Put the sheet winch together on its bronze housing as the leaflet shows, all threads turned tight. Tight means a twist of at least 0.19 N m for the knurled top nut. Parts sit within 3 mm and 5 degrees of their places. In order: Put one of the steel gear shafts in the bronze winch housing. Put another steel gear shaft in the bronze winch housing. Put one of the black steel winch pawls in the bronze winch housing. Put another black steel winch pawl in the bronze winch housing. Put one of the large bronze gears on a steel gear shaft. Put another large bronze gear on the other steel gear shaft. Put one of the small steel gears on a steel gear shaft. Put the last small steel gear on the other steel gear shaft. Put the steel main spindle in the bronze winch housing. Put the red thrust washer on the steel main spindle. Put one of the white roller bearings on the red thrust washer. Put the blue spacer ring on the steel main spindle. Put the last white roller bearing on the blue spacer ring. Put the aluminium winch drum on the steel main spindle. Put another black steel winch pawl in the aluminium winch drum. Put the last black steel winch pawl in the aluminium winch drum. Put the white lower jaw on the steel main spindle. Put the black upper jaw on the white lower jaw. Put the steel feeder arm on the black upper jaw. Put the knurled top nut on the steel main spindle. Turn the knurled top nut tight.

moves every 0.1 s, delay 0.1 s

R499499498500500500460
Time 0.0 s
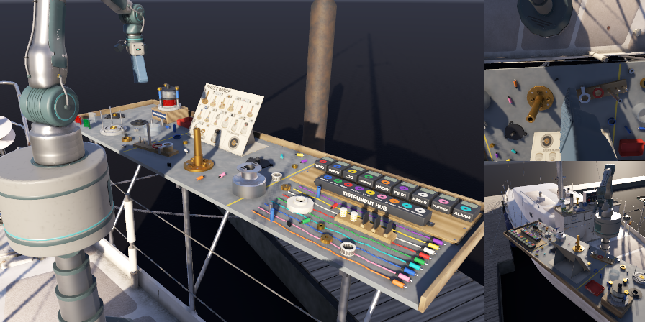C523 R395584649500600500459500591090e361481569

R498501503501501499460
R495503511501502498460
R491509525502503497500
R486515540502505495460
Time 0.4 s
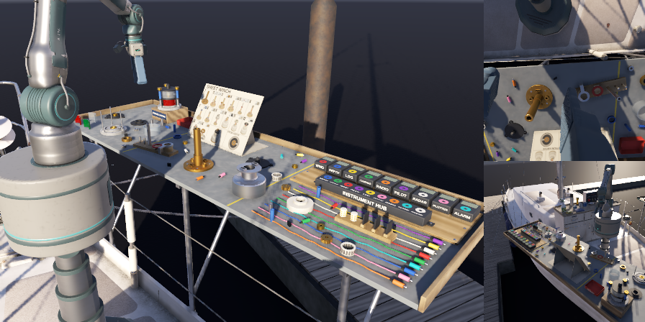C523 R394585652502600501460500592064e361481571

R482520551503507494471
R479521557504508493500
R479522558504508492500
R479522558504508492500
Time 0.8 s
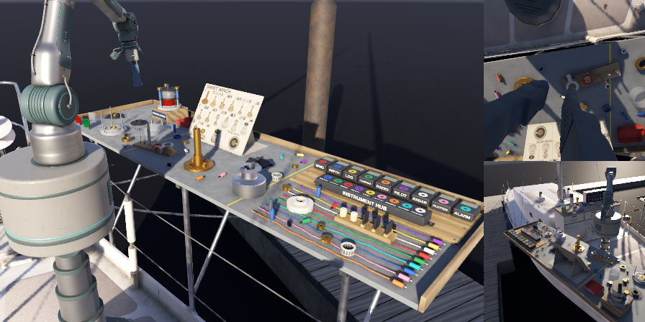C523 R388592671509600503468500595022e361487586

R480522558504508492500
R480522559504508492500
R480522558503508492500
R480522558503508492500
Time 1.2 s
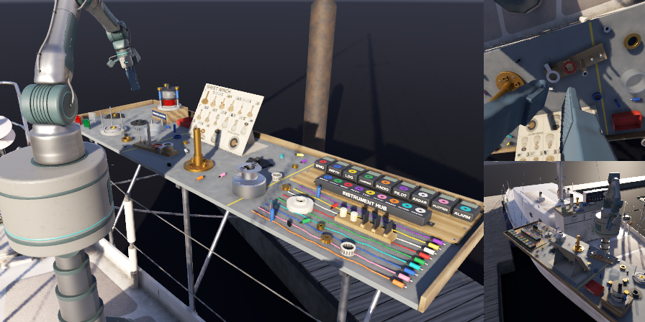C523 R380602695521598505479500598022e357498606

R481520555503508492500
R482519551503507492500
R487513535502505494500
R494505516
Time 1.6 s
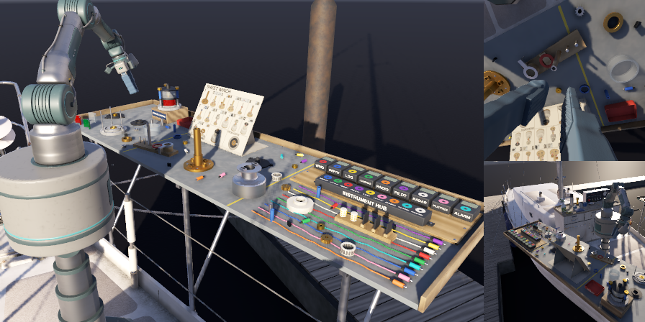C523 R371612720533594504491499600022e351517626

R500498502
hold
hold
hold
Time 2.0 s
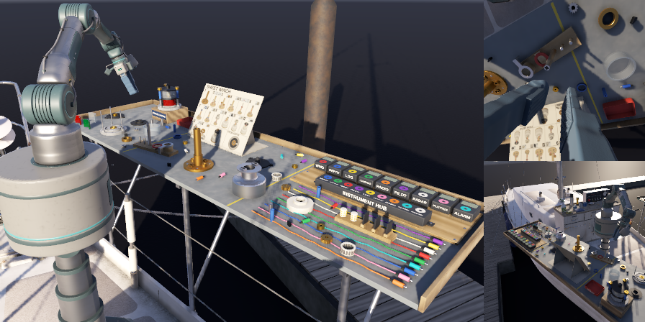C523 R371612722534594504493498600022e350522629

hold
R499497498
hold
hold
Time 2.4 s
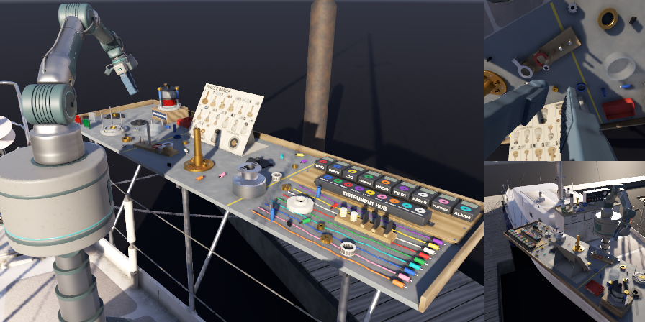C523 R371613723534594504492498600022e350522629

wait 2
R499502498e500506502
R499507498e500512502
R499514498e500519502
R500519499e500524502
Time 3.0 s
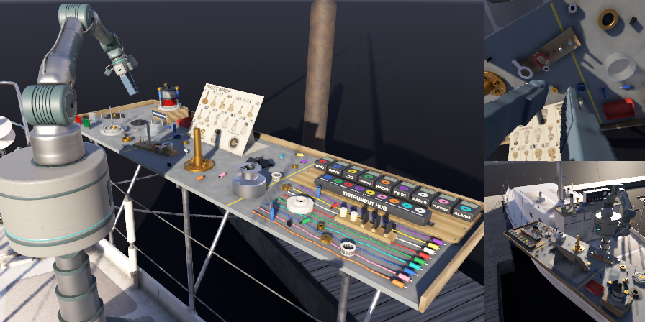C523 R371613723534594504492498600022e349523629

R500524499e500526503
R500524498e500525503
R499521498e500524502
R499519498e500524502
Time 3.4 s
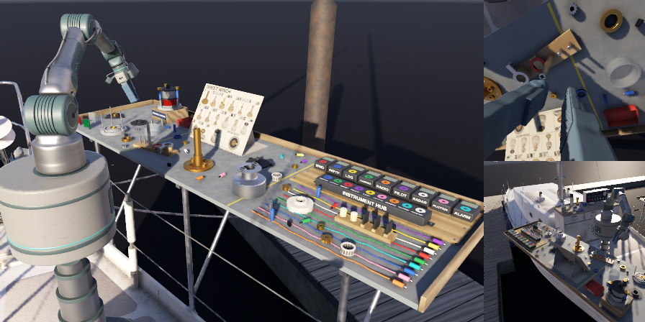C523 R371624723534594504492498600022e350532630

R499518498e500524501
R500519498e500524502
R500518499e500523502
R500518499e500523502
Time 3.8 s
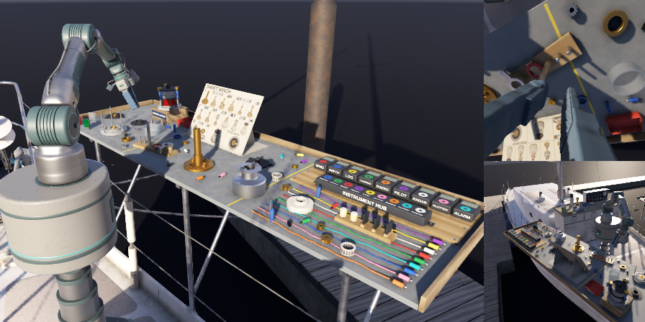C523 R371631723534594504492498600022e349541630

R499517499e500523501
R499519498e500524501
R499518498e500524501
R500520498e500525502
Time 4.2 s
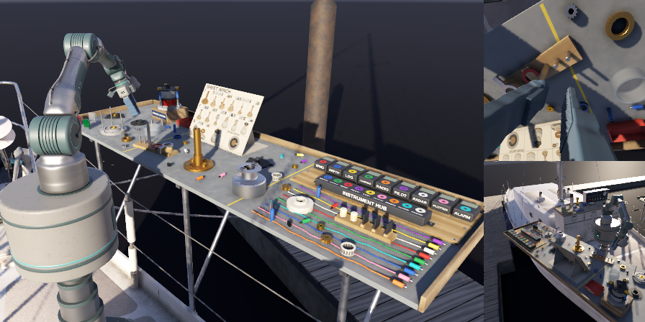C523 R371640723534594504492498600022e349549630

R500520499e500524502
R500518499e500523502
R500517499e500522501
R499517498e500522501
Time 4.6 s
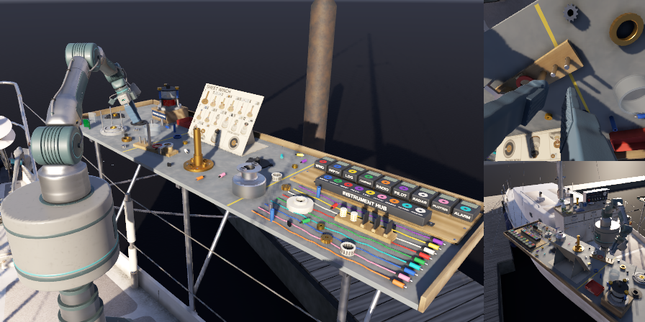C523 R371649723534594504492498600022e349557630

R499517498e500522501
R499516499e500522501
R500513499e500521501
R500507499e500516500
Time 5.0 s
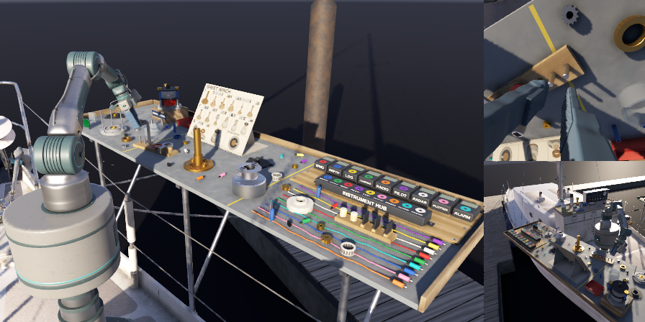C523 R371656723534594504492498600022e349565630

hold
hold
hold
hold
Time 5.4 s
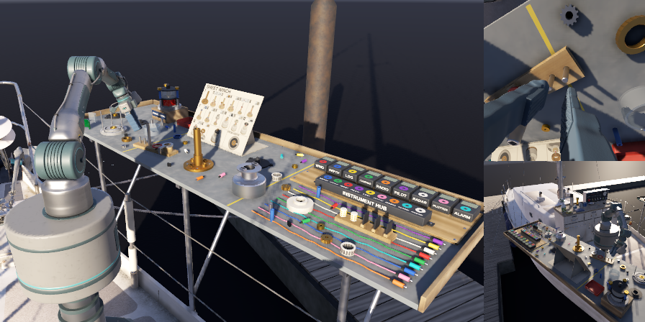C523 R371658723534594504492498600022e350568629

hold
R499502499
R499506499
R499514500
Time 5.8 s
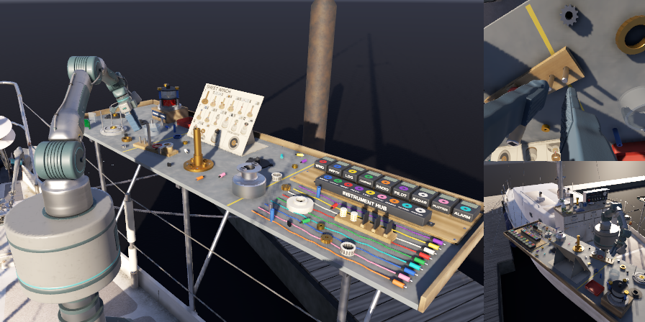C523 R371659723534594504492498600022e350569629

R499519500
R499523500
R499523499
R499520499
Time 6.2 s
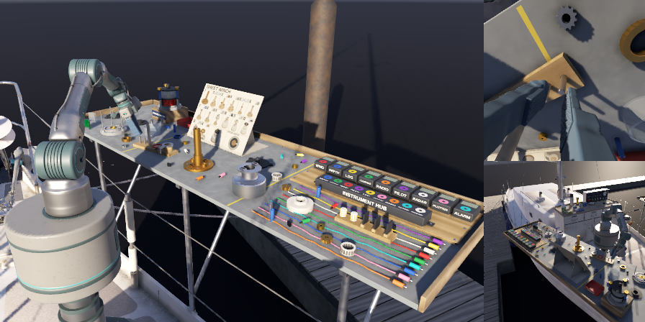C523 R370665723534594504492499600022e349572632

R499516498
R499508499
R499502498
hold
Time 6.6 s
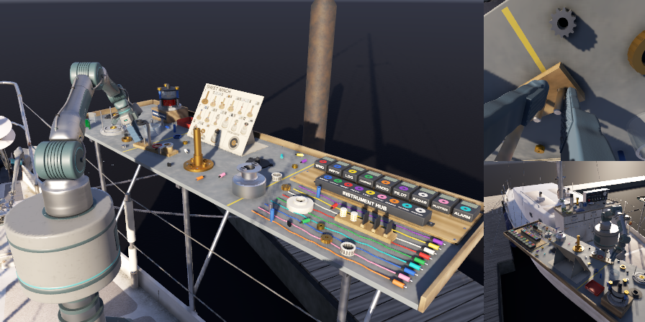C523 R370674723534594504492498600022e349575633

R500499498501500500484
R500499499
hold
hold
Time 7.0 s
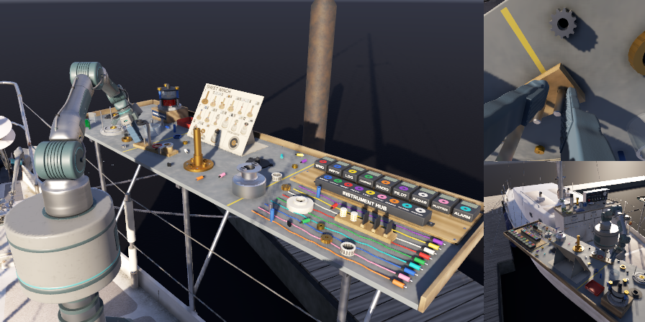C523 R370674723534594505492498600022e349574633

hold
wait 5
R500498498
hold
hold
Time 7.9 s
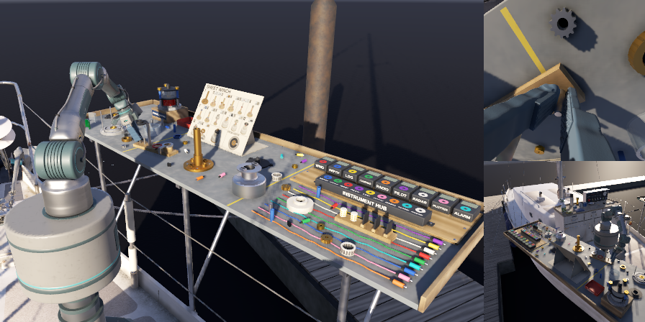C523 R370674723534594505492498600008e349574633

hold
R499493498
R499487497
R496478491500502500500
R493473482500505500500
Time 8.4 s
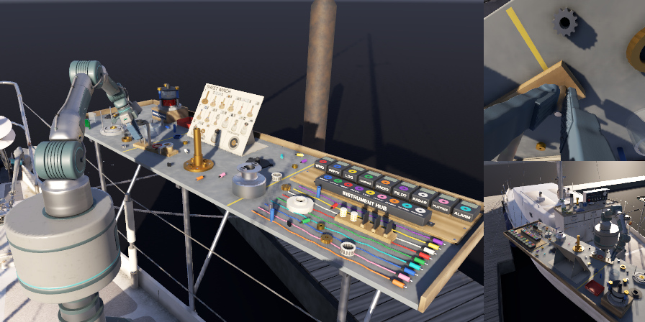C523 R370671723534594505492498600008e349573632

R491471467500509500500
R495475455500512500500
R508481451500515500500
R523488452499516500500
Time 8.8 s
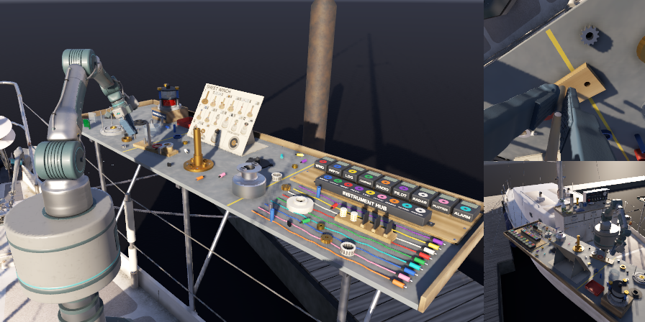C523 R368661709534594501506497600008e348561624

R539494454499517500500
R549497456499517500500
R555498457499516500500
R555498458499516500500
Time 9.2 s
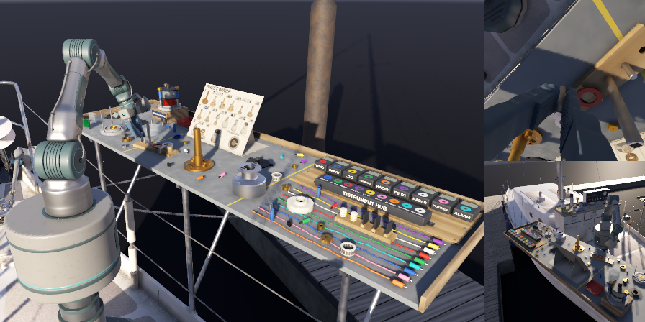C523 R384659691533594493529497596008e355551615

R556498461500516500500
R557498465500516500500
R559498472499516499500
R561497479499516499500
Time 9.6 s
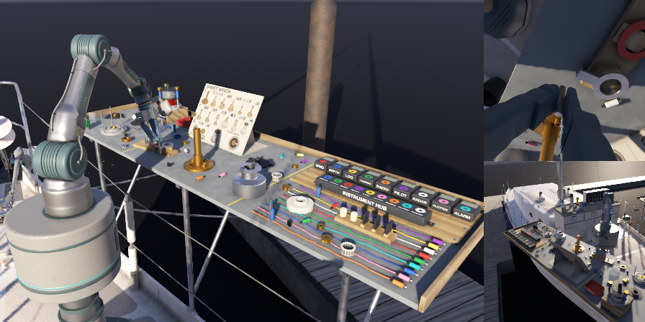C523 R404659678530594487547497588008e366547608

R562497487500516499500
R562499491500515499500
R554504492500512499500
R543509491500508499500
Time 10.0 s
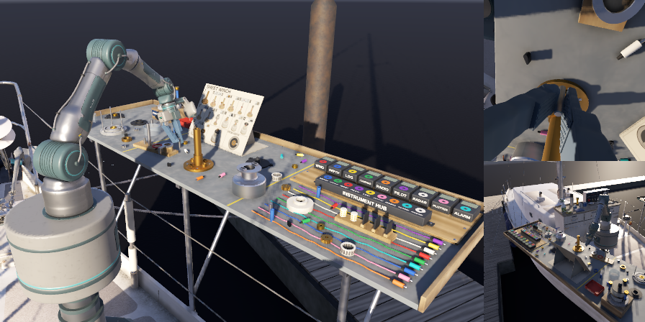C523 R429658671527594479566498576008e379551609

R527510491500504499500
R514509492
R505505495
hold
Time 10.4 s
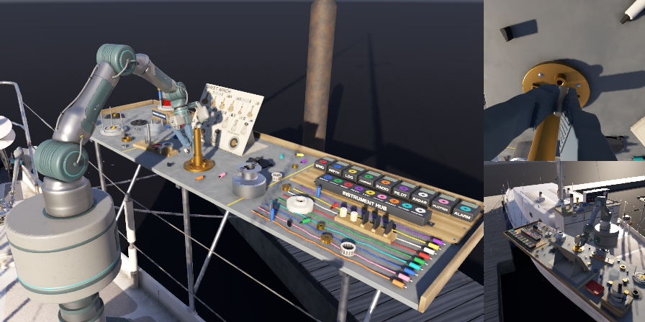C523 R442663668525594477571498570008e386555610

R500499498
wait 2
R500500498
R500502497
R502506494
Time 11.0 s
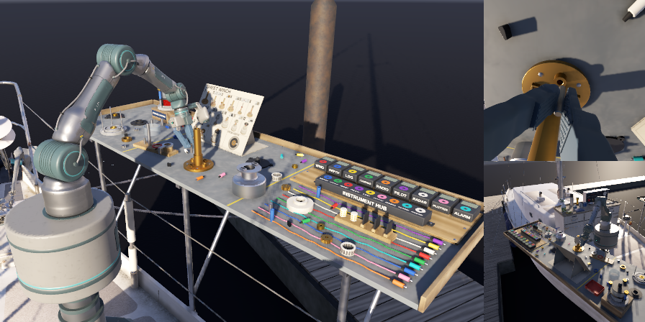C523 R443663668526594477571498570008e386555610

R503509492
R503512493
R501512494
R500511496
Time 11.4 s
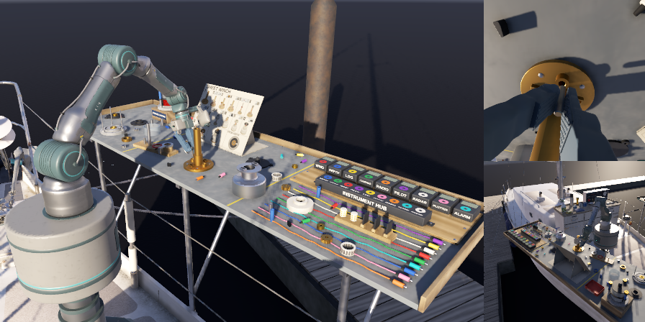C523 R444667666526594477571498570008e387556610

R500509498500500500500
R500507498
R499505498
hold
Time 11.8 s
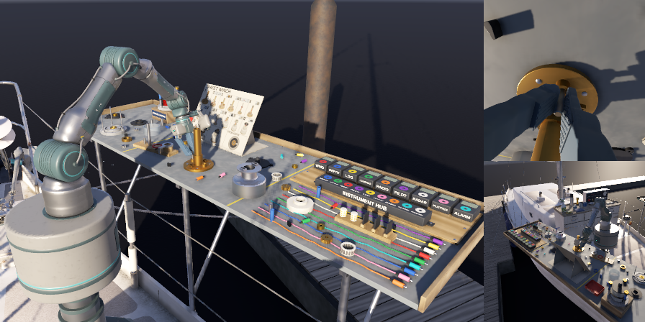C523 R444671665526594477571498570008e388558611

hold
hold
R499499498499500500514
hold
hold
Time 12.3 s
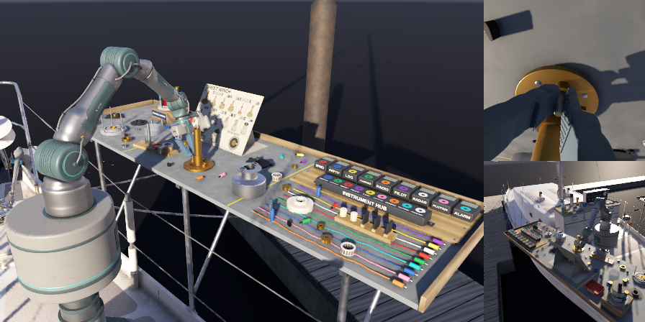C523 R444673665526594477571498570008e388558612

R500498498
hold
hold
R499497499
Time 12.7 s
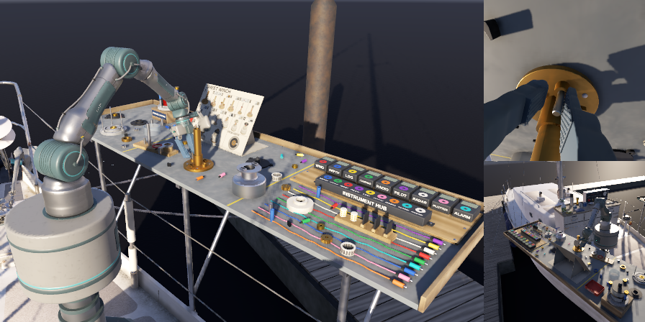C523 R444673665526594476571498570022e389558612

R498494500
R496488503
R489480508501499500500
R478475512501498500500
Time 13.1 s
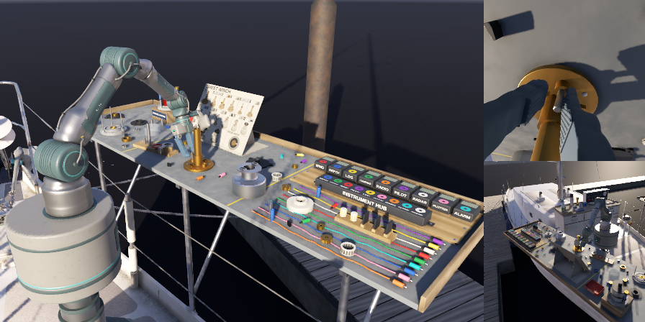C523 R444671665526594476571498570022e388558612

R462478510500494500500
R448484506500489500500
R441489505500485500500
R439491508500484500500
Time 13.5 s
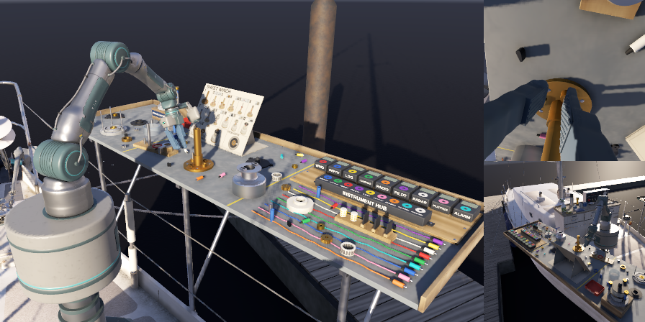C523 R430663670528594479565498576022e379552610

R440494515500483501500
R441494522500483501500
R443493529500483501500
R444493535500483501500
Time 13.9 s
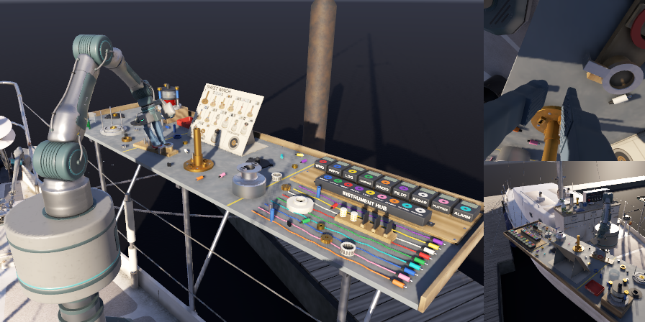C523 R405660676532594486545498589022e366547608

R445493539500483501500
R447493540500484500500
R454493542501484500500
R465494544501483501500
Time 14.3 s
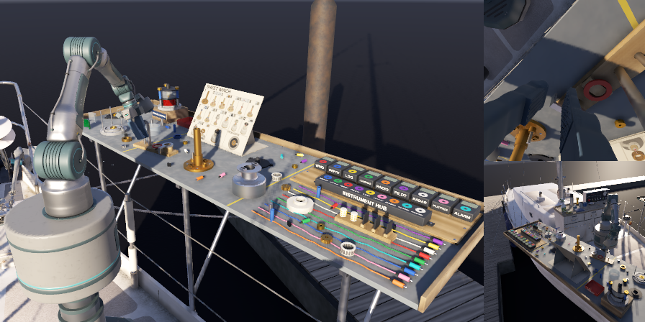C523 R383658692534594494523498597022e355550613

R484495549501483501500
R499498550500484501500
R508505540501488501500
R510511525501492500500
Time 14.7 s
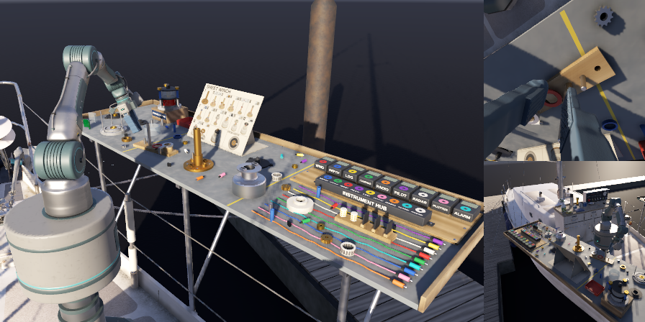C523 R374656711535594501499499600022e351559622

R507508510
hold
hold
R500499499
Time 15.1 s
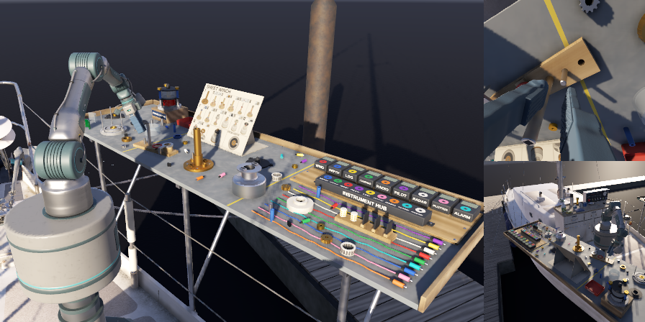C523 R377660718534594504492499600022e352565627

hold
R500504500
R500509499
R501518499
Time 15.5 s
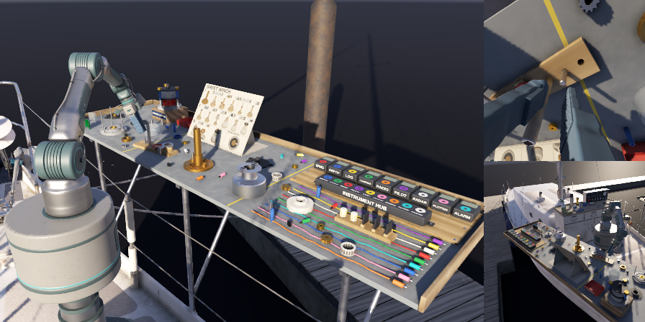C523 R377660718534594505492498600022e352565627

R501524499
R500526499
R499522499
R499512499
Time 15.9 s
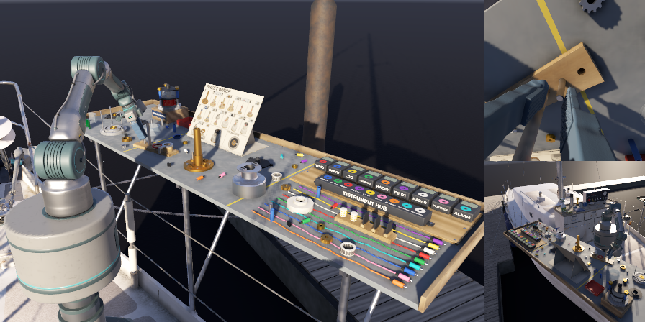C523 R377668719534594504492498600022e353569630

R500505498
R500500498
hold
hold
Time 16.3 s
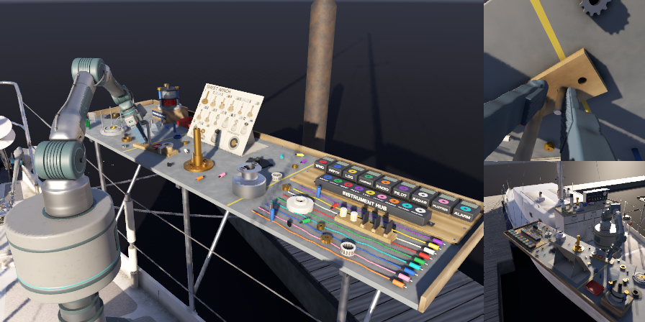C523 R377673719534594504492498600022e353570631

R499498499500500500484
hold
hold
hold
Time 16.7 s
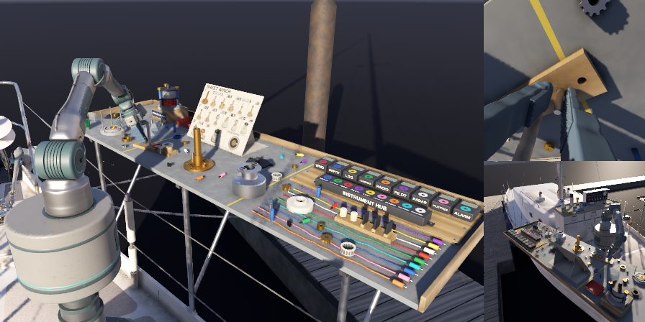C523 R377673719534594504492498600009e353570631

hold
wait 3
R500493499
R499487497500499500500
R495477490501495500500
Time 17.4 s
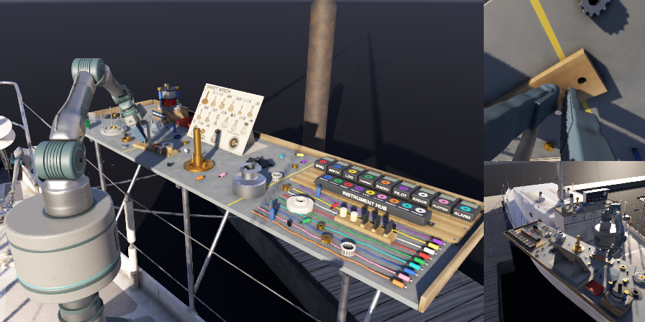C523 R377673719534594504492498600008e353570631

R491471480501489500500
R490470466500481500500
R494475455499474500500
R508483450500470501500
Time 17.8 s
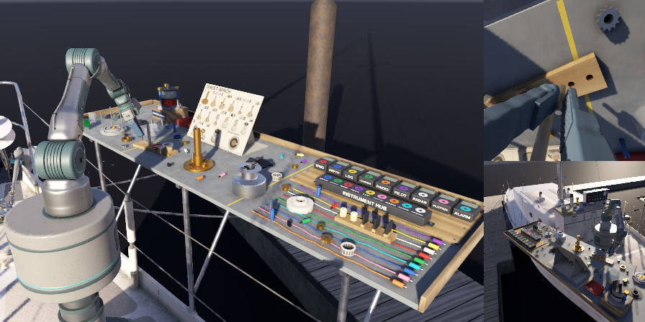C523 R375664714534594509482497598008e352558621

R524488450500468501500
R539494451499468501500
R546497453499468500500
R547499457499471500500
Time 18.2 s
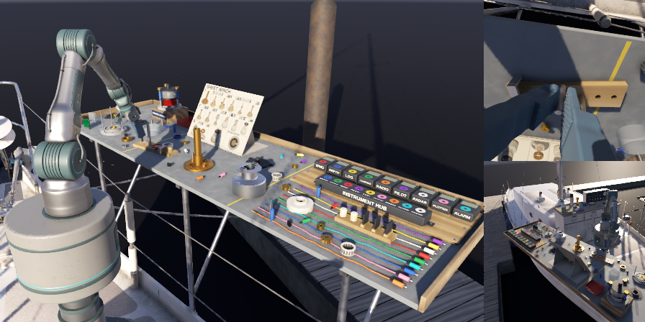C523 R383658692525594524438497578008e357541601

R543499461499473500500
R539498464499475499500
R538498465500476499500
R537498466500476500500
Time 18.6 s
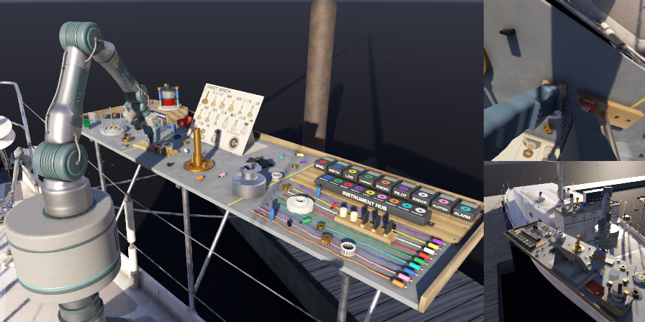C523 R401659676514594531412497548008e367535589

R538499465499476500500
R539499464499475499500
R541499461500473499500
R545499457500470500500
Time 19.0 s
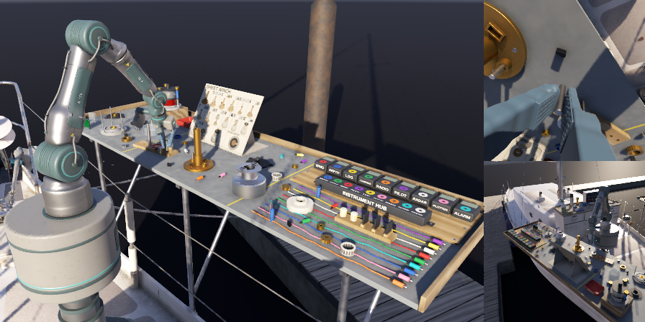C523 R414658664505594534402497521008e375534581

R549499455500468500500
R552500457499467499500
R552501465499467499500
R552502482499468499500
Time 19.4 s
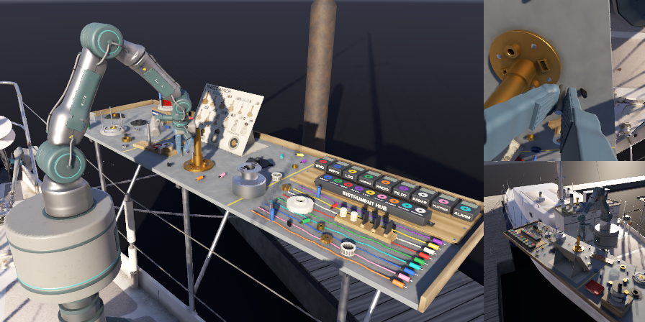C523 R436658644488593533404497474008e388536577

R550505499499469499500
R537510515499475499500
R522514522500482499500
R505513520500490499500
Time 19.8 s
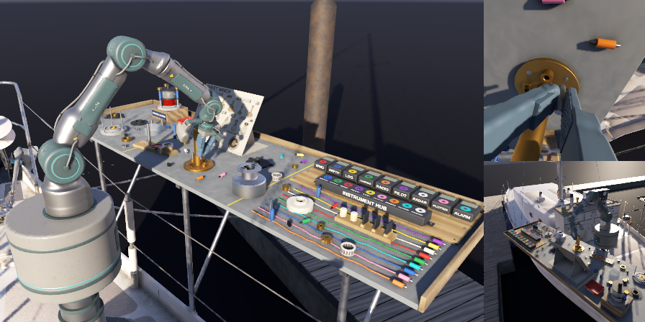C523 R456661642476594525423497436008e405548582

R497510512
R495505505
hold
hold
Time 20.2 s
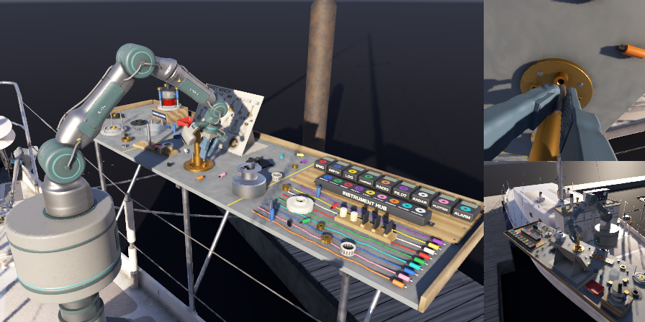C523 R457665648474594523429497430008e409553587

hold
R499499499
R499500500
R500502501
R500504501501500499500
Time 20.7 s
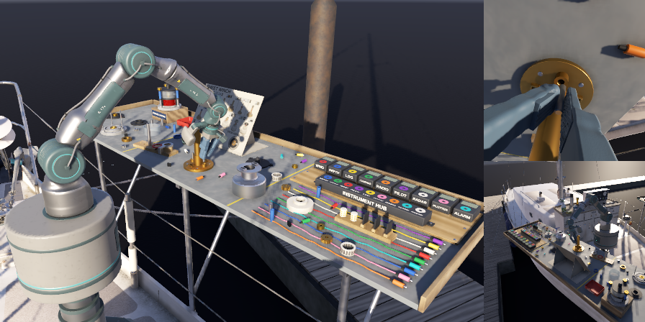C523 R457666648474594523429498430008e409553587

R500506501
R499507500
R500509500
R500509499
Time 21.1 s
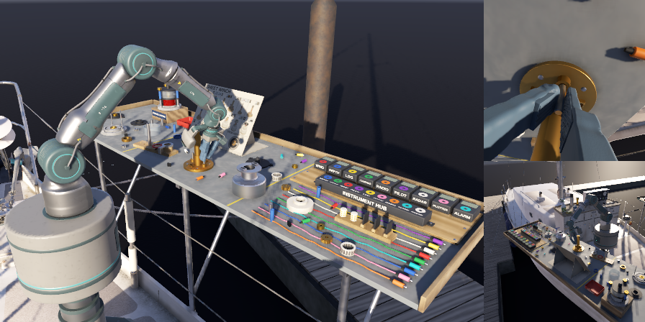C523 R457669649475594524429499430008e410554588

R500507499
R500505499
hold
hold
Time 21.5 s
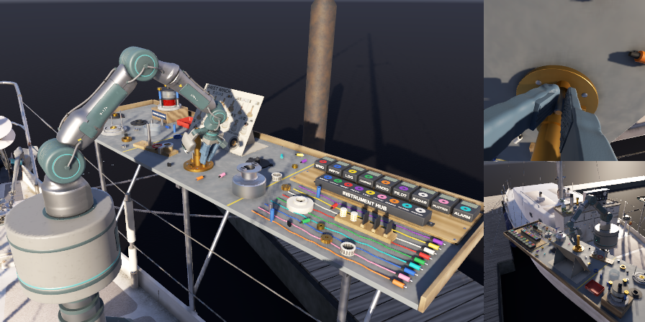C523 R457672649475594524429499430008e411555589

hold
R500499499500500500513
hold
hold
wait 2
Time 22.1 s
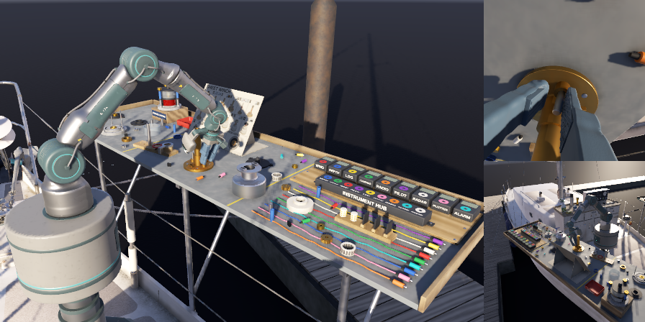C523 R457672649475594524429499430021e411556589

hold
R499496499
R500493497
R502486492500501500500
R505479485499502500500
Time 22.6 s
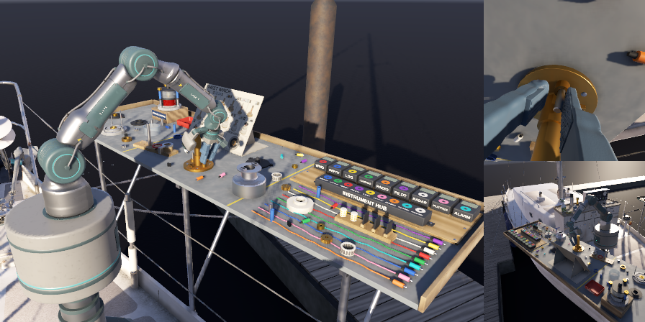C523 R457671649475594524429499430021e411555588

R499476477498506499507
R485481470495513498500
R468488470492519498500
R455493475490523499500
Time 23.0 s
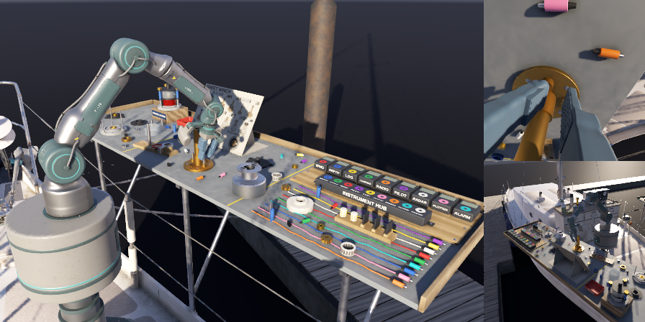C523 R454663639480595522420497440027e405548582

R448496485490526500500
R445498496489526500500
R447498511489526501500
R452498525489526503500
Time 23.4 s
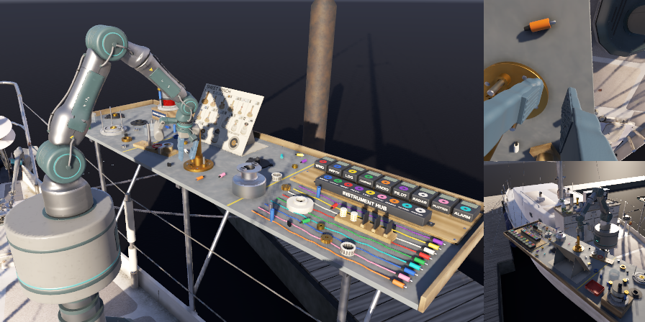C523 R433662635487598514404491473028e390537578

R459497537490526504500
R466497545490525505500
R474501542492521505500
R485509530496515504500
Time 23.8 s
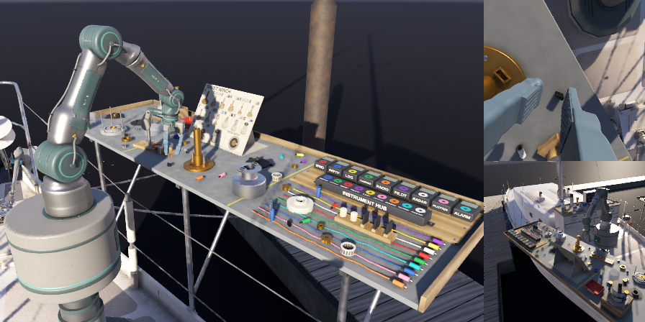C523 R418661650486599505402485510028e383538586

R493511515499508503500
R498506505
hold
hold
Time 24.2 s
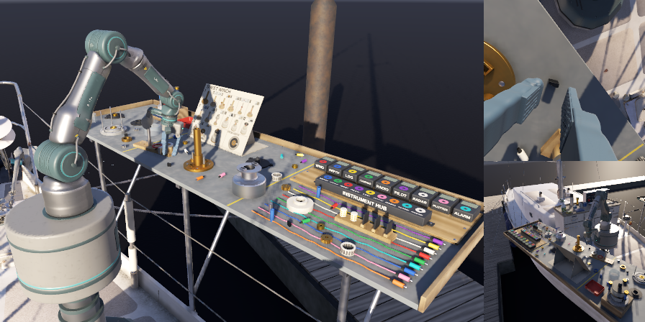C523 R415665657483598503404483520028e384542593

hold
R500502499
R499506499500501500500
R499512500
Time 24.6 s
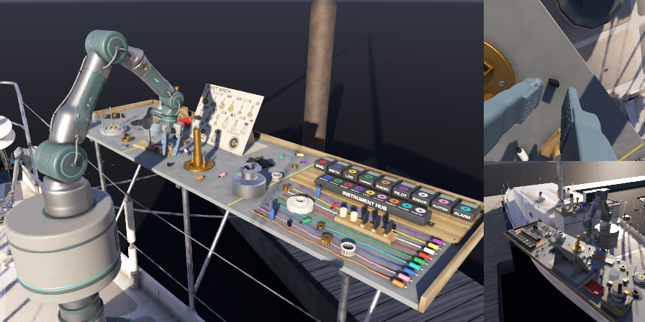C523 R415666657483598504404482520028e384542593

R499517500500501500500
R500522500500501500500
R500523500500502499500
R499519500
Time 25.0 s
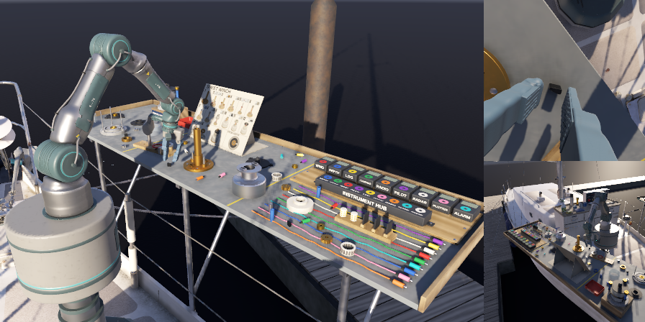C523 R415674657483598504404482522028e386545597

R499513499
R500507498
hold
hold
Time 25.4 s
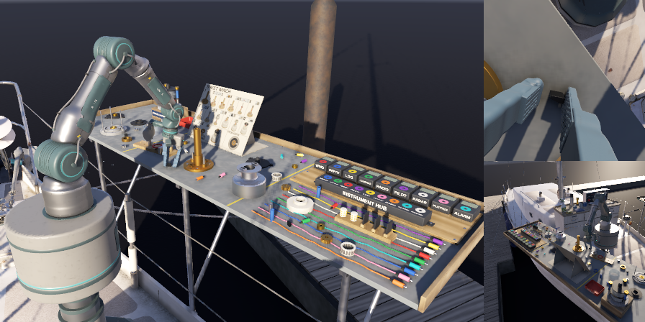C523 R415679657483599504404483523028e388548600

R499498499501500500481
hold
hold
hold
hold
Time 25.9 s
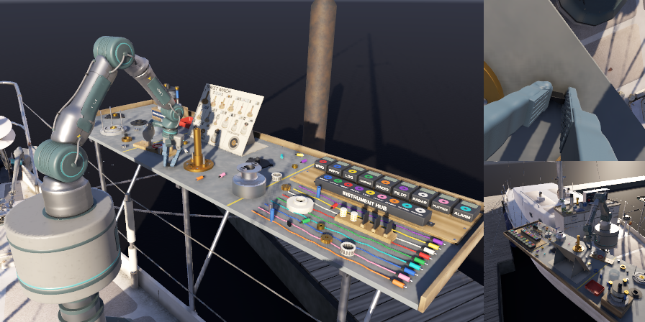C523 R415679657483599505404483523017e388548600

hold
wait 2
R500494499
R500489499500501500500
R500482499500506500500
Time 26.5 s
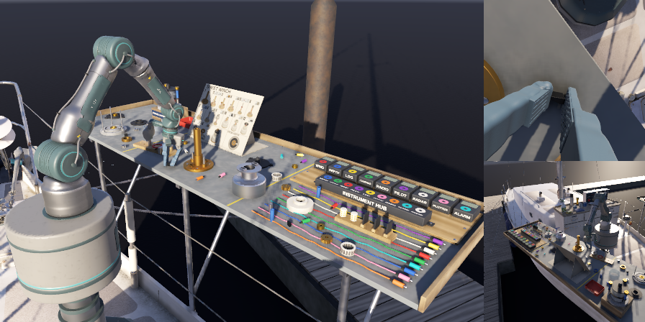C523 R415679657483599505404483523017e388548599

R500479500500514501500
R501482501500526501500
R502486502501536501500
R502489502501540501500
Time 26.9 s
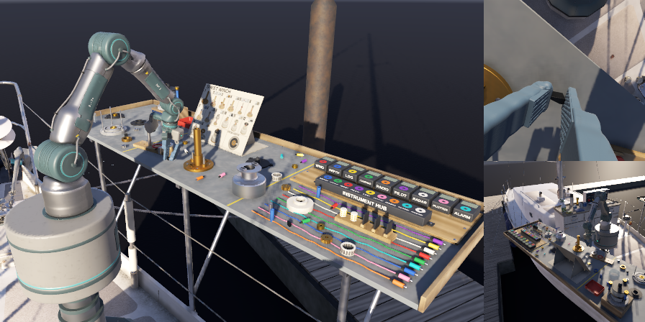C523 R416671658484598509414482547017e386544595

R502491502502539501500
R501503501501529501500
R501514500501517500500
R500522500500507500500
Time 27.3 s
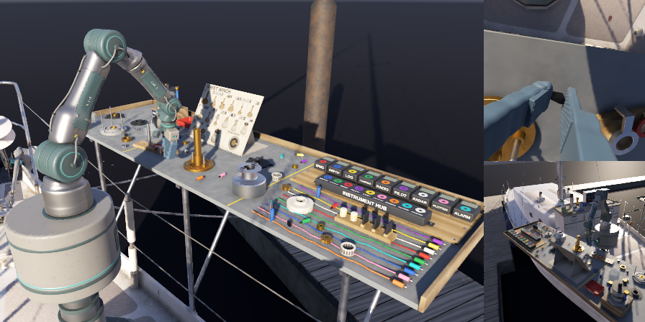C523 R416670659488598517443480580017e384541592

R500522499
R499516498
R500507498501500500500
R499501499
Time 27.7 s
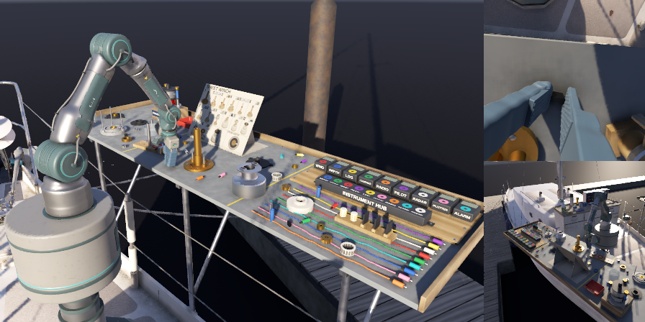C523 R417679659489598517448480583017e387545596

hold
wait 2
R500499499500500500512
hold
hold
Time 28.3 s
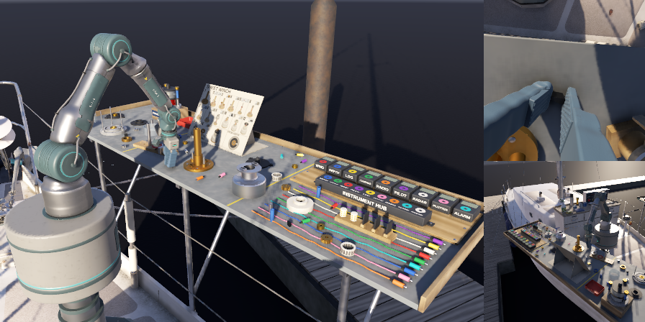C523 R417679659489598518448479583017e387545596

hold
hold
hold
R500496499
R499491499
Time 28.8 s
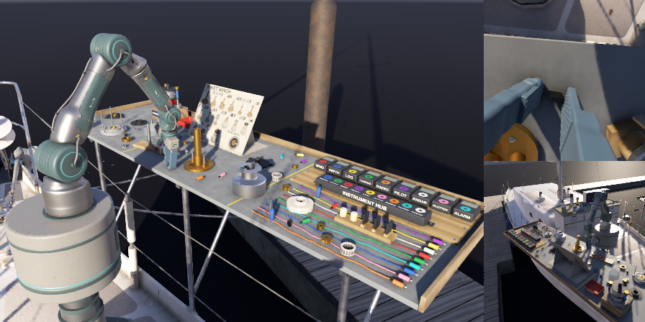C523 R417679659489598518448479583029e387545596

R499482500500496500496
R499474500500488499500
R499472499501477499500
R499478498501467499500
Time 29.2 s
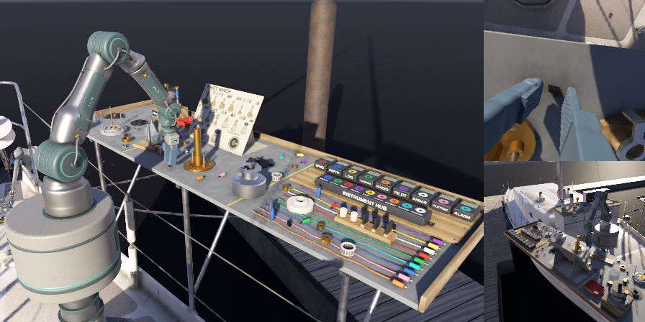C523 R416673660489598517443480579025e385543594

R500485498501462499500
R500488498501460499500
R500487497502460499500
R500486497502460499500
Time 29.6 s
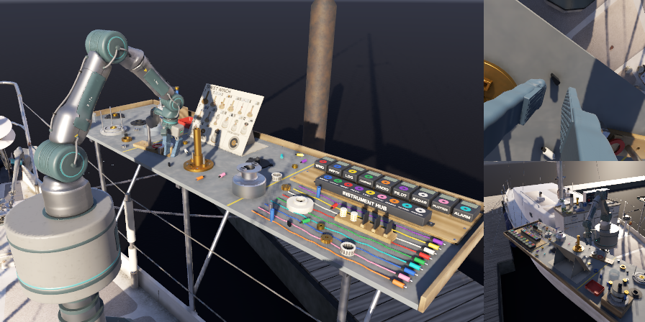C523 R416666659483598511411480541025e385542593

R500486497502460499500
R500487498502459500500
R500487498502459500500
R500488497502460500500
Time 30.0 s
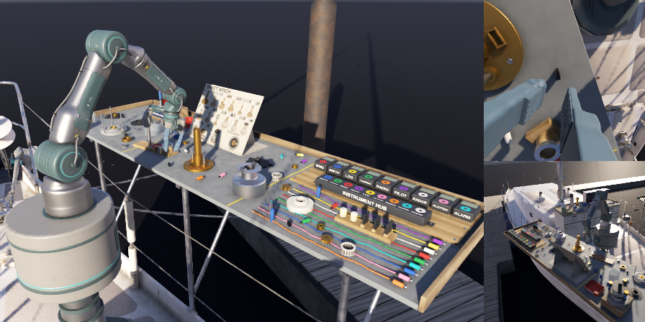C523 R417661659480598504403481485025e385542593

R500487497501460501500
R501487497501460501500
R503489497501460501500
R505492496502460501500
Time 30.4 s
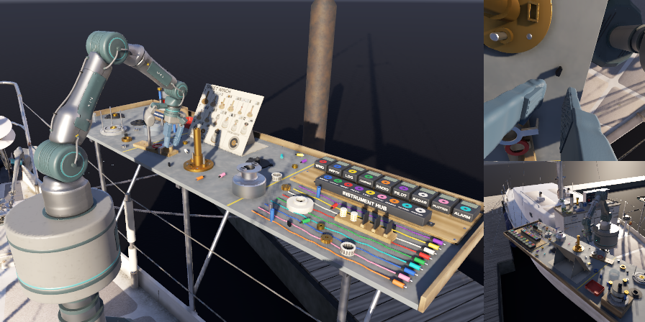C523 R417656658480598494427481435025e384543595

R506496495502460502500
R506501495501460502500
R506505496501460502500
R504508497500459501500
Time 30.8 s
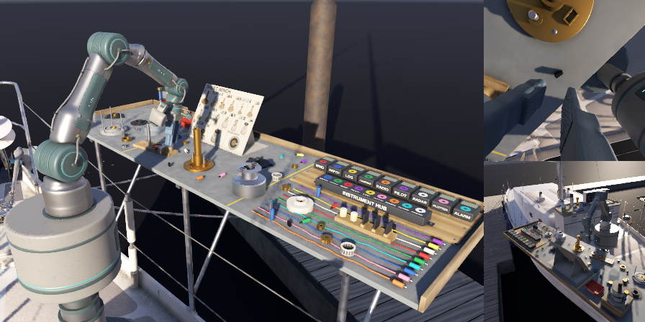C523 R419655657484598486474482405025e385544597

R503510496500459501500
R502510497500460502500
R503513497500466502500
R502517498500476501500
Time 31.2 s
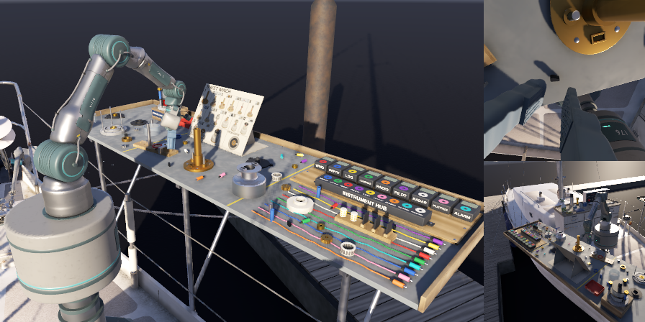C523 R421659656491597480524482405025e384547600

R501515498500487500500
R500507499
hold
hold
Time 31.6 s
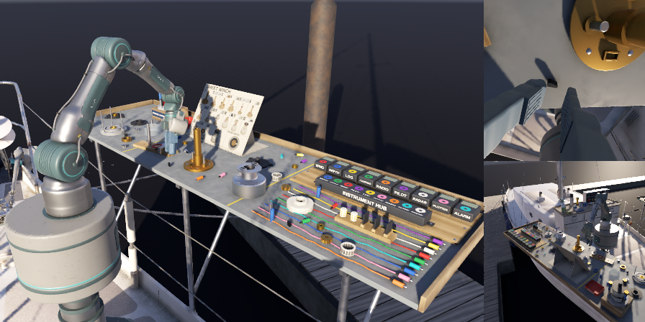C523 R422665656496597477552483416025e385549603

R499501498
R499506499
R499513499500499500500
R499518499
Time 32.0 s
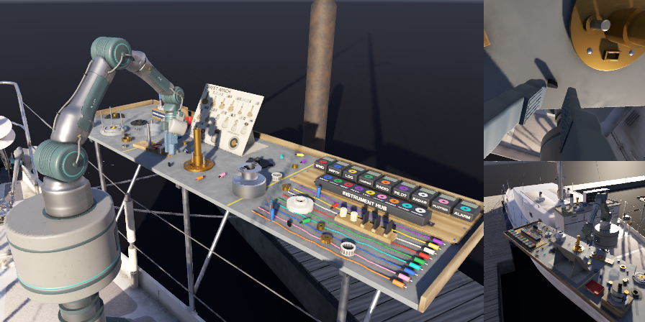C523 R422666655496597477552483416025e385549603

R498521498
R498523498
R499520499
R499514499
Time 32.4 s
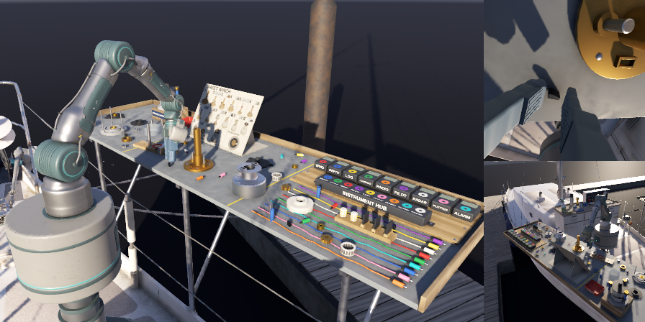C523 R421675655496597477552482417025e387552607

R499506499
R500501499
R500499499
R500499499501500500485
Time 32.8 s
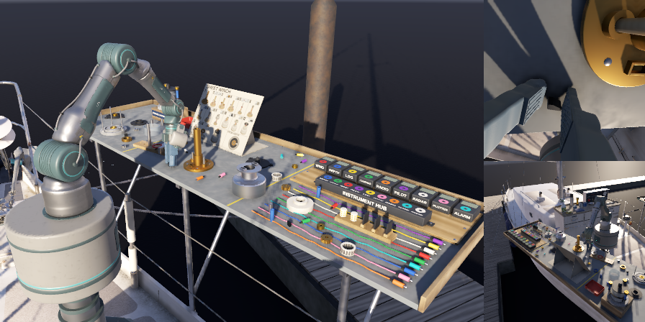C523 R421679656496597477552482417025e387554608

hold
R499499499500500500500
hold
hold
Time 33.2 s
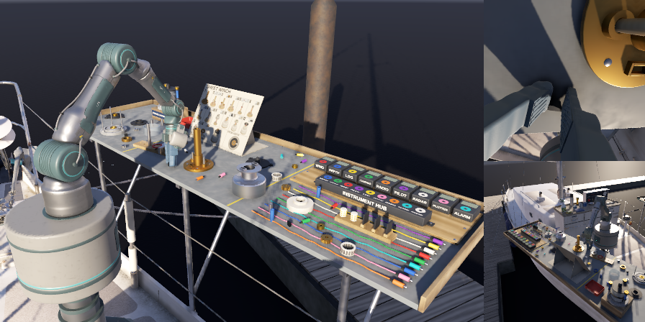C523 R421679656496597477552483417017e387554608

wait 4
R500493499
R500485499
R499470502501499500500
R496458505501498501500
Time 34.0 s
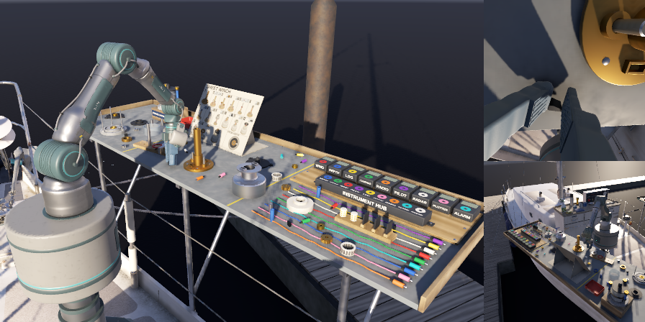C523 R421678656496597477552483417017e387553607

R494447510502497502500
R493443514502496502500
R492441517502495502500
R491442517502495503500
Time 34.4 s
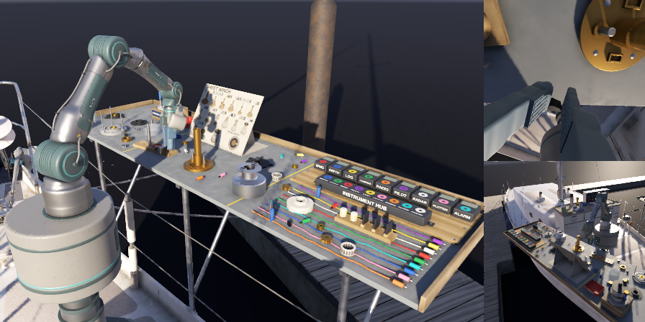C523 R419658660495598480556486418017e382547601

R492443516502496503500
R493447514502496503500
R494459511501497502500
R495472507501498501500
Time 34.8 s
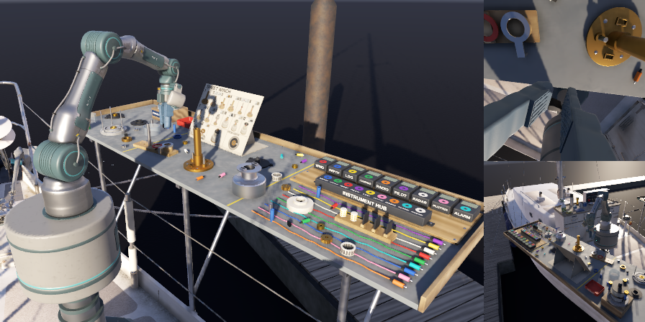C523 R416635667493598482562490422017e379543598

R497487503500499501500
R499495500
hold
hold
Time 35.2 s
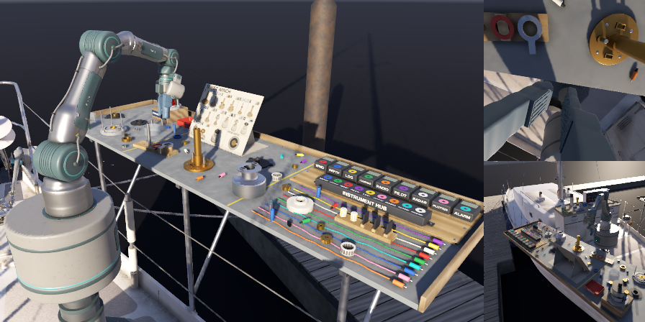C523 R415628669492598482563491423017e378543598

hold
B506496500
B516489500
B528480500
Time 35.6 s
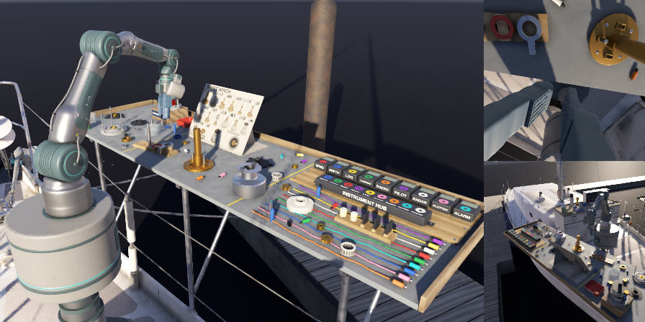C523 R415628669492598482563491423017e379543598

B539472499
B547467499
B552464499
B553462499
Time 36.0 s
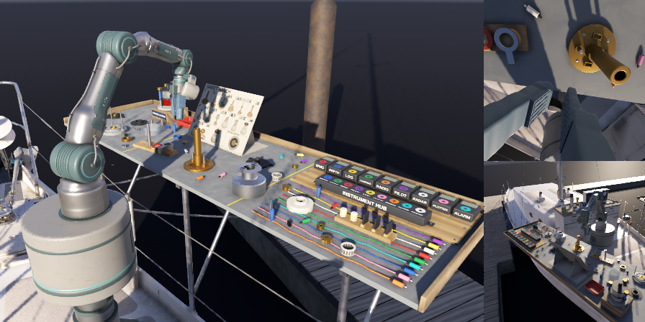C523 R430628666492598482563491423017e397543595

B552463499
B548466499
B542471499
B533477499
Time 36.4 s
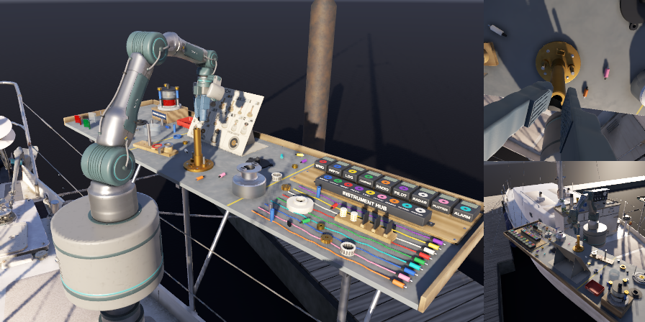C523 R457628661492598482563491423017e422543590

B521485499
B509493500
hold
hold
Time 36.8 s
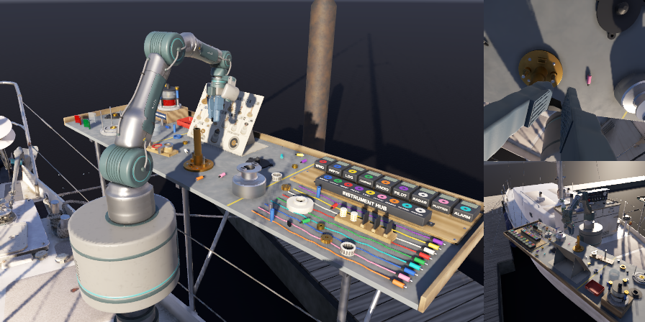C523 R471628658492598482563492423017e433543588

hold
hold
hold
hold
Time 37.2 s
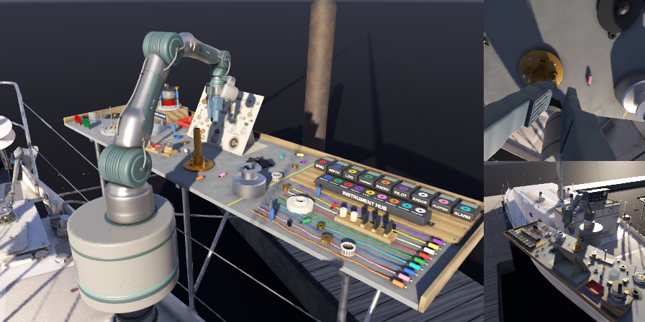C523 R471628659492598482563491423017e433543588

hold
R497520504501499501500
R494542509501497501500
R491557513501496502500
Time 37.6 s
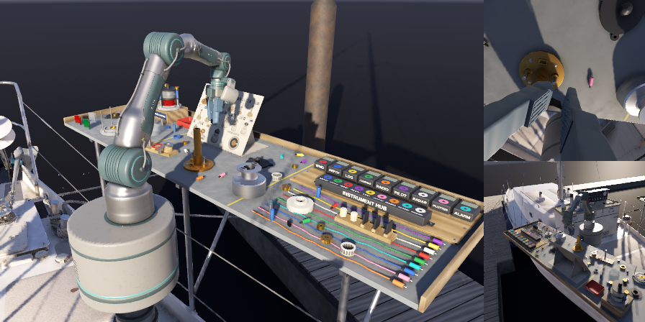C523 R470633660491598483564492423017e434543589

R490557514502496502500
R490557512503496502500
R490555510503496502500
R489547503502497501500
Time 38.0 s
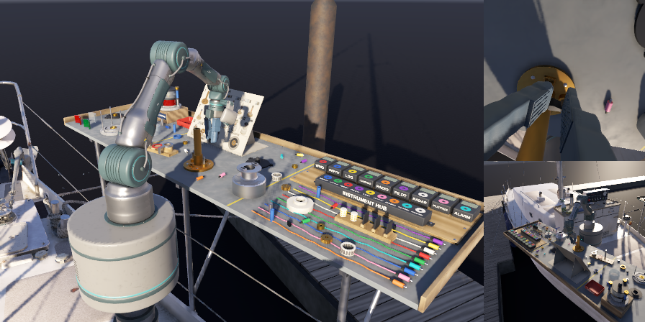C523 R467657666489598484568495427017e436551598

R487537497
R488522492501499500500
R491512492
R496504495
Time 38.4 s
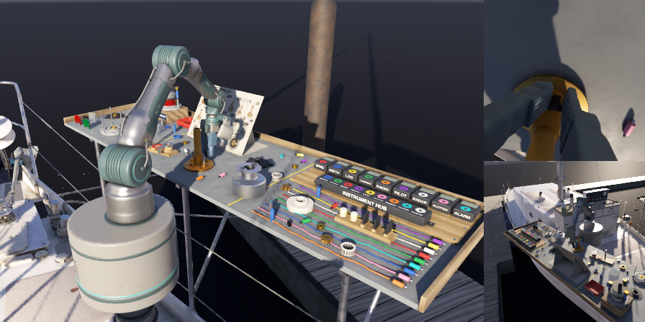C523 R462671665489598484570497429017e436556603

hold
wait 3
R499499499
R499501500501500500500
R499503500
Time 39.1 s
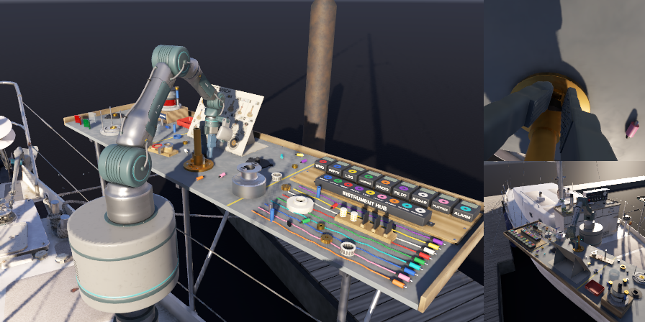C523 R461672664489598485570497429017e436555602

R500503500
R499503499501500499500
R499502498
R499501497
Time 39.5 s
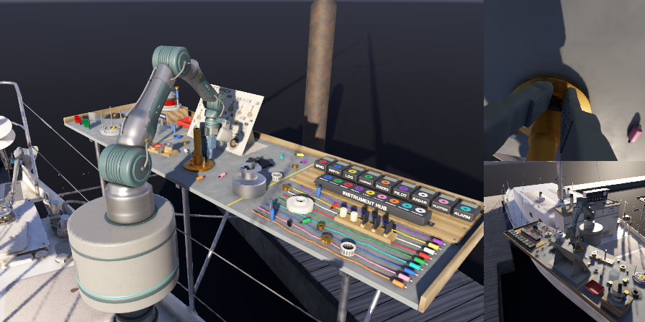C523 R461674665489598486570497429017e436556603

R500500497
R500500497
R499500498498499498500
R499499499496499495500
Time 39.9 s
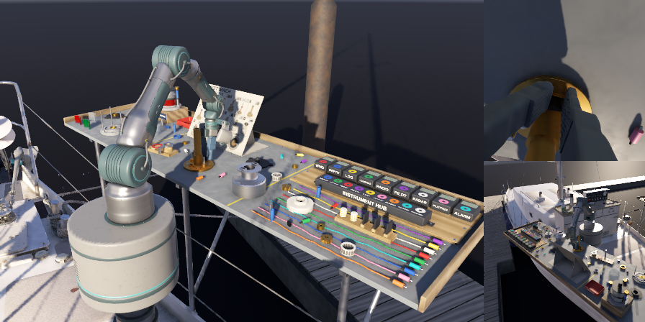C523 R461675664490598486570497429017e436556603

R499499499494500492500
R500499499495500492500
R500499499496500494500
R500499499497500496500
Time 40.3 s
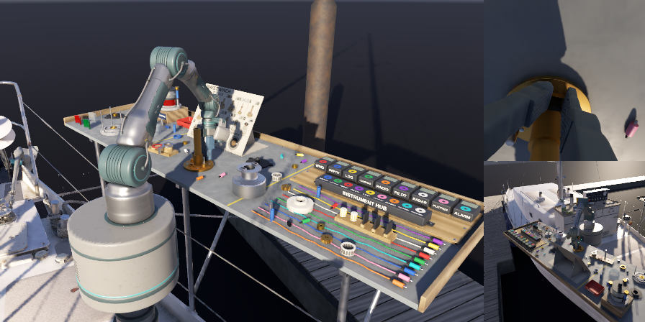C523 R461675664497598480570488429017e433557605

hold
hold
hold
R500499499500500500510
R500499499500500500508
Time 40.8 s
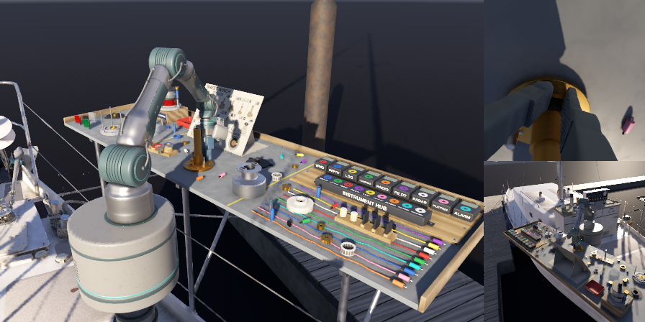C523 R461675664502597477569482430017e433558606

hold
hold
hold
hold
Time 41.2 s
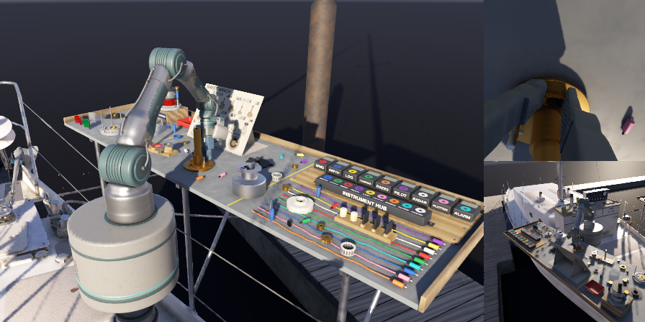C523 R461675664502597476569482430025e433558607

R500496499
R502492499
R507484501
R516477505500501500500
R526474499500505500500
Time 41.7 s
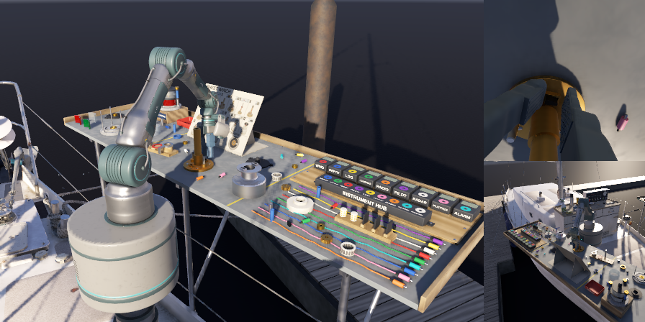C523 R463671665502597477569482430025e433557606

R536478485500509500500
R543482470500513500500
R547486461500515500500
R548488457500516501500
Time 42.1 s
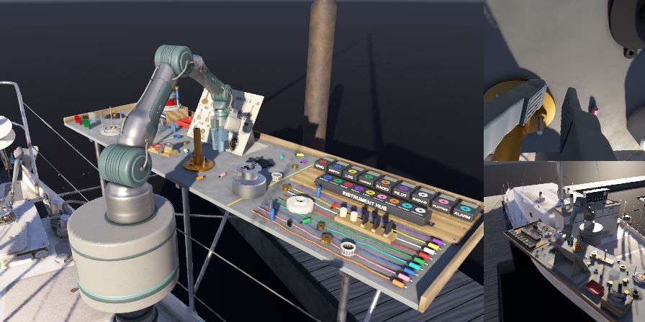C523 R476664660499597476561482423025e439555601

R549489455499516501500
R549488456499516500500
R549489456499516500500
R548489456500516500500
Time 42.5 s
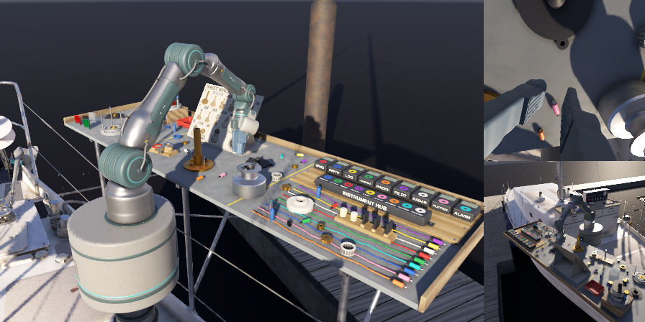C523 R499659640491597477540483410025e450552591

R548489456500516500500
R546489458499515500500
R544490461499514500500
R532493470499511500500
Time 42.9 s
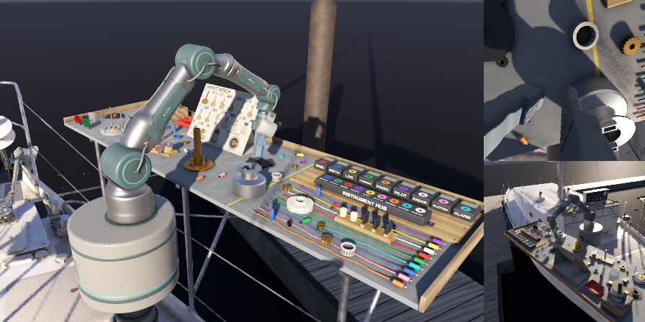C523 R518655623486597480519483403025e460553582

R515496484
hold
hold
hold
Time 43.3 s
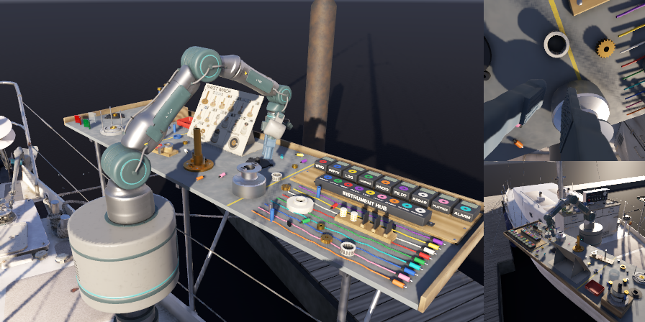C523 R524654617484597481512482402025e464554578

hold
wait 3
B501497500
R500499499 B505488500
B510474500
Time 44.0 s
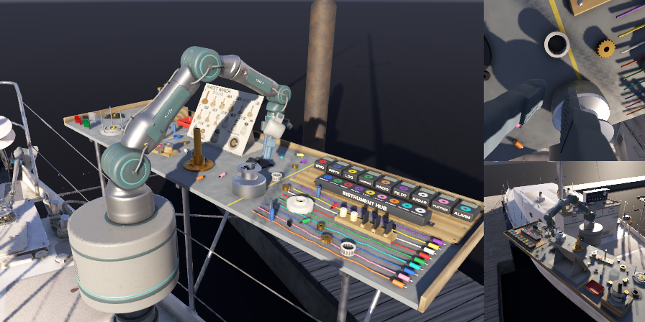C523 R524654617484597480512482402025e464554578

B515460501
R501499497 B518450501
B521443501
B522440500
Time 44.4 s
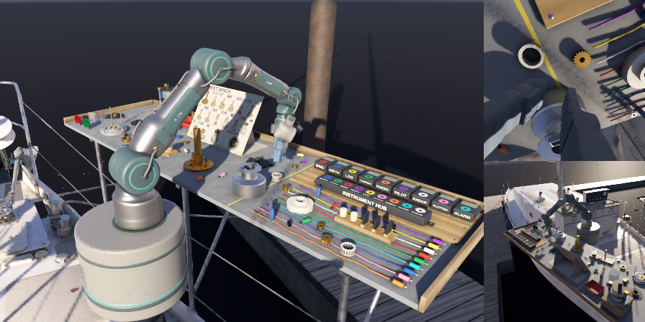C523 R536654606484597480512482402025e475554567

B522441501
B520446501
B517455501
B513466500
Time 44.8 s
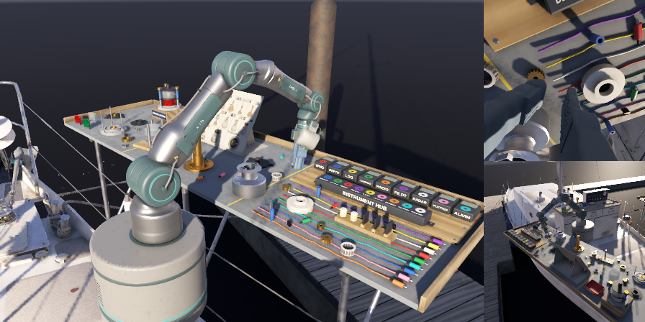C523 R553654589484597480512482402025e493554550

B508479500
hold
hold
B500500500
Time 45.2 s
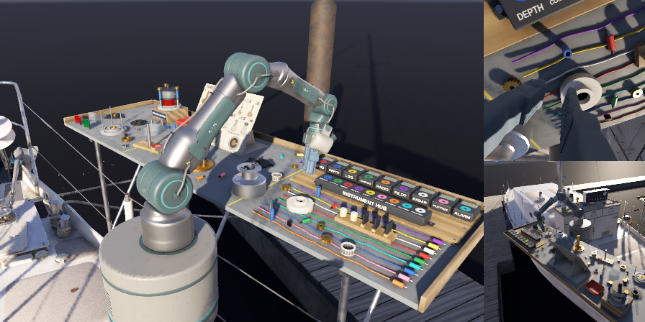C523 R561654581484597481512482402025e500554542

B501498500
B502496500
B502496500
B502495500
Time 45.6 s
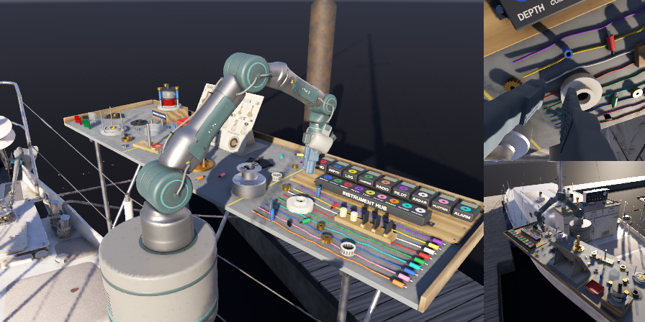C523 R561654581484597480512482402025e501554542

B502494500
B502493500
B503492500
B503492500
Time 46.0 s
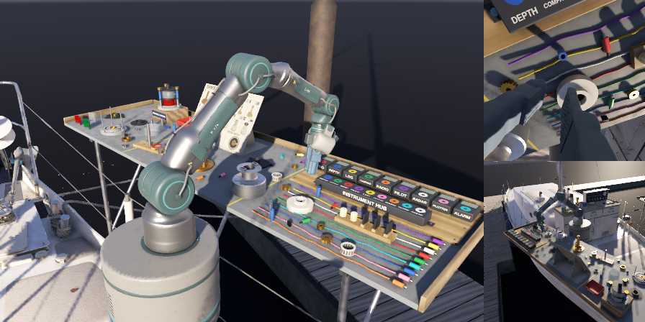C523 R563654580484597480512482402025e503554540

B503491500
B503491500
B504490500
B504490500
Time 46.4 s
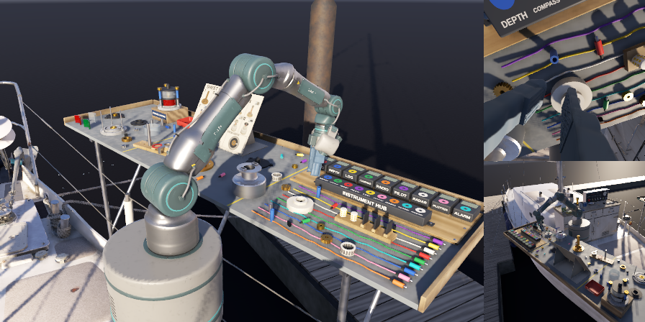C523 R565654577484597480512482402025e505554538

B504490500
B504490500
B504489501
B504489501
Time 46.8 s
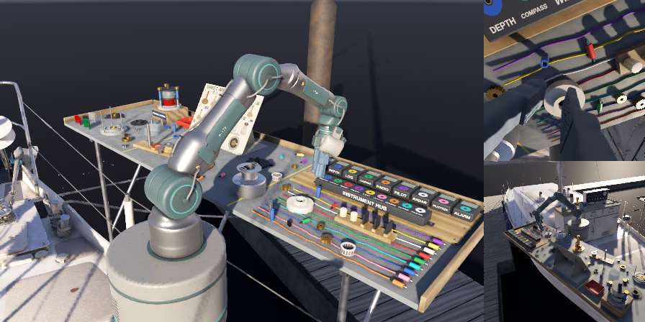C523 R569654574484597480512482402025e509554535

B504489500
B504489500
B504489500
B504490500
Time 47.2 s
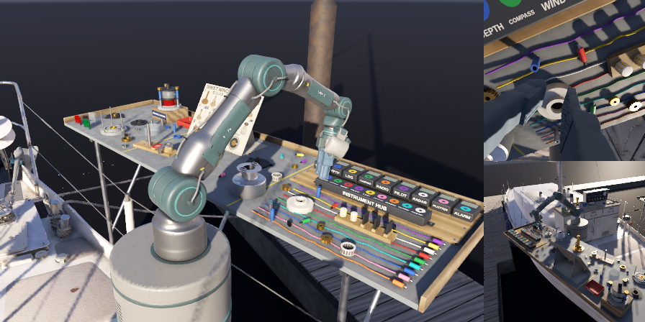C523 R572654571484597480512482402025e512554531

B504491500
B503491500
B503491500
B503491500
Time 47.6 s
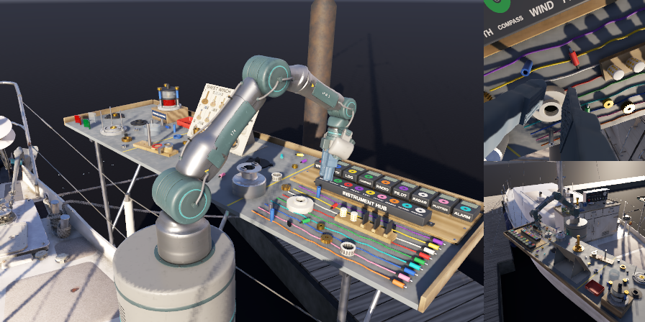C523 R575654568484597480512482402025e515554528

B503492500
B503493500
B502494500
B502495500
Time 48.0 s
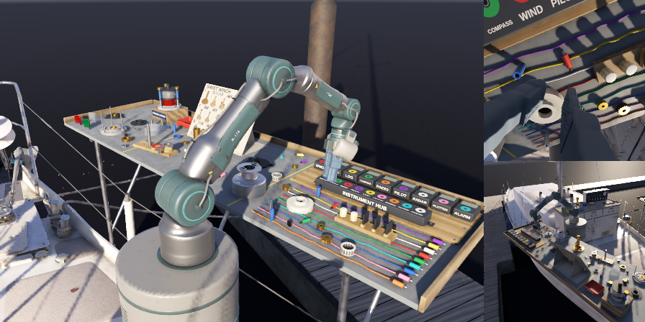C523 R578654565484597480512482402025e518554526

B502496500
B502496500
hold
B500498500
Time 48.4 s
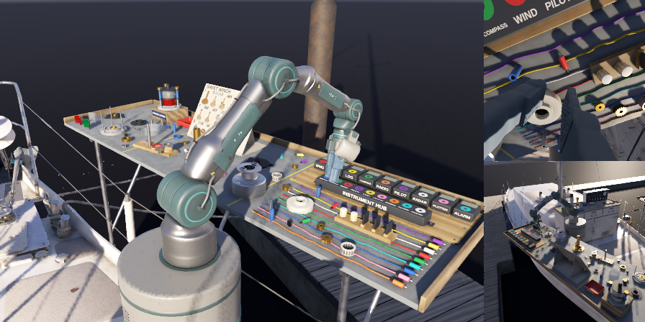C523 R579654564484597480512482402025e519554525

hold
hold
hold
hold
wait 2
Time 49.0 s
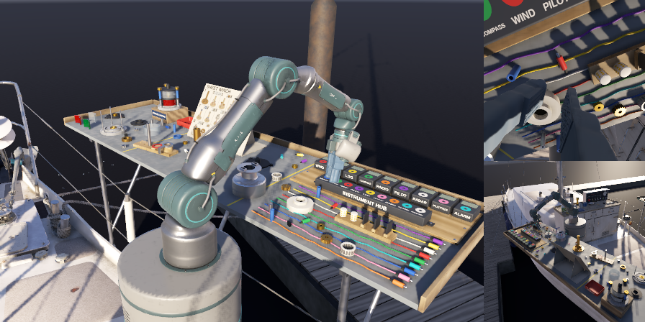C523 R579654563484597480512482402025e519554524

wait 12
R505499493500502500500
R513500486500504500500
R527501475500508500500
R537501466500511501500
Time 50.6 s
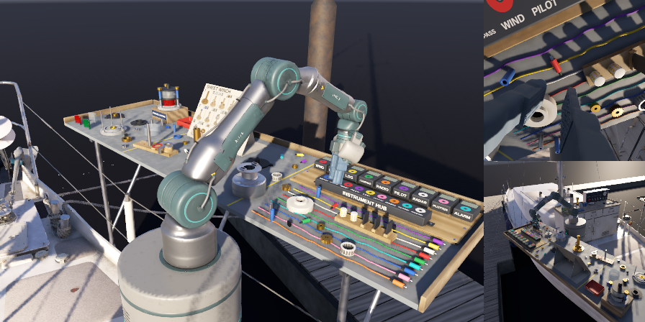C523 R583654560484597481509482402025e521555523

R545502458500513501500
R547502455501514500500
R548503455501514500500
R548502455500514500500
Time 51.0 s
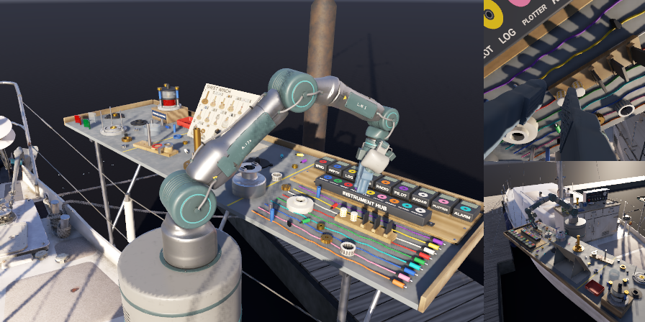C523 R601656544479597485490483402025e532561516

R549503456499514500500
R546504458500513500500
R533509468500510500500
R519513481500506499500
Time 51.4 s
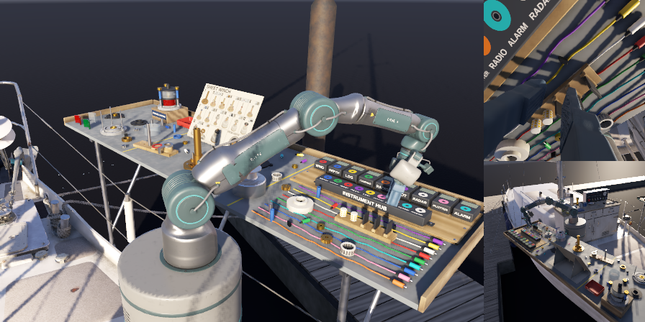C523 R621658526476596490472483406025e546575507

R507510493
hold
hold
hold
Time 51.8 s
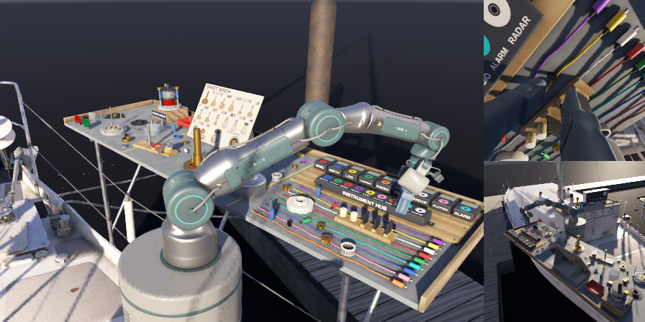C523 R624661523476597490469483407025e550581505

hold
hold
R498499502
R497498502
hold
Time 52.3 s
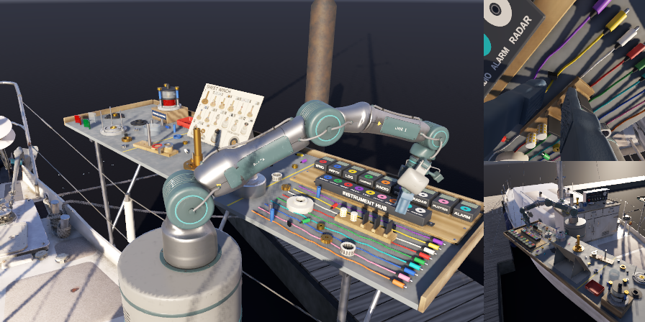C523 R624661523476597490469483407025e550581505

hold
R499499500
R499500500
R497507501500501500500
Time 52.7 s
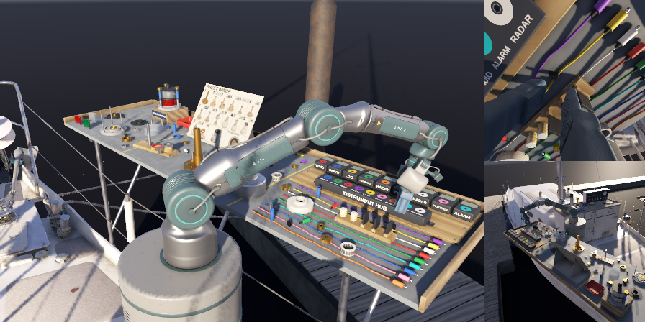C523 R624661523476597490469483407025e549580505

R496514502500502500500
R497521502
R499523501
R498525500
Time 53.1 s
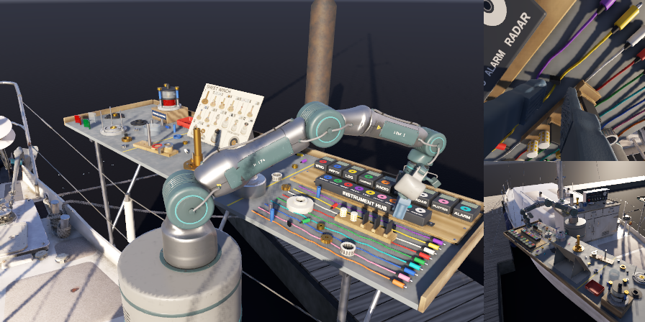C523 R624668524476596491467483407025e550582505

R498523500
R498520500
R499515500
R499508500
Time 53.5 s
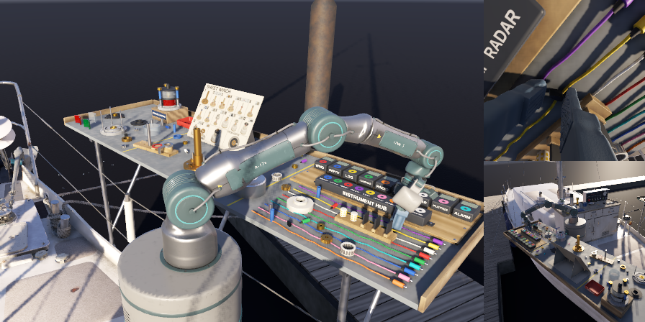C523 R623677524475596491467483407025e552586506

R499503500
hold
R498499500500500500485
hold
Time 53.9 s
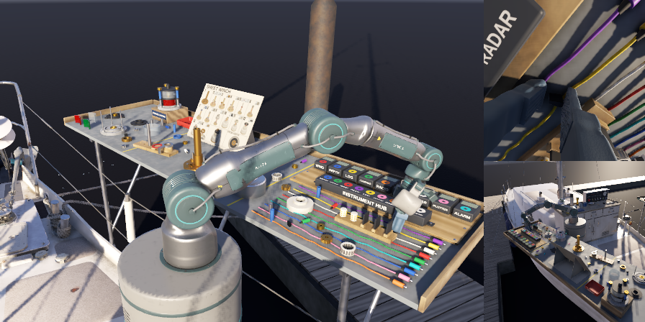C523 R624679524476597491467483407025e552587506

hold
hold
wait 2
R498492500
R496483502500501500500
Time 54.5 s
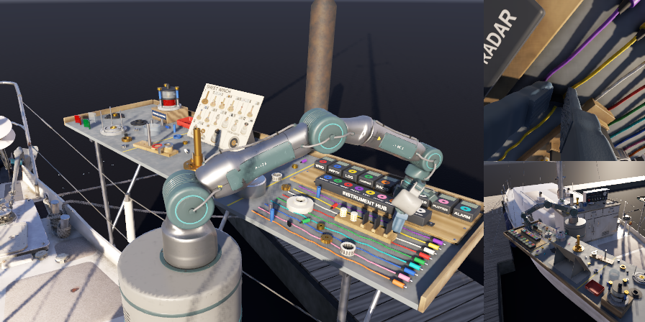C523 R624679524476597491467483407017e552587506

R487471508500504500500
R475464516499508501500
R461462524499512501500
R452464530499515502500
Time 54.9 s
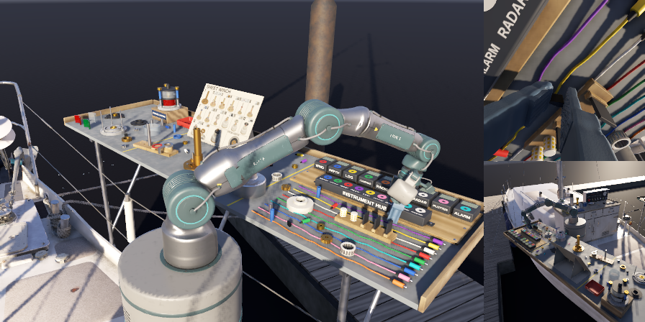C523 R620672526475596492464483408017e548578507

R448465533499517502500
R448465533499517503500
R448466533499517503500
R448468534500517503500
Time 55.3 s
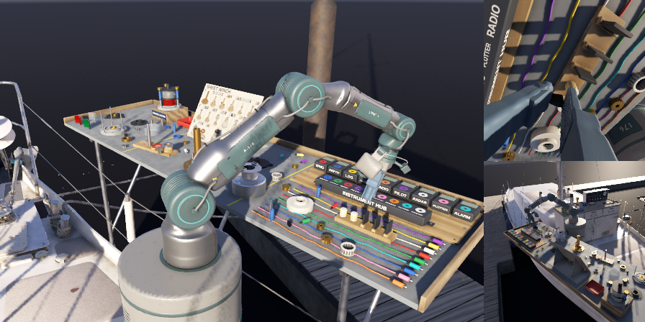C523 R599656540472596496443480420017e534561510

R447471534500517503500
R446475534500517503500
R445481535500517503500
R444486537500517502500
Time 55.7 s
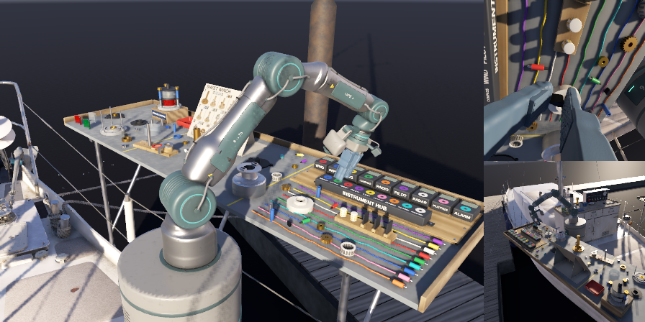C523 R581645552469595502428478434017e520548511

R443491537501517502500
R442495537501517503500
R442497537501517503500
R442498538501517503500
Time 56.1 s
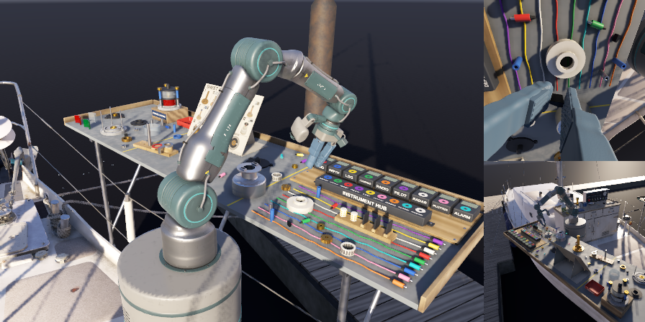C523 R555641569468594510414476455017e506540512

R442498538501517502500
R442499538501517502500
R442499538502517502500
R442499538502517503500
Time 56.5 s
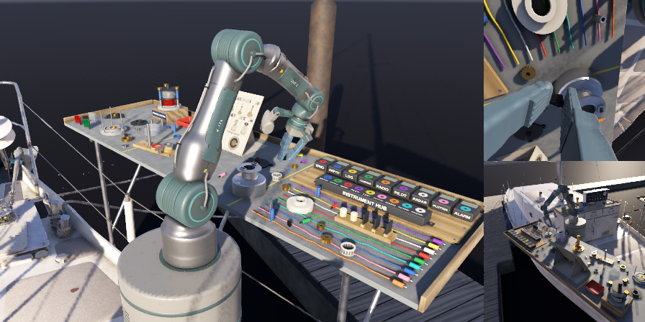C523 R532641584469593518406473477017e493535513

R442498537502517503500
R442498538502518502500
R442499538502518502500
R443500538502517502500
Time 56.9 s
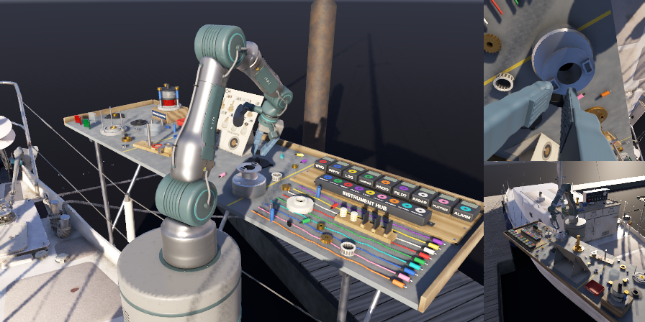C523 R508641600472592526404471500017e483532514

R444503537502517502500
R444506537503517502500
R445511536503517502500
R446516536503517502500
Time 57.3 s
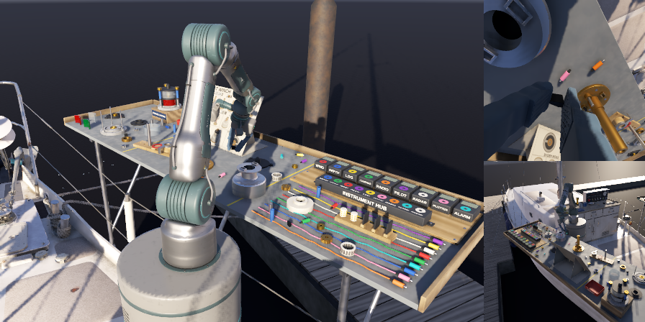C523 R485642615478591534408469522017e474532518

R446520535503517501500
R447523535503517501500
R447525535503517501500
R448526535503517501500
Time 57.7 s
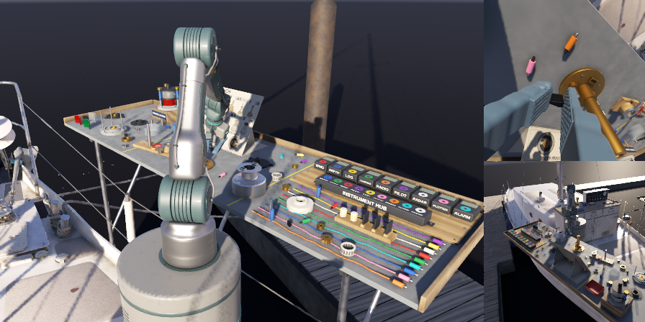C523 R464650630485590541416467543017e466535527

R448527534503516501500
R452527533503516501500
R465527530502513501500
R480525525502509501500
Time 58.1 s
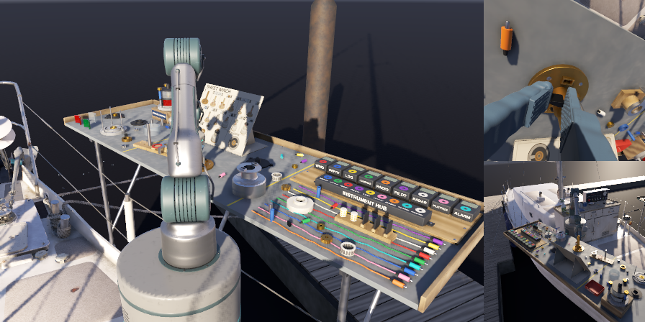C523 R446660642493589545427465559017e455544541

R495520518
R503513510
R505506504501501500500
hold
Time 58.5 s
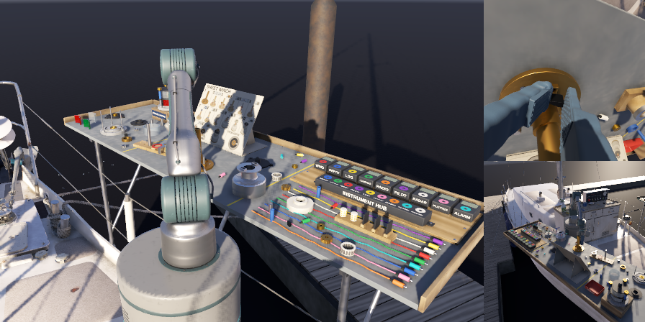C523 R440670652497588547434463566017e451552549

hold
hold
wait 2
R500498498
hold
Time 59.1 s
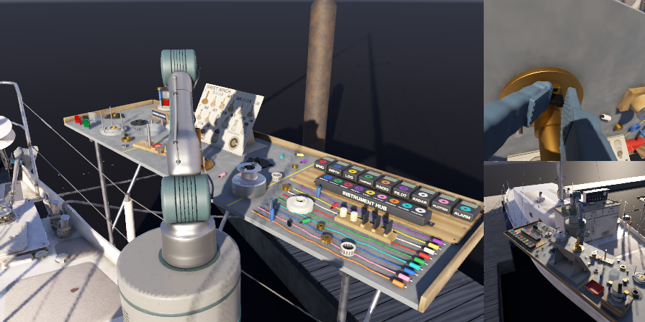C523 R440671652498588547435463566017e451552550

R501498498
hold
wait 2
R499499499
R500501499
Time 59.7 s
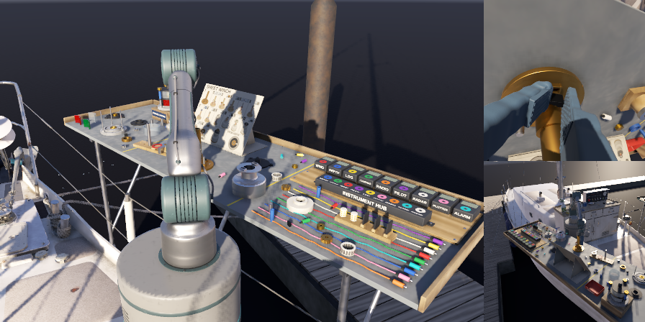C523 R441671652498588547435463566017e452552550

R501503500
R501504501
R501504500
R501503499500501500500
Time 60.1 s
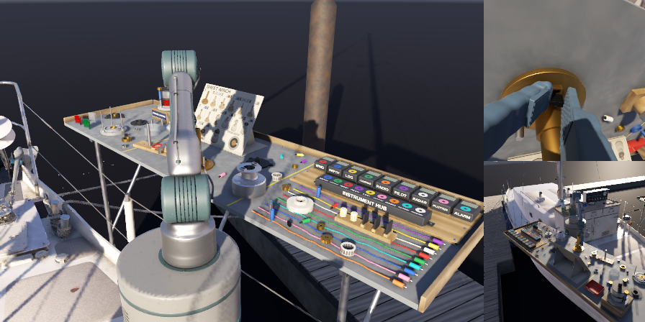C523 R441673652498588547435463566017e452553551

R500502499
R499501498
hold
R500499497
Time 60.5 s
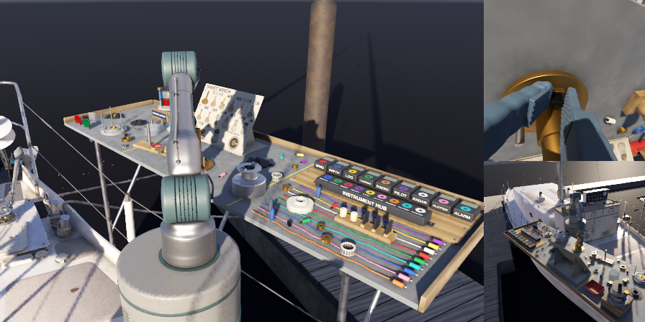C523 R441674652498588547435463567017e451554552

R500499497497499500500
R500500498494499499500
R499501499491498498500
R499502499490498498500
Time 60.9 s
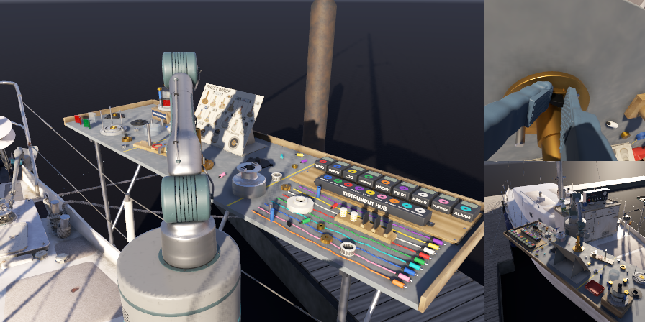C523 R441674652498591542434467568017e452554552

R499501499491498498500
R500500499494499499500
hold
hold
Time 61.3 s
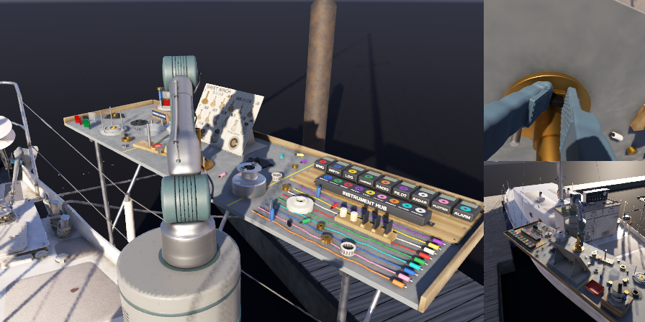C523 R441675652499595532432476569017e451557555

R500500499
hold
R500500499500500500510
R500500499500500500508
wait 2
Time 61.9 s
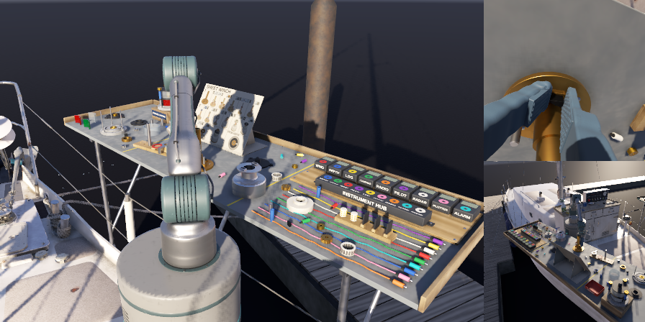C523 R441675652499595531432476569018e451558555

hold
R498496498
R496490497
R491479489500500499500
R489472478500499499520
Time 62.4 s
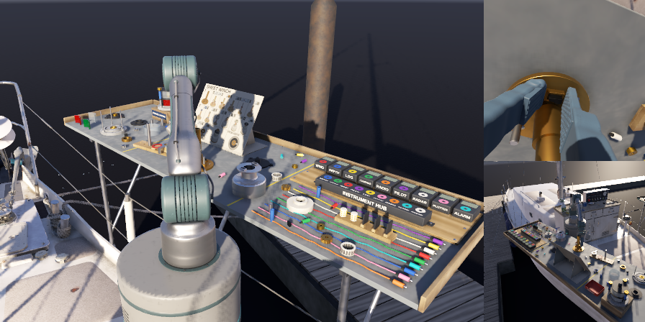C523 R441674652499595531432477570025e451557555

R496471463500496500500
R508474452499493500500
R518478443499491499500
R522480440498490499500
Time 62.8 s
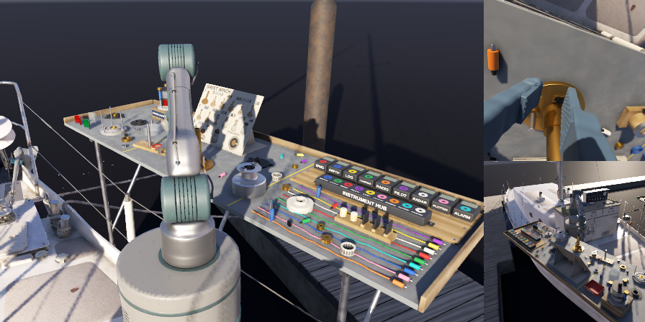C523 R439663639498595531428477566039e452546543

R524481438498489499500
R527482439498489499500
R529485440498490499500
R532488441498490499500
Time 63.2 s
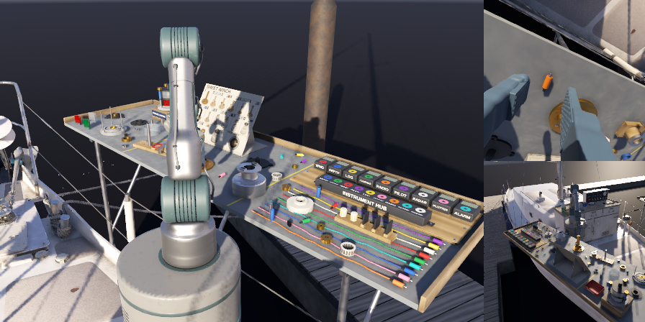C523 R449656614495595530419479555045e458533523

R535491443498490499500
R539493444498489499500
R542495446498489499500
R544497447498490499500
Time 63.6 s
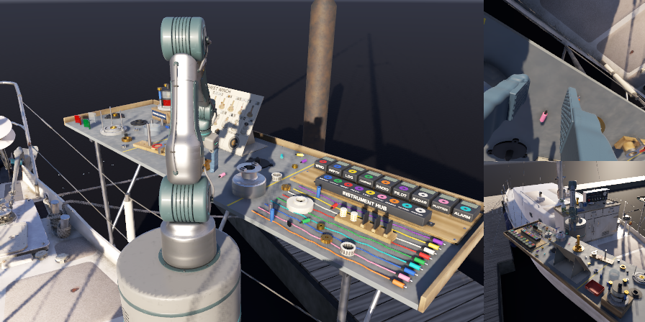C523 R463652591492596527412480543045e463527504

R546499448498490498500
R546500448498490498500
R546500448498490498500
R546499448498490498500
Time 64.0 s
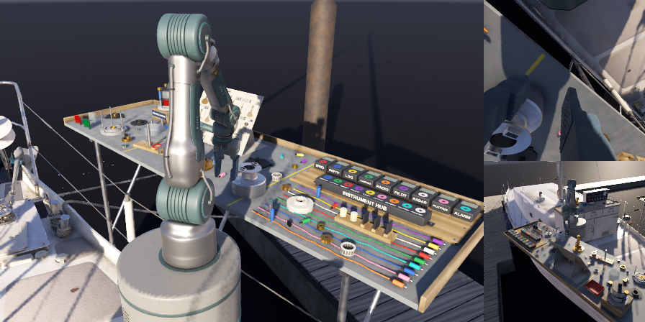C523 R481652571489596525406482530045e465524490

R547499448498489498500
R547500448498489498500
R547501449498490497500
R548502451498490497500
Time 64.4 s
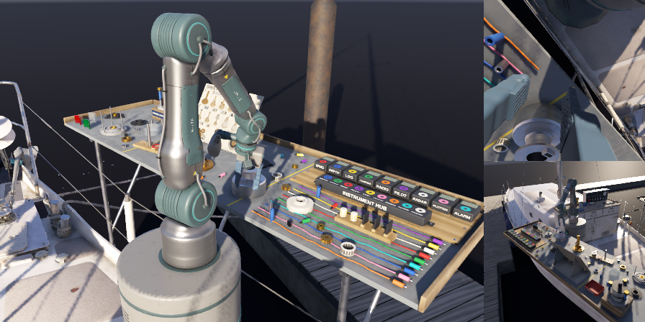C523 R499652550487597522403483515045e464524483

R550504454498490497500
R553507457498490498500
R554510460498490498500
R556512462499489498500
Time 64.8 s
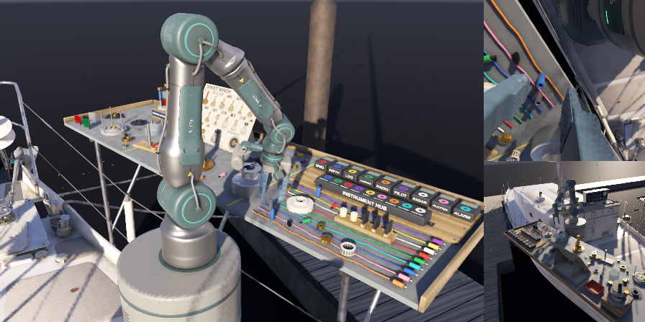C523 R516653533486597520401485503045e470524485

R558514465499489497500
R560515467499490497500
R560516468498490497500
R557517469498490498500
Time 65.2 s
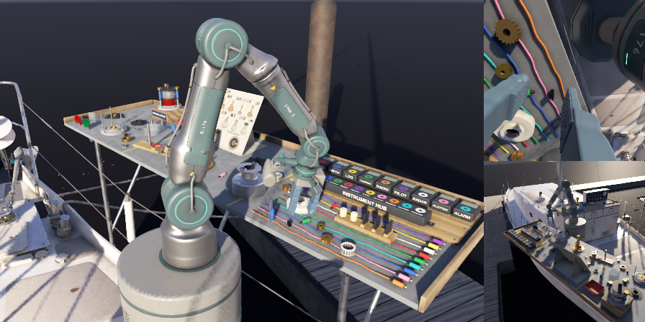C523 R542659517485597517402487486045e489528488

R543519477499493498500
R527520485499496498500
R512513493499498498500
R504505498
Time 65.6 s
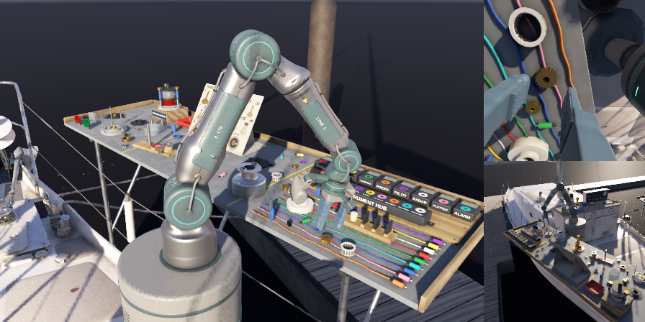C523 R560667508485598515404489476045e506534488

hold
hold
hold
hold
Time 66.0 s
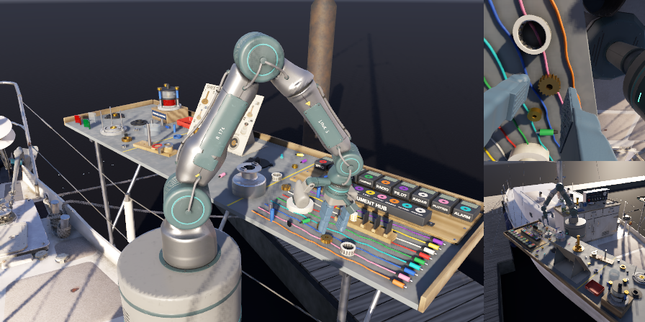C523 R561668507486598514404489476045e507535488

R499499501
hold
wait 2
R499507500
R499514501
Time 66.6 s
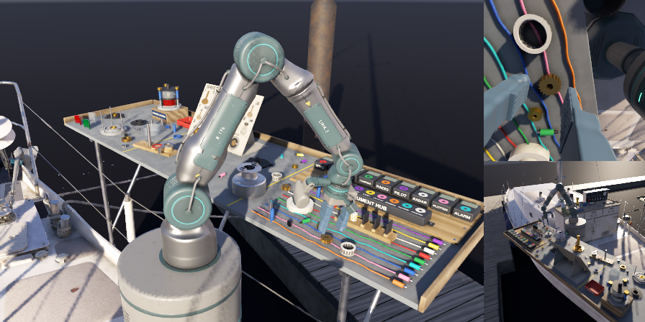C523 R561668507486598514404489476045e507535488

R499520501
R499520500
R498517500
R499512500
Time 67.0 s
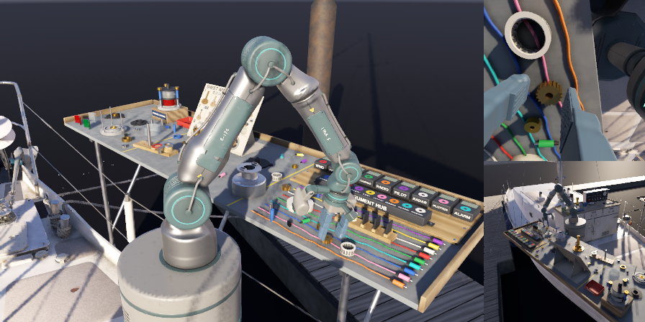C523 R561675508486598514404489476045e512538489

R499506500
hold
R499500500
hold
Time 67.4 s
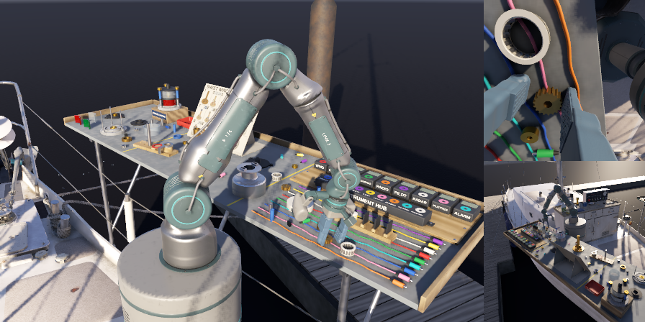C523 R561679508486598514404490476045e515539489

R499500500500500500482
hold
hold
R499500500500500501500
hold
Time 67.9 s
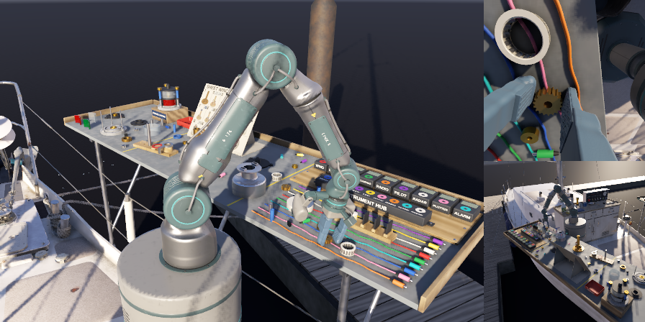C523 R561679508486598514403490476034e515539489

hold
hold
R499499500500500500490
hold
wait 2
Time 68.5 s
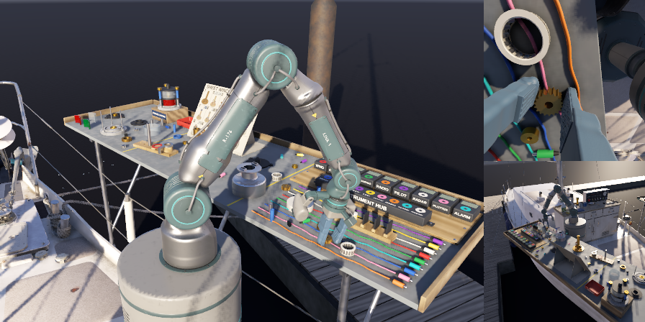C523 R561679508485598514404489476034e515539489

hold
R499494500
R498487500
R495475498500498499500
R490466496500497500500
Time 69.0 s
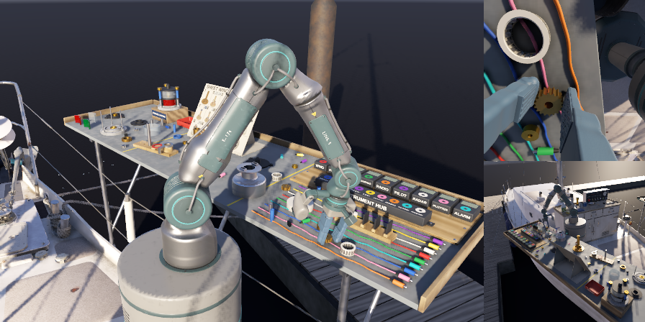C523 R561678508485598514404489476034e513538489

R480458492500494500500
R473457488500491500500
R472461488500490500500
R477469491500492501500
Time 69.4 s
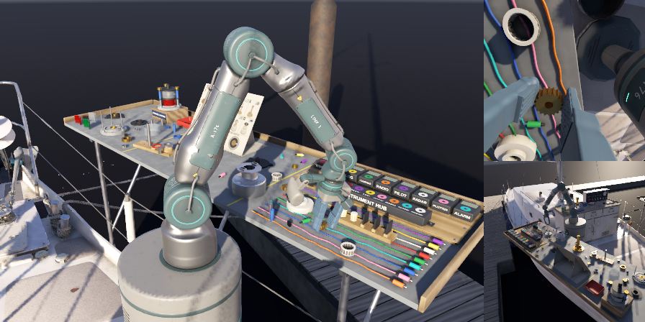C523 R554662505485598513406490468034e498531486

R487482495500495501500
hold
hold
hold
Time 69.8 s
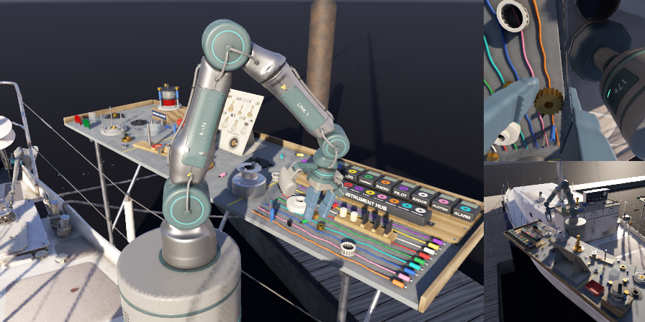C523 R548654502484598512409490461034e489528484

hold
B499504500
B497510500
B494517500
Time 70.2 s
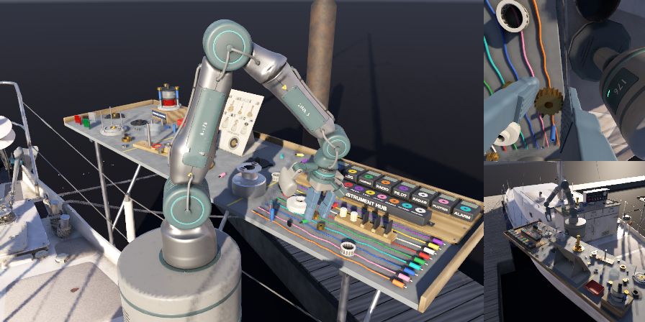C523 R548654502484598512409490461034e489528485

B491524500
B489532500
B487539499
B485545499
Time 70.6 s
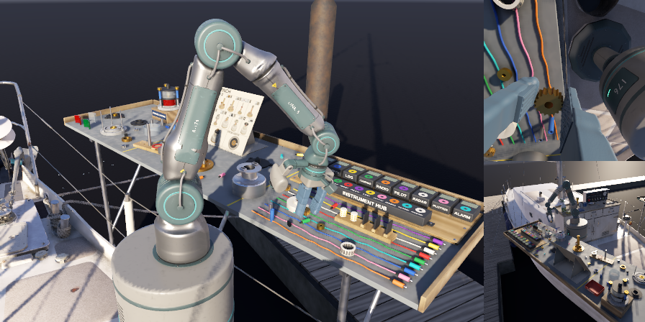C523 R541654509484598512409490461034e482528492

B482550499
B481556500
B479560500
B478564500
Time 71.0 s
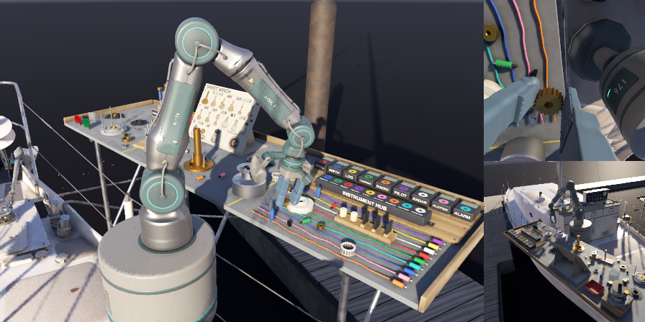C523 R526654524484598512409490461034e467528507

B477567499
B476570499
B475572499
B475573500
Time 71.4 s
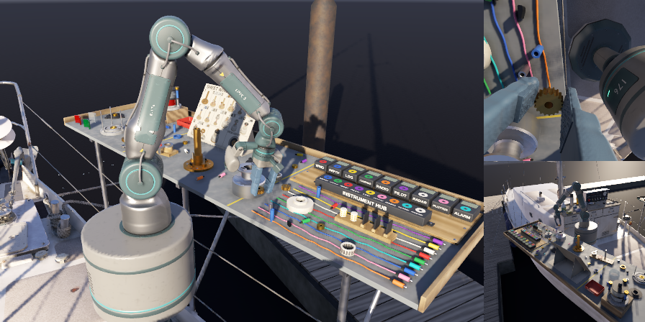C523 R507654545484598512408490461034e447528527

B475573500
B475572499
B476570499
B477568499
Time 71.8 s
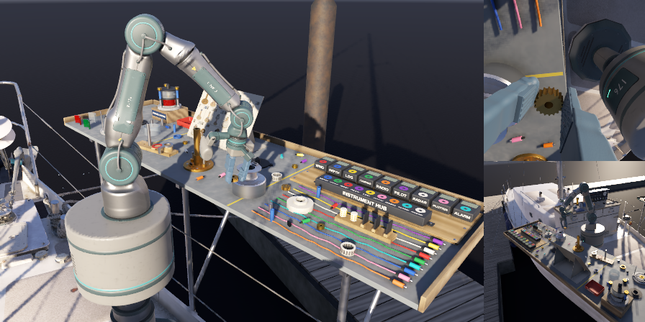C523 R488654565484598512408490461034e426528550

B478565500
B479562500
B480557500
B482552499
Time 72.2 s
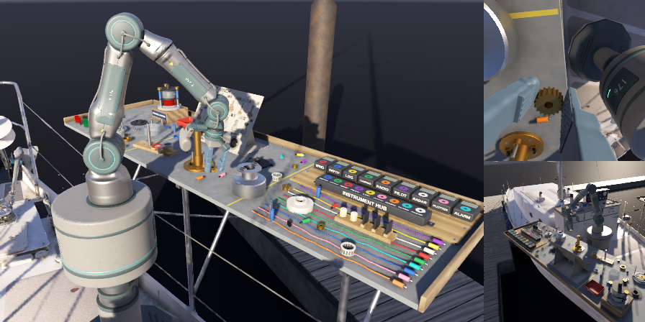C523 R465654588484598512408490461034e406528571

B484547499
B486541499
B488534500
B491527500
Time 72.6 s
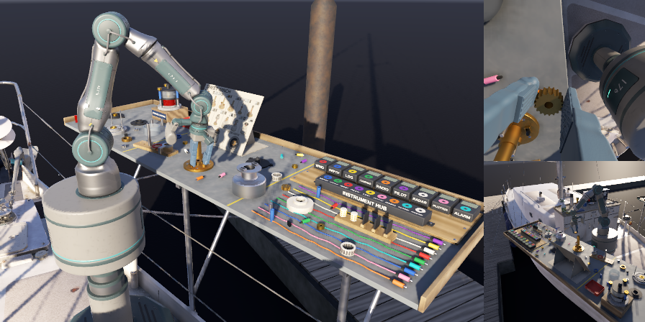C523 R453654602484598512408490462034e392528586

B493520500
B495513500
hold
hold
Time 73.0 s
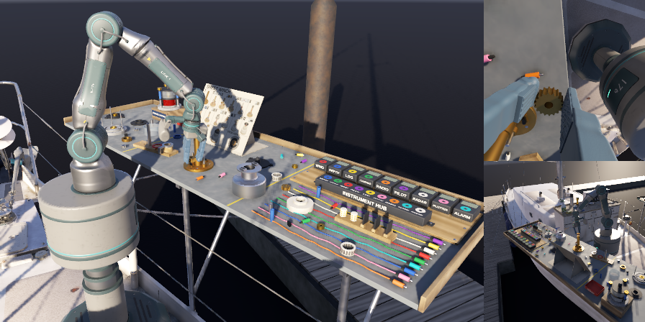C523 R444654610484598512408490462034e385528592

hold
hold
hold
R503498510500497500500
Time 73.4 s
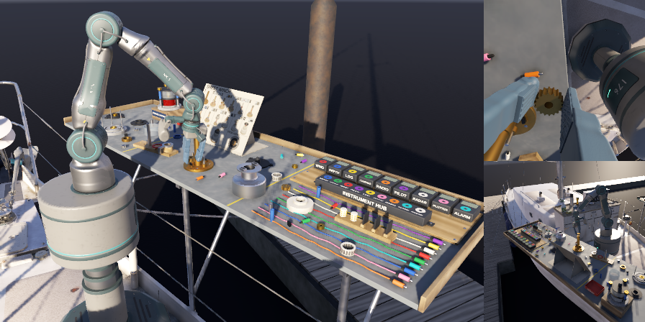C523 R445654610484598512408490461034e385528593

R510498523500492500500
R518497539500487500500
R522497550500483500500
R525497556501481499500
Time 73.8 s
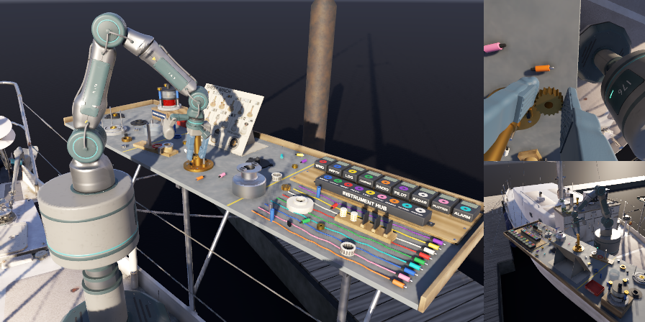C523 R449654618482598510413489453034e390529596

R523498556501482499500
R513504546501487500500
R503510535501492500500
R495511521501496500500
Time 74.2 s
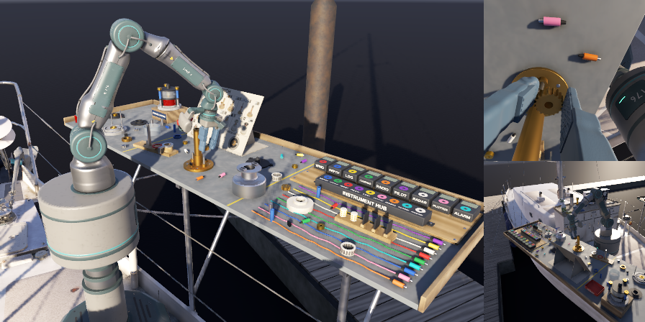C523 R457653638481598505425489434034e400535607

R493508511
R495505504501500499500
hold
hold
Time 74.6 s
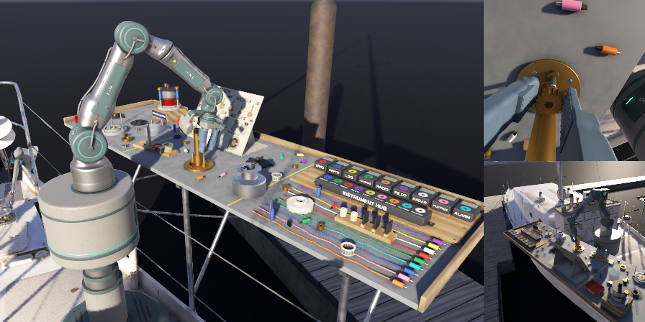C523 R456658646481598505429489430034e401536610

hold
R499501499
R499504499
R498509498500500501500
R498513498
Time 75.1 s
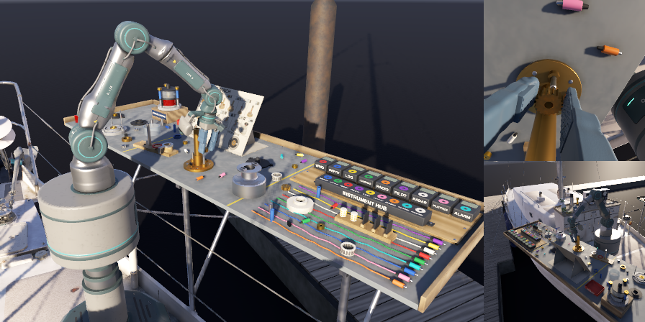C523 R456659646481598505429490430034e402536611

R498516498
R498516498
R498514499
R499510499
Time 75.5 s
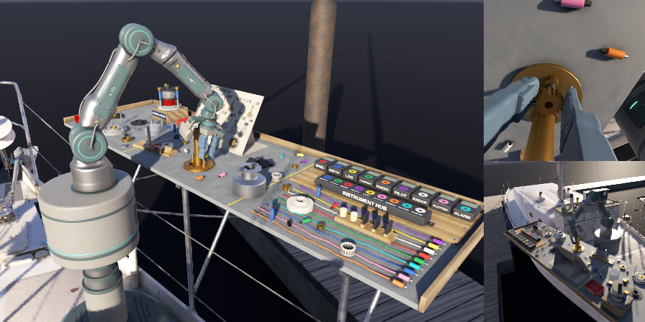C523 R456666645480598505429489431034e405539612

R500502500
R500494499
R499497500
R499505500
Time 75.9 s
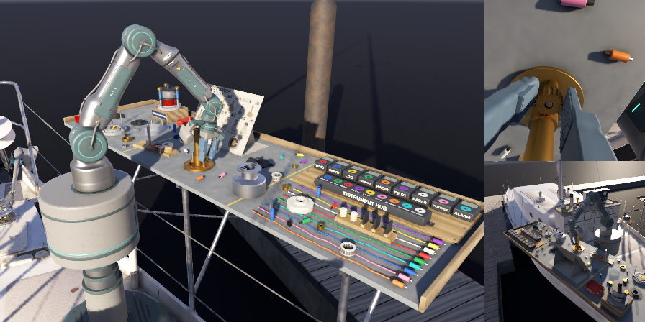C523 R456668645480598505429489430034e406539612

R499511500
R500511500
R499509499
R499506499
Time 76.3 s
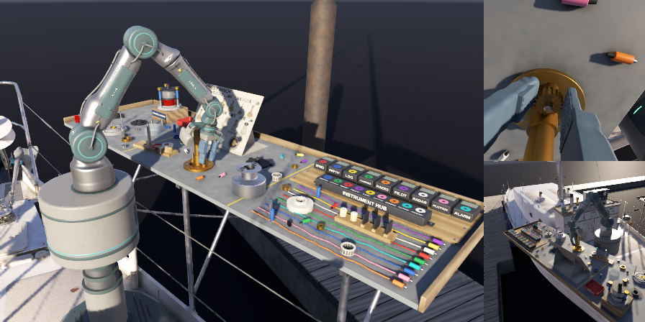C523 R456671646480598505429489430034e408541613

hold
R499499500
hold
hold
R499499500500500500511
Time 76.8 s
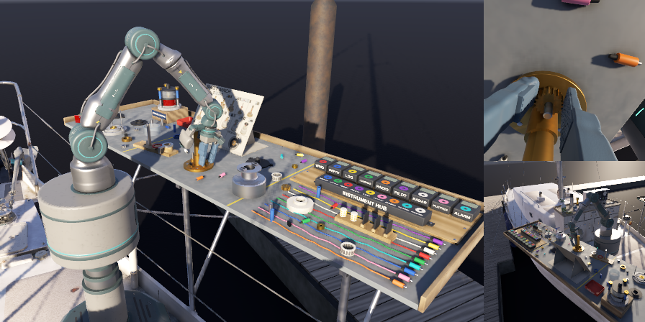C523 R456673645480598505429489430034e409542614

hold
hold
hold
R500498499
R500495498
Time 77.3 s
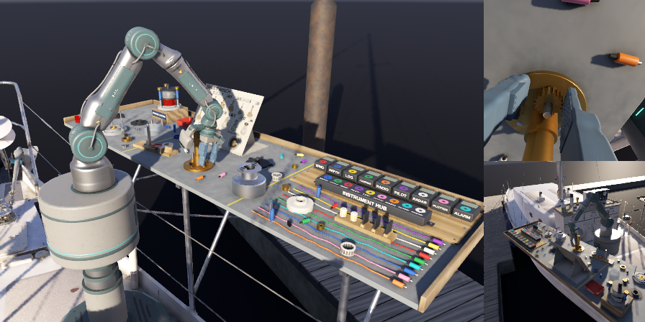C523 R455673645480598505429489430045e409542614

R502490496
R509481492500502500500
R520476488500506500500
R536478493500515500500
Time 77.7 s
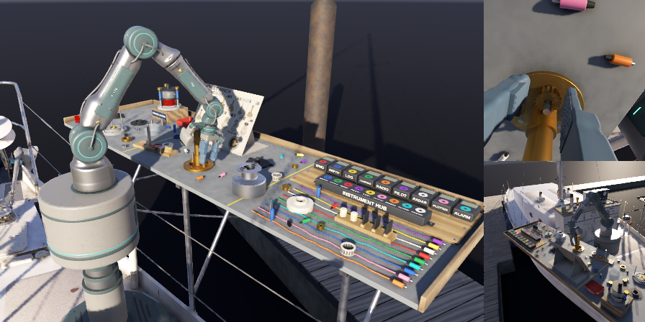C523 R457670644480598505428489431045e408540612

R548485501500524500500
R558492505500531500500
R561496503500535499500
R562498498500537499500
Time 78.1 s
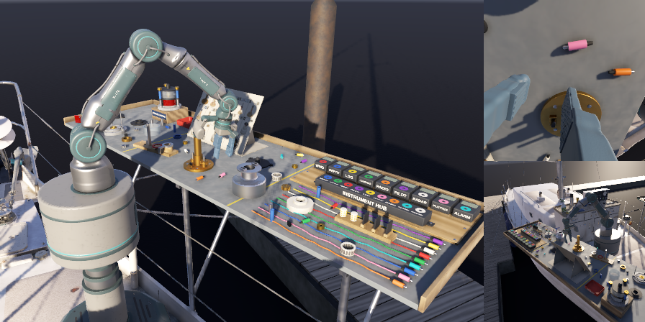C523 R472663643481598510414489450045e415544610

R562498492500538499500
R561498484500538499500
R560499478500538499500
R557500471500538499500
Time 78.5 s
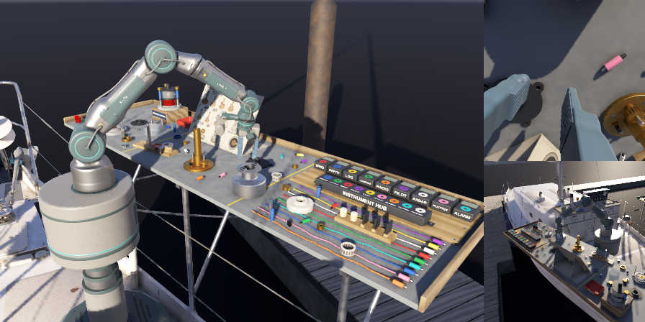C523 R501662640490598518401488507045e427553607

R554500465500538499500
R549501459500538498500
R544502454499537498500
R539503449499537498500
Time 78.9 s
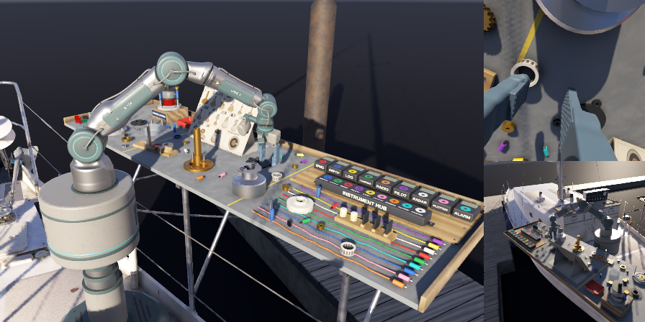C523 R521663629498598521415488551045e437562601

R533504448500536499500
R522509459500527499500
R512514475499517499500
R504511490
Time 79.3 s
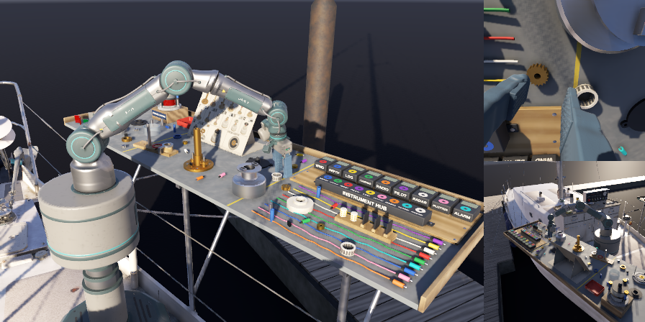C523 R537665607510598518453488588045e442568592

R500503497499502499500
hold
hold
hold
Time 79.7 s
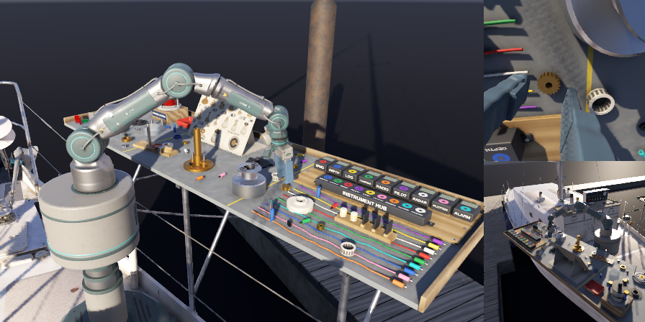C523 R539668604511598517459489591045e443570591

hold
R498499501
hold
R498498501
R498498501
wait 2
R499505499
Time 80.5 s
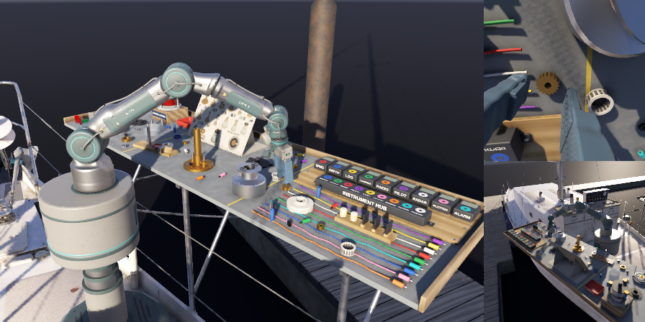C523 R538668604511598516459490591045e443569591

R498512497
R498519497
R499520499
R499517500
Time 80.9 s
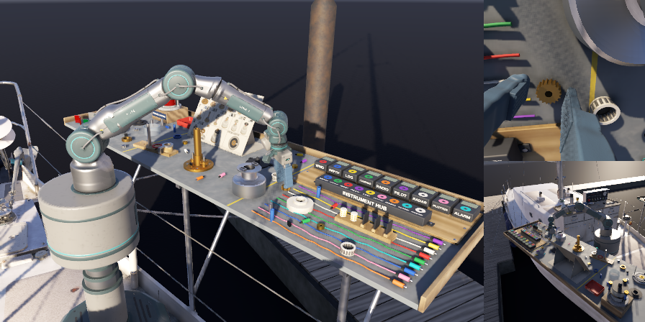C523 R538673603511598516459490591045e444571591

R499512501
R498505500
hold
hold
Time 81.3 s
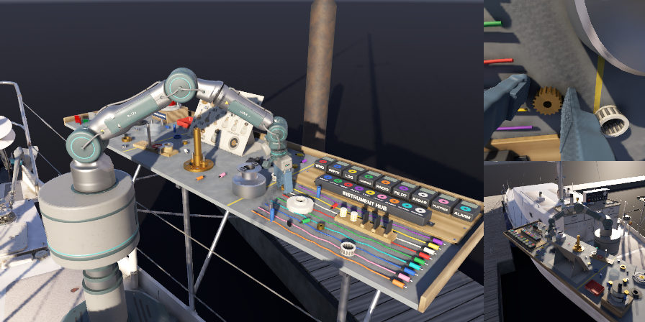C523 R538679603512598516459490591045e445574591

hold
R499500501500501500481
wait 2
R498499501501500500500
hold
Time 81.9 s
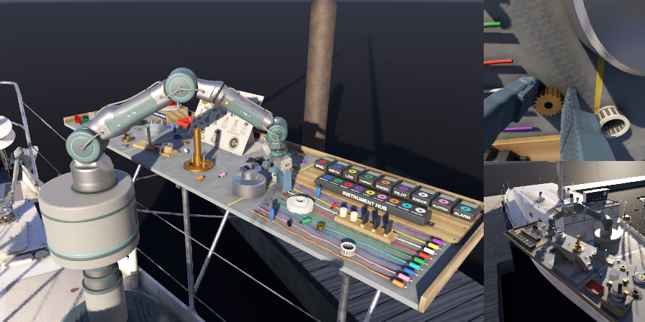C523 R538679603512598516459490591034e445574591

hold
R499499500
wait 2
R499492501
R498482503
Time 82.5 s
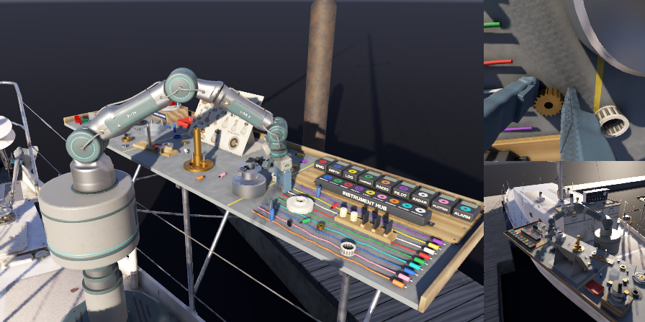C523 R538679603511598517459489591034e445574591

R494468512500504500500
R488458522500508500500
R484453535499511500500
R480453543499513500500
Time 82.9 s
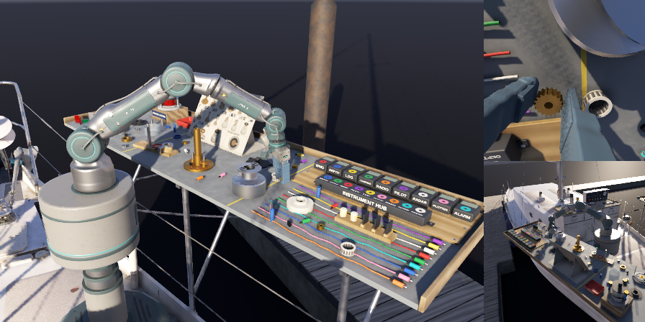C523 R536669608512598516465489593034e441567593

R477456547500515500500
R474459546501516500500
R470464545500515500500
R466471545500515500500
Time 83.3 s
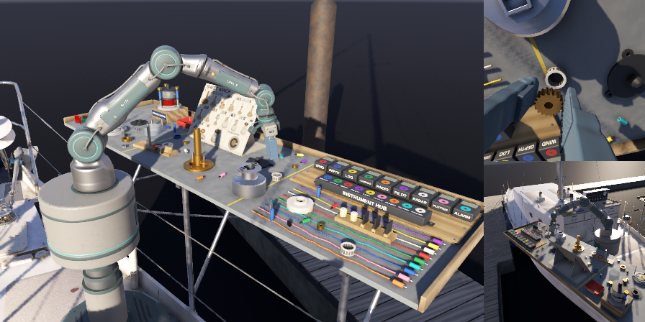C523 R528651625516598513484490598034e430555602

R460479544500515500500
R455485542501516500500
R449491540501516500500
R446495539500515501500
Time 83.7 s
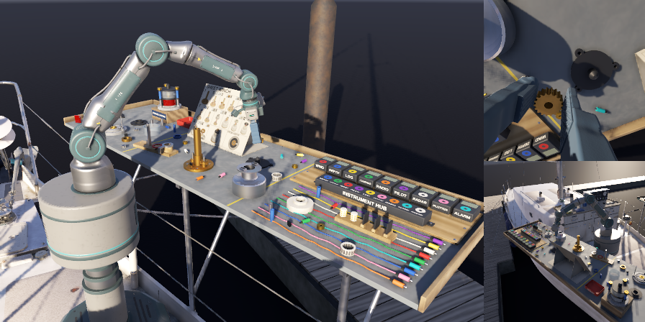C523 R513642643519598509506490599034e416545609

R444498539500515501500
R445498539500515500500
R444498539500516500500
R444498539500516501500
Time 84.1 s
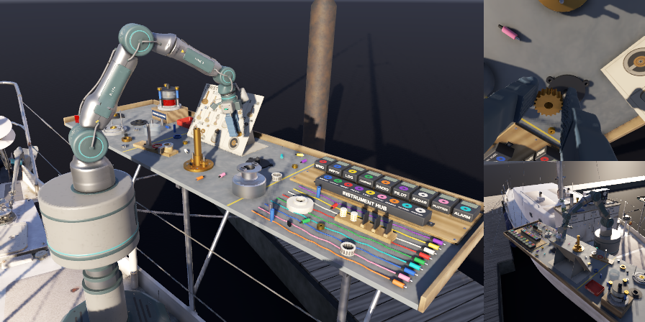C523 R491641660520598505528490596034e402538614

R444499538501516501500
R445500536501515501500
R446504527500515500500
R448509515500515500500
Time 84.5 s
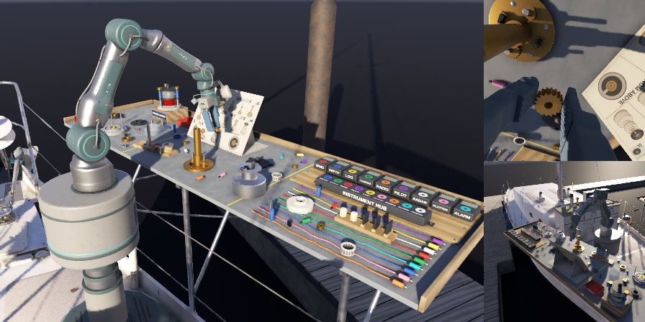C523 R471641674521598501546489588034e392535619

R450517499500516501500
R456522487501515501500
R469527478501512501500
R483527475500508501500
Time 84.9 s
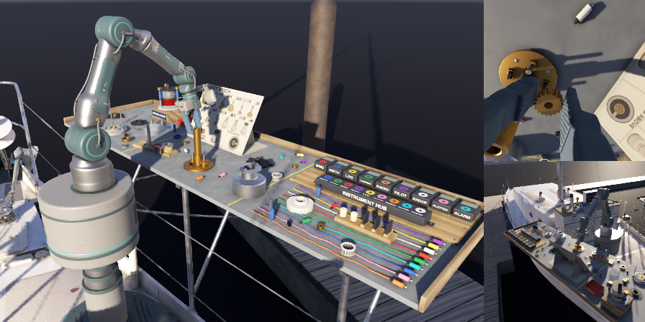C523 R448648678520598496566489575034e384532620

R496521479500504501500
R503513487
R503505494
hold
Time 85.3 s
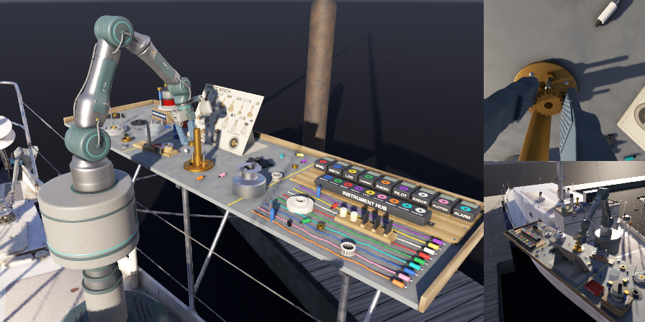C523 R444657671519598495571489569034e384532619

hold
R500498499
hold
hold
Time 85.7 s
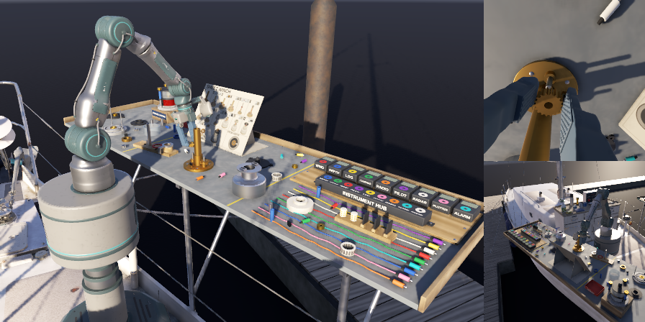C523 R445658670519598495571489570034e385532620

R500498498
R501498497
hold
hold
hold
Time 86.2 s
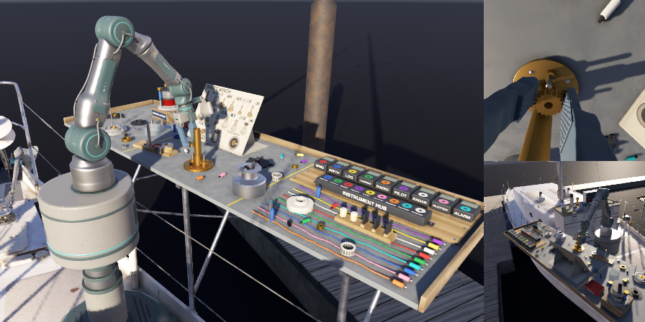C523 R445658669519598495571489570034e385532619

R499501499
R499503499
R499508498
R498511497
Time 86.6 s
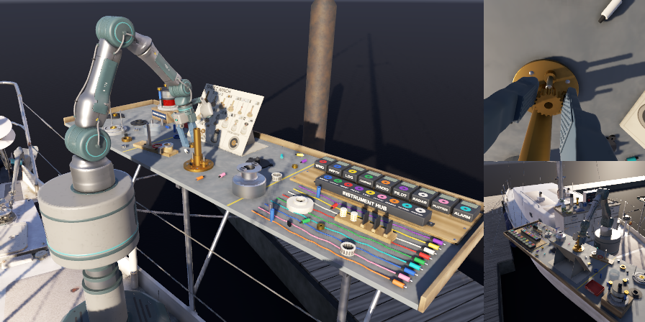C523 R445659669519598495571489570034e385533620

R498514497
R499514498
R499516499501500500500
R499518499
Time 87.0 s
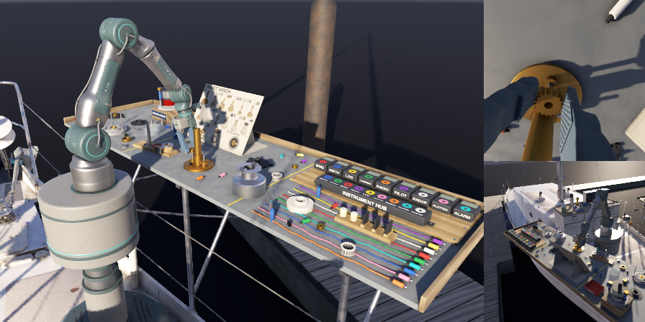C523 R445665669519598495571489570034e387534622

R499517498
R499514498
R499509499
R500504499
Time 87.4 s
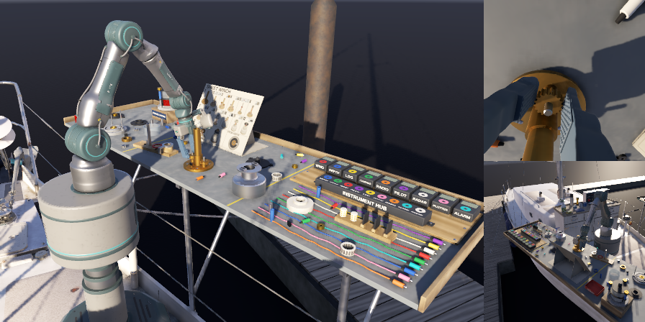C523 R445673669519598496571489569034e391537626

hold
hold
R499500499500500500511
hold
hold
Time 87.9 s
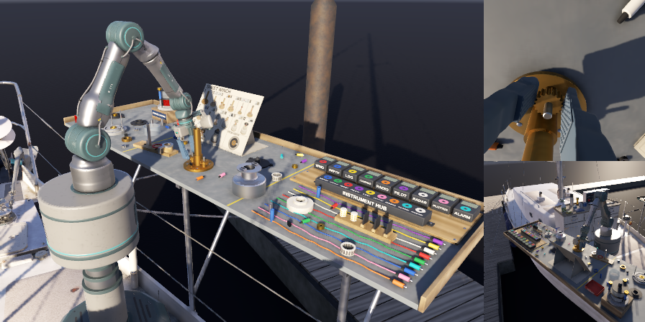C523 R445673669519598496571489569034e391537627

hold
hold
hold
R499496499
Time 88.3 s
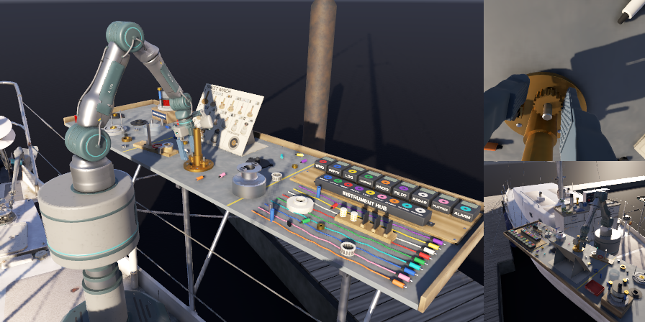C523 R445674669519598496571489569045e391537627

R499492501
R494485505
R486478510
R472476511500500499488
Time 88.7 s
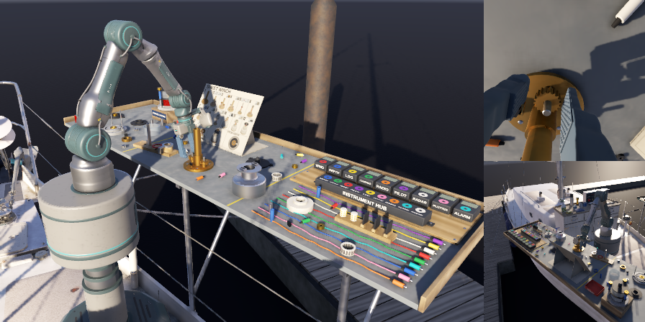C523 R443670670519598496571489569045e390536626

R456480505501499499500
R445487500501497500500
R439492498501497500500
R437496501501497500500
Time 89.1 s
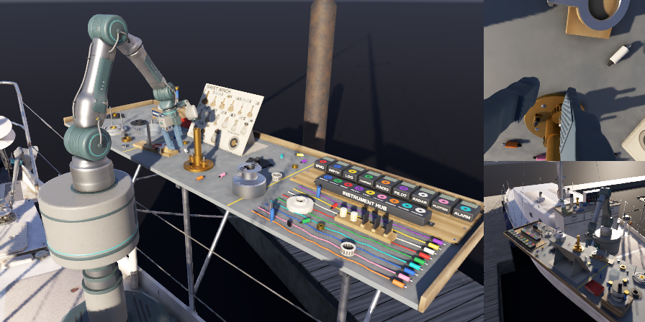C523 R428663673521598497570488571033e379531621

R436498505501497500500
R437498512501497501500
R439499518501497501500
R440499524501497501500
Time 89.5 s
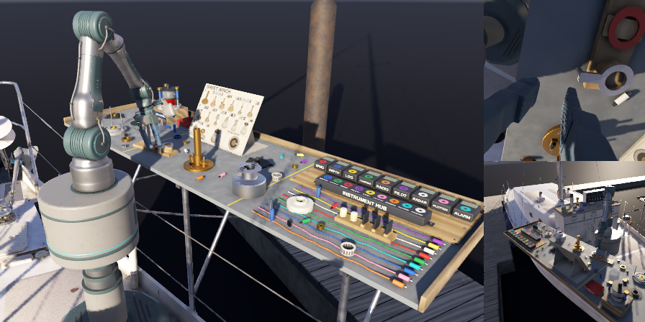C523 R400662677522598499566486574033e368528617

R440500528501497500500
R442500532501497500500
R446501535501497501500
R451501540501496501500
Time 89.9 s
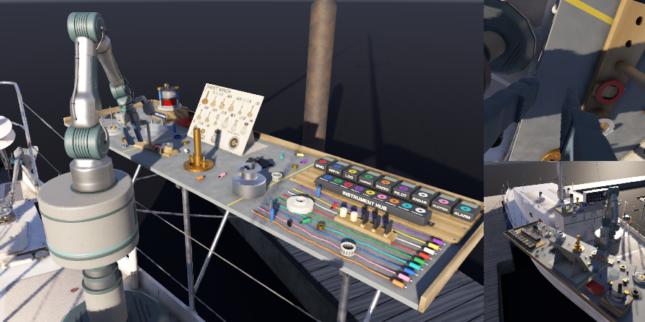C523 R376662689523597501563484576033e360530622

R455502545501496501500
R458503549501497501500
R462504553502497500500
R470507547502497500500
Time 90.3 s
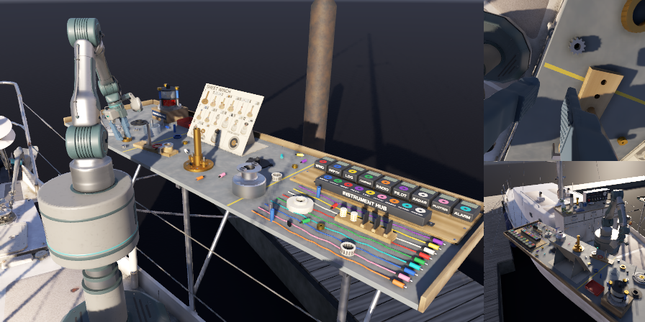C523 R359663707523597503559484579033e353535635

R481513532
R491513517
R497507506
R499501501
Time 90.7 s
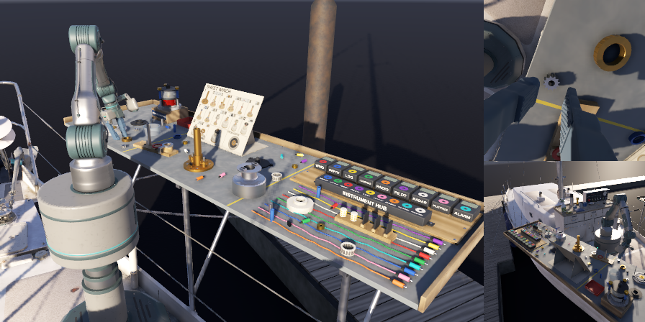C523 R352668720523597504558483580033e348542646

hold
hold
R499503499
R498507499
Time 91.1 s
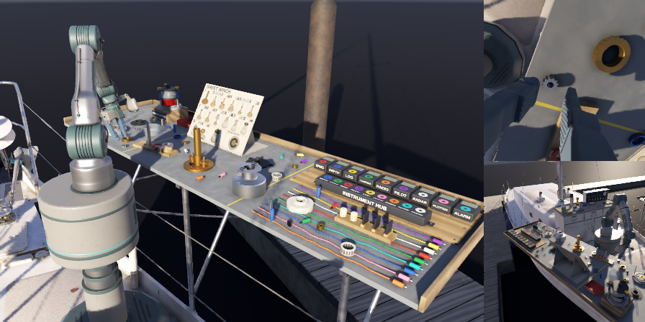C523 R352668720523597505558483580033e348542647

R497515499
R497520499
R498522499
R499518499
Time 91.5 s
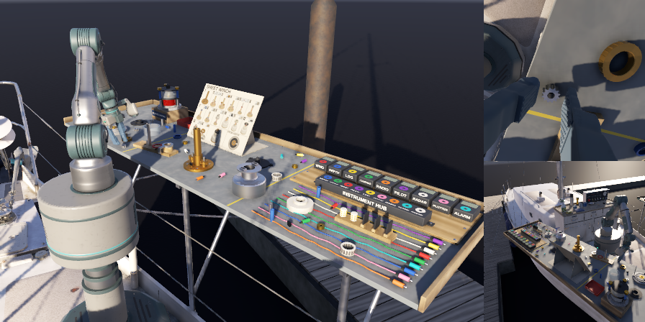C523 R351675720523597504558483580033e347545650

R499511499
hold
hold
R500502499501500500485
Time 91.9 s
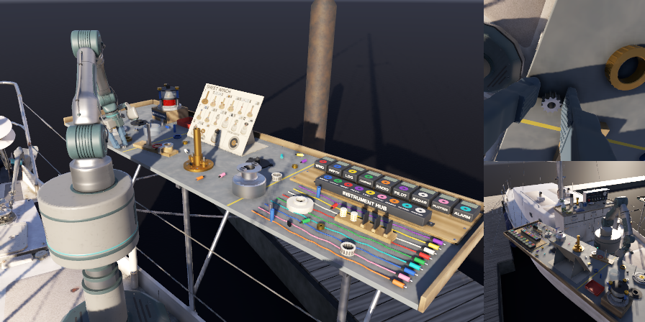C523 R351679720523597504558483580032e346547653

hold
hold
hold
R500500499500500499500
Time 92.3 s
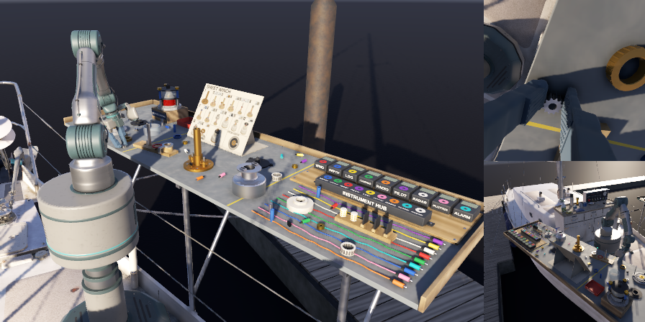C523 R351679720522597505558483580023e347547653

hold
R500500499500500500493
hold
R500500499500500500504
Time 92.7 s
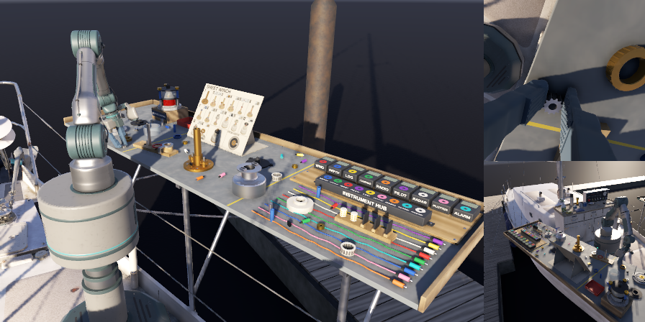C523 R351679720523597505558483580022e346547653

hold
hold
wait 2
R501492499
R502484496
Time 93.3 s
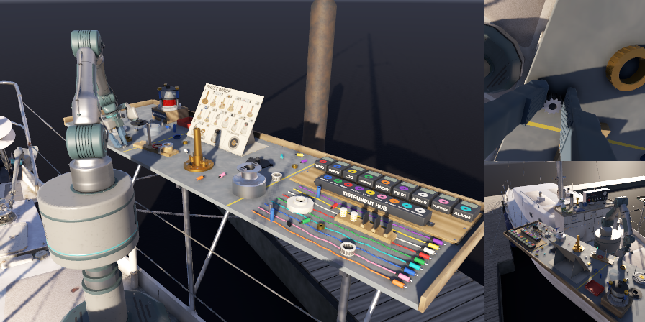C523 R351679720523597505558483580022e346547653

R507475485
R514471470500501500500
R524472456500503500500
R532478448
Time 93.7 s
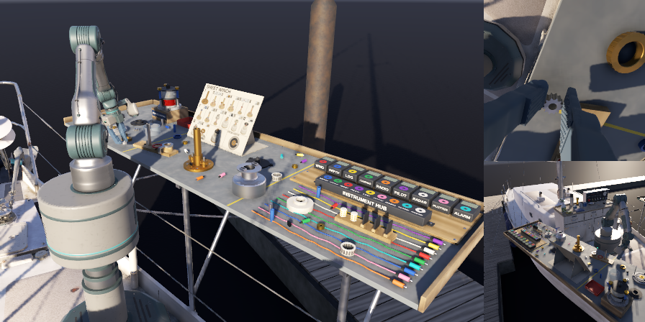C523 R354671714523597505558482580022e349541645

R538483447499503499500
R543485450499504499500
R548487455499504499500
R553489459499503500500
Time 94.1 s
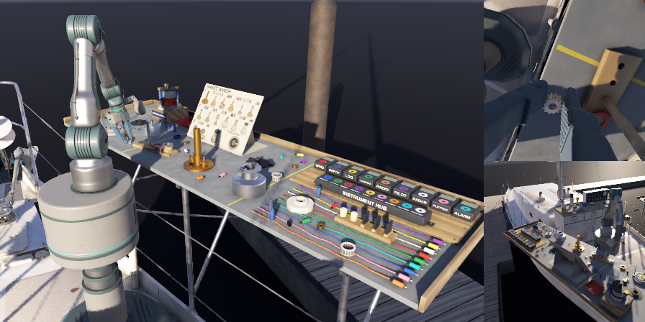C523 R368664694523597504561482577022e356531627

R557491463499503499500
R560492467500503499500
R562492472500503499500
R563492476500503499500
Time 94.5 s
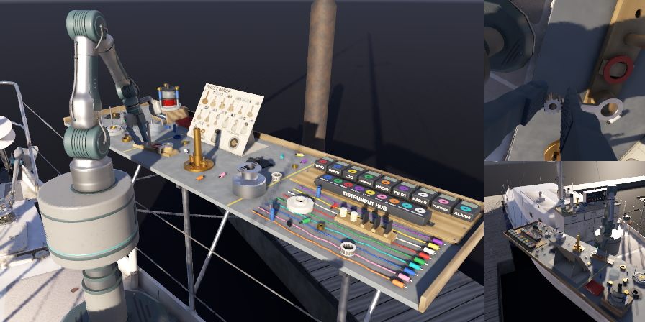C523 R388661680522597503564483575022e363527615

R565491482499504498500
R566490488499504498500
R567490496499503499500
R565492500500503499500
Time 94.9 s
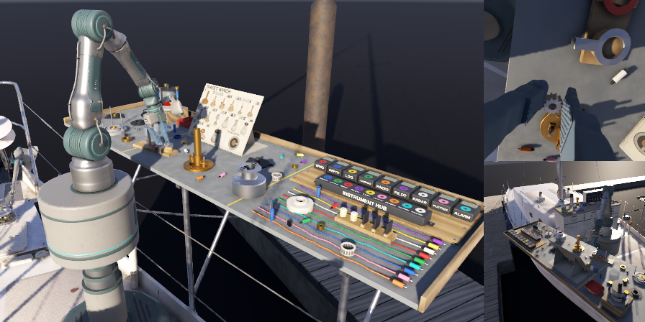C523 R416658671522597502568483571022e370527612

R557498498
R546505494500502498500
R530508492
R516509492
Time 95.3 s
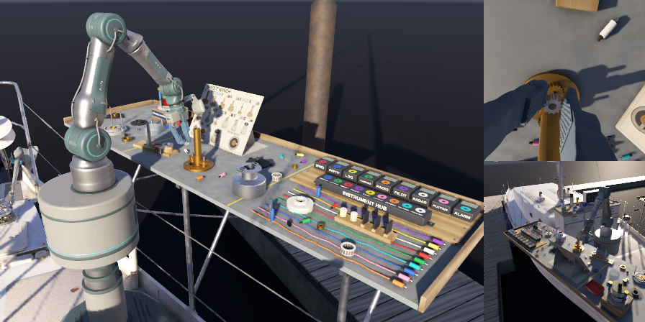C523 R439657670522597501570483569022e380530616

R506505495
hold
hold
hold
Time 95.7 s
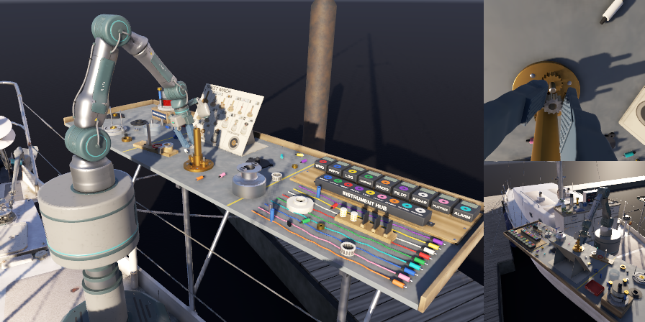C523 R444660668524597501571482569022e383531617

R500501500
R500503500
R499507499
R499510499
R499513499
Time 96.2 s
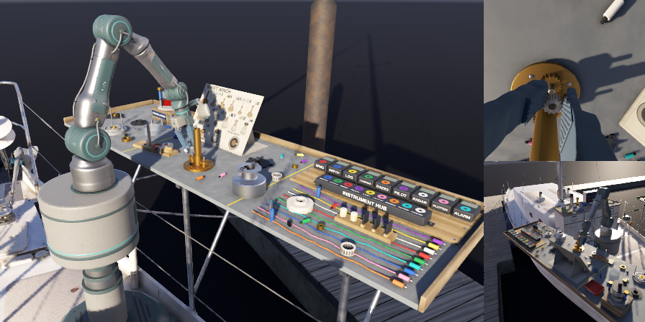C523 R444661668524597500571483569022e384532618

R499513499
R500512499
R500511499501500500500
R500509499
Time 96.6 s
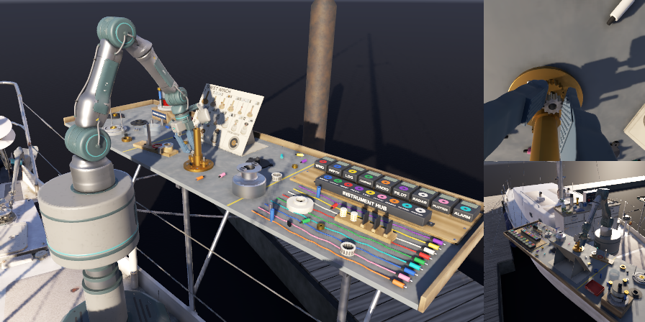C523 R444667668524597500570483569022e386533621

R500505499
R500502499
hold
hold
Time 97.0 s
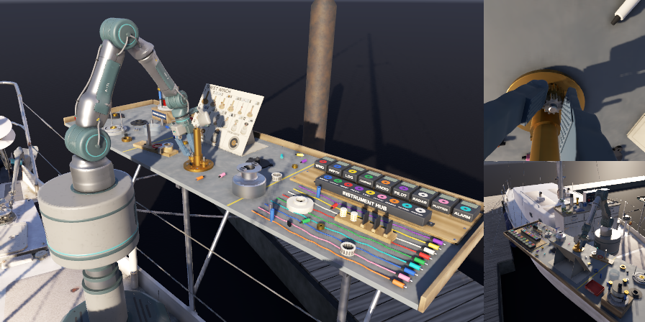C523 R444670668524597501571482569022e388534622

R499500499500500500511
hold
hold
hold
R500496500
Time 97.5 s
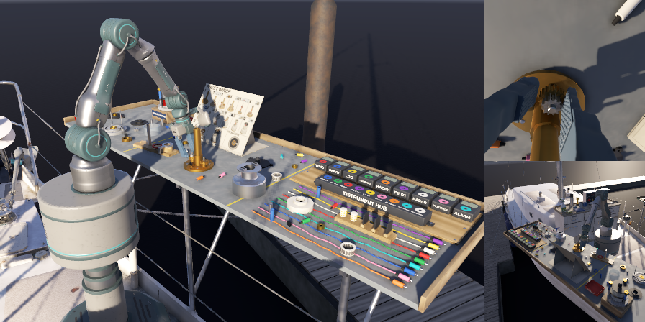C523 R444670668524597501571482569033e388535623

R499492502
R494484507500499500500
R486476515500497500500
R477473526500492500500
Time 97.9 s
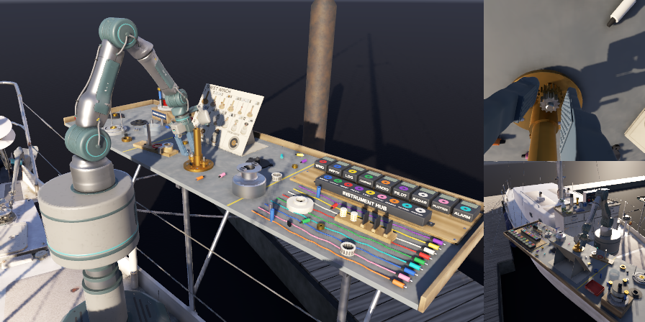C523 R443667670524597501570482569033e386534622

R468476536500484500500
R461481544500476500500
R457485548500471500500
R456488550500469500500
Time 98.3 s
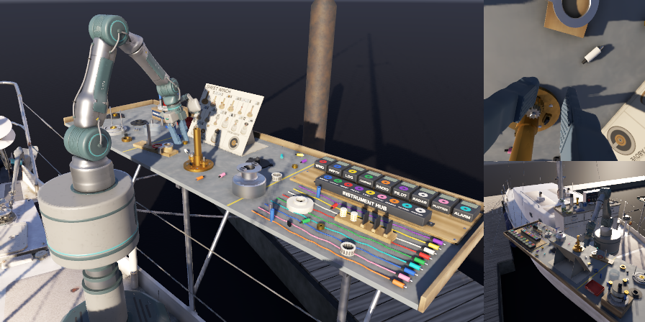C523 R434659681524597504559482579033e378531621

R456491550501468501500
R455493550501468501500
R455495550501469501500
R454496550500469501500
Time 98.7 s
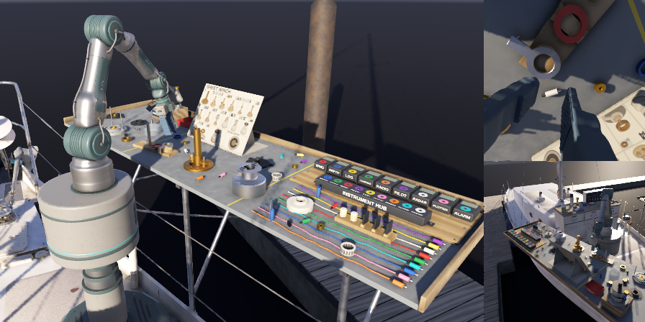C523 R414654704519597515515483597033e373532627

R454498550500468501500
R454499551501468501500
R454500550501468501500
R454500550501468501500
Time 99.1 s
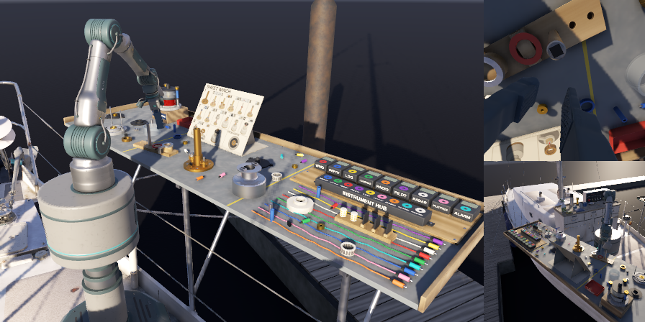C523 R395653725511597520472483594033e369536636

R454501550501468501500
R455503550501469501500
R455506549500469501500
R456509548500468501500
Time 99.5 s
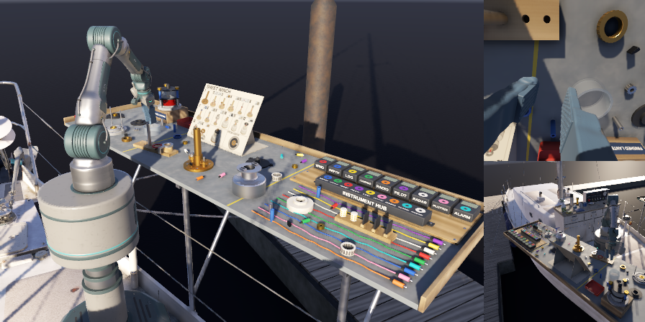C523 R377654746501597523434483573033e365544649

R456513548501468501500
R456516547501468501500
R456518547501469501500
R463520540501473501500
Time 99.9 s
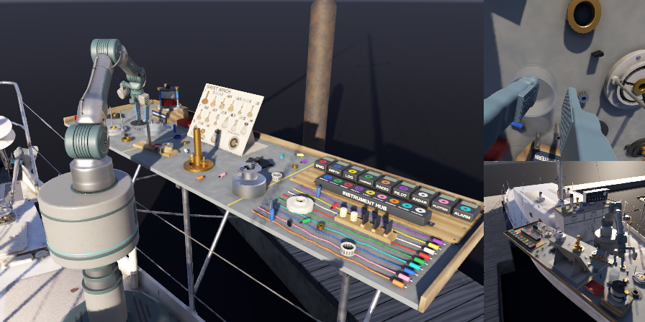C523 R361658764492597521411484543033e361559665

R475523527501482501500
R488518513501490501500
R496509504
hold
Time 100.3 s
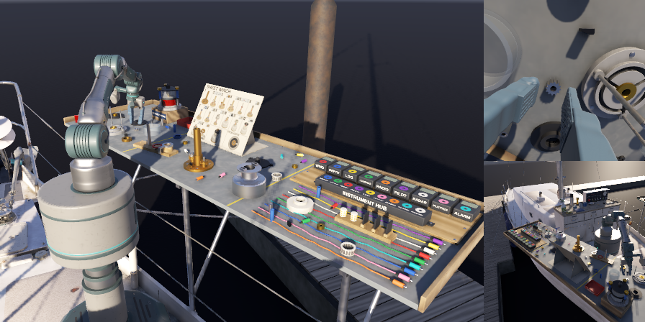C523 R348667778485597517402483511033e357575677

hold
R499506500
R498514501
R498520501
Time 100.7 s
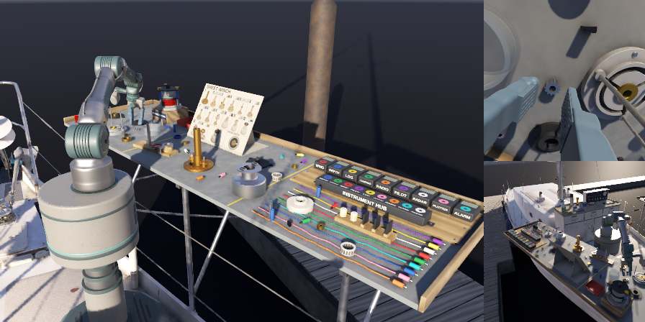C523 R348668779484597517402483510033e357576677

R499520500
R499517498
R499513498
R500506498
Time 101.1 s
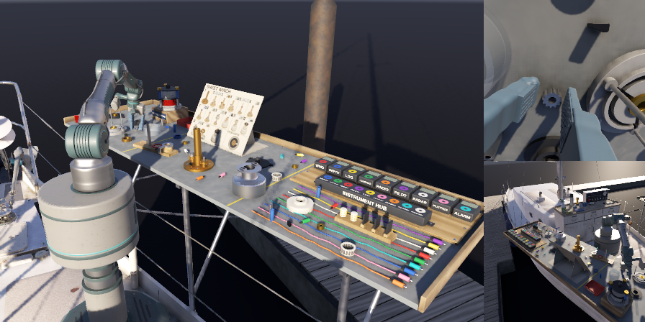C523 R347677780484597517402482510033e357580680

R500502499
hold
R499502499500500500500
hold
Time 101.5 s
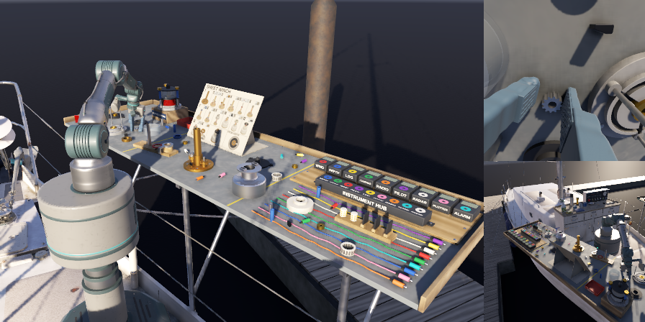C523 R347678779485597517402483510033e357580680

R499502499500500500484
hold
hold
hold
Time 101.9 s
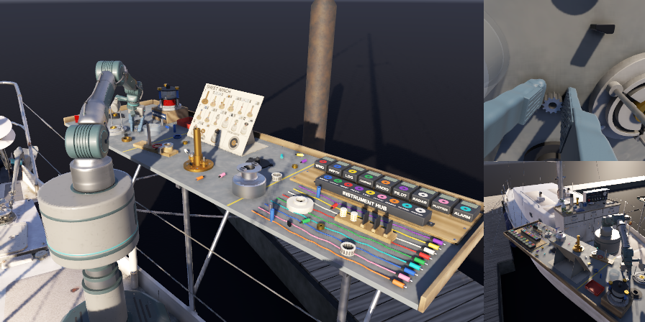C523 R347679780486597517402484510023e357581680

hold
R499500498501500501493
hold
R500500498500500500500
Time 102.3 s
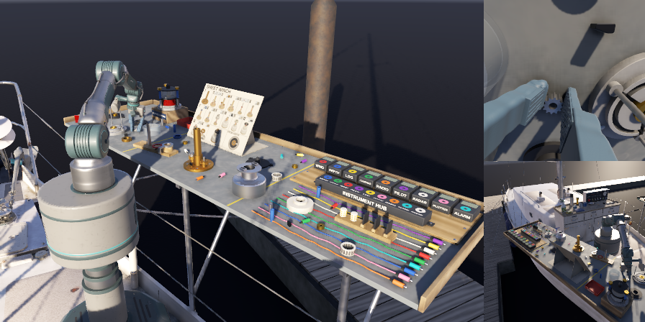C523 R347679780485597517402483510022e357581680

hold
hold
R499492498
R499484494
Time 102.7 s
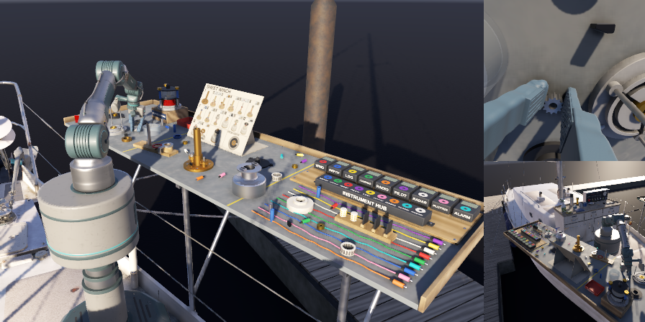C523 R347679780485597517402483510022e357581680

R500476480500498500500
R501474462500495500500
R502478445500493500500
R502483434500493500500
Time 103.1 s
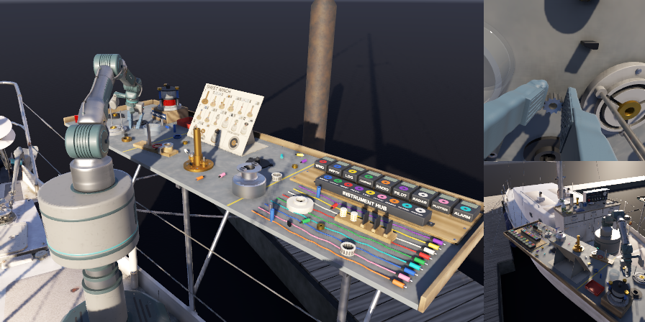C523 R347672772484597517402483507022e357570674

R502487429499492500500
R502487428499492500500
R506488430498492500500
R511489431498492500500
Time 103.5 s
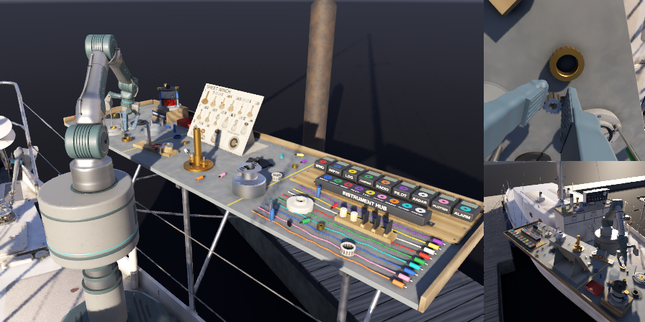C523 R348666745482597516402483496022e358549656

R518490434499491500500
R524491436499491500500
R532492439499492499500
R538493442499492499500
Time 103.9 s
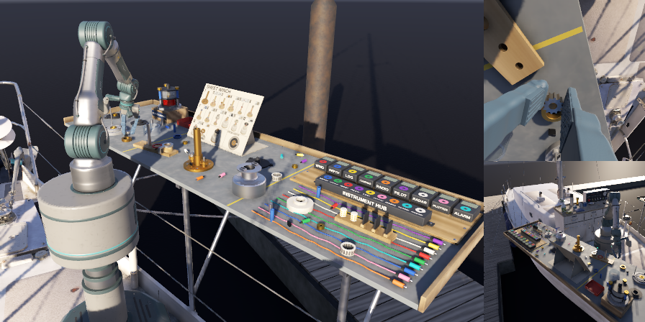C523 R353663721481597514403483486022e361537639

R542494443499492500500
R544494444498492500500
R546494445499492499500
R546494445499492499500
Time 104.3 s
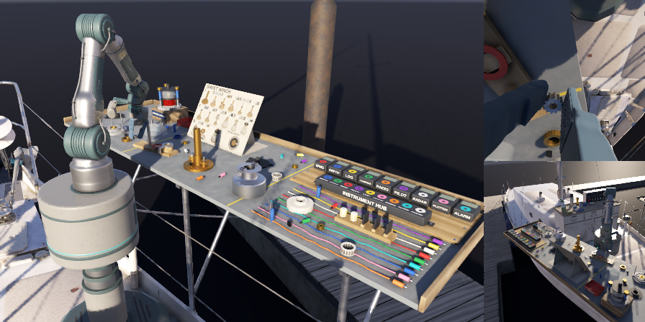C523 R371661695479597512405482474022e367530623

R546495444499492499500
R546495444499491499500
R547494444499491499500
R547494444498492499500
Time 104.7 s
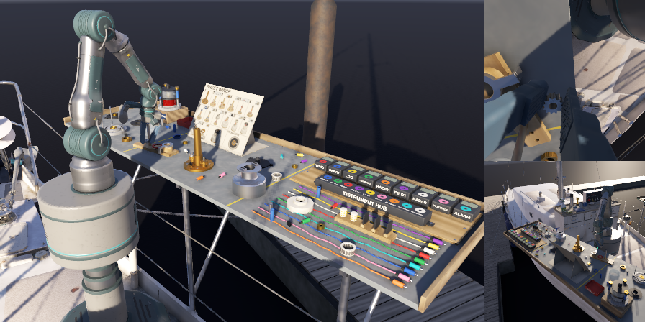C523 R389659673478597510409483463022e371527611

R547494444498492499500
R547495445499492499500
R547495446499492499500
R548495448498491499500
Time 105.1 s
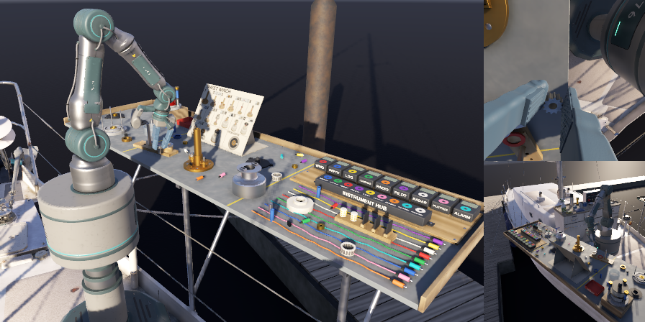C523 R407657650477597507414483453022e373526603

R550495458498491499500
R552495469498492499500
R555496485499492499500
R557496498499492499500
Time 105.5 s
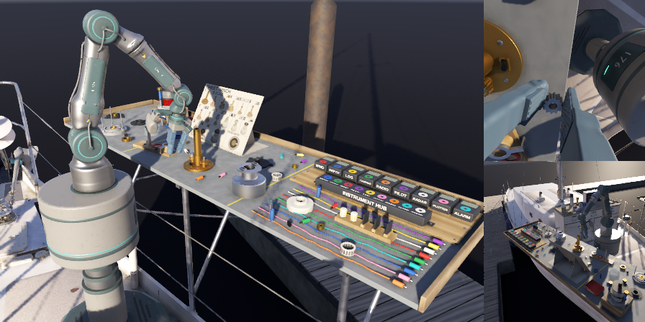C523 R427655633476597504420483443022e381527600

R560497513499492499500
R558499523499492499500
R545505528500493499500
R528510527500495499500
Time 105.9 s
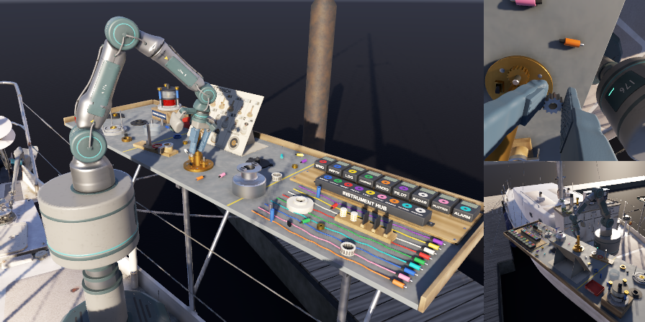C523 R450655636476597500427482435022e397533606

R510511520
R499510513
R496506506501500499500
hold
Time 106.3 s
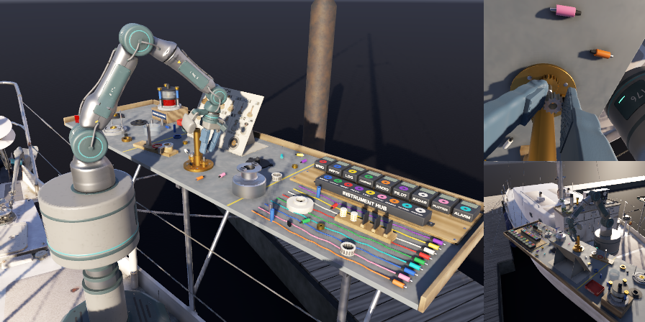C523 R457659645477597499429482431022e405538612

hold
hold
R499500500
R499503500
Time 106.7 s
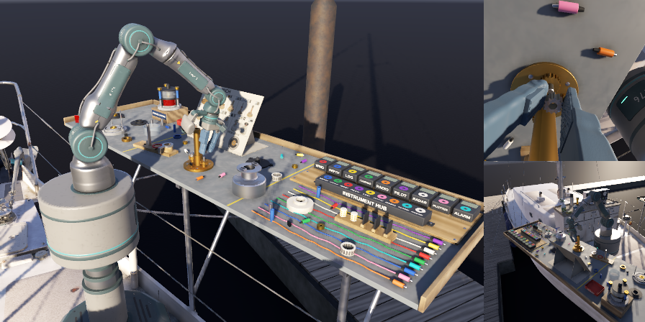C523 R457660645477597499429483431022e405538613

R499507501
R500510501
R500512501
R499512500500500499500
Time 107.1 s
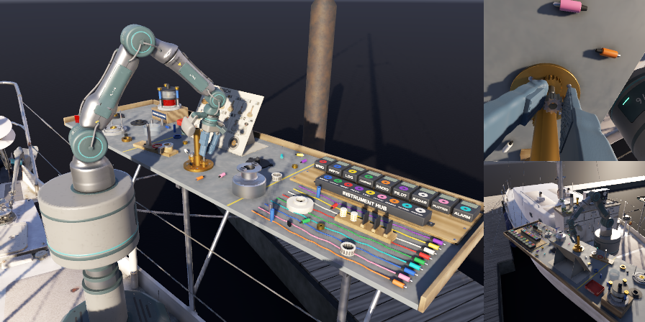C523 R457663646477597499429483431022e406540614

R499512500
R499511500
R500509500
R499505500
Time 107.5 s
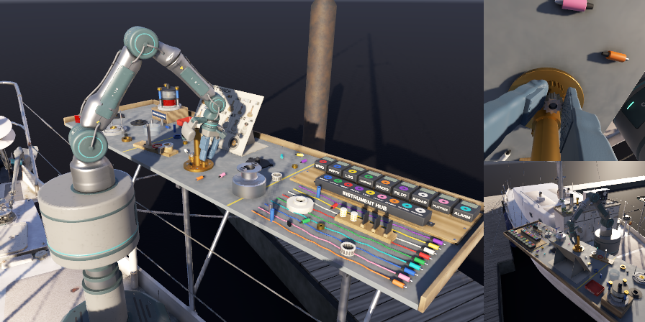C523 R457668646478597499429483431022e409541615

R499502499
hold
hold
hold
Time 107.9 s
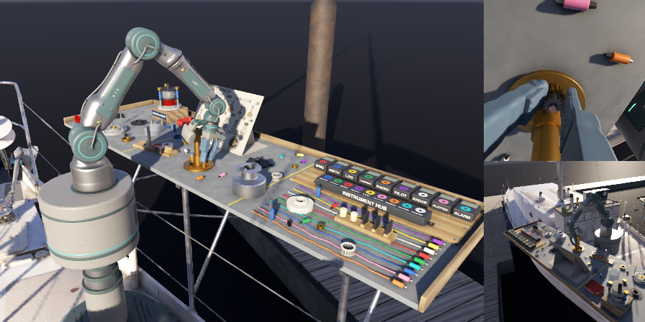C523 R457670646478597499429483431022e409542615

hold
R499499500
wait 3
R499500500500500500511
hold
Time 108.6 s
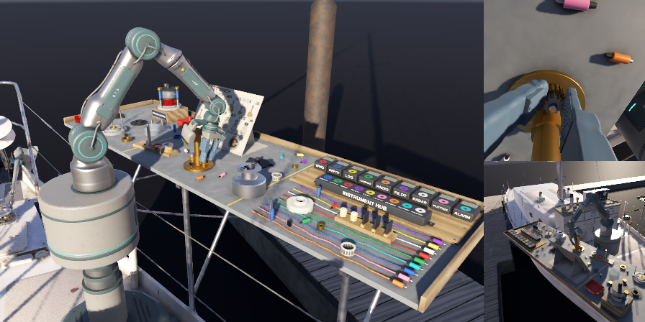C523 R457670646478597499429483431022e409542615

hold
hold
hold
hold
R499496499
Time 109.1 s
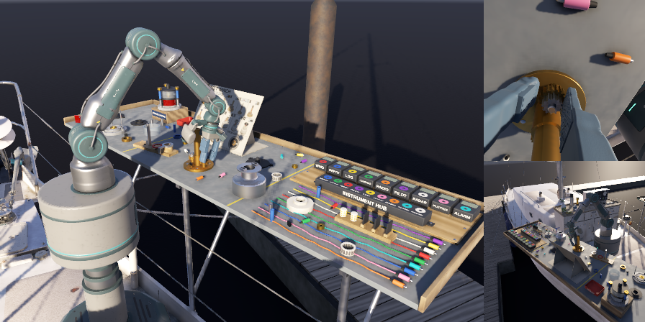C523 R457670646478597499429483431033e410542616

R500491497
R503481492500500500494
R508469487
R509455487
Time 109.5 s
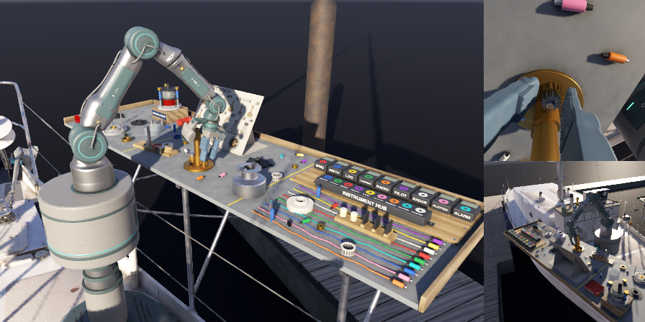C523 R457667645477597499429483431033e408541614

R505444493
R496440502500499500500
R487442510500498499500
R479450517500495498500
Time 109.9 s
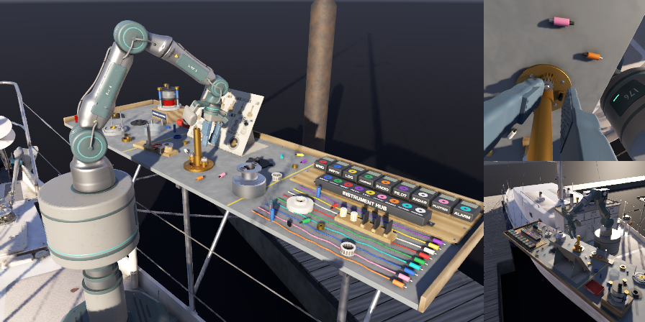C523 R460649642478597499429483431027e399535608

R472460524500493498500
R465472531500491497500
R458483537500489496500
R451492542501486496500
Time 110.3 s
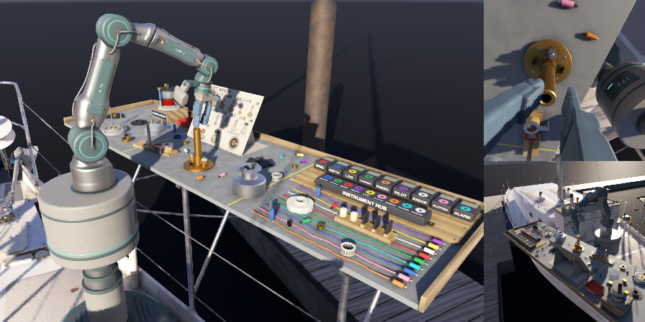C523 R449630651482598497435486425027e387530607

R448497545501485495500
R448499546502485495500
R448499546502485495500
R447501546503486496500
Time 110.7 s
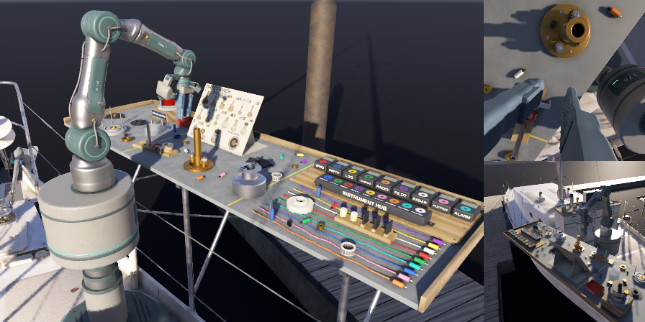C523 R429628669490599495451491413027e376527609

R447503546503487496500
R448505546503489497500
R448509545503491498500
R448514545502494499500
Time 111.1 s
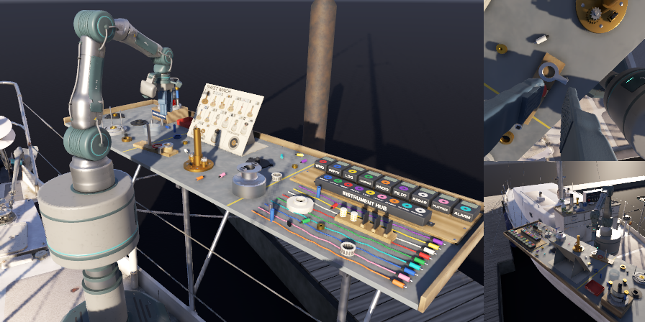C523 R408629688498600496467495406027e370528613

R449518544502496499500
R456521538
R469524526
R484519513
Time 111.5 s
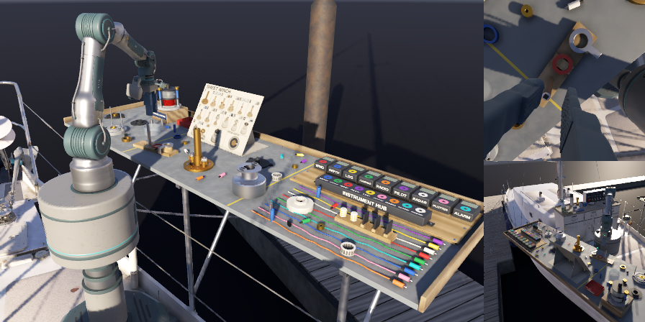C523 R390635704501600497473497404028e367531625

R494510504
hold
hold
hold
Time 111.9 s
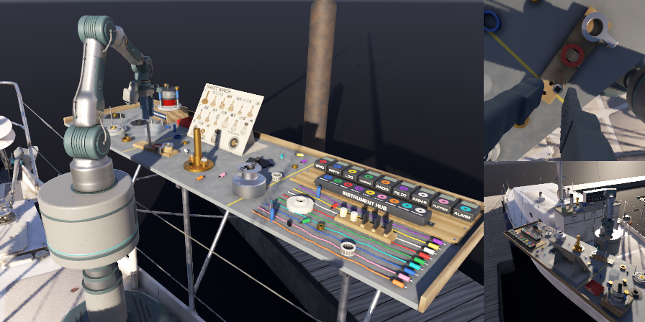C523 R384641710500600498473498404027e366532629

R499503499
R499508500
R498515500
R498520500
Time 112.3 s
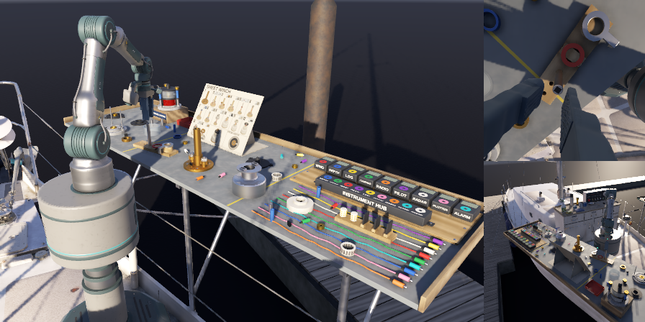C523 R384643710500600498473498404027e366533630

R498521499
R499517499
R500510498
hold
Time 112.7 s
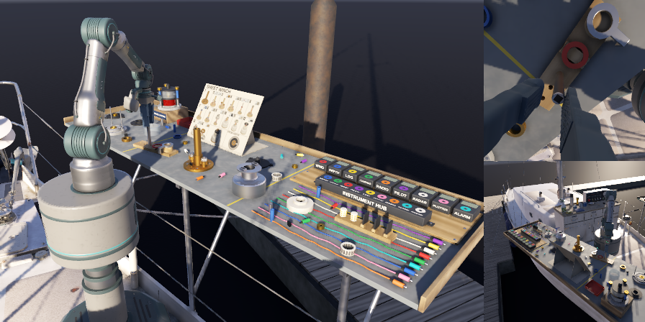C523 R384650710500600498473498404027e367535634

hold
R499498499
R499499499500500500481
hold
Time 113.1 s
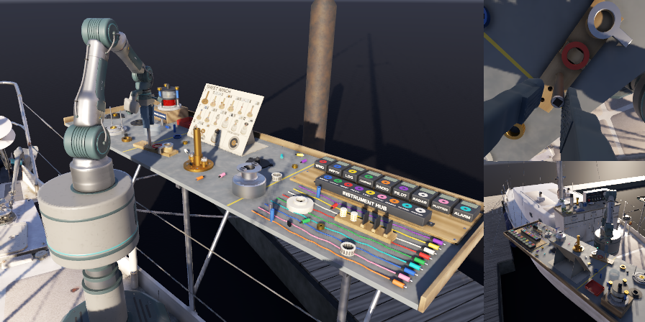C523 R384652710500600498473498404027e367535634

hold
hold
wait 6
R500497498
hold
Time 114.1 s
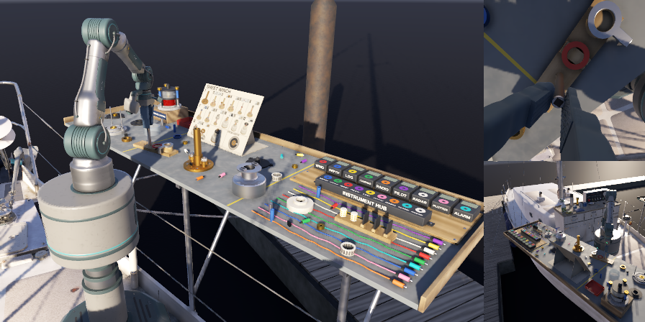C523 R384652710500600498473498404015e367535634

hold
hold
R500491498
R502481497
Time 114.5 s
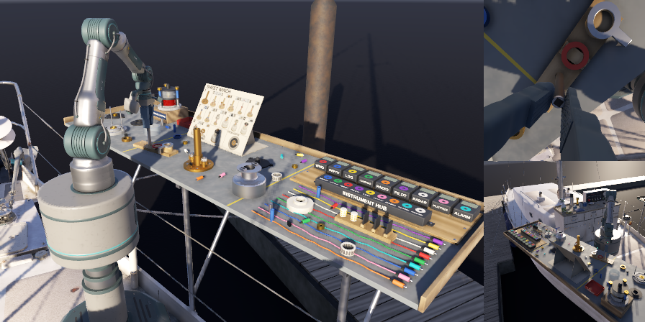C523 R384652710500600498473498404015e367535634

R509465491500499500500
R518452484500498500500
R526444477500497500500
R531444473500497500500
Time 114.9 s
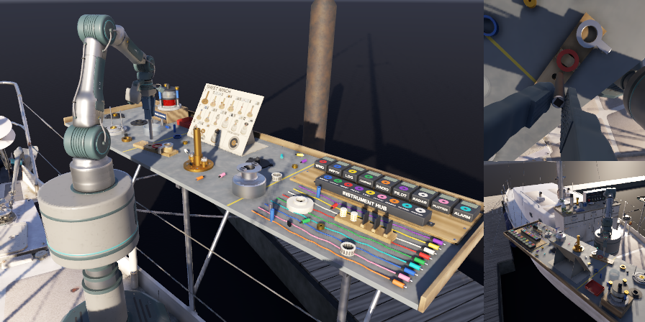C523 R389637706499600498475498403015e367532627

R536449470500497500500
R539455467500497500500
R543464464499496499500
R547470461499496499500
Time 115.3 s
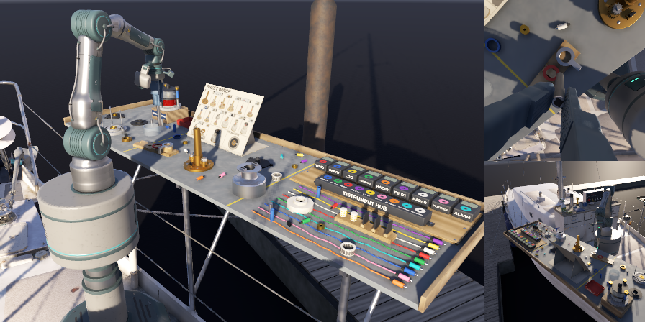C523 R403618694499600498480498402015e367527613

R551478458499496499500
R553482455500497499500
R554485454500497499500
R554485454500497499500
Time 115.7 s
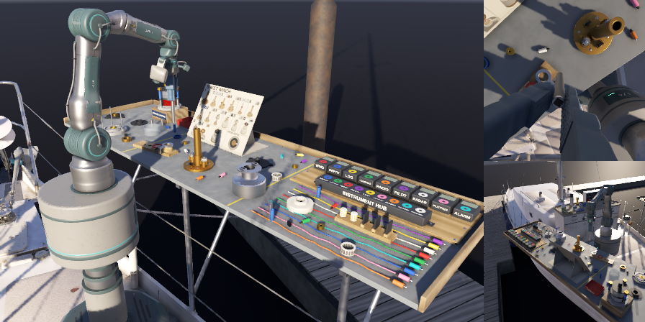C523 R424609677499600498485498401015e369526605

R555486454499497499500
R553487456499497499500
R541493466499497499500
R526499478
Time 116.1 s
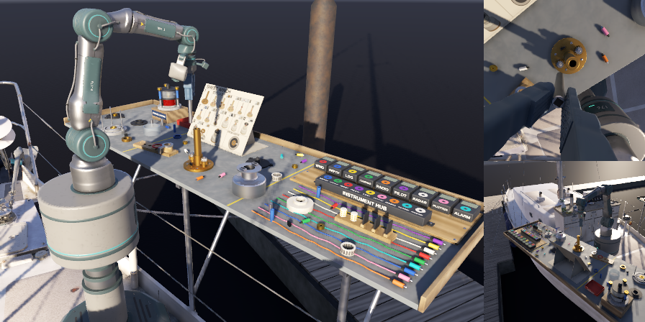C523 R445604659499600498489498401015e372526602

R511502489
hold
hold
hold
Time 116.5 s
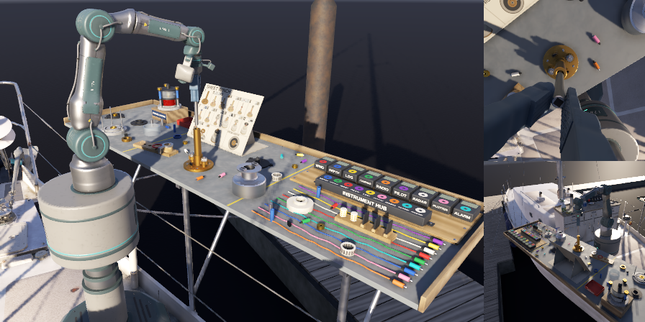C523 R450605655500600498490498401015e375526601

hold
hold
R500499500
hold
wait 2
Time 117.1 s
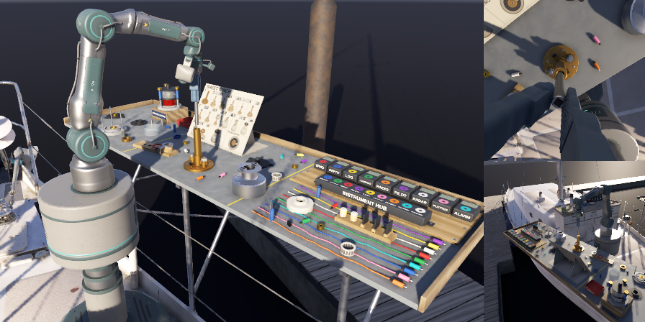C523 R450605655500600498490498401015e375526602

R499499499
R498501499
R498503499
R498504499
R498506499
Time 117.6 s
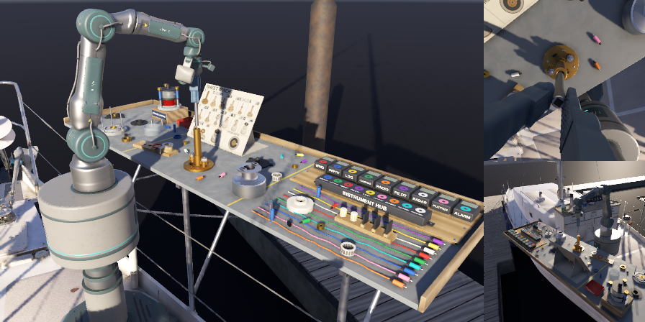C523 R450606655500600498490498401015e375526602

R498509499
R498516499
R499522499500500499500
R499530499
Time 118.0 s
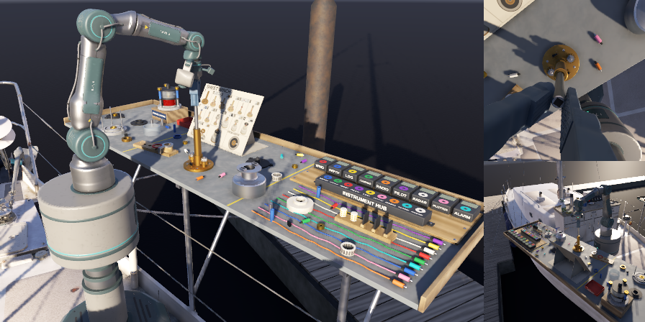C523 R450611655500600497490497401015e375526602

R499533499
R499535499
R499533499
R498527499
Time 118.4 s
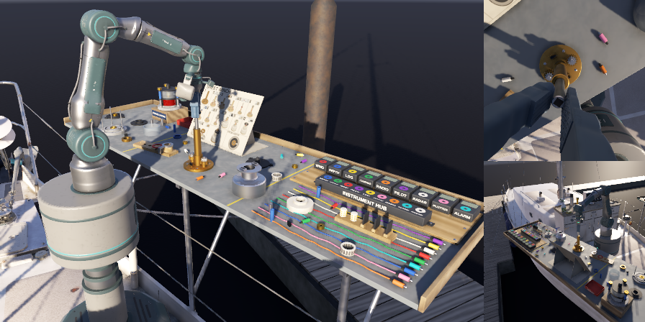C523 R450625655501600497490498401015e378527604

R498520499
R499512500
R499506500
R499501500
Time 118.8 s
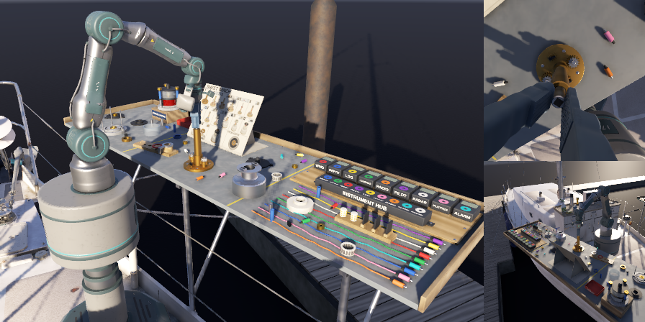C523 R450634655501600498490498401015e381528606

hold
hold
R499499500500500500513
hold
hold
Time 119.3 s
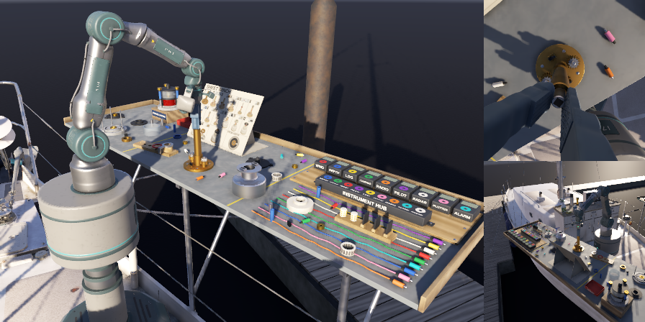C523 R450635655501600497490497401015e381528606

hold
hold
hold
R499495500
R499489499
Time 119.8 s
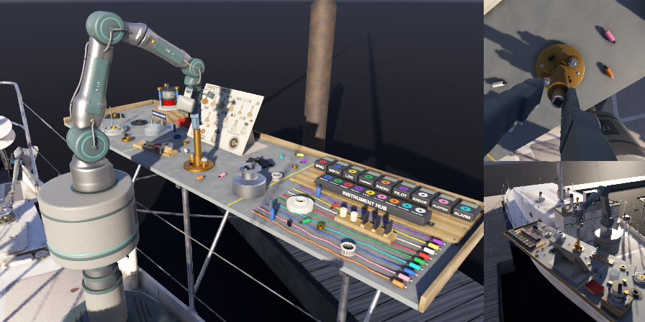C523 R450635655501600497490497401028e381528606

R489484506500497500533
R471484520499492500500
R455488534499488500500
R447493540499487500500
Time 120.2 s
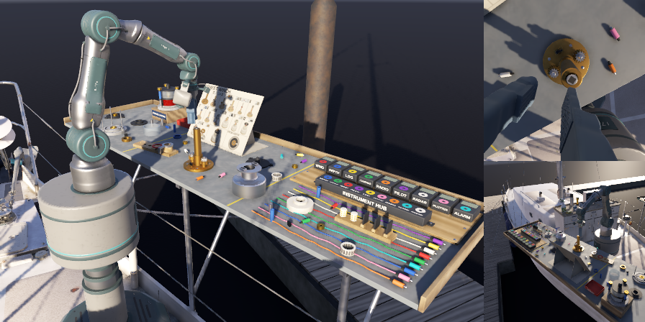C523 R442630661501600497497497400046e377527605

R447498541499486501500
R448502540499486501500
R451510538499486501500
R453518535500486501500
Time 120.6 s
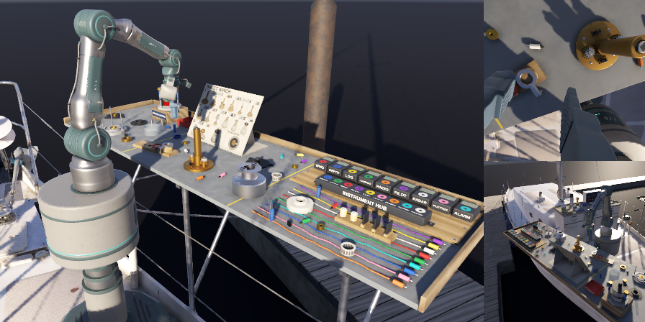C523 R422629678502600495516494402061e372527609

R458529531500486501500
R463538527499486501500
R469548523499486501500
R472555521500486500500
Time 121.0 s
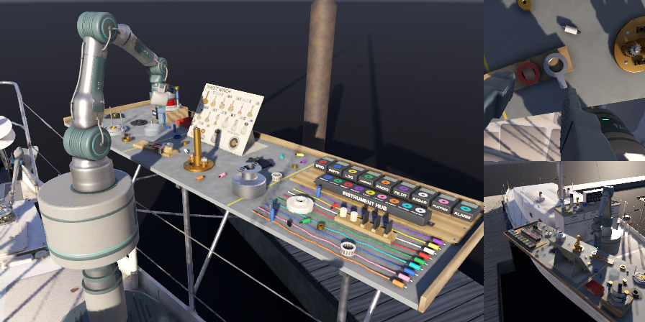C523 R405642690503600493536492407061e371529618

R478554516500488500500
R485546510500491500500
R492531504
R497515500
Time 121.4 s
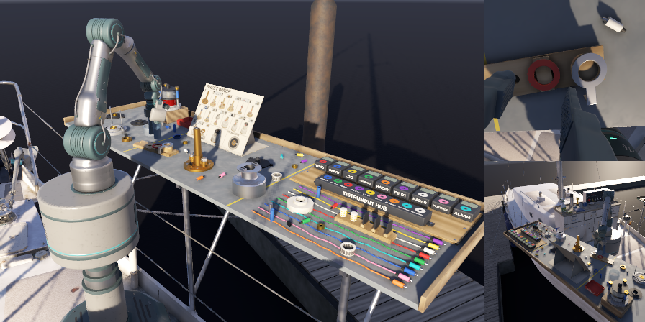C523 R398661697504600492548491413061e372535633

R499503499
hold
hold
hold
R498504499
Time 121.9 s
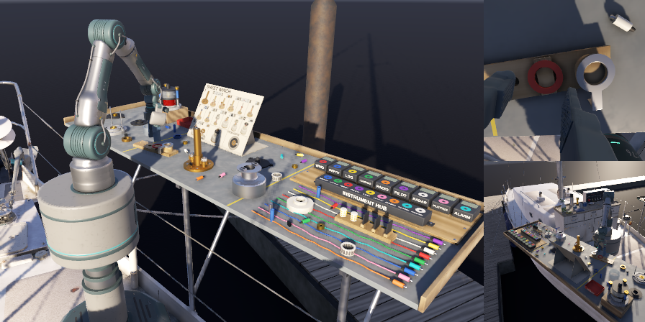C523 R397665697504600493549492413061e373536635

R498510499
R498517499
R498521499
R498520499
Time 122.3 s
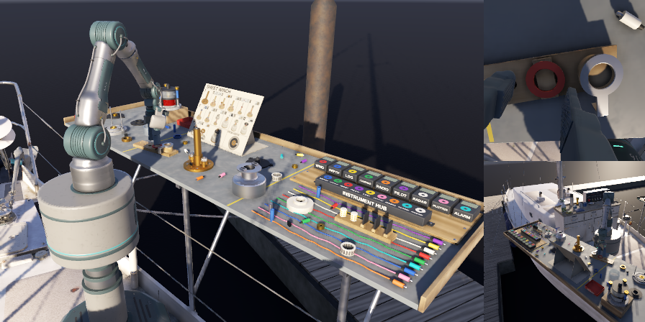C523 R397670697504600493549492413061e373538638

R499514499
R500507499
hold
hold
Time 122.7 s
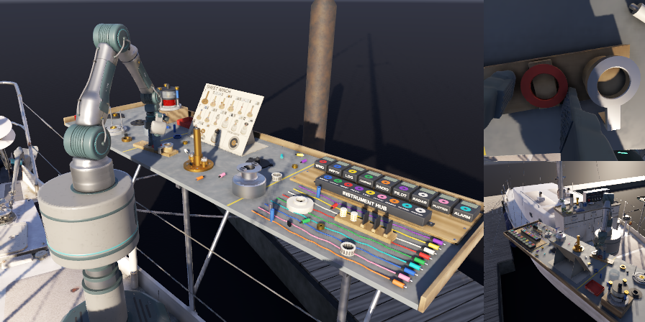C523 R397676697504600493549492413061e374540642

R499499499500499500486
hold
hold
hold
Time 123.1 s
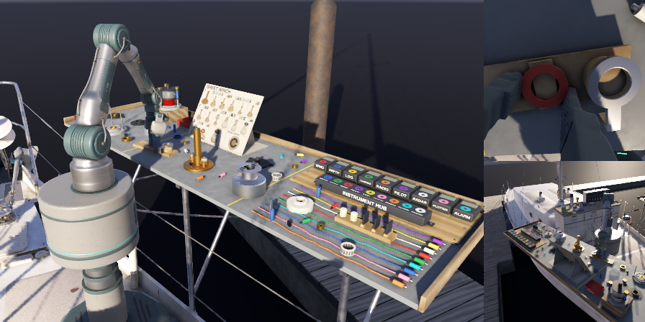C523 R396676697504600493550492414052e374541642

hold
R500499499501500500492
hold
hold
hold
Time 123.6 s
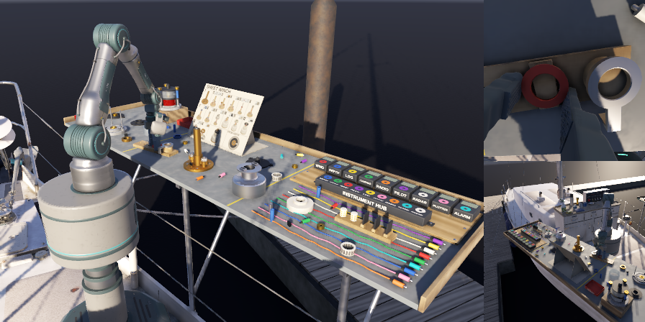C523 R397676697504600494550492414052e374540642

R499494498
R500487498500501500500
R502473496500502500500
R506460493500504500500
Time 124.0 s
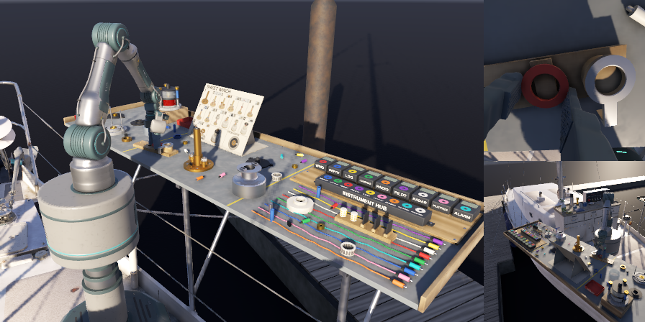C523 R397673697504600494549492413052e374539641

R511447488500507500500
R516441484500511500500
R520439481499512500500
R523441478499513500500
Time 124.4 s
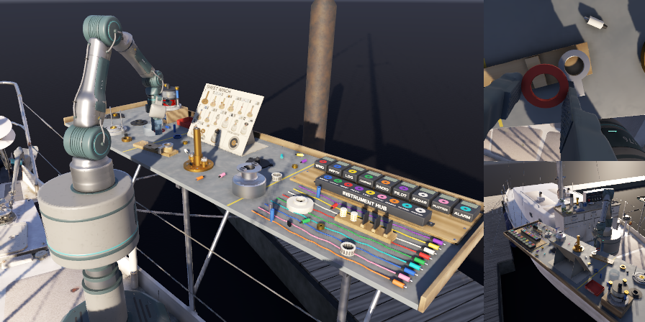C523 R402652692503600494539493408052e372532627

R527449474499513500500
R532458470499513500500
R537470465499513500500
R542479461499513500500
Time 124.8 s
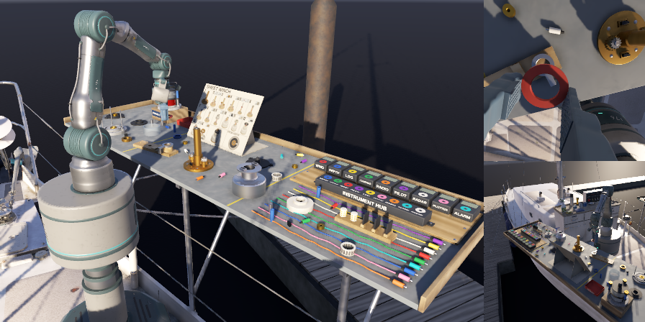C523 R411634683502600493524493403052e370528613

R546489456499513499500
R550496453499513499500
R552502452500514499500
R550505454500513499500
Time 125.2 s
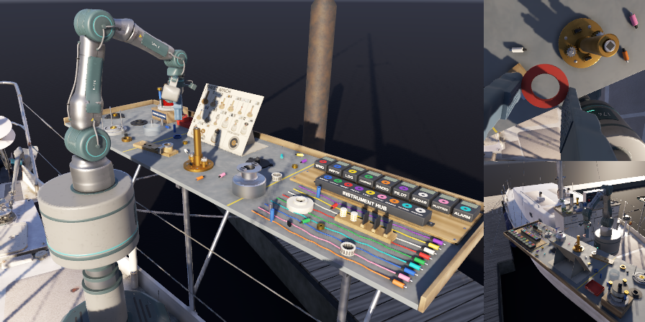C523 R429629667500600493506493400052e373526606

R538510463499510499500
R525514475499506499500
R512511488
R504504496499501499500
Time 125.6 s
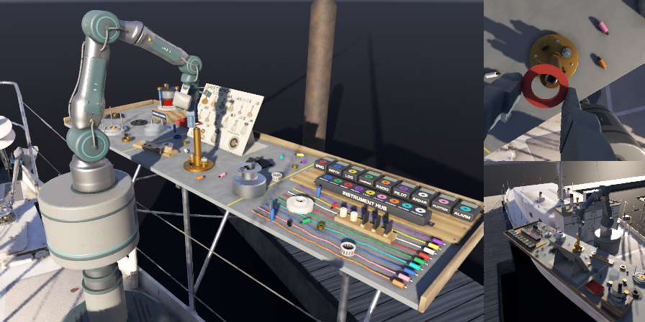C523 R445632652499600493491493401052e378527605

hold
hold
R499500499
hold
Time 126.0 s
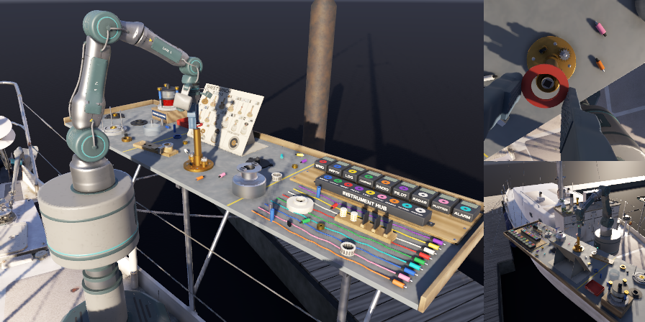C523 R447634651499600492490492401052e379527605

R499502498
R499503499
R499506499
R499508499
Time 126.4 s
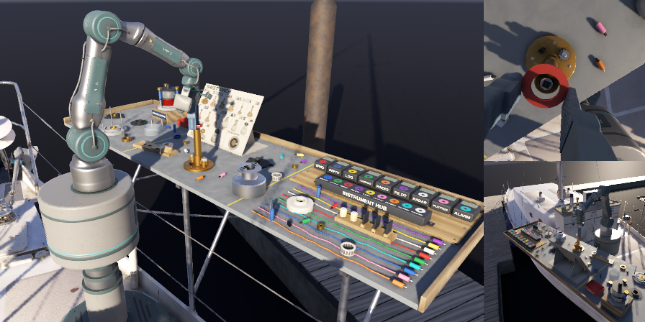C523 R447635651499600492490492401052e379527605

R500513499
R499517499
R499525499
R499532499
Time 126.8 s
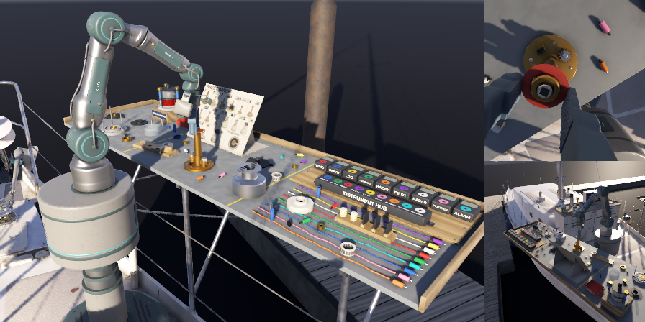C523 R447640651499600492490492401052e381528607

R499536499
R499535499500500500504
R499530499
R499523499
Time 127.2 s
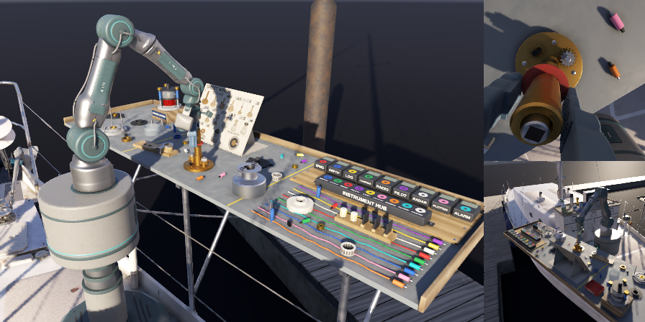C523 R447654651499600492490492401052e388531611

R499514499
R499506499
hold
R499500500
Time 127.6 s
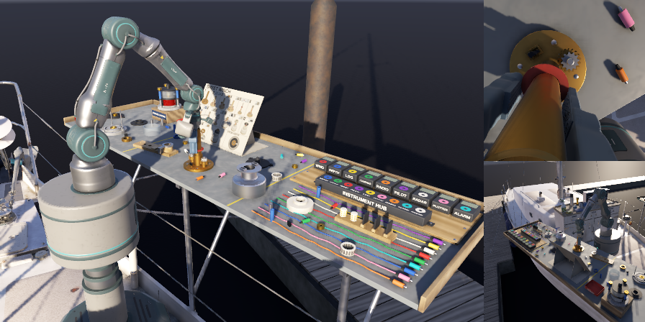C523 R447662651499600492490492401052e391533614

hold
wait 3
R499498499500500500510
R499498499500500500509
hold
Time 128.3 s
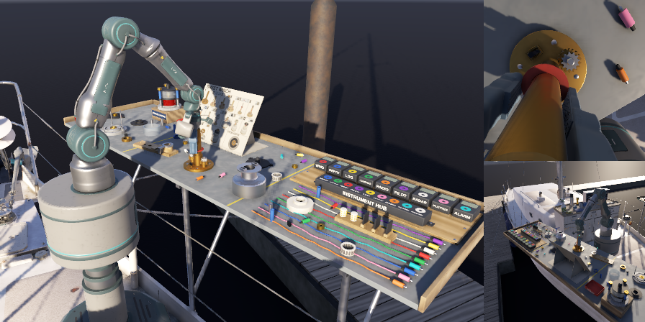C523 R447662651499600492490492401052e391533614

hold
hold
hold
R500495499
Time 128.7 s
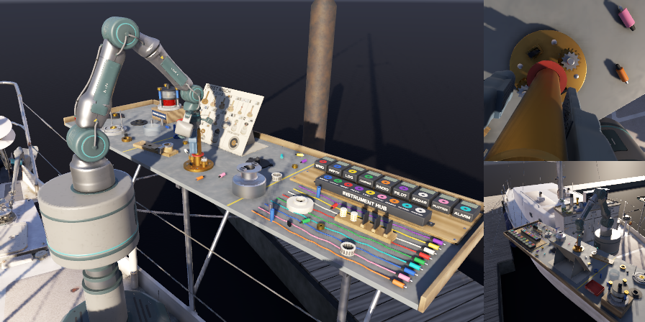C523 R446662651499600492490492401061e391533614

R500487498
R499470498
R499450498
R503439497500501500494
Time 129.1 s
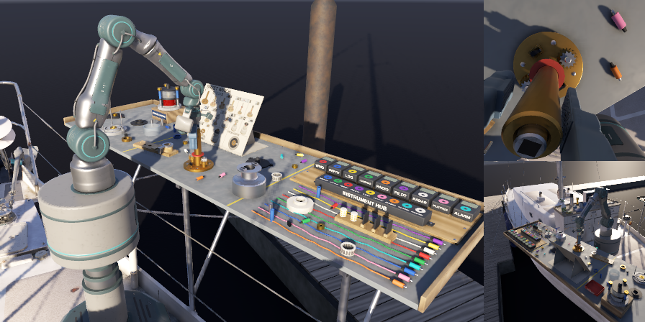C523 R447654650499600492490492401061e388531612

R512440495500504500500
R527453490500509500500
R544470485501515500500
R557484480501519501500
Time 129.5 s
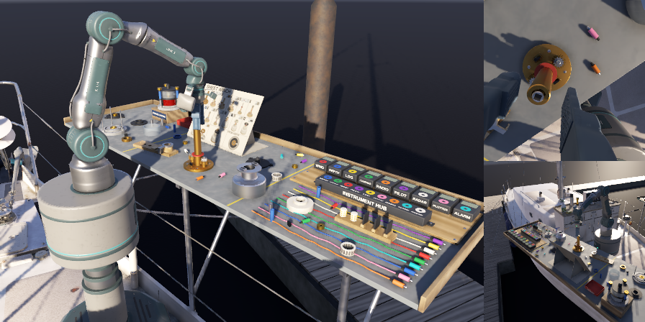C523 R454632648499600493482492402055e382528605

R564492477501522500500
R566495476501523499500
R565497476501523499500
R564502477500523499500
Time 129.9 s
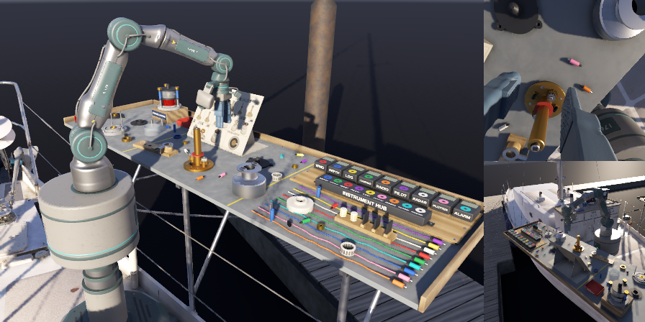C523 R479629639496600495453494412055e397533607

R563508478500523498500
R559516480500523498500
R554524481501523498500
R548535483501523498500
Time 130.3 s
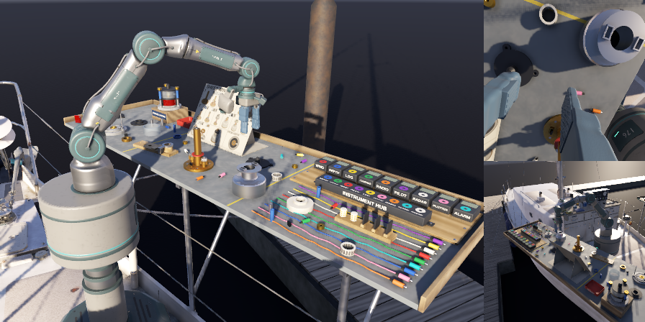C523 R502631631496600497430495428055e416544607

R543544485500523498500
R538552487500523498500
R536558488500523498500
R529555490500520498500
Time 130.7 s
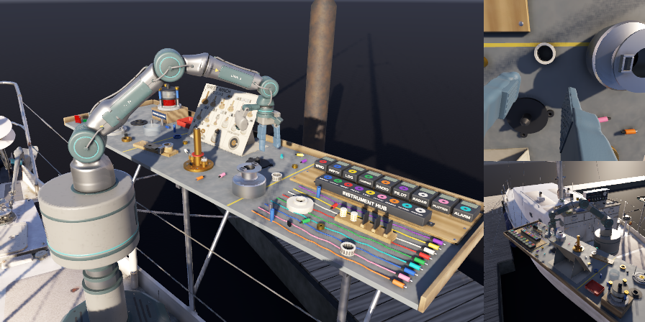C523 R522651624496600499409496458055e433559606

R520548493500514498500
R510532497500508498500
R503515499
hold
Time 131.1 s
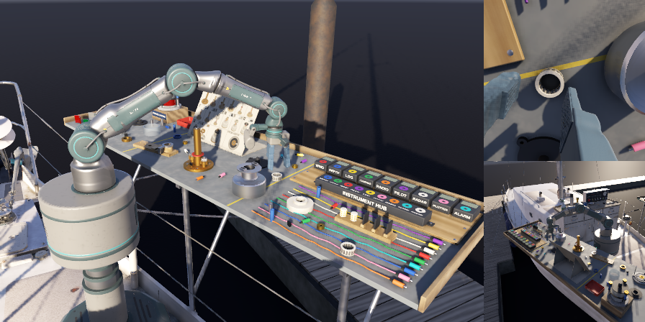C523 R530668621497600500403497475055e443572605

hold
hold
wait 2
R498499502
hold
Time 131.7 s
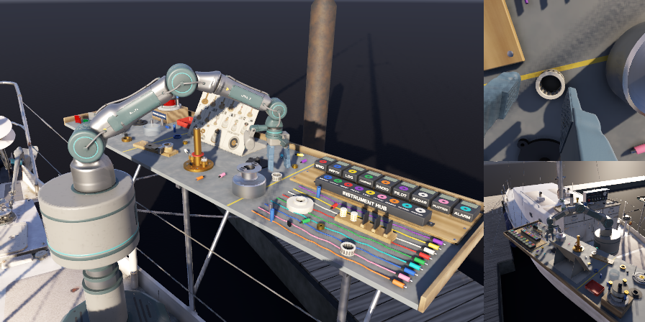C523 R530669621498600499403498475055e443572605

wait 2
R498499500500500500496
hold
R498500500
R499501499
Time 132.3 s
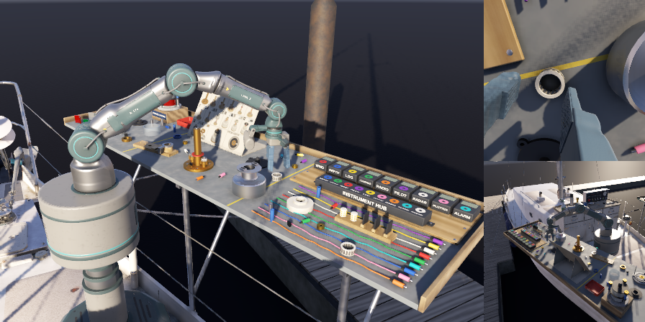C523 R530669622498600499403498475055e443572606

R499503499
R499505499
R498509500
R498514500
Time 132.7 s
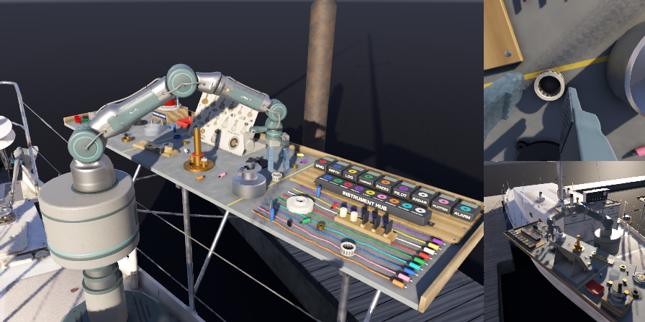C523 R530670621498600500403498475051e443573605

R498516500
R498515500
R499508500
R499503500
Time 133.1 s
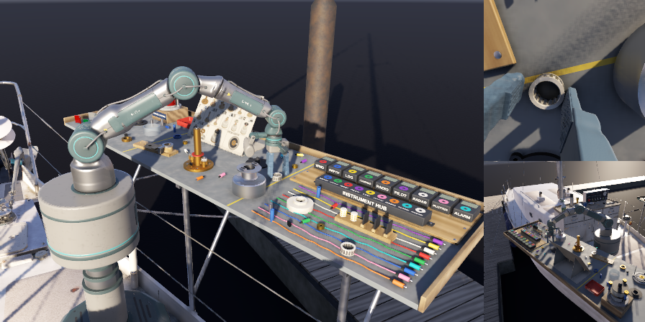C523 R530676621498600499403498475051e445575606

hold
hold
R498498500500500499485
hold
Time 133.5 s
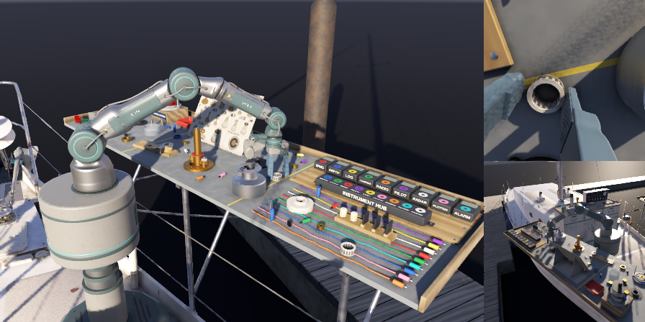C523 R530678621498600499403498475051e445576606

hold
R499499501
hold
hold
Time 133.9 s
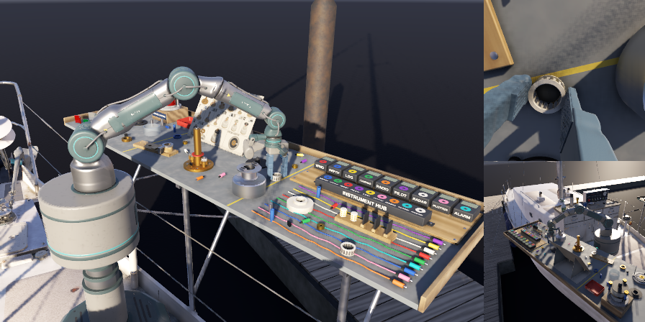C523 R530678621498600500403498475043e445575606

R499498500500500500490
hold
hold
hold
hold
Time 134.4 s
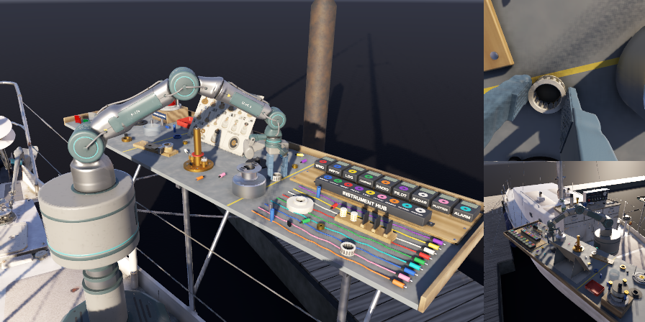C523 R530678621498600500403498475042e445576606

hold
R498490500
R496480501
R490462504500499500500
R483448507
R475438510500498500500
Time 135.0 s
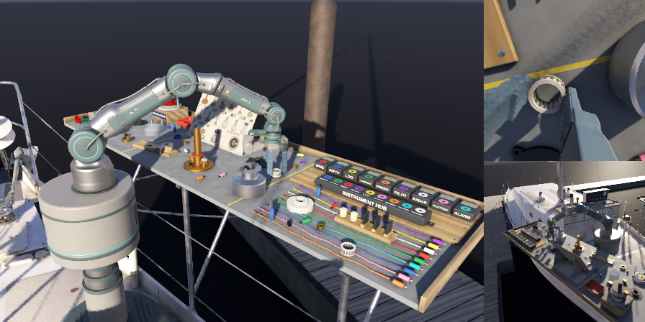C523 R528671622498600500403498474042e442571605

R470436511500497500500
R466438513500496501500
R464442514500497501500
R459451516500497501500
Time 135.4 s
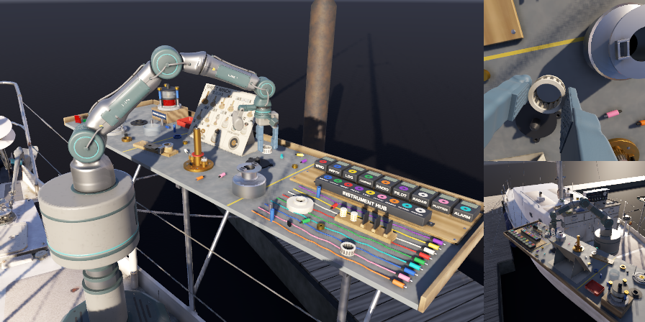C523 R517646626499600500404499471042e429555606

R454460518500497501500
R448471521500497501500
R443480523500497501500
R437489524500497501500
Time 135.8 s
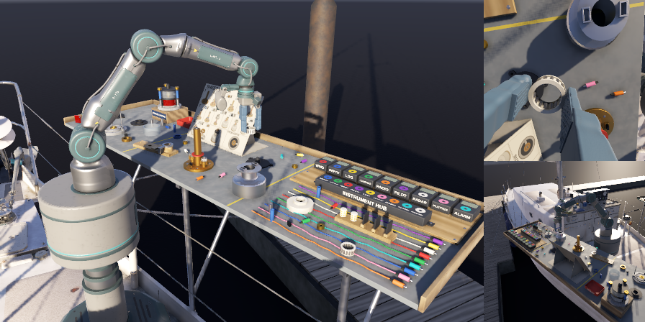C523 R499629633499600500406499467042e412541606

R434495525500497501500
R432499526500497501500
R432500527500497501500
R432500527500497501500
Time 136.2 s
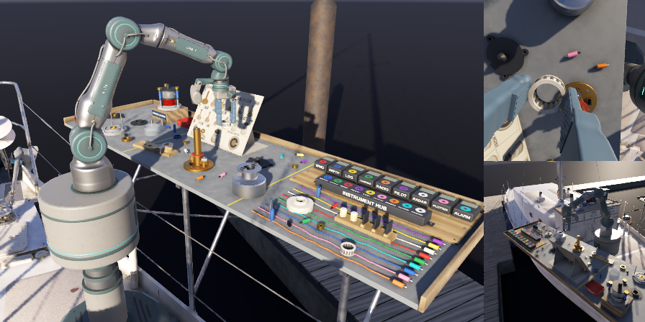C523 R474627643499600499407499463042e393532606

R435501526501497501500
R449506519501497501500
R466510512
R484509506
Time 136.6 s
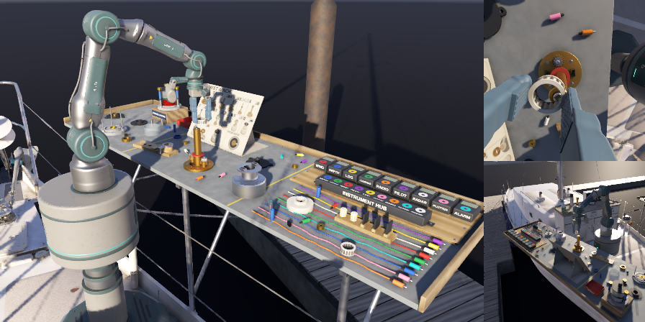C523 R449628653499600499409499459042e378527603

hold
hold
hold
hold
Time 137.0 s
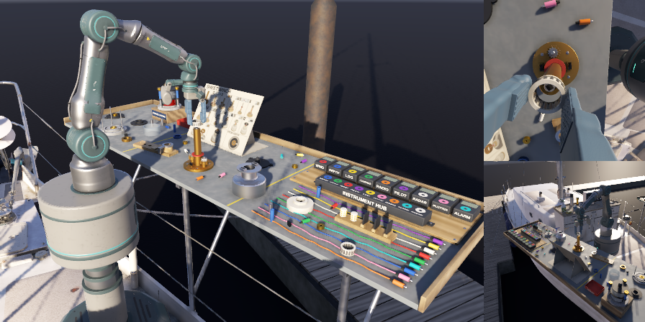C523 R445631655498600499409498459042e377527604

hold
R499499499
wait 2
R500499498
R500500498
R500501499
R500503499
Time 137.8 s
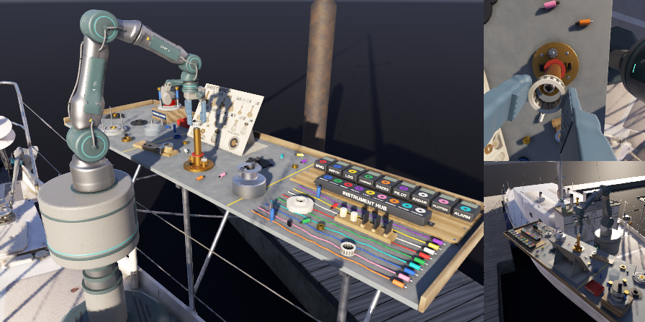C523 R445631655498600499409498459042e377527604

R500506499
R500510499
R500516499
R499522499
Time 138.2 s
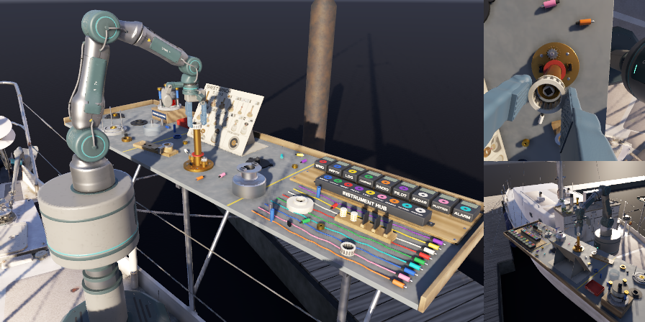C523 R445634655498600499409498459042e378527604

R499530499
R499536499
R499539499
R499538499
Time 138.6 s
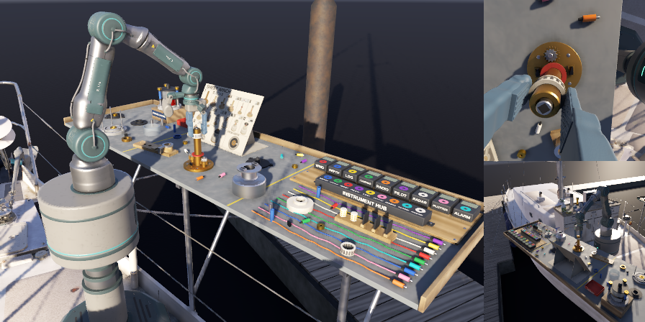C523 R445646655498600499409498459042e383529608

R499533499
R499526499
R499516499
R499507499
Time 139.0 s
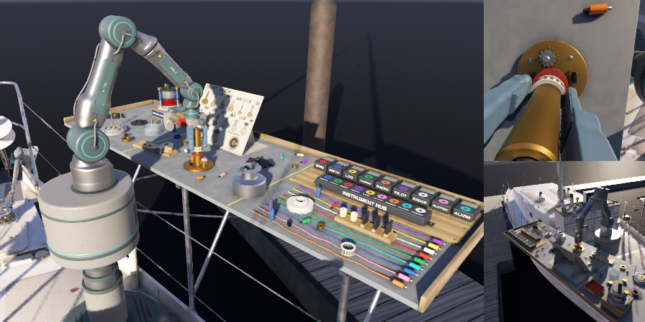C523 R445660655498600499409498459042e390532613

R499501499
hold
hold
R499499499500500501513
hold
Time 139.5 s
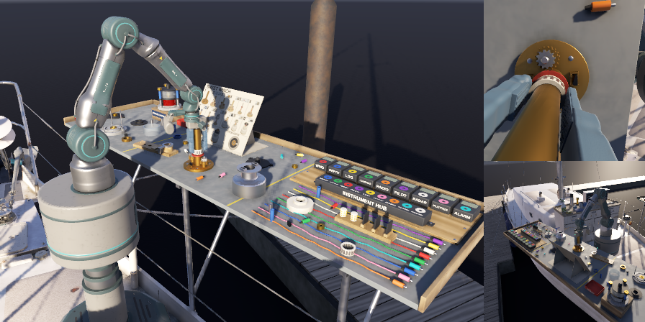C523 R445662655498600499409498459042e391533614

R499499499500500500500
hold
hold
hold
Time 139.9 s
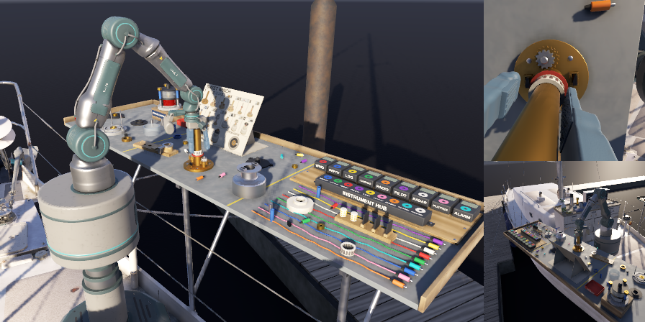C523 R445662655498600499409498459055e391533614

R499495499
R498488499
R498472499
R499452499
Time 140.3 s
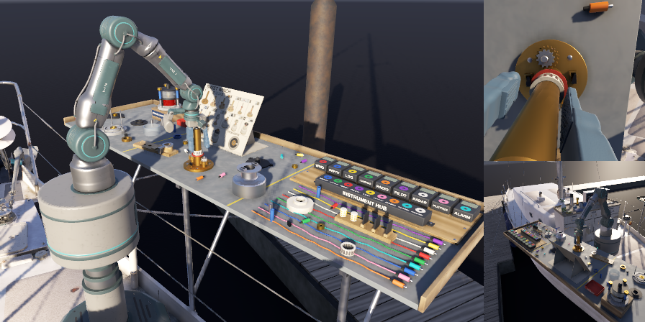C523 R445659655498600499409498459055e390532613

R498440502
R496440507
R491451520500499501500
R485466537499498501500
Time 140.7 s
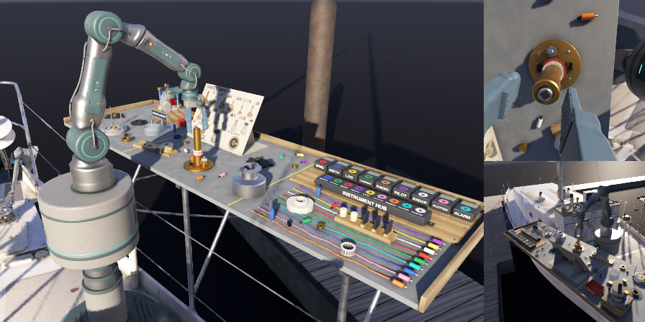C523 R444637657498600500409498459055e380528606

R479481552499497501500
R476490560499497501500
R474494563500497501500
R473496563501497501500
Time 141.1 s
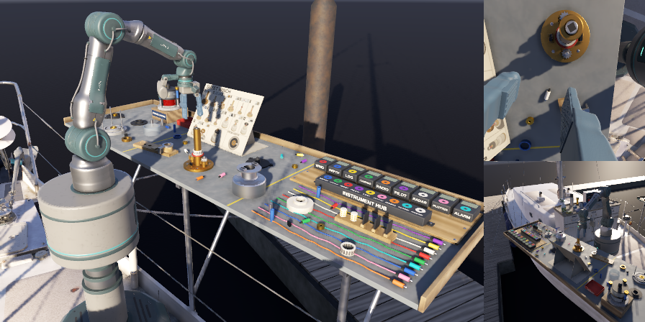C523 R436629678497600498411496455055e379529612

R473498563501497501500
R474499563501497501500
R475503562500497501500
R475508560501497500500
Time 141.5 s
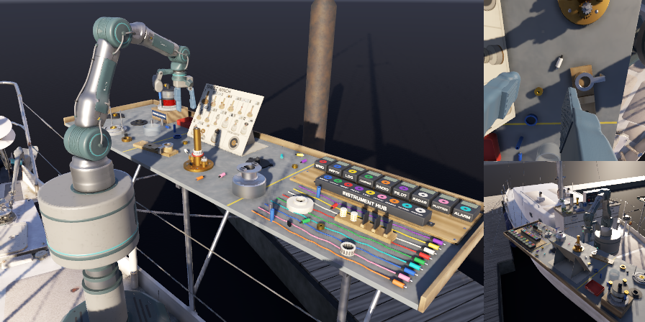C523 R426628704496600498413496452055e381534626

R477515557501497500500
R478523552501497501500
R480533548501497501500
R481541545501497501500
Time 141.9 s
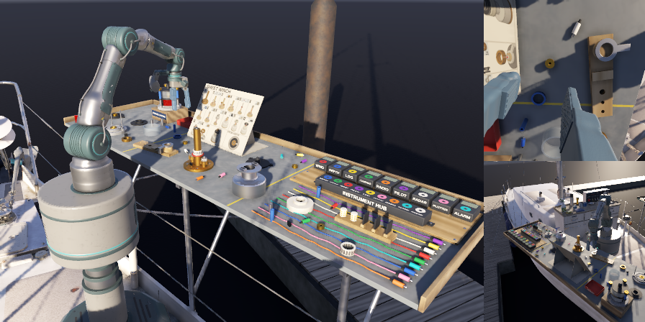C523 R417635726496600497415495448055e382543643

R483547541501497501500
R484552539500497501500
R486551532
R490544522501498500500
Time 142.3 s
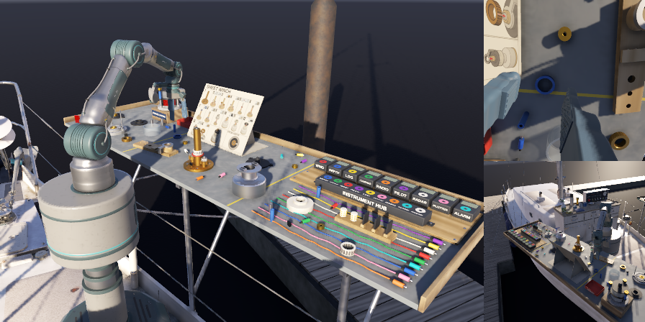C523 R410655744495600496417493444055e383557660

R495529510
R498513503
hold
hold
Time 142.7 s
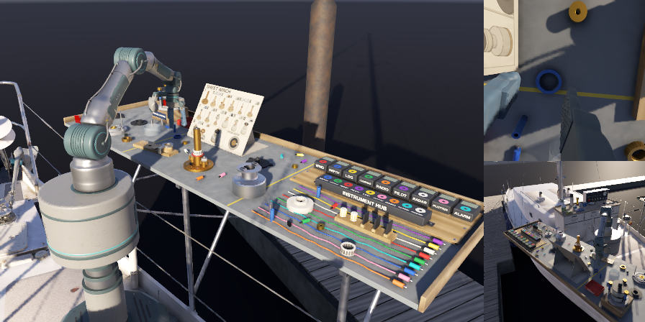C523 R408665748495600496418494443055e383565667

hold
R499508500
R499518501
R499525500
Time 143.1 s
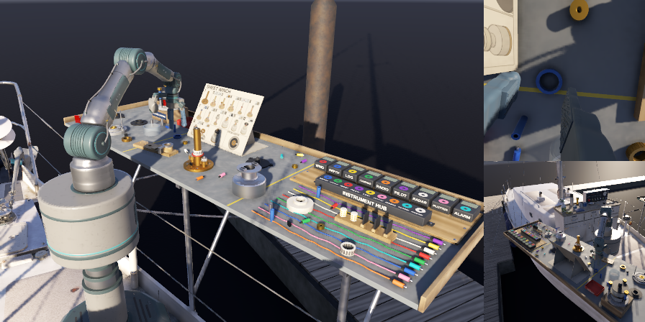C523 R408667748495600497418494443055e383566667

R500525499
R499522498
R499518499
R499511499
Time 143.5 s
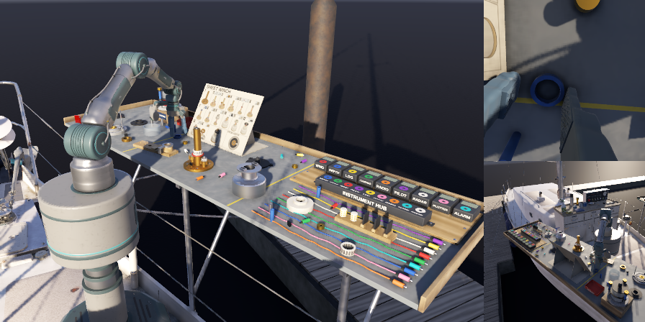C523 R408678749495600496418494443055e384570670

R500504499
hold
hold
R500499499500500500482
hold
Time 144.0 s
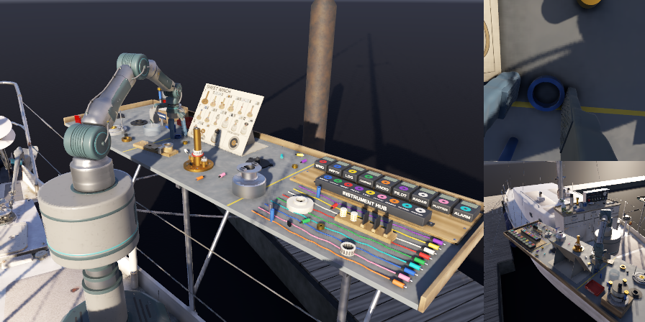C523 R408680749495600497418494443055e384572671

hold
hold
hold
R500499499500500500492
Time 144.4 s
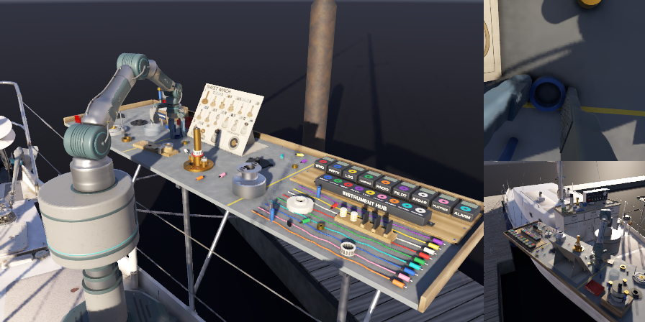C523 R408680749495600496418494443043e384572671

hold
hold
R500492498
R501482497
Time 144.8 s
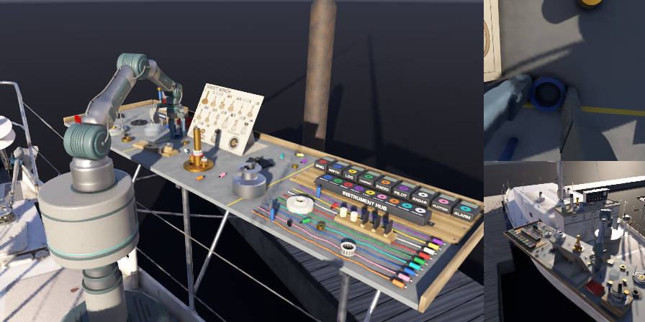C523 R408680749495600496418494443042e384572671

R503464491500501500500
R506451483500502500500
R509442475500502500500
R511440469500502500500
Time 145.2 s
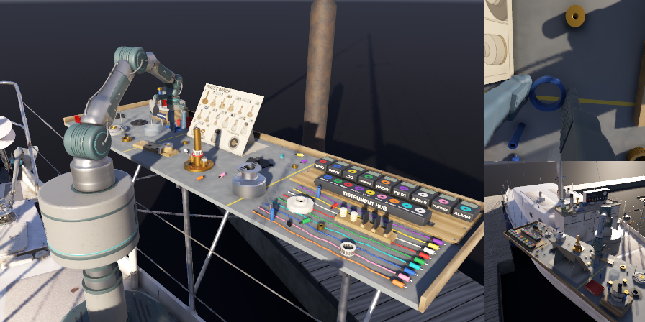C523 R410665745495600497417494445042e384564666

R512440467500503500500
R513442465499503500500
R514449462499503500500
R517457457
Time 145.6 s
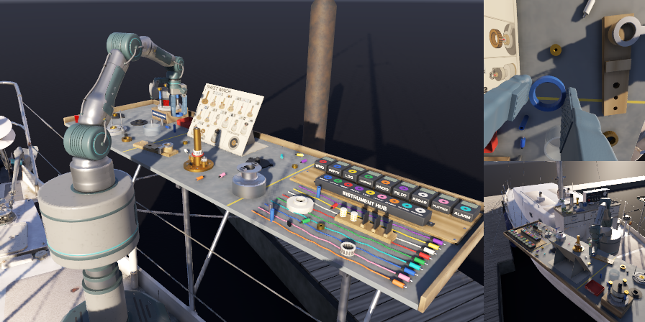C523 R414644733495600498415494447042e383549651

R519466451499502500500
R520475447499503500500
R522485442499503500500
R524492438499503500500
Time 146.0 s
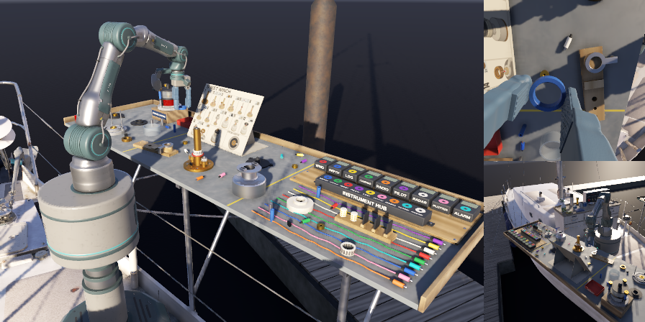C523 R423629712495600498413494451042e382539636

R525497435499503500500
R525499435499503499500
R525500435499503499500
R526499435
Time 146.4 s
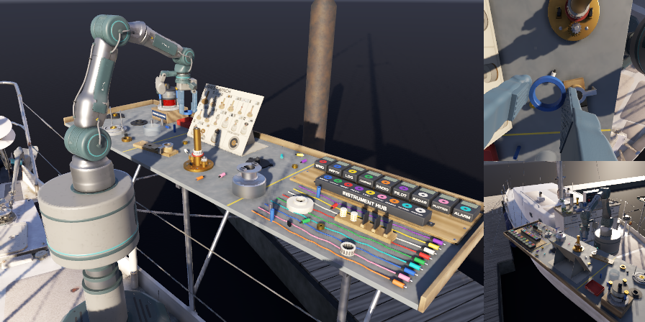C523 R433629686495600498411494455042e381531620

R526500435499503500500
R525501438
R519506451499502500500
R512510468
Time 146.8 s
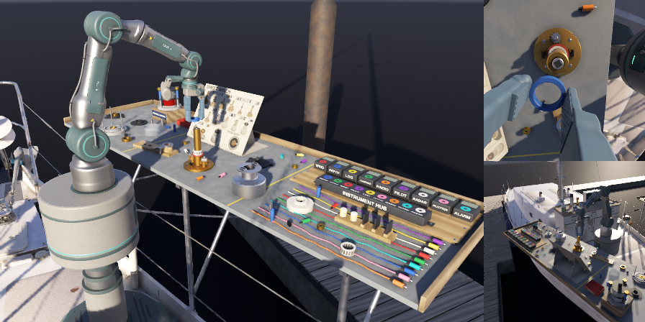C523 R442629663494600498410494457042e379528608

R506508485499501499500
R502503495
hold
hold
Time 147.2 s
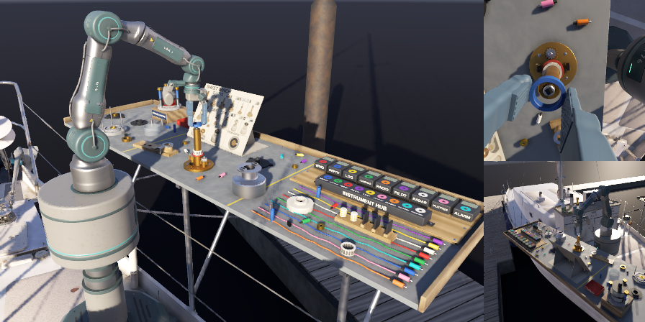C523 R445632655495600497409494459042e380528605

R499500500
R499501500
R499502500501500500500
R498502500
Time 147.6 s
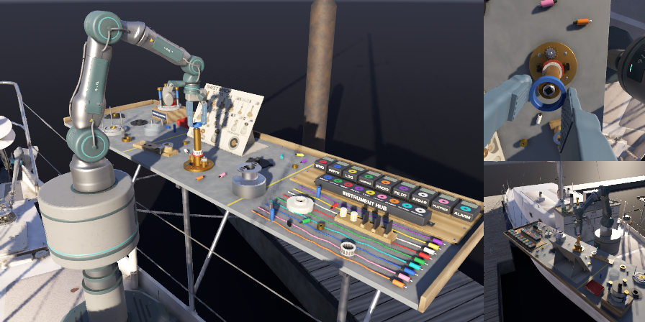C523 R445633655495600497409494459042e380528605

R498505500
R498508500
R499514500
R499519500
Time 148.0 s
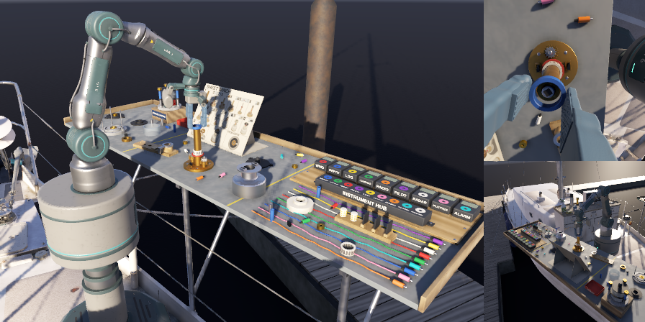C523 R445636655495600498409494459042e380528606

R499527499
R499535499
R499544500
R499537499500500501500
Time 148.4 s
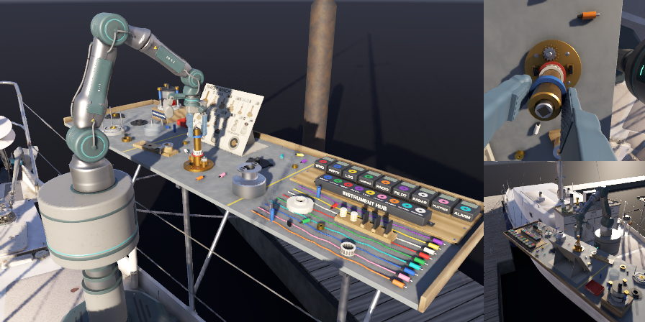C523 R445648655495600498409495459042e384529609

R499529499
R499521499
R499513499
R499506499
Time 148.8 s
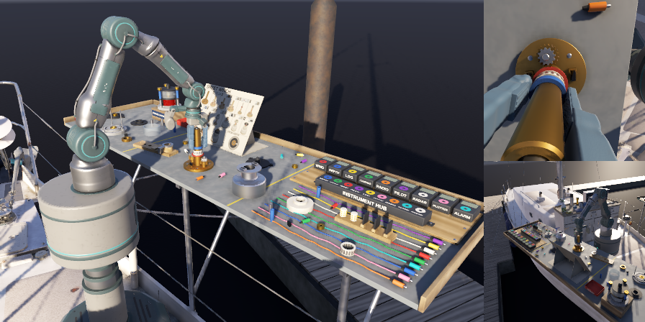C523 R445659655494600498409494459042e391532613

R499502499
hold
hold
R499500499499500500513
hold
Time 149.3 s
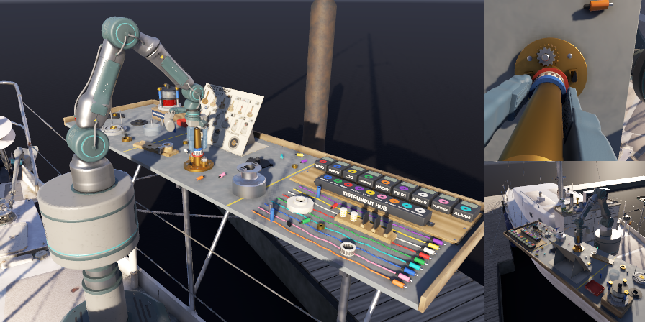C523 R445660655495600499409495458042e391533614

hold
hold
hold
hold
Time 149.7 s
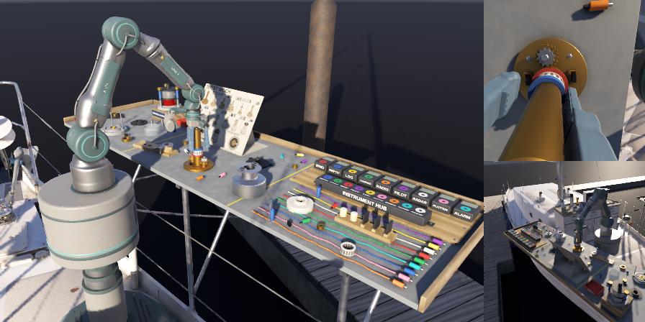C523 R445660655495600498409494459055e391533614

R499495499
R498488499
R498472499
R499453499
R501441497
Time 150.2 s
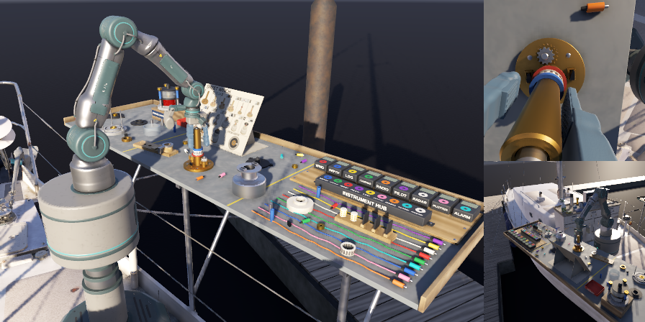C523 R444656655495600498409494459055e389532612

R505439493
R515450483500501500500
R529466469500502500500
R539484457500503500500
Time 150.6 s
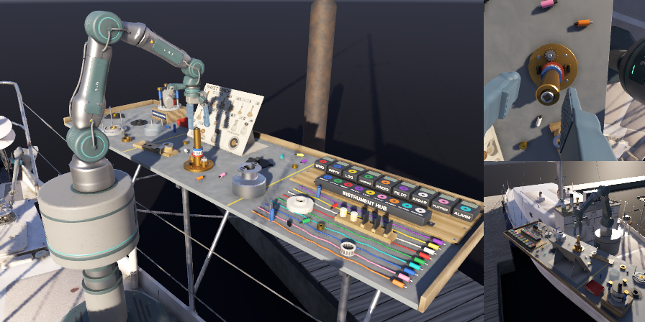C523 R447633652495600499409495459055e380528605

R544497452500503500500
R539506457
R530509466499502499500
R517508479
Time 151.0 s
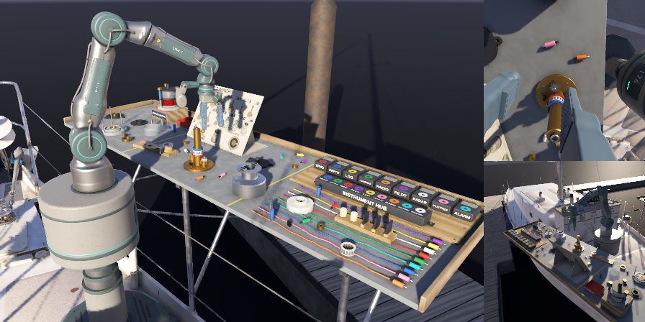C523 R463630635495600500408495462055e386529601

R507504491
hold
hold
hold
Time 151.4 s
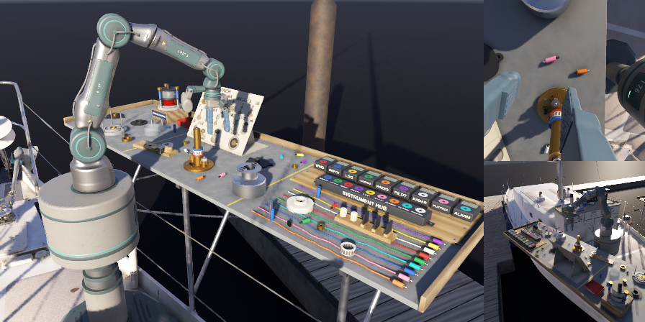C523 R468632630495600499407495463055e389530601

hold
hold
B501495500
B502485500
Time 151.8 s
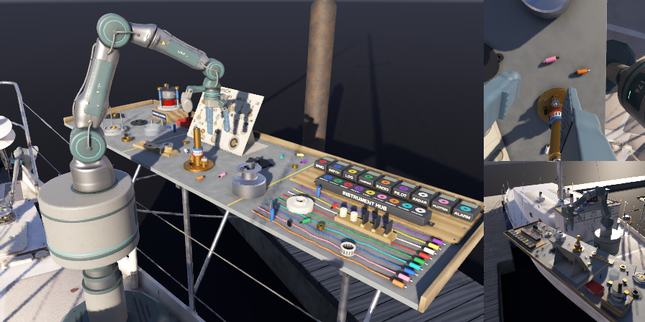C523 R468632630496600499407495463055e389530601

R500499498 B504473500
B506463500
B507453500
B508445501
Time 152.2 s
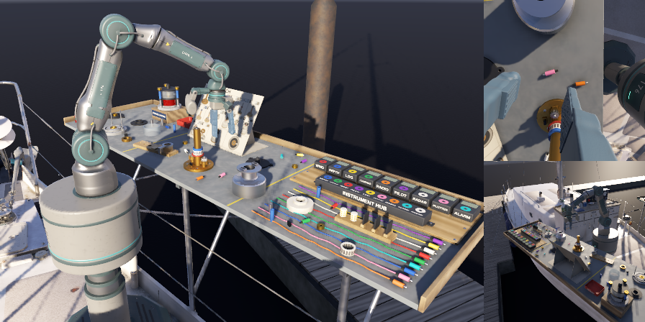C523 R475632620496600498407496463055e395530593

B509438501
B511434500
B511430500
B511429500
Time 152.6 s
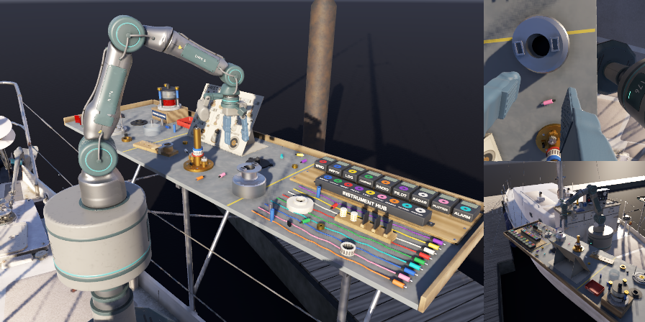C523 R487632602496600498407496463055e408530572

B510430501
B510433500
B510437500
B509443500
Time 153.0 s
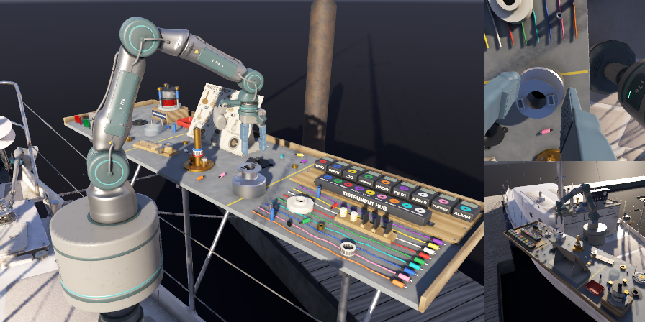C523 R502632577496600499407495463055e424530548

B508451501
B506460500
B504470500
B502482500
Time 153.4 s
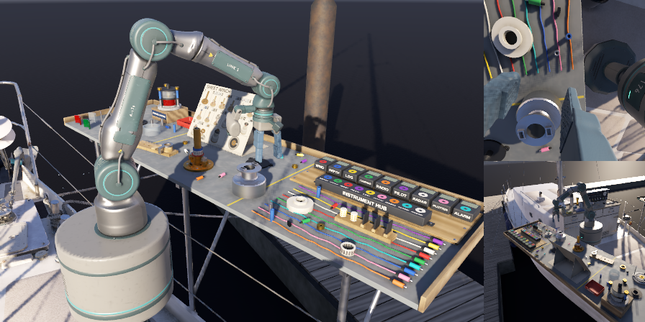C523 R515632558496600499407495463055e435530531

B501493500
hold
hold
hold
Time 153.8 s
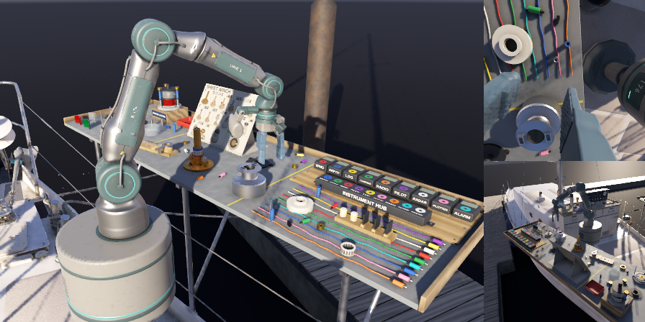C523 R516632556496600499407495463055e438530527

R500499498
R504502494
R511506487500501500500
R522512475500502500500
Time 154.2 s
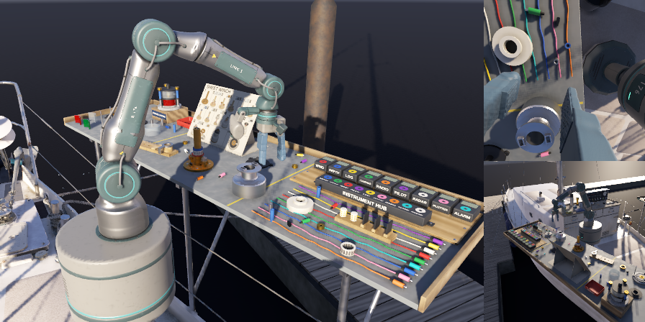C523 R518633555496600499407495463055e438530527

R532517464500502499500
R538522457500502499500
R540523454500503499500
R541523453500503499500
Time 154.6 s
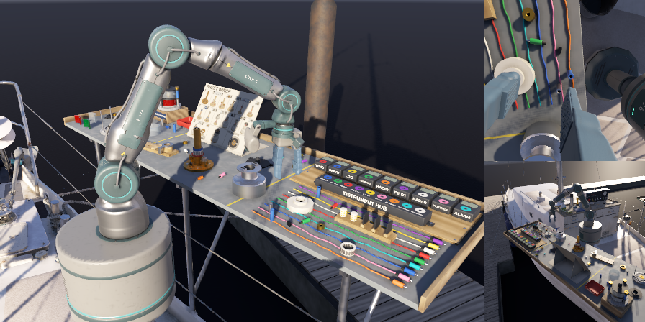C523 R529639543496600499406496465055e448533524

R542523453500503499500
R542523454499503498500
R541524454499503498500
R541523454499503498500
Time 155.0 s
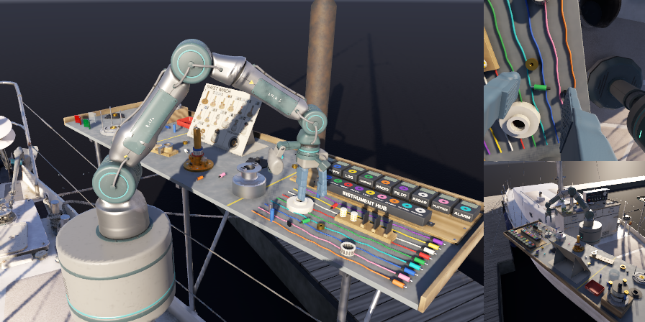C523 R548651521496600499405496470055e464542519

R541523453500503499500
R542523454500503499500
R540523456499503498500
R529524468
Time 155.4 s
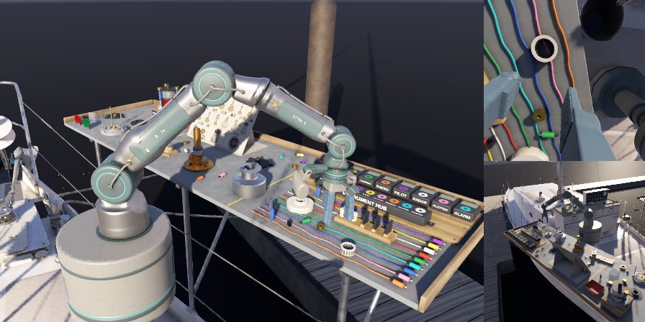C523 R565660502496600500404497474055e479555510

R517522481
R507513492
hold
hold
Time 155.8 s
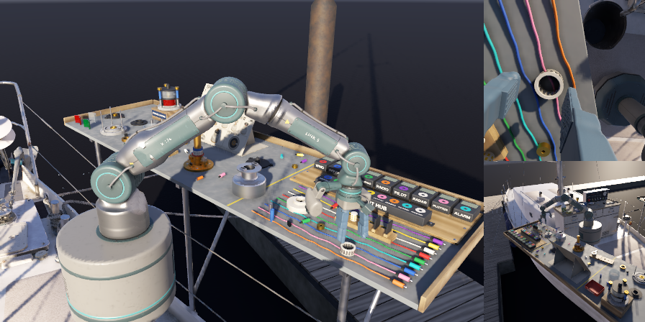C523 R572668494498600499403498475055e487565505

hold
hold
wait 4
R498502502
R498506502
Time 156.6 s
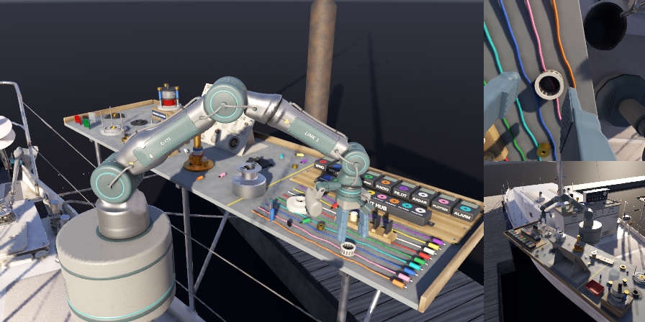C523 R572668494498600499403498475055e487565506

R498514502
R499518501
R499518501
R498514501
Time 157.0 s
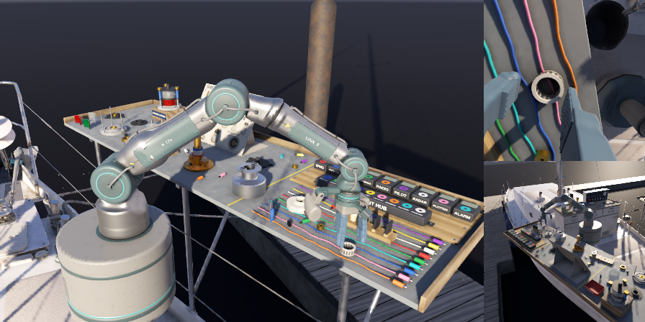C523 R572674495498600499403498475055e489567506

R498508501
hold
hold
R499498500501500500481
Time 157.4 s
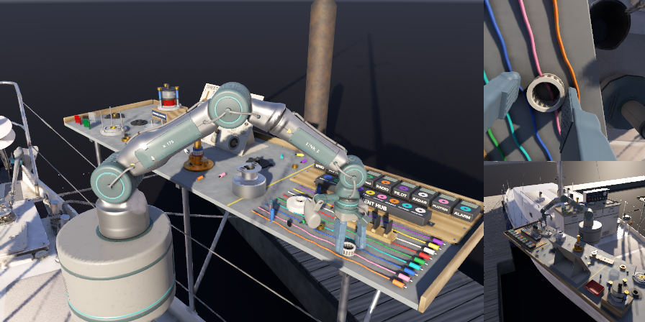C523 R572678495498600499403498475055e490568506

hold
R499499500
hold
hold
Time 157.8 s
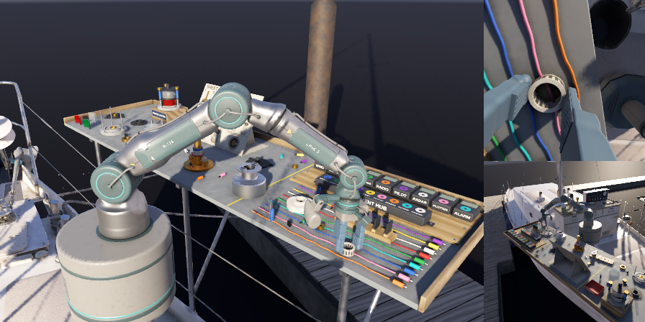C523 R572678495498600500403498475042e490569505

hold
hold
R499498501500500500490
hold
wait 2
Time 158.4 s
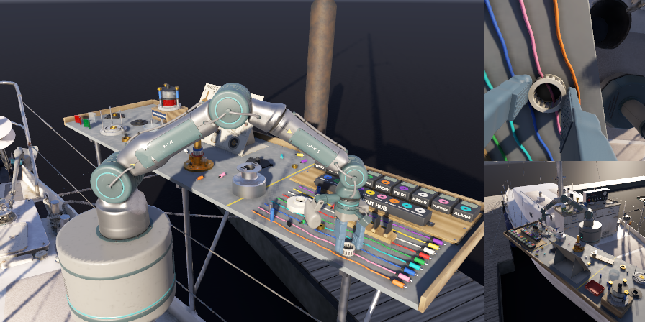C523 R572678495498600500403498475042e490569505

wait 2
R498491501
R496481503
R490467511499497499500
R483458521500494500500
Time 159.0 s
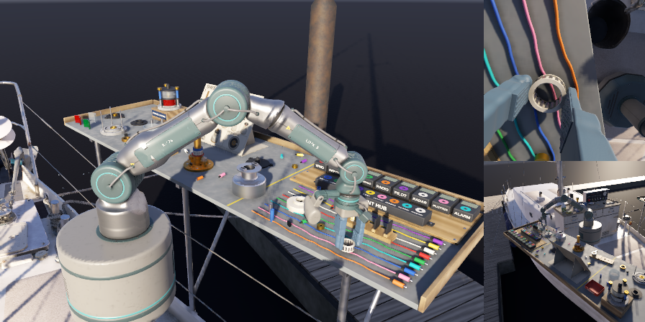C523 R572673496498600500403498475042e489567506

R475452532500491500500
R469452538500490501500
R466452541500489500500
R466452542500489501500
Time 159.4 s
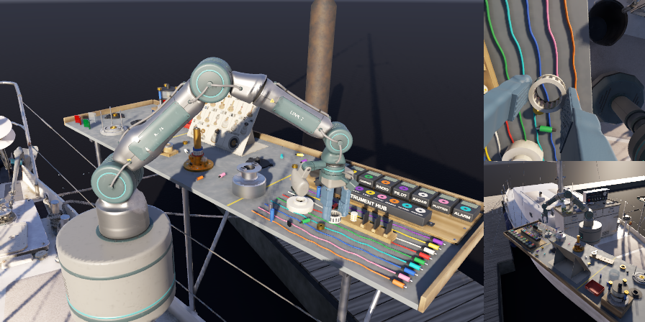C523 R563657507499600499407498464042e478553512

R466453542500489501500
R466455543500488501500
R464460544501488501500
R462466546501489501500
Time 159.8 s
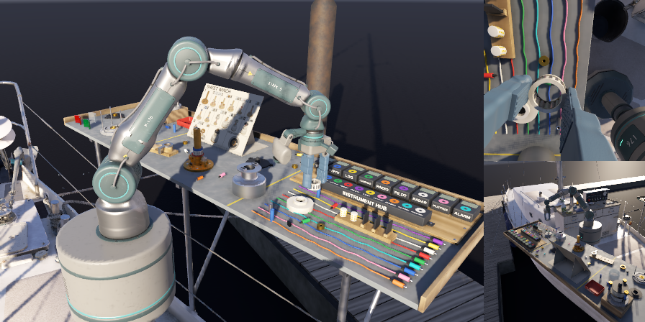C523 R550639524499600498414498450042e462540519

R461474548500489501500
R460481551500488500500
R458489553500488500500
R456494555501489501500
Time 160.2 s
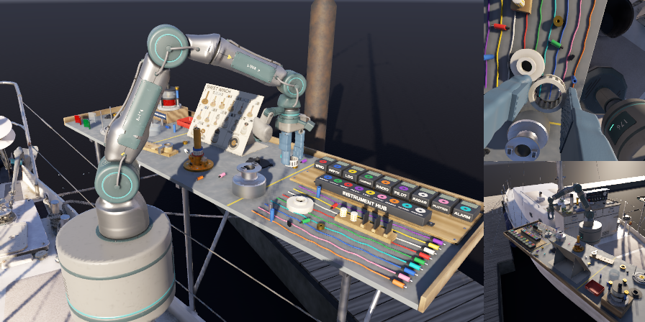C523 R533627546499600498424498435042e447533525

R455498556501489501500
R456499556501488501500
R456499556501488501500
R456499556501489501500
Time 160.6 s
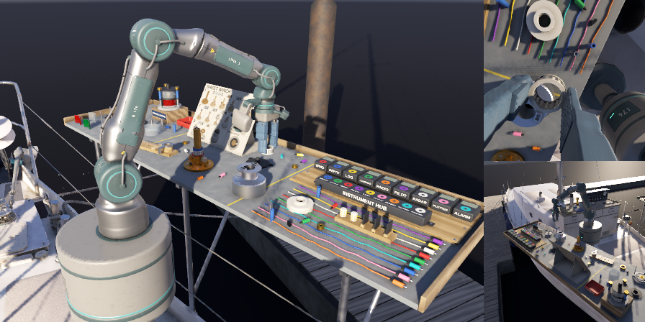C523 R517627566499600498434498425042e437530529

R455500555501489501500
R455500555501488500500
R455499556501488500500
R456499556501489501500
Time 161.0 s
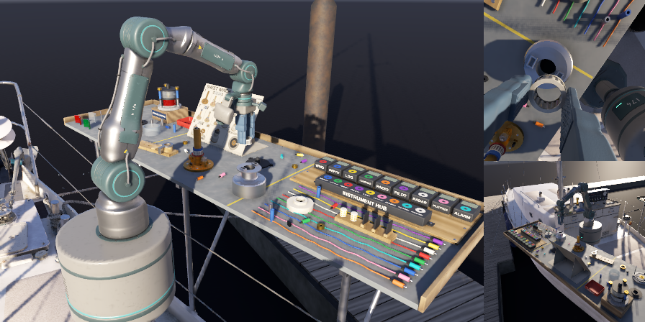C523 R499627588500600498447498415042e430529534

R456499556501489501500
R456500556501489501500
R455500556501488501500
R456500556501488501500
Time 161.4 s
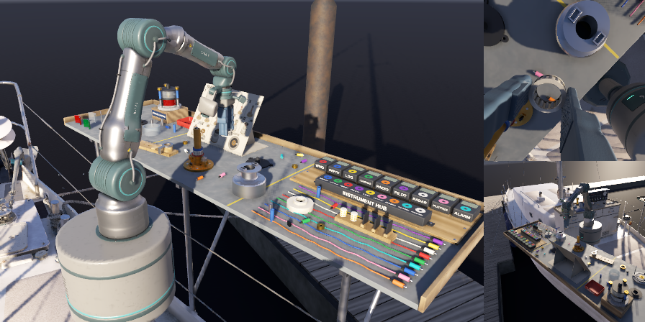C523 R479627614500600497463498407042e427530542

R456500555501488500500
R456500555501489500500
R456500555501489501500
R458502553501489501500
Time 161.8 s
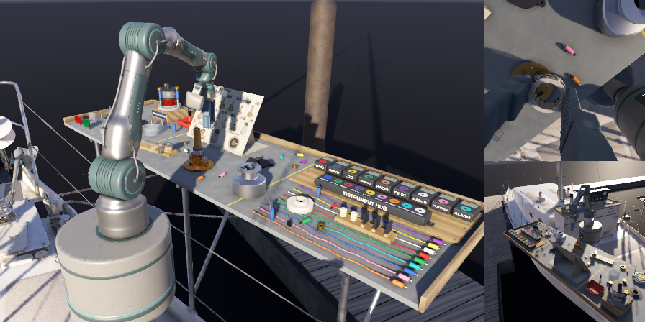C523 R462627637500600497479498402042e425533554

R467507542501491501500
R478510527501494500500
R489508512
hold
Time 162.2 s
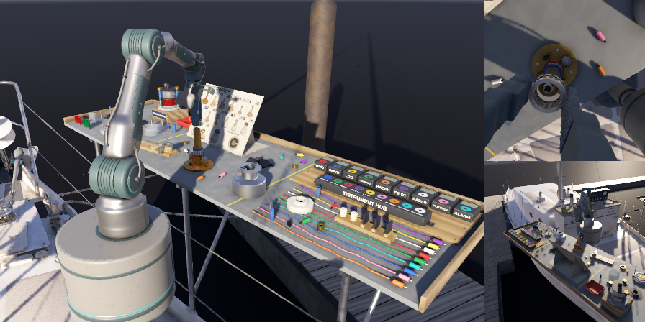C523 R450629651500600497490497401042e422539566

hold
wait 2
R500499499
R501499498
hold
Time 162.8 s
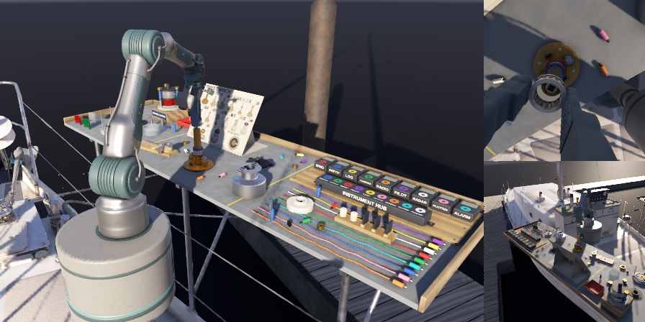C523 R450630652500600498490498400042e422539567

hold
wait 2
R499499498
R498500498500500501500
R498502498
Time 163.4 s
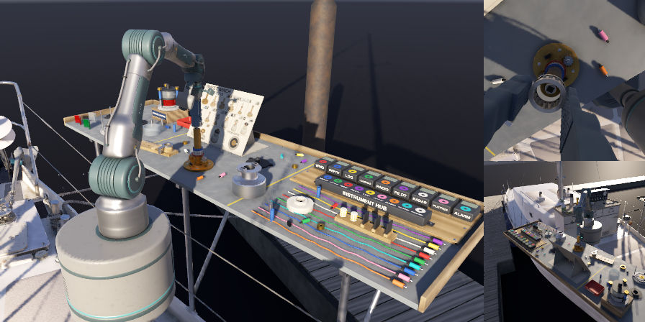C523 R450631652500600498490498400042e422539567

R499504498499500501500
R499507498
R499510499
R499515498
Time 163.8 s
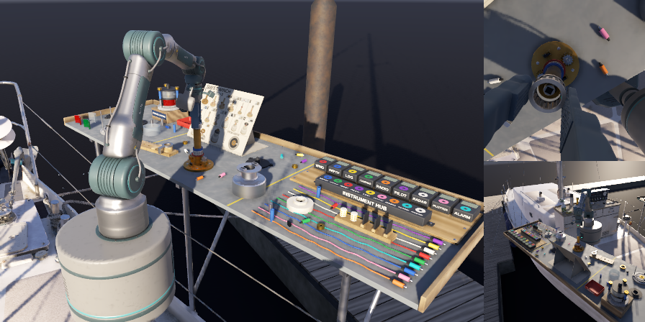C523 R450633652499600497490497401042e423540568

R499523498
R499531498
R499534499
R499532498
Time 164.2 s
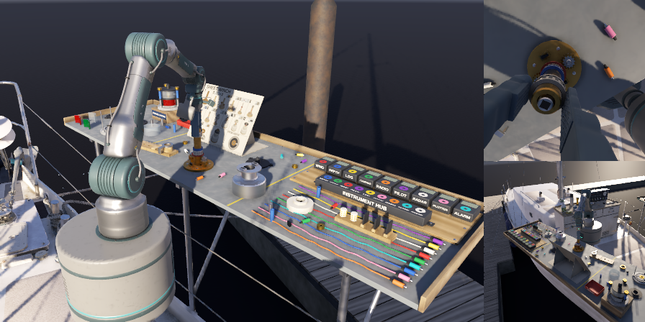C523 R450644652499600497490497401042e423542570

R499527498
R499520498
R499512499
R499505499
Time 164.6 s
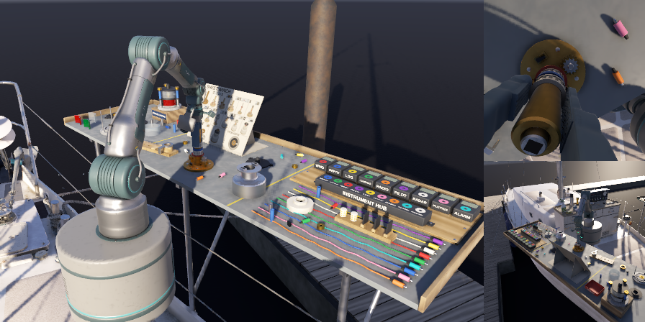C523 R450655652499600497490497401042e424545574

hold
R499500498
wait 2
R499500498500500500513
hold
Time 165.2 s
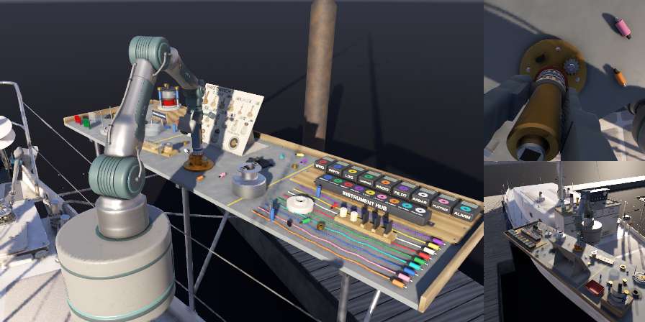C523 R450656652499600498490498401042e425545574

hold
hold
R500493499
R500485498
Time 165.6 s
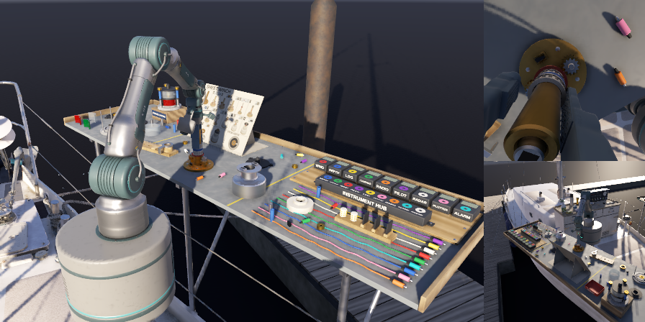C523 R449656652499600498490497401055e425545574

R500468497
R499449497
R505445490499500495535
R514458475498501485500
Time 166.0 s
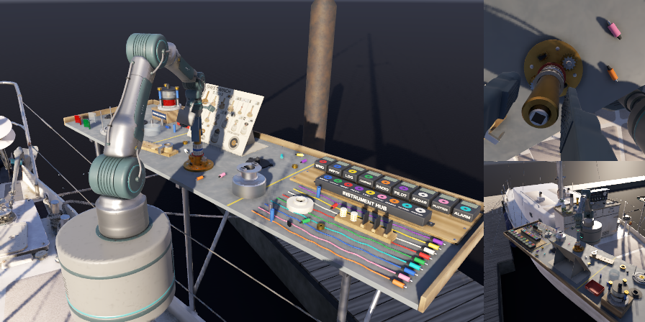C523 R449645651499600498490498401055e423542570

R524478457497502474500
R532491443496503465500
R537499436495504460500
R538502434494504458500
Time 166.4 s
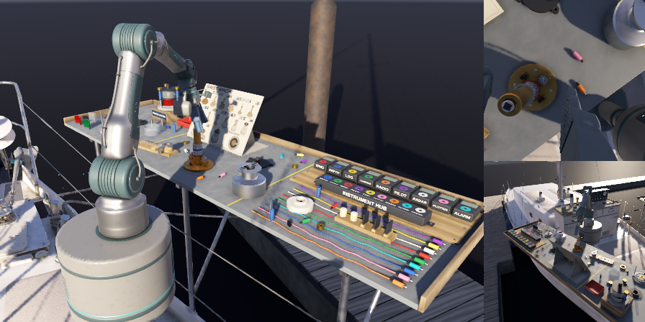C523 R458633636530595494487498401090e417533557

R536506436493504458500
R534511439492504457500
R531520444491504458500
R528528449491504458500
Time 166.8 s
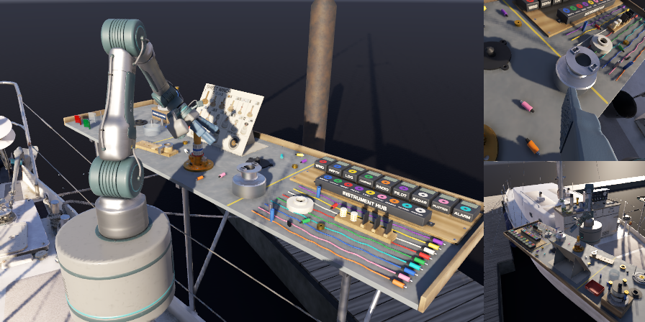C523 R473636611576563483479499402090e412532553

R524536456492503462500
R521541465493502470500
R517538475495501480500
R513529486497501490500
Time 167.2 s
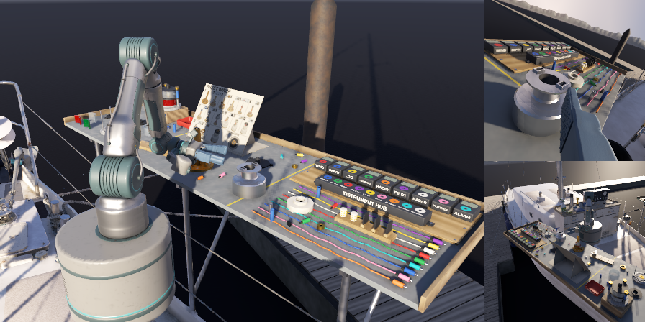C523 R483650594595516475474500403090e416550582

R507516493
R502506497
hold
hold
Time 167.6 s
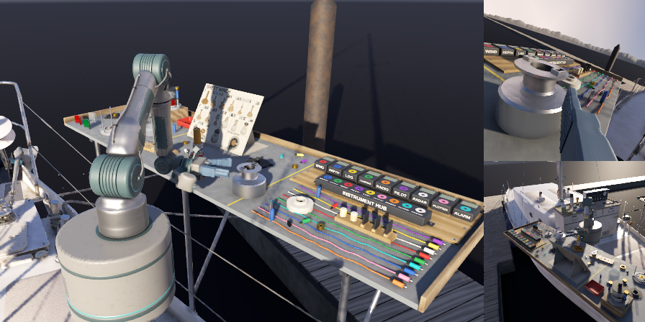C523 R487658590596506474474500404090e421561592

R500499499
R502500498
R504501498
R510503497500501500500
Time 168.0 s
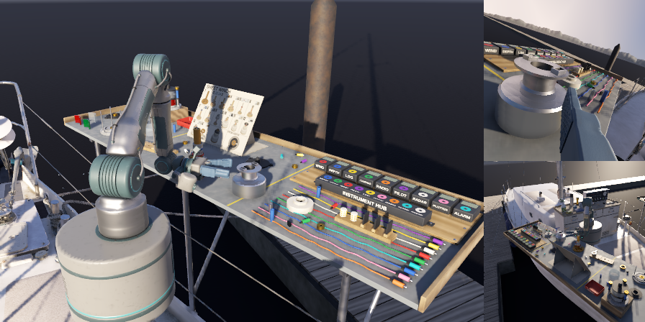C523 R488659590596507474474500404090e421561592

R516504495
R522505493
R525503492
R527501492
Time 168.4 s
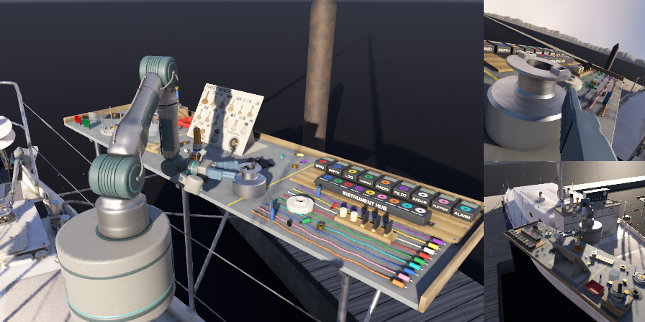C523 R495661588596507473473500404090e427563592

R527499492
R523498495
R515498501
R508498505
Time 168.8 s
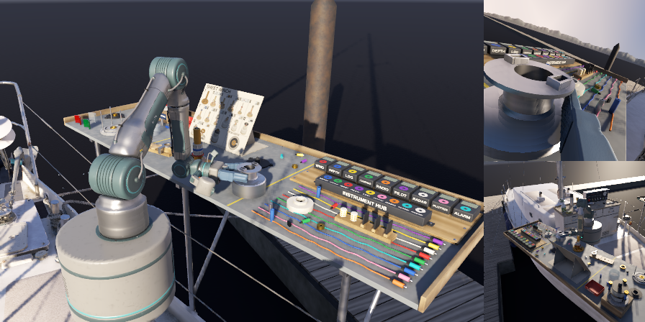C523 R505661586596507473472500404090e436564590

R503499505
R501499503
hold
R500498500
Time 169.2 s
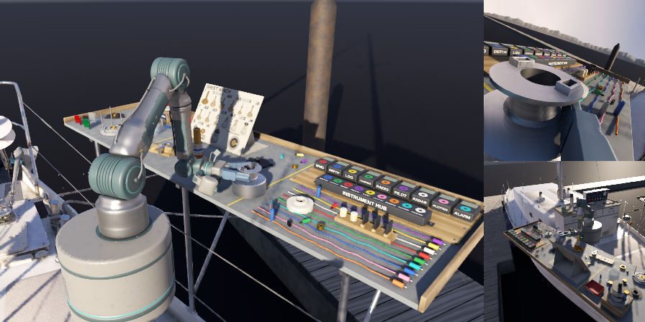C523 R507661588596507473473500404090e437564590

R500498499500500500467
hold
hold
hold
hold
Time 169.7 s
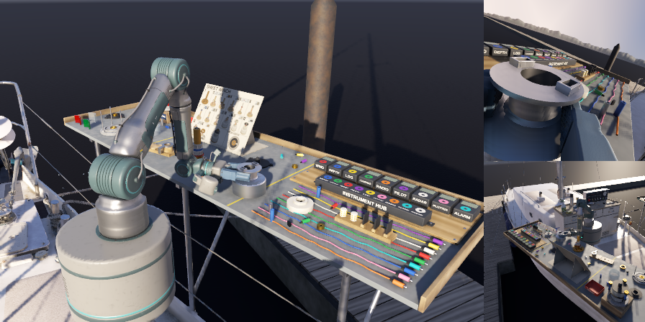C523 R507661588596506473473500404071e437564590

R499499498
hold
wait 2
R499491498
R498480499
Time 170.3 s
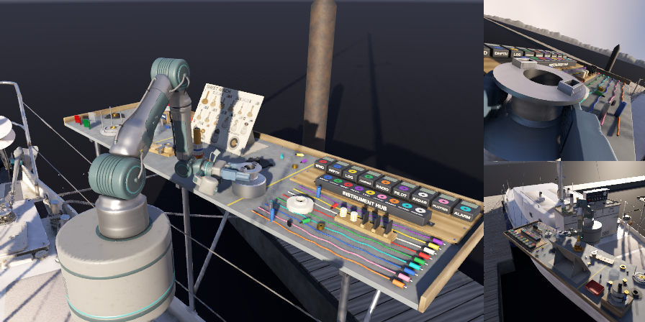C523 R507661589596506473473501404066e437565590

R494461505
R489446511
R484436516
R482433519
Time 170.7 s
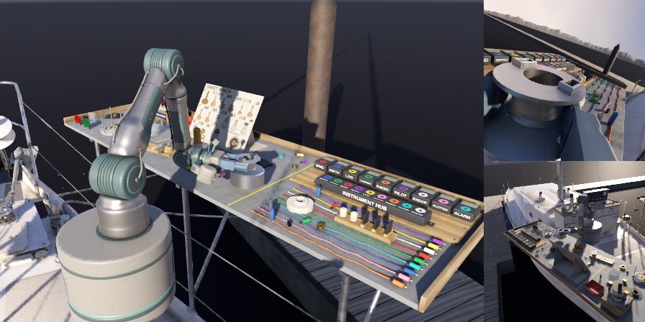C523 R505648591596508472472499404065e432553582

R480434522501500497500
R478438524
R474447527
R470456531
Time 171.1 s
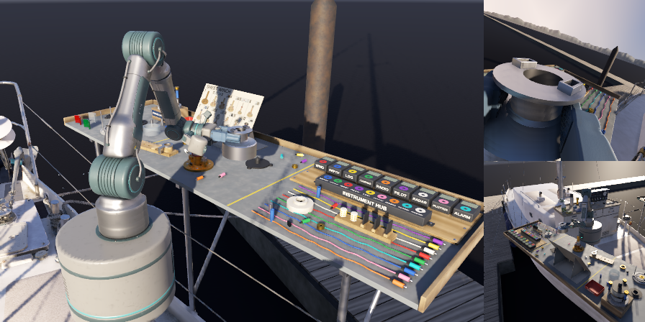C523 R497623599596507472472499404065e420540567

R466467537501499498500
R462477542
R457488546500499497500
R454495549
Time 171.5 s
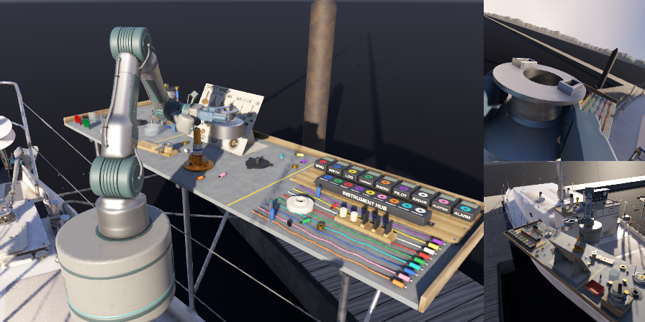C523 R483609614596506473473499404065e412538566

R453501550
R453504550
R456509546501499498500
R461514541
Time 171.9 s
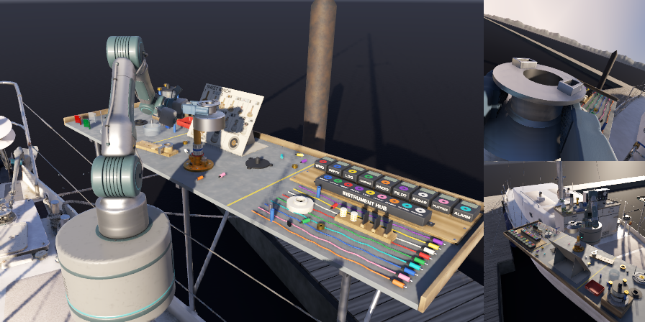C523 R464609635596505473473499404065e404547579

R473522530
R483528518
R493531507
R498531501
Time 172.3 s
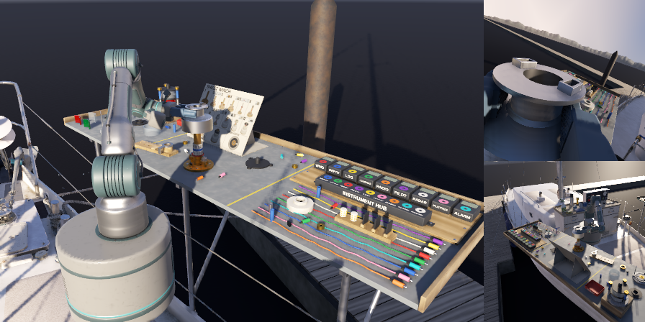C523 R452618648596504473473499404065e397558590

R500529499
R500528498
R500530499
R500532498
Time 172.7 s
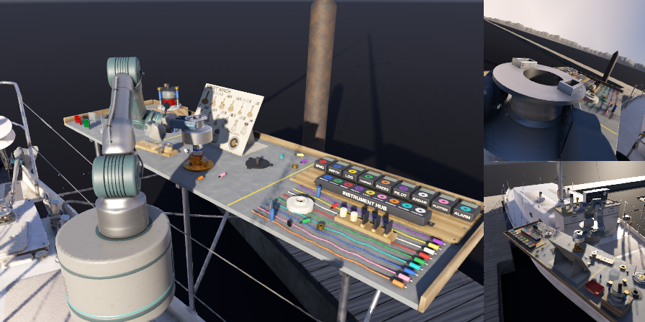C523 R451629649596504473473499404065e396565596

R500526498
R500517498
R499507499
R499501499
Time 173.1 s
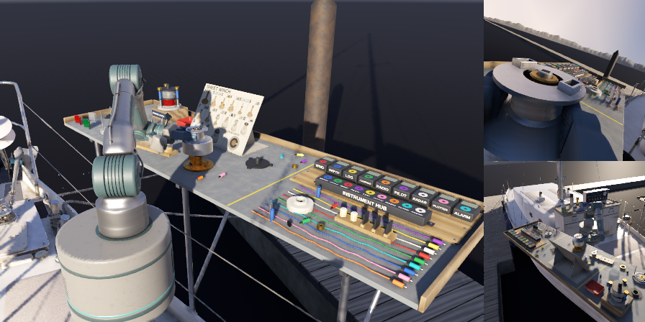C523 R452642649596503473473499404065e396572601

hold
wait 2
R500497499501500499500
hold
hold
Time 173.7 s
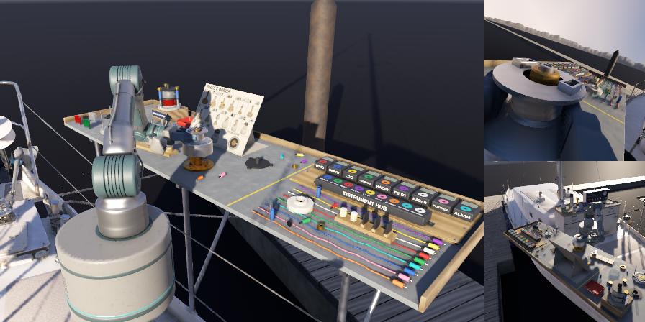C523 R451644649596504473473499404065e396573601

R500498498502500500500
R500499498502499500500
R500501498502499500500
R500504499
R500509499
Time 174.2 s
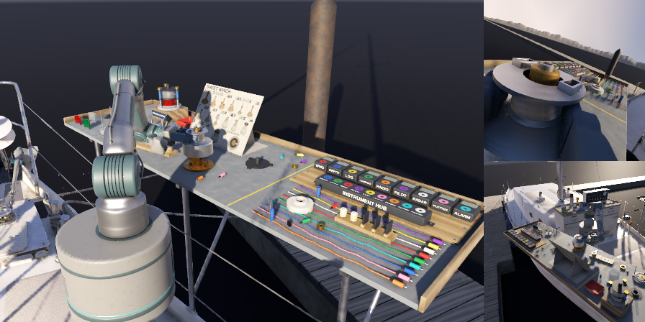C523 R452644649597504474474501403065e396572601

R500513499
R499515498
R499515498501500500500
R499515498
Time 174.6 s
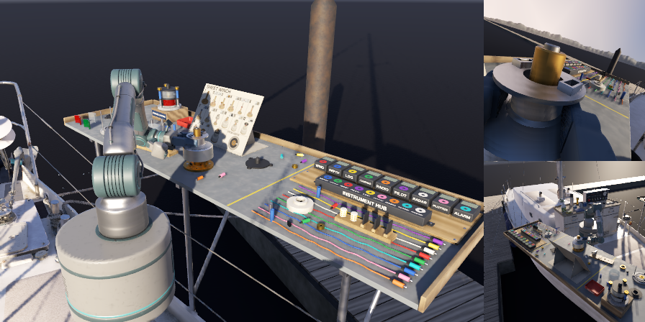C523 R452650649597504474474501403065e396576603

R500514499
R500512499
R500508499
R500504498
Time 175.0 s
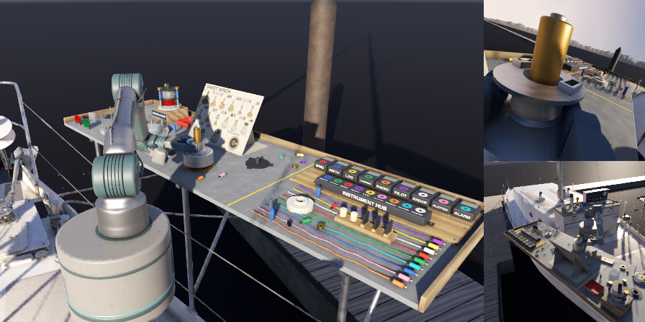C523 R452656649597504474474501403065e395581606

R500501498
hold
hold
hold
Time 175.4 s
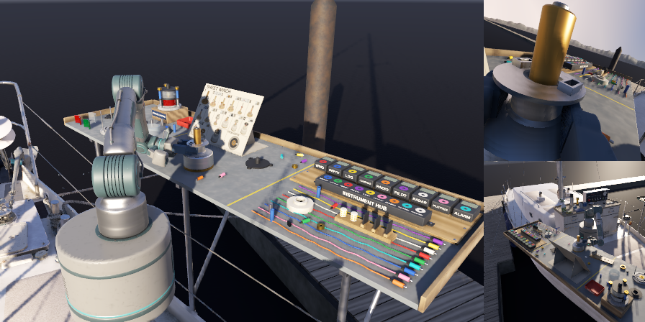C523 R452658649597505474474501403065e395582606

R499499498499500500525
hold
R499499498500500500500
hold
hold
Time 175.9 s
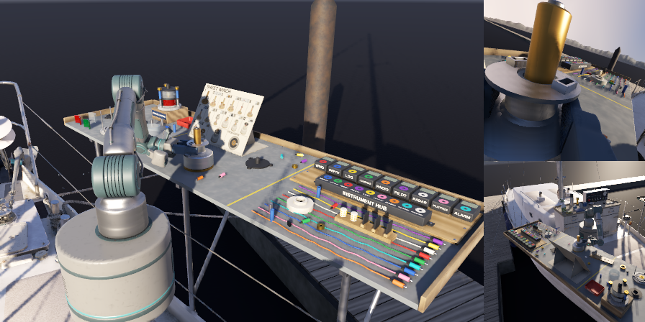C523 R452658648597505474474501403090e395582606

R500500500
R500499498
R499499497
R499499494
R498498491
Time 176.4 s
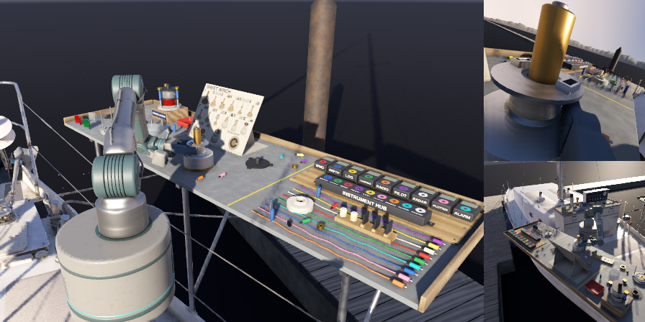C523 R452658649597505475474501403090e395582606

R498497490
R498496492
R495497496
R489497500
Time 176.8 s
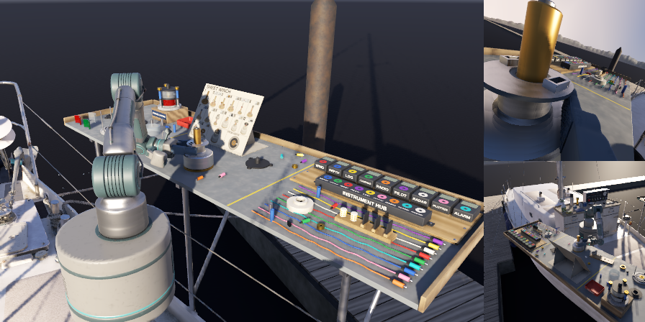C523 R451658646597505475475501403090e395580605

R479498504
R467498507
R458494508
R455485506500502501500
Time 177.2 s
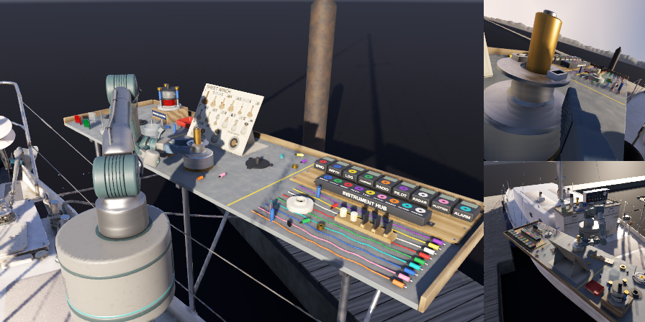C523 R443657648597505474474501403090e390581605

R460482491501507505460
R468486467503515511460
R482493447505521515460
R497498439507525517460
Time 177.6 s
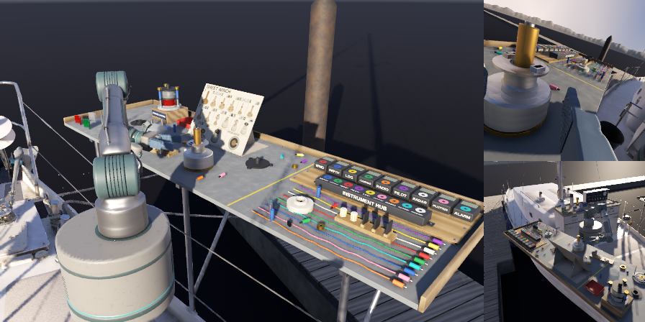C523 R426652642591515462462500408076e383577601

R515501438508528517461
R531502440510529517500
R541502442512529517500
R543502443513528516500
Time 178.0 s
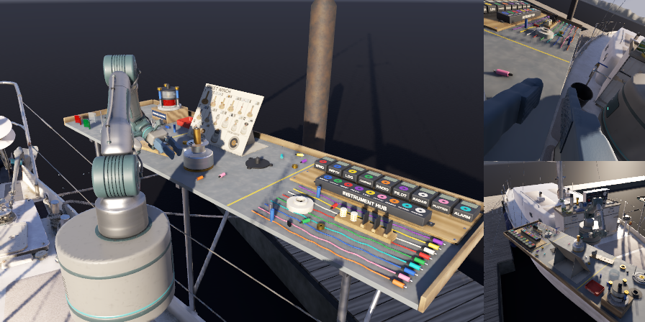C523 R433653618566540436431497427025e394562593

R543502443514528514500
R543501444516529512500
R544501446517529510500
R544501447518528509500
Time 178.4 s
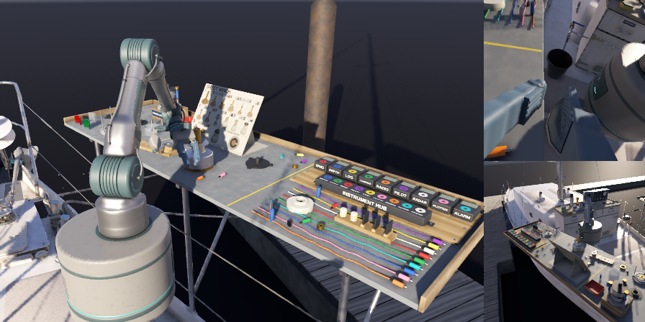C523 R451654596529564428409494458025e416547579

R544501448518528507500
R544501448519528505500
R545501449519528503500
R545501450519528501500
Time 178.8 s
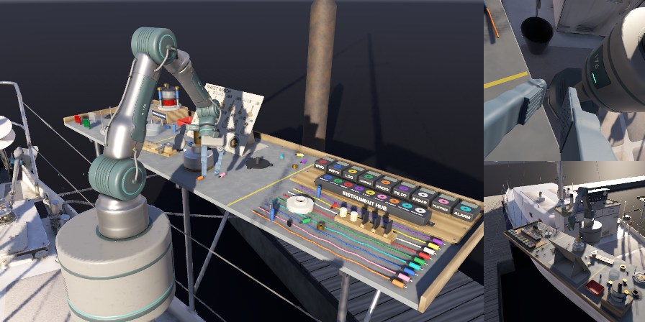C523 R468655575495582443401490495025e432537558

R547501451519528499500
R549501454519528498500
R552503457519528496500
R556505461518529494500
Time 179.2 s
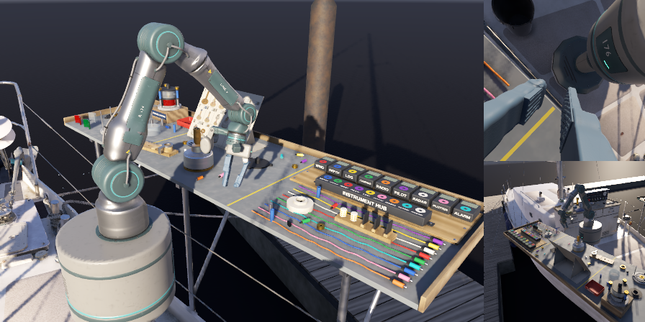C523 R488656556478594473406487532025e441533539

R559506465517529492500
R562507469516529490500
R565508471515529488500
R567509473514529487500
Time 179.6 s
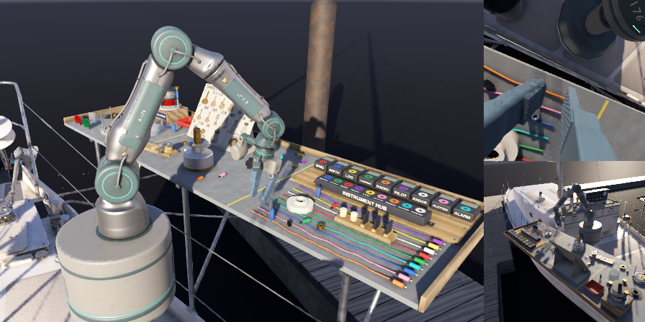C523 R512659542484598505425484564025e450534526

R558511477512525488500
R541516484508518490500
R523515491504510494500
R508508498501504497500
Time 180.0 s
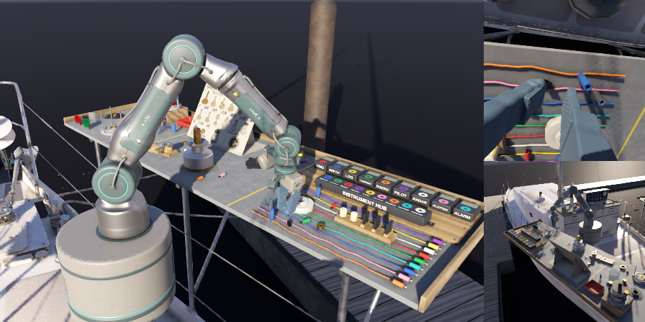C523 R533664534502597523445482582025e459539517

R501501500
hold
R499499500500500499500
hold
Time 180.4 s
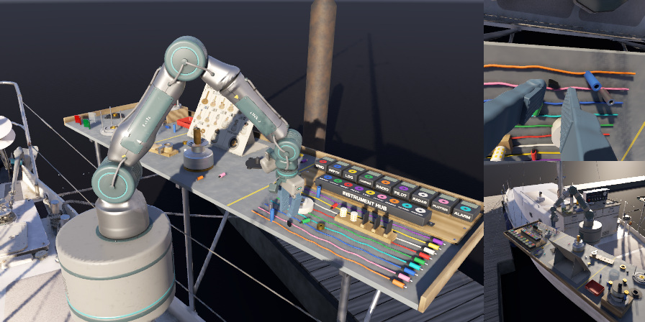C523 R534666533503597523446482583025e461540517

hold
R499503501
R499509501500499500500
R498518500500498500500
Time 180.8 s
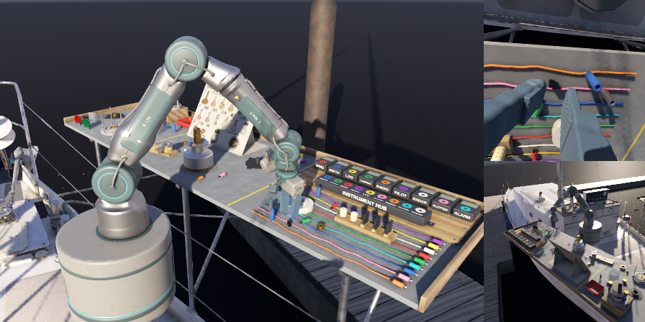C523 R535667534504597523446483583025e461540517

R498524500500498500500
R499525500
R499521501500499500500
R499513500
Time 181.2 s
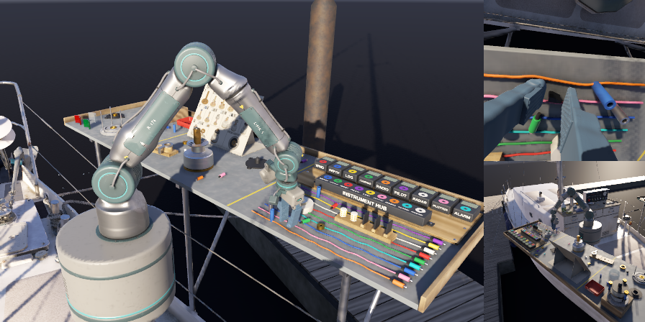C523 R535676534503597523445482581025e467544517

R498505500
R499500500
hold
R499499501500500500485
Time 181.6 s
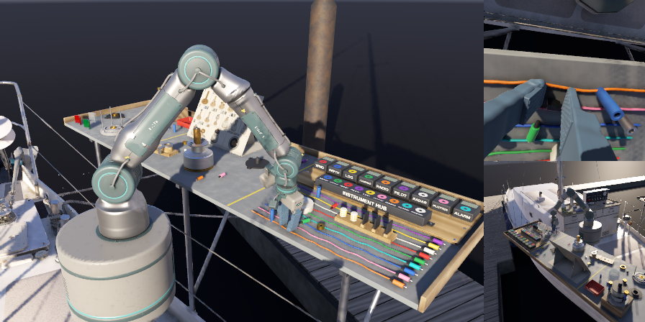C523 R534679533503597523444482581025e469546517

hold
hold
R499498500
hold
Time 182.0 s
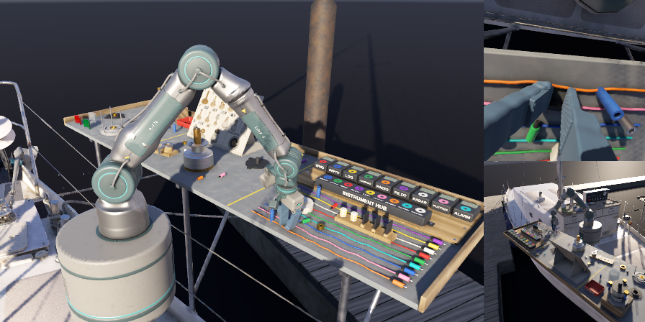C523 R535679534503597523444482581016e469546517

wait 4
R498499501
hold
hold
R498498501
hold
R499497501
R499491500
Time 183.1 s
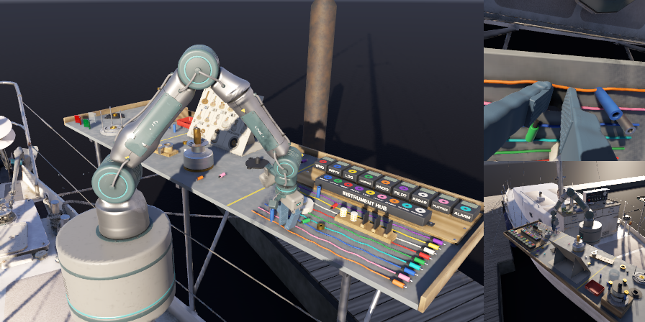C523 R534679534503597523444482581016e469545517

R498482501500498499500
R496466505500491499500
R492454511499482499500
R488450521499472499500
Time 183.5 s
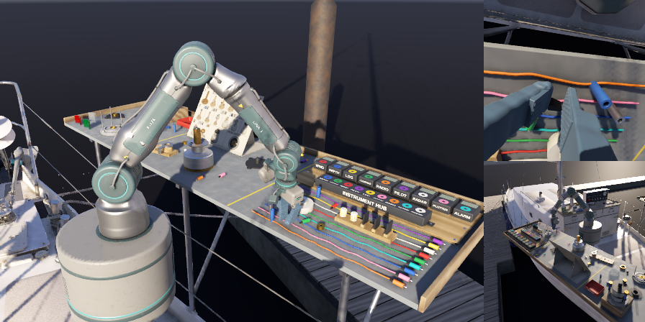C523 R534674534503597523442483580016e465542517

R482456531499465499500
R476468541499462499500
R472478549500461499500
R469487555500461499500
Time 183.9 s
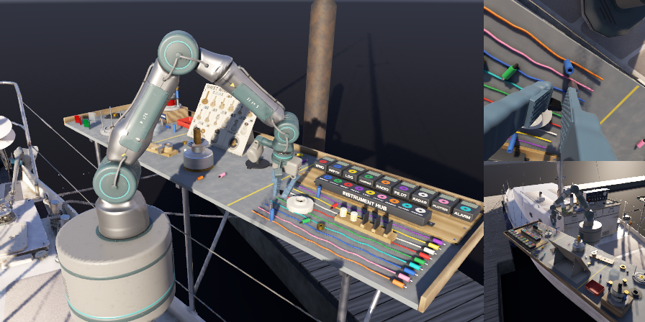C523 R527655546495598521411486544016e455536522

R468492558501461499500
R467494560501461499500
R467494559501461499500
R466494559501461499500
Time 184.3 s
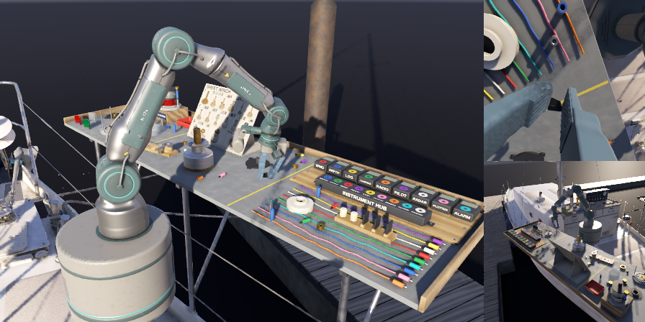C523 R515651569486598515401488491016e450535532

R467494559502461499500
R467494558502461499500
R468493558503462499500
R468493558503462500500
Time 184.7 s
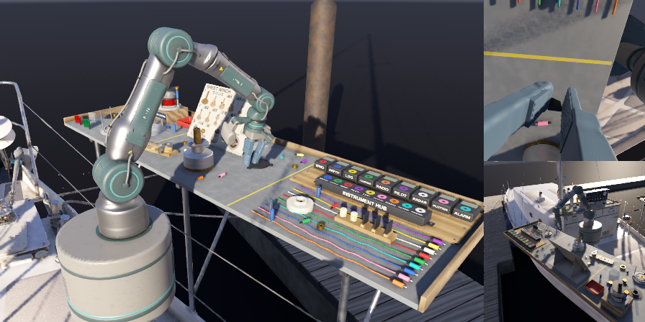C523 R504649590482598508417489445016e446536543

R468494558502462500500
R469495558502461500500
R469494558503461500500
R469493558503462500500
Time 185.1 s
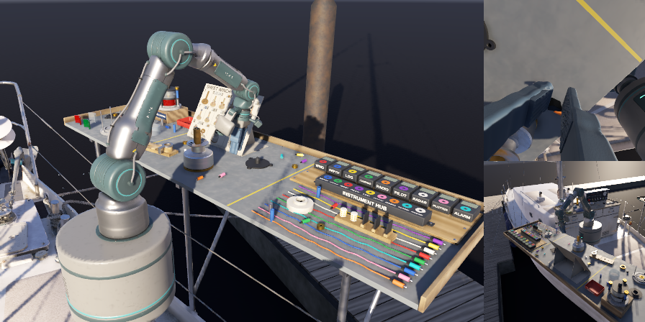C523 R489647617481598498465491407016e444541556

R469493558503462501500
R469494557502462501500
R469494557502462501500
R469493557503462501500
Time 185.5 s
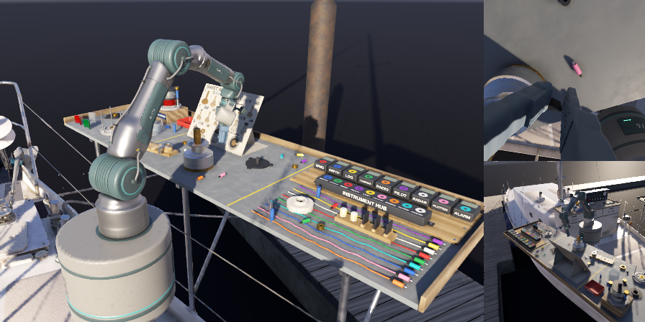C523 R478644638483598492512494401016e441548572

R470494554503463501500
R472500538502471501500
R476506519501481501500
R483509502501491501500
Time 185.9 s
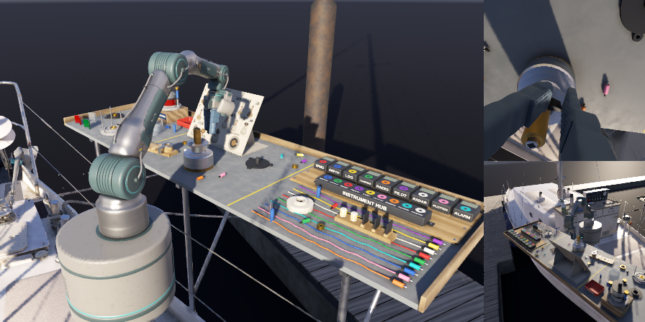C523 R466643662488598486561496421016e436560587

R490508494
R495505494
R498501497500500500500
hold
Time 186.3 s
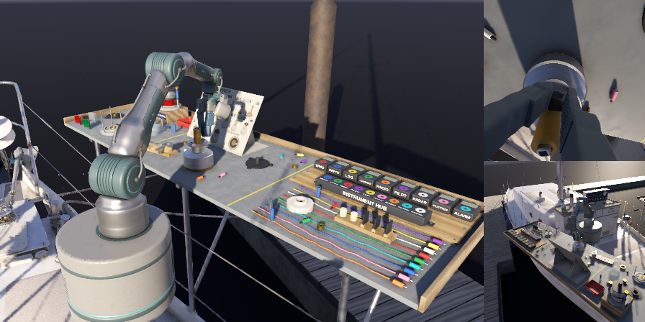C523 R460647663489598485570497429016e433559587

hold
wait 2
R500498497
hold
R501498497
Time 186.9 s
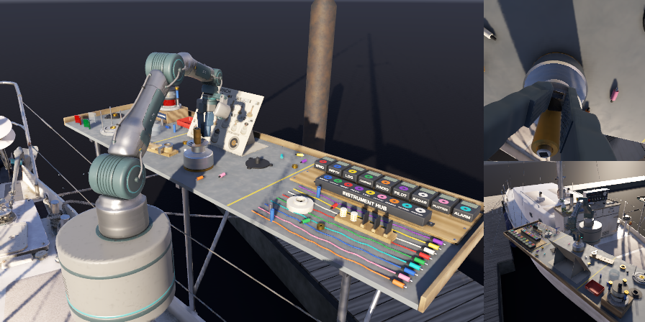C523 R460647663489598485570497429016e433559587

R500499498
hold
hold
R500499499
R500500499
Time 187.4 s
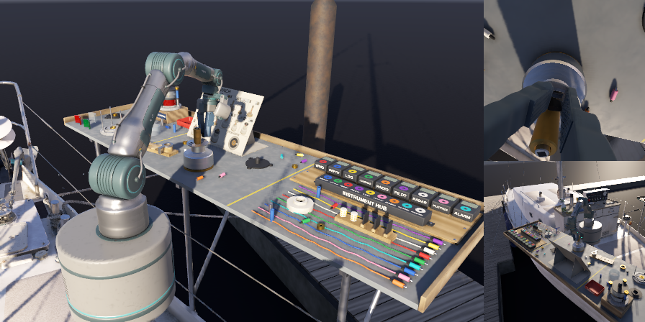C523 R460647663489598485570497429016e434559587

R500502500500499500500
R500503500500498500500
R500504500
R499503499
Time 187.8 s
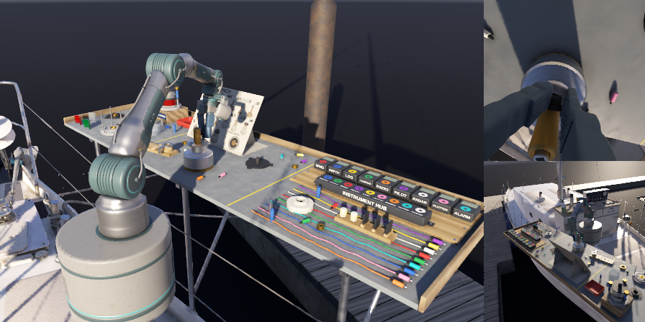C523 R460648663489598484571497430016e434560588

R499502498
R499501497
R499500496
R499500496
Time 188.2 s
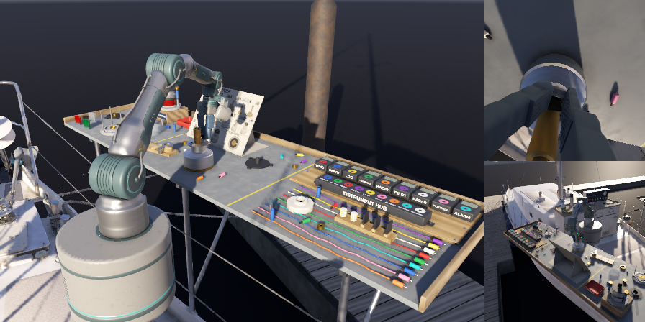C523 R460650663489598485572497430016e434560588

R500500498498500497500
R500500498496500495500
R499500499495499493500
R499500499495499493500
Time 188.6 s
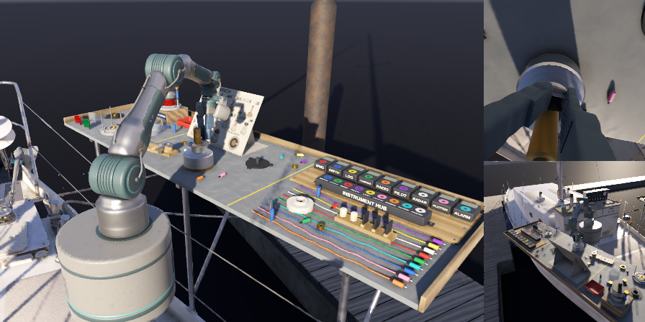C523 R460650663494598481571491431016e433561589

R499500499496500494500
R499500499497500496500
hold
R499500498500500499500
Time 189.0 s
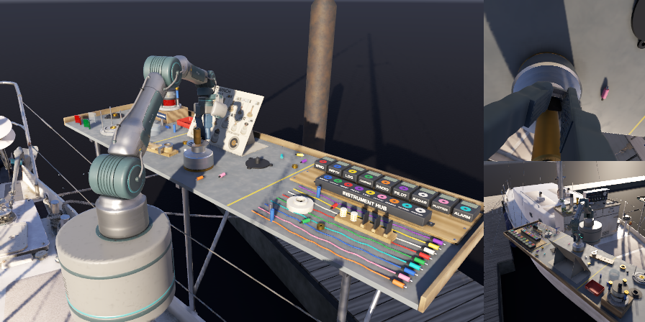C523 R460650663502597476571482432016e431563591

hold
hold
R499500499500500500510
R499500499500500500508
hold
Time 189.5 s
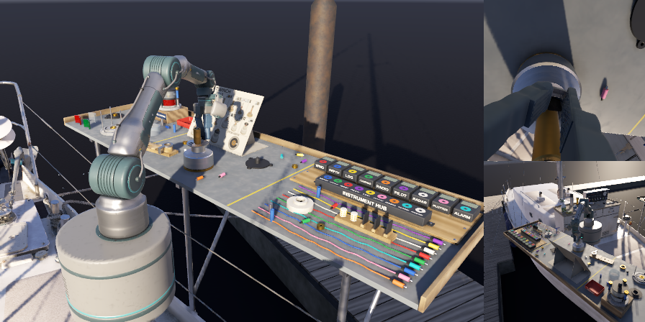C523 R460650663502597476571482432016e430563591

hold
hold
R501495499
R503489501500501501500
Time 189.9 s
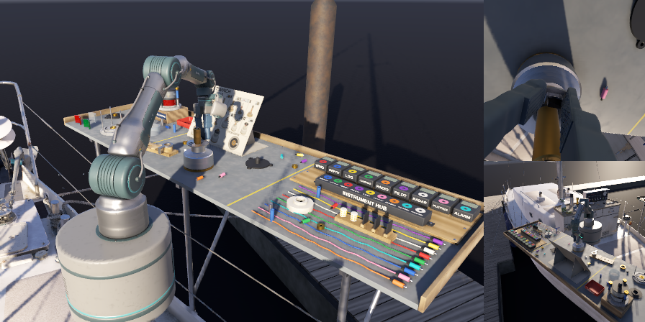C523 R460650663502597476571481432025e430563591

R505480507500504500500
R502478514500509500500
R484487518500520500500
R464500518500530500500
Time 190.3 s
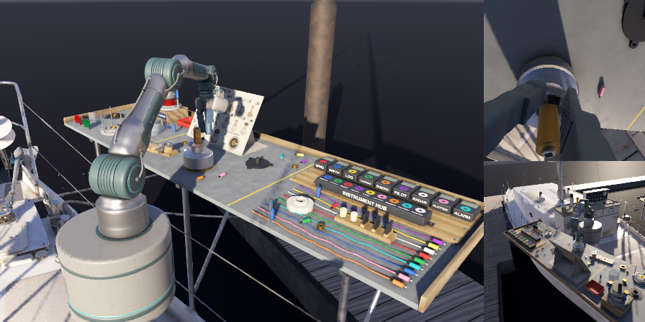C523 R462644666501597476567481428025e431566593

R448508517500538500500
R442510516501541500500
R441512516501543500500
R441513516501543500500
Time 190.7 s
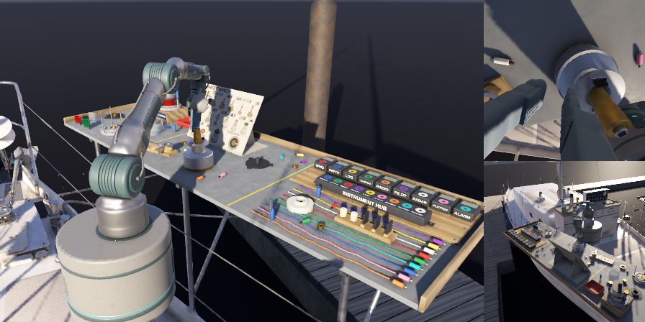C523 R444646674489597478525481405025e427569597

R442513517501542501500
R445512516501540501500
R456509513501532501500
R469506509501522500500
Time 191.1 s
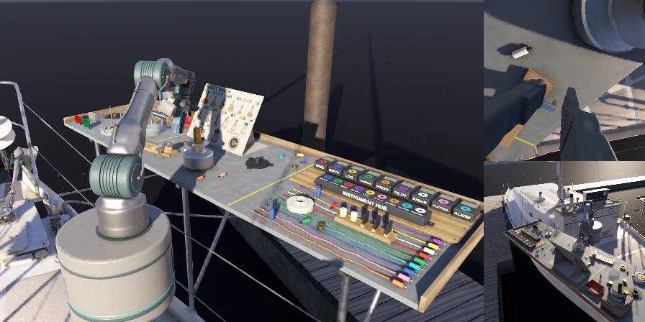C523 R423651681480597487474482405025e419568597

R485502504501512500500
hold
R499498498
hold
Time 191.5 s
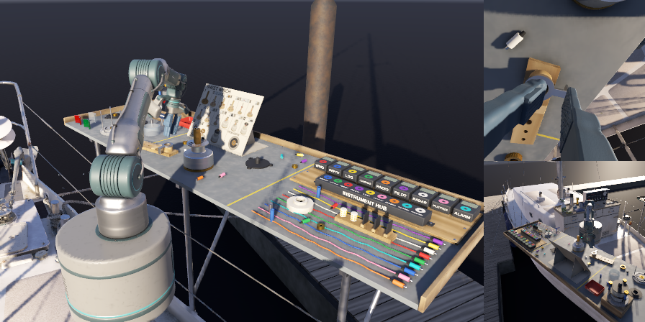C523 R413654684478597493448482416025e416567597

hold
hold
B500503500
B498511500
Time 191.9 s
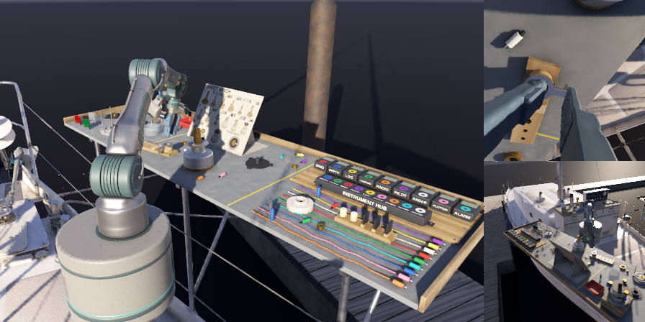C523 R412653684478597493449482416025e416566597

B497523500
B495536500
B493547500
B492556499
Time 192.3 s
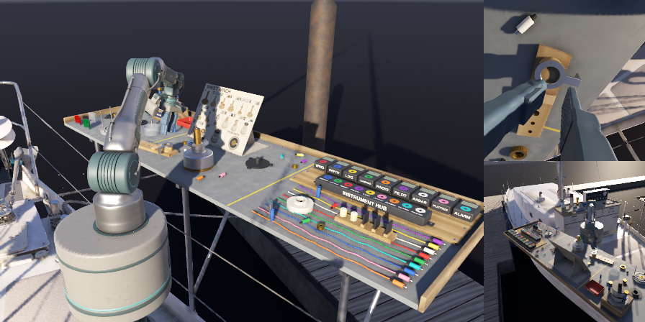C523 R407653693477597494449483416025e411567604

B491562499
B491566500
B490567500
B491566500
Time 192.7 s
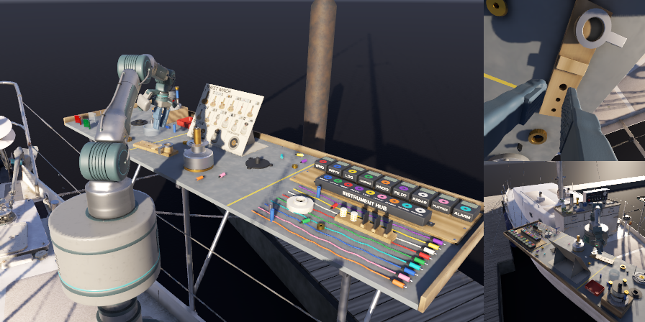C523 R395654712477597494448482416025e398567625

B491562499
B492555500
B493546500
R500498498 B495536500
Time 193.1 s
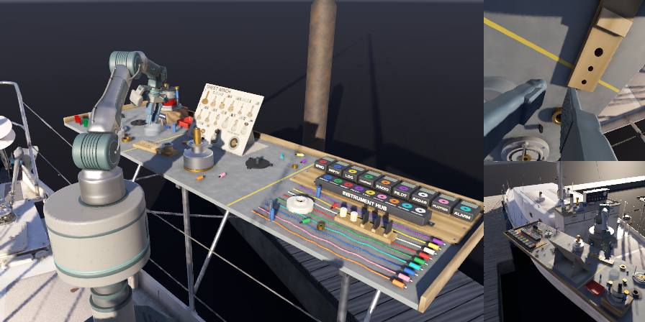C523 R380654735478597493448482416025e384566646

B497524500
hold
hold
hold
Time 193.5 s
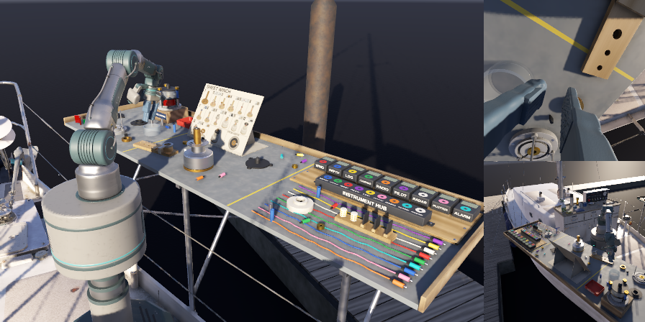C523 R375654743478597493448482416025e378566655

hold
hold
hold
hold
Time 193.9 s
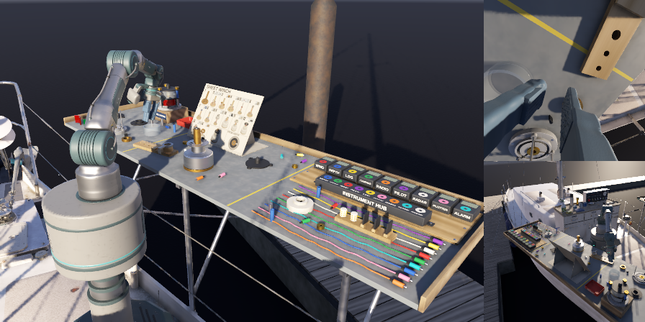C523 R376654742478597493448482416025e378567655

R493501501500505500500
R484503504500511500500
R470508508500521500500
R459511511501529499500
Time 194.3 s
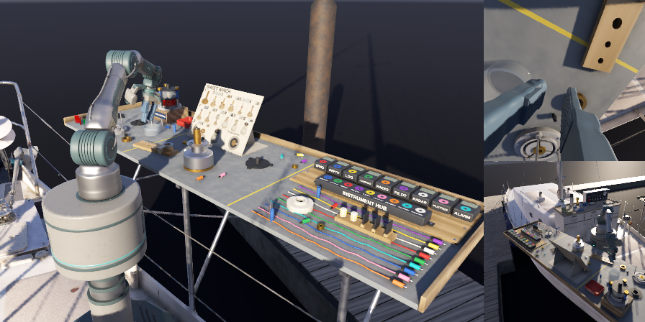C523 R371655744477597496440482422025e377567656

R453513514501534499500
R451513515501535500500
R452514515501536500500
R454515514501534500500
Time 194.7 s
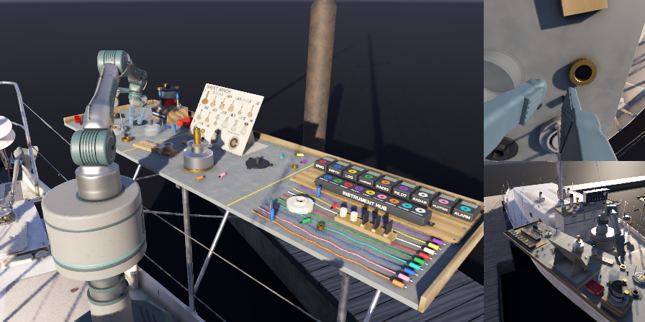C523 R353661750478597507411483458025e369566656

R466516510501525500500
R481517505501514501500
R493511501501506501500
hold
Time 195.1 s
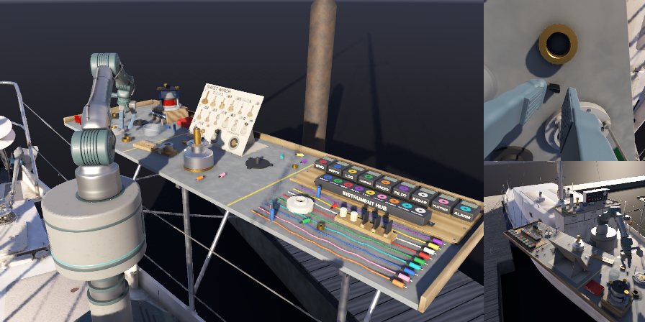C523 R341667754482597513402483486025e361569657

hold
hold
R500503501500496500500
R499509502500493500500
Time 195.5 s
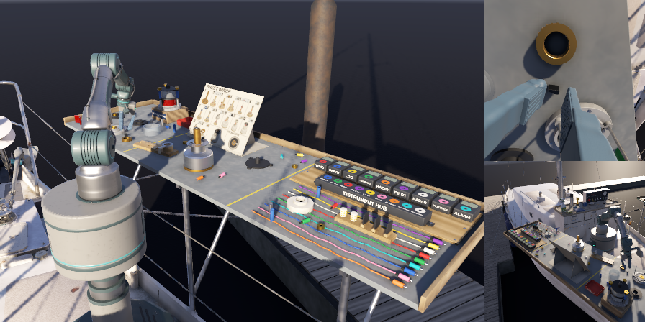C523 R341669754481597514402483488025e360570657

R499517501500494500500
R499519500
R500518498
R500514498
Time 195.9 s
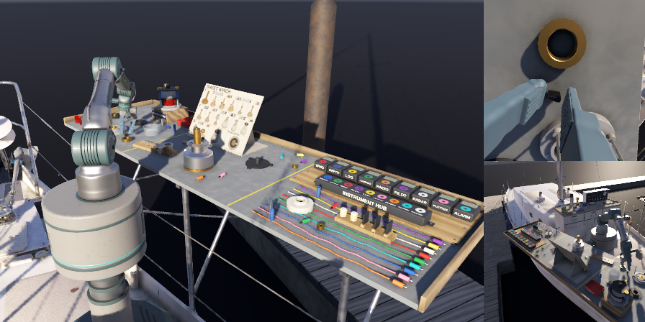C523 R340675755480597512403483481025e360574660

R500507499
hold
hold
R500498498500500500485
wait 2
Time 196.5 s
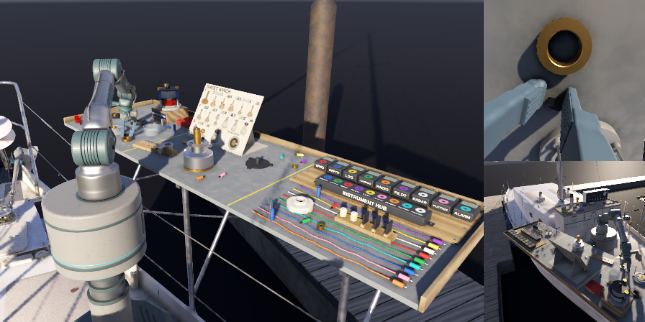C523 R340679755480597512403483481025e360576661

R499499499
hold
hold
hold
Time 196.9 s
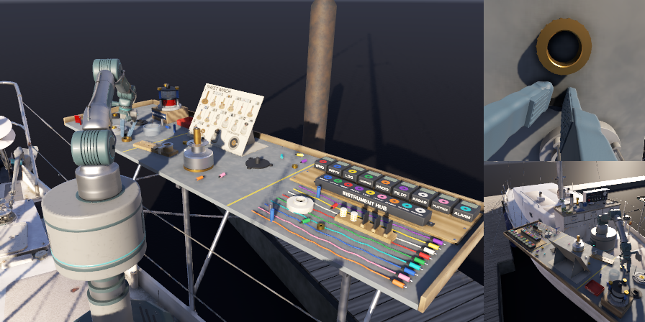C523 R340679755480597512403483481016e360576661

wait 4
R499499499
hold
hold
hold
R500491498
R502483496500501500500
R512474485501504501500
R524471472501507502500
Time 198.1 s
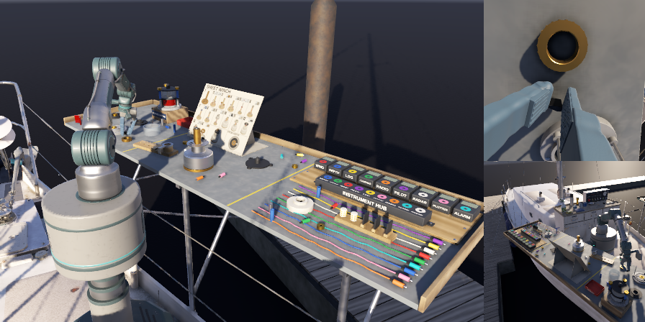C523 R340676755480597512403483482016e360574660

R536472459501510502500
R541477452500512502500
R544481449501513503500
R545482448501514503500
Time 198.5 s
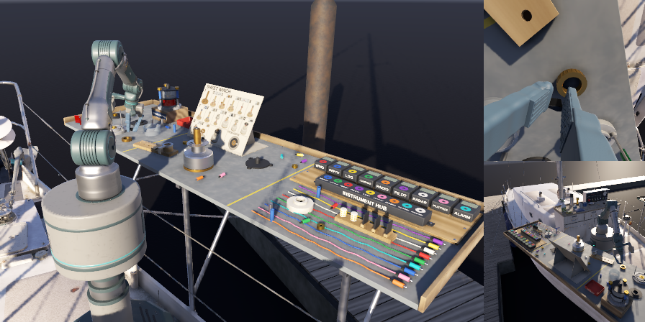C523 R356665738479596518402479496016e367556647

R546482447501514502500
R546483447501514502500
R546484448501514502500
R547485448501513502500
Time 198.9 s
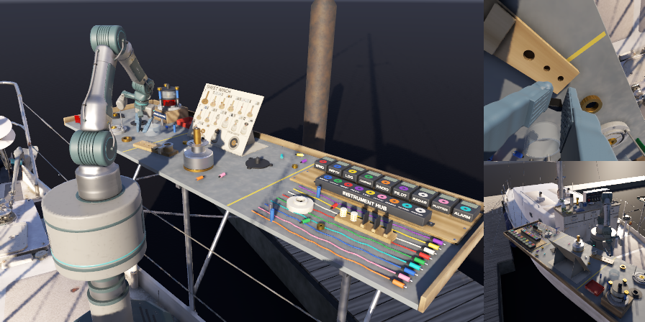C523 R372659719479595524404476513016e376541629

R547485448501513502500
R547485447501514502500
R547485447502514501500
R547485448502514501500
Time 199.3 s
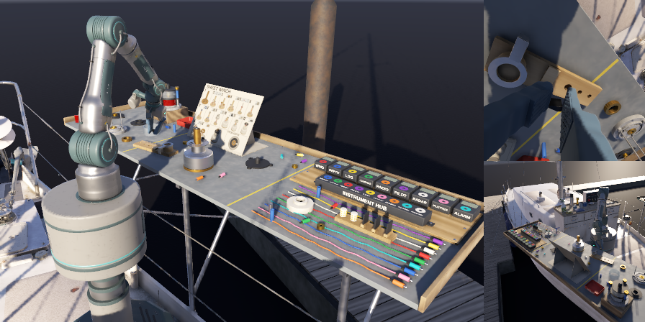C523 R391654698480593530409471530016e381532610

R547485448502514501500
R547486448501514501500
R547486448502514501500
R548485448502514501500
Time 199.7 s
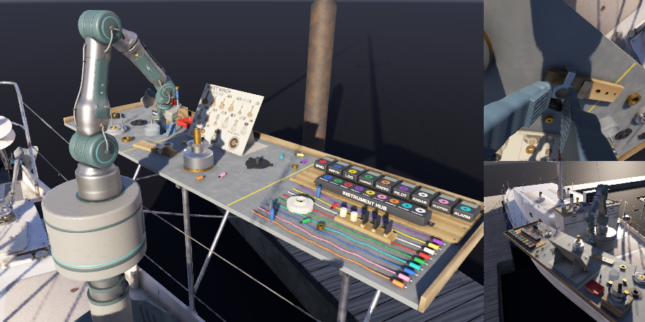C523 R412648674486591538419467548016e381527593

R548485447502514501500
R547486450502514501500
R543494462501511500500
R537502477500508500500
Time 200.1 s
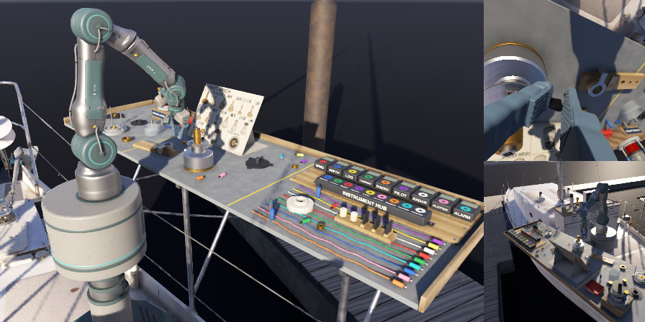C523 R431642654491589544430463561016e379525581

R526509494
R515510503500502499500
R506506505
hold
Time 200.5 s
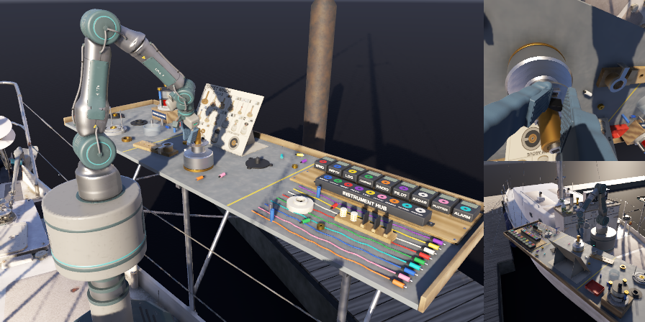C523 R441646651494589545433463565016e385526583

R499499500500500500500
R499499499
hold
hold
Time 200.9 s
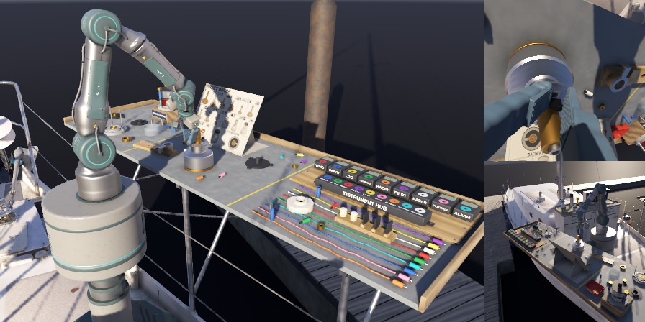C523 R441646652494589544433463565016e385526584

R500500500
R500502501500501500500
R500504501500502501500
R499504500
R499504500
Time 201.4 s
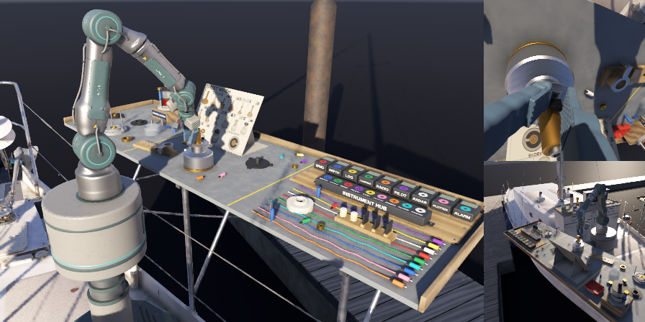C523 R441647652494589544434463566016e386526585

R499503499
hold
R499500498
R499499497499500500500
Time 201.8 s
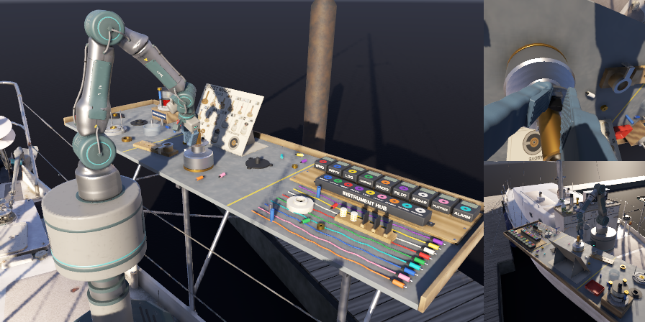C523 R441649652494589545435463566016e387526585

R499500498497500499500
R499500498494499499500
R499501499491498498500
R499501499489498498500
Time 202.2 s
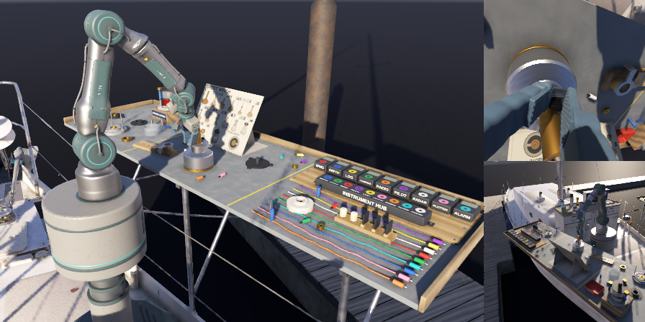C523 R441649652495591541434466567016e387526586

R499501500491499498500
R499500500494499498500
hold
R500499499499500500500
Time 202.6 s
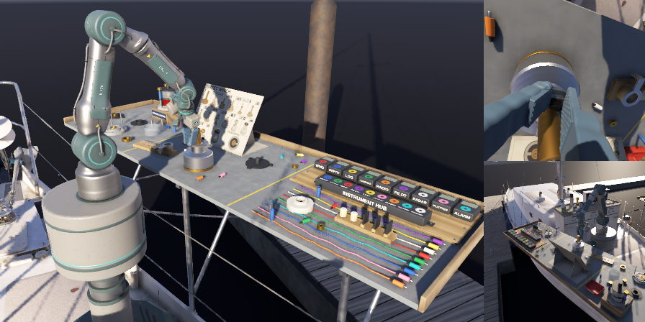C523 R441650652496595530432476570016e387527588

hold
hold
R499499499500500500510
R499499499500500500508
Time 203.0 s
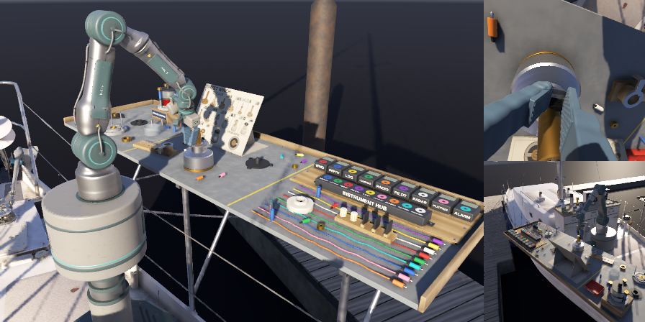C523 R441650652496596528432477570016e387527588

hold
hold
R499498499
R497494499
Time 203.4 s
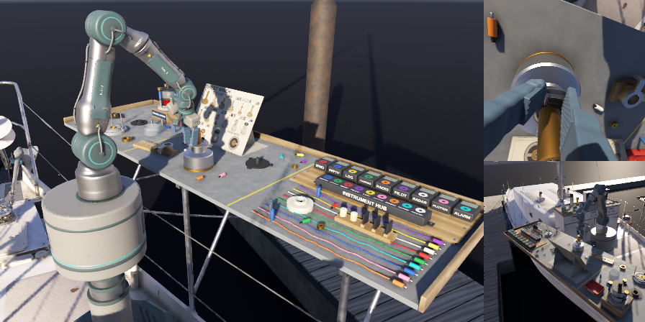C523 R441650652496596528432477570025e387527588

R495488497500500500538
R493481489500499500500
R496478479
R513485469499497500500
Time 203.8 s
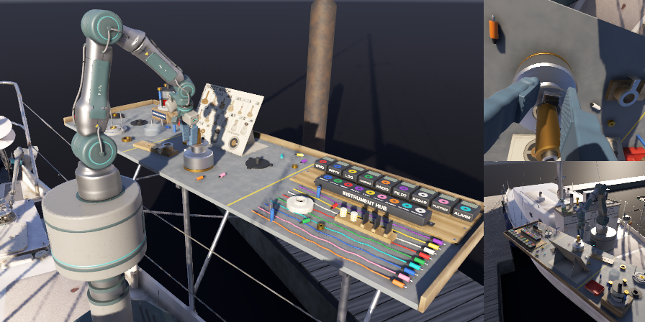C523 R440646650496596528432477570043e384526585

R533496463497496500500
R550506460496495500500
R556510458496494500500
R557511457496494500500
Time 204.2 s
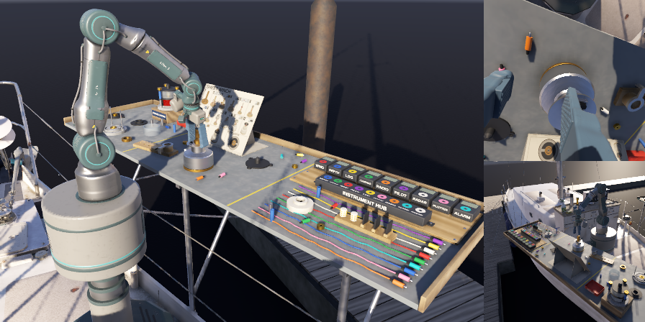C523 R450643636495597525429479567063e387526583

R557510457496494499500
R557510457496494499500
R557511457496494499500
R558512457496495499500
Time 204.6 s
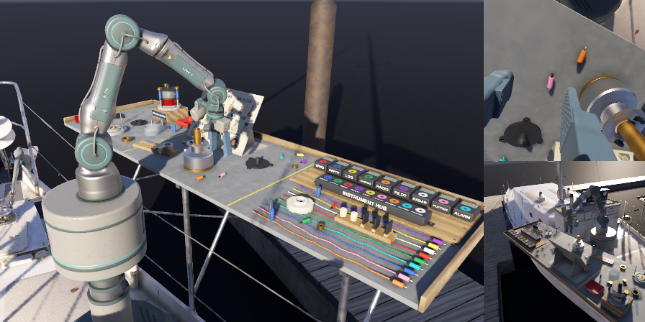C523 R471647621493597521424481562063e404531584

R558511457495495498500
R558511457495494498500
R558511458496494498500
R558511458496494499500
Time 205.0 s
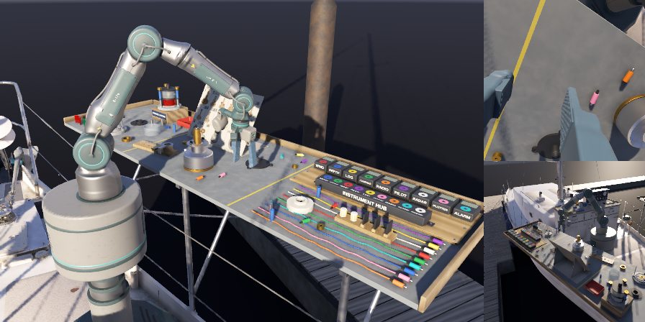C523 R497652602492599515418485556063e422539581

R558511458496494498500
R558511458496495498500
R557511458496495498500
R557511458496494498500
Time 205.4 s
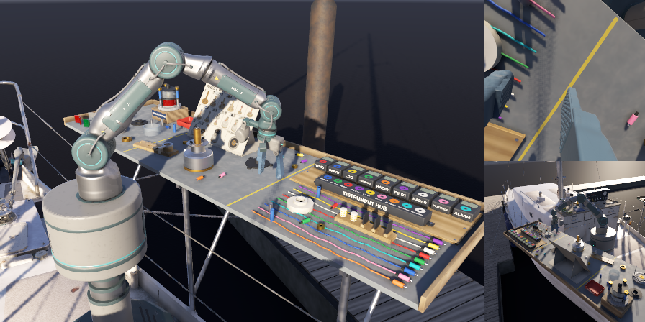C523 R520656584492599510414488549063e440552576

R555512460496494498500
R542516469497496498500
R527519481498498498500
R512513492498499498500
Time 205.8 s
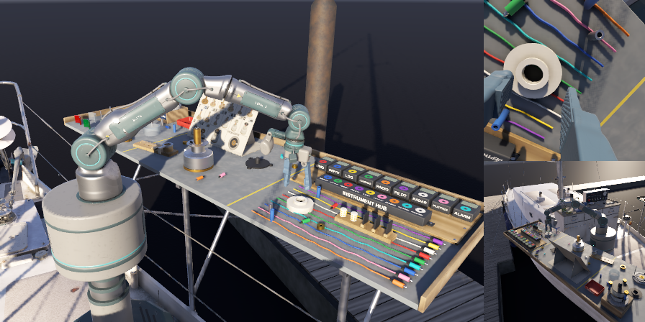C523 R542662569492600505410491543063e455572570

hold
hold
hold
hold
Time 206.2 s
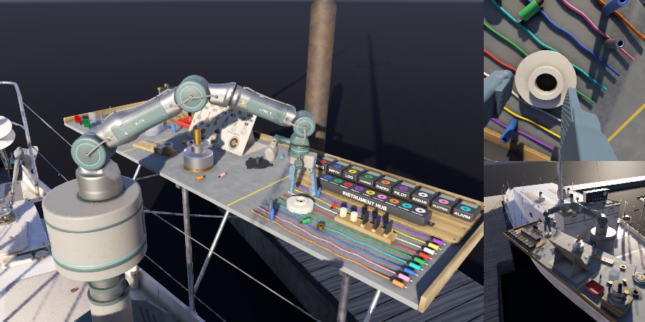C523 R545665566493600503410493543063e458576569

hold
hold
R498499502
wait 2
R499498501
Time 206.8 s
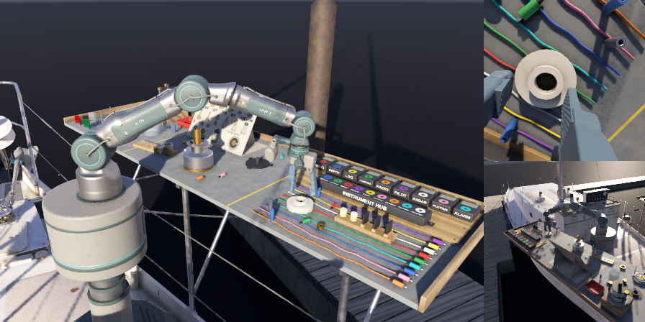C523 R545665567493600503410493543063e457576569

hold
R499500500
R498503500
R498508499
R498514499
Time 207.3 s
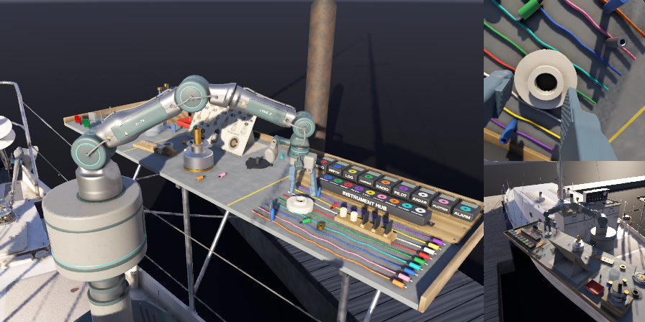C523 R545666567493600503410493543063e458576569

R498517499
R498515500
R498509500
R498504501
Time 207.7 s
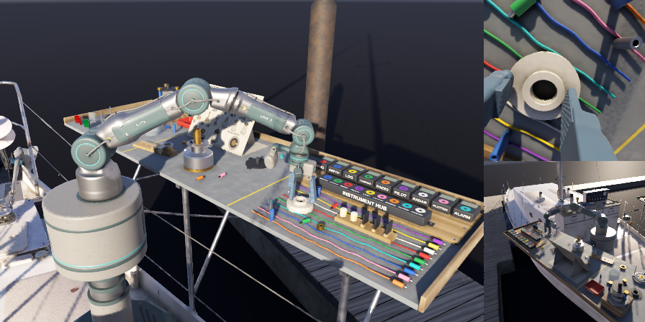C523 R545673566493600503410493543063e459578569

hold
hold
R499498500500500500481
hold
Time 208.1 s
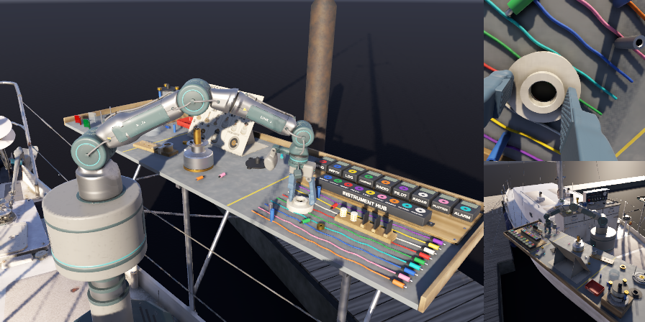C523 R545674567493600503410493543063e459579569

hold
hold
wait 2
R498499501500500500490
R498498501
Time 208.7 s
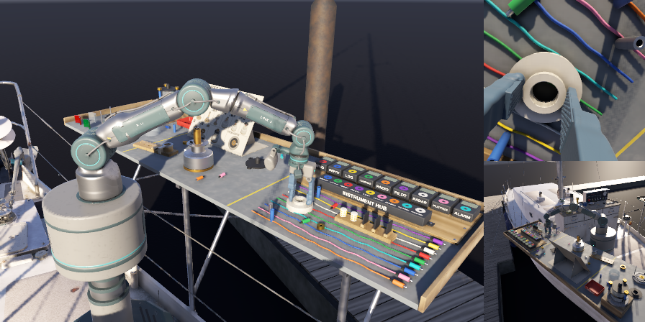C523 R545674566493600503410493543050e459579569

R498491501
R497482501
R491467507
R483454514500499500500
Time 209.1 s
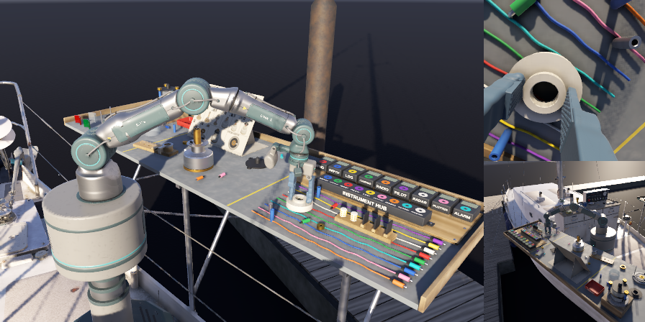C523 R545672567493600503410493543050e458577569

R475444523500498500500
R469442527500498500500
R467443530500498500500
R466444530500498500500
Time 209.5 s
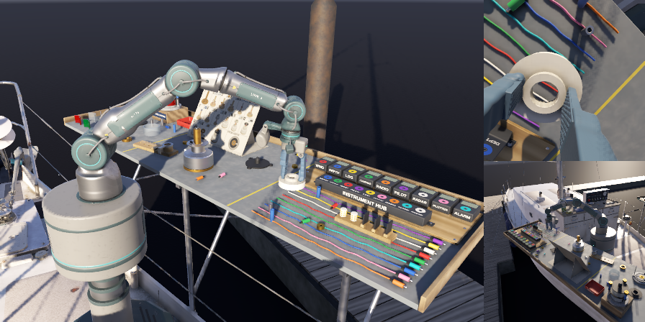C523 R536651575494600503409493541050e448562573

R465449532500497501500
R462455533
R459464537500498501500
R456472540500498501500
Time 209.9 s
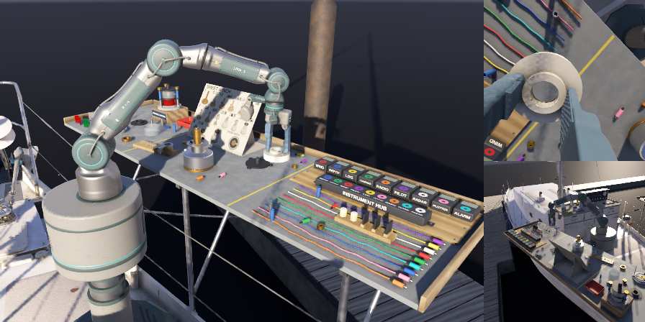C523 R524633585494600503408494538050e433547578

R453482543500497501500
R450489545
R447495547501498500500
R447497548501498500500
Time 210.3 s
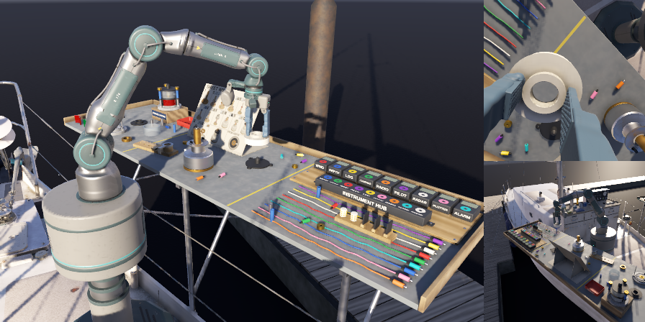C523 R506624602493600502407493535050e418537584

R446499548501497501500
R447499548
R447499548500498501500
R447499547500498500500
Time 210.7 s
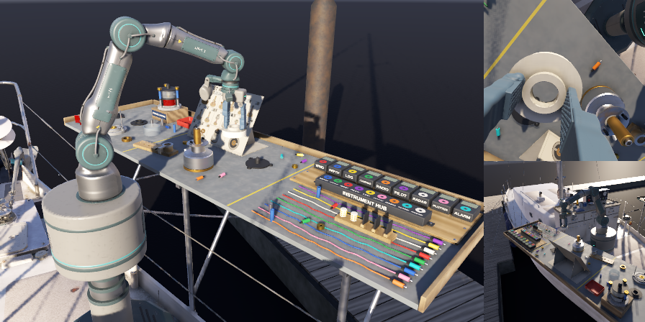C523 R483623624493600502406493532050e403531587

R447499548501497500500
R447499548
R447500548501498501500
R449501546500498501500
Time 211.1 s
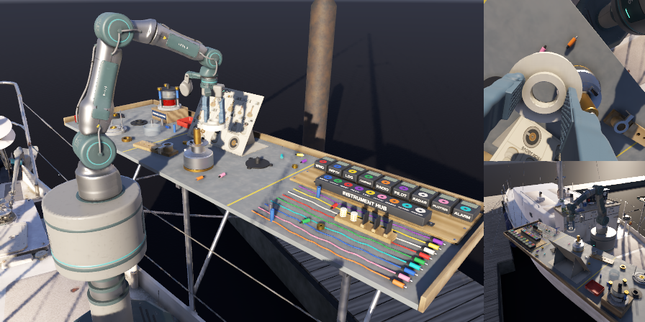C523 R464623641494600502405494529050e392528590

R459505537501498501500
R472510525
R486508511501499501500
R495503503
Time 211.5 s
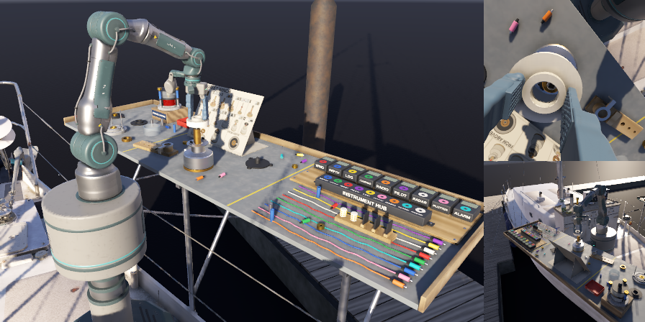C523 R445625658493600502404493527050e388528593

hold
R500499499
hold
hold
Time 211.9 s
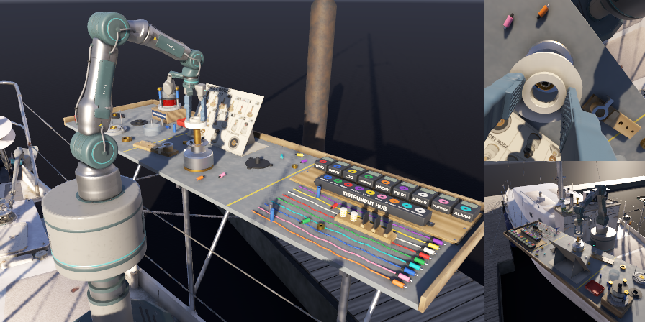C523 R443627659493600502404492526050e388528594

R500498498
hold
R500498498
hold
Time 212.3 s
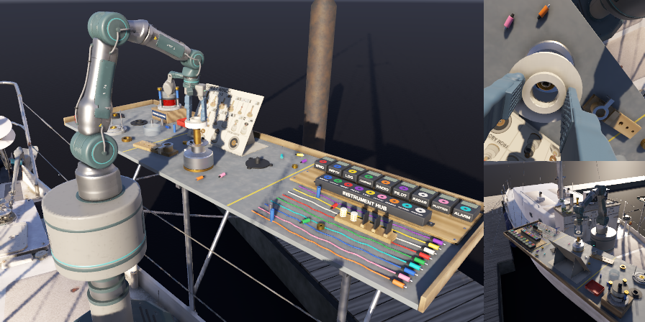C523 R444626659493600502404492526050e388528594

hold
R500499498
R500500498
R500501498
R501503498
R501505498
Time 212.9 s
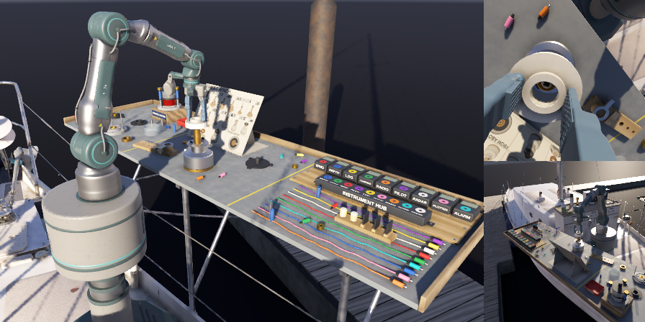C523 R444627659493600502404492526050e388528594

R500508498
R499512499
R500518499
R500526499
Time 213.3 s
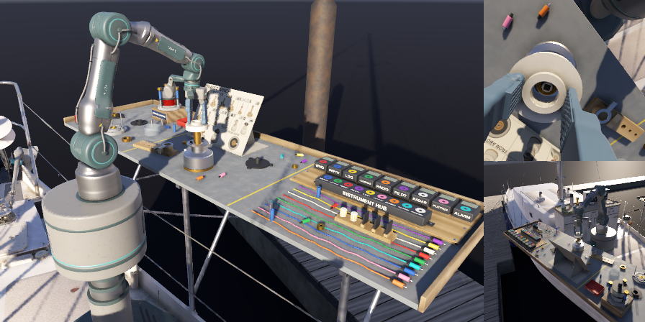C523 R444631659493600502404493526050e389528595

R500531499
R500529498
R500522498
R500512498
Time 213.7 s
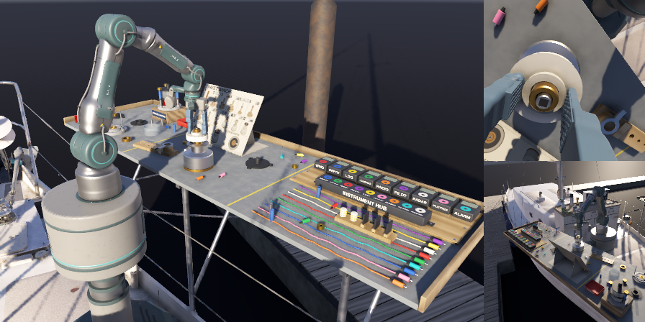C523 R444643659493600501404492526050e393530599

R500506499
hold
R500500499501500500500
hold
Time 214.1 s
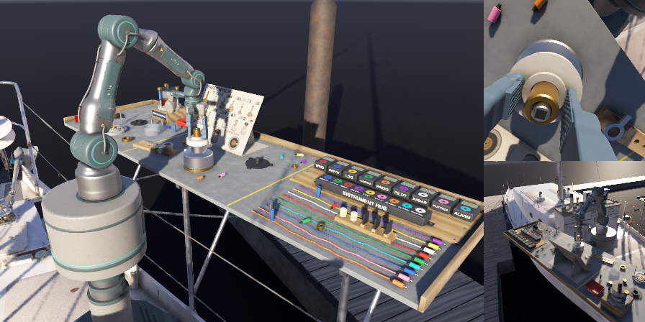C523 R444646659493600502404493526050e394531600

hold
R500500498500500501513
hold
hold
hold
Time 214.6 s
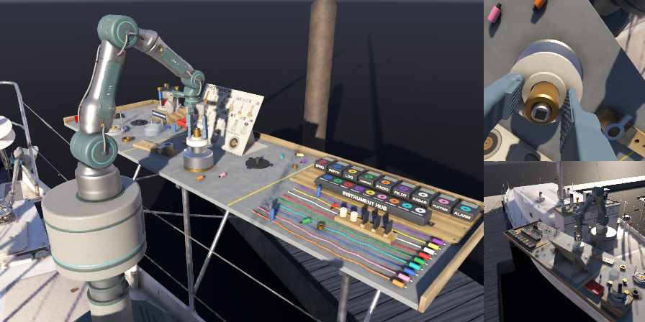C523 R444646659493600502404493526052e394531600

R500499498
R499493499
R498485500
R496469504500498500500
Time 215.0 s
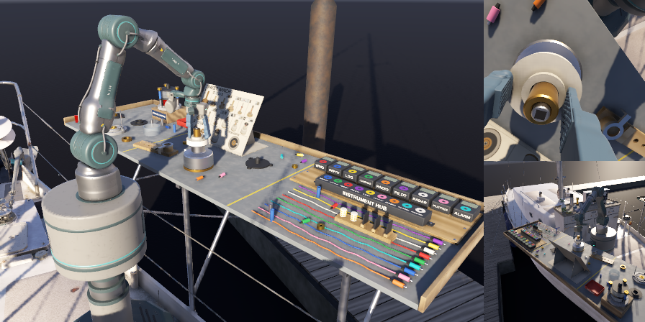C523 R444646659493600502404492526063e394531600

R493458511500496500503
R487461526500491500500
R480473540500486500500
R476486552500483500500
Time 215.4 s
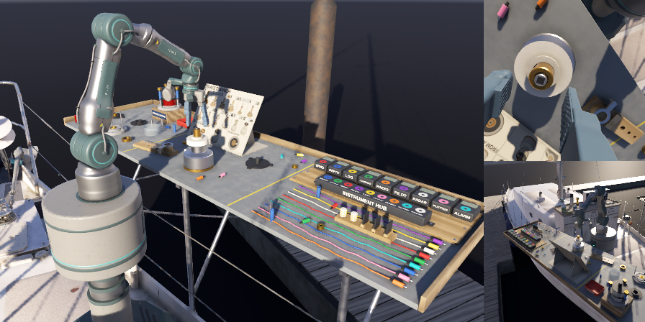C523 R442634662493600502403493523063e390529598

R474494556500482500500
R474504554500481501500
R475512551501481501500
R477521546501481501500
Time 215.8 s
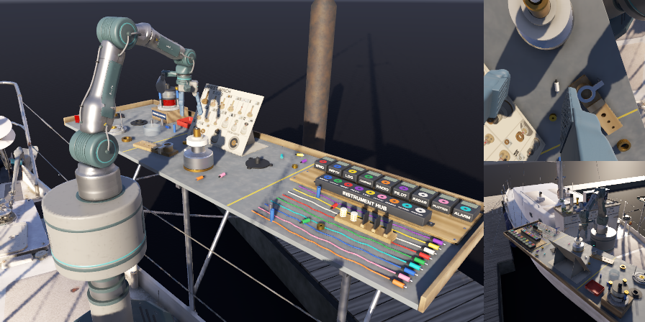C523 R432629686493600499400493496066e391533610

R479529542501481500500
R482537537501481500500
R485541532501482501500
R489535523501486501500
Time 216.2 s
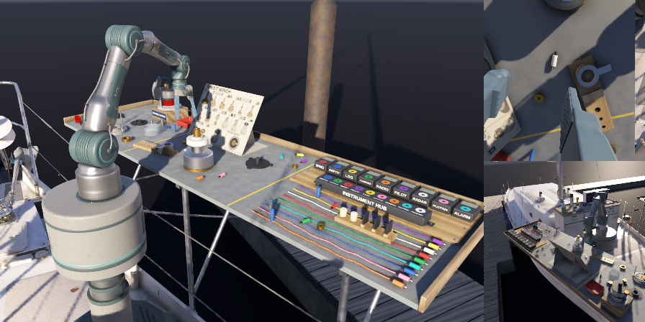C523 R424641704493600497405493469066e392542626

R493525514501491500500
R496512505
R499503500501499500500
hold
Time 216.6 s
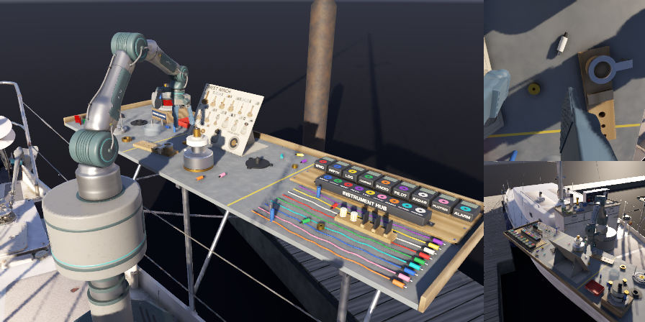C523 R420652712493600496411492456066e393548634

hold
R499499499
B498505500
B495514500
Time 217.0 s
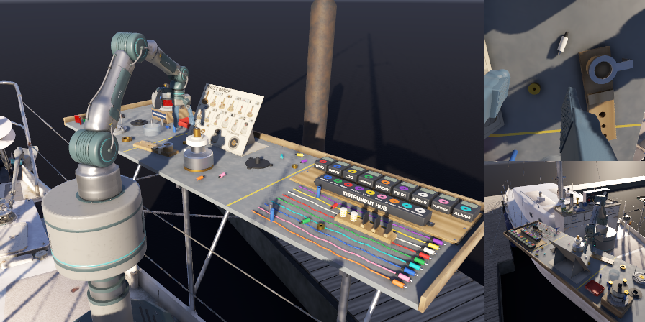C523 R420652712493600497411492456066e393548634

B491526500
B487536500
B484545499
B481552499
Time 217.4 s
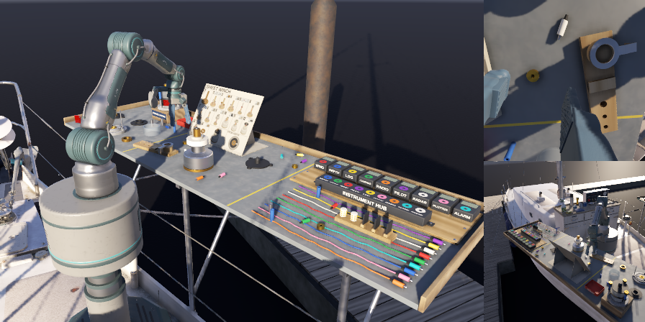C523 R414652718493600497411492456066e386548641

B478558499
B476563500
B476567500
B476568500
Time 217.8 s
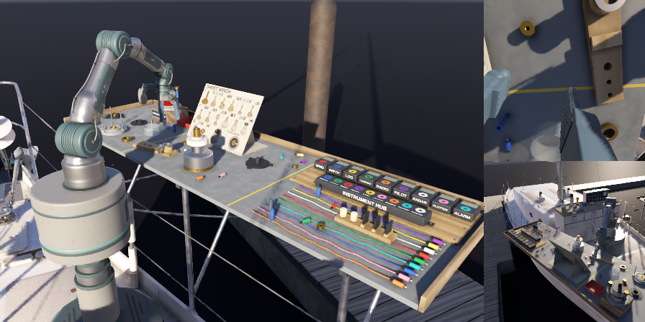C523 R397652736493600497411492456066e369548658

B476567499
B476564499
B478559499
B480553500
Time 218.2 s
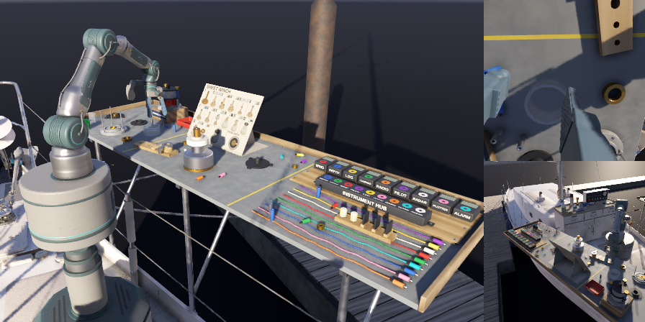C523 R377652757493600496411492456066e349548679

B483546500
B487537500
B491527500
B494516500
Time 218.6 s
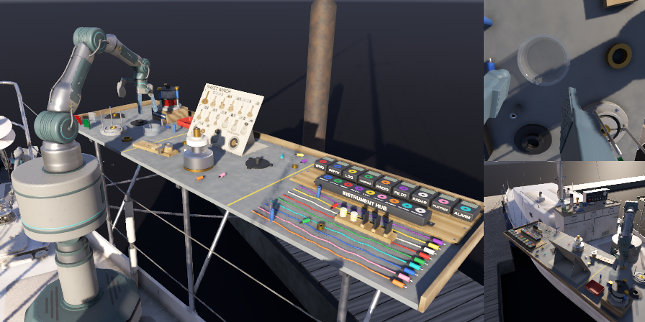C523 R363652770493600496411492456066e334548693

hold
hold
hold
hold
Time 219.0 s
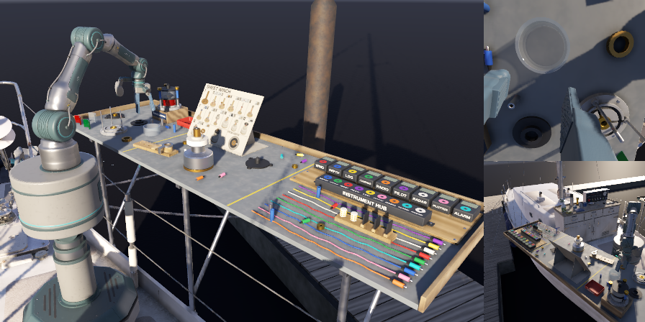C523 R359652774493600497411492456066e331547696

hold
hold
hold
R494503510500496500500
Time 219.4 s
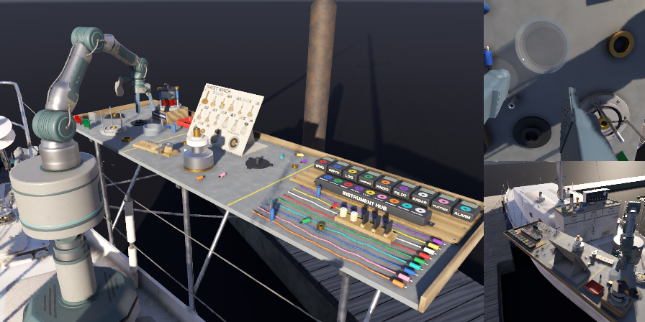C523 R359652774493600497411492456066e331548697

R488508523500490500500
R479515541500483500500
R474519552500478500500
R470522559500476500500
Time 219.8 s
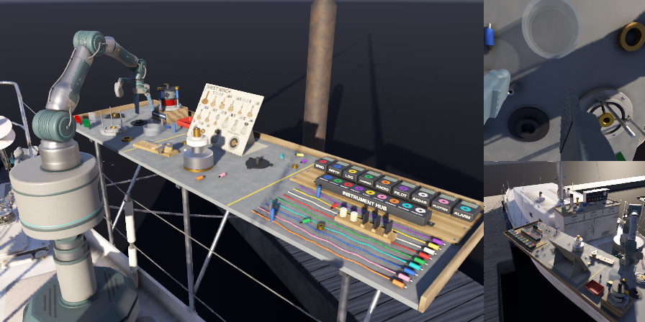C523 R355655783493600495417492445066e330554704

R472523557501476500500
R478523544501481500500
R486522527501488500500
R493514512502495500500
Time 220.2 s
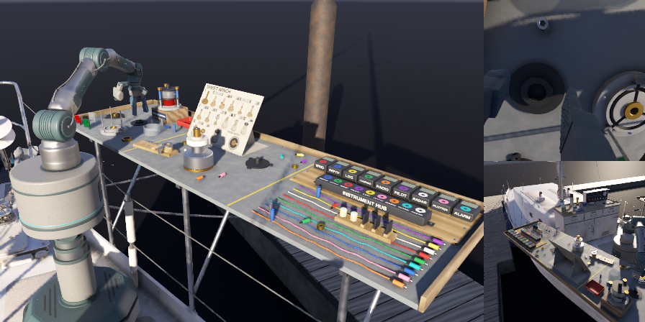C523 R345664804495600493436491423066e326574721

hold
R499498499501500500500
hold
R500499499
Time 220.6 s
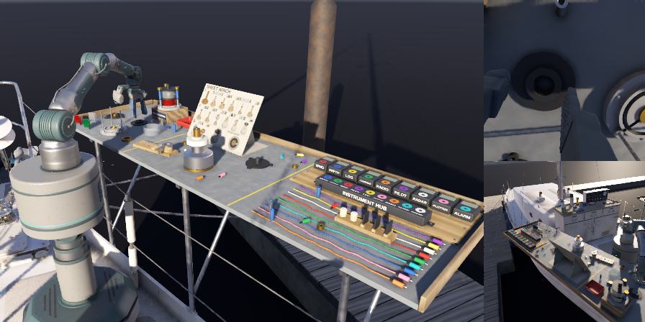C523 R343669809496600494442492419066e326578724

hold
R500500498500497500500
R501502498500494500500
R502506498500488500500
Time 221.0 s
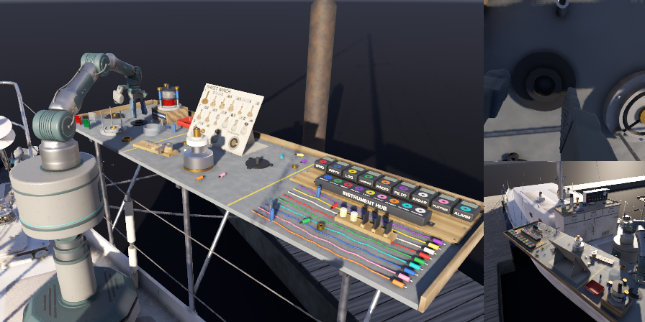C523 R343669809496600493443492418066e326579724

R503509498501483500500
R503512498500480500500
R503513497500481500500
R502513498500487500500
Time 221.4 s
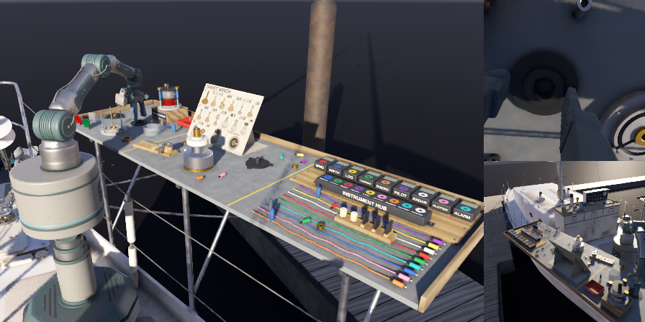C523 R344673809497600493462492408066e326581725

R500511498
R499506499
R499502499
hold
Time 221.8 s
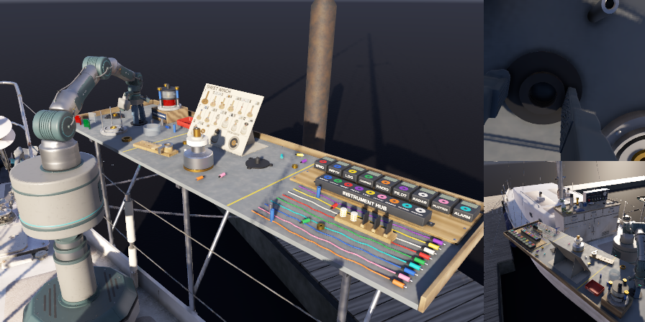C523 R345678809498600492473492404066e326583726

R500500498500500500480
hold
hold
hold
R499500498500500500500
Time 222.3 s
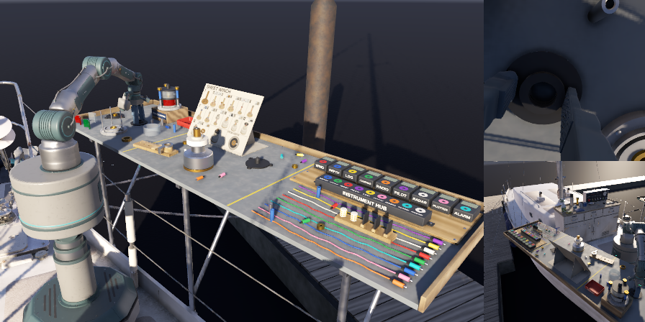C523 R345678809498600492473492404058e326583726

hold
hold
R499500498500500500490
hold
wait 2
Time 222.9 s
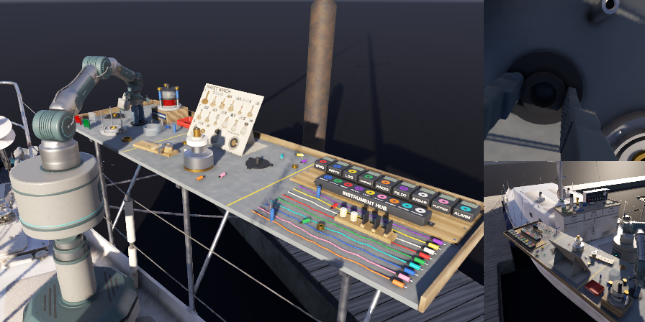C523 R345678809498600493474492404052e326582726

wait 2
R500492498
R501483496500501500500
R506467489500504500500
R513456478500508500500
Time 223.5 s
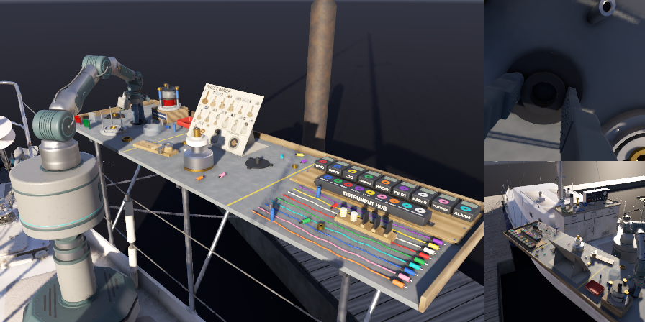C523 R345677809498600492474492404052e326581725

R521449468500512500500
R525449461500514500500
R527450458500515500500
R527450457499516500500
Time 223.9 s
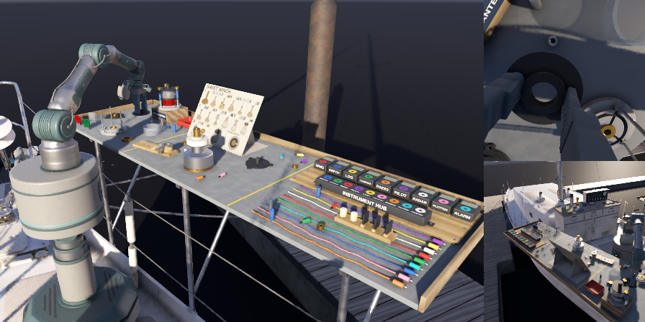C523 R352657797497600493459493409052e329565714

R528451457499516500500
R528454456499516500500
R530459454499516500500
R531466452499516500500
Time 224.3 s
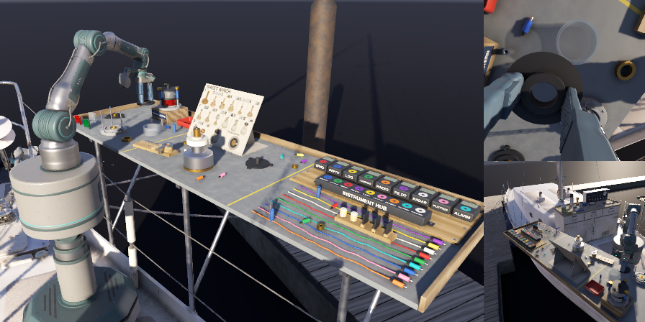C523 R364638780495600494440493420052e332550699

R533475449499516500500
R535482447499516499500
R537490444500516499500
R538495442500516500500
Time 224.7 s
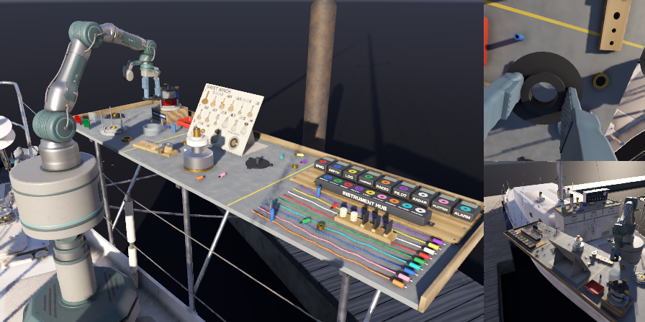C523 R375629763494600495425492434052e335540684

R538498441499515500500
R538498442499515500500
R538499442499516499500
R539499441499516499500
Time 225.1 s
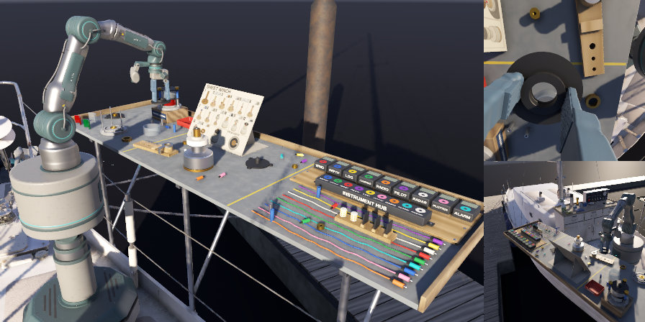C523 R390627740493600497413492452052e337535671

R539499441499516499500
R539498441500516500500
R539498441500516500500
R539499441499515499500
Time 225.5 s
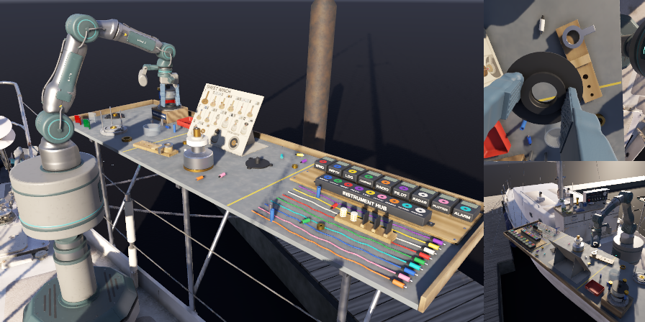C523 R408627713492600499403492476052e341533661

R539500441499515499500
R539500441499516499500
R539500441499516500500
R539500442499516500500
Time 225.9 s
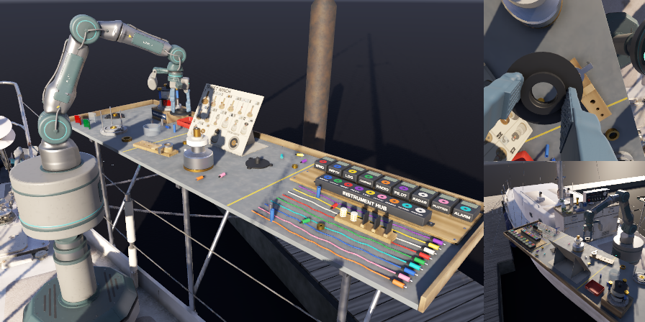C523 R424627689492600501400492498052e346533653

R539500442499516499500
R537501444499515499500
R528505456499511499500
R519510472499507499500
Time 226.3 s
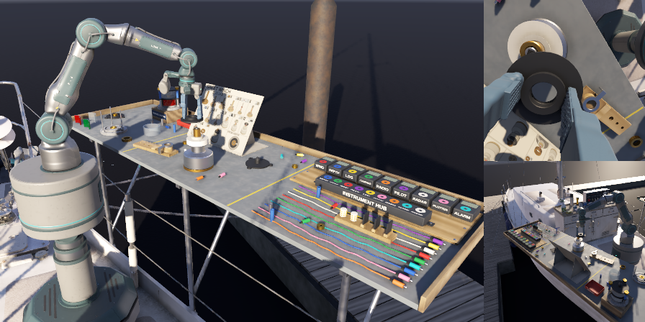C523 R437627669492600502402491517052e355536646

R509508488499504499500
hold
R499499500
hold
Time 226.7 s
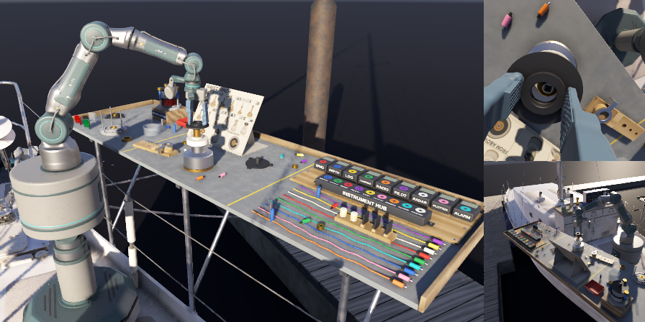C523 R444631659492600503404492527052e359539644

hold
hold
R498498501
R498498502
hold
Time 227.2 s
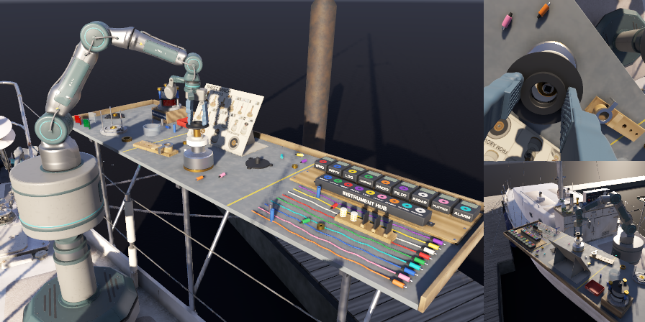C523 R444631658492600502404492527052e359539644

hold
hold
R498499500
R498500500
R498501500
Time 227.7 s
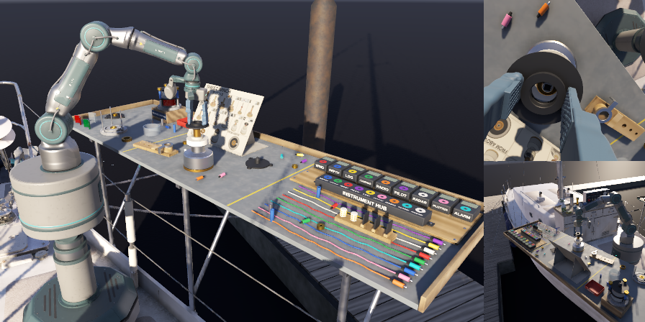C523 R444631659492600502404492527052e359539644

R498502500499500500500
R498505500
R498508500
R498512500
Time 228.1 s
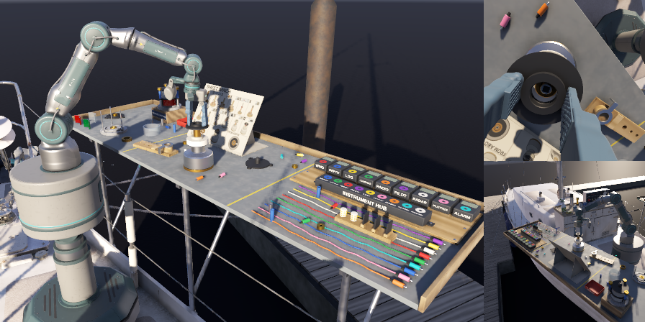C523 R444632659492600502404492527052e360539644

R498516500
R499519501
R499518501
R499511501
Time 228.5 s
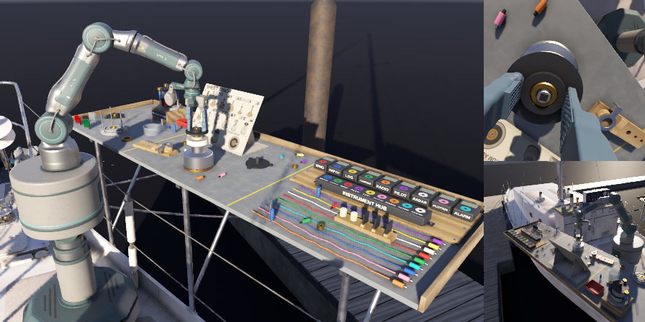C523 R444639659492600502404492527052e361540644

R499506501
hold
hold
R499501500500499501513
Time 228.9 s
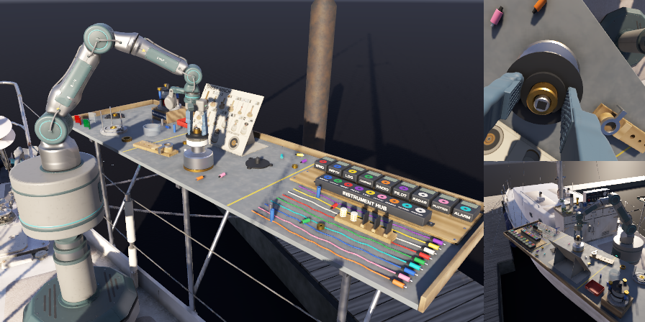C523 R444642659493600502404492527052e362540644

hold
hold
hold
hold
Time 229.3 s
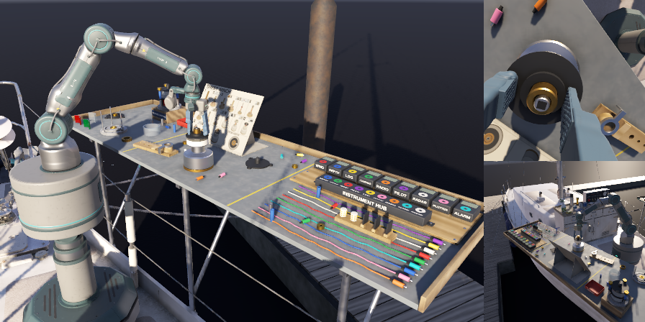C523 R444642659492600502404492526058e363541644

hold
R499500501
R498494501
R496486502
R490473506
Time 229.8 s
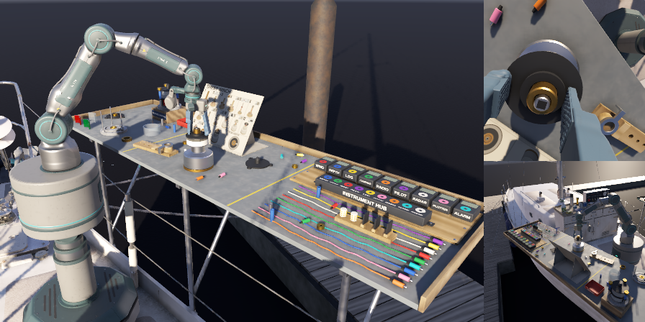C523 R444642659492600502404492526065e362541645

R482464514
R470468526500499499500
R459481536500498500500
R454494541500497500500
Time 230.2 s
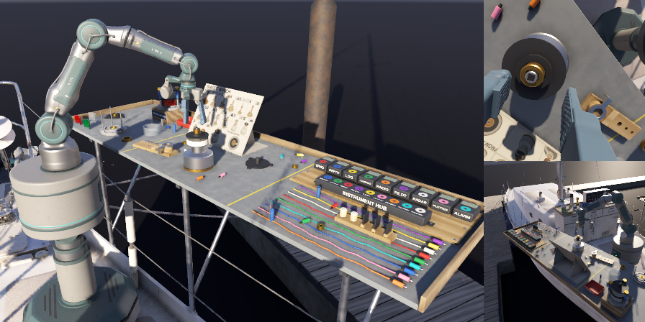C523 R439632663492600502404492526065e354536645

R455502541
R458511538500498501500
R461520534501498501500
R466530529501497501500
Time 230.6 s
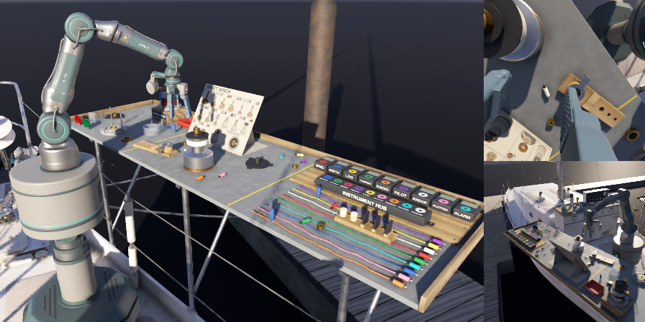C523 R421630679493600501403493523065e342531649

R470538525501497500500
R474547522
R478551519501498500500
R484546513
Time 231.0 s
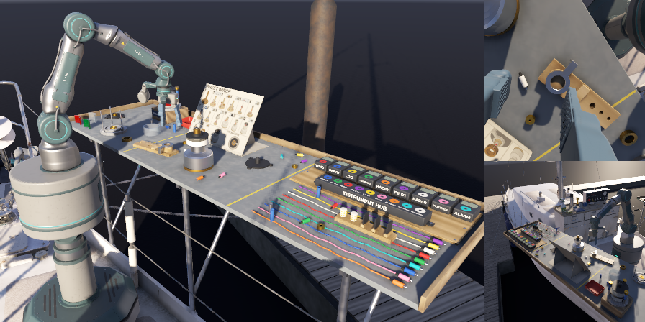C523 R408644691493600501402493519065e341531654

R491535507
R496519502
hold
hold
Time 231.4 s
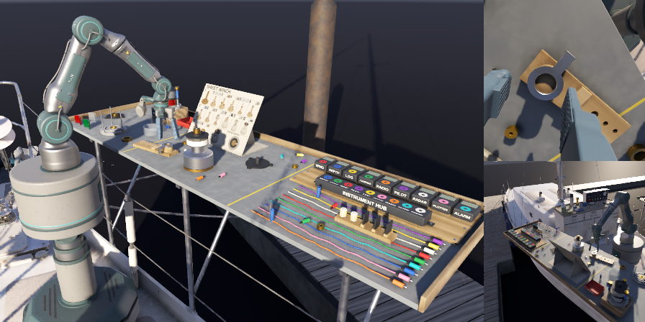C523 R403661696492600501402492518065e346535659

R499498499
hold
R499502499500499500500
R499506499
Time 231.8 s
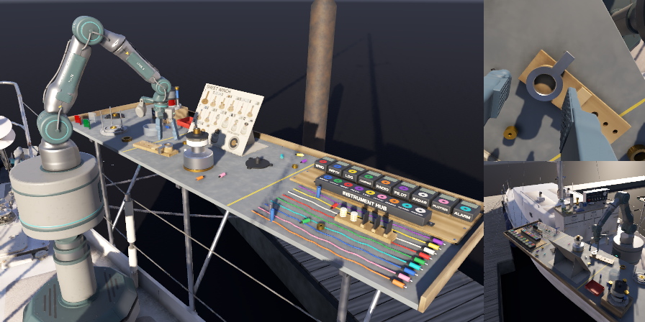C523 R403662696492600502402492518065e346535659

R499513499500499500500
R499517499
R499517499
R499512499
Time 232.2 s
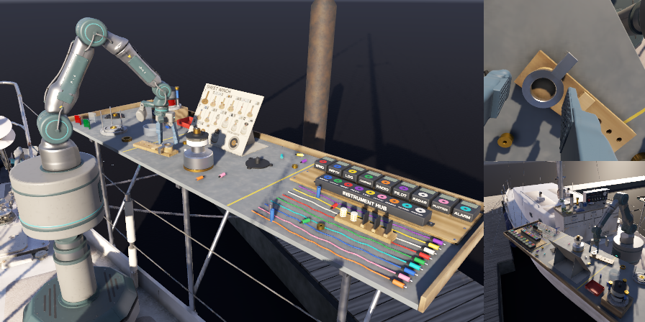C523 R403667696492600501402492517065e349536661

R499506499
hold
hold
R499499500500500500481
hold
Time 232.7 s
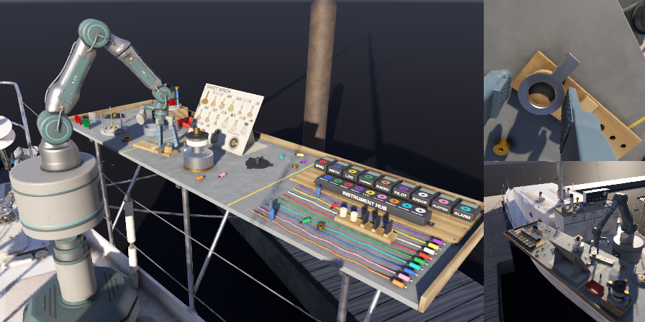C523 R403670696492600501402492517065e351538662

hold
hold
hold
hold
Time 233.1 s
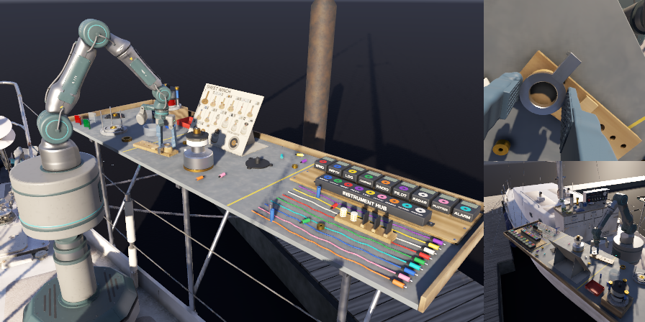C523 R403671696492600501402492517053e351538662

hold
R499499499500500500490
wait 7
R499499498
hold
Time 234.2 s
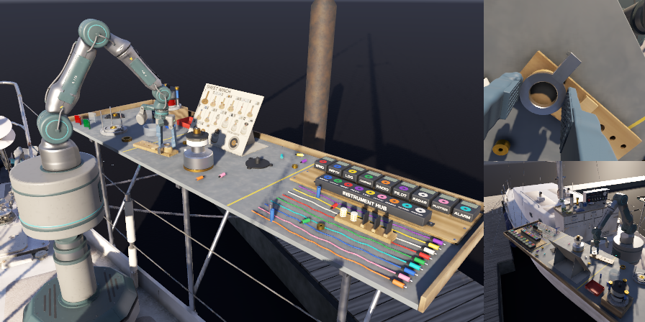C523 R403671696492600501402492517053e351538662

hold
hold
R500492499500499500500
R501483498500498500500
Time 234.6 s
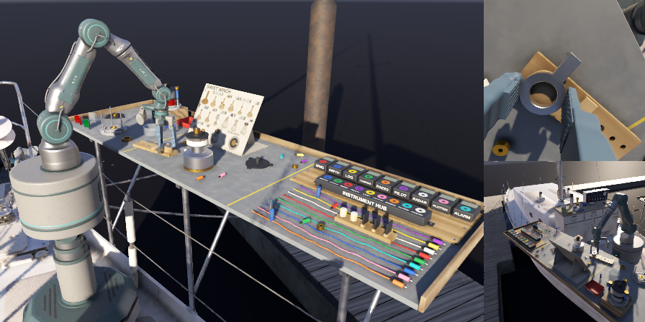C523 R403671695492600501402492516053e351537662

R505467495500492500500
R508453490500486500500
R513442486500479500500
R516439483500475500500
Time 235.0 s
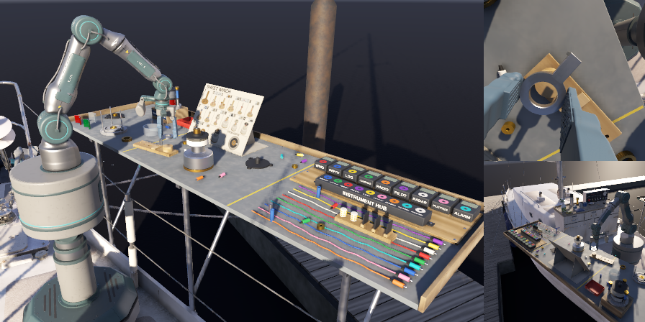C523 R404659693492600501400492506053e346534657

R519441481500473500500
R521446478499472500500
R525455474499472500500
R530464470499473500500
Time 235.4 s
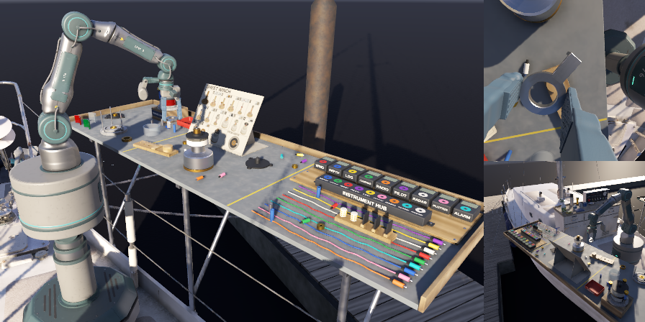C523 R412636686492600498405492469053e339530651

R536475464500473500500
R540483460500472499500
R543491456500472499500
R545497455499473499500
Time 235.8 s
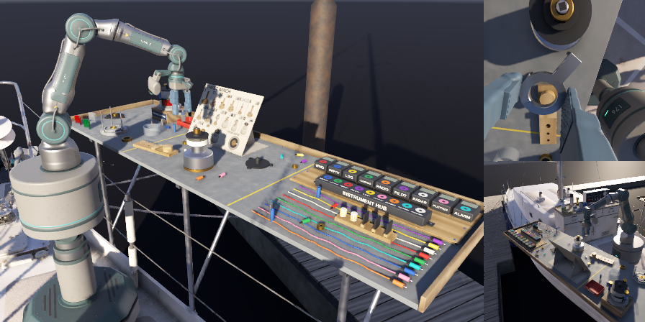C523 R428624670494600496428492431053e344532648

R544504455499473499500
R541510459499474499500
R528519472500479499500
R514525486500487499500
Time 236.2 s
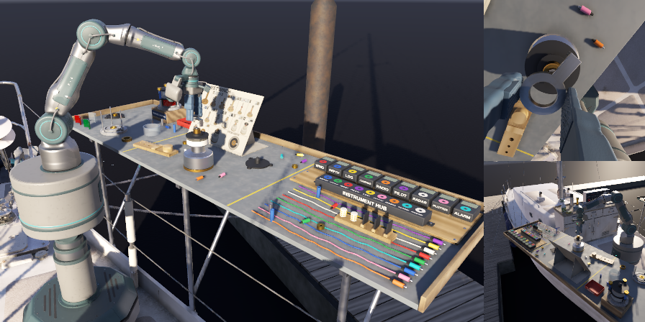C523 R444626654495600494454492411053e356537644

R503518497499494498500
R499506501
R498499501
hold
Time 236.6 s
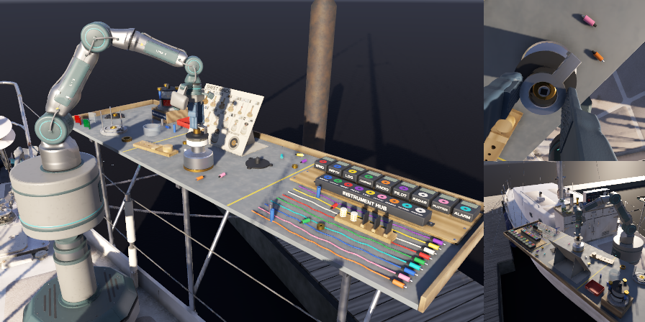C523 R448633650497600492465492407053e360539643

hold
R499499501
R498500501
R497501502501501500500
R496502502
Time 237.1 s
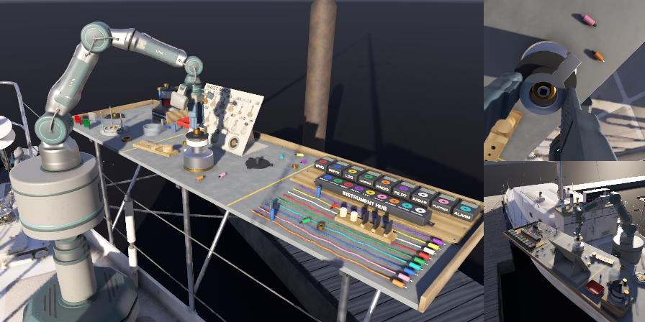C523 R448633650497600492465492407053e360539643

R497503501
R497506501
R498508501500501501500
R498510501
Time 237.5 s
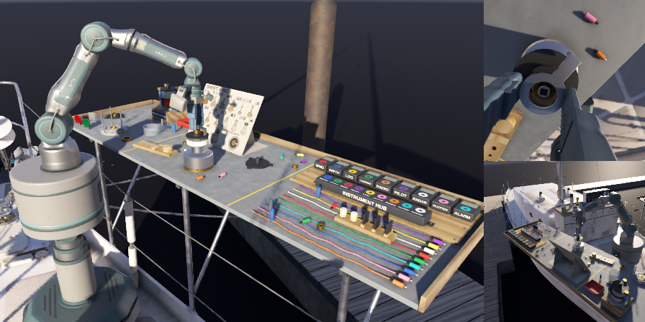C523 R447635651497600493464493407053e360539643

R499510500500500500500
R498509500
R498506500
R499504501
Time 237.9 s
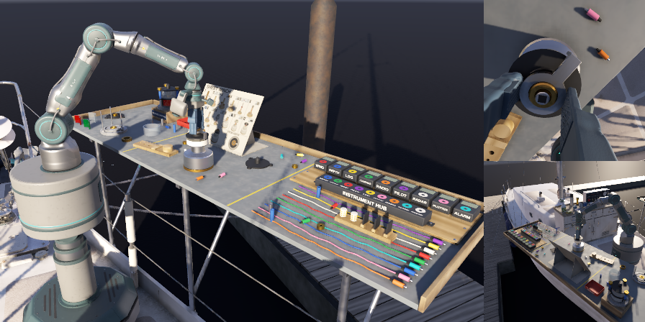C523 R447640651496600493464492407053e362540643

hold
R499501501
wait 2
R499501500500500500512
hold
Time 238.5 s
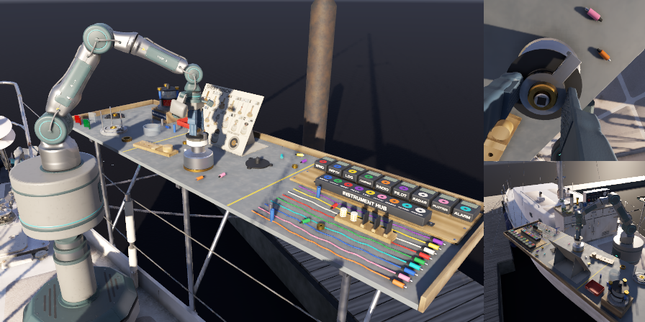C523 R447641651497600493464492407053e362540643

hold
R498499501
R498494500
R498486499
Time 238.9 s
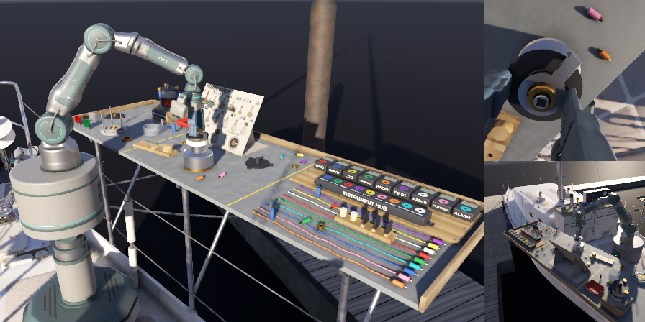C523 R447642651496600493464492407065e362540643

R489481501
R473481504
R456489509500499500500
R442501513500498500500
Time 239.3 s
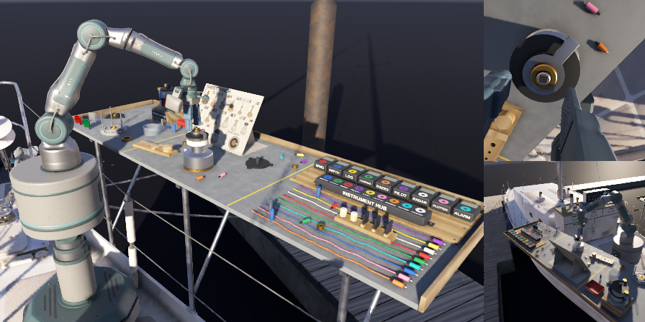C523 R440635652497600493464493407065e357537643

R435511517
R434514521500499500500
R437515525501499500500
R439515529501498500500
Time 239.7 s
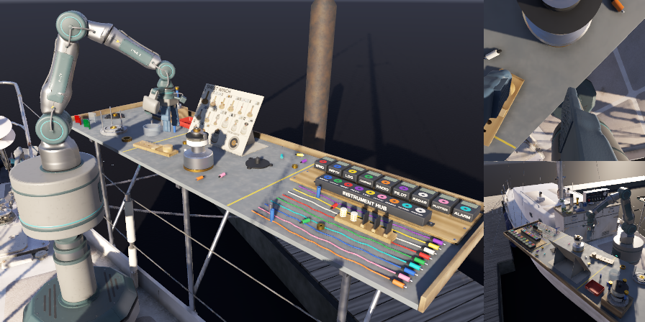C523 R415640659498600493466493406065e339529643

R442515534
R444515539501499501500
R446516543501498501500
R446517544
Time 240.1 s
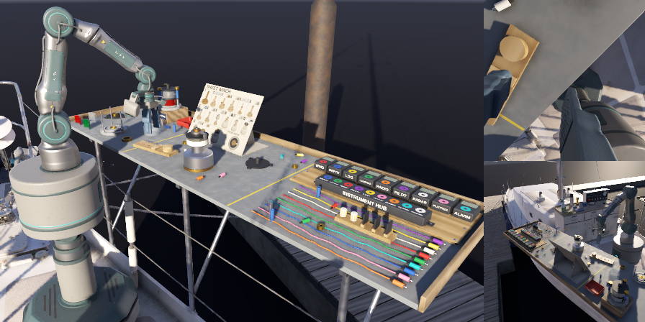C523 R392647673498600494468493406065e326526644

R447516545
R448516546501499501500
R451516548501498501500
R455516551
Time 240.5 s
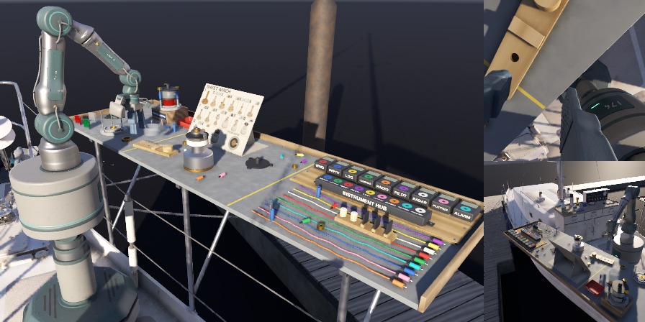C523 R371654692499600493470493405065e321525647

R459515554502499501500
R463515558502498501500
R467515560
R471515563502499501500
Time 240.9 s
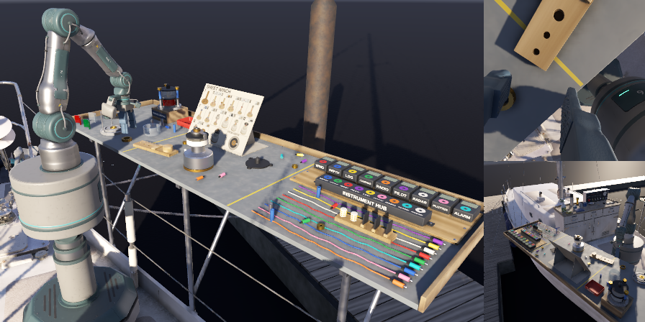C523 R355660714499600494472494404065e322527659

R477516556502499500500
R484519540
R491517522
hold
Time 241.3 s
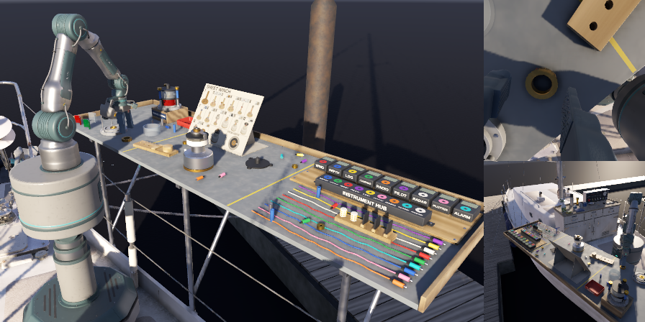C523 R347668733499600494473494404065e323533675

R499501502
hold
hold
R500503499
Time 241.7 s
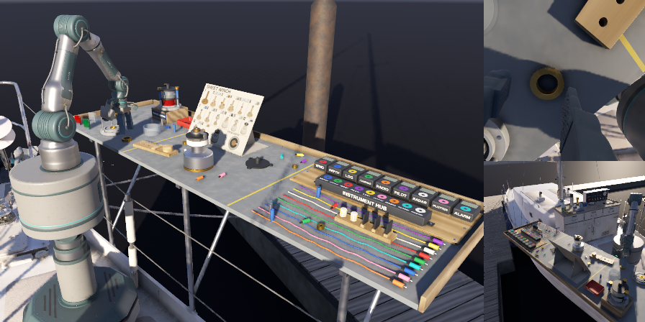C523 R346669734499600495473495404065e323535678

R499507499
R499513498
R498518498
R499519498
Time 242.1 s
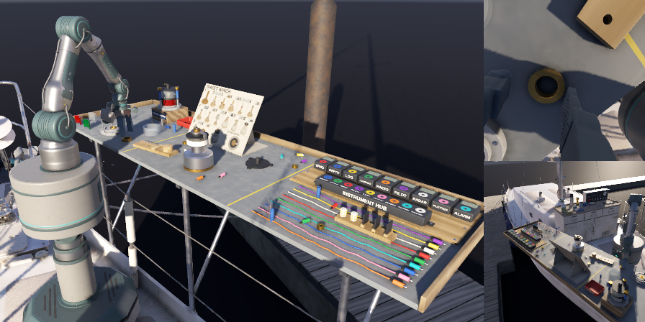C523 R346673734499600495473495404065e324536680

R499515499
R500508499
R499503499
hold
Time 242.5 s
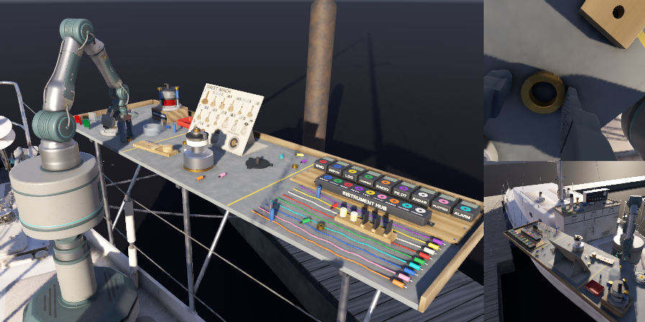C523 R346679734499600495473495404065e326538685

hold
R500498499500500500475
hold
hold
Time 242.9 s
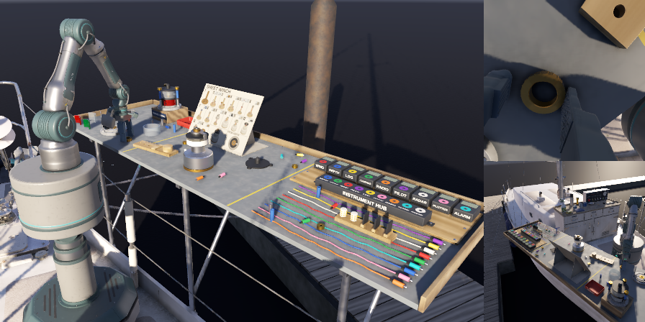C523 R346679734499600495473495404059e326538685

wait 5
R500499498
hold
hold
hold
R500491498
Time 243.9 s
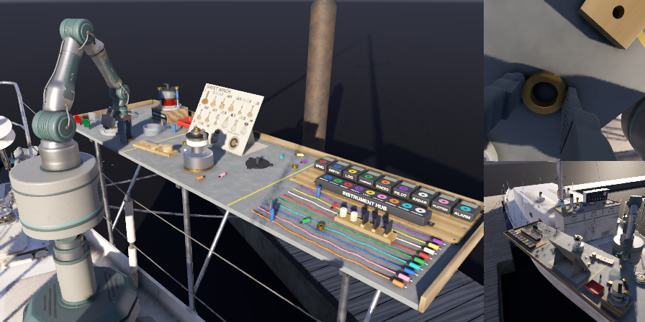C523 R346679734499600495473495404051e326538685

R501482497
R507466493
R515454487
R524446480500501500500
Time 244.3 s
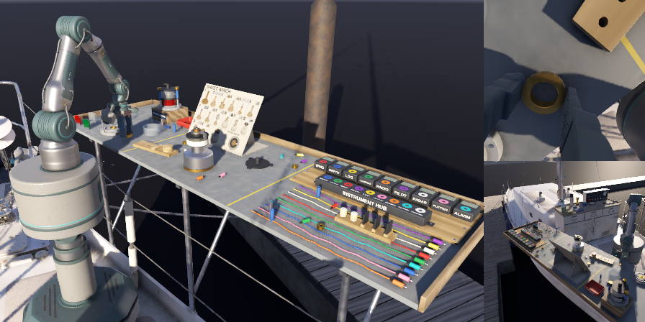C523 R347673733499600495473495404051e325535680

R529445476500502500500
R531445474500502500500
R532445473
R534449471499502500500
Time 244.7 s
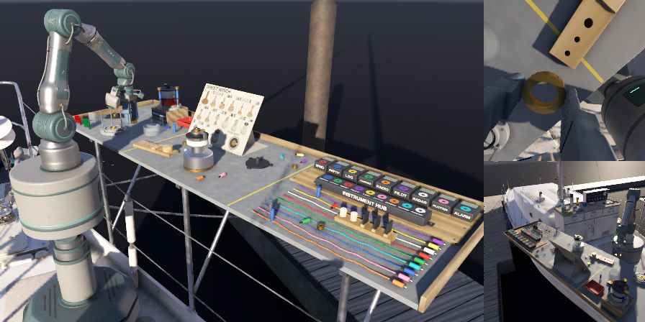C523 R359648723498600496471495404051e322528662

R536455470
R540464467499502499500
R543472464500502499500
R547482461500502499500
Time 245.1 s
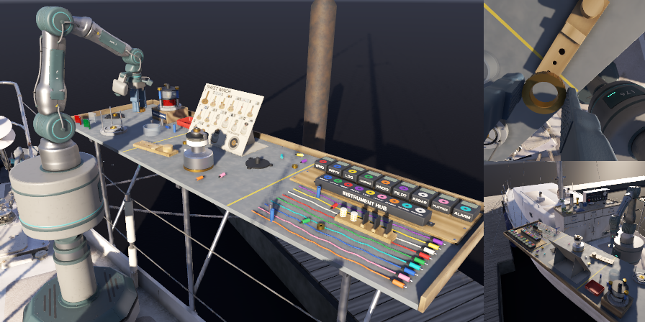C523 R372633712498600496469495405051e319526651

R550489459499502499500
R552496457
R553498456499502499500
R553499456
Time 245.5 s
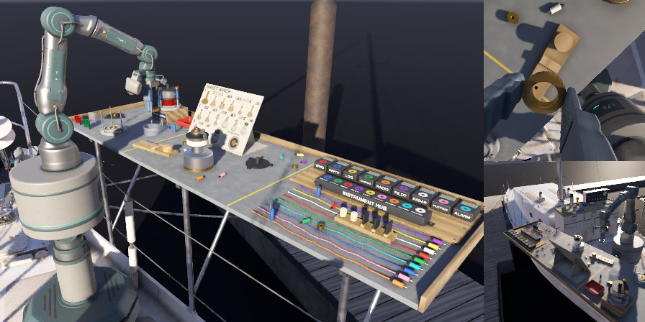C523 R395628694497600496467495406051e323526648

R553500456500502499500
R553500456
R554500455499502499500
R554500455499502499500
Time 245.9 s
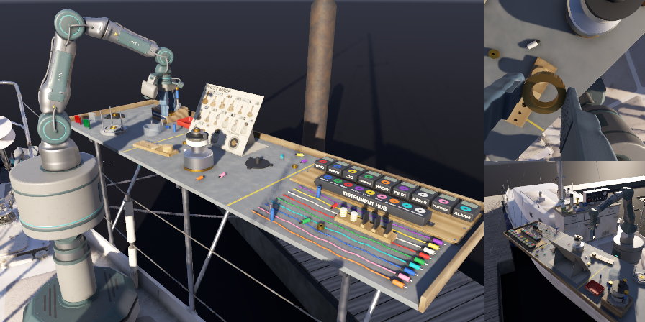C523 R413628679497600496465495406051e334528647

R554501456499502499500
R553501456
R551502458500502499500
R539507467
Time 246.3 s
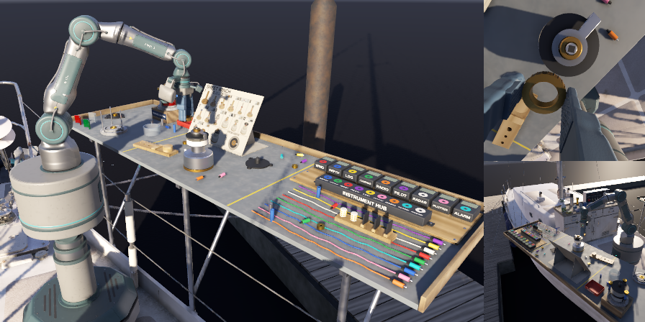C523 R438628659497600496463495407051e349533645

R525511479
R511509491
hold
hold
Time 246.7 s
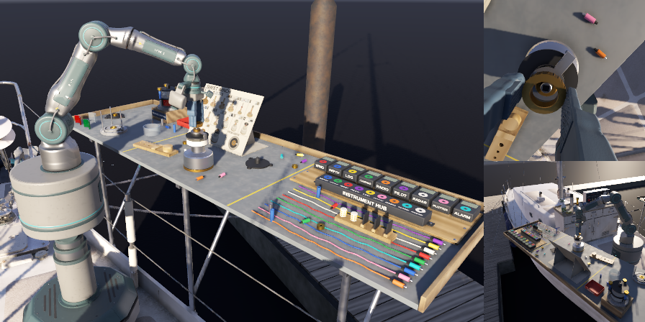C523 R447631651498600496461495408051e359538642

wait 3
R499499501
R499499502
hold
hold
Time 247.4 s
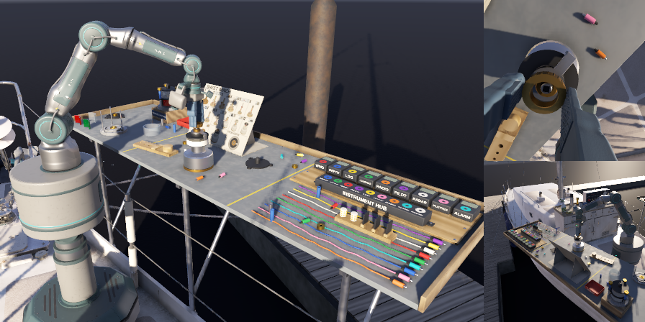C523 R447632651498600496461495408051e359538643

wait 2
R498499501
R498501500500500501500
R497502500
R498505500
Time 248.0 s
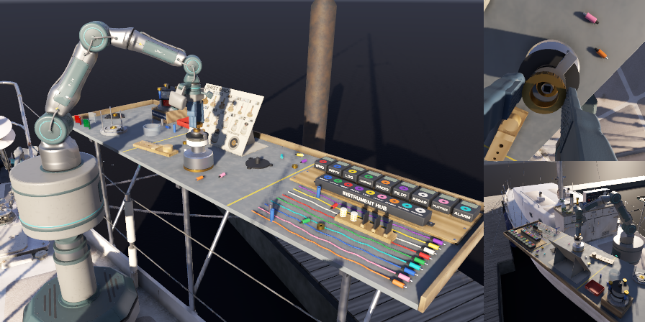C523 R447632651497600496462495408051e359538643

R498507500
R498508500
R498505500500503500500
R495502503501514501500
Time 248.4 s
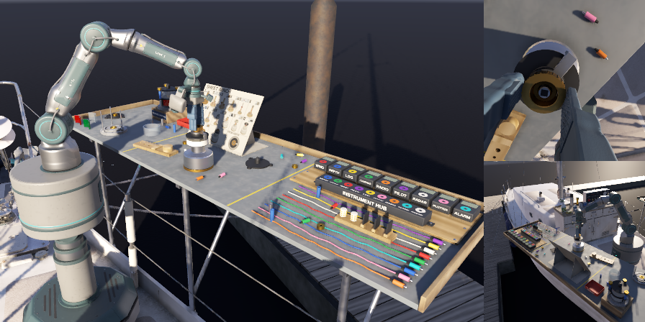C523 R447635651498600495461494408051e360539643

R493502505500528501500
R491502508500543500500
R490502511500553500500
R491502513501558500500
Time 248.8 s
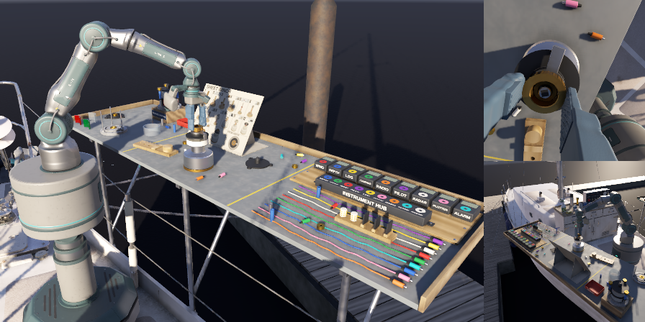C523 R445635652496600496432495427050e360539643

R493501514501559501500
R496501515501559501500
R499501515501559500500
R501501515501559500500
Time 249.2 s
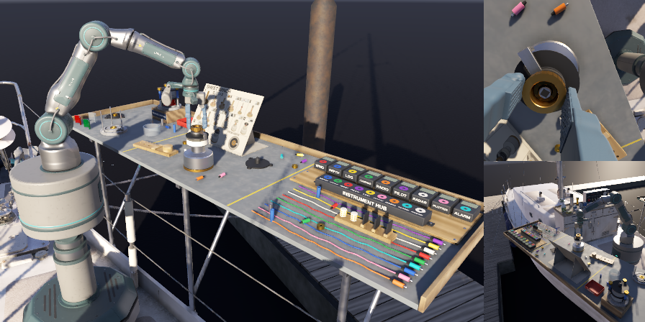C523 R444635658495600501401495511050e359538644

R504501514501559500500
R506501512501559500500
R508501510501559499500
R510501508501560499500
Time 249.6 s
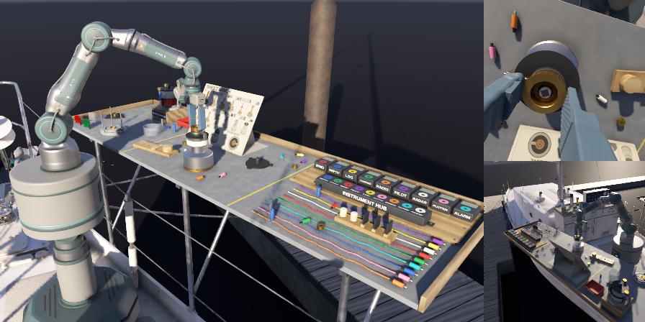C523 R446636662497600504433495574050e360539645

R511501506500560499500
R511501503500560500500
R511501500500559499500
R510501497500559499500
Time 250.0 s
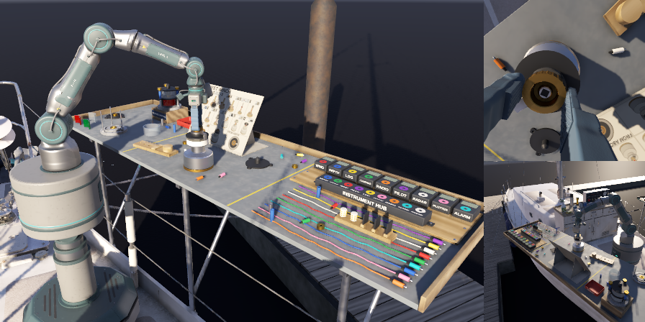C523 R451636663501600505510495599050e362540645

R509501495500560499500
R507501493500560500500
R505501491500560500500
R503501490499560500500
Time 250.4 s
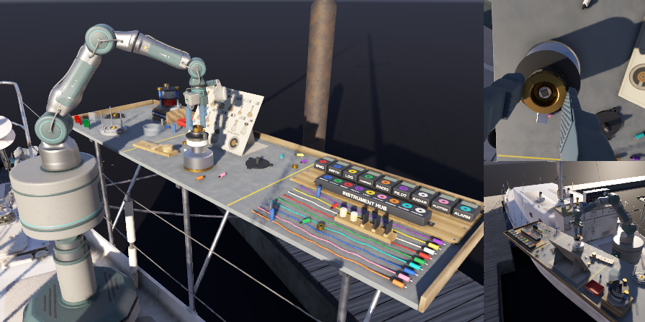C523 R456636660505600503586495551050e363541645

R500501489499560500500
R497501489499560500500
R495501489499560500500
R492500491500560500500
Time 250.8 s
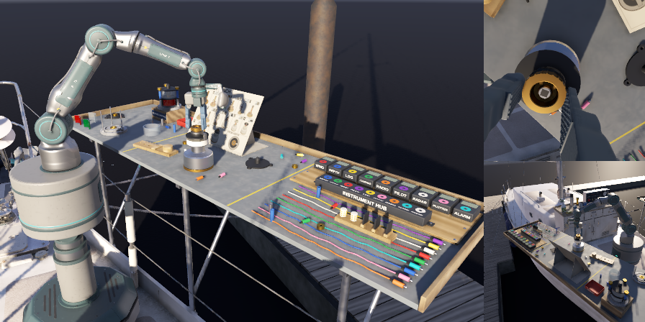C523 R456636655505600498596495471050e364541644

R490500492500559500500
R490500495499551500500
R491501497499540501511
R494501499499523501500
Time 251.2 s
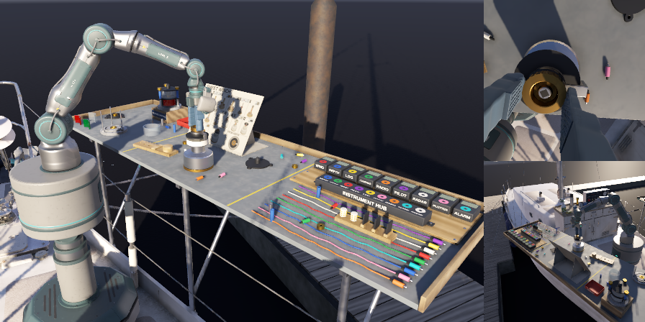C523 R453636651503600495556495417050e362540643

hold
R498500502500502500500
hold
R498499500
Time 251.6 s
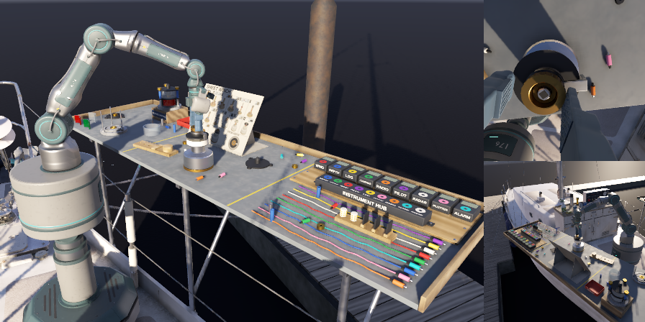C523 R452636651501600494538494408062e362541643

R499499499500498500500
R502499500500486500500
R506499502500472500500
R508499507500458500500
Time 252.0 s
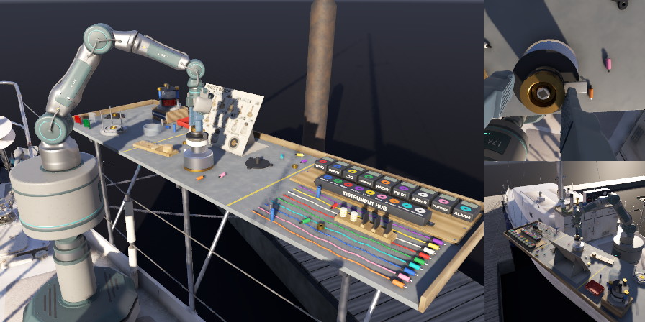C523 R453636651502600495549494413062e363541643

R508499510500448500500
R507498513500443500500
R505498514501442500500
R502499515501442500500
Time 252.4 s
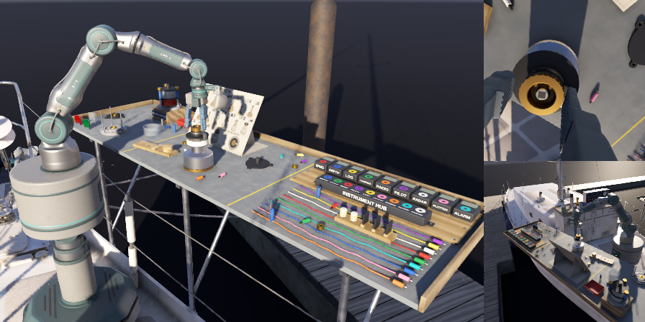C523 R456636654504600496591495458062e364542644

R499499515501442499500
R496499515500442499500
R492498514500442500500
R490498513501442500500
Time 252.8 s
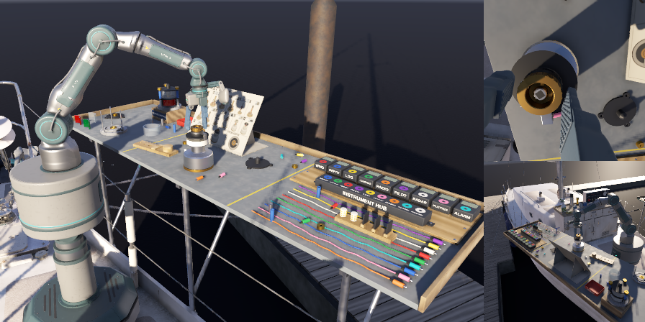C523 R457636661505600501588495547062e364542645

R488498511501442500500
R486499508501442500500
R484499505500442500500
R484499501500442500500
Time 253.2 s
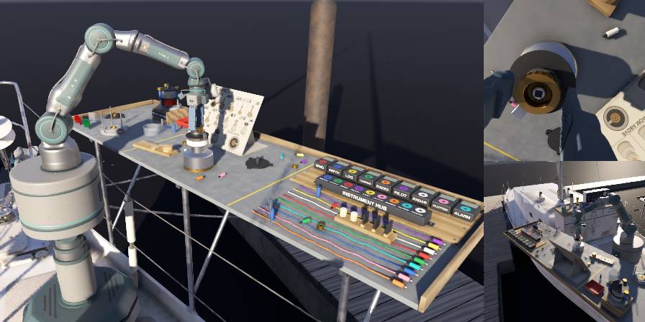C523 R453636664503600505535494594062e362541646

R484498499500442500500
R484499496500443501500
R485499493500443501500
R487499490500442501500
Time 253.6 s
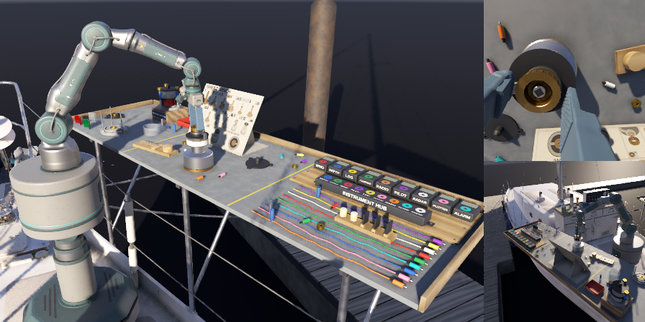C523 R446636664498600505447495584062e360539645

R489499488500442500500
R492498487500442500500
R495498486500442500500
R498499485500442500500
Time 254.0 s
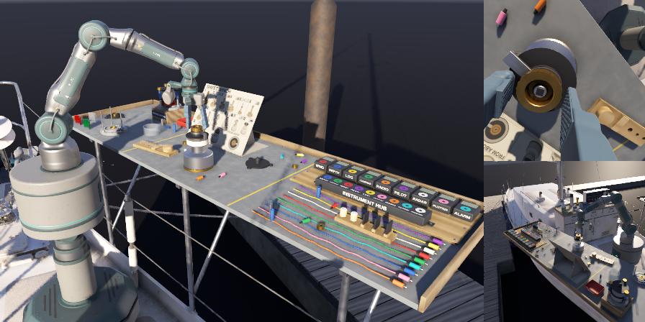C523 R442636659495600502402495518062e358538644

R501500485500442500500
R504499486500442500500
R507499487499442500500
R509499490499442500500
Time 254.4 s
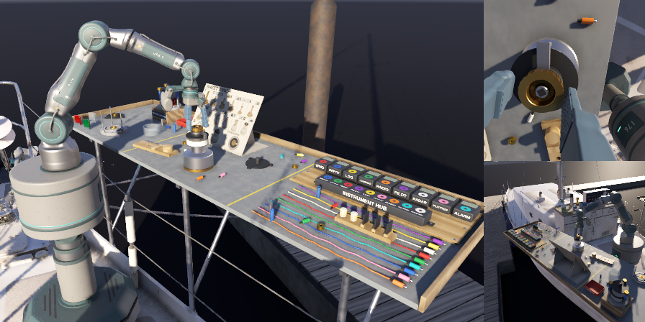C523 R443636654495600499414495449062e359538643

R511499492500444500500
R510498495500451500500
R508499496500462499500
R504498499500478499500
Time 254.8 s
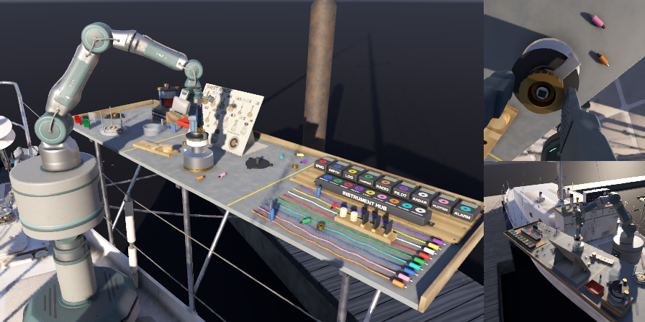C523 R448637650497600496474495403062e361539642

hold
hold
hold
R499498502499500500482
R500498503
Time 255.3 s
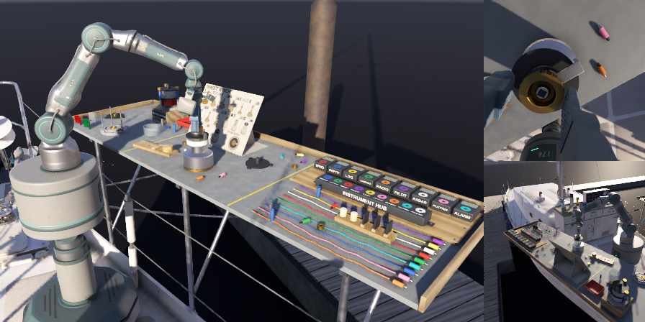C523 R449636650498600495494495400062e361540642

hold
R498499501500503499500
R496499502500514499500
R493499502500528500500
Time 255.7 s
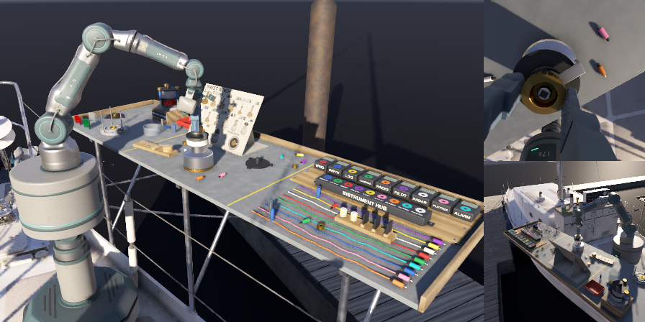C523 R449636650498600494493494400051e361540643

R490499505500542500500
R488499507500552500490
R489499510500557500500
R490499512500558500500
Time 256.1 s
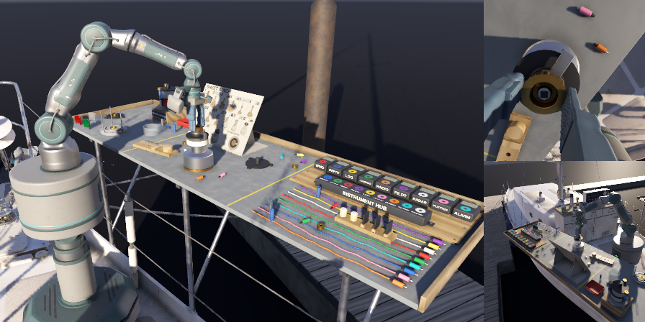C523 R447636651497600495451494413051e360539643

R493499513501558500500
R495499514501558500500
R498499514501558500500
R501499514501558499500
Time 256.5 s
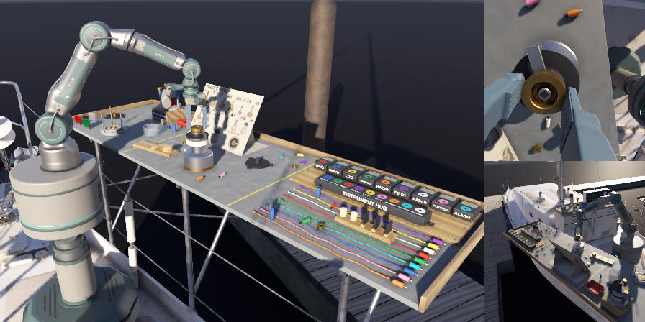C523 R443636656494600499401494487051e359538644

R503499513501558499500
R506499512500558499500
R508499511500557499500
R510499509500557498500
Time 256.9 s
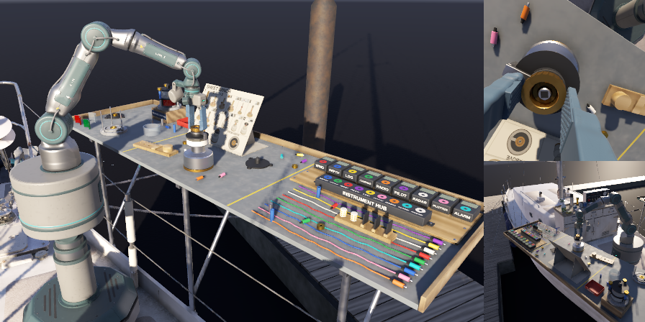C523 R445636661496600504423494564051e360539645

R511499506500558498500
R512499504500558498500
R512499501499558498500
R512499498499558499500
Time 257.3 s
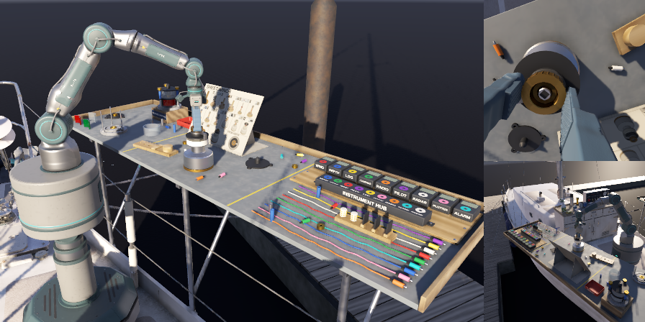C523 R450636663500600506494494600051e362540645

R511499496499558499500
R510499493499558499500
R508499491499558499500
R506499490499558499500
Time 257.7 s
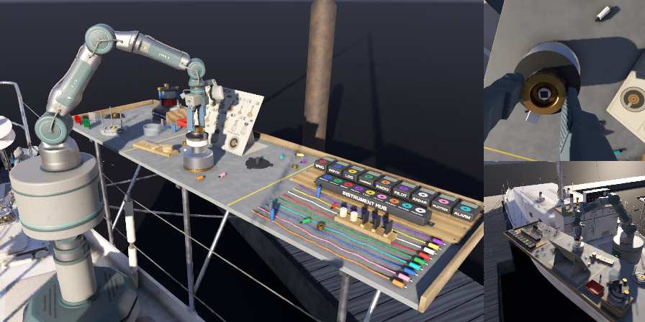C523 R454636662504600505561494579051e363541645

R503499489499558500500
R500499488499558500500
R498499488499558500500
R495499488499558500500
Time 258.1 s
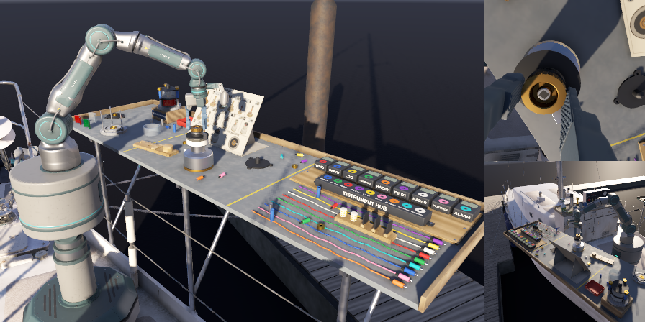C523 R456637656506600500600494499051e364541644

R492499489499559500500
R491499491499557500500
R490499494499549500500
R491499496499538500510
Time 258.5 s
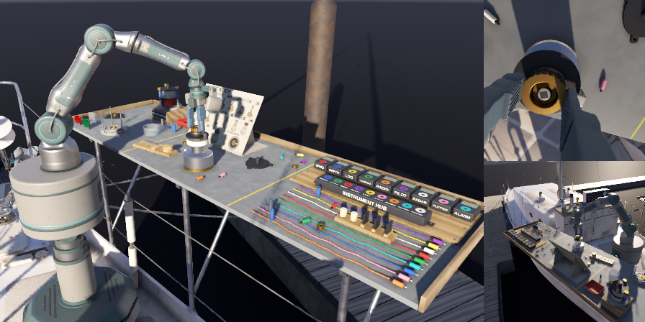C523 R454637652504600495568494427051e363541643

R494499498500523500500
hold
hold
hold
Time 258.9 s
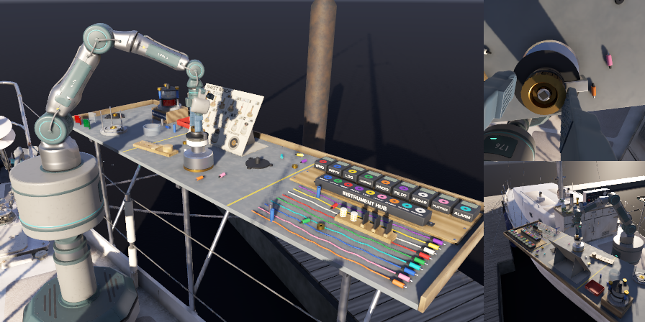C523 R452637651502600495537495407061e362540643

R499498499
R500498498500497500500
R503498499500486500500
R506499502500472500500
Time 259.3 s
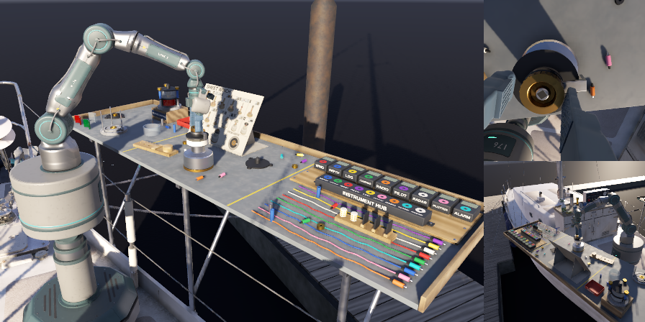C523 R453637650502600495540495408061e363540643

R508499507499458500500
R508499510499448500500
R507499513500443500500
R505498514501442500500
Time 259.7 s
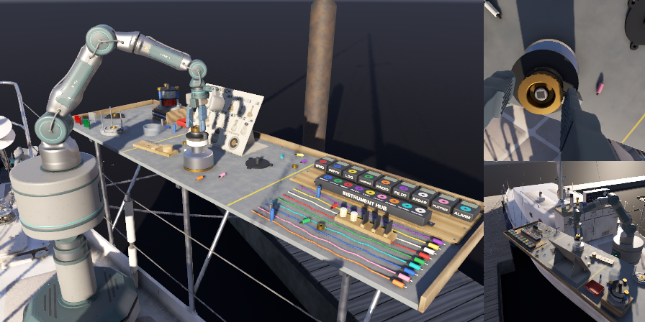C523 R456637653504600495586494449061e364542644

R502498515501442500500
R499499515500442500500
R495499515500442500500
R492499514500442500500
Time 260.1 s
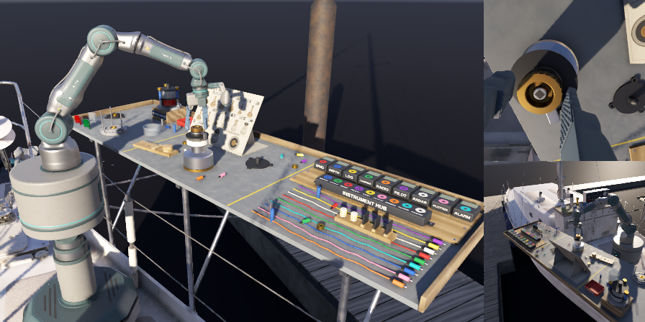C523 R457637658505600500598495518061e365542645

R490498513501442500500
R488499511501442500500
R486499508500442500500
R484499505500443500500
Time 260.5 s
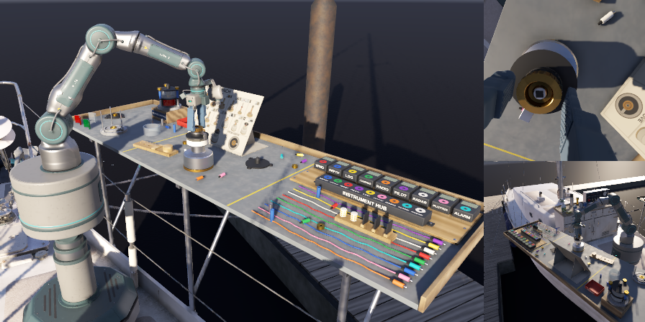C523 R454637664504600504544495589061e363541646

R484498502500443501500
R484498499500442501500
R485499496500442501500
R485499493500442501500
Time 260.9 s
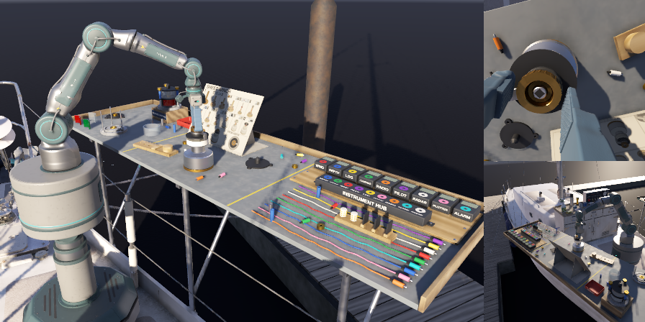C523 R447637664500600505465495594061e360539646

R487499490500442501500
R489499488500442501500
R492498486500442500500
R495498486500442500500
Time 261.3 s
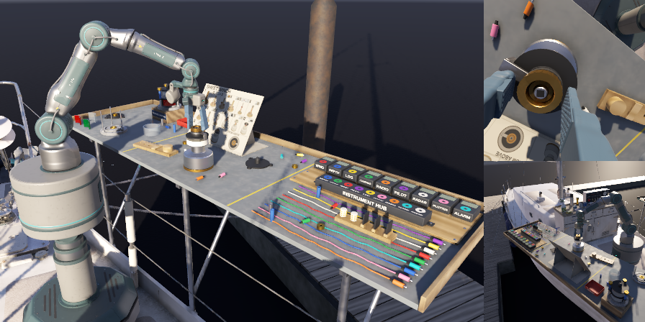C523 R443637660495600503408495538061e359538644

R498498486500442500500
R501499485500442501500
R504499485499442501500
R506499487499442500500
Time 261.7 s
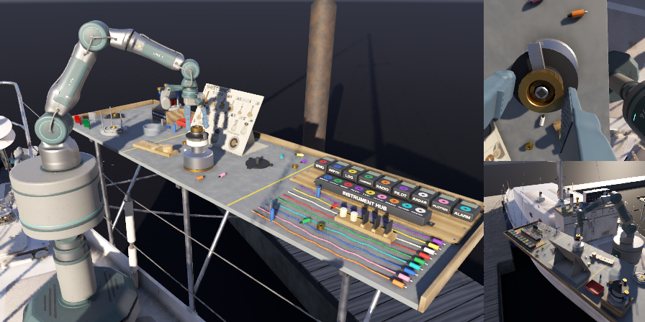C523 R443637655495600500405495468061e358538643

R509499490500442500500
R511499492500444500500
R511499495500452500500
R508499497500462499500
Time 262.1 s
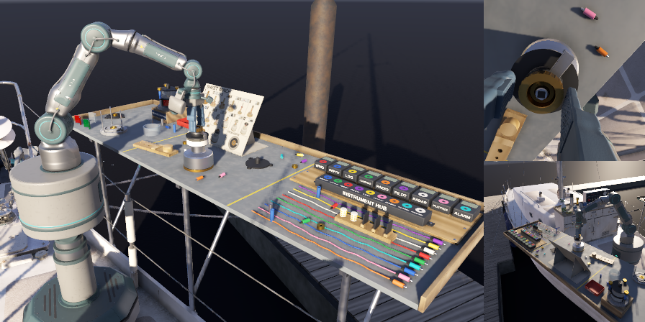C523 R447637650497600495467494406061e361539642

R504498499500478499500
hold
hold
hold
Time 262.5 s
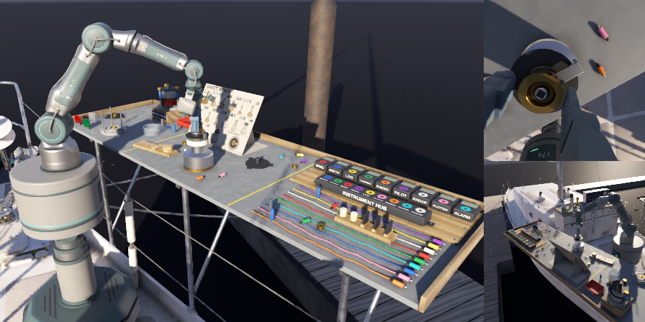C523 R449637649499600495493495400061e361540642

R499498502500500500482
R499498503
hold
R498499502499502500500
R495499502499514500500
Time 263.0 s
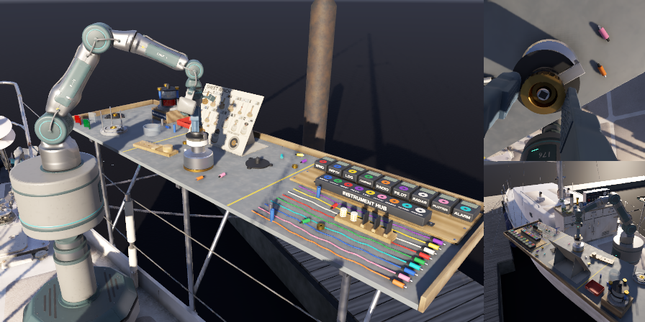C523 R449637650499600495493495400055e362540643

R492499503500528500500
R489499505500543499500
R488499507500552500500
R489499510500557500500
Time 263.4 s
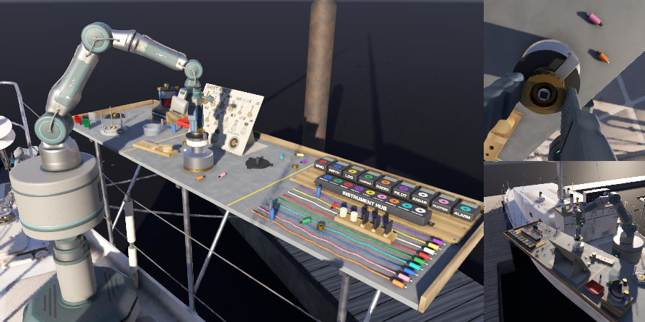C523 R447637651497600495459495409051e360539643

R490499512500557500500
R493499513500558500500
R495499514501558500500
R498499515501558500500
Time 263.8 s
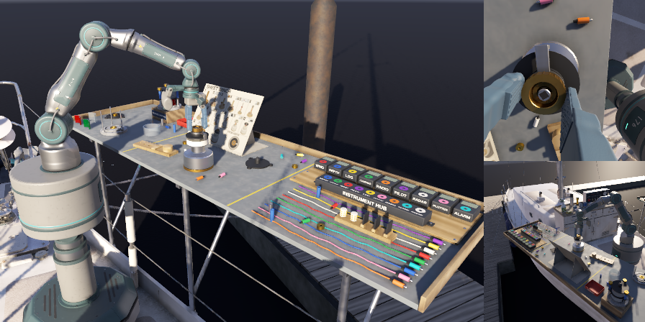C523 R444637655495600498406495467051e359538644

R501499514501557499500
R503499514501557499500
R506499513501557499500
R508499511501558498500
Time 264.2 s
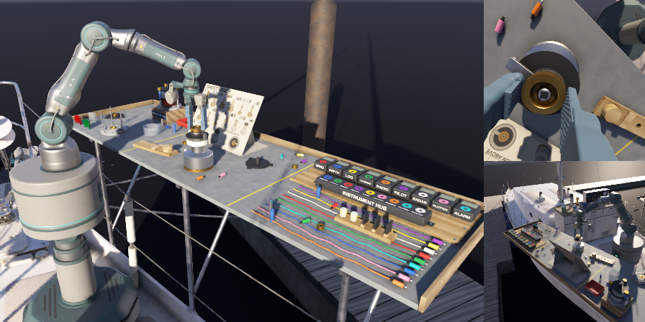C523 R444637660495600502412495547051e360539644

R510499509501558498500
R511499506500558498500
R512499504500558499500
R512499501499558499500
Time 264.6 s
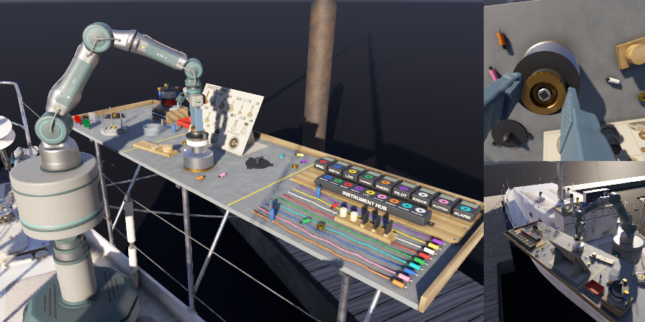C523 R448637663498600505464494593051e361540645

R512499498499558499500
R511499495499558498500
R510499493499558499500
R508499491499557499500
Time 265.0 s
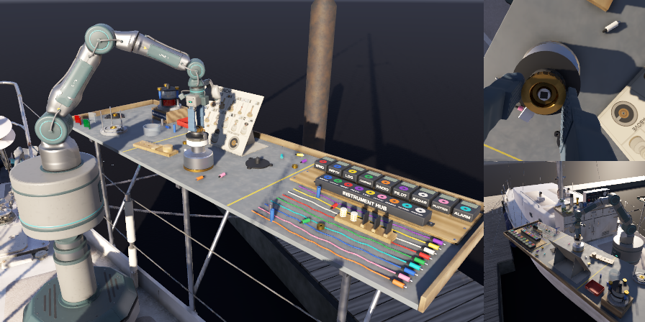C523 R454637662503600505553494585051e363541645

R506499490499558499500
R503499488499558499500
R500499488499558500500
R497499488499558500500
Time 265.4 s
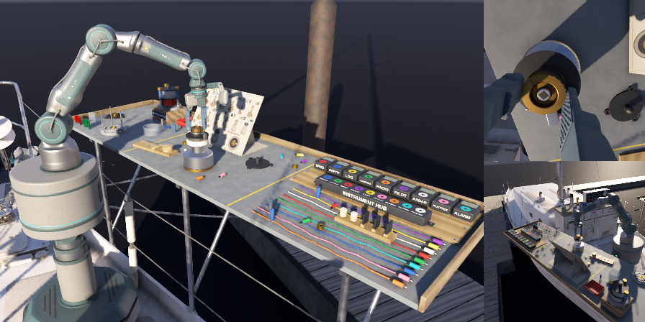C523 R456637658506600501595494529051e364541644

R495499488499558500500
R492499489499559500500
R490499491499557500500
R490499493499549500500
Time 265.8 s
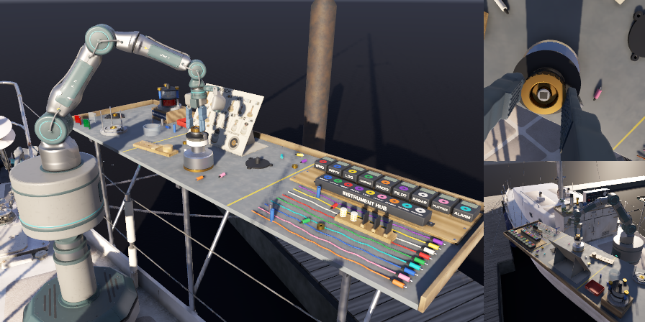C523 R455637653504600496581494441051e364541644

R491499496499538500510
R494499498499522500500
hold
R498499501500501500500
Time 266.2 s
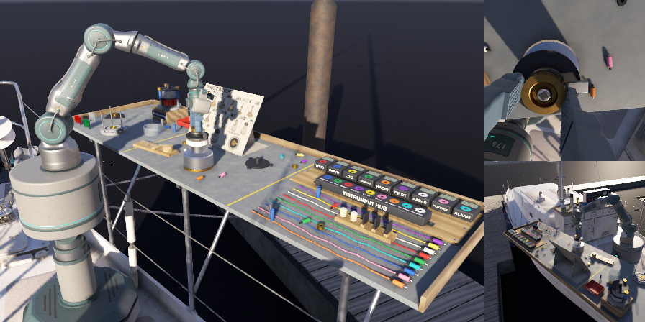C523 R452637651501600495538494408057e363541643

R498499501500500500500
R499499499
R500499498500497500500
R503498499500486500500
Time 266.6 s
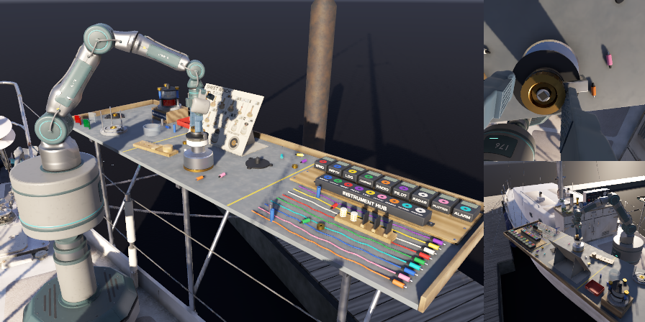C523 R452637651501600494537494407061e363541643

R506498502500473500500
R508499507500458500500
R508499510500448500500
R507498513500443500500
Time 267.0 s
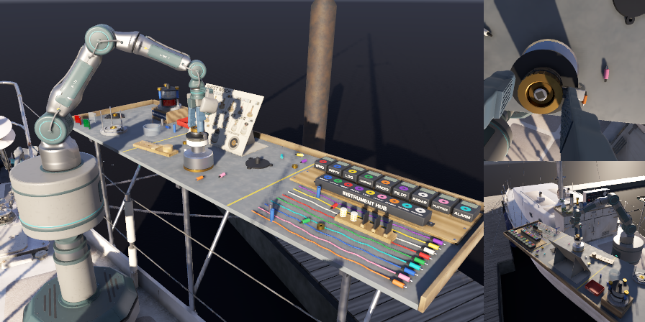C523 R455637651503600495567495426061e364542643

R505498514500443499500
R502499515500443500500
R498499515500443500500
R496499515501442500500
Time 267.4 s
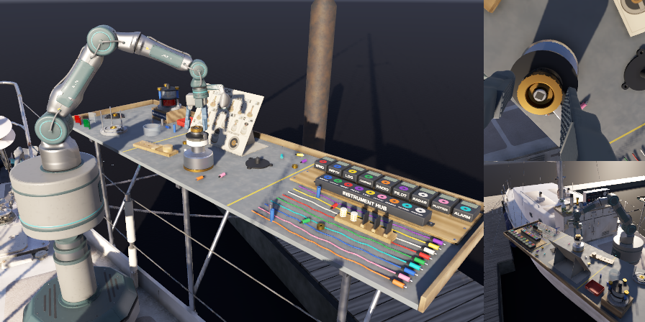C523 R457637657505600498600494496061e365542645

R493499514501442500500
R490499512500443500500
R488498511500443500500
R486498508500443500500
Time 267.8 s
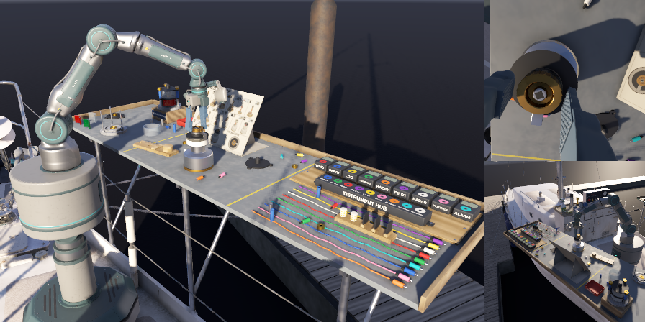C523 R455637662505600502571495570061e364542646

R485498505501444501500
R486499503501451501500
R489499501500462501500
R493499500500478500500
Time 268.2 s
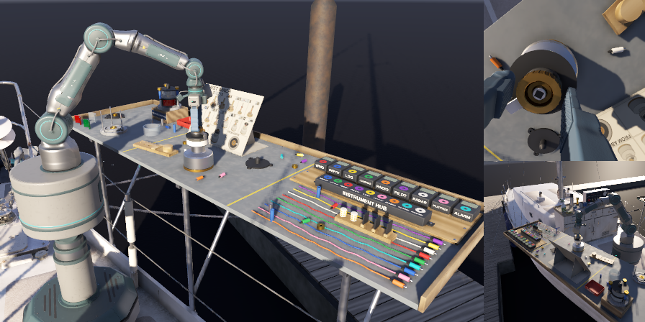C523 R450637665502600505502495600061e361540646

hold
hold
hold
R499498497500500500482
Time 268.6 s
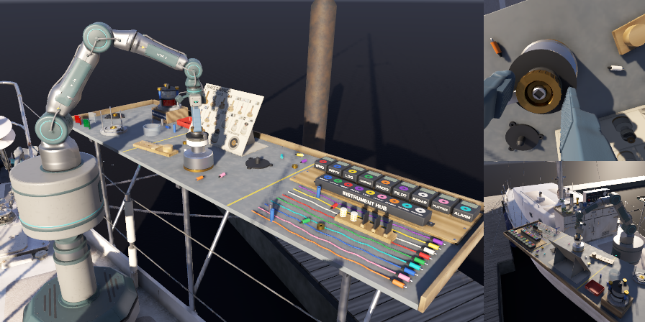C523 R449637665500600505483495598061e361540646

R500498494500500501500
hold
R500499498500503500500
R502499500500513499500
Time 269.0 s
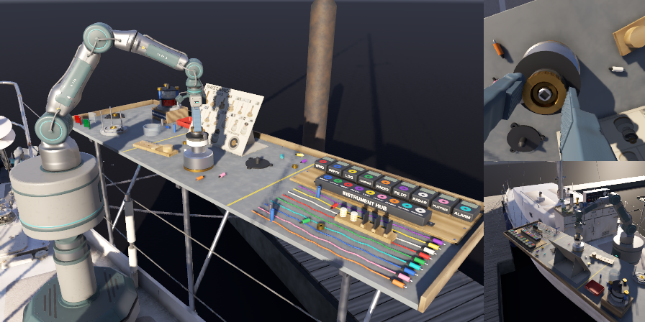C523 R449637663499600506483494598050e361540645

R505499500500527500500
R508499499499541500500
R510499497499551499490
R510499494499555499500
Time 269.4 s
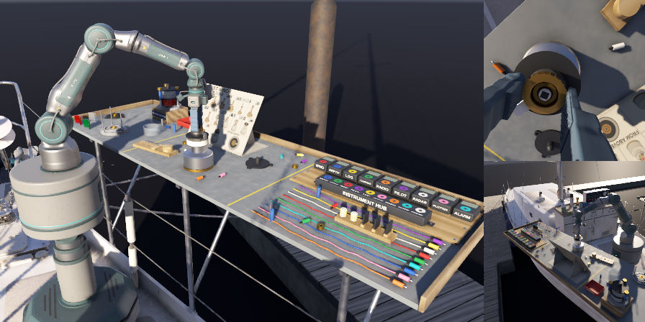C523 R452637663501600505526494596050e362541645

R509499492499555499500
R508499490499555499500
R506499489499556500500
R504499487499556500500
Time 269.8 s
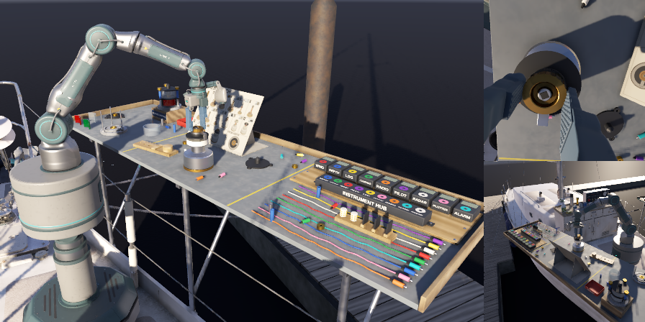C523 R455637660505600503581494558049e364541645

R502499487498554500500
R500499488498547500500
R499499490499537500500
R498499495500524500490
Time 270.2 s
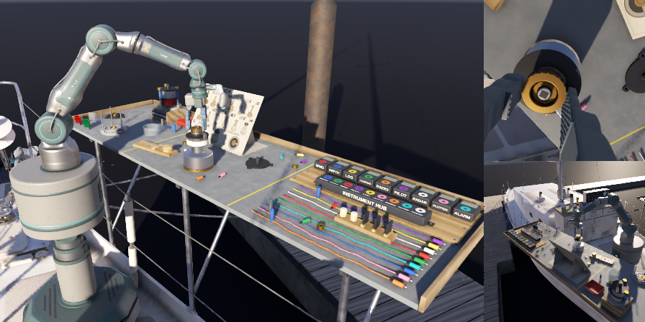C523 R456637655505600498599495484051e364542644

R499499498500511500490
hold
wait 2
R500499500500502499500
hold
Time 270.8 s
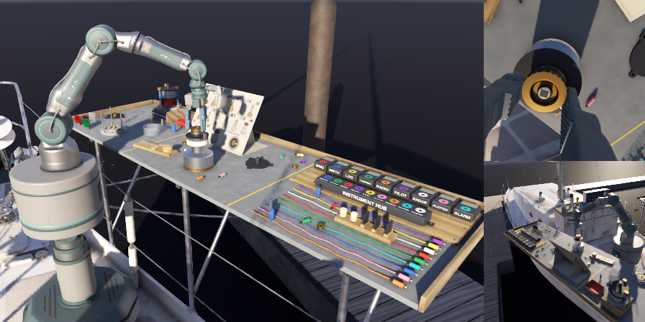C523 R456637654504600497595495470051e364542644

hold
R500499501500501499512
hold
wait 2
R498498500500501500500
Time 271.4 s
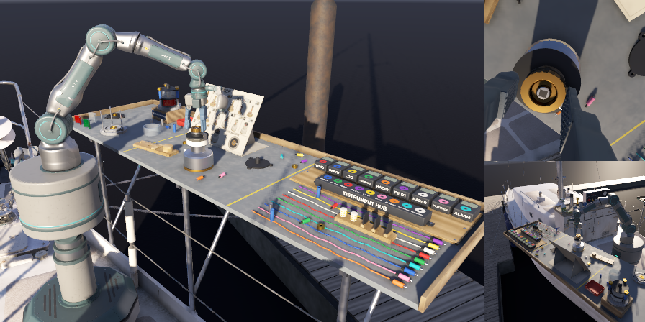C523 R456637654505600497595495470063e364542644

hold
R499497500
R500492500
R499484499500500500527
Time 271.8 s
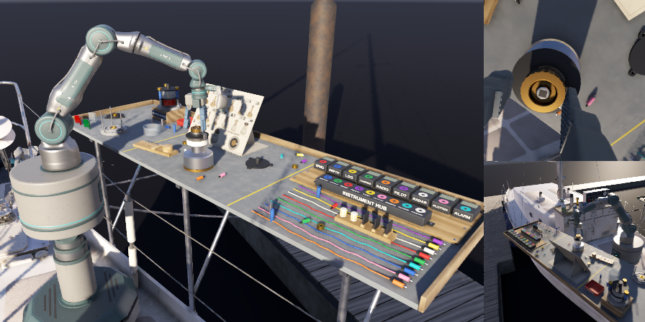C523 R456637654504600497595495469063e364542644

R493469493
R486458488
R485460487
R489473490
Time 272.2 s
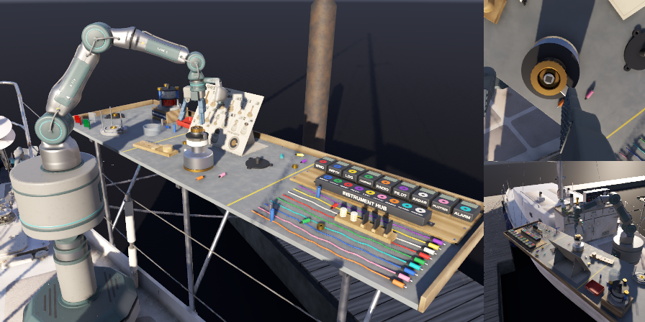C523 R454626651505600497595495469090e360539642

R495488495
R498495499
hold
hold
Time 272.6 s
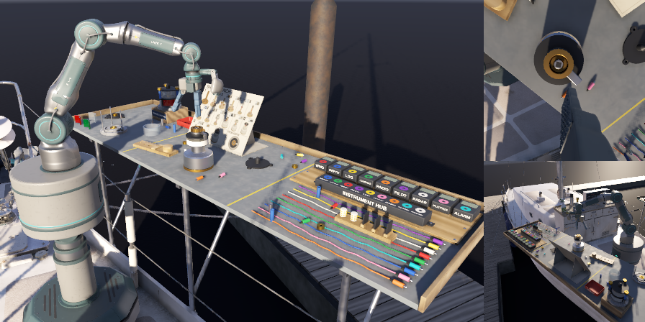C523 R452619649504600498595495469090e356536641

hold
hold
hold
hold
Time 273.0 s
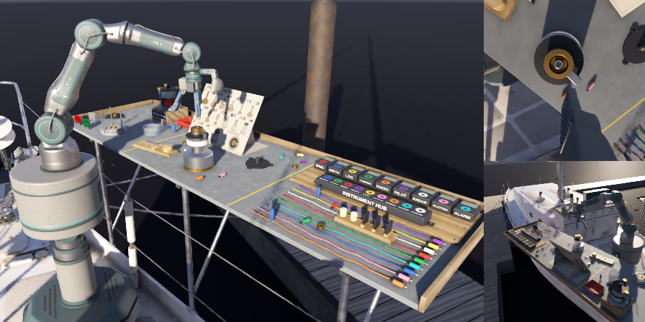C523 R452619649504600497595495469090e356536641

hold
hold
hold
hold
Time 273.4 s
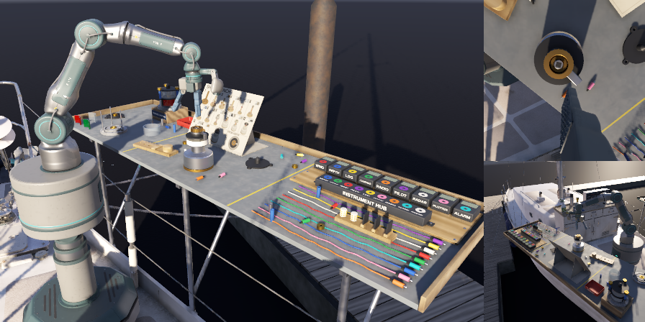C523 R452619649504600497595495469090e356536641

done
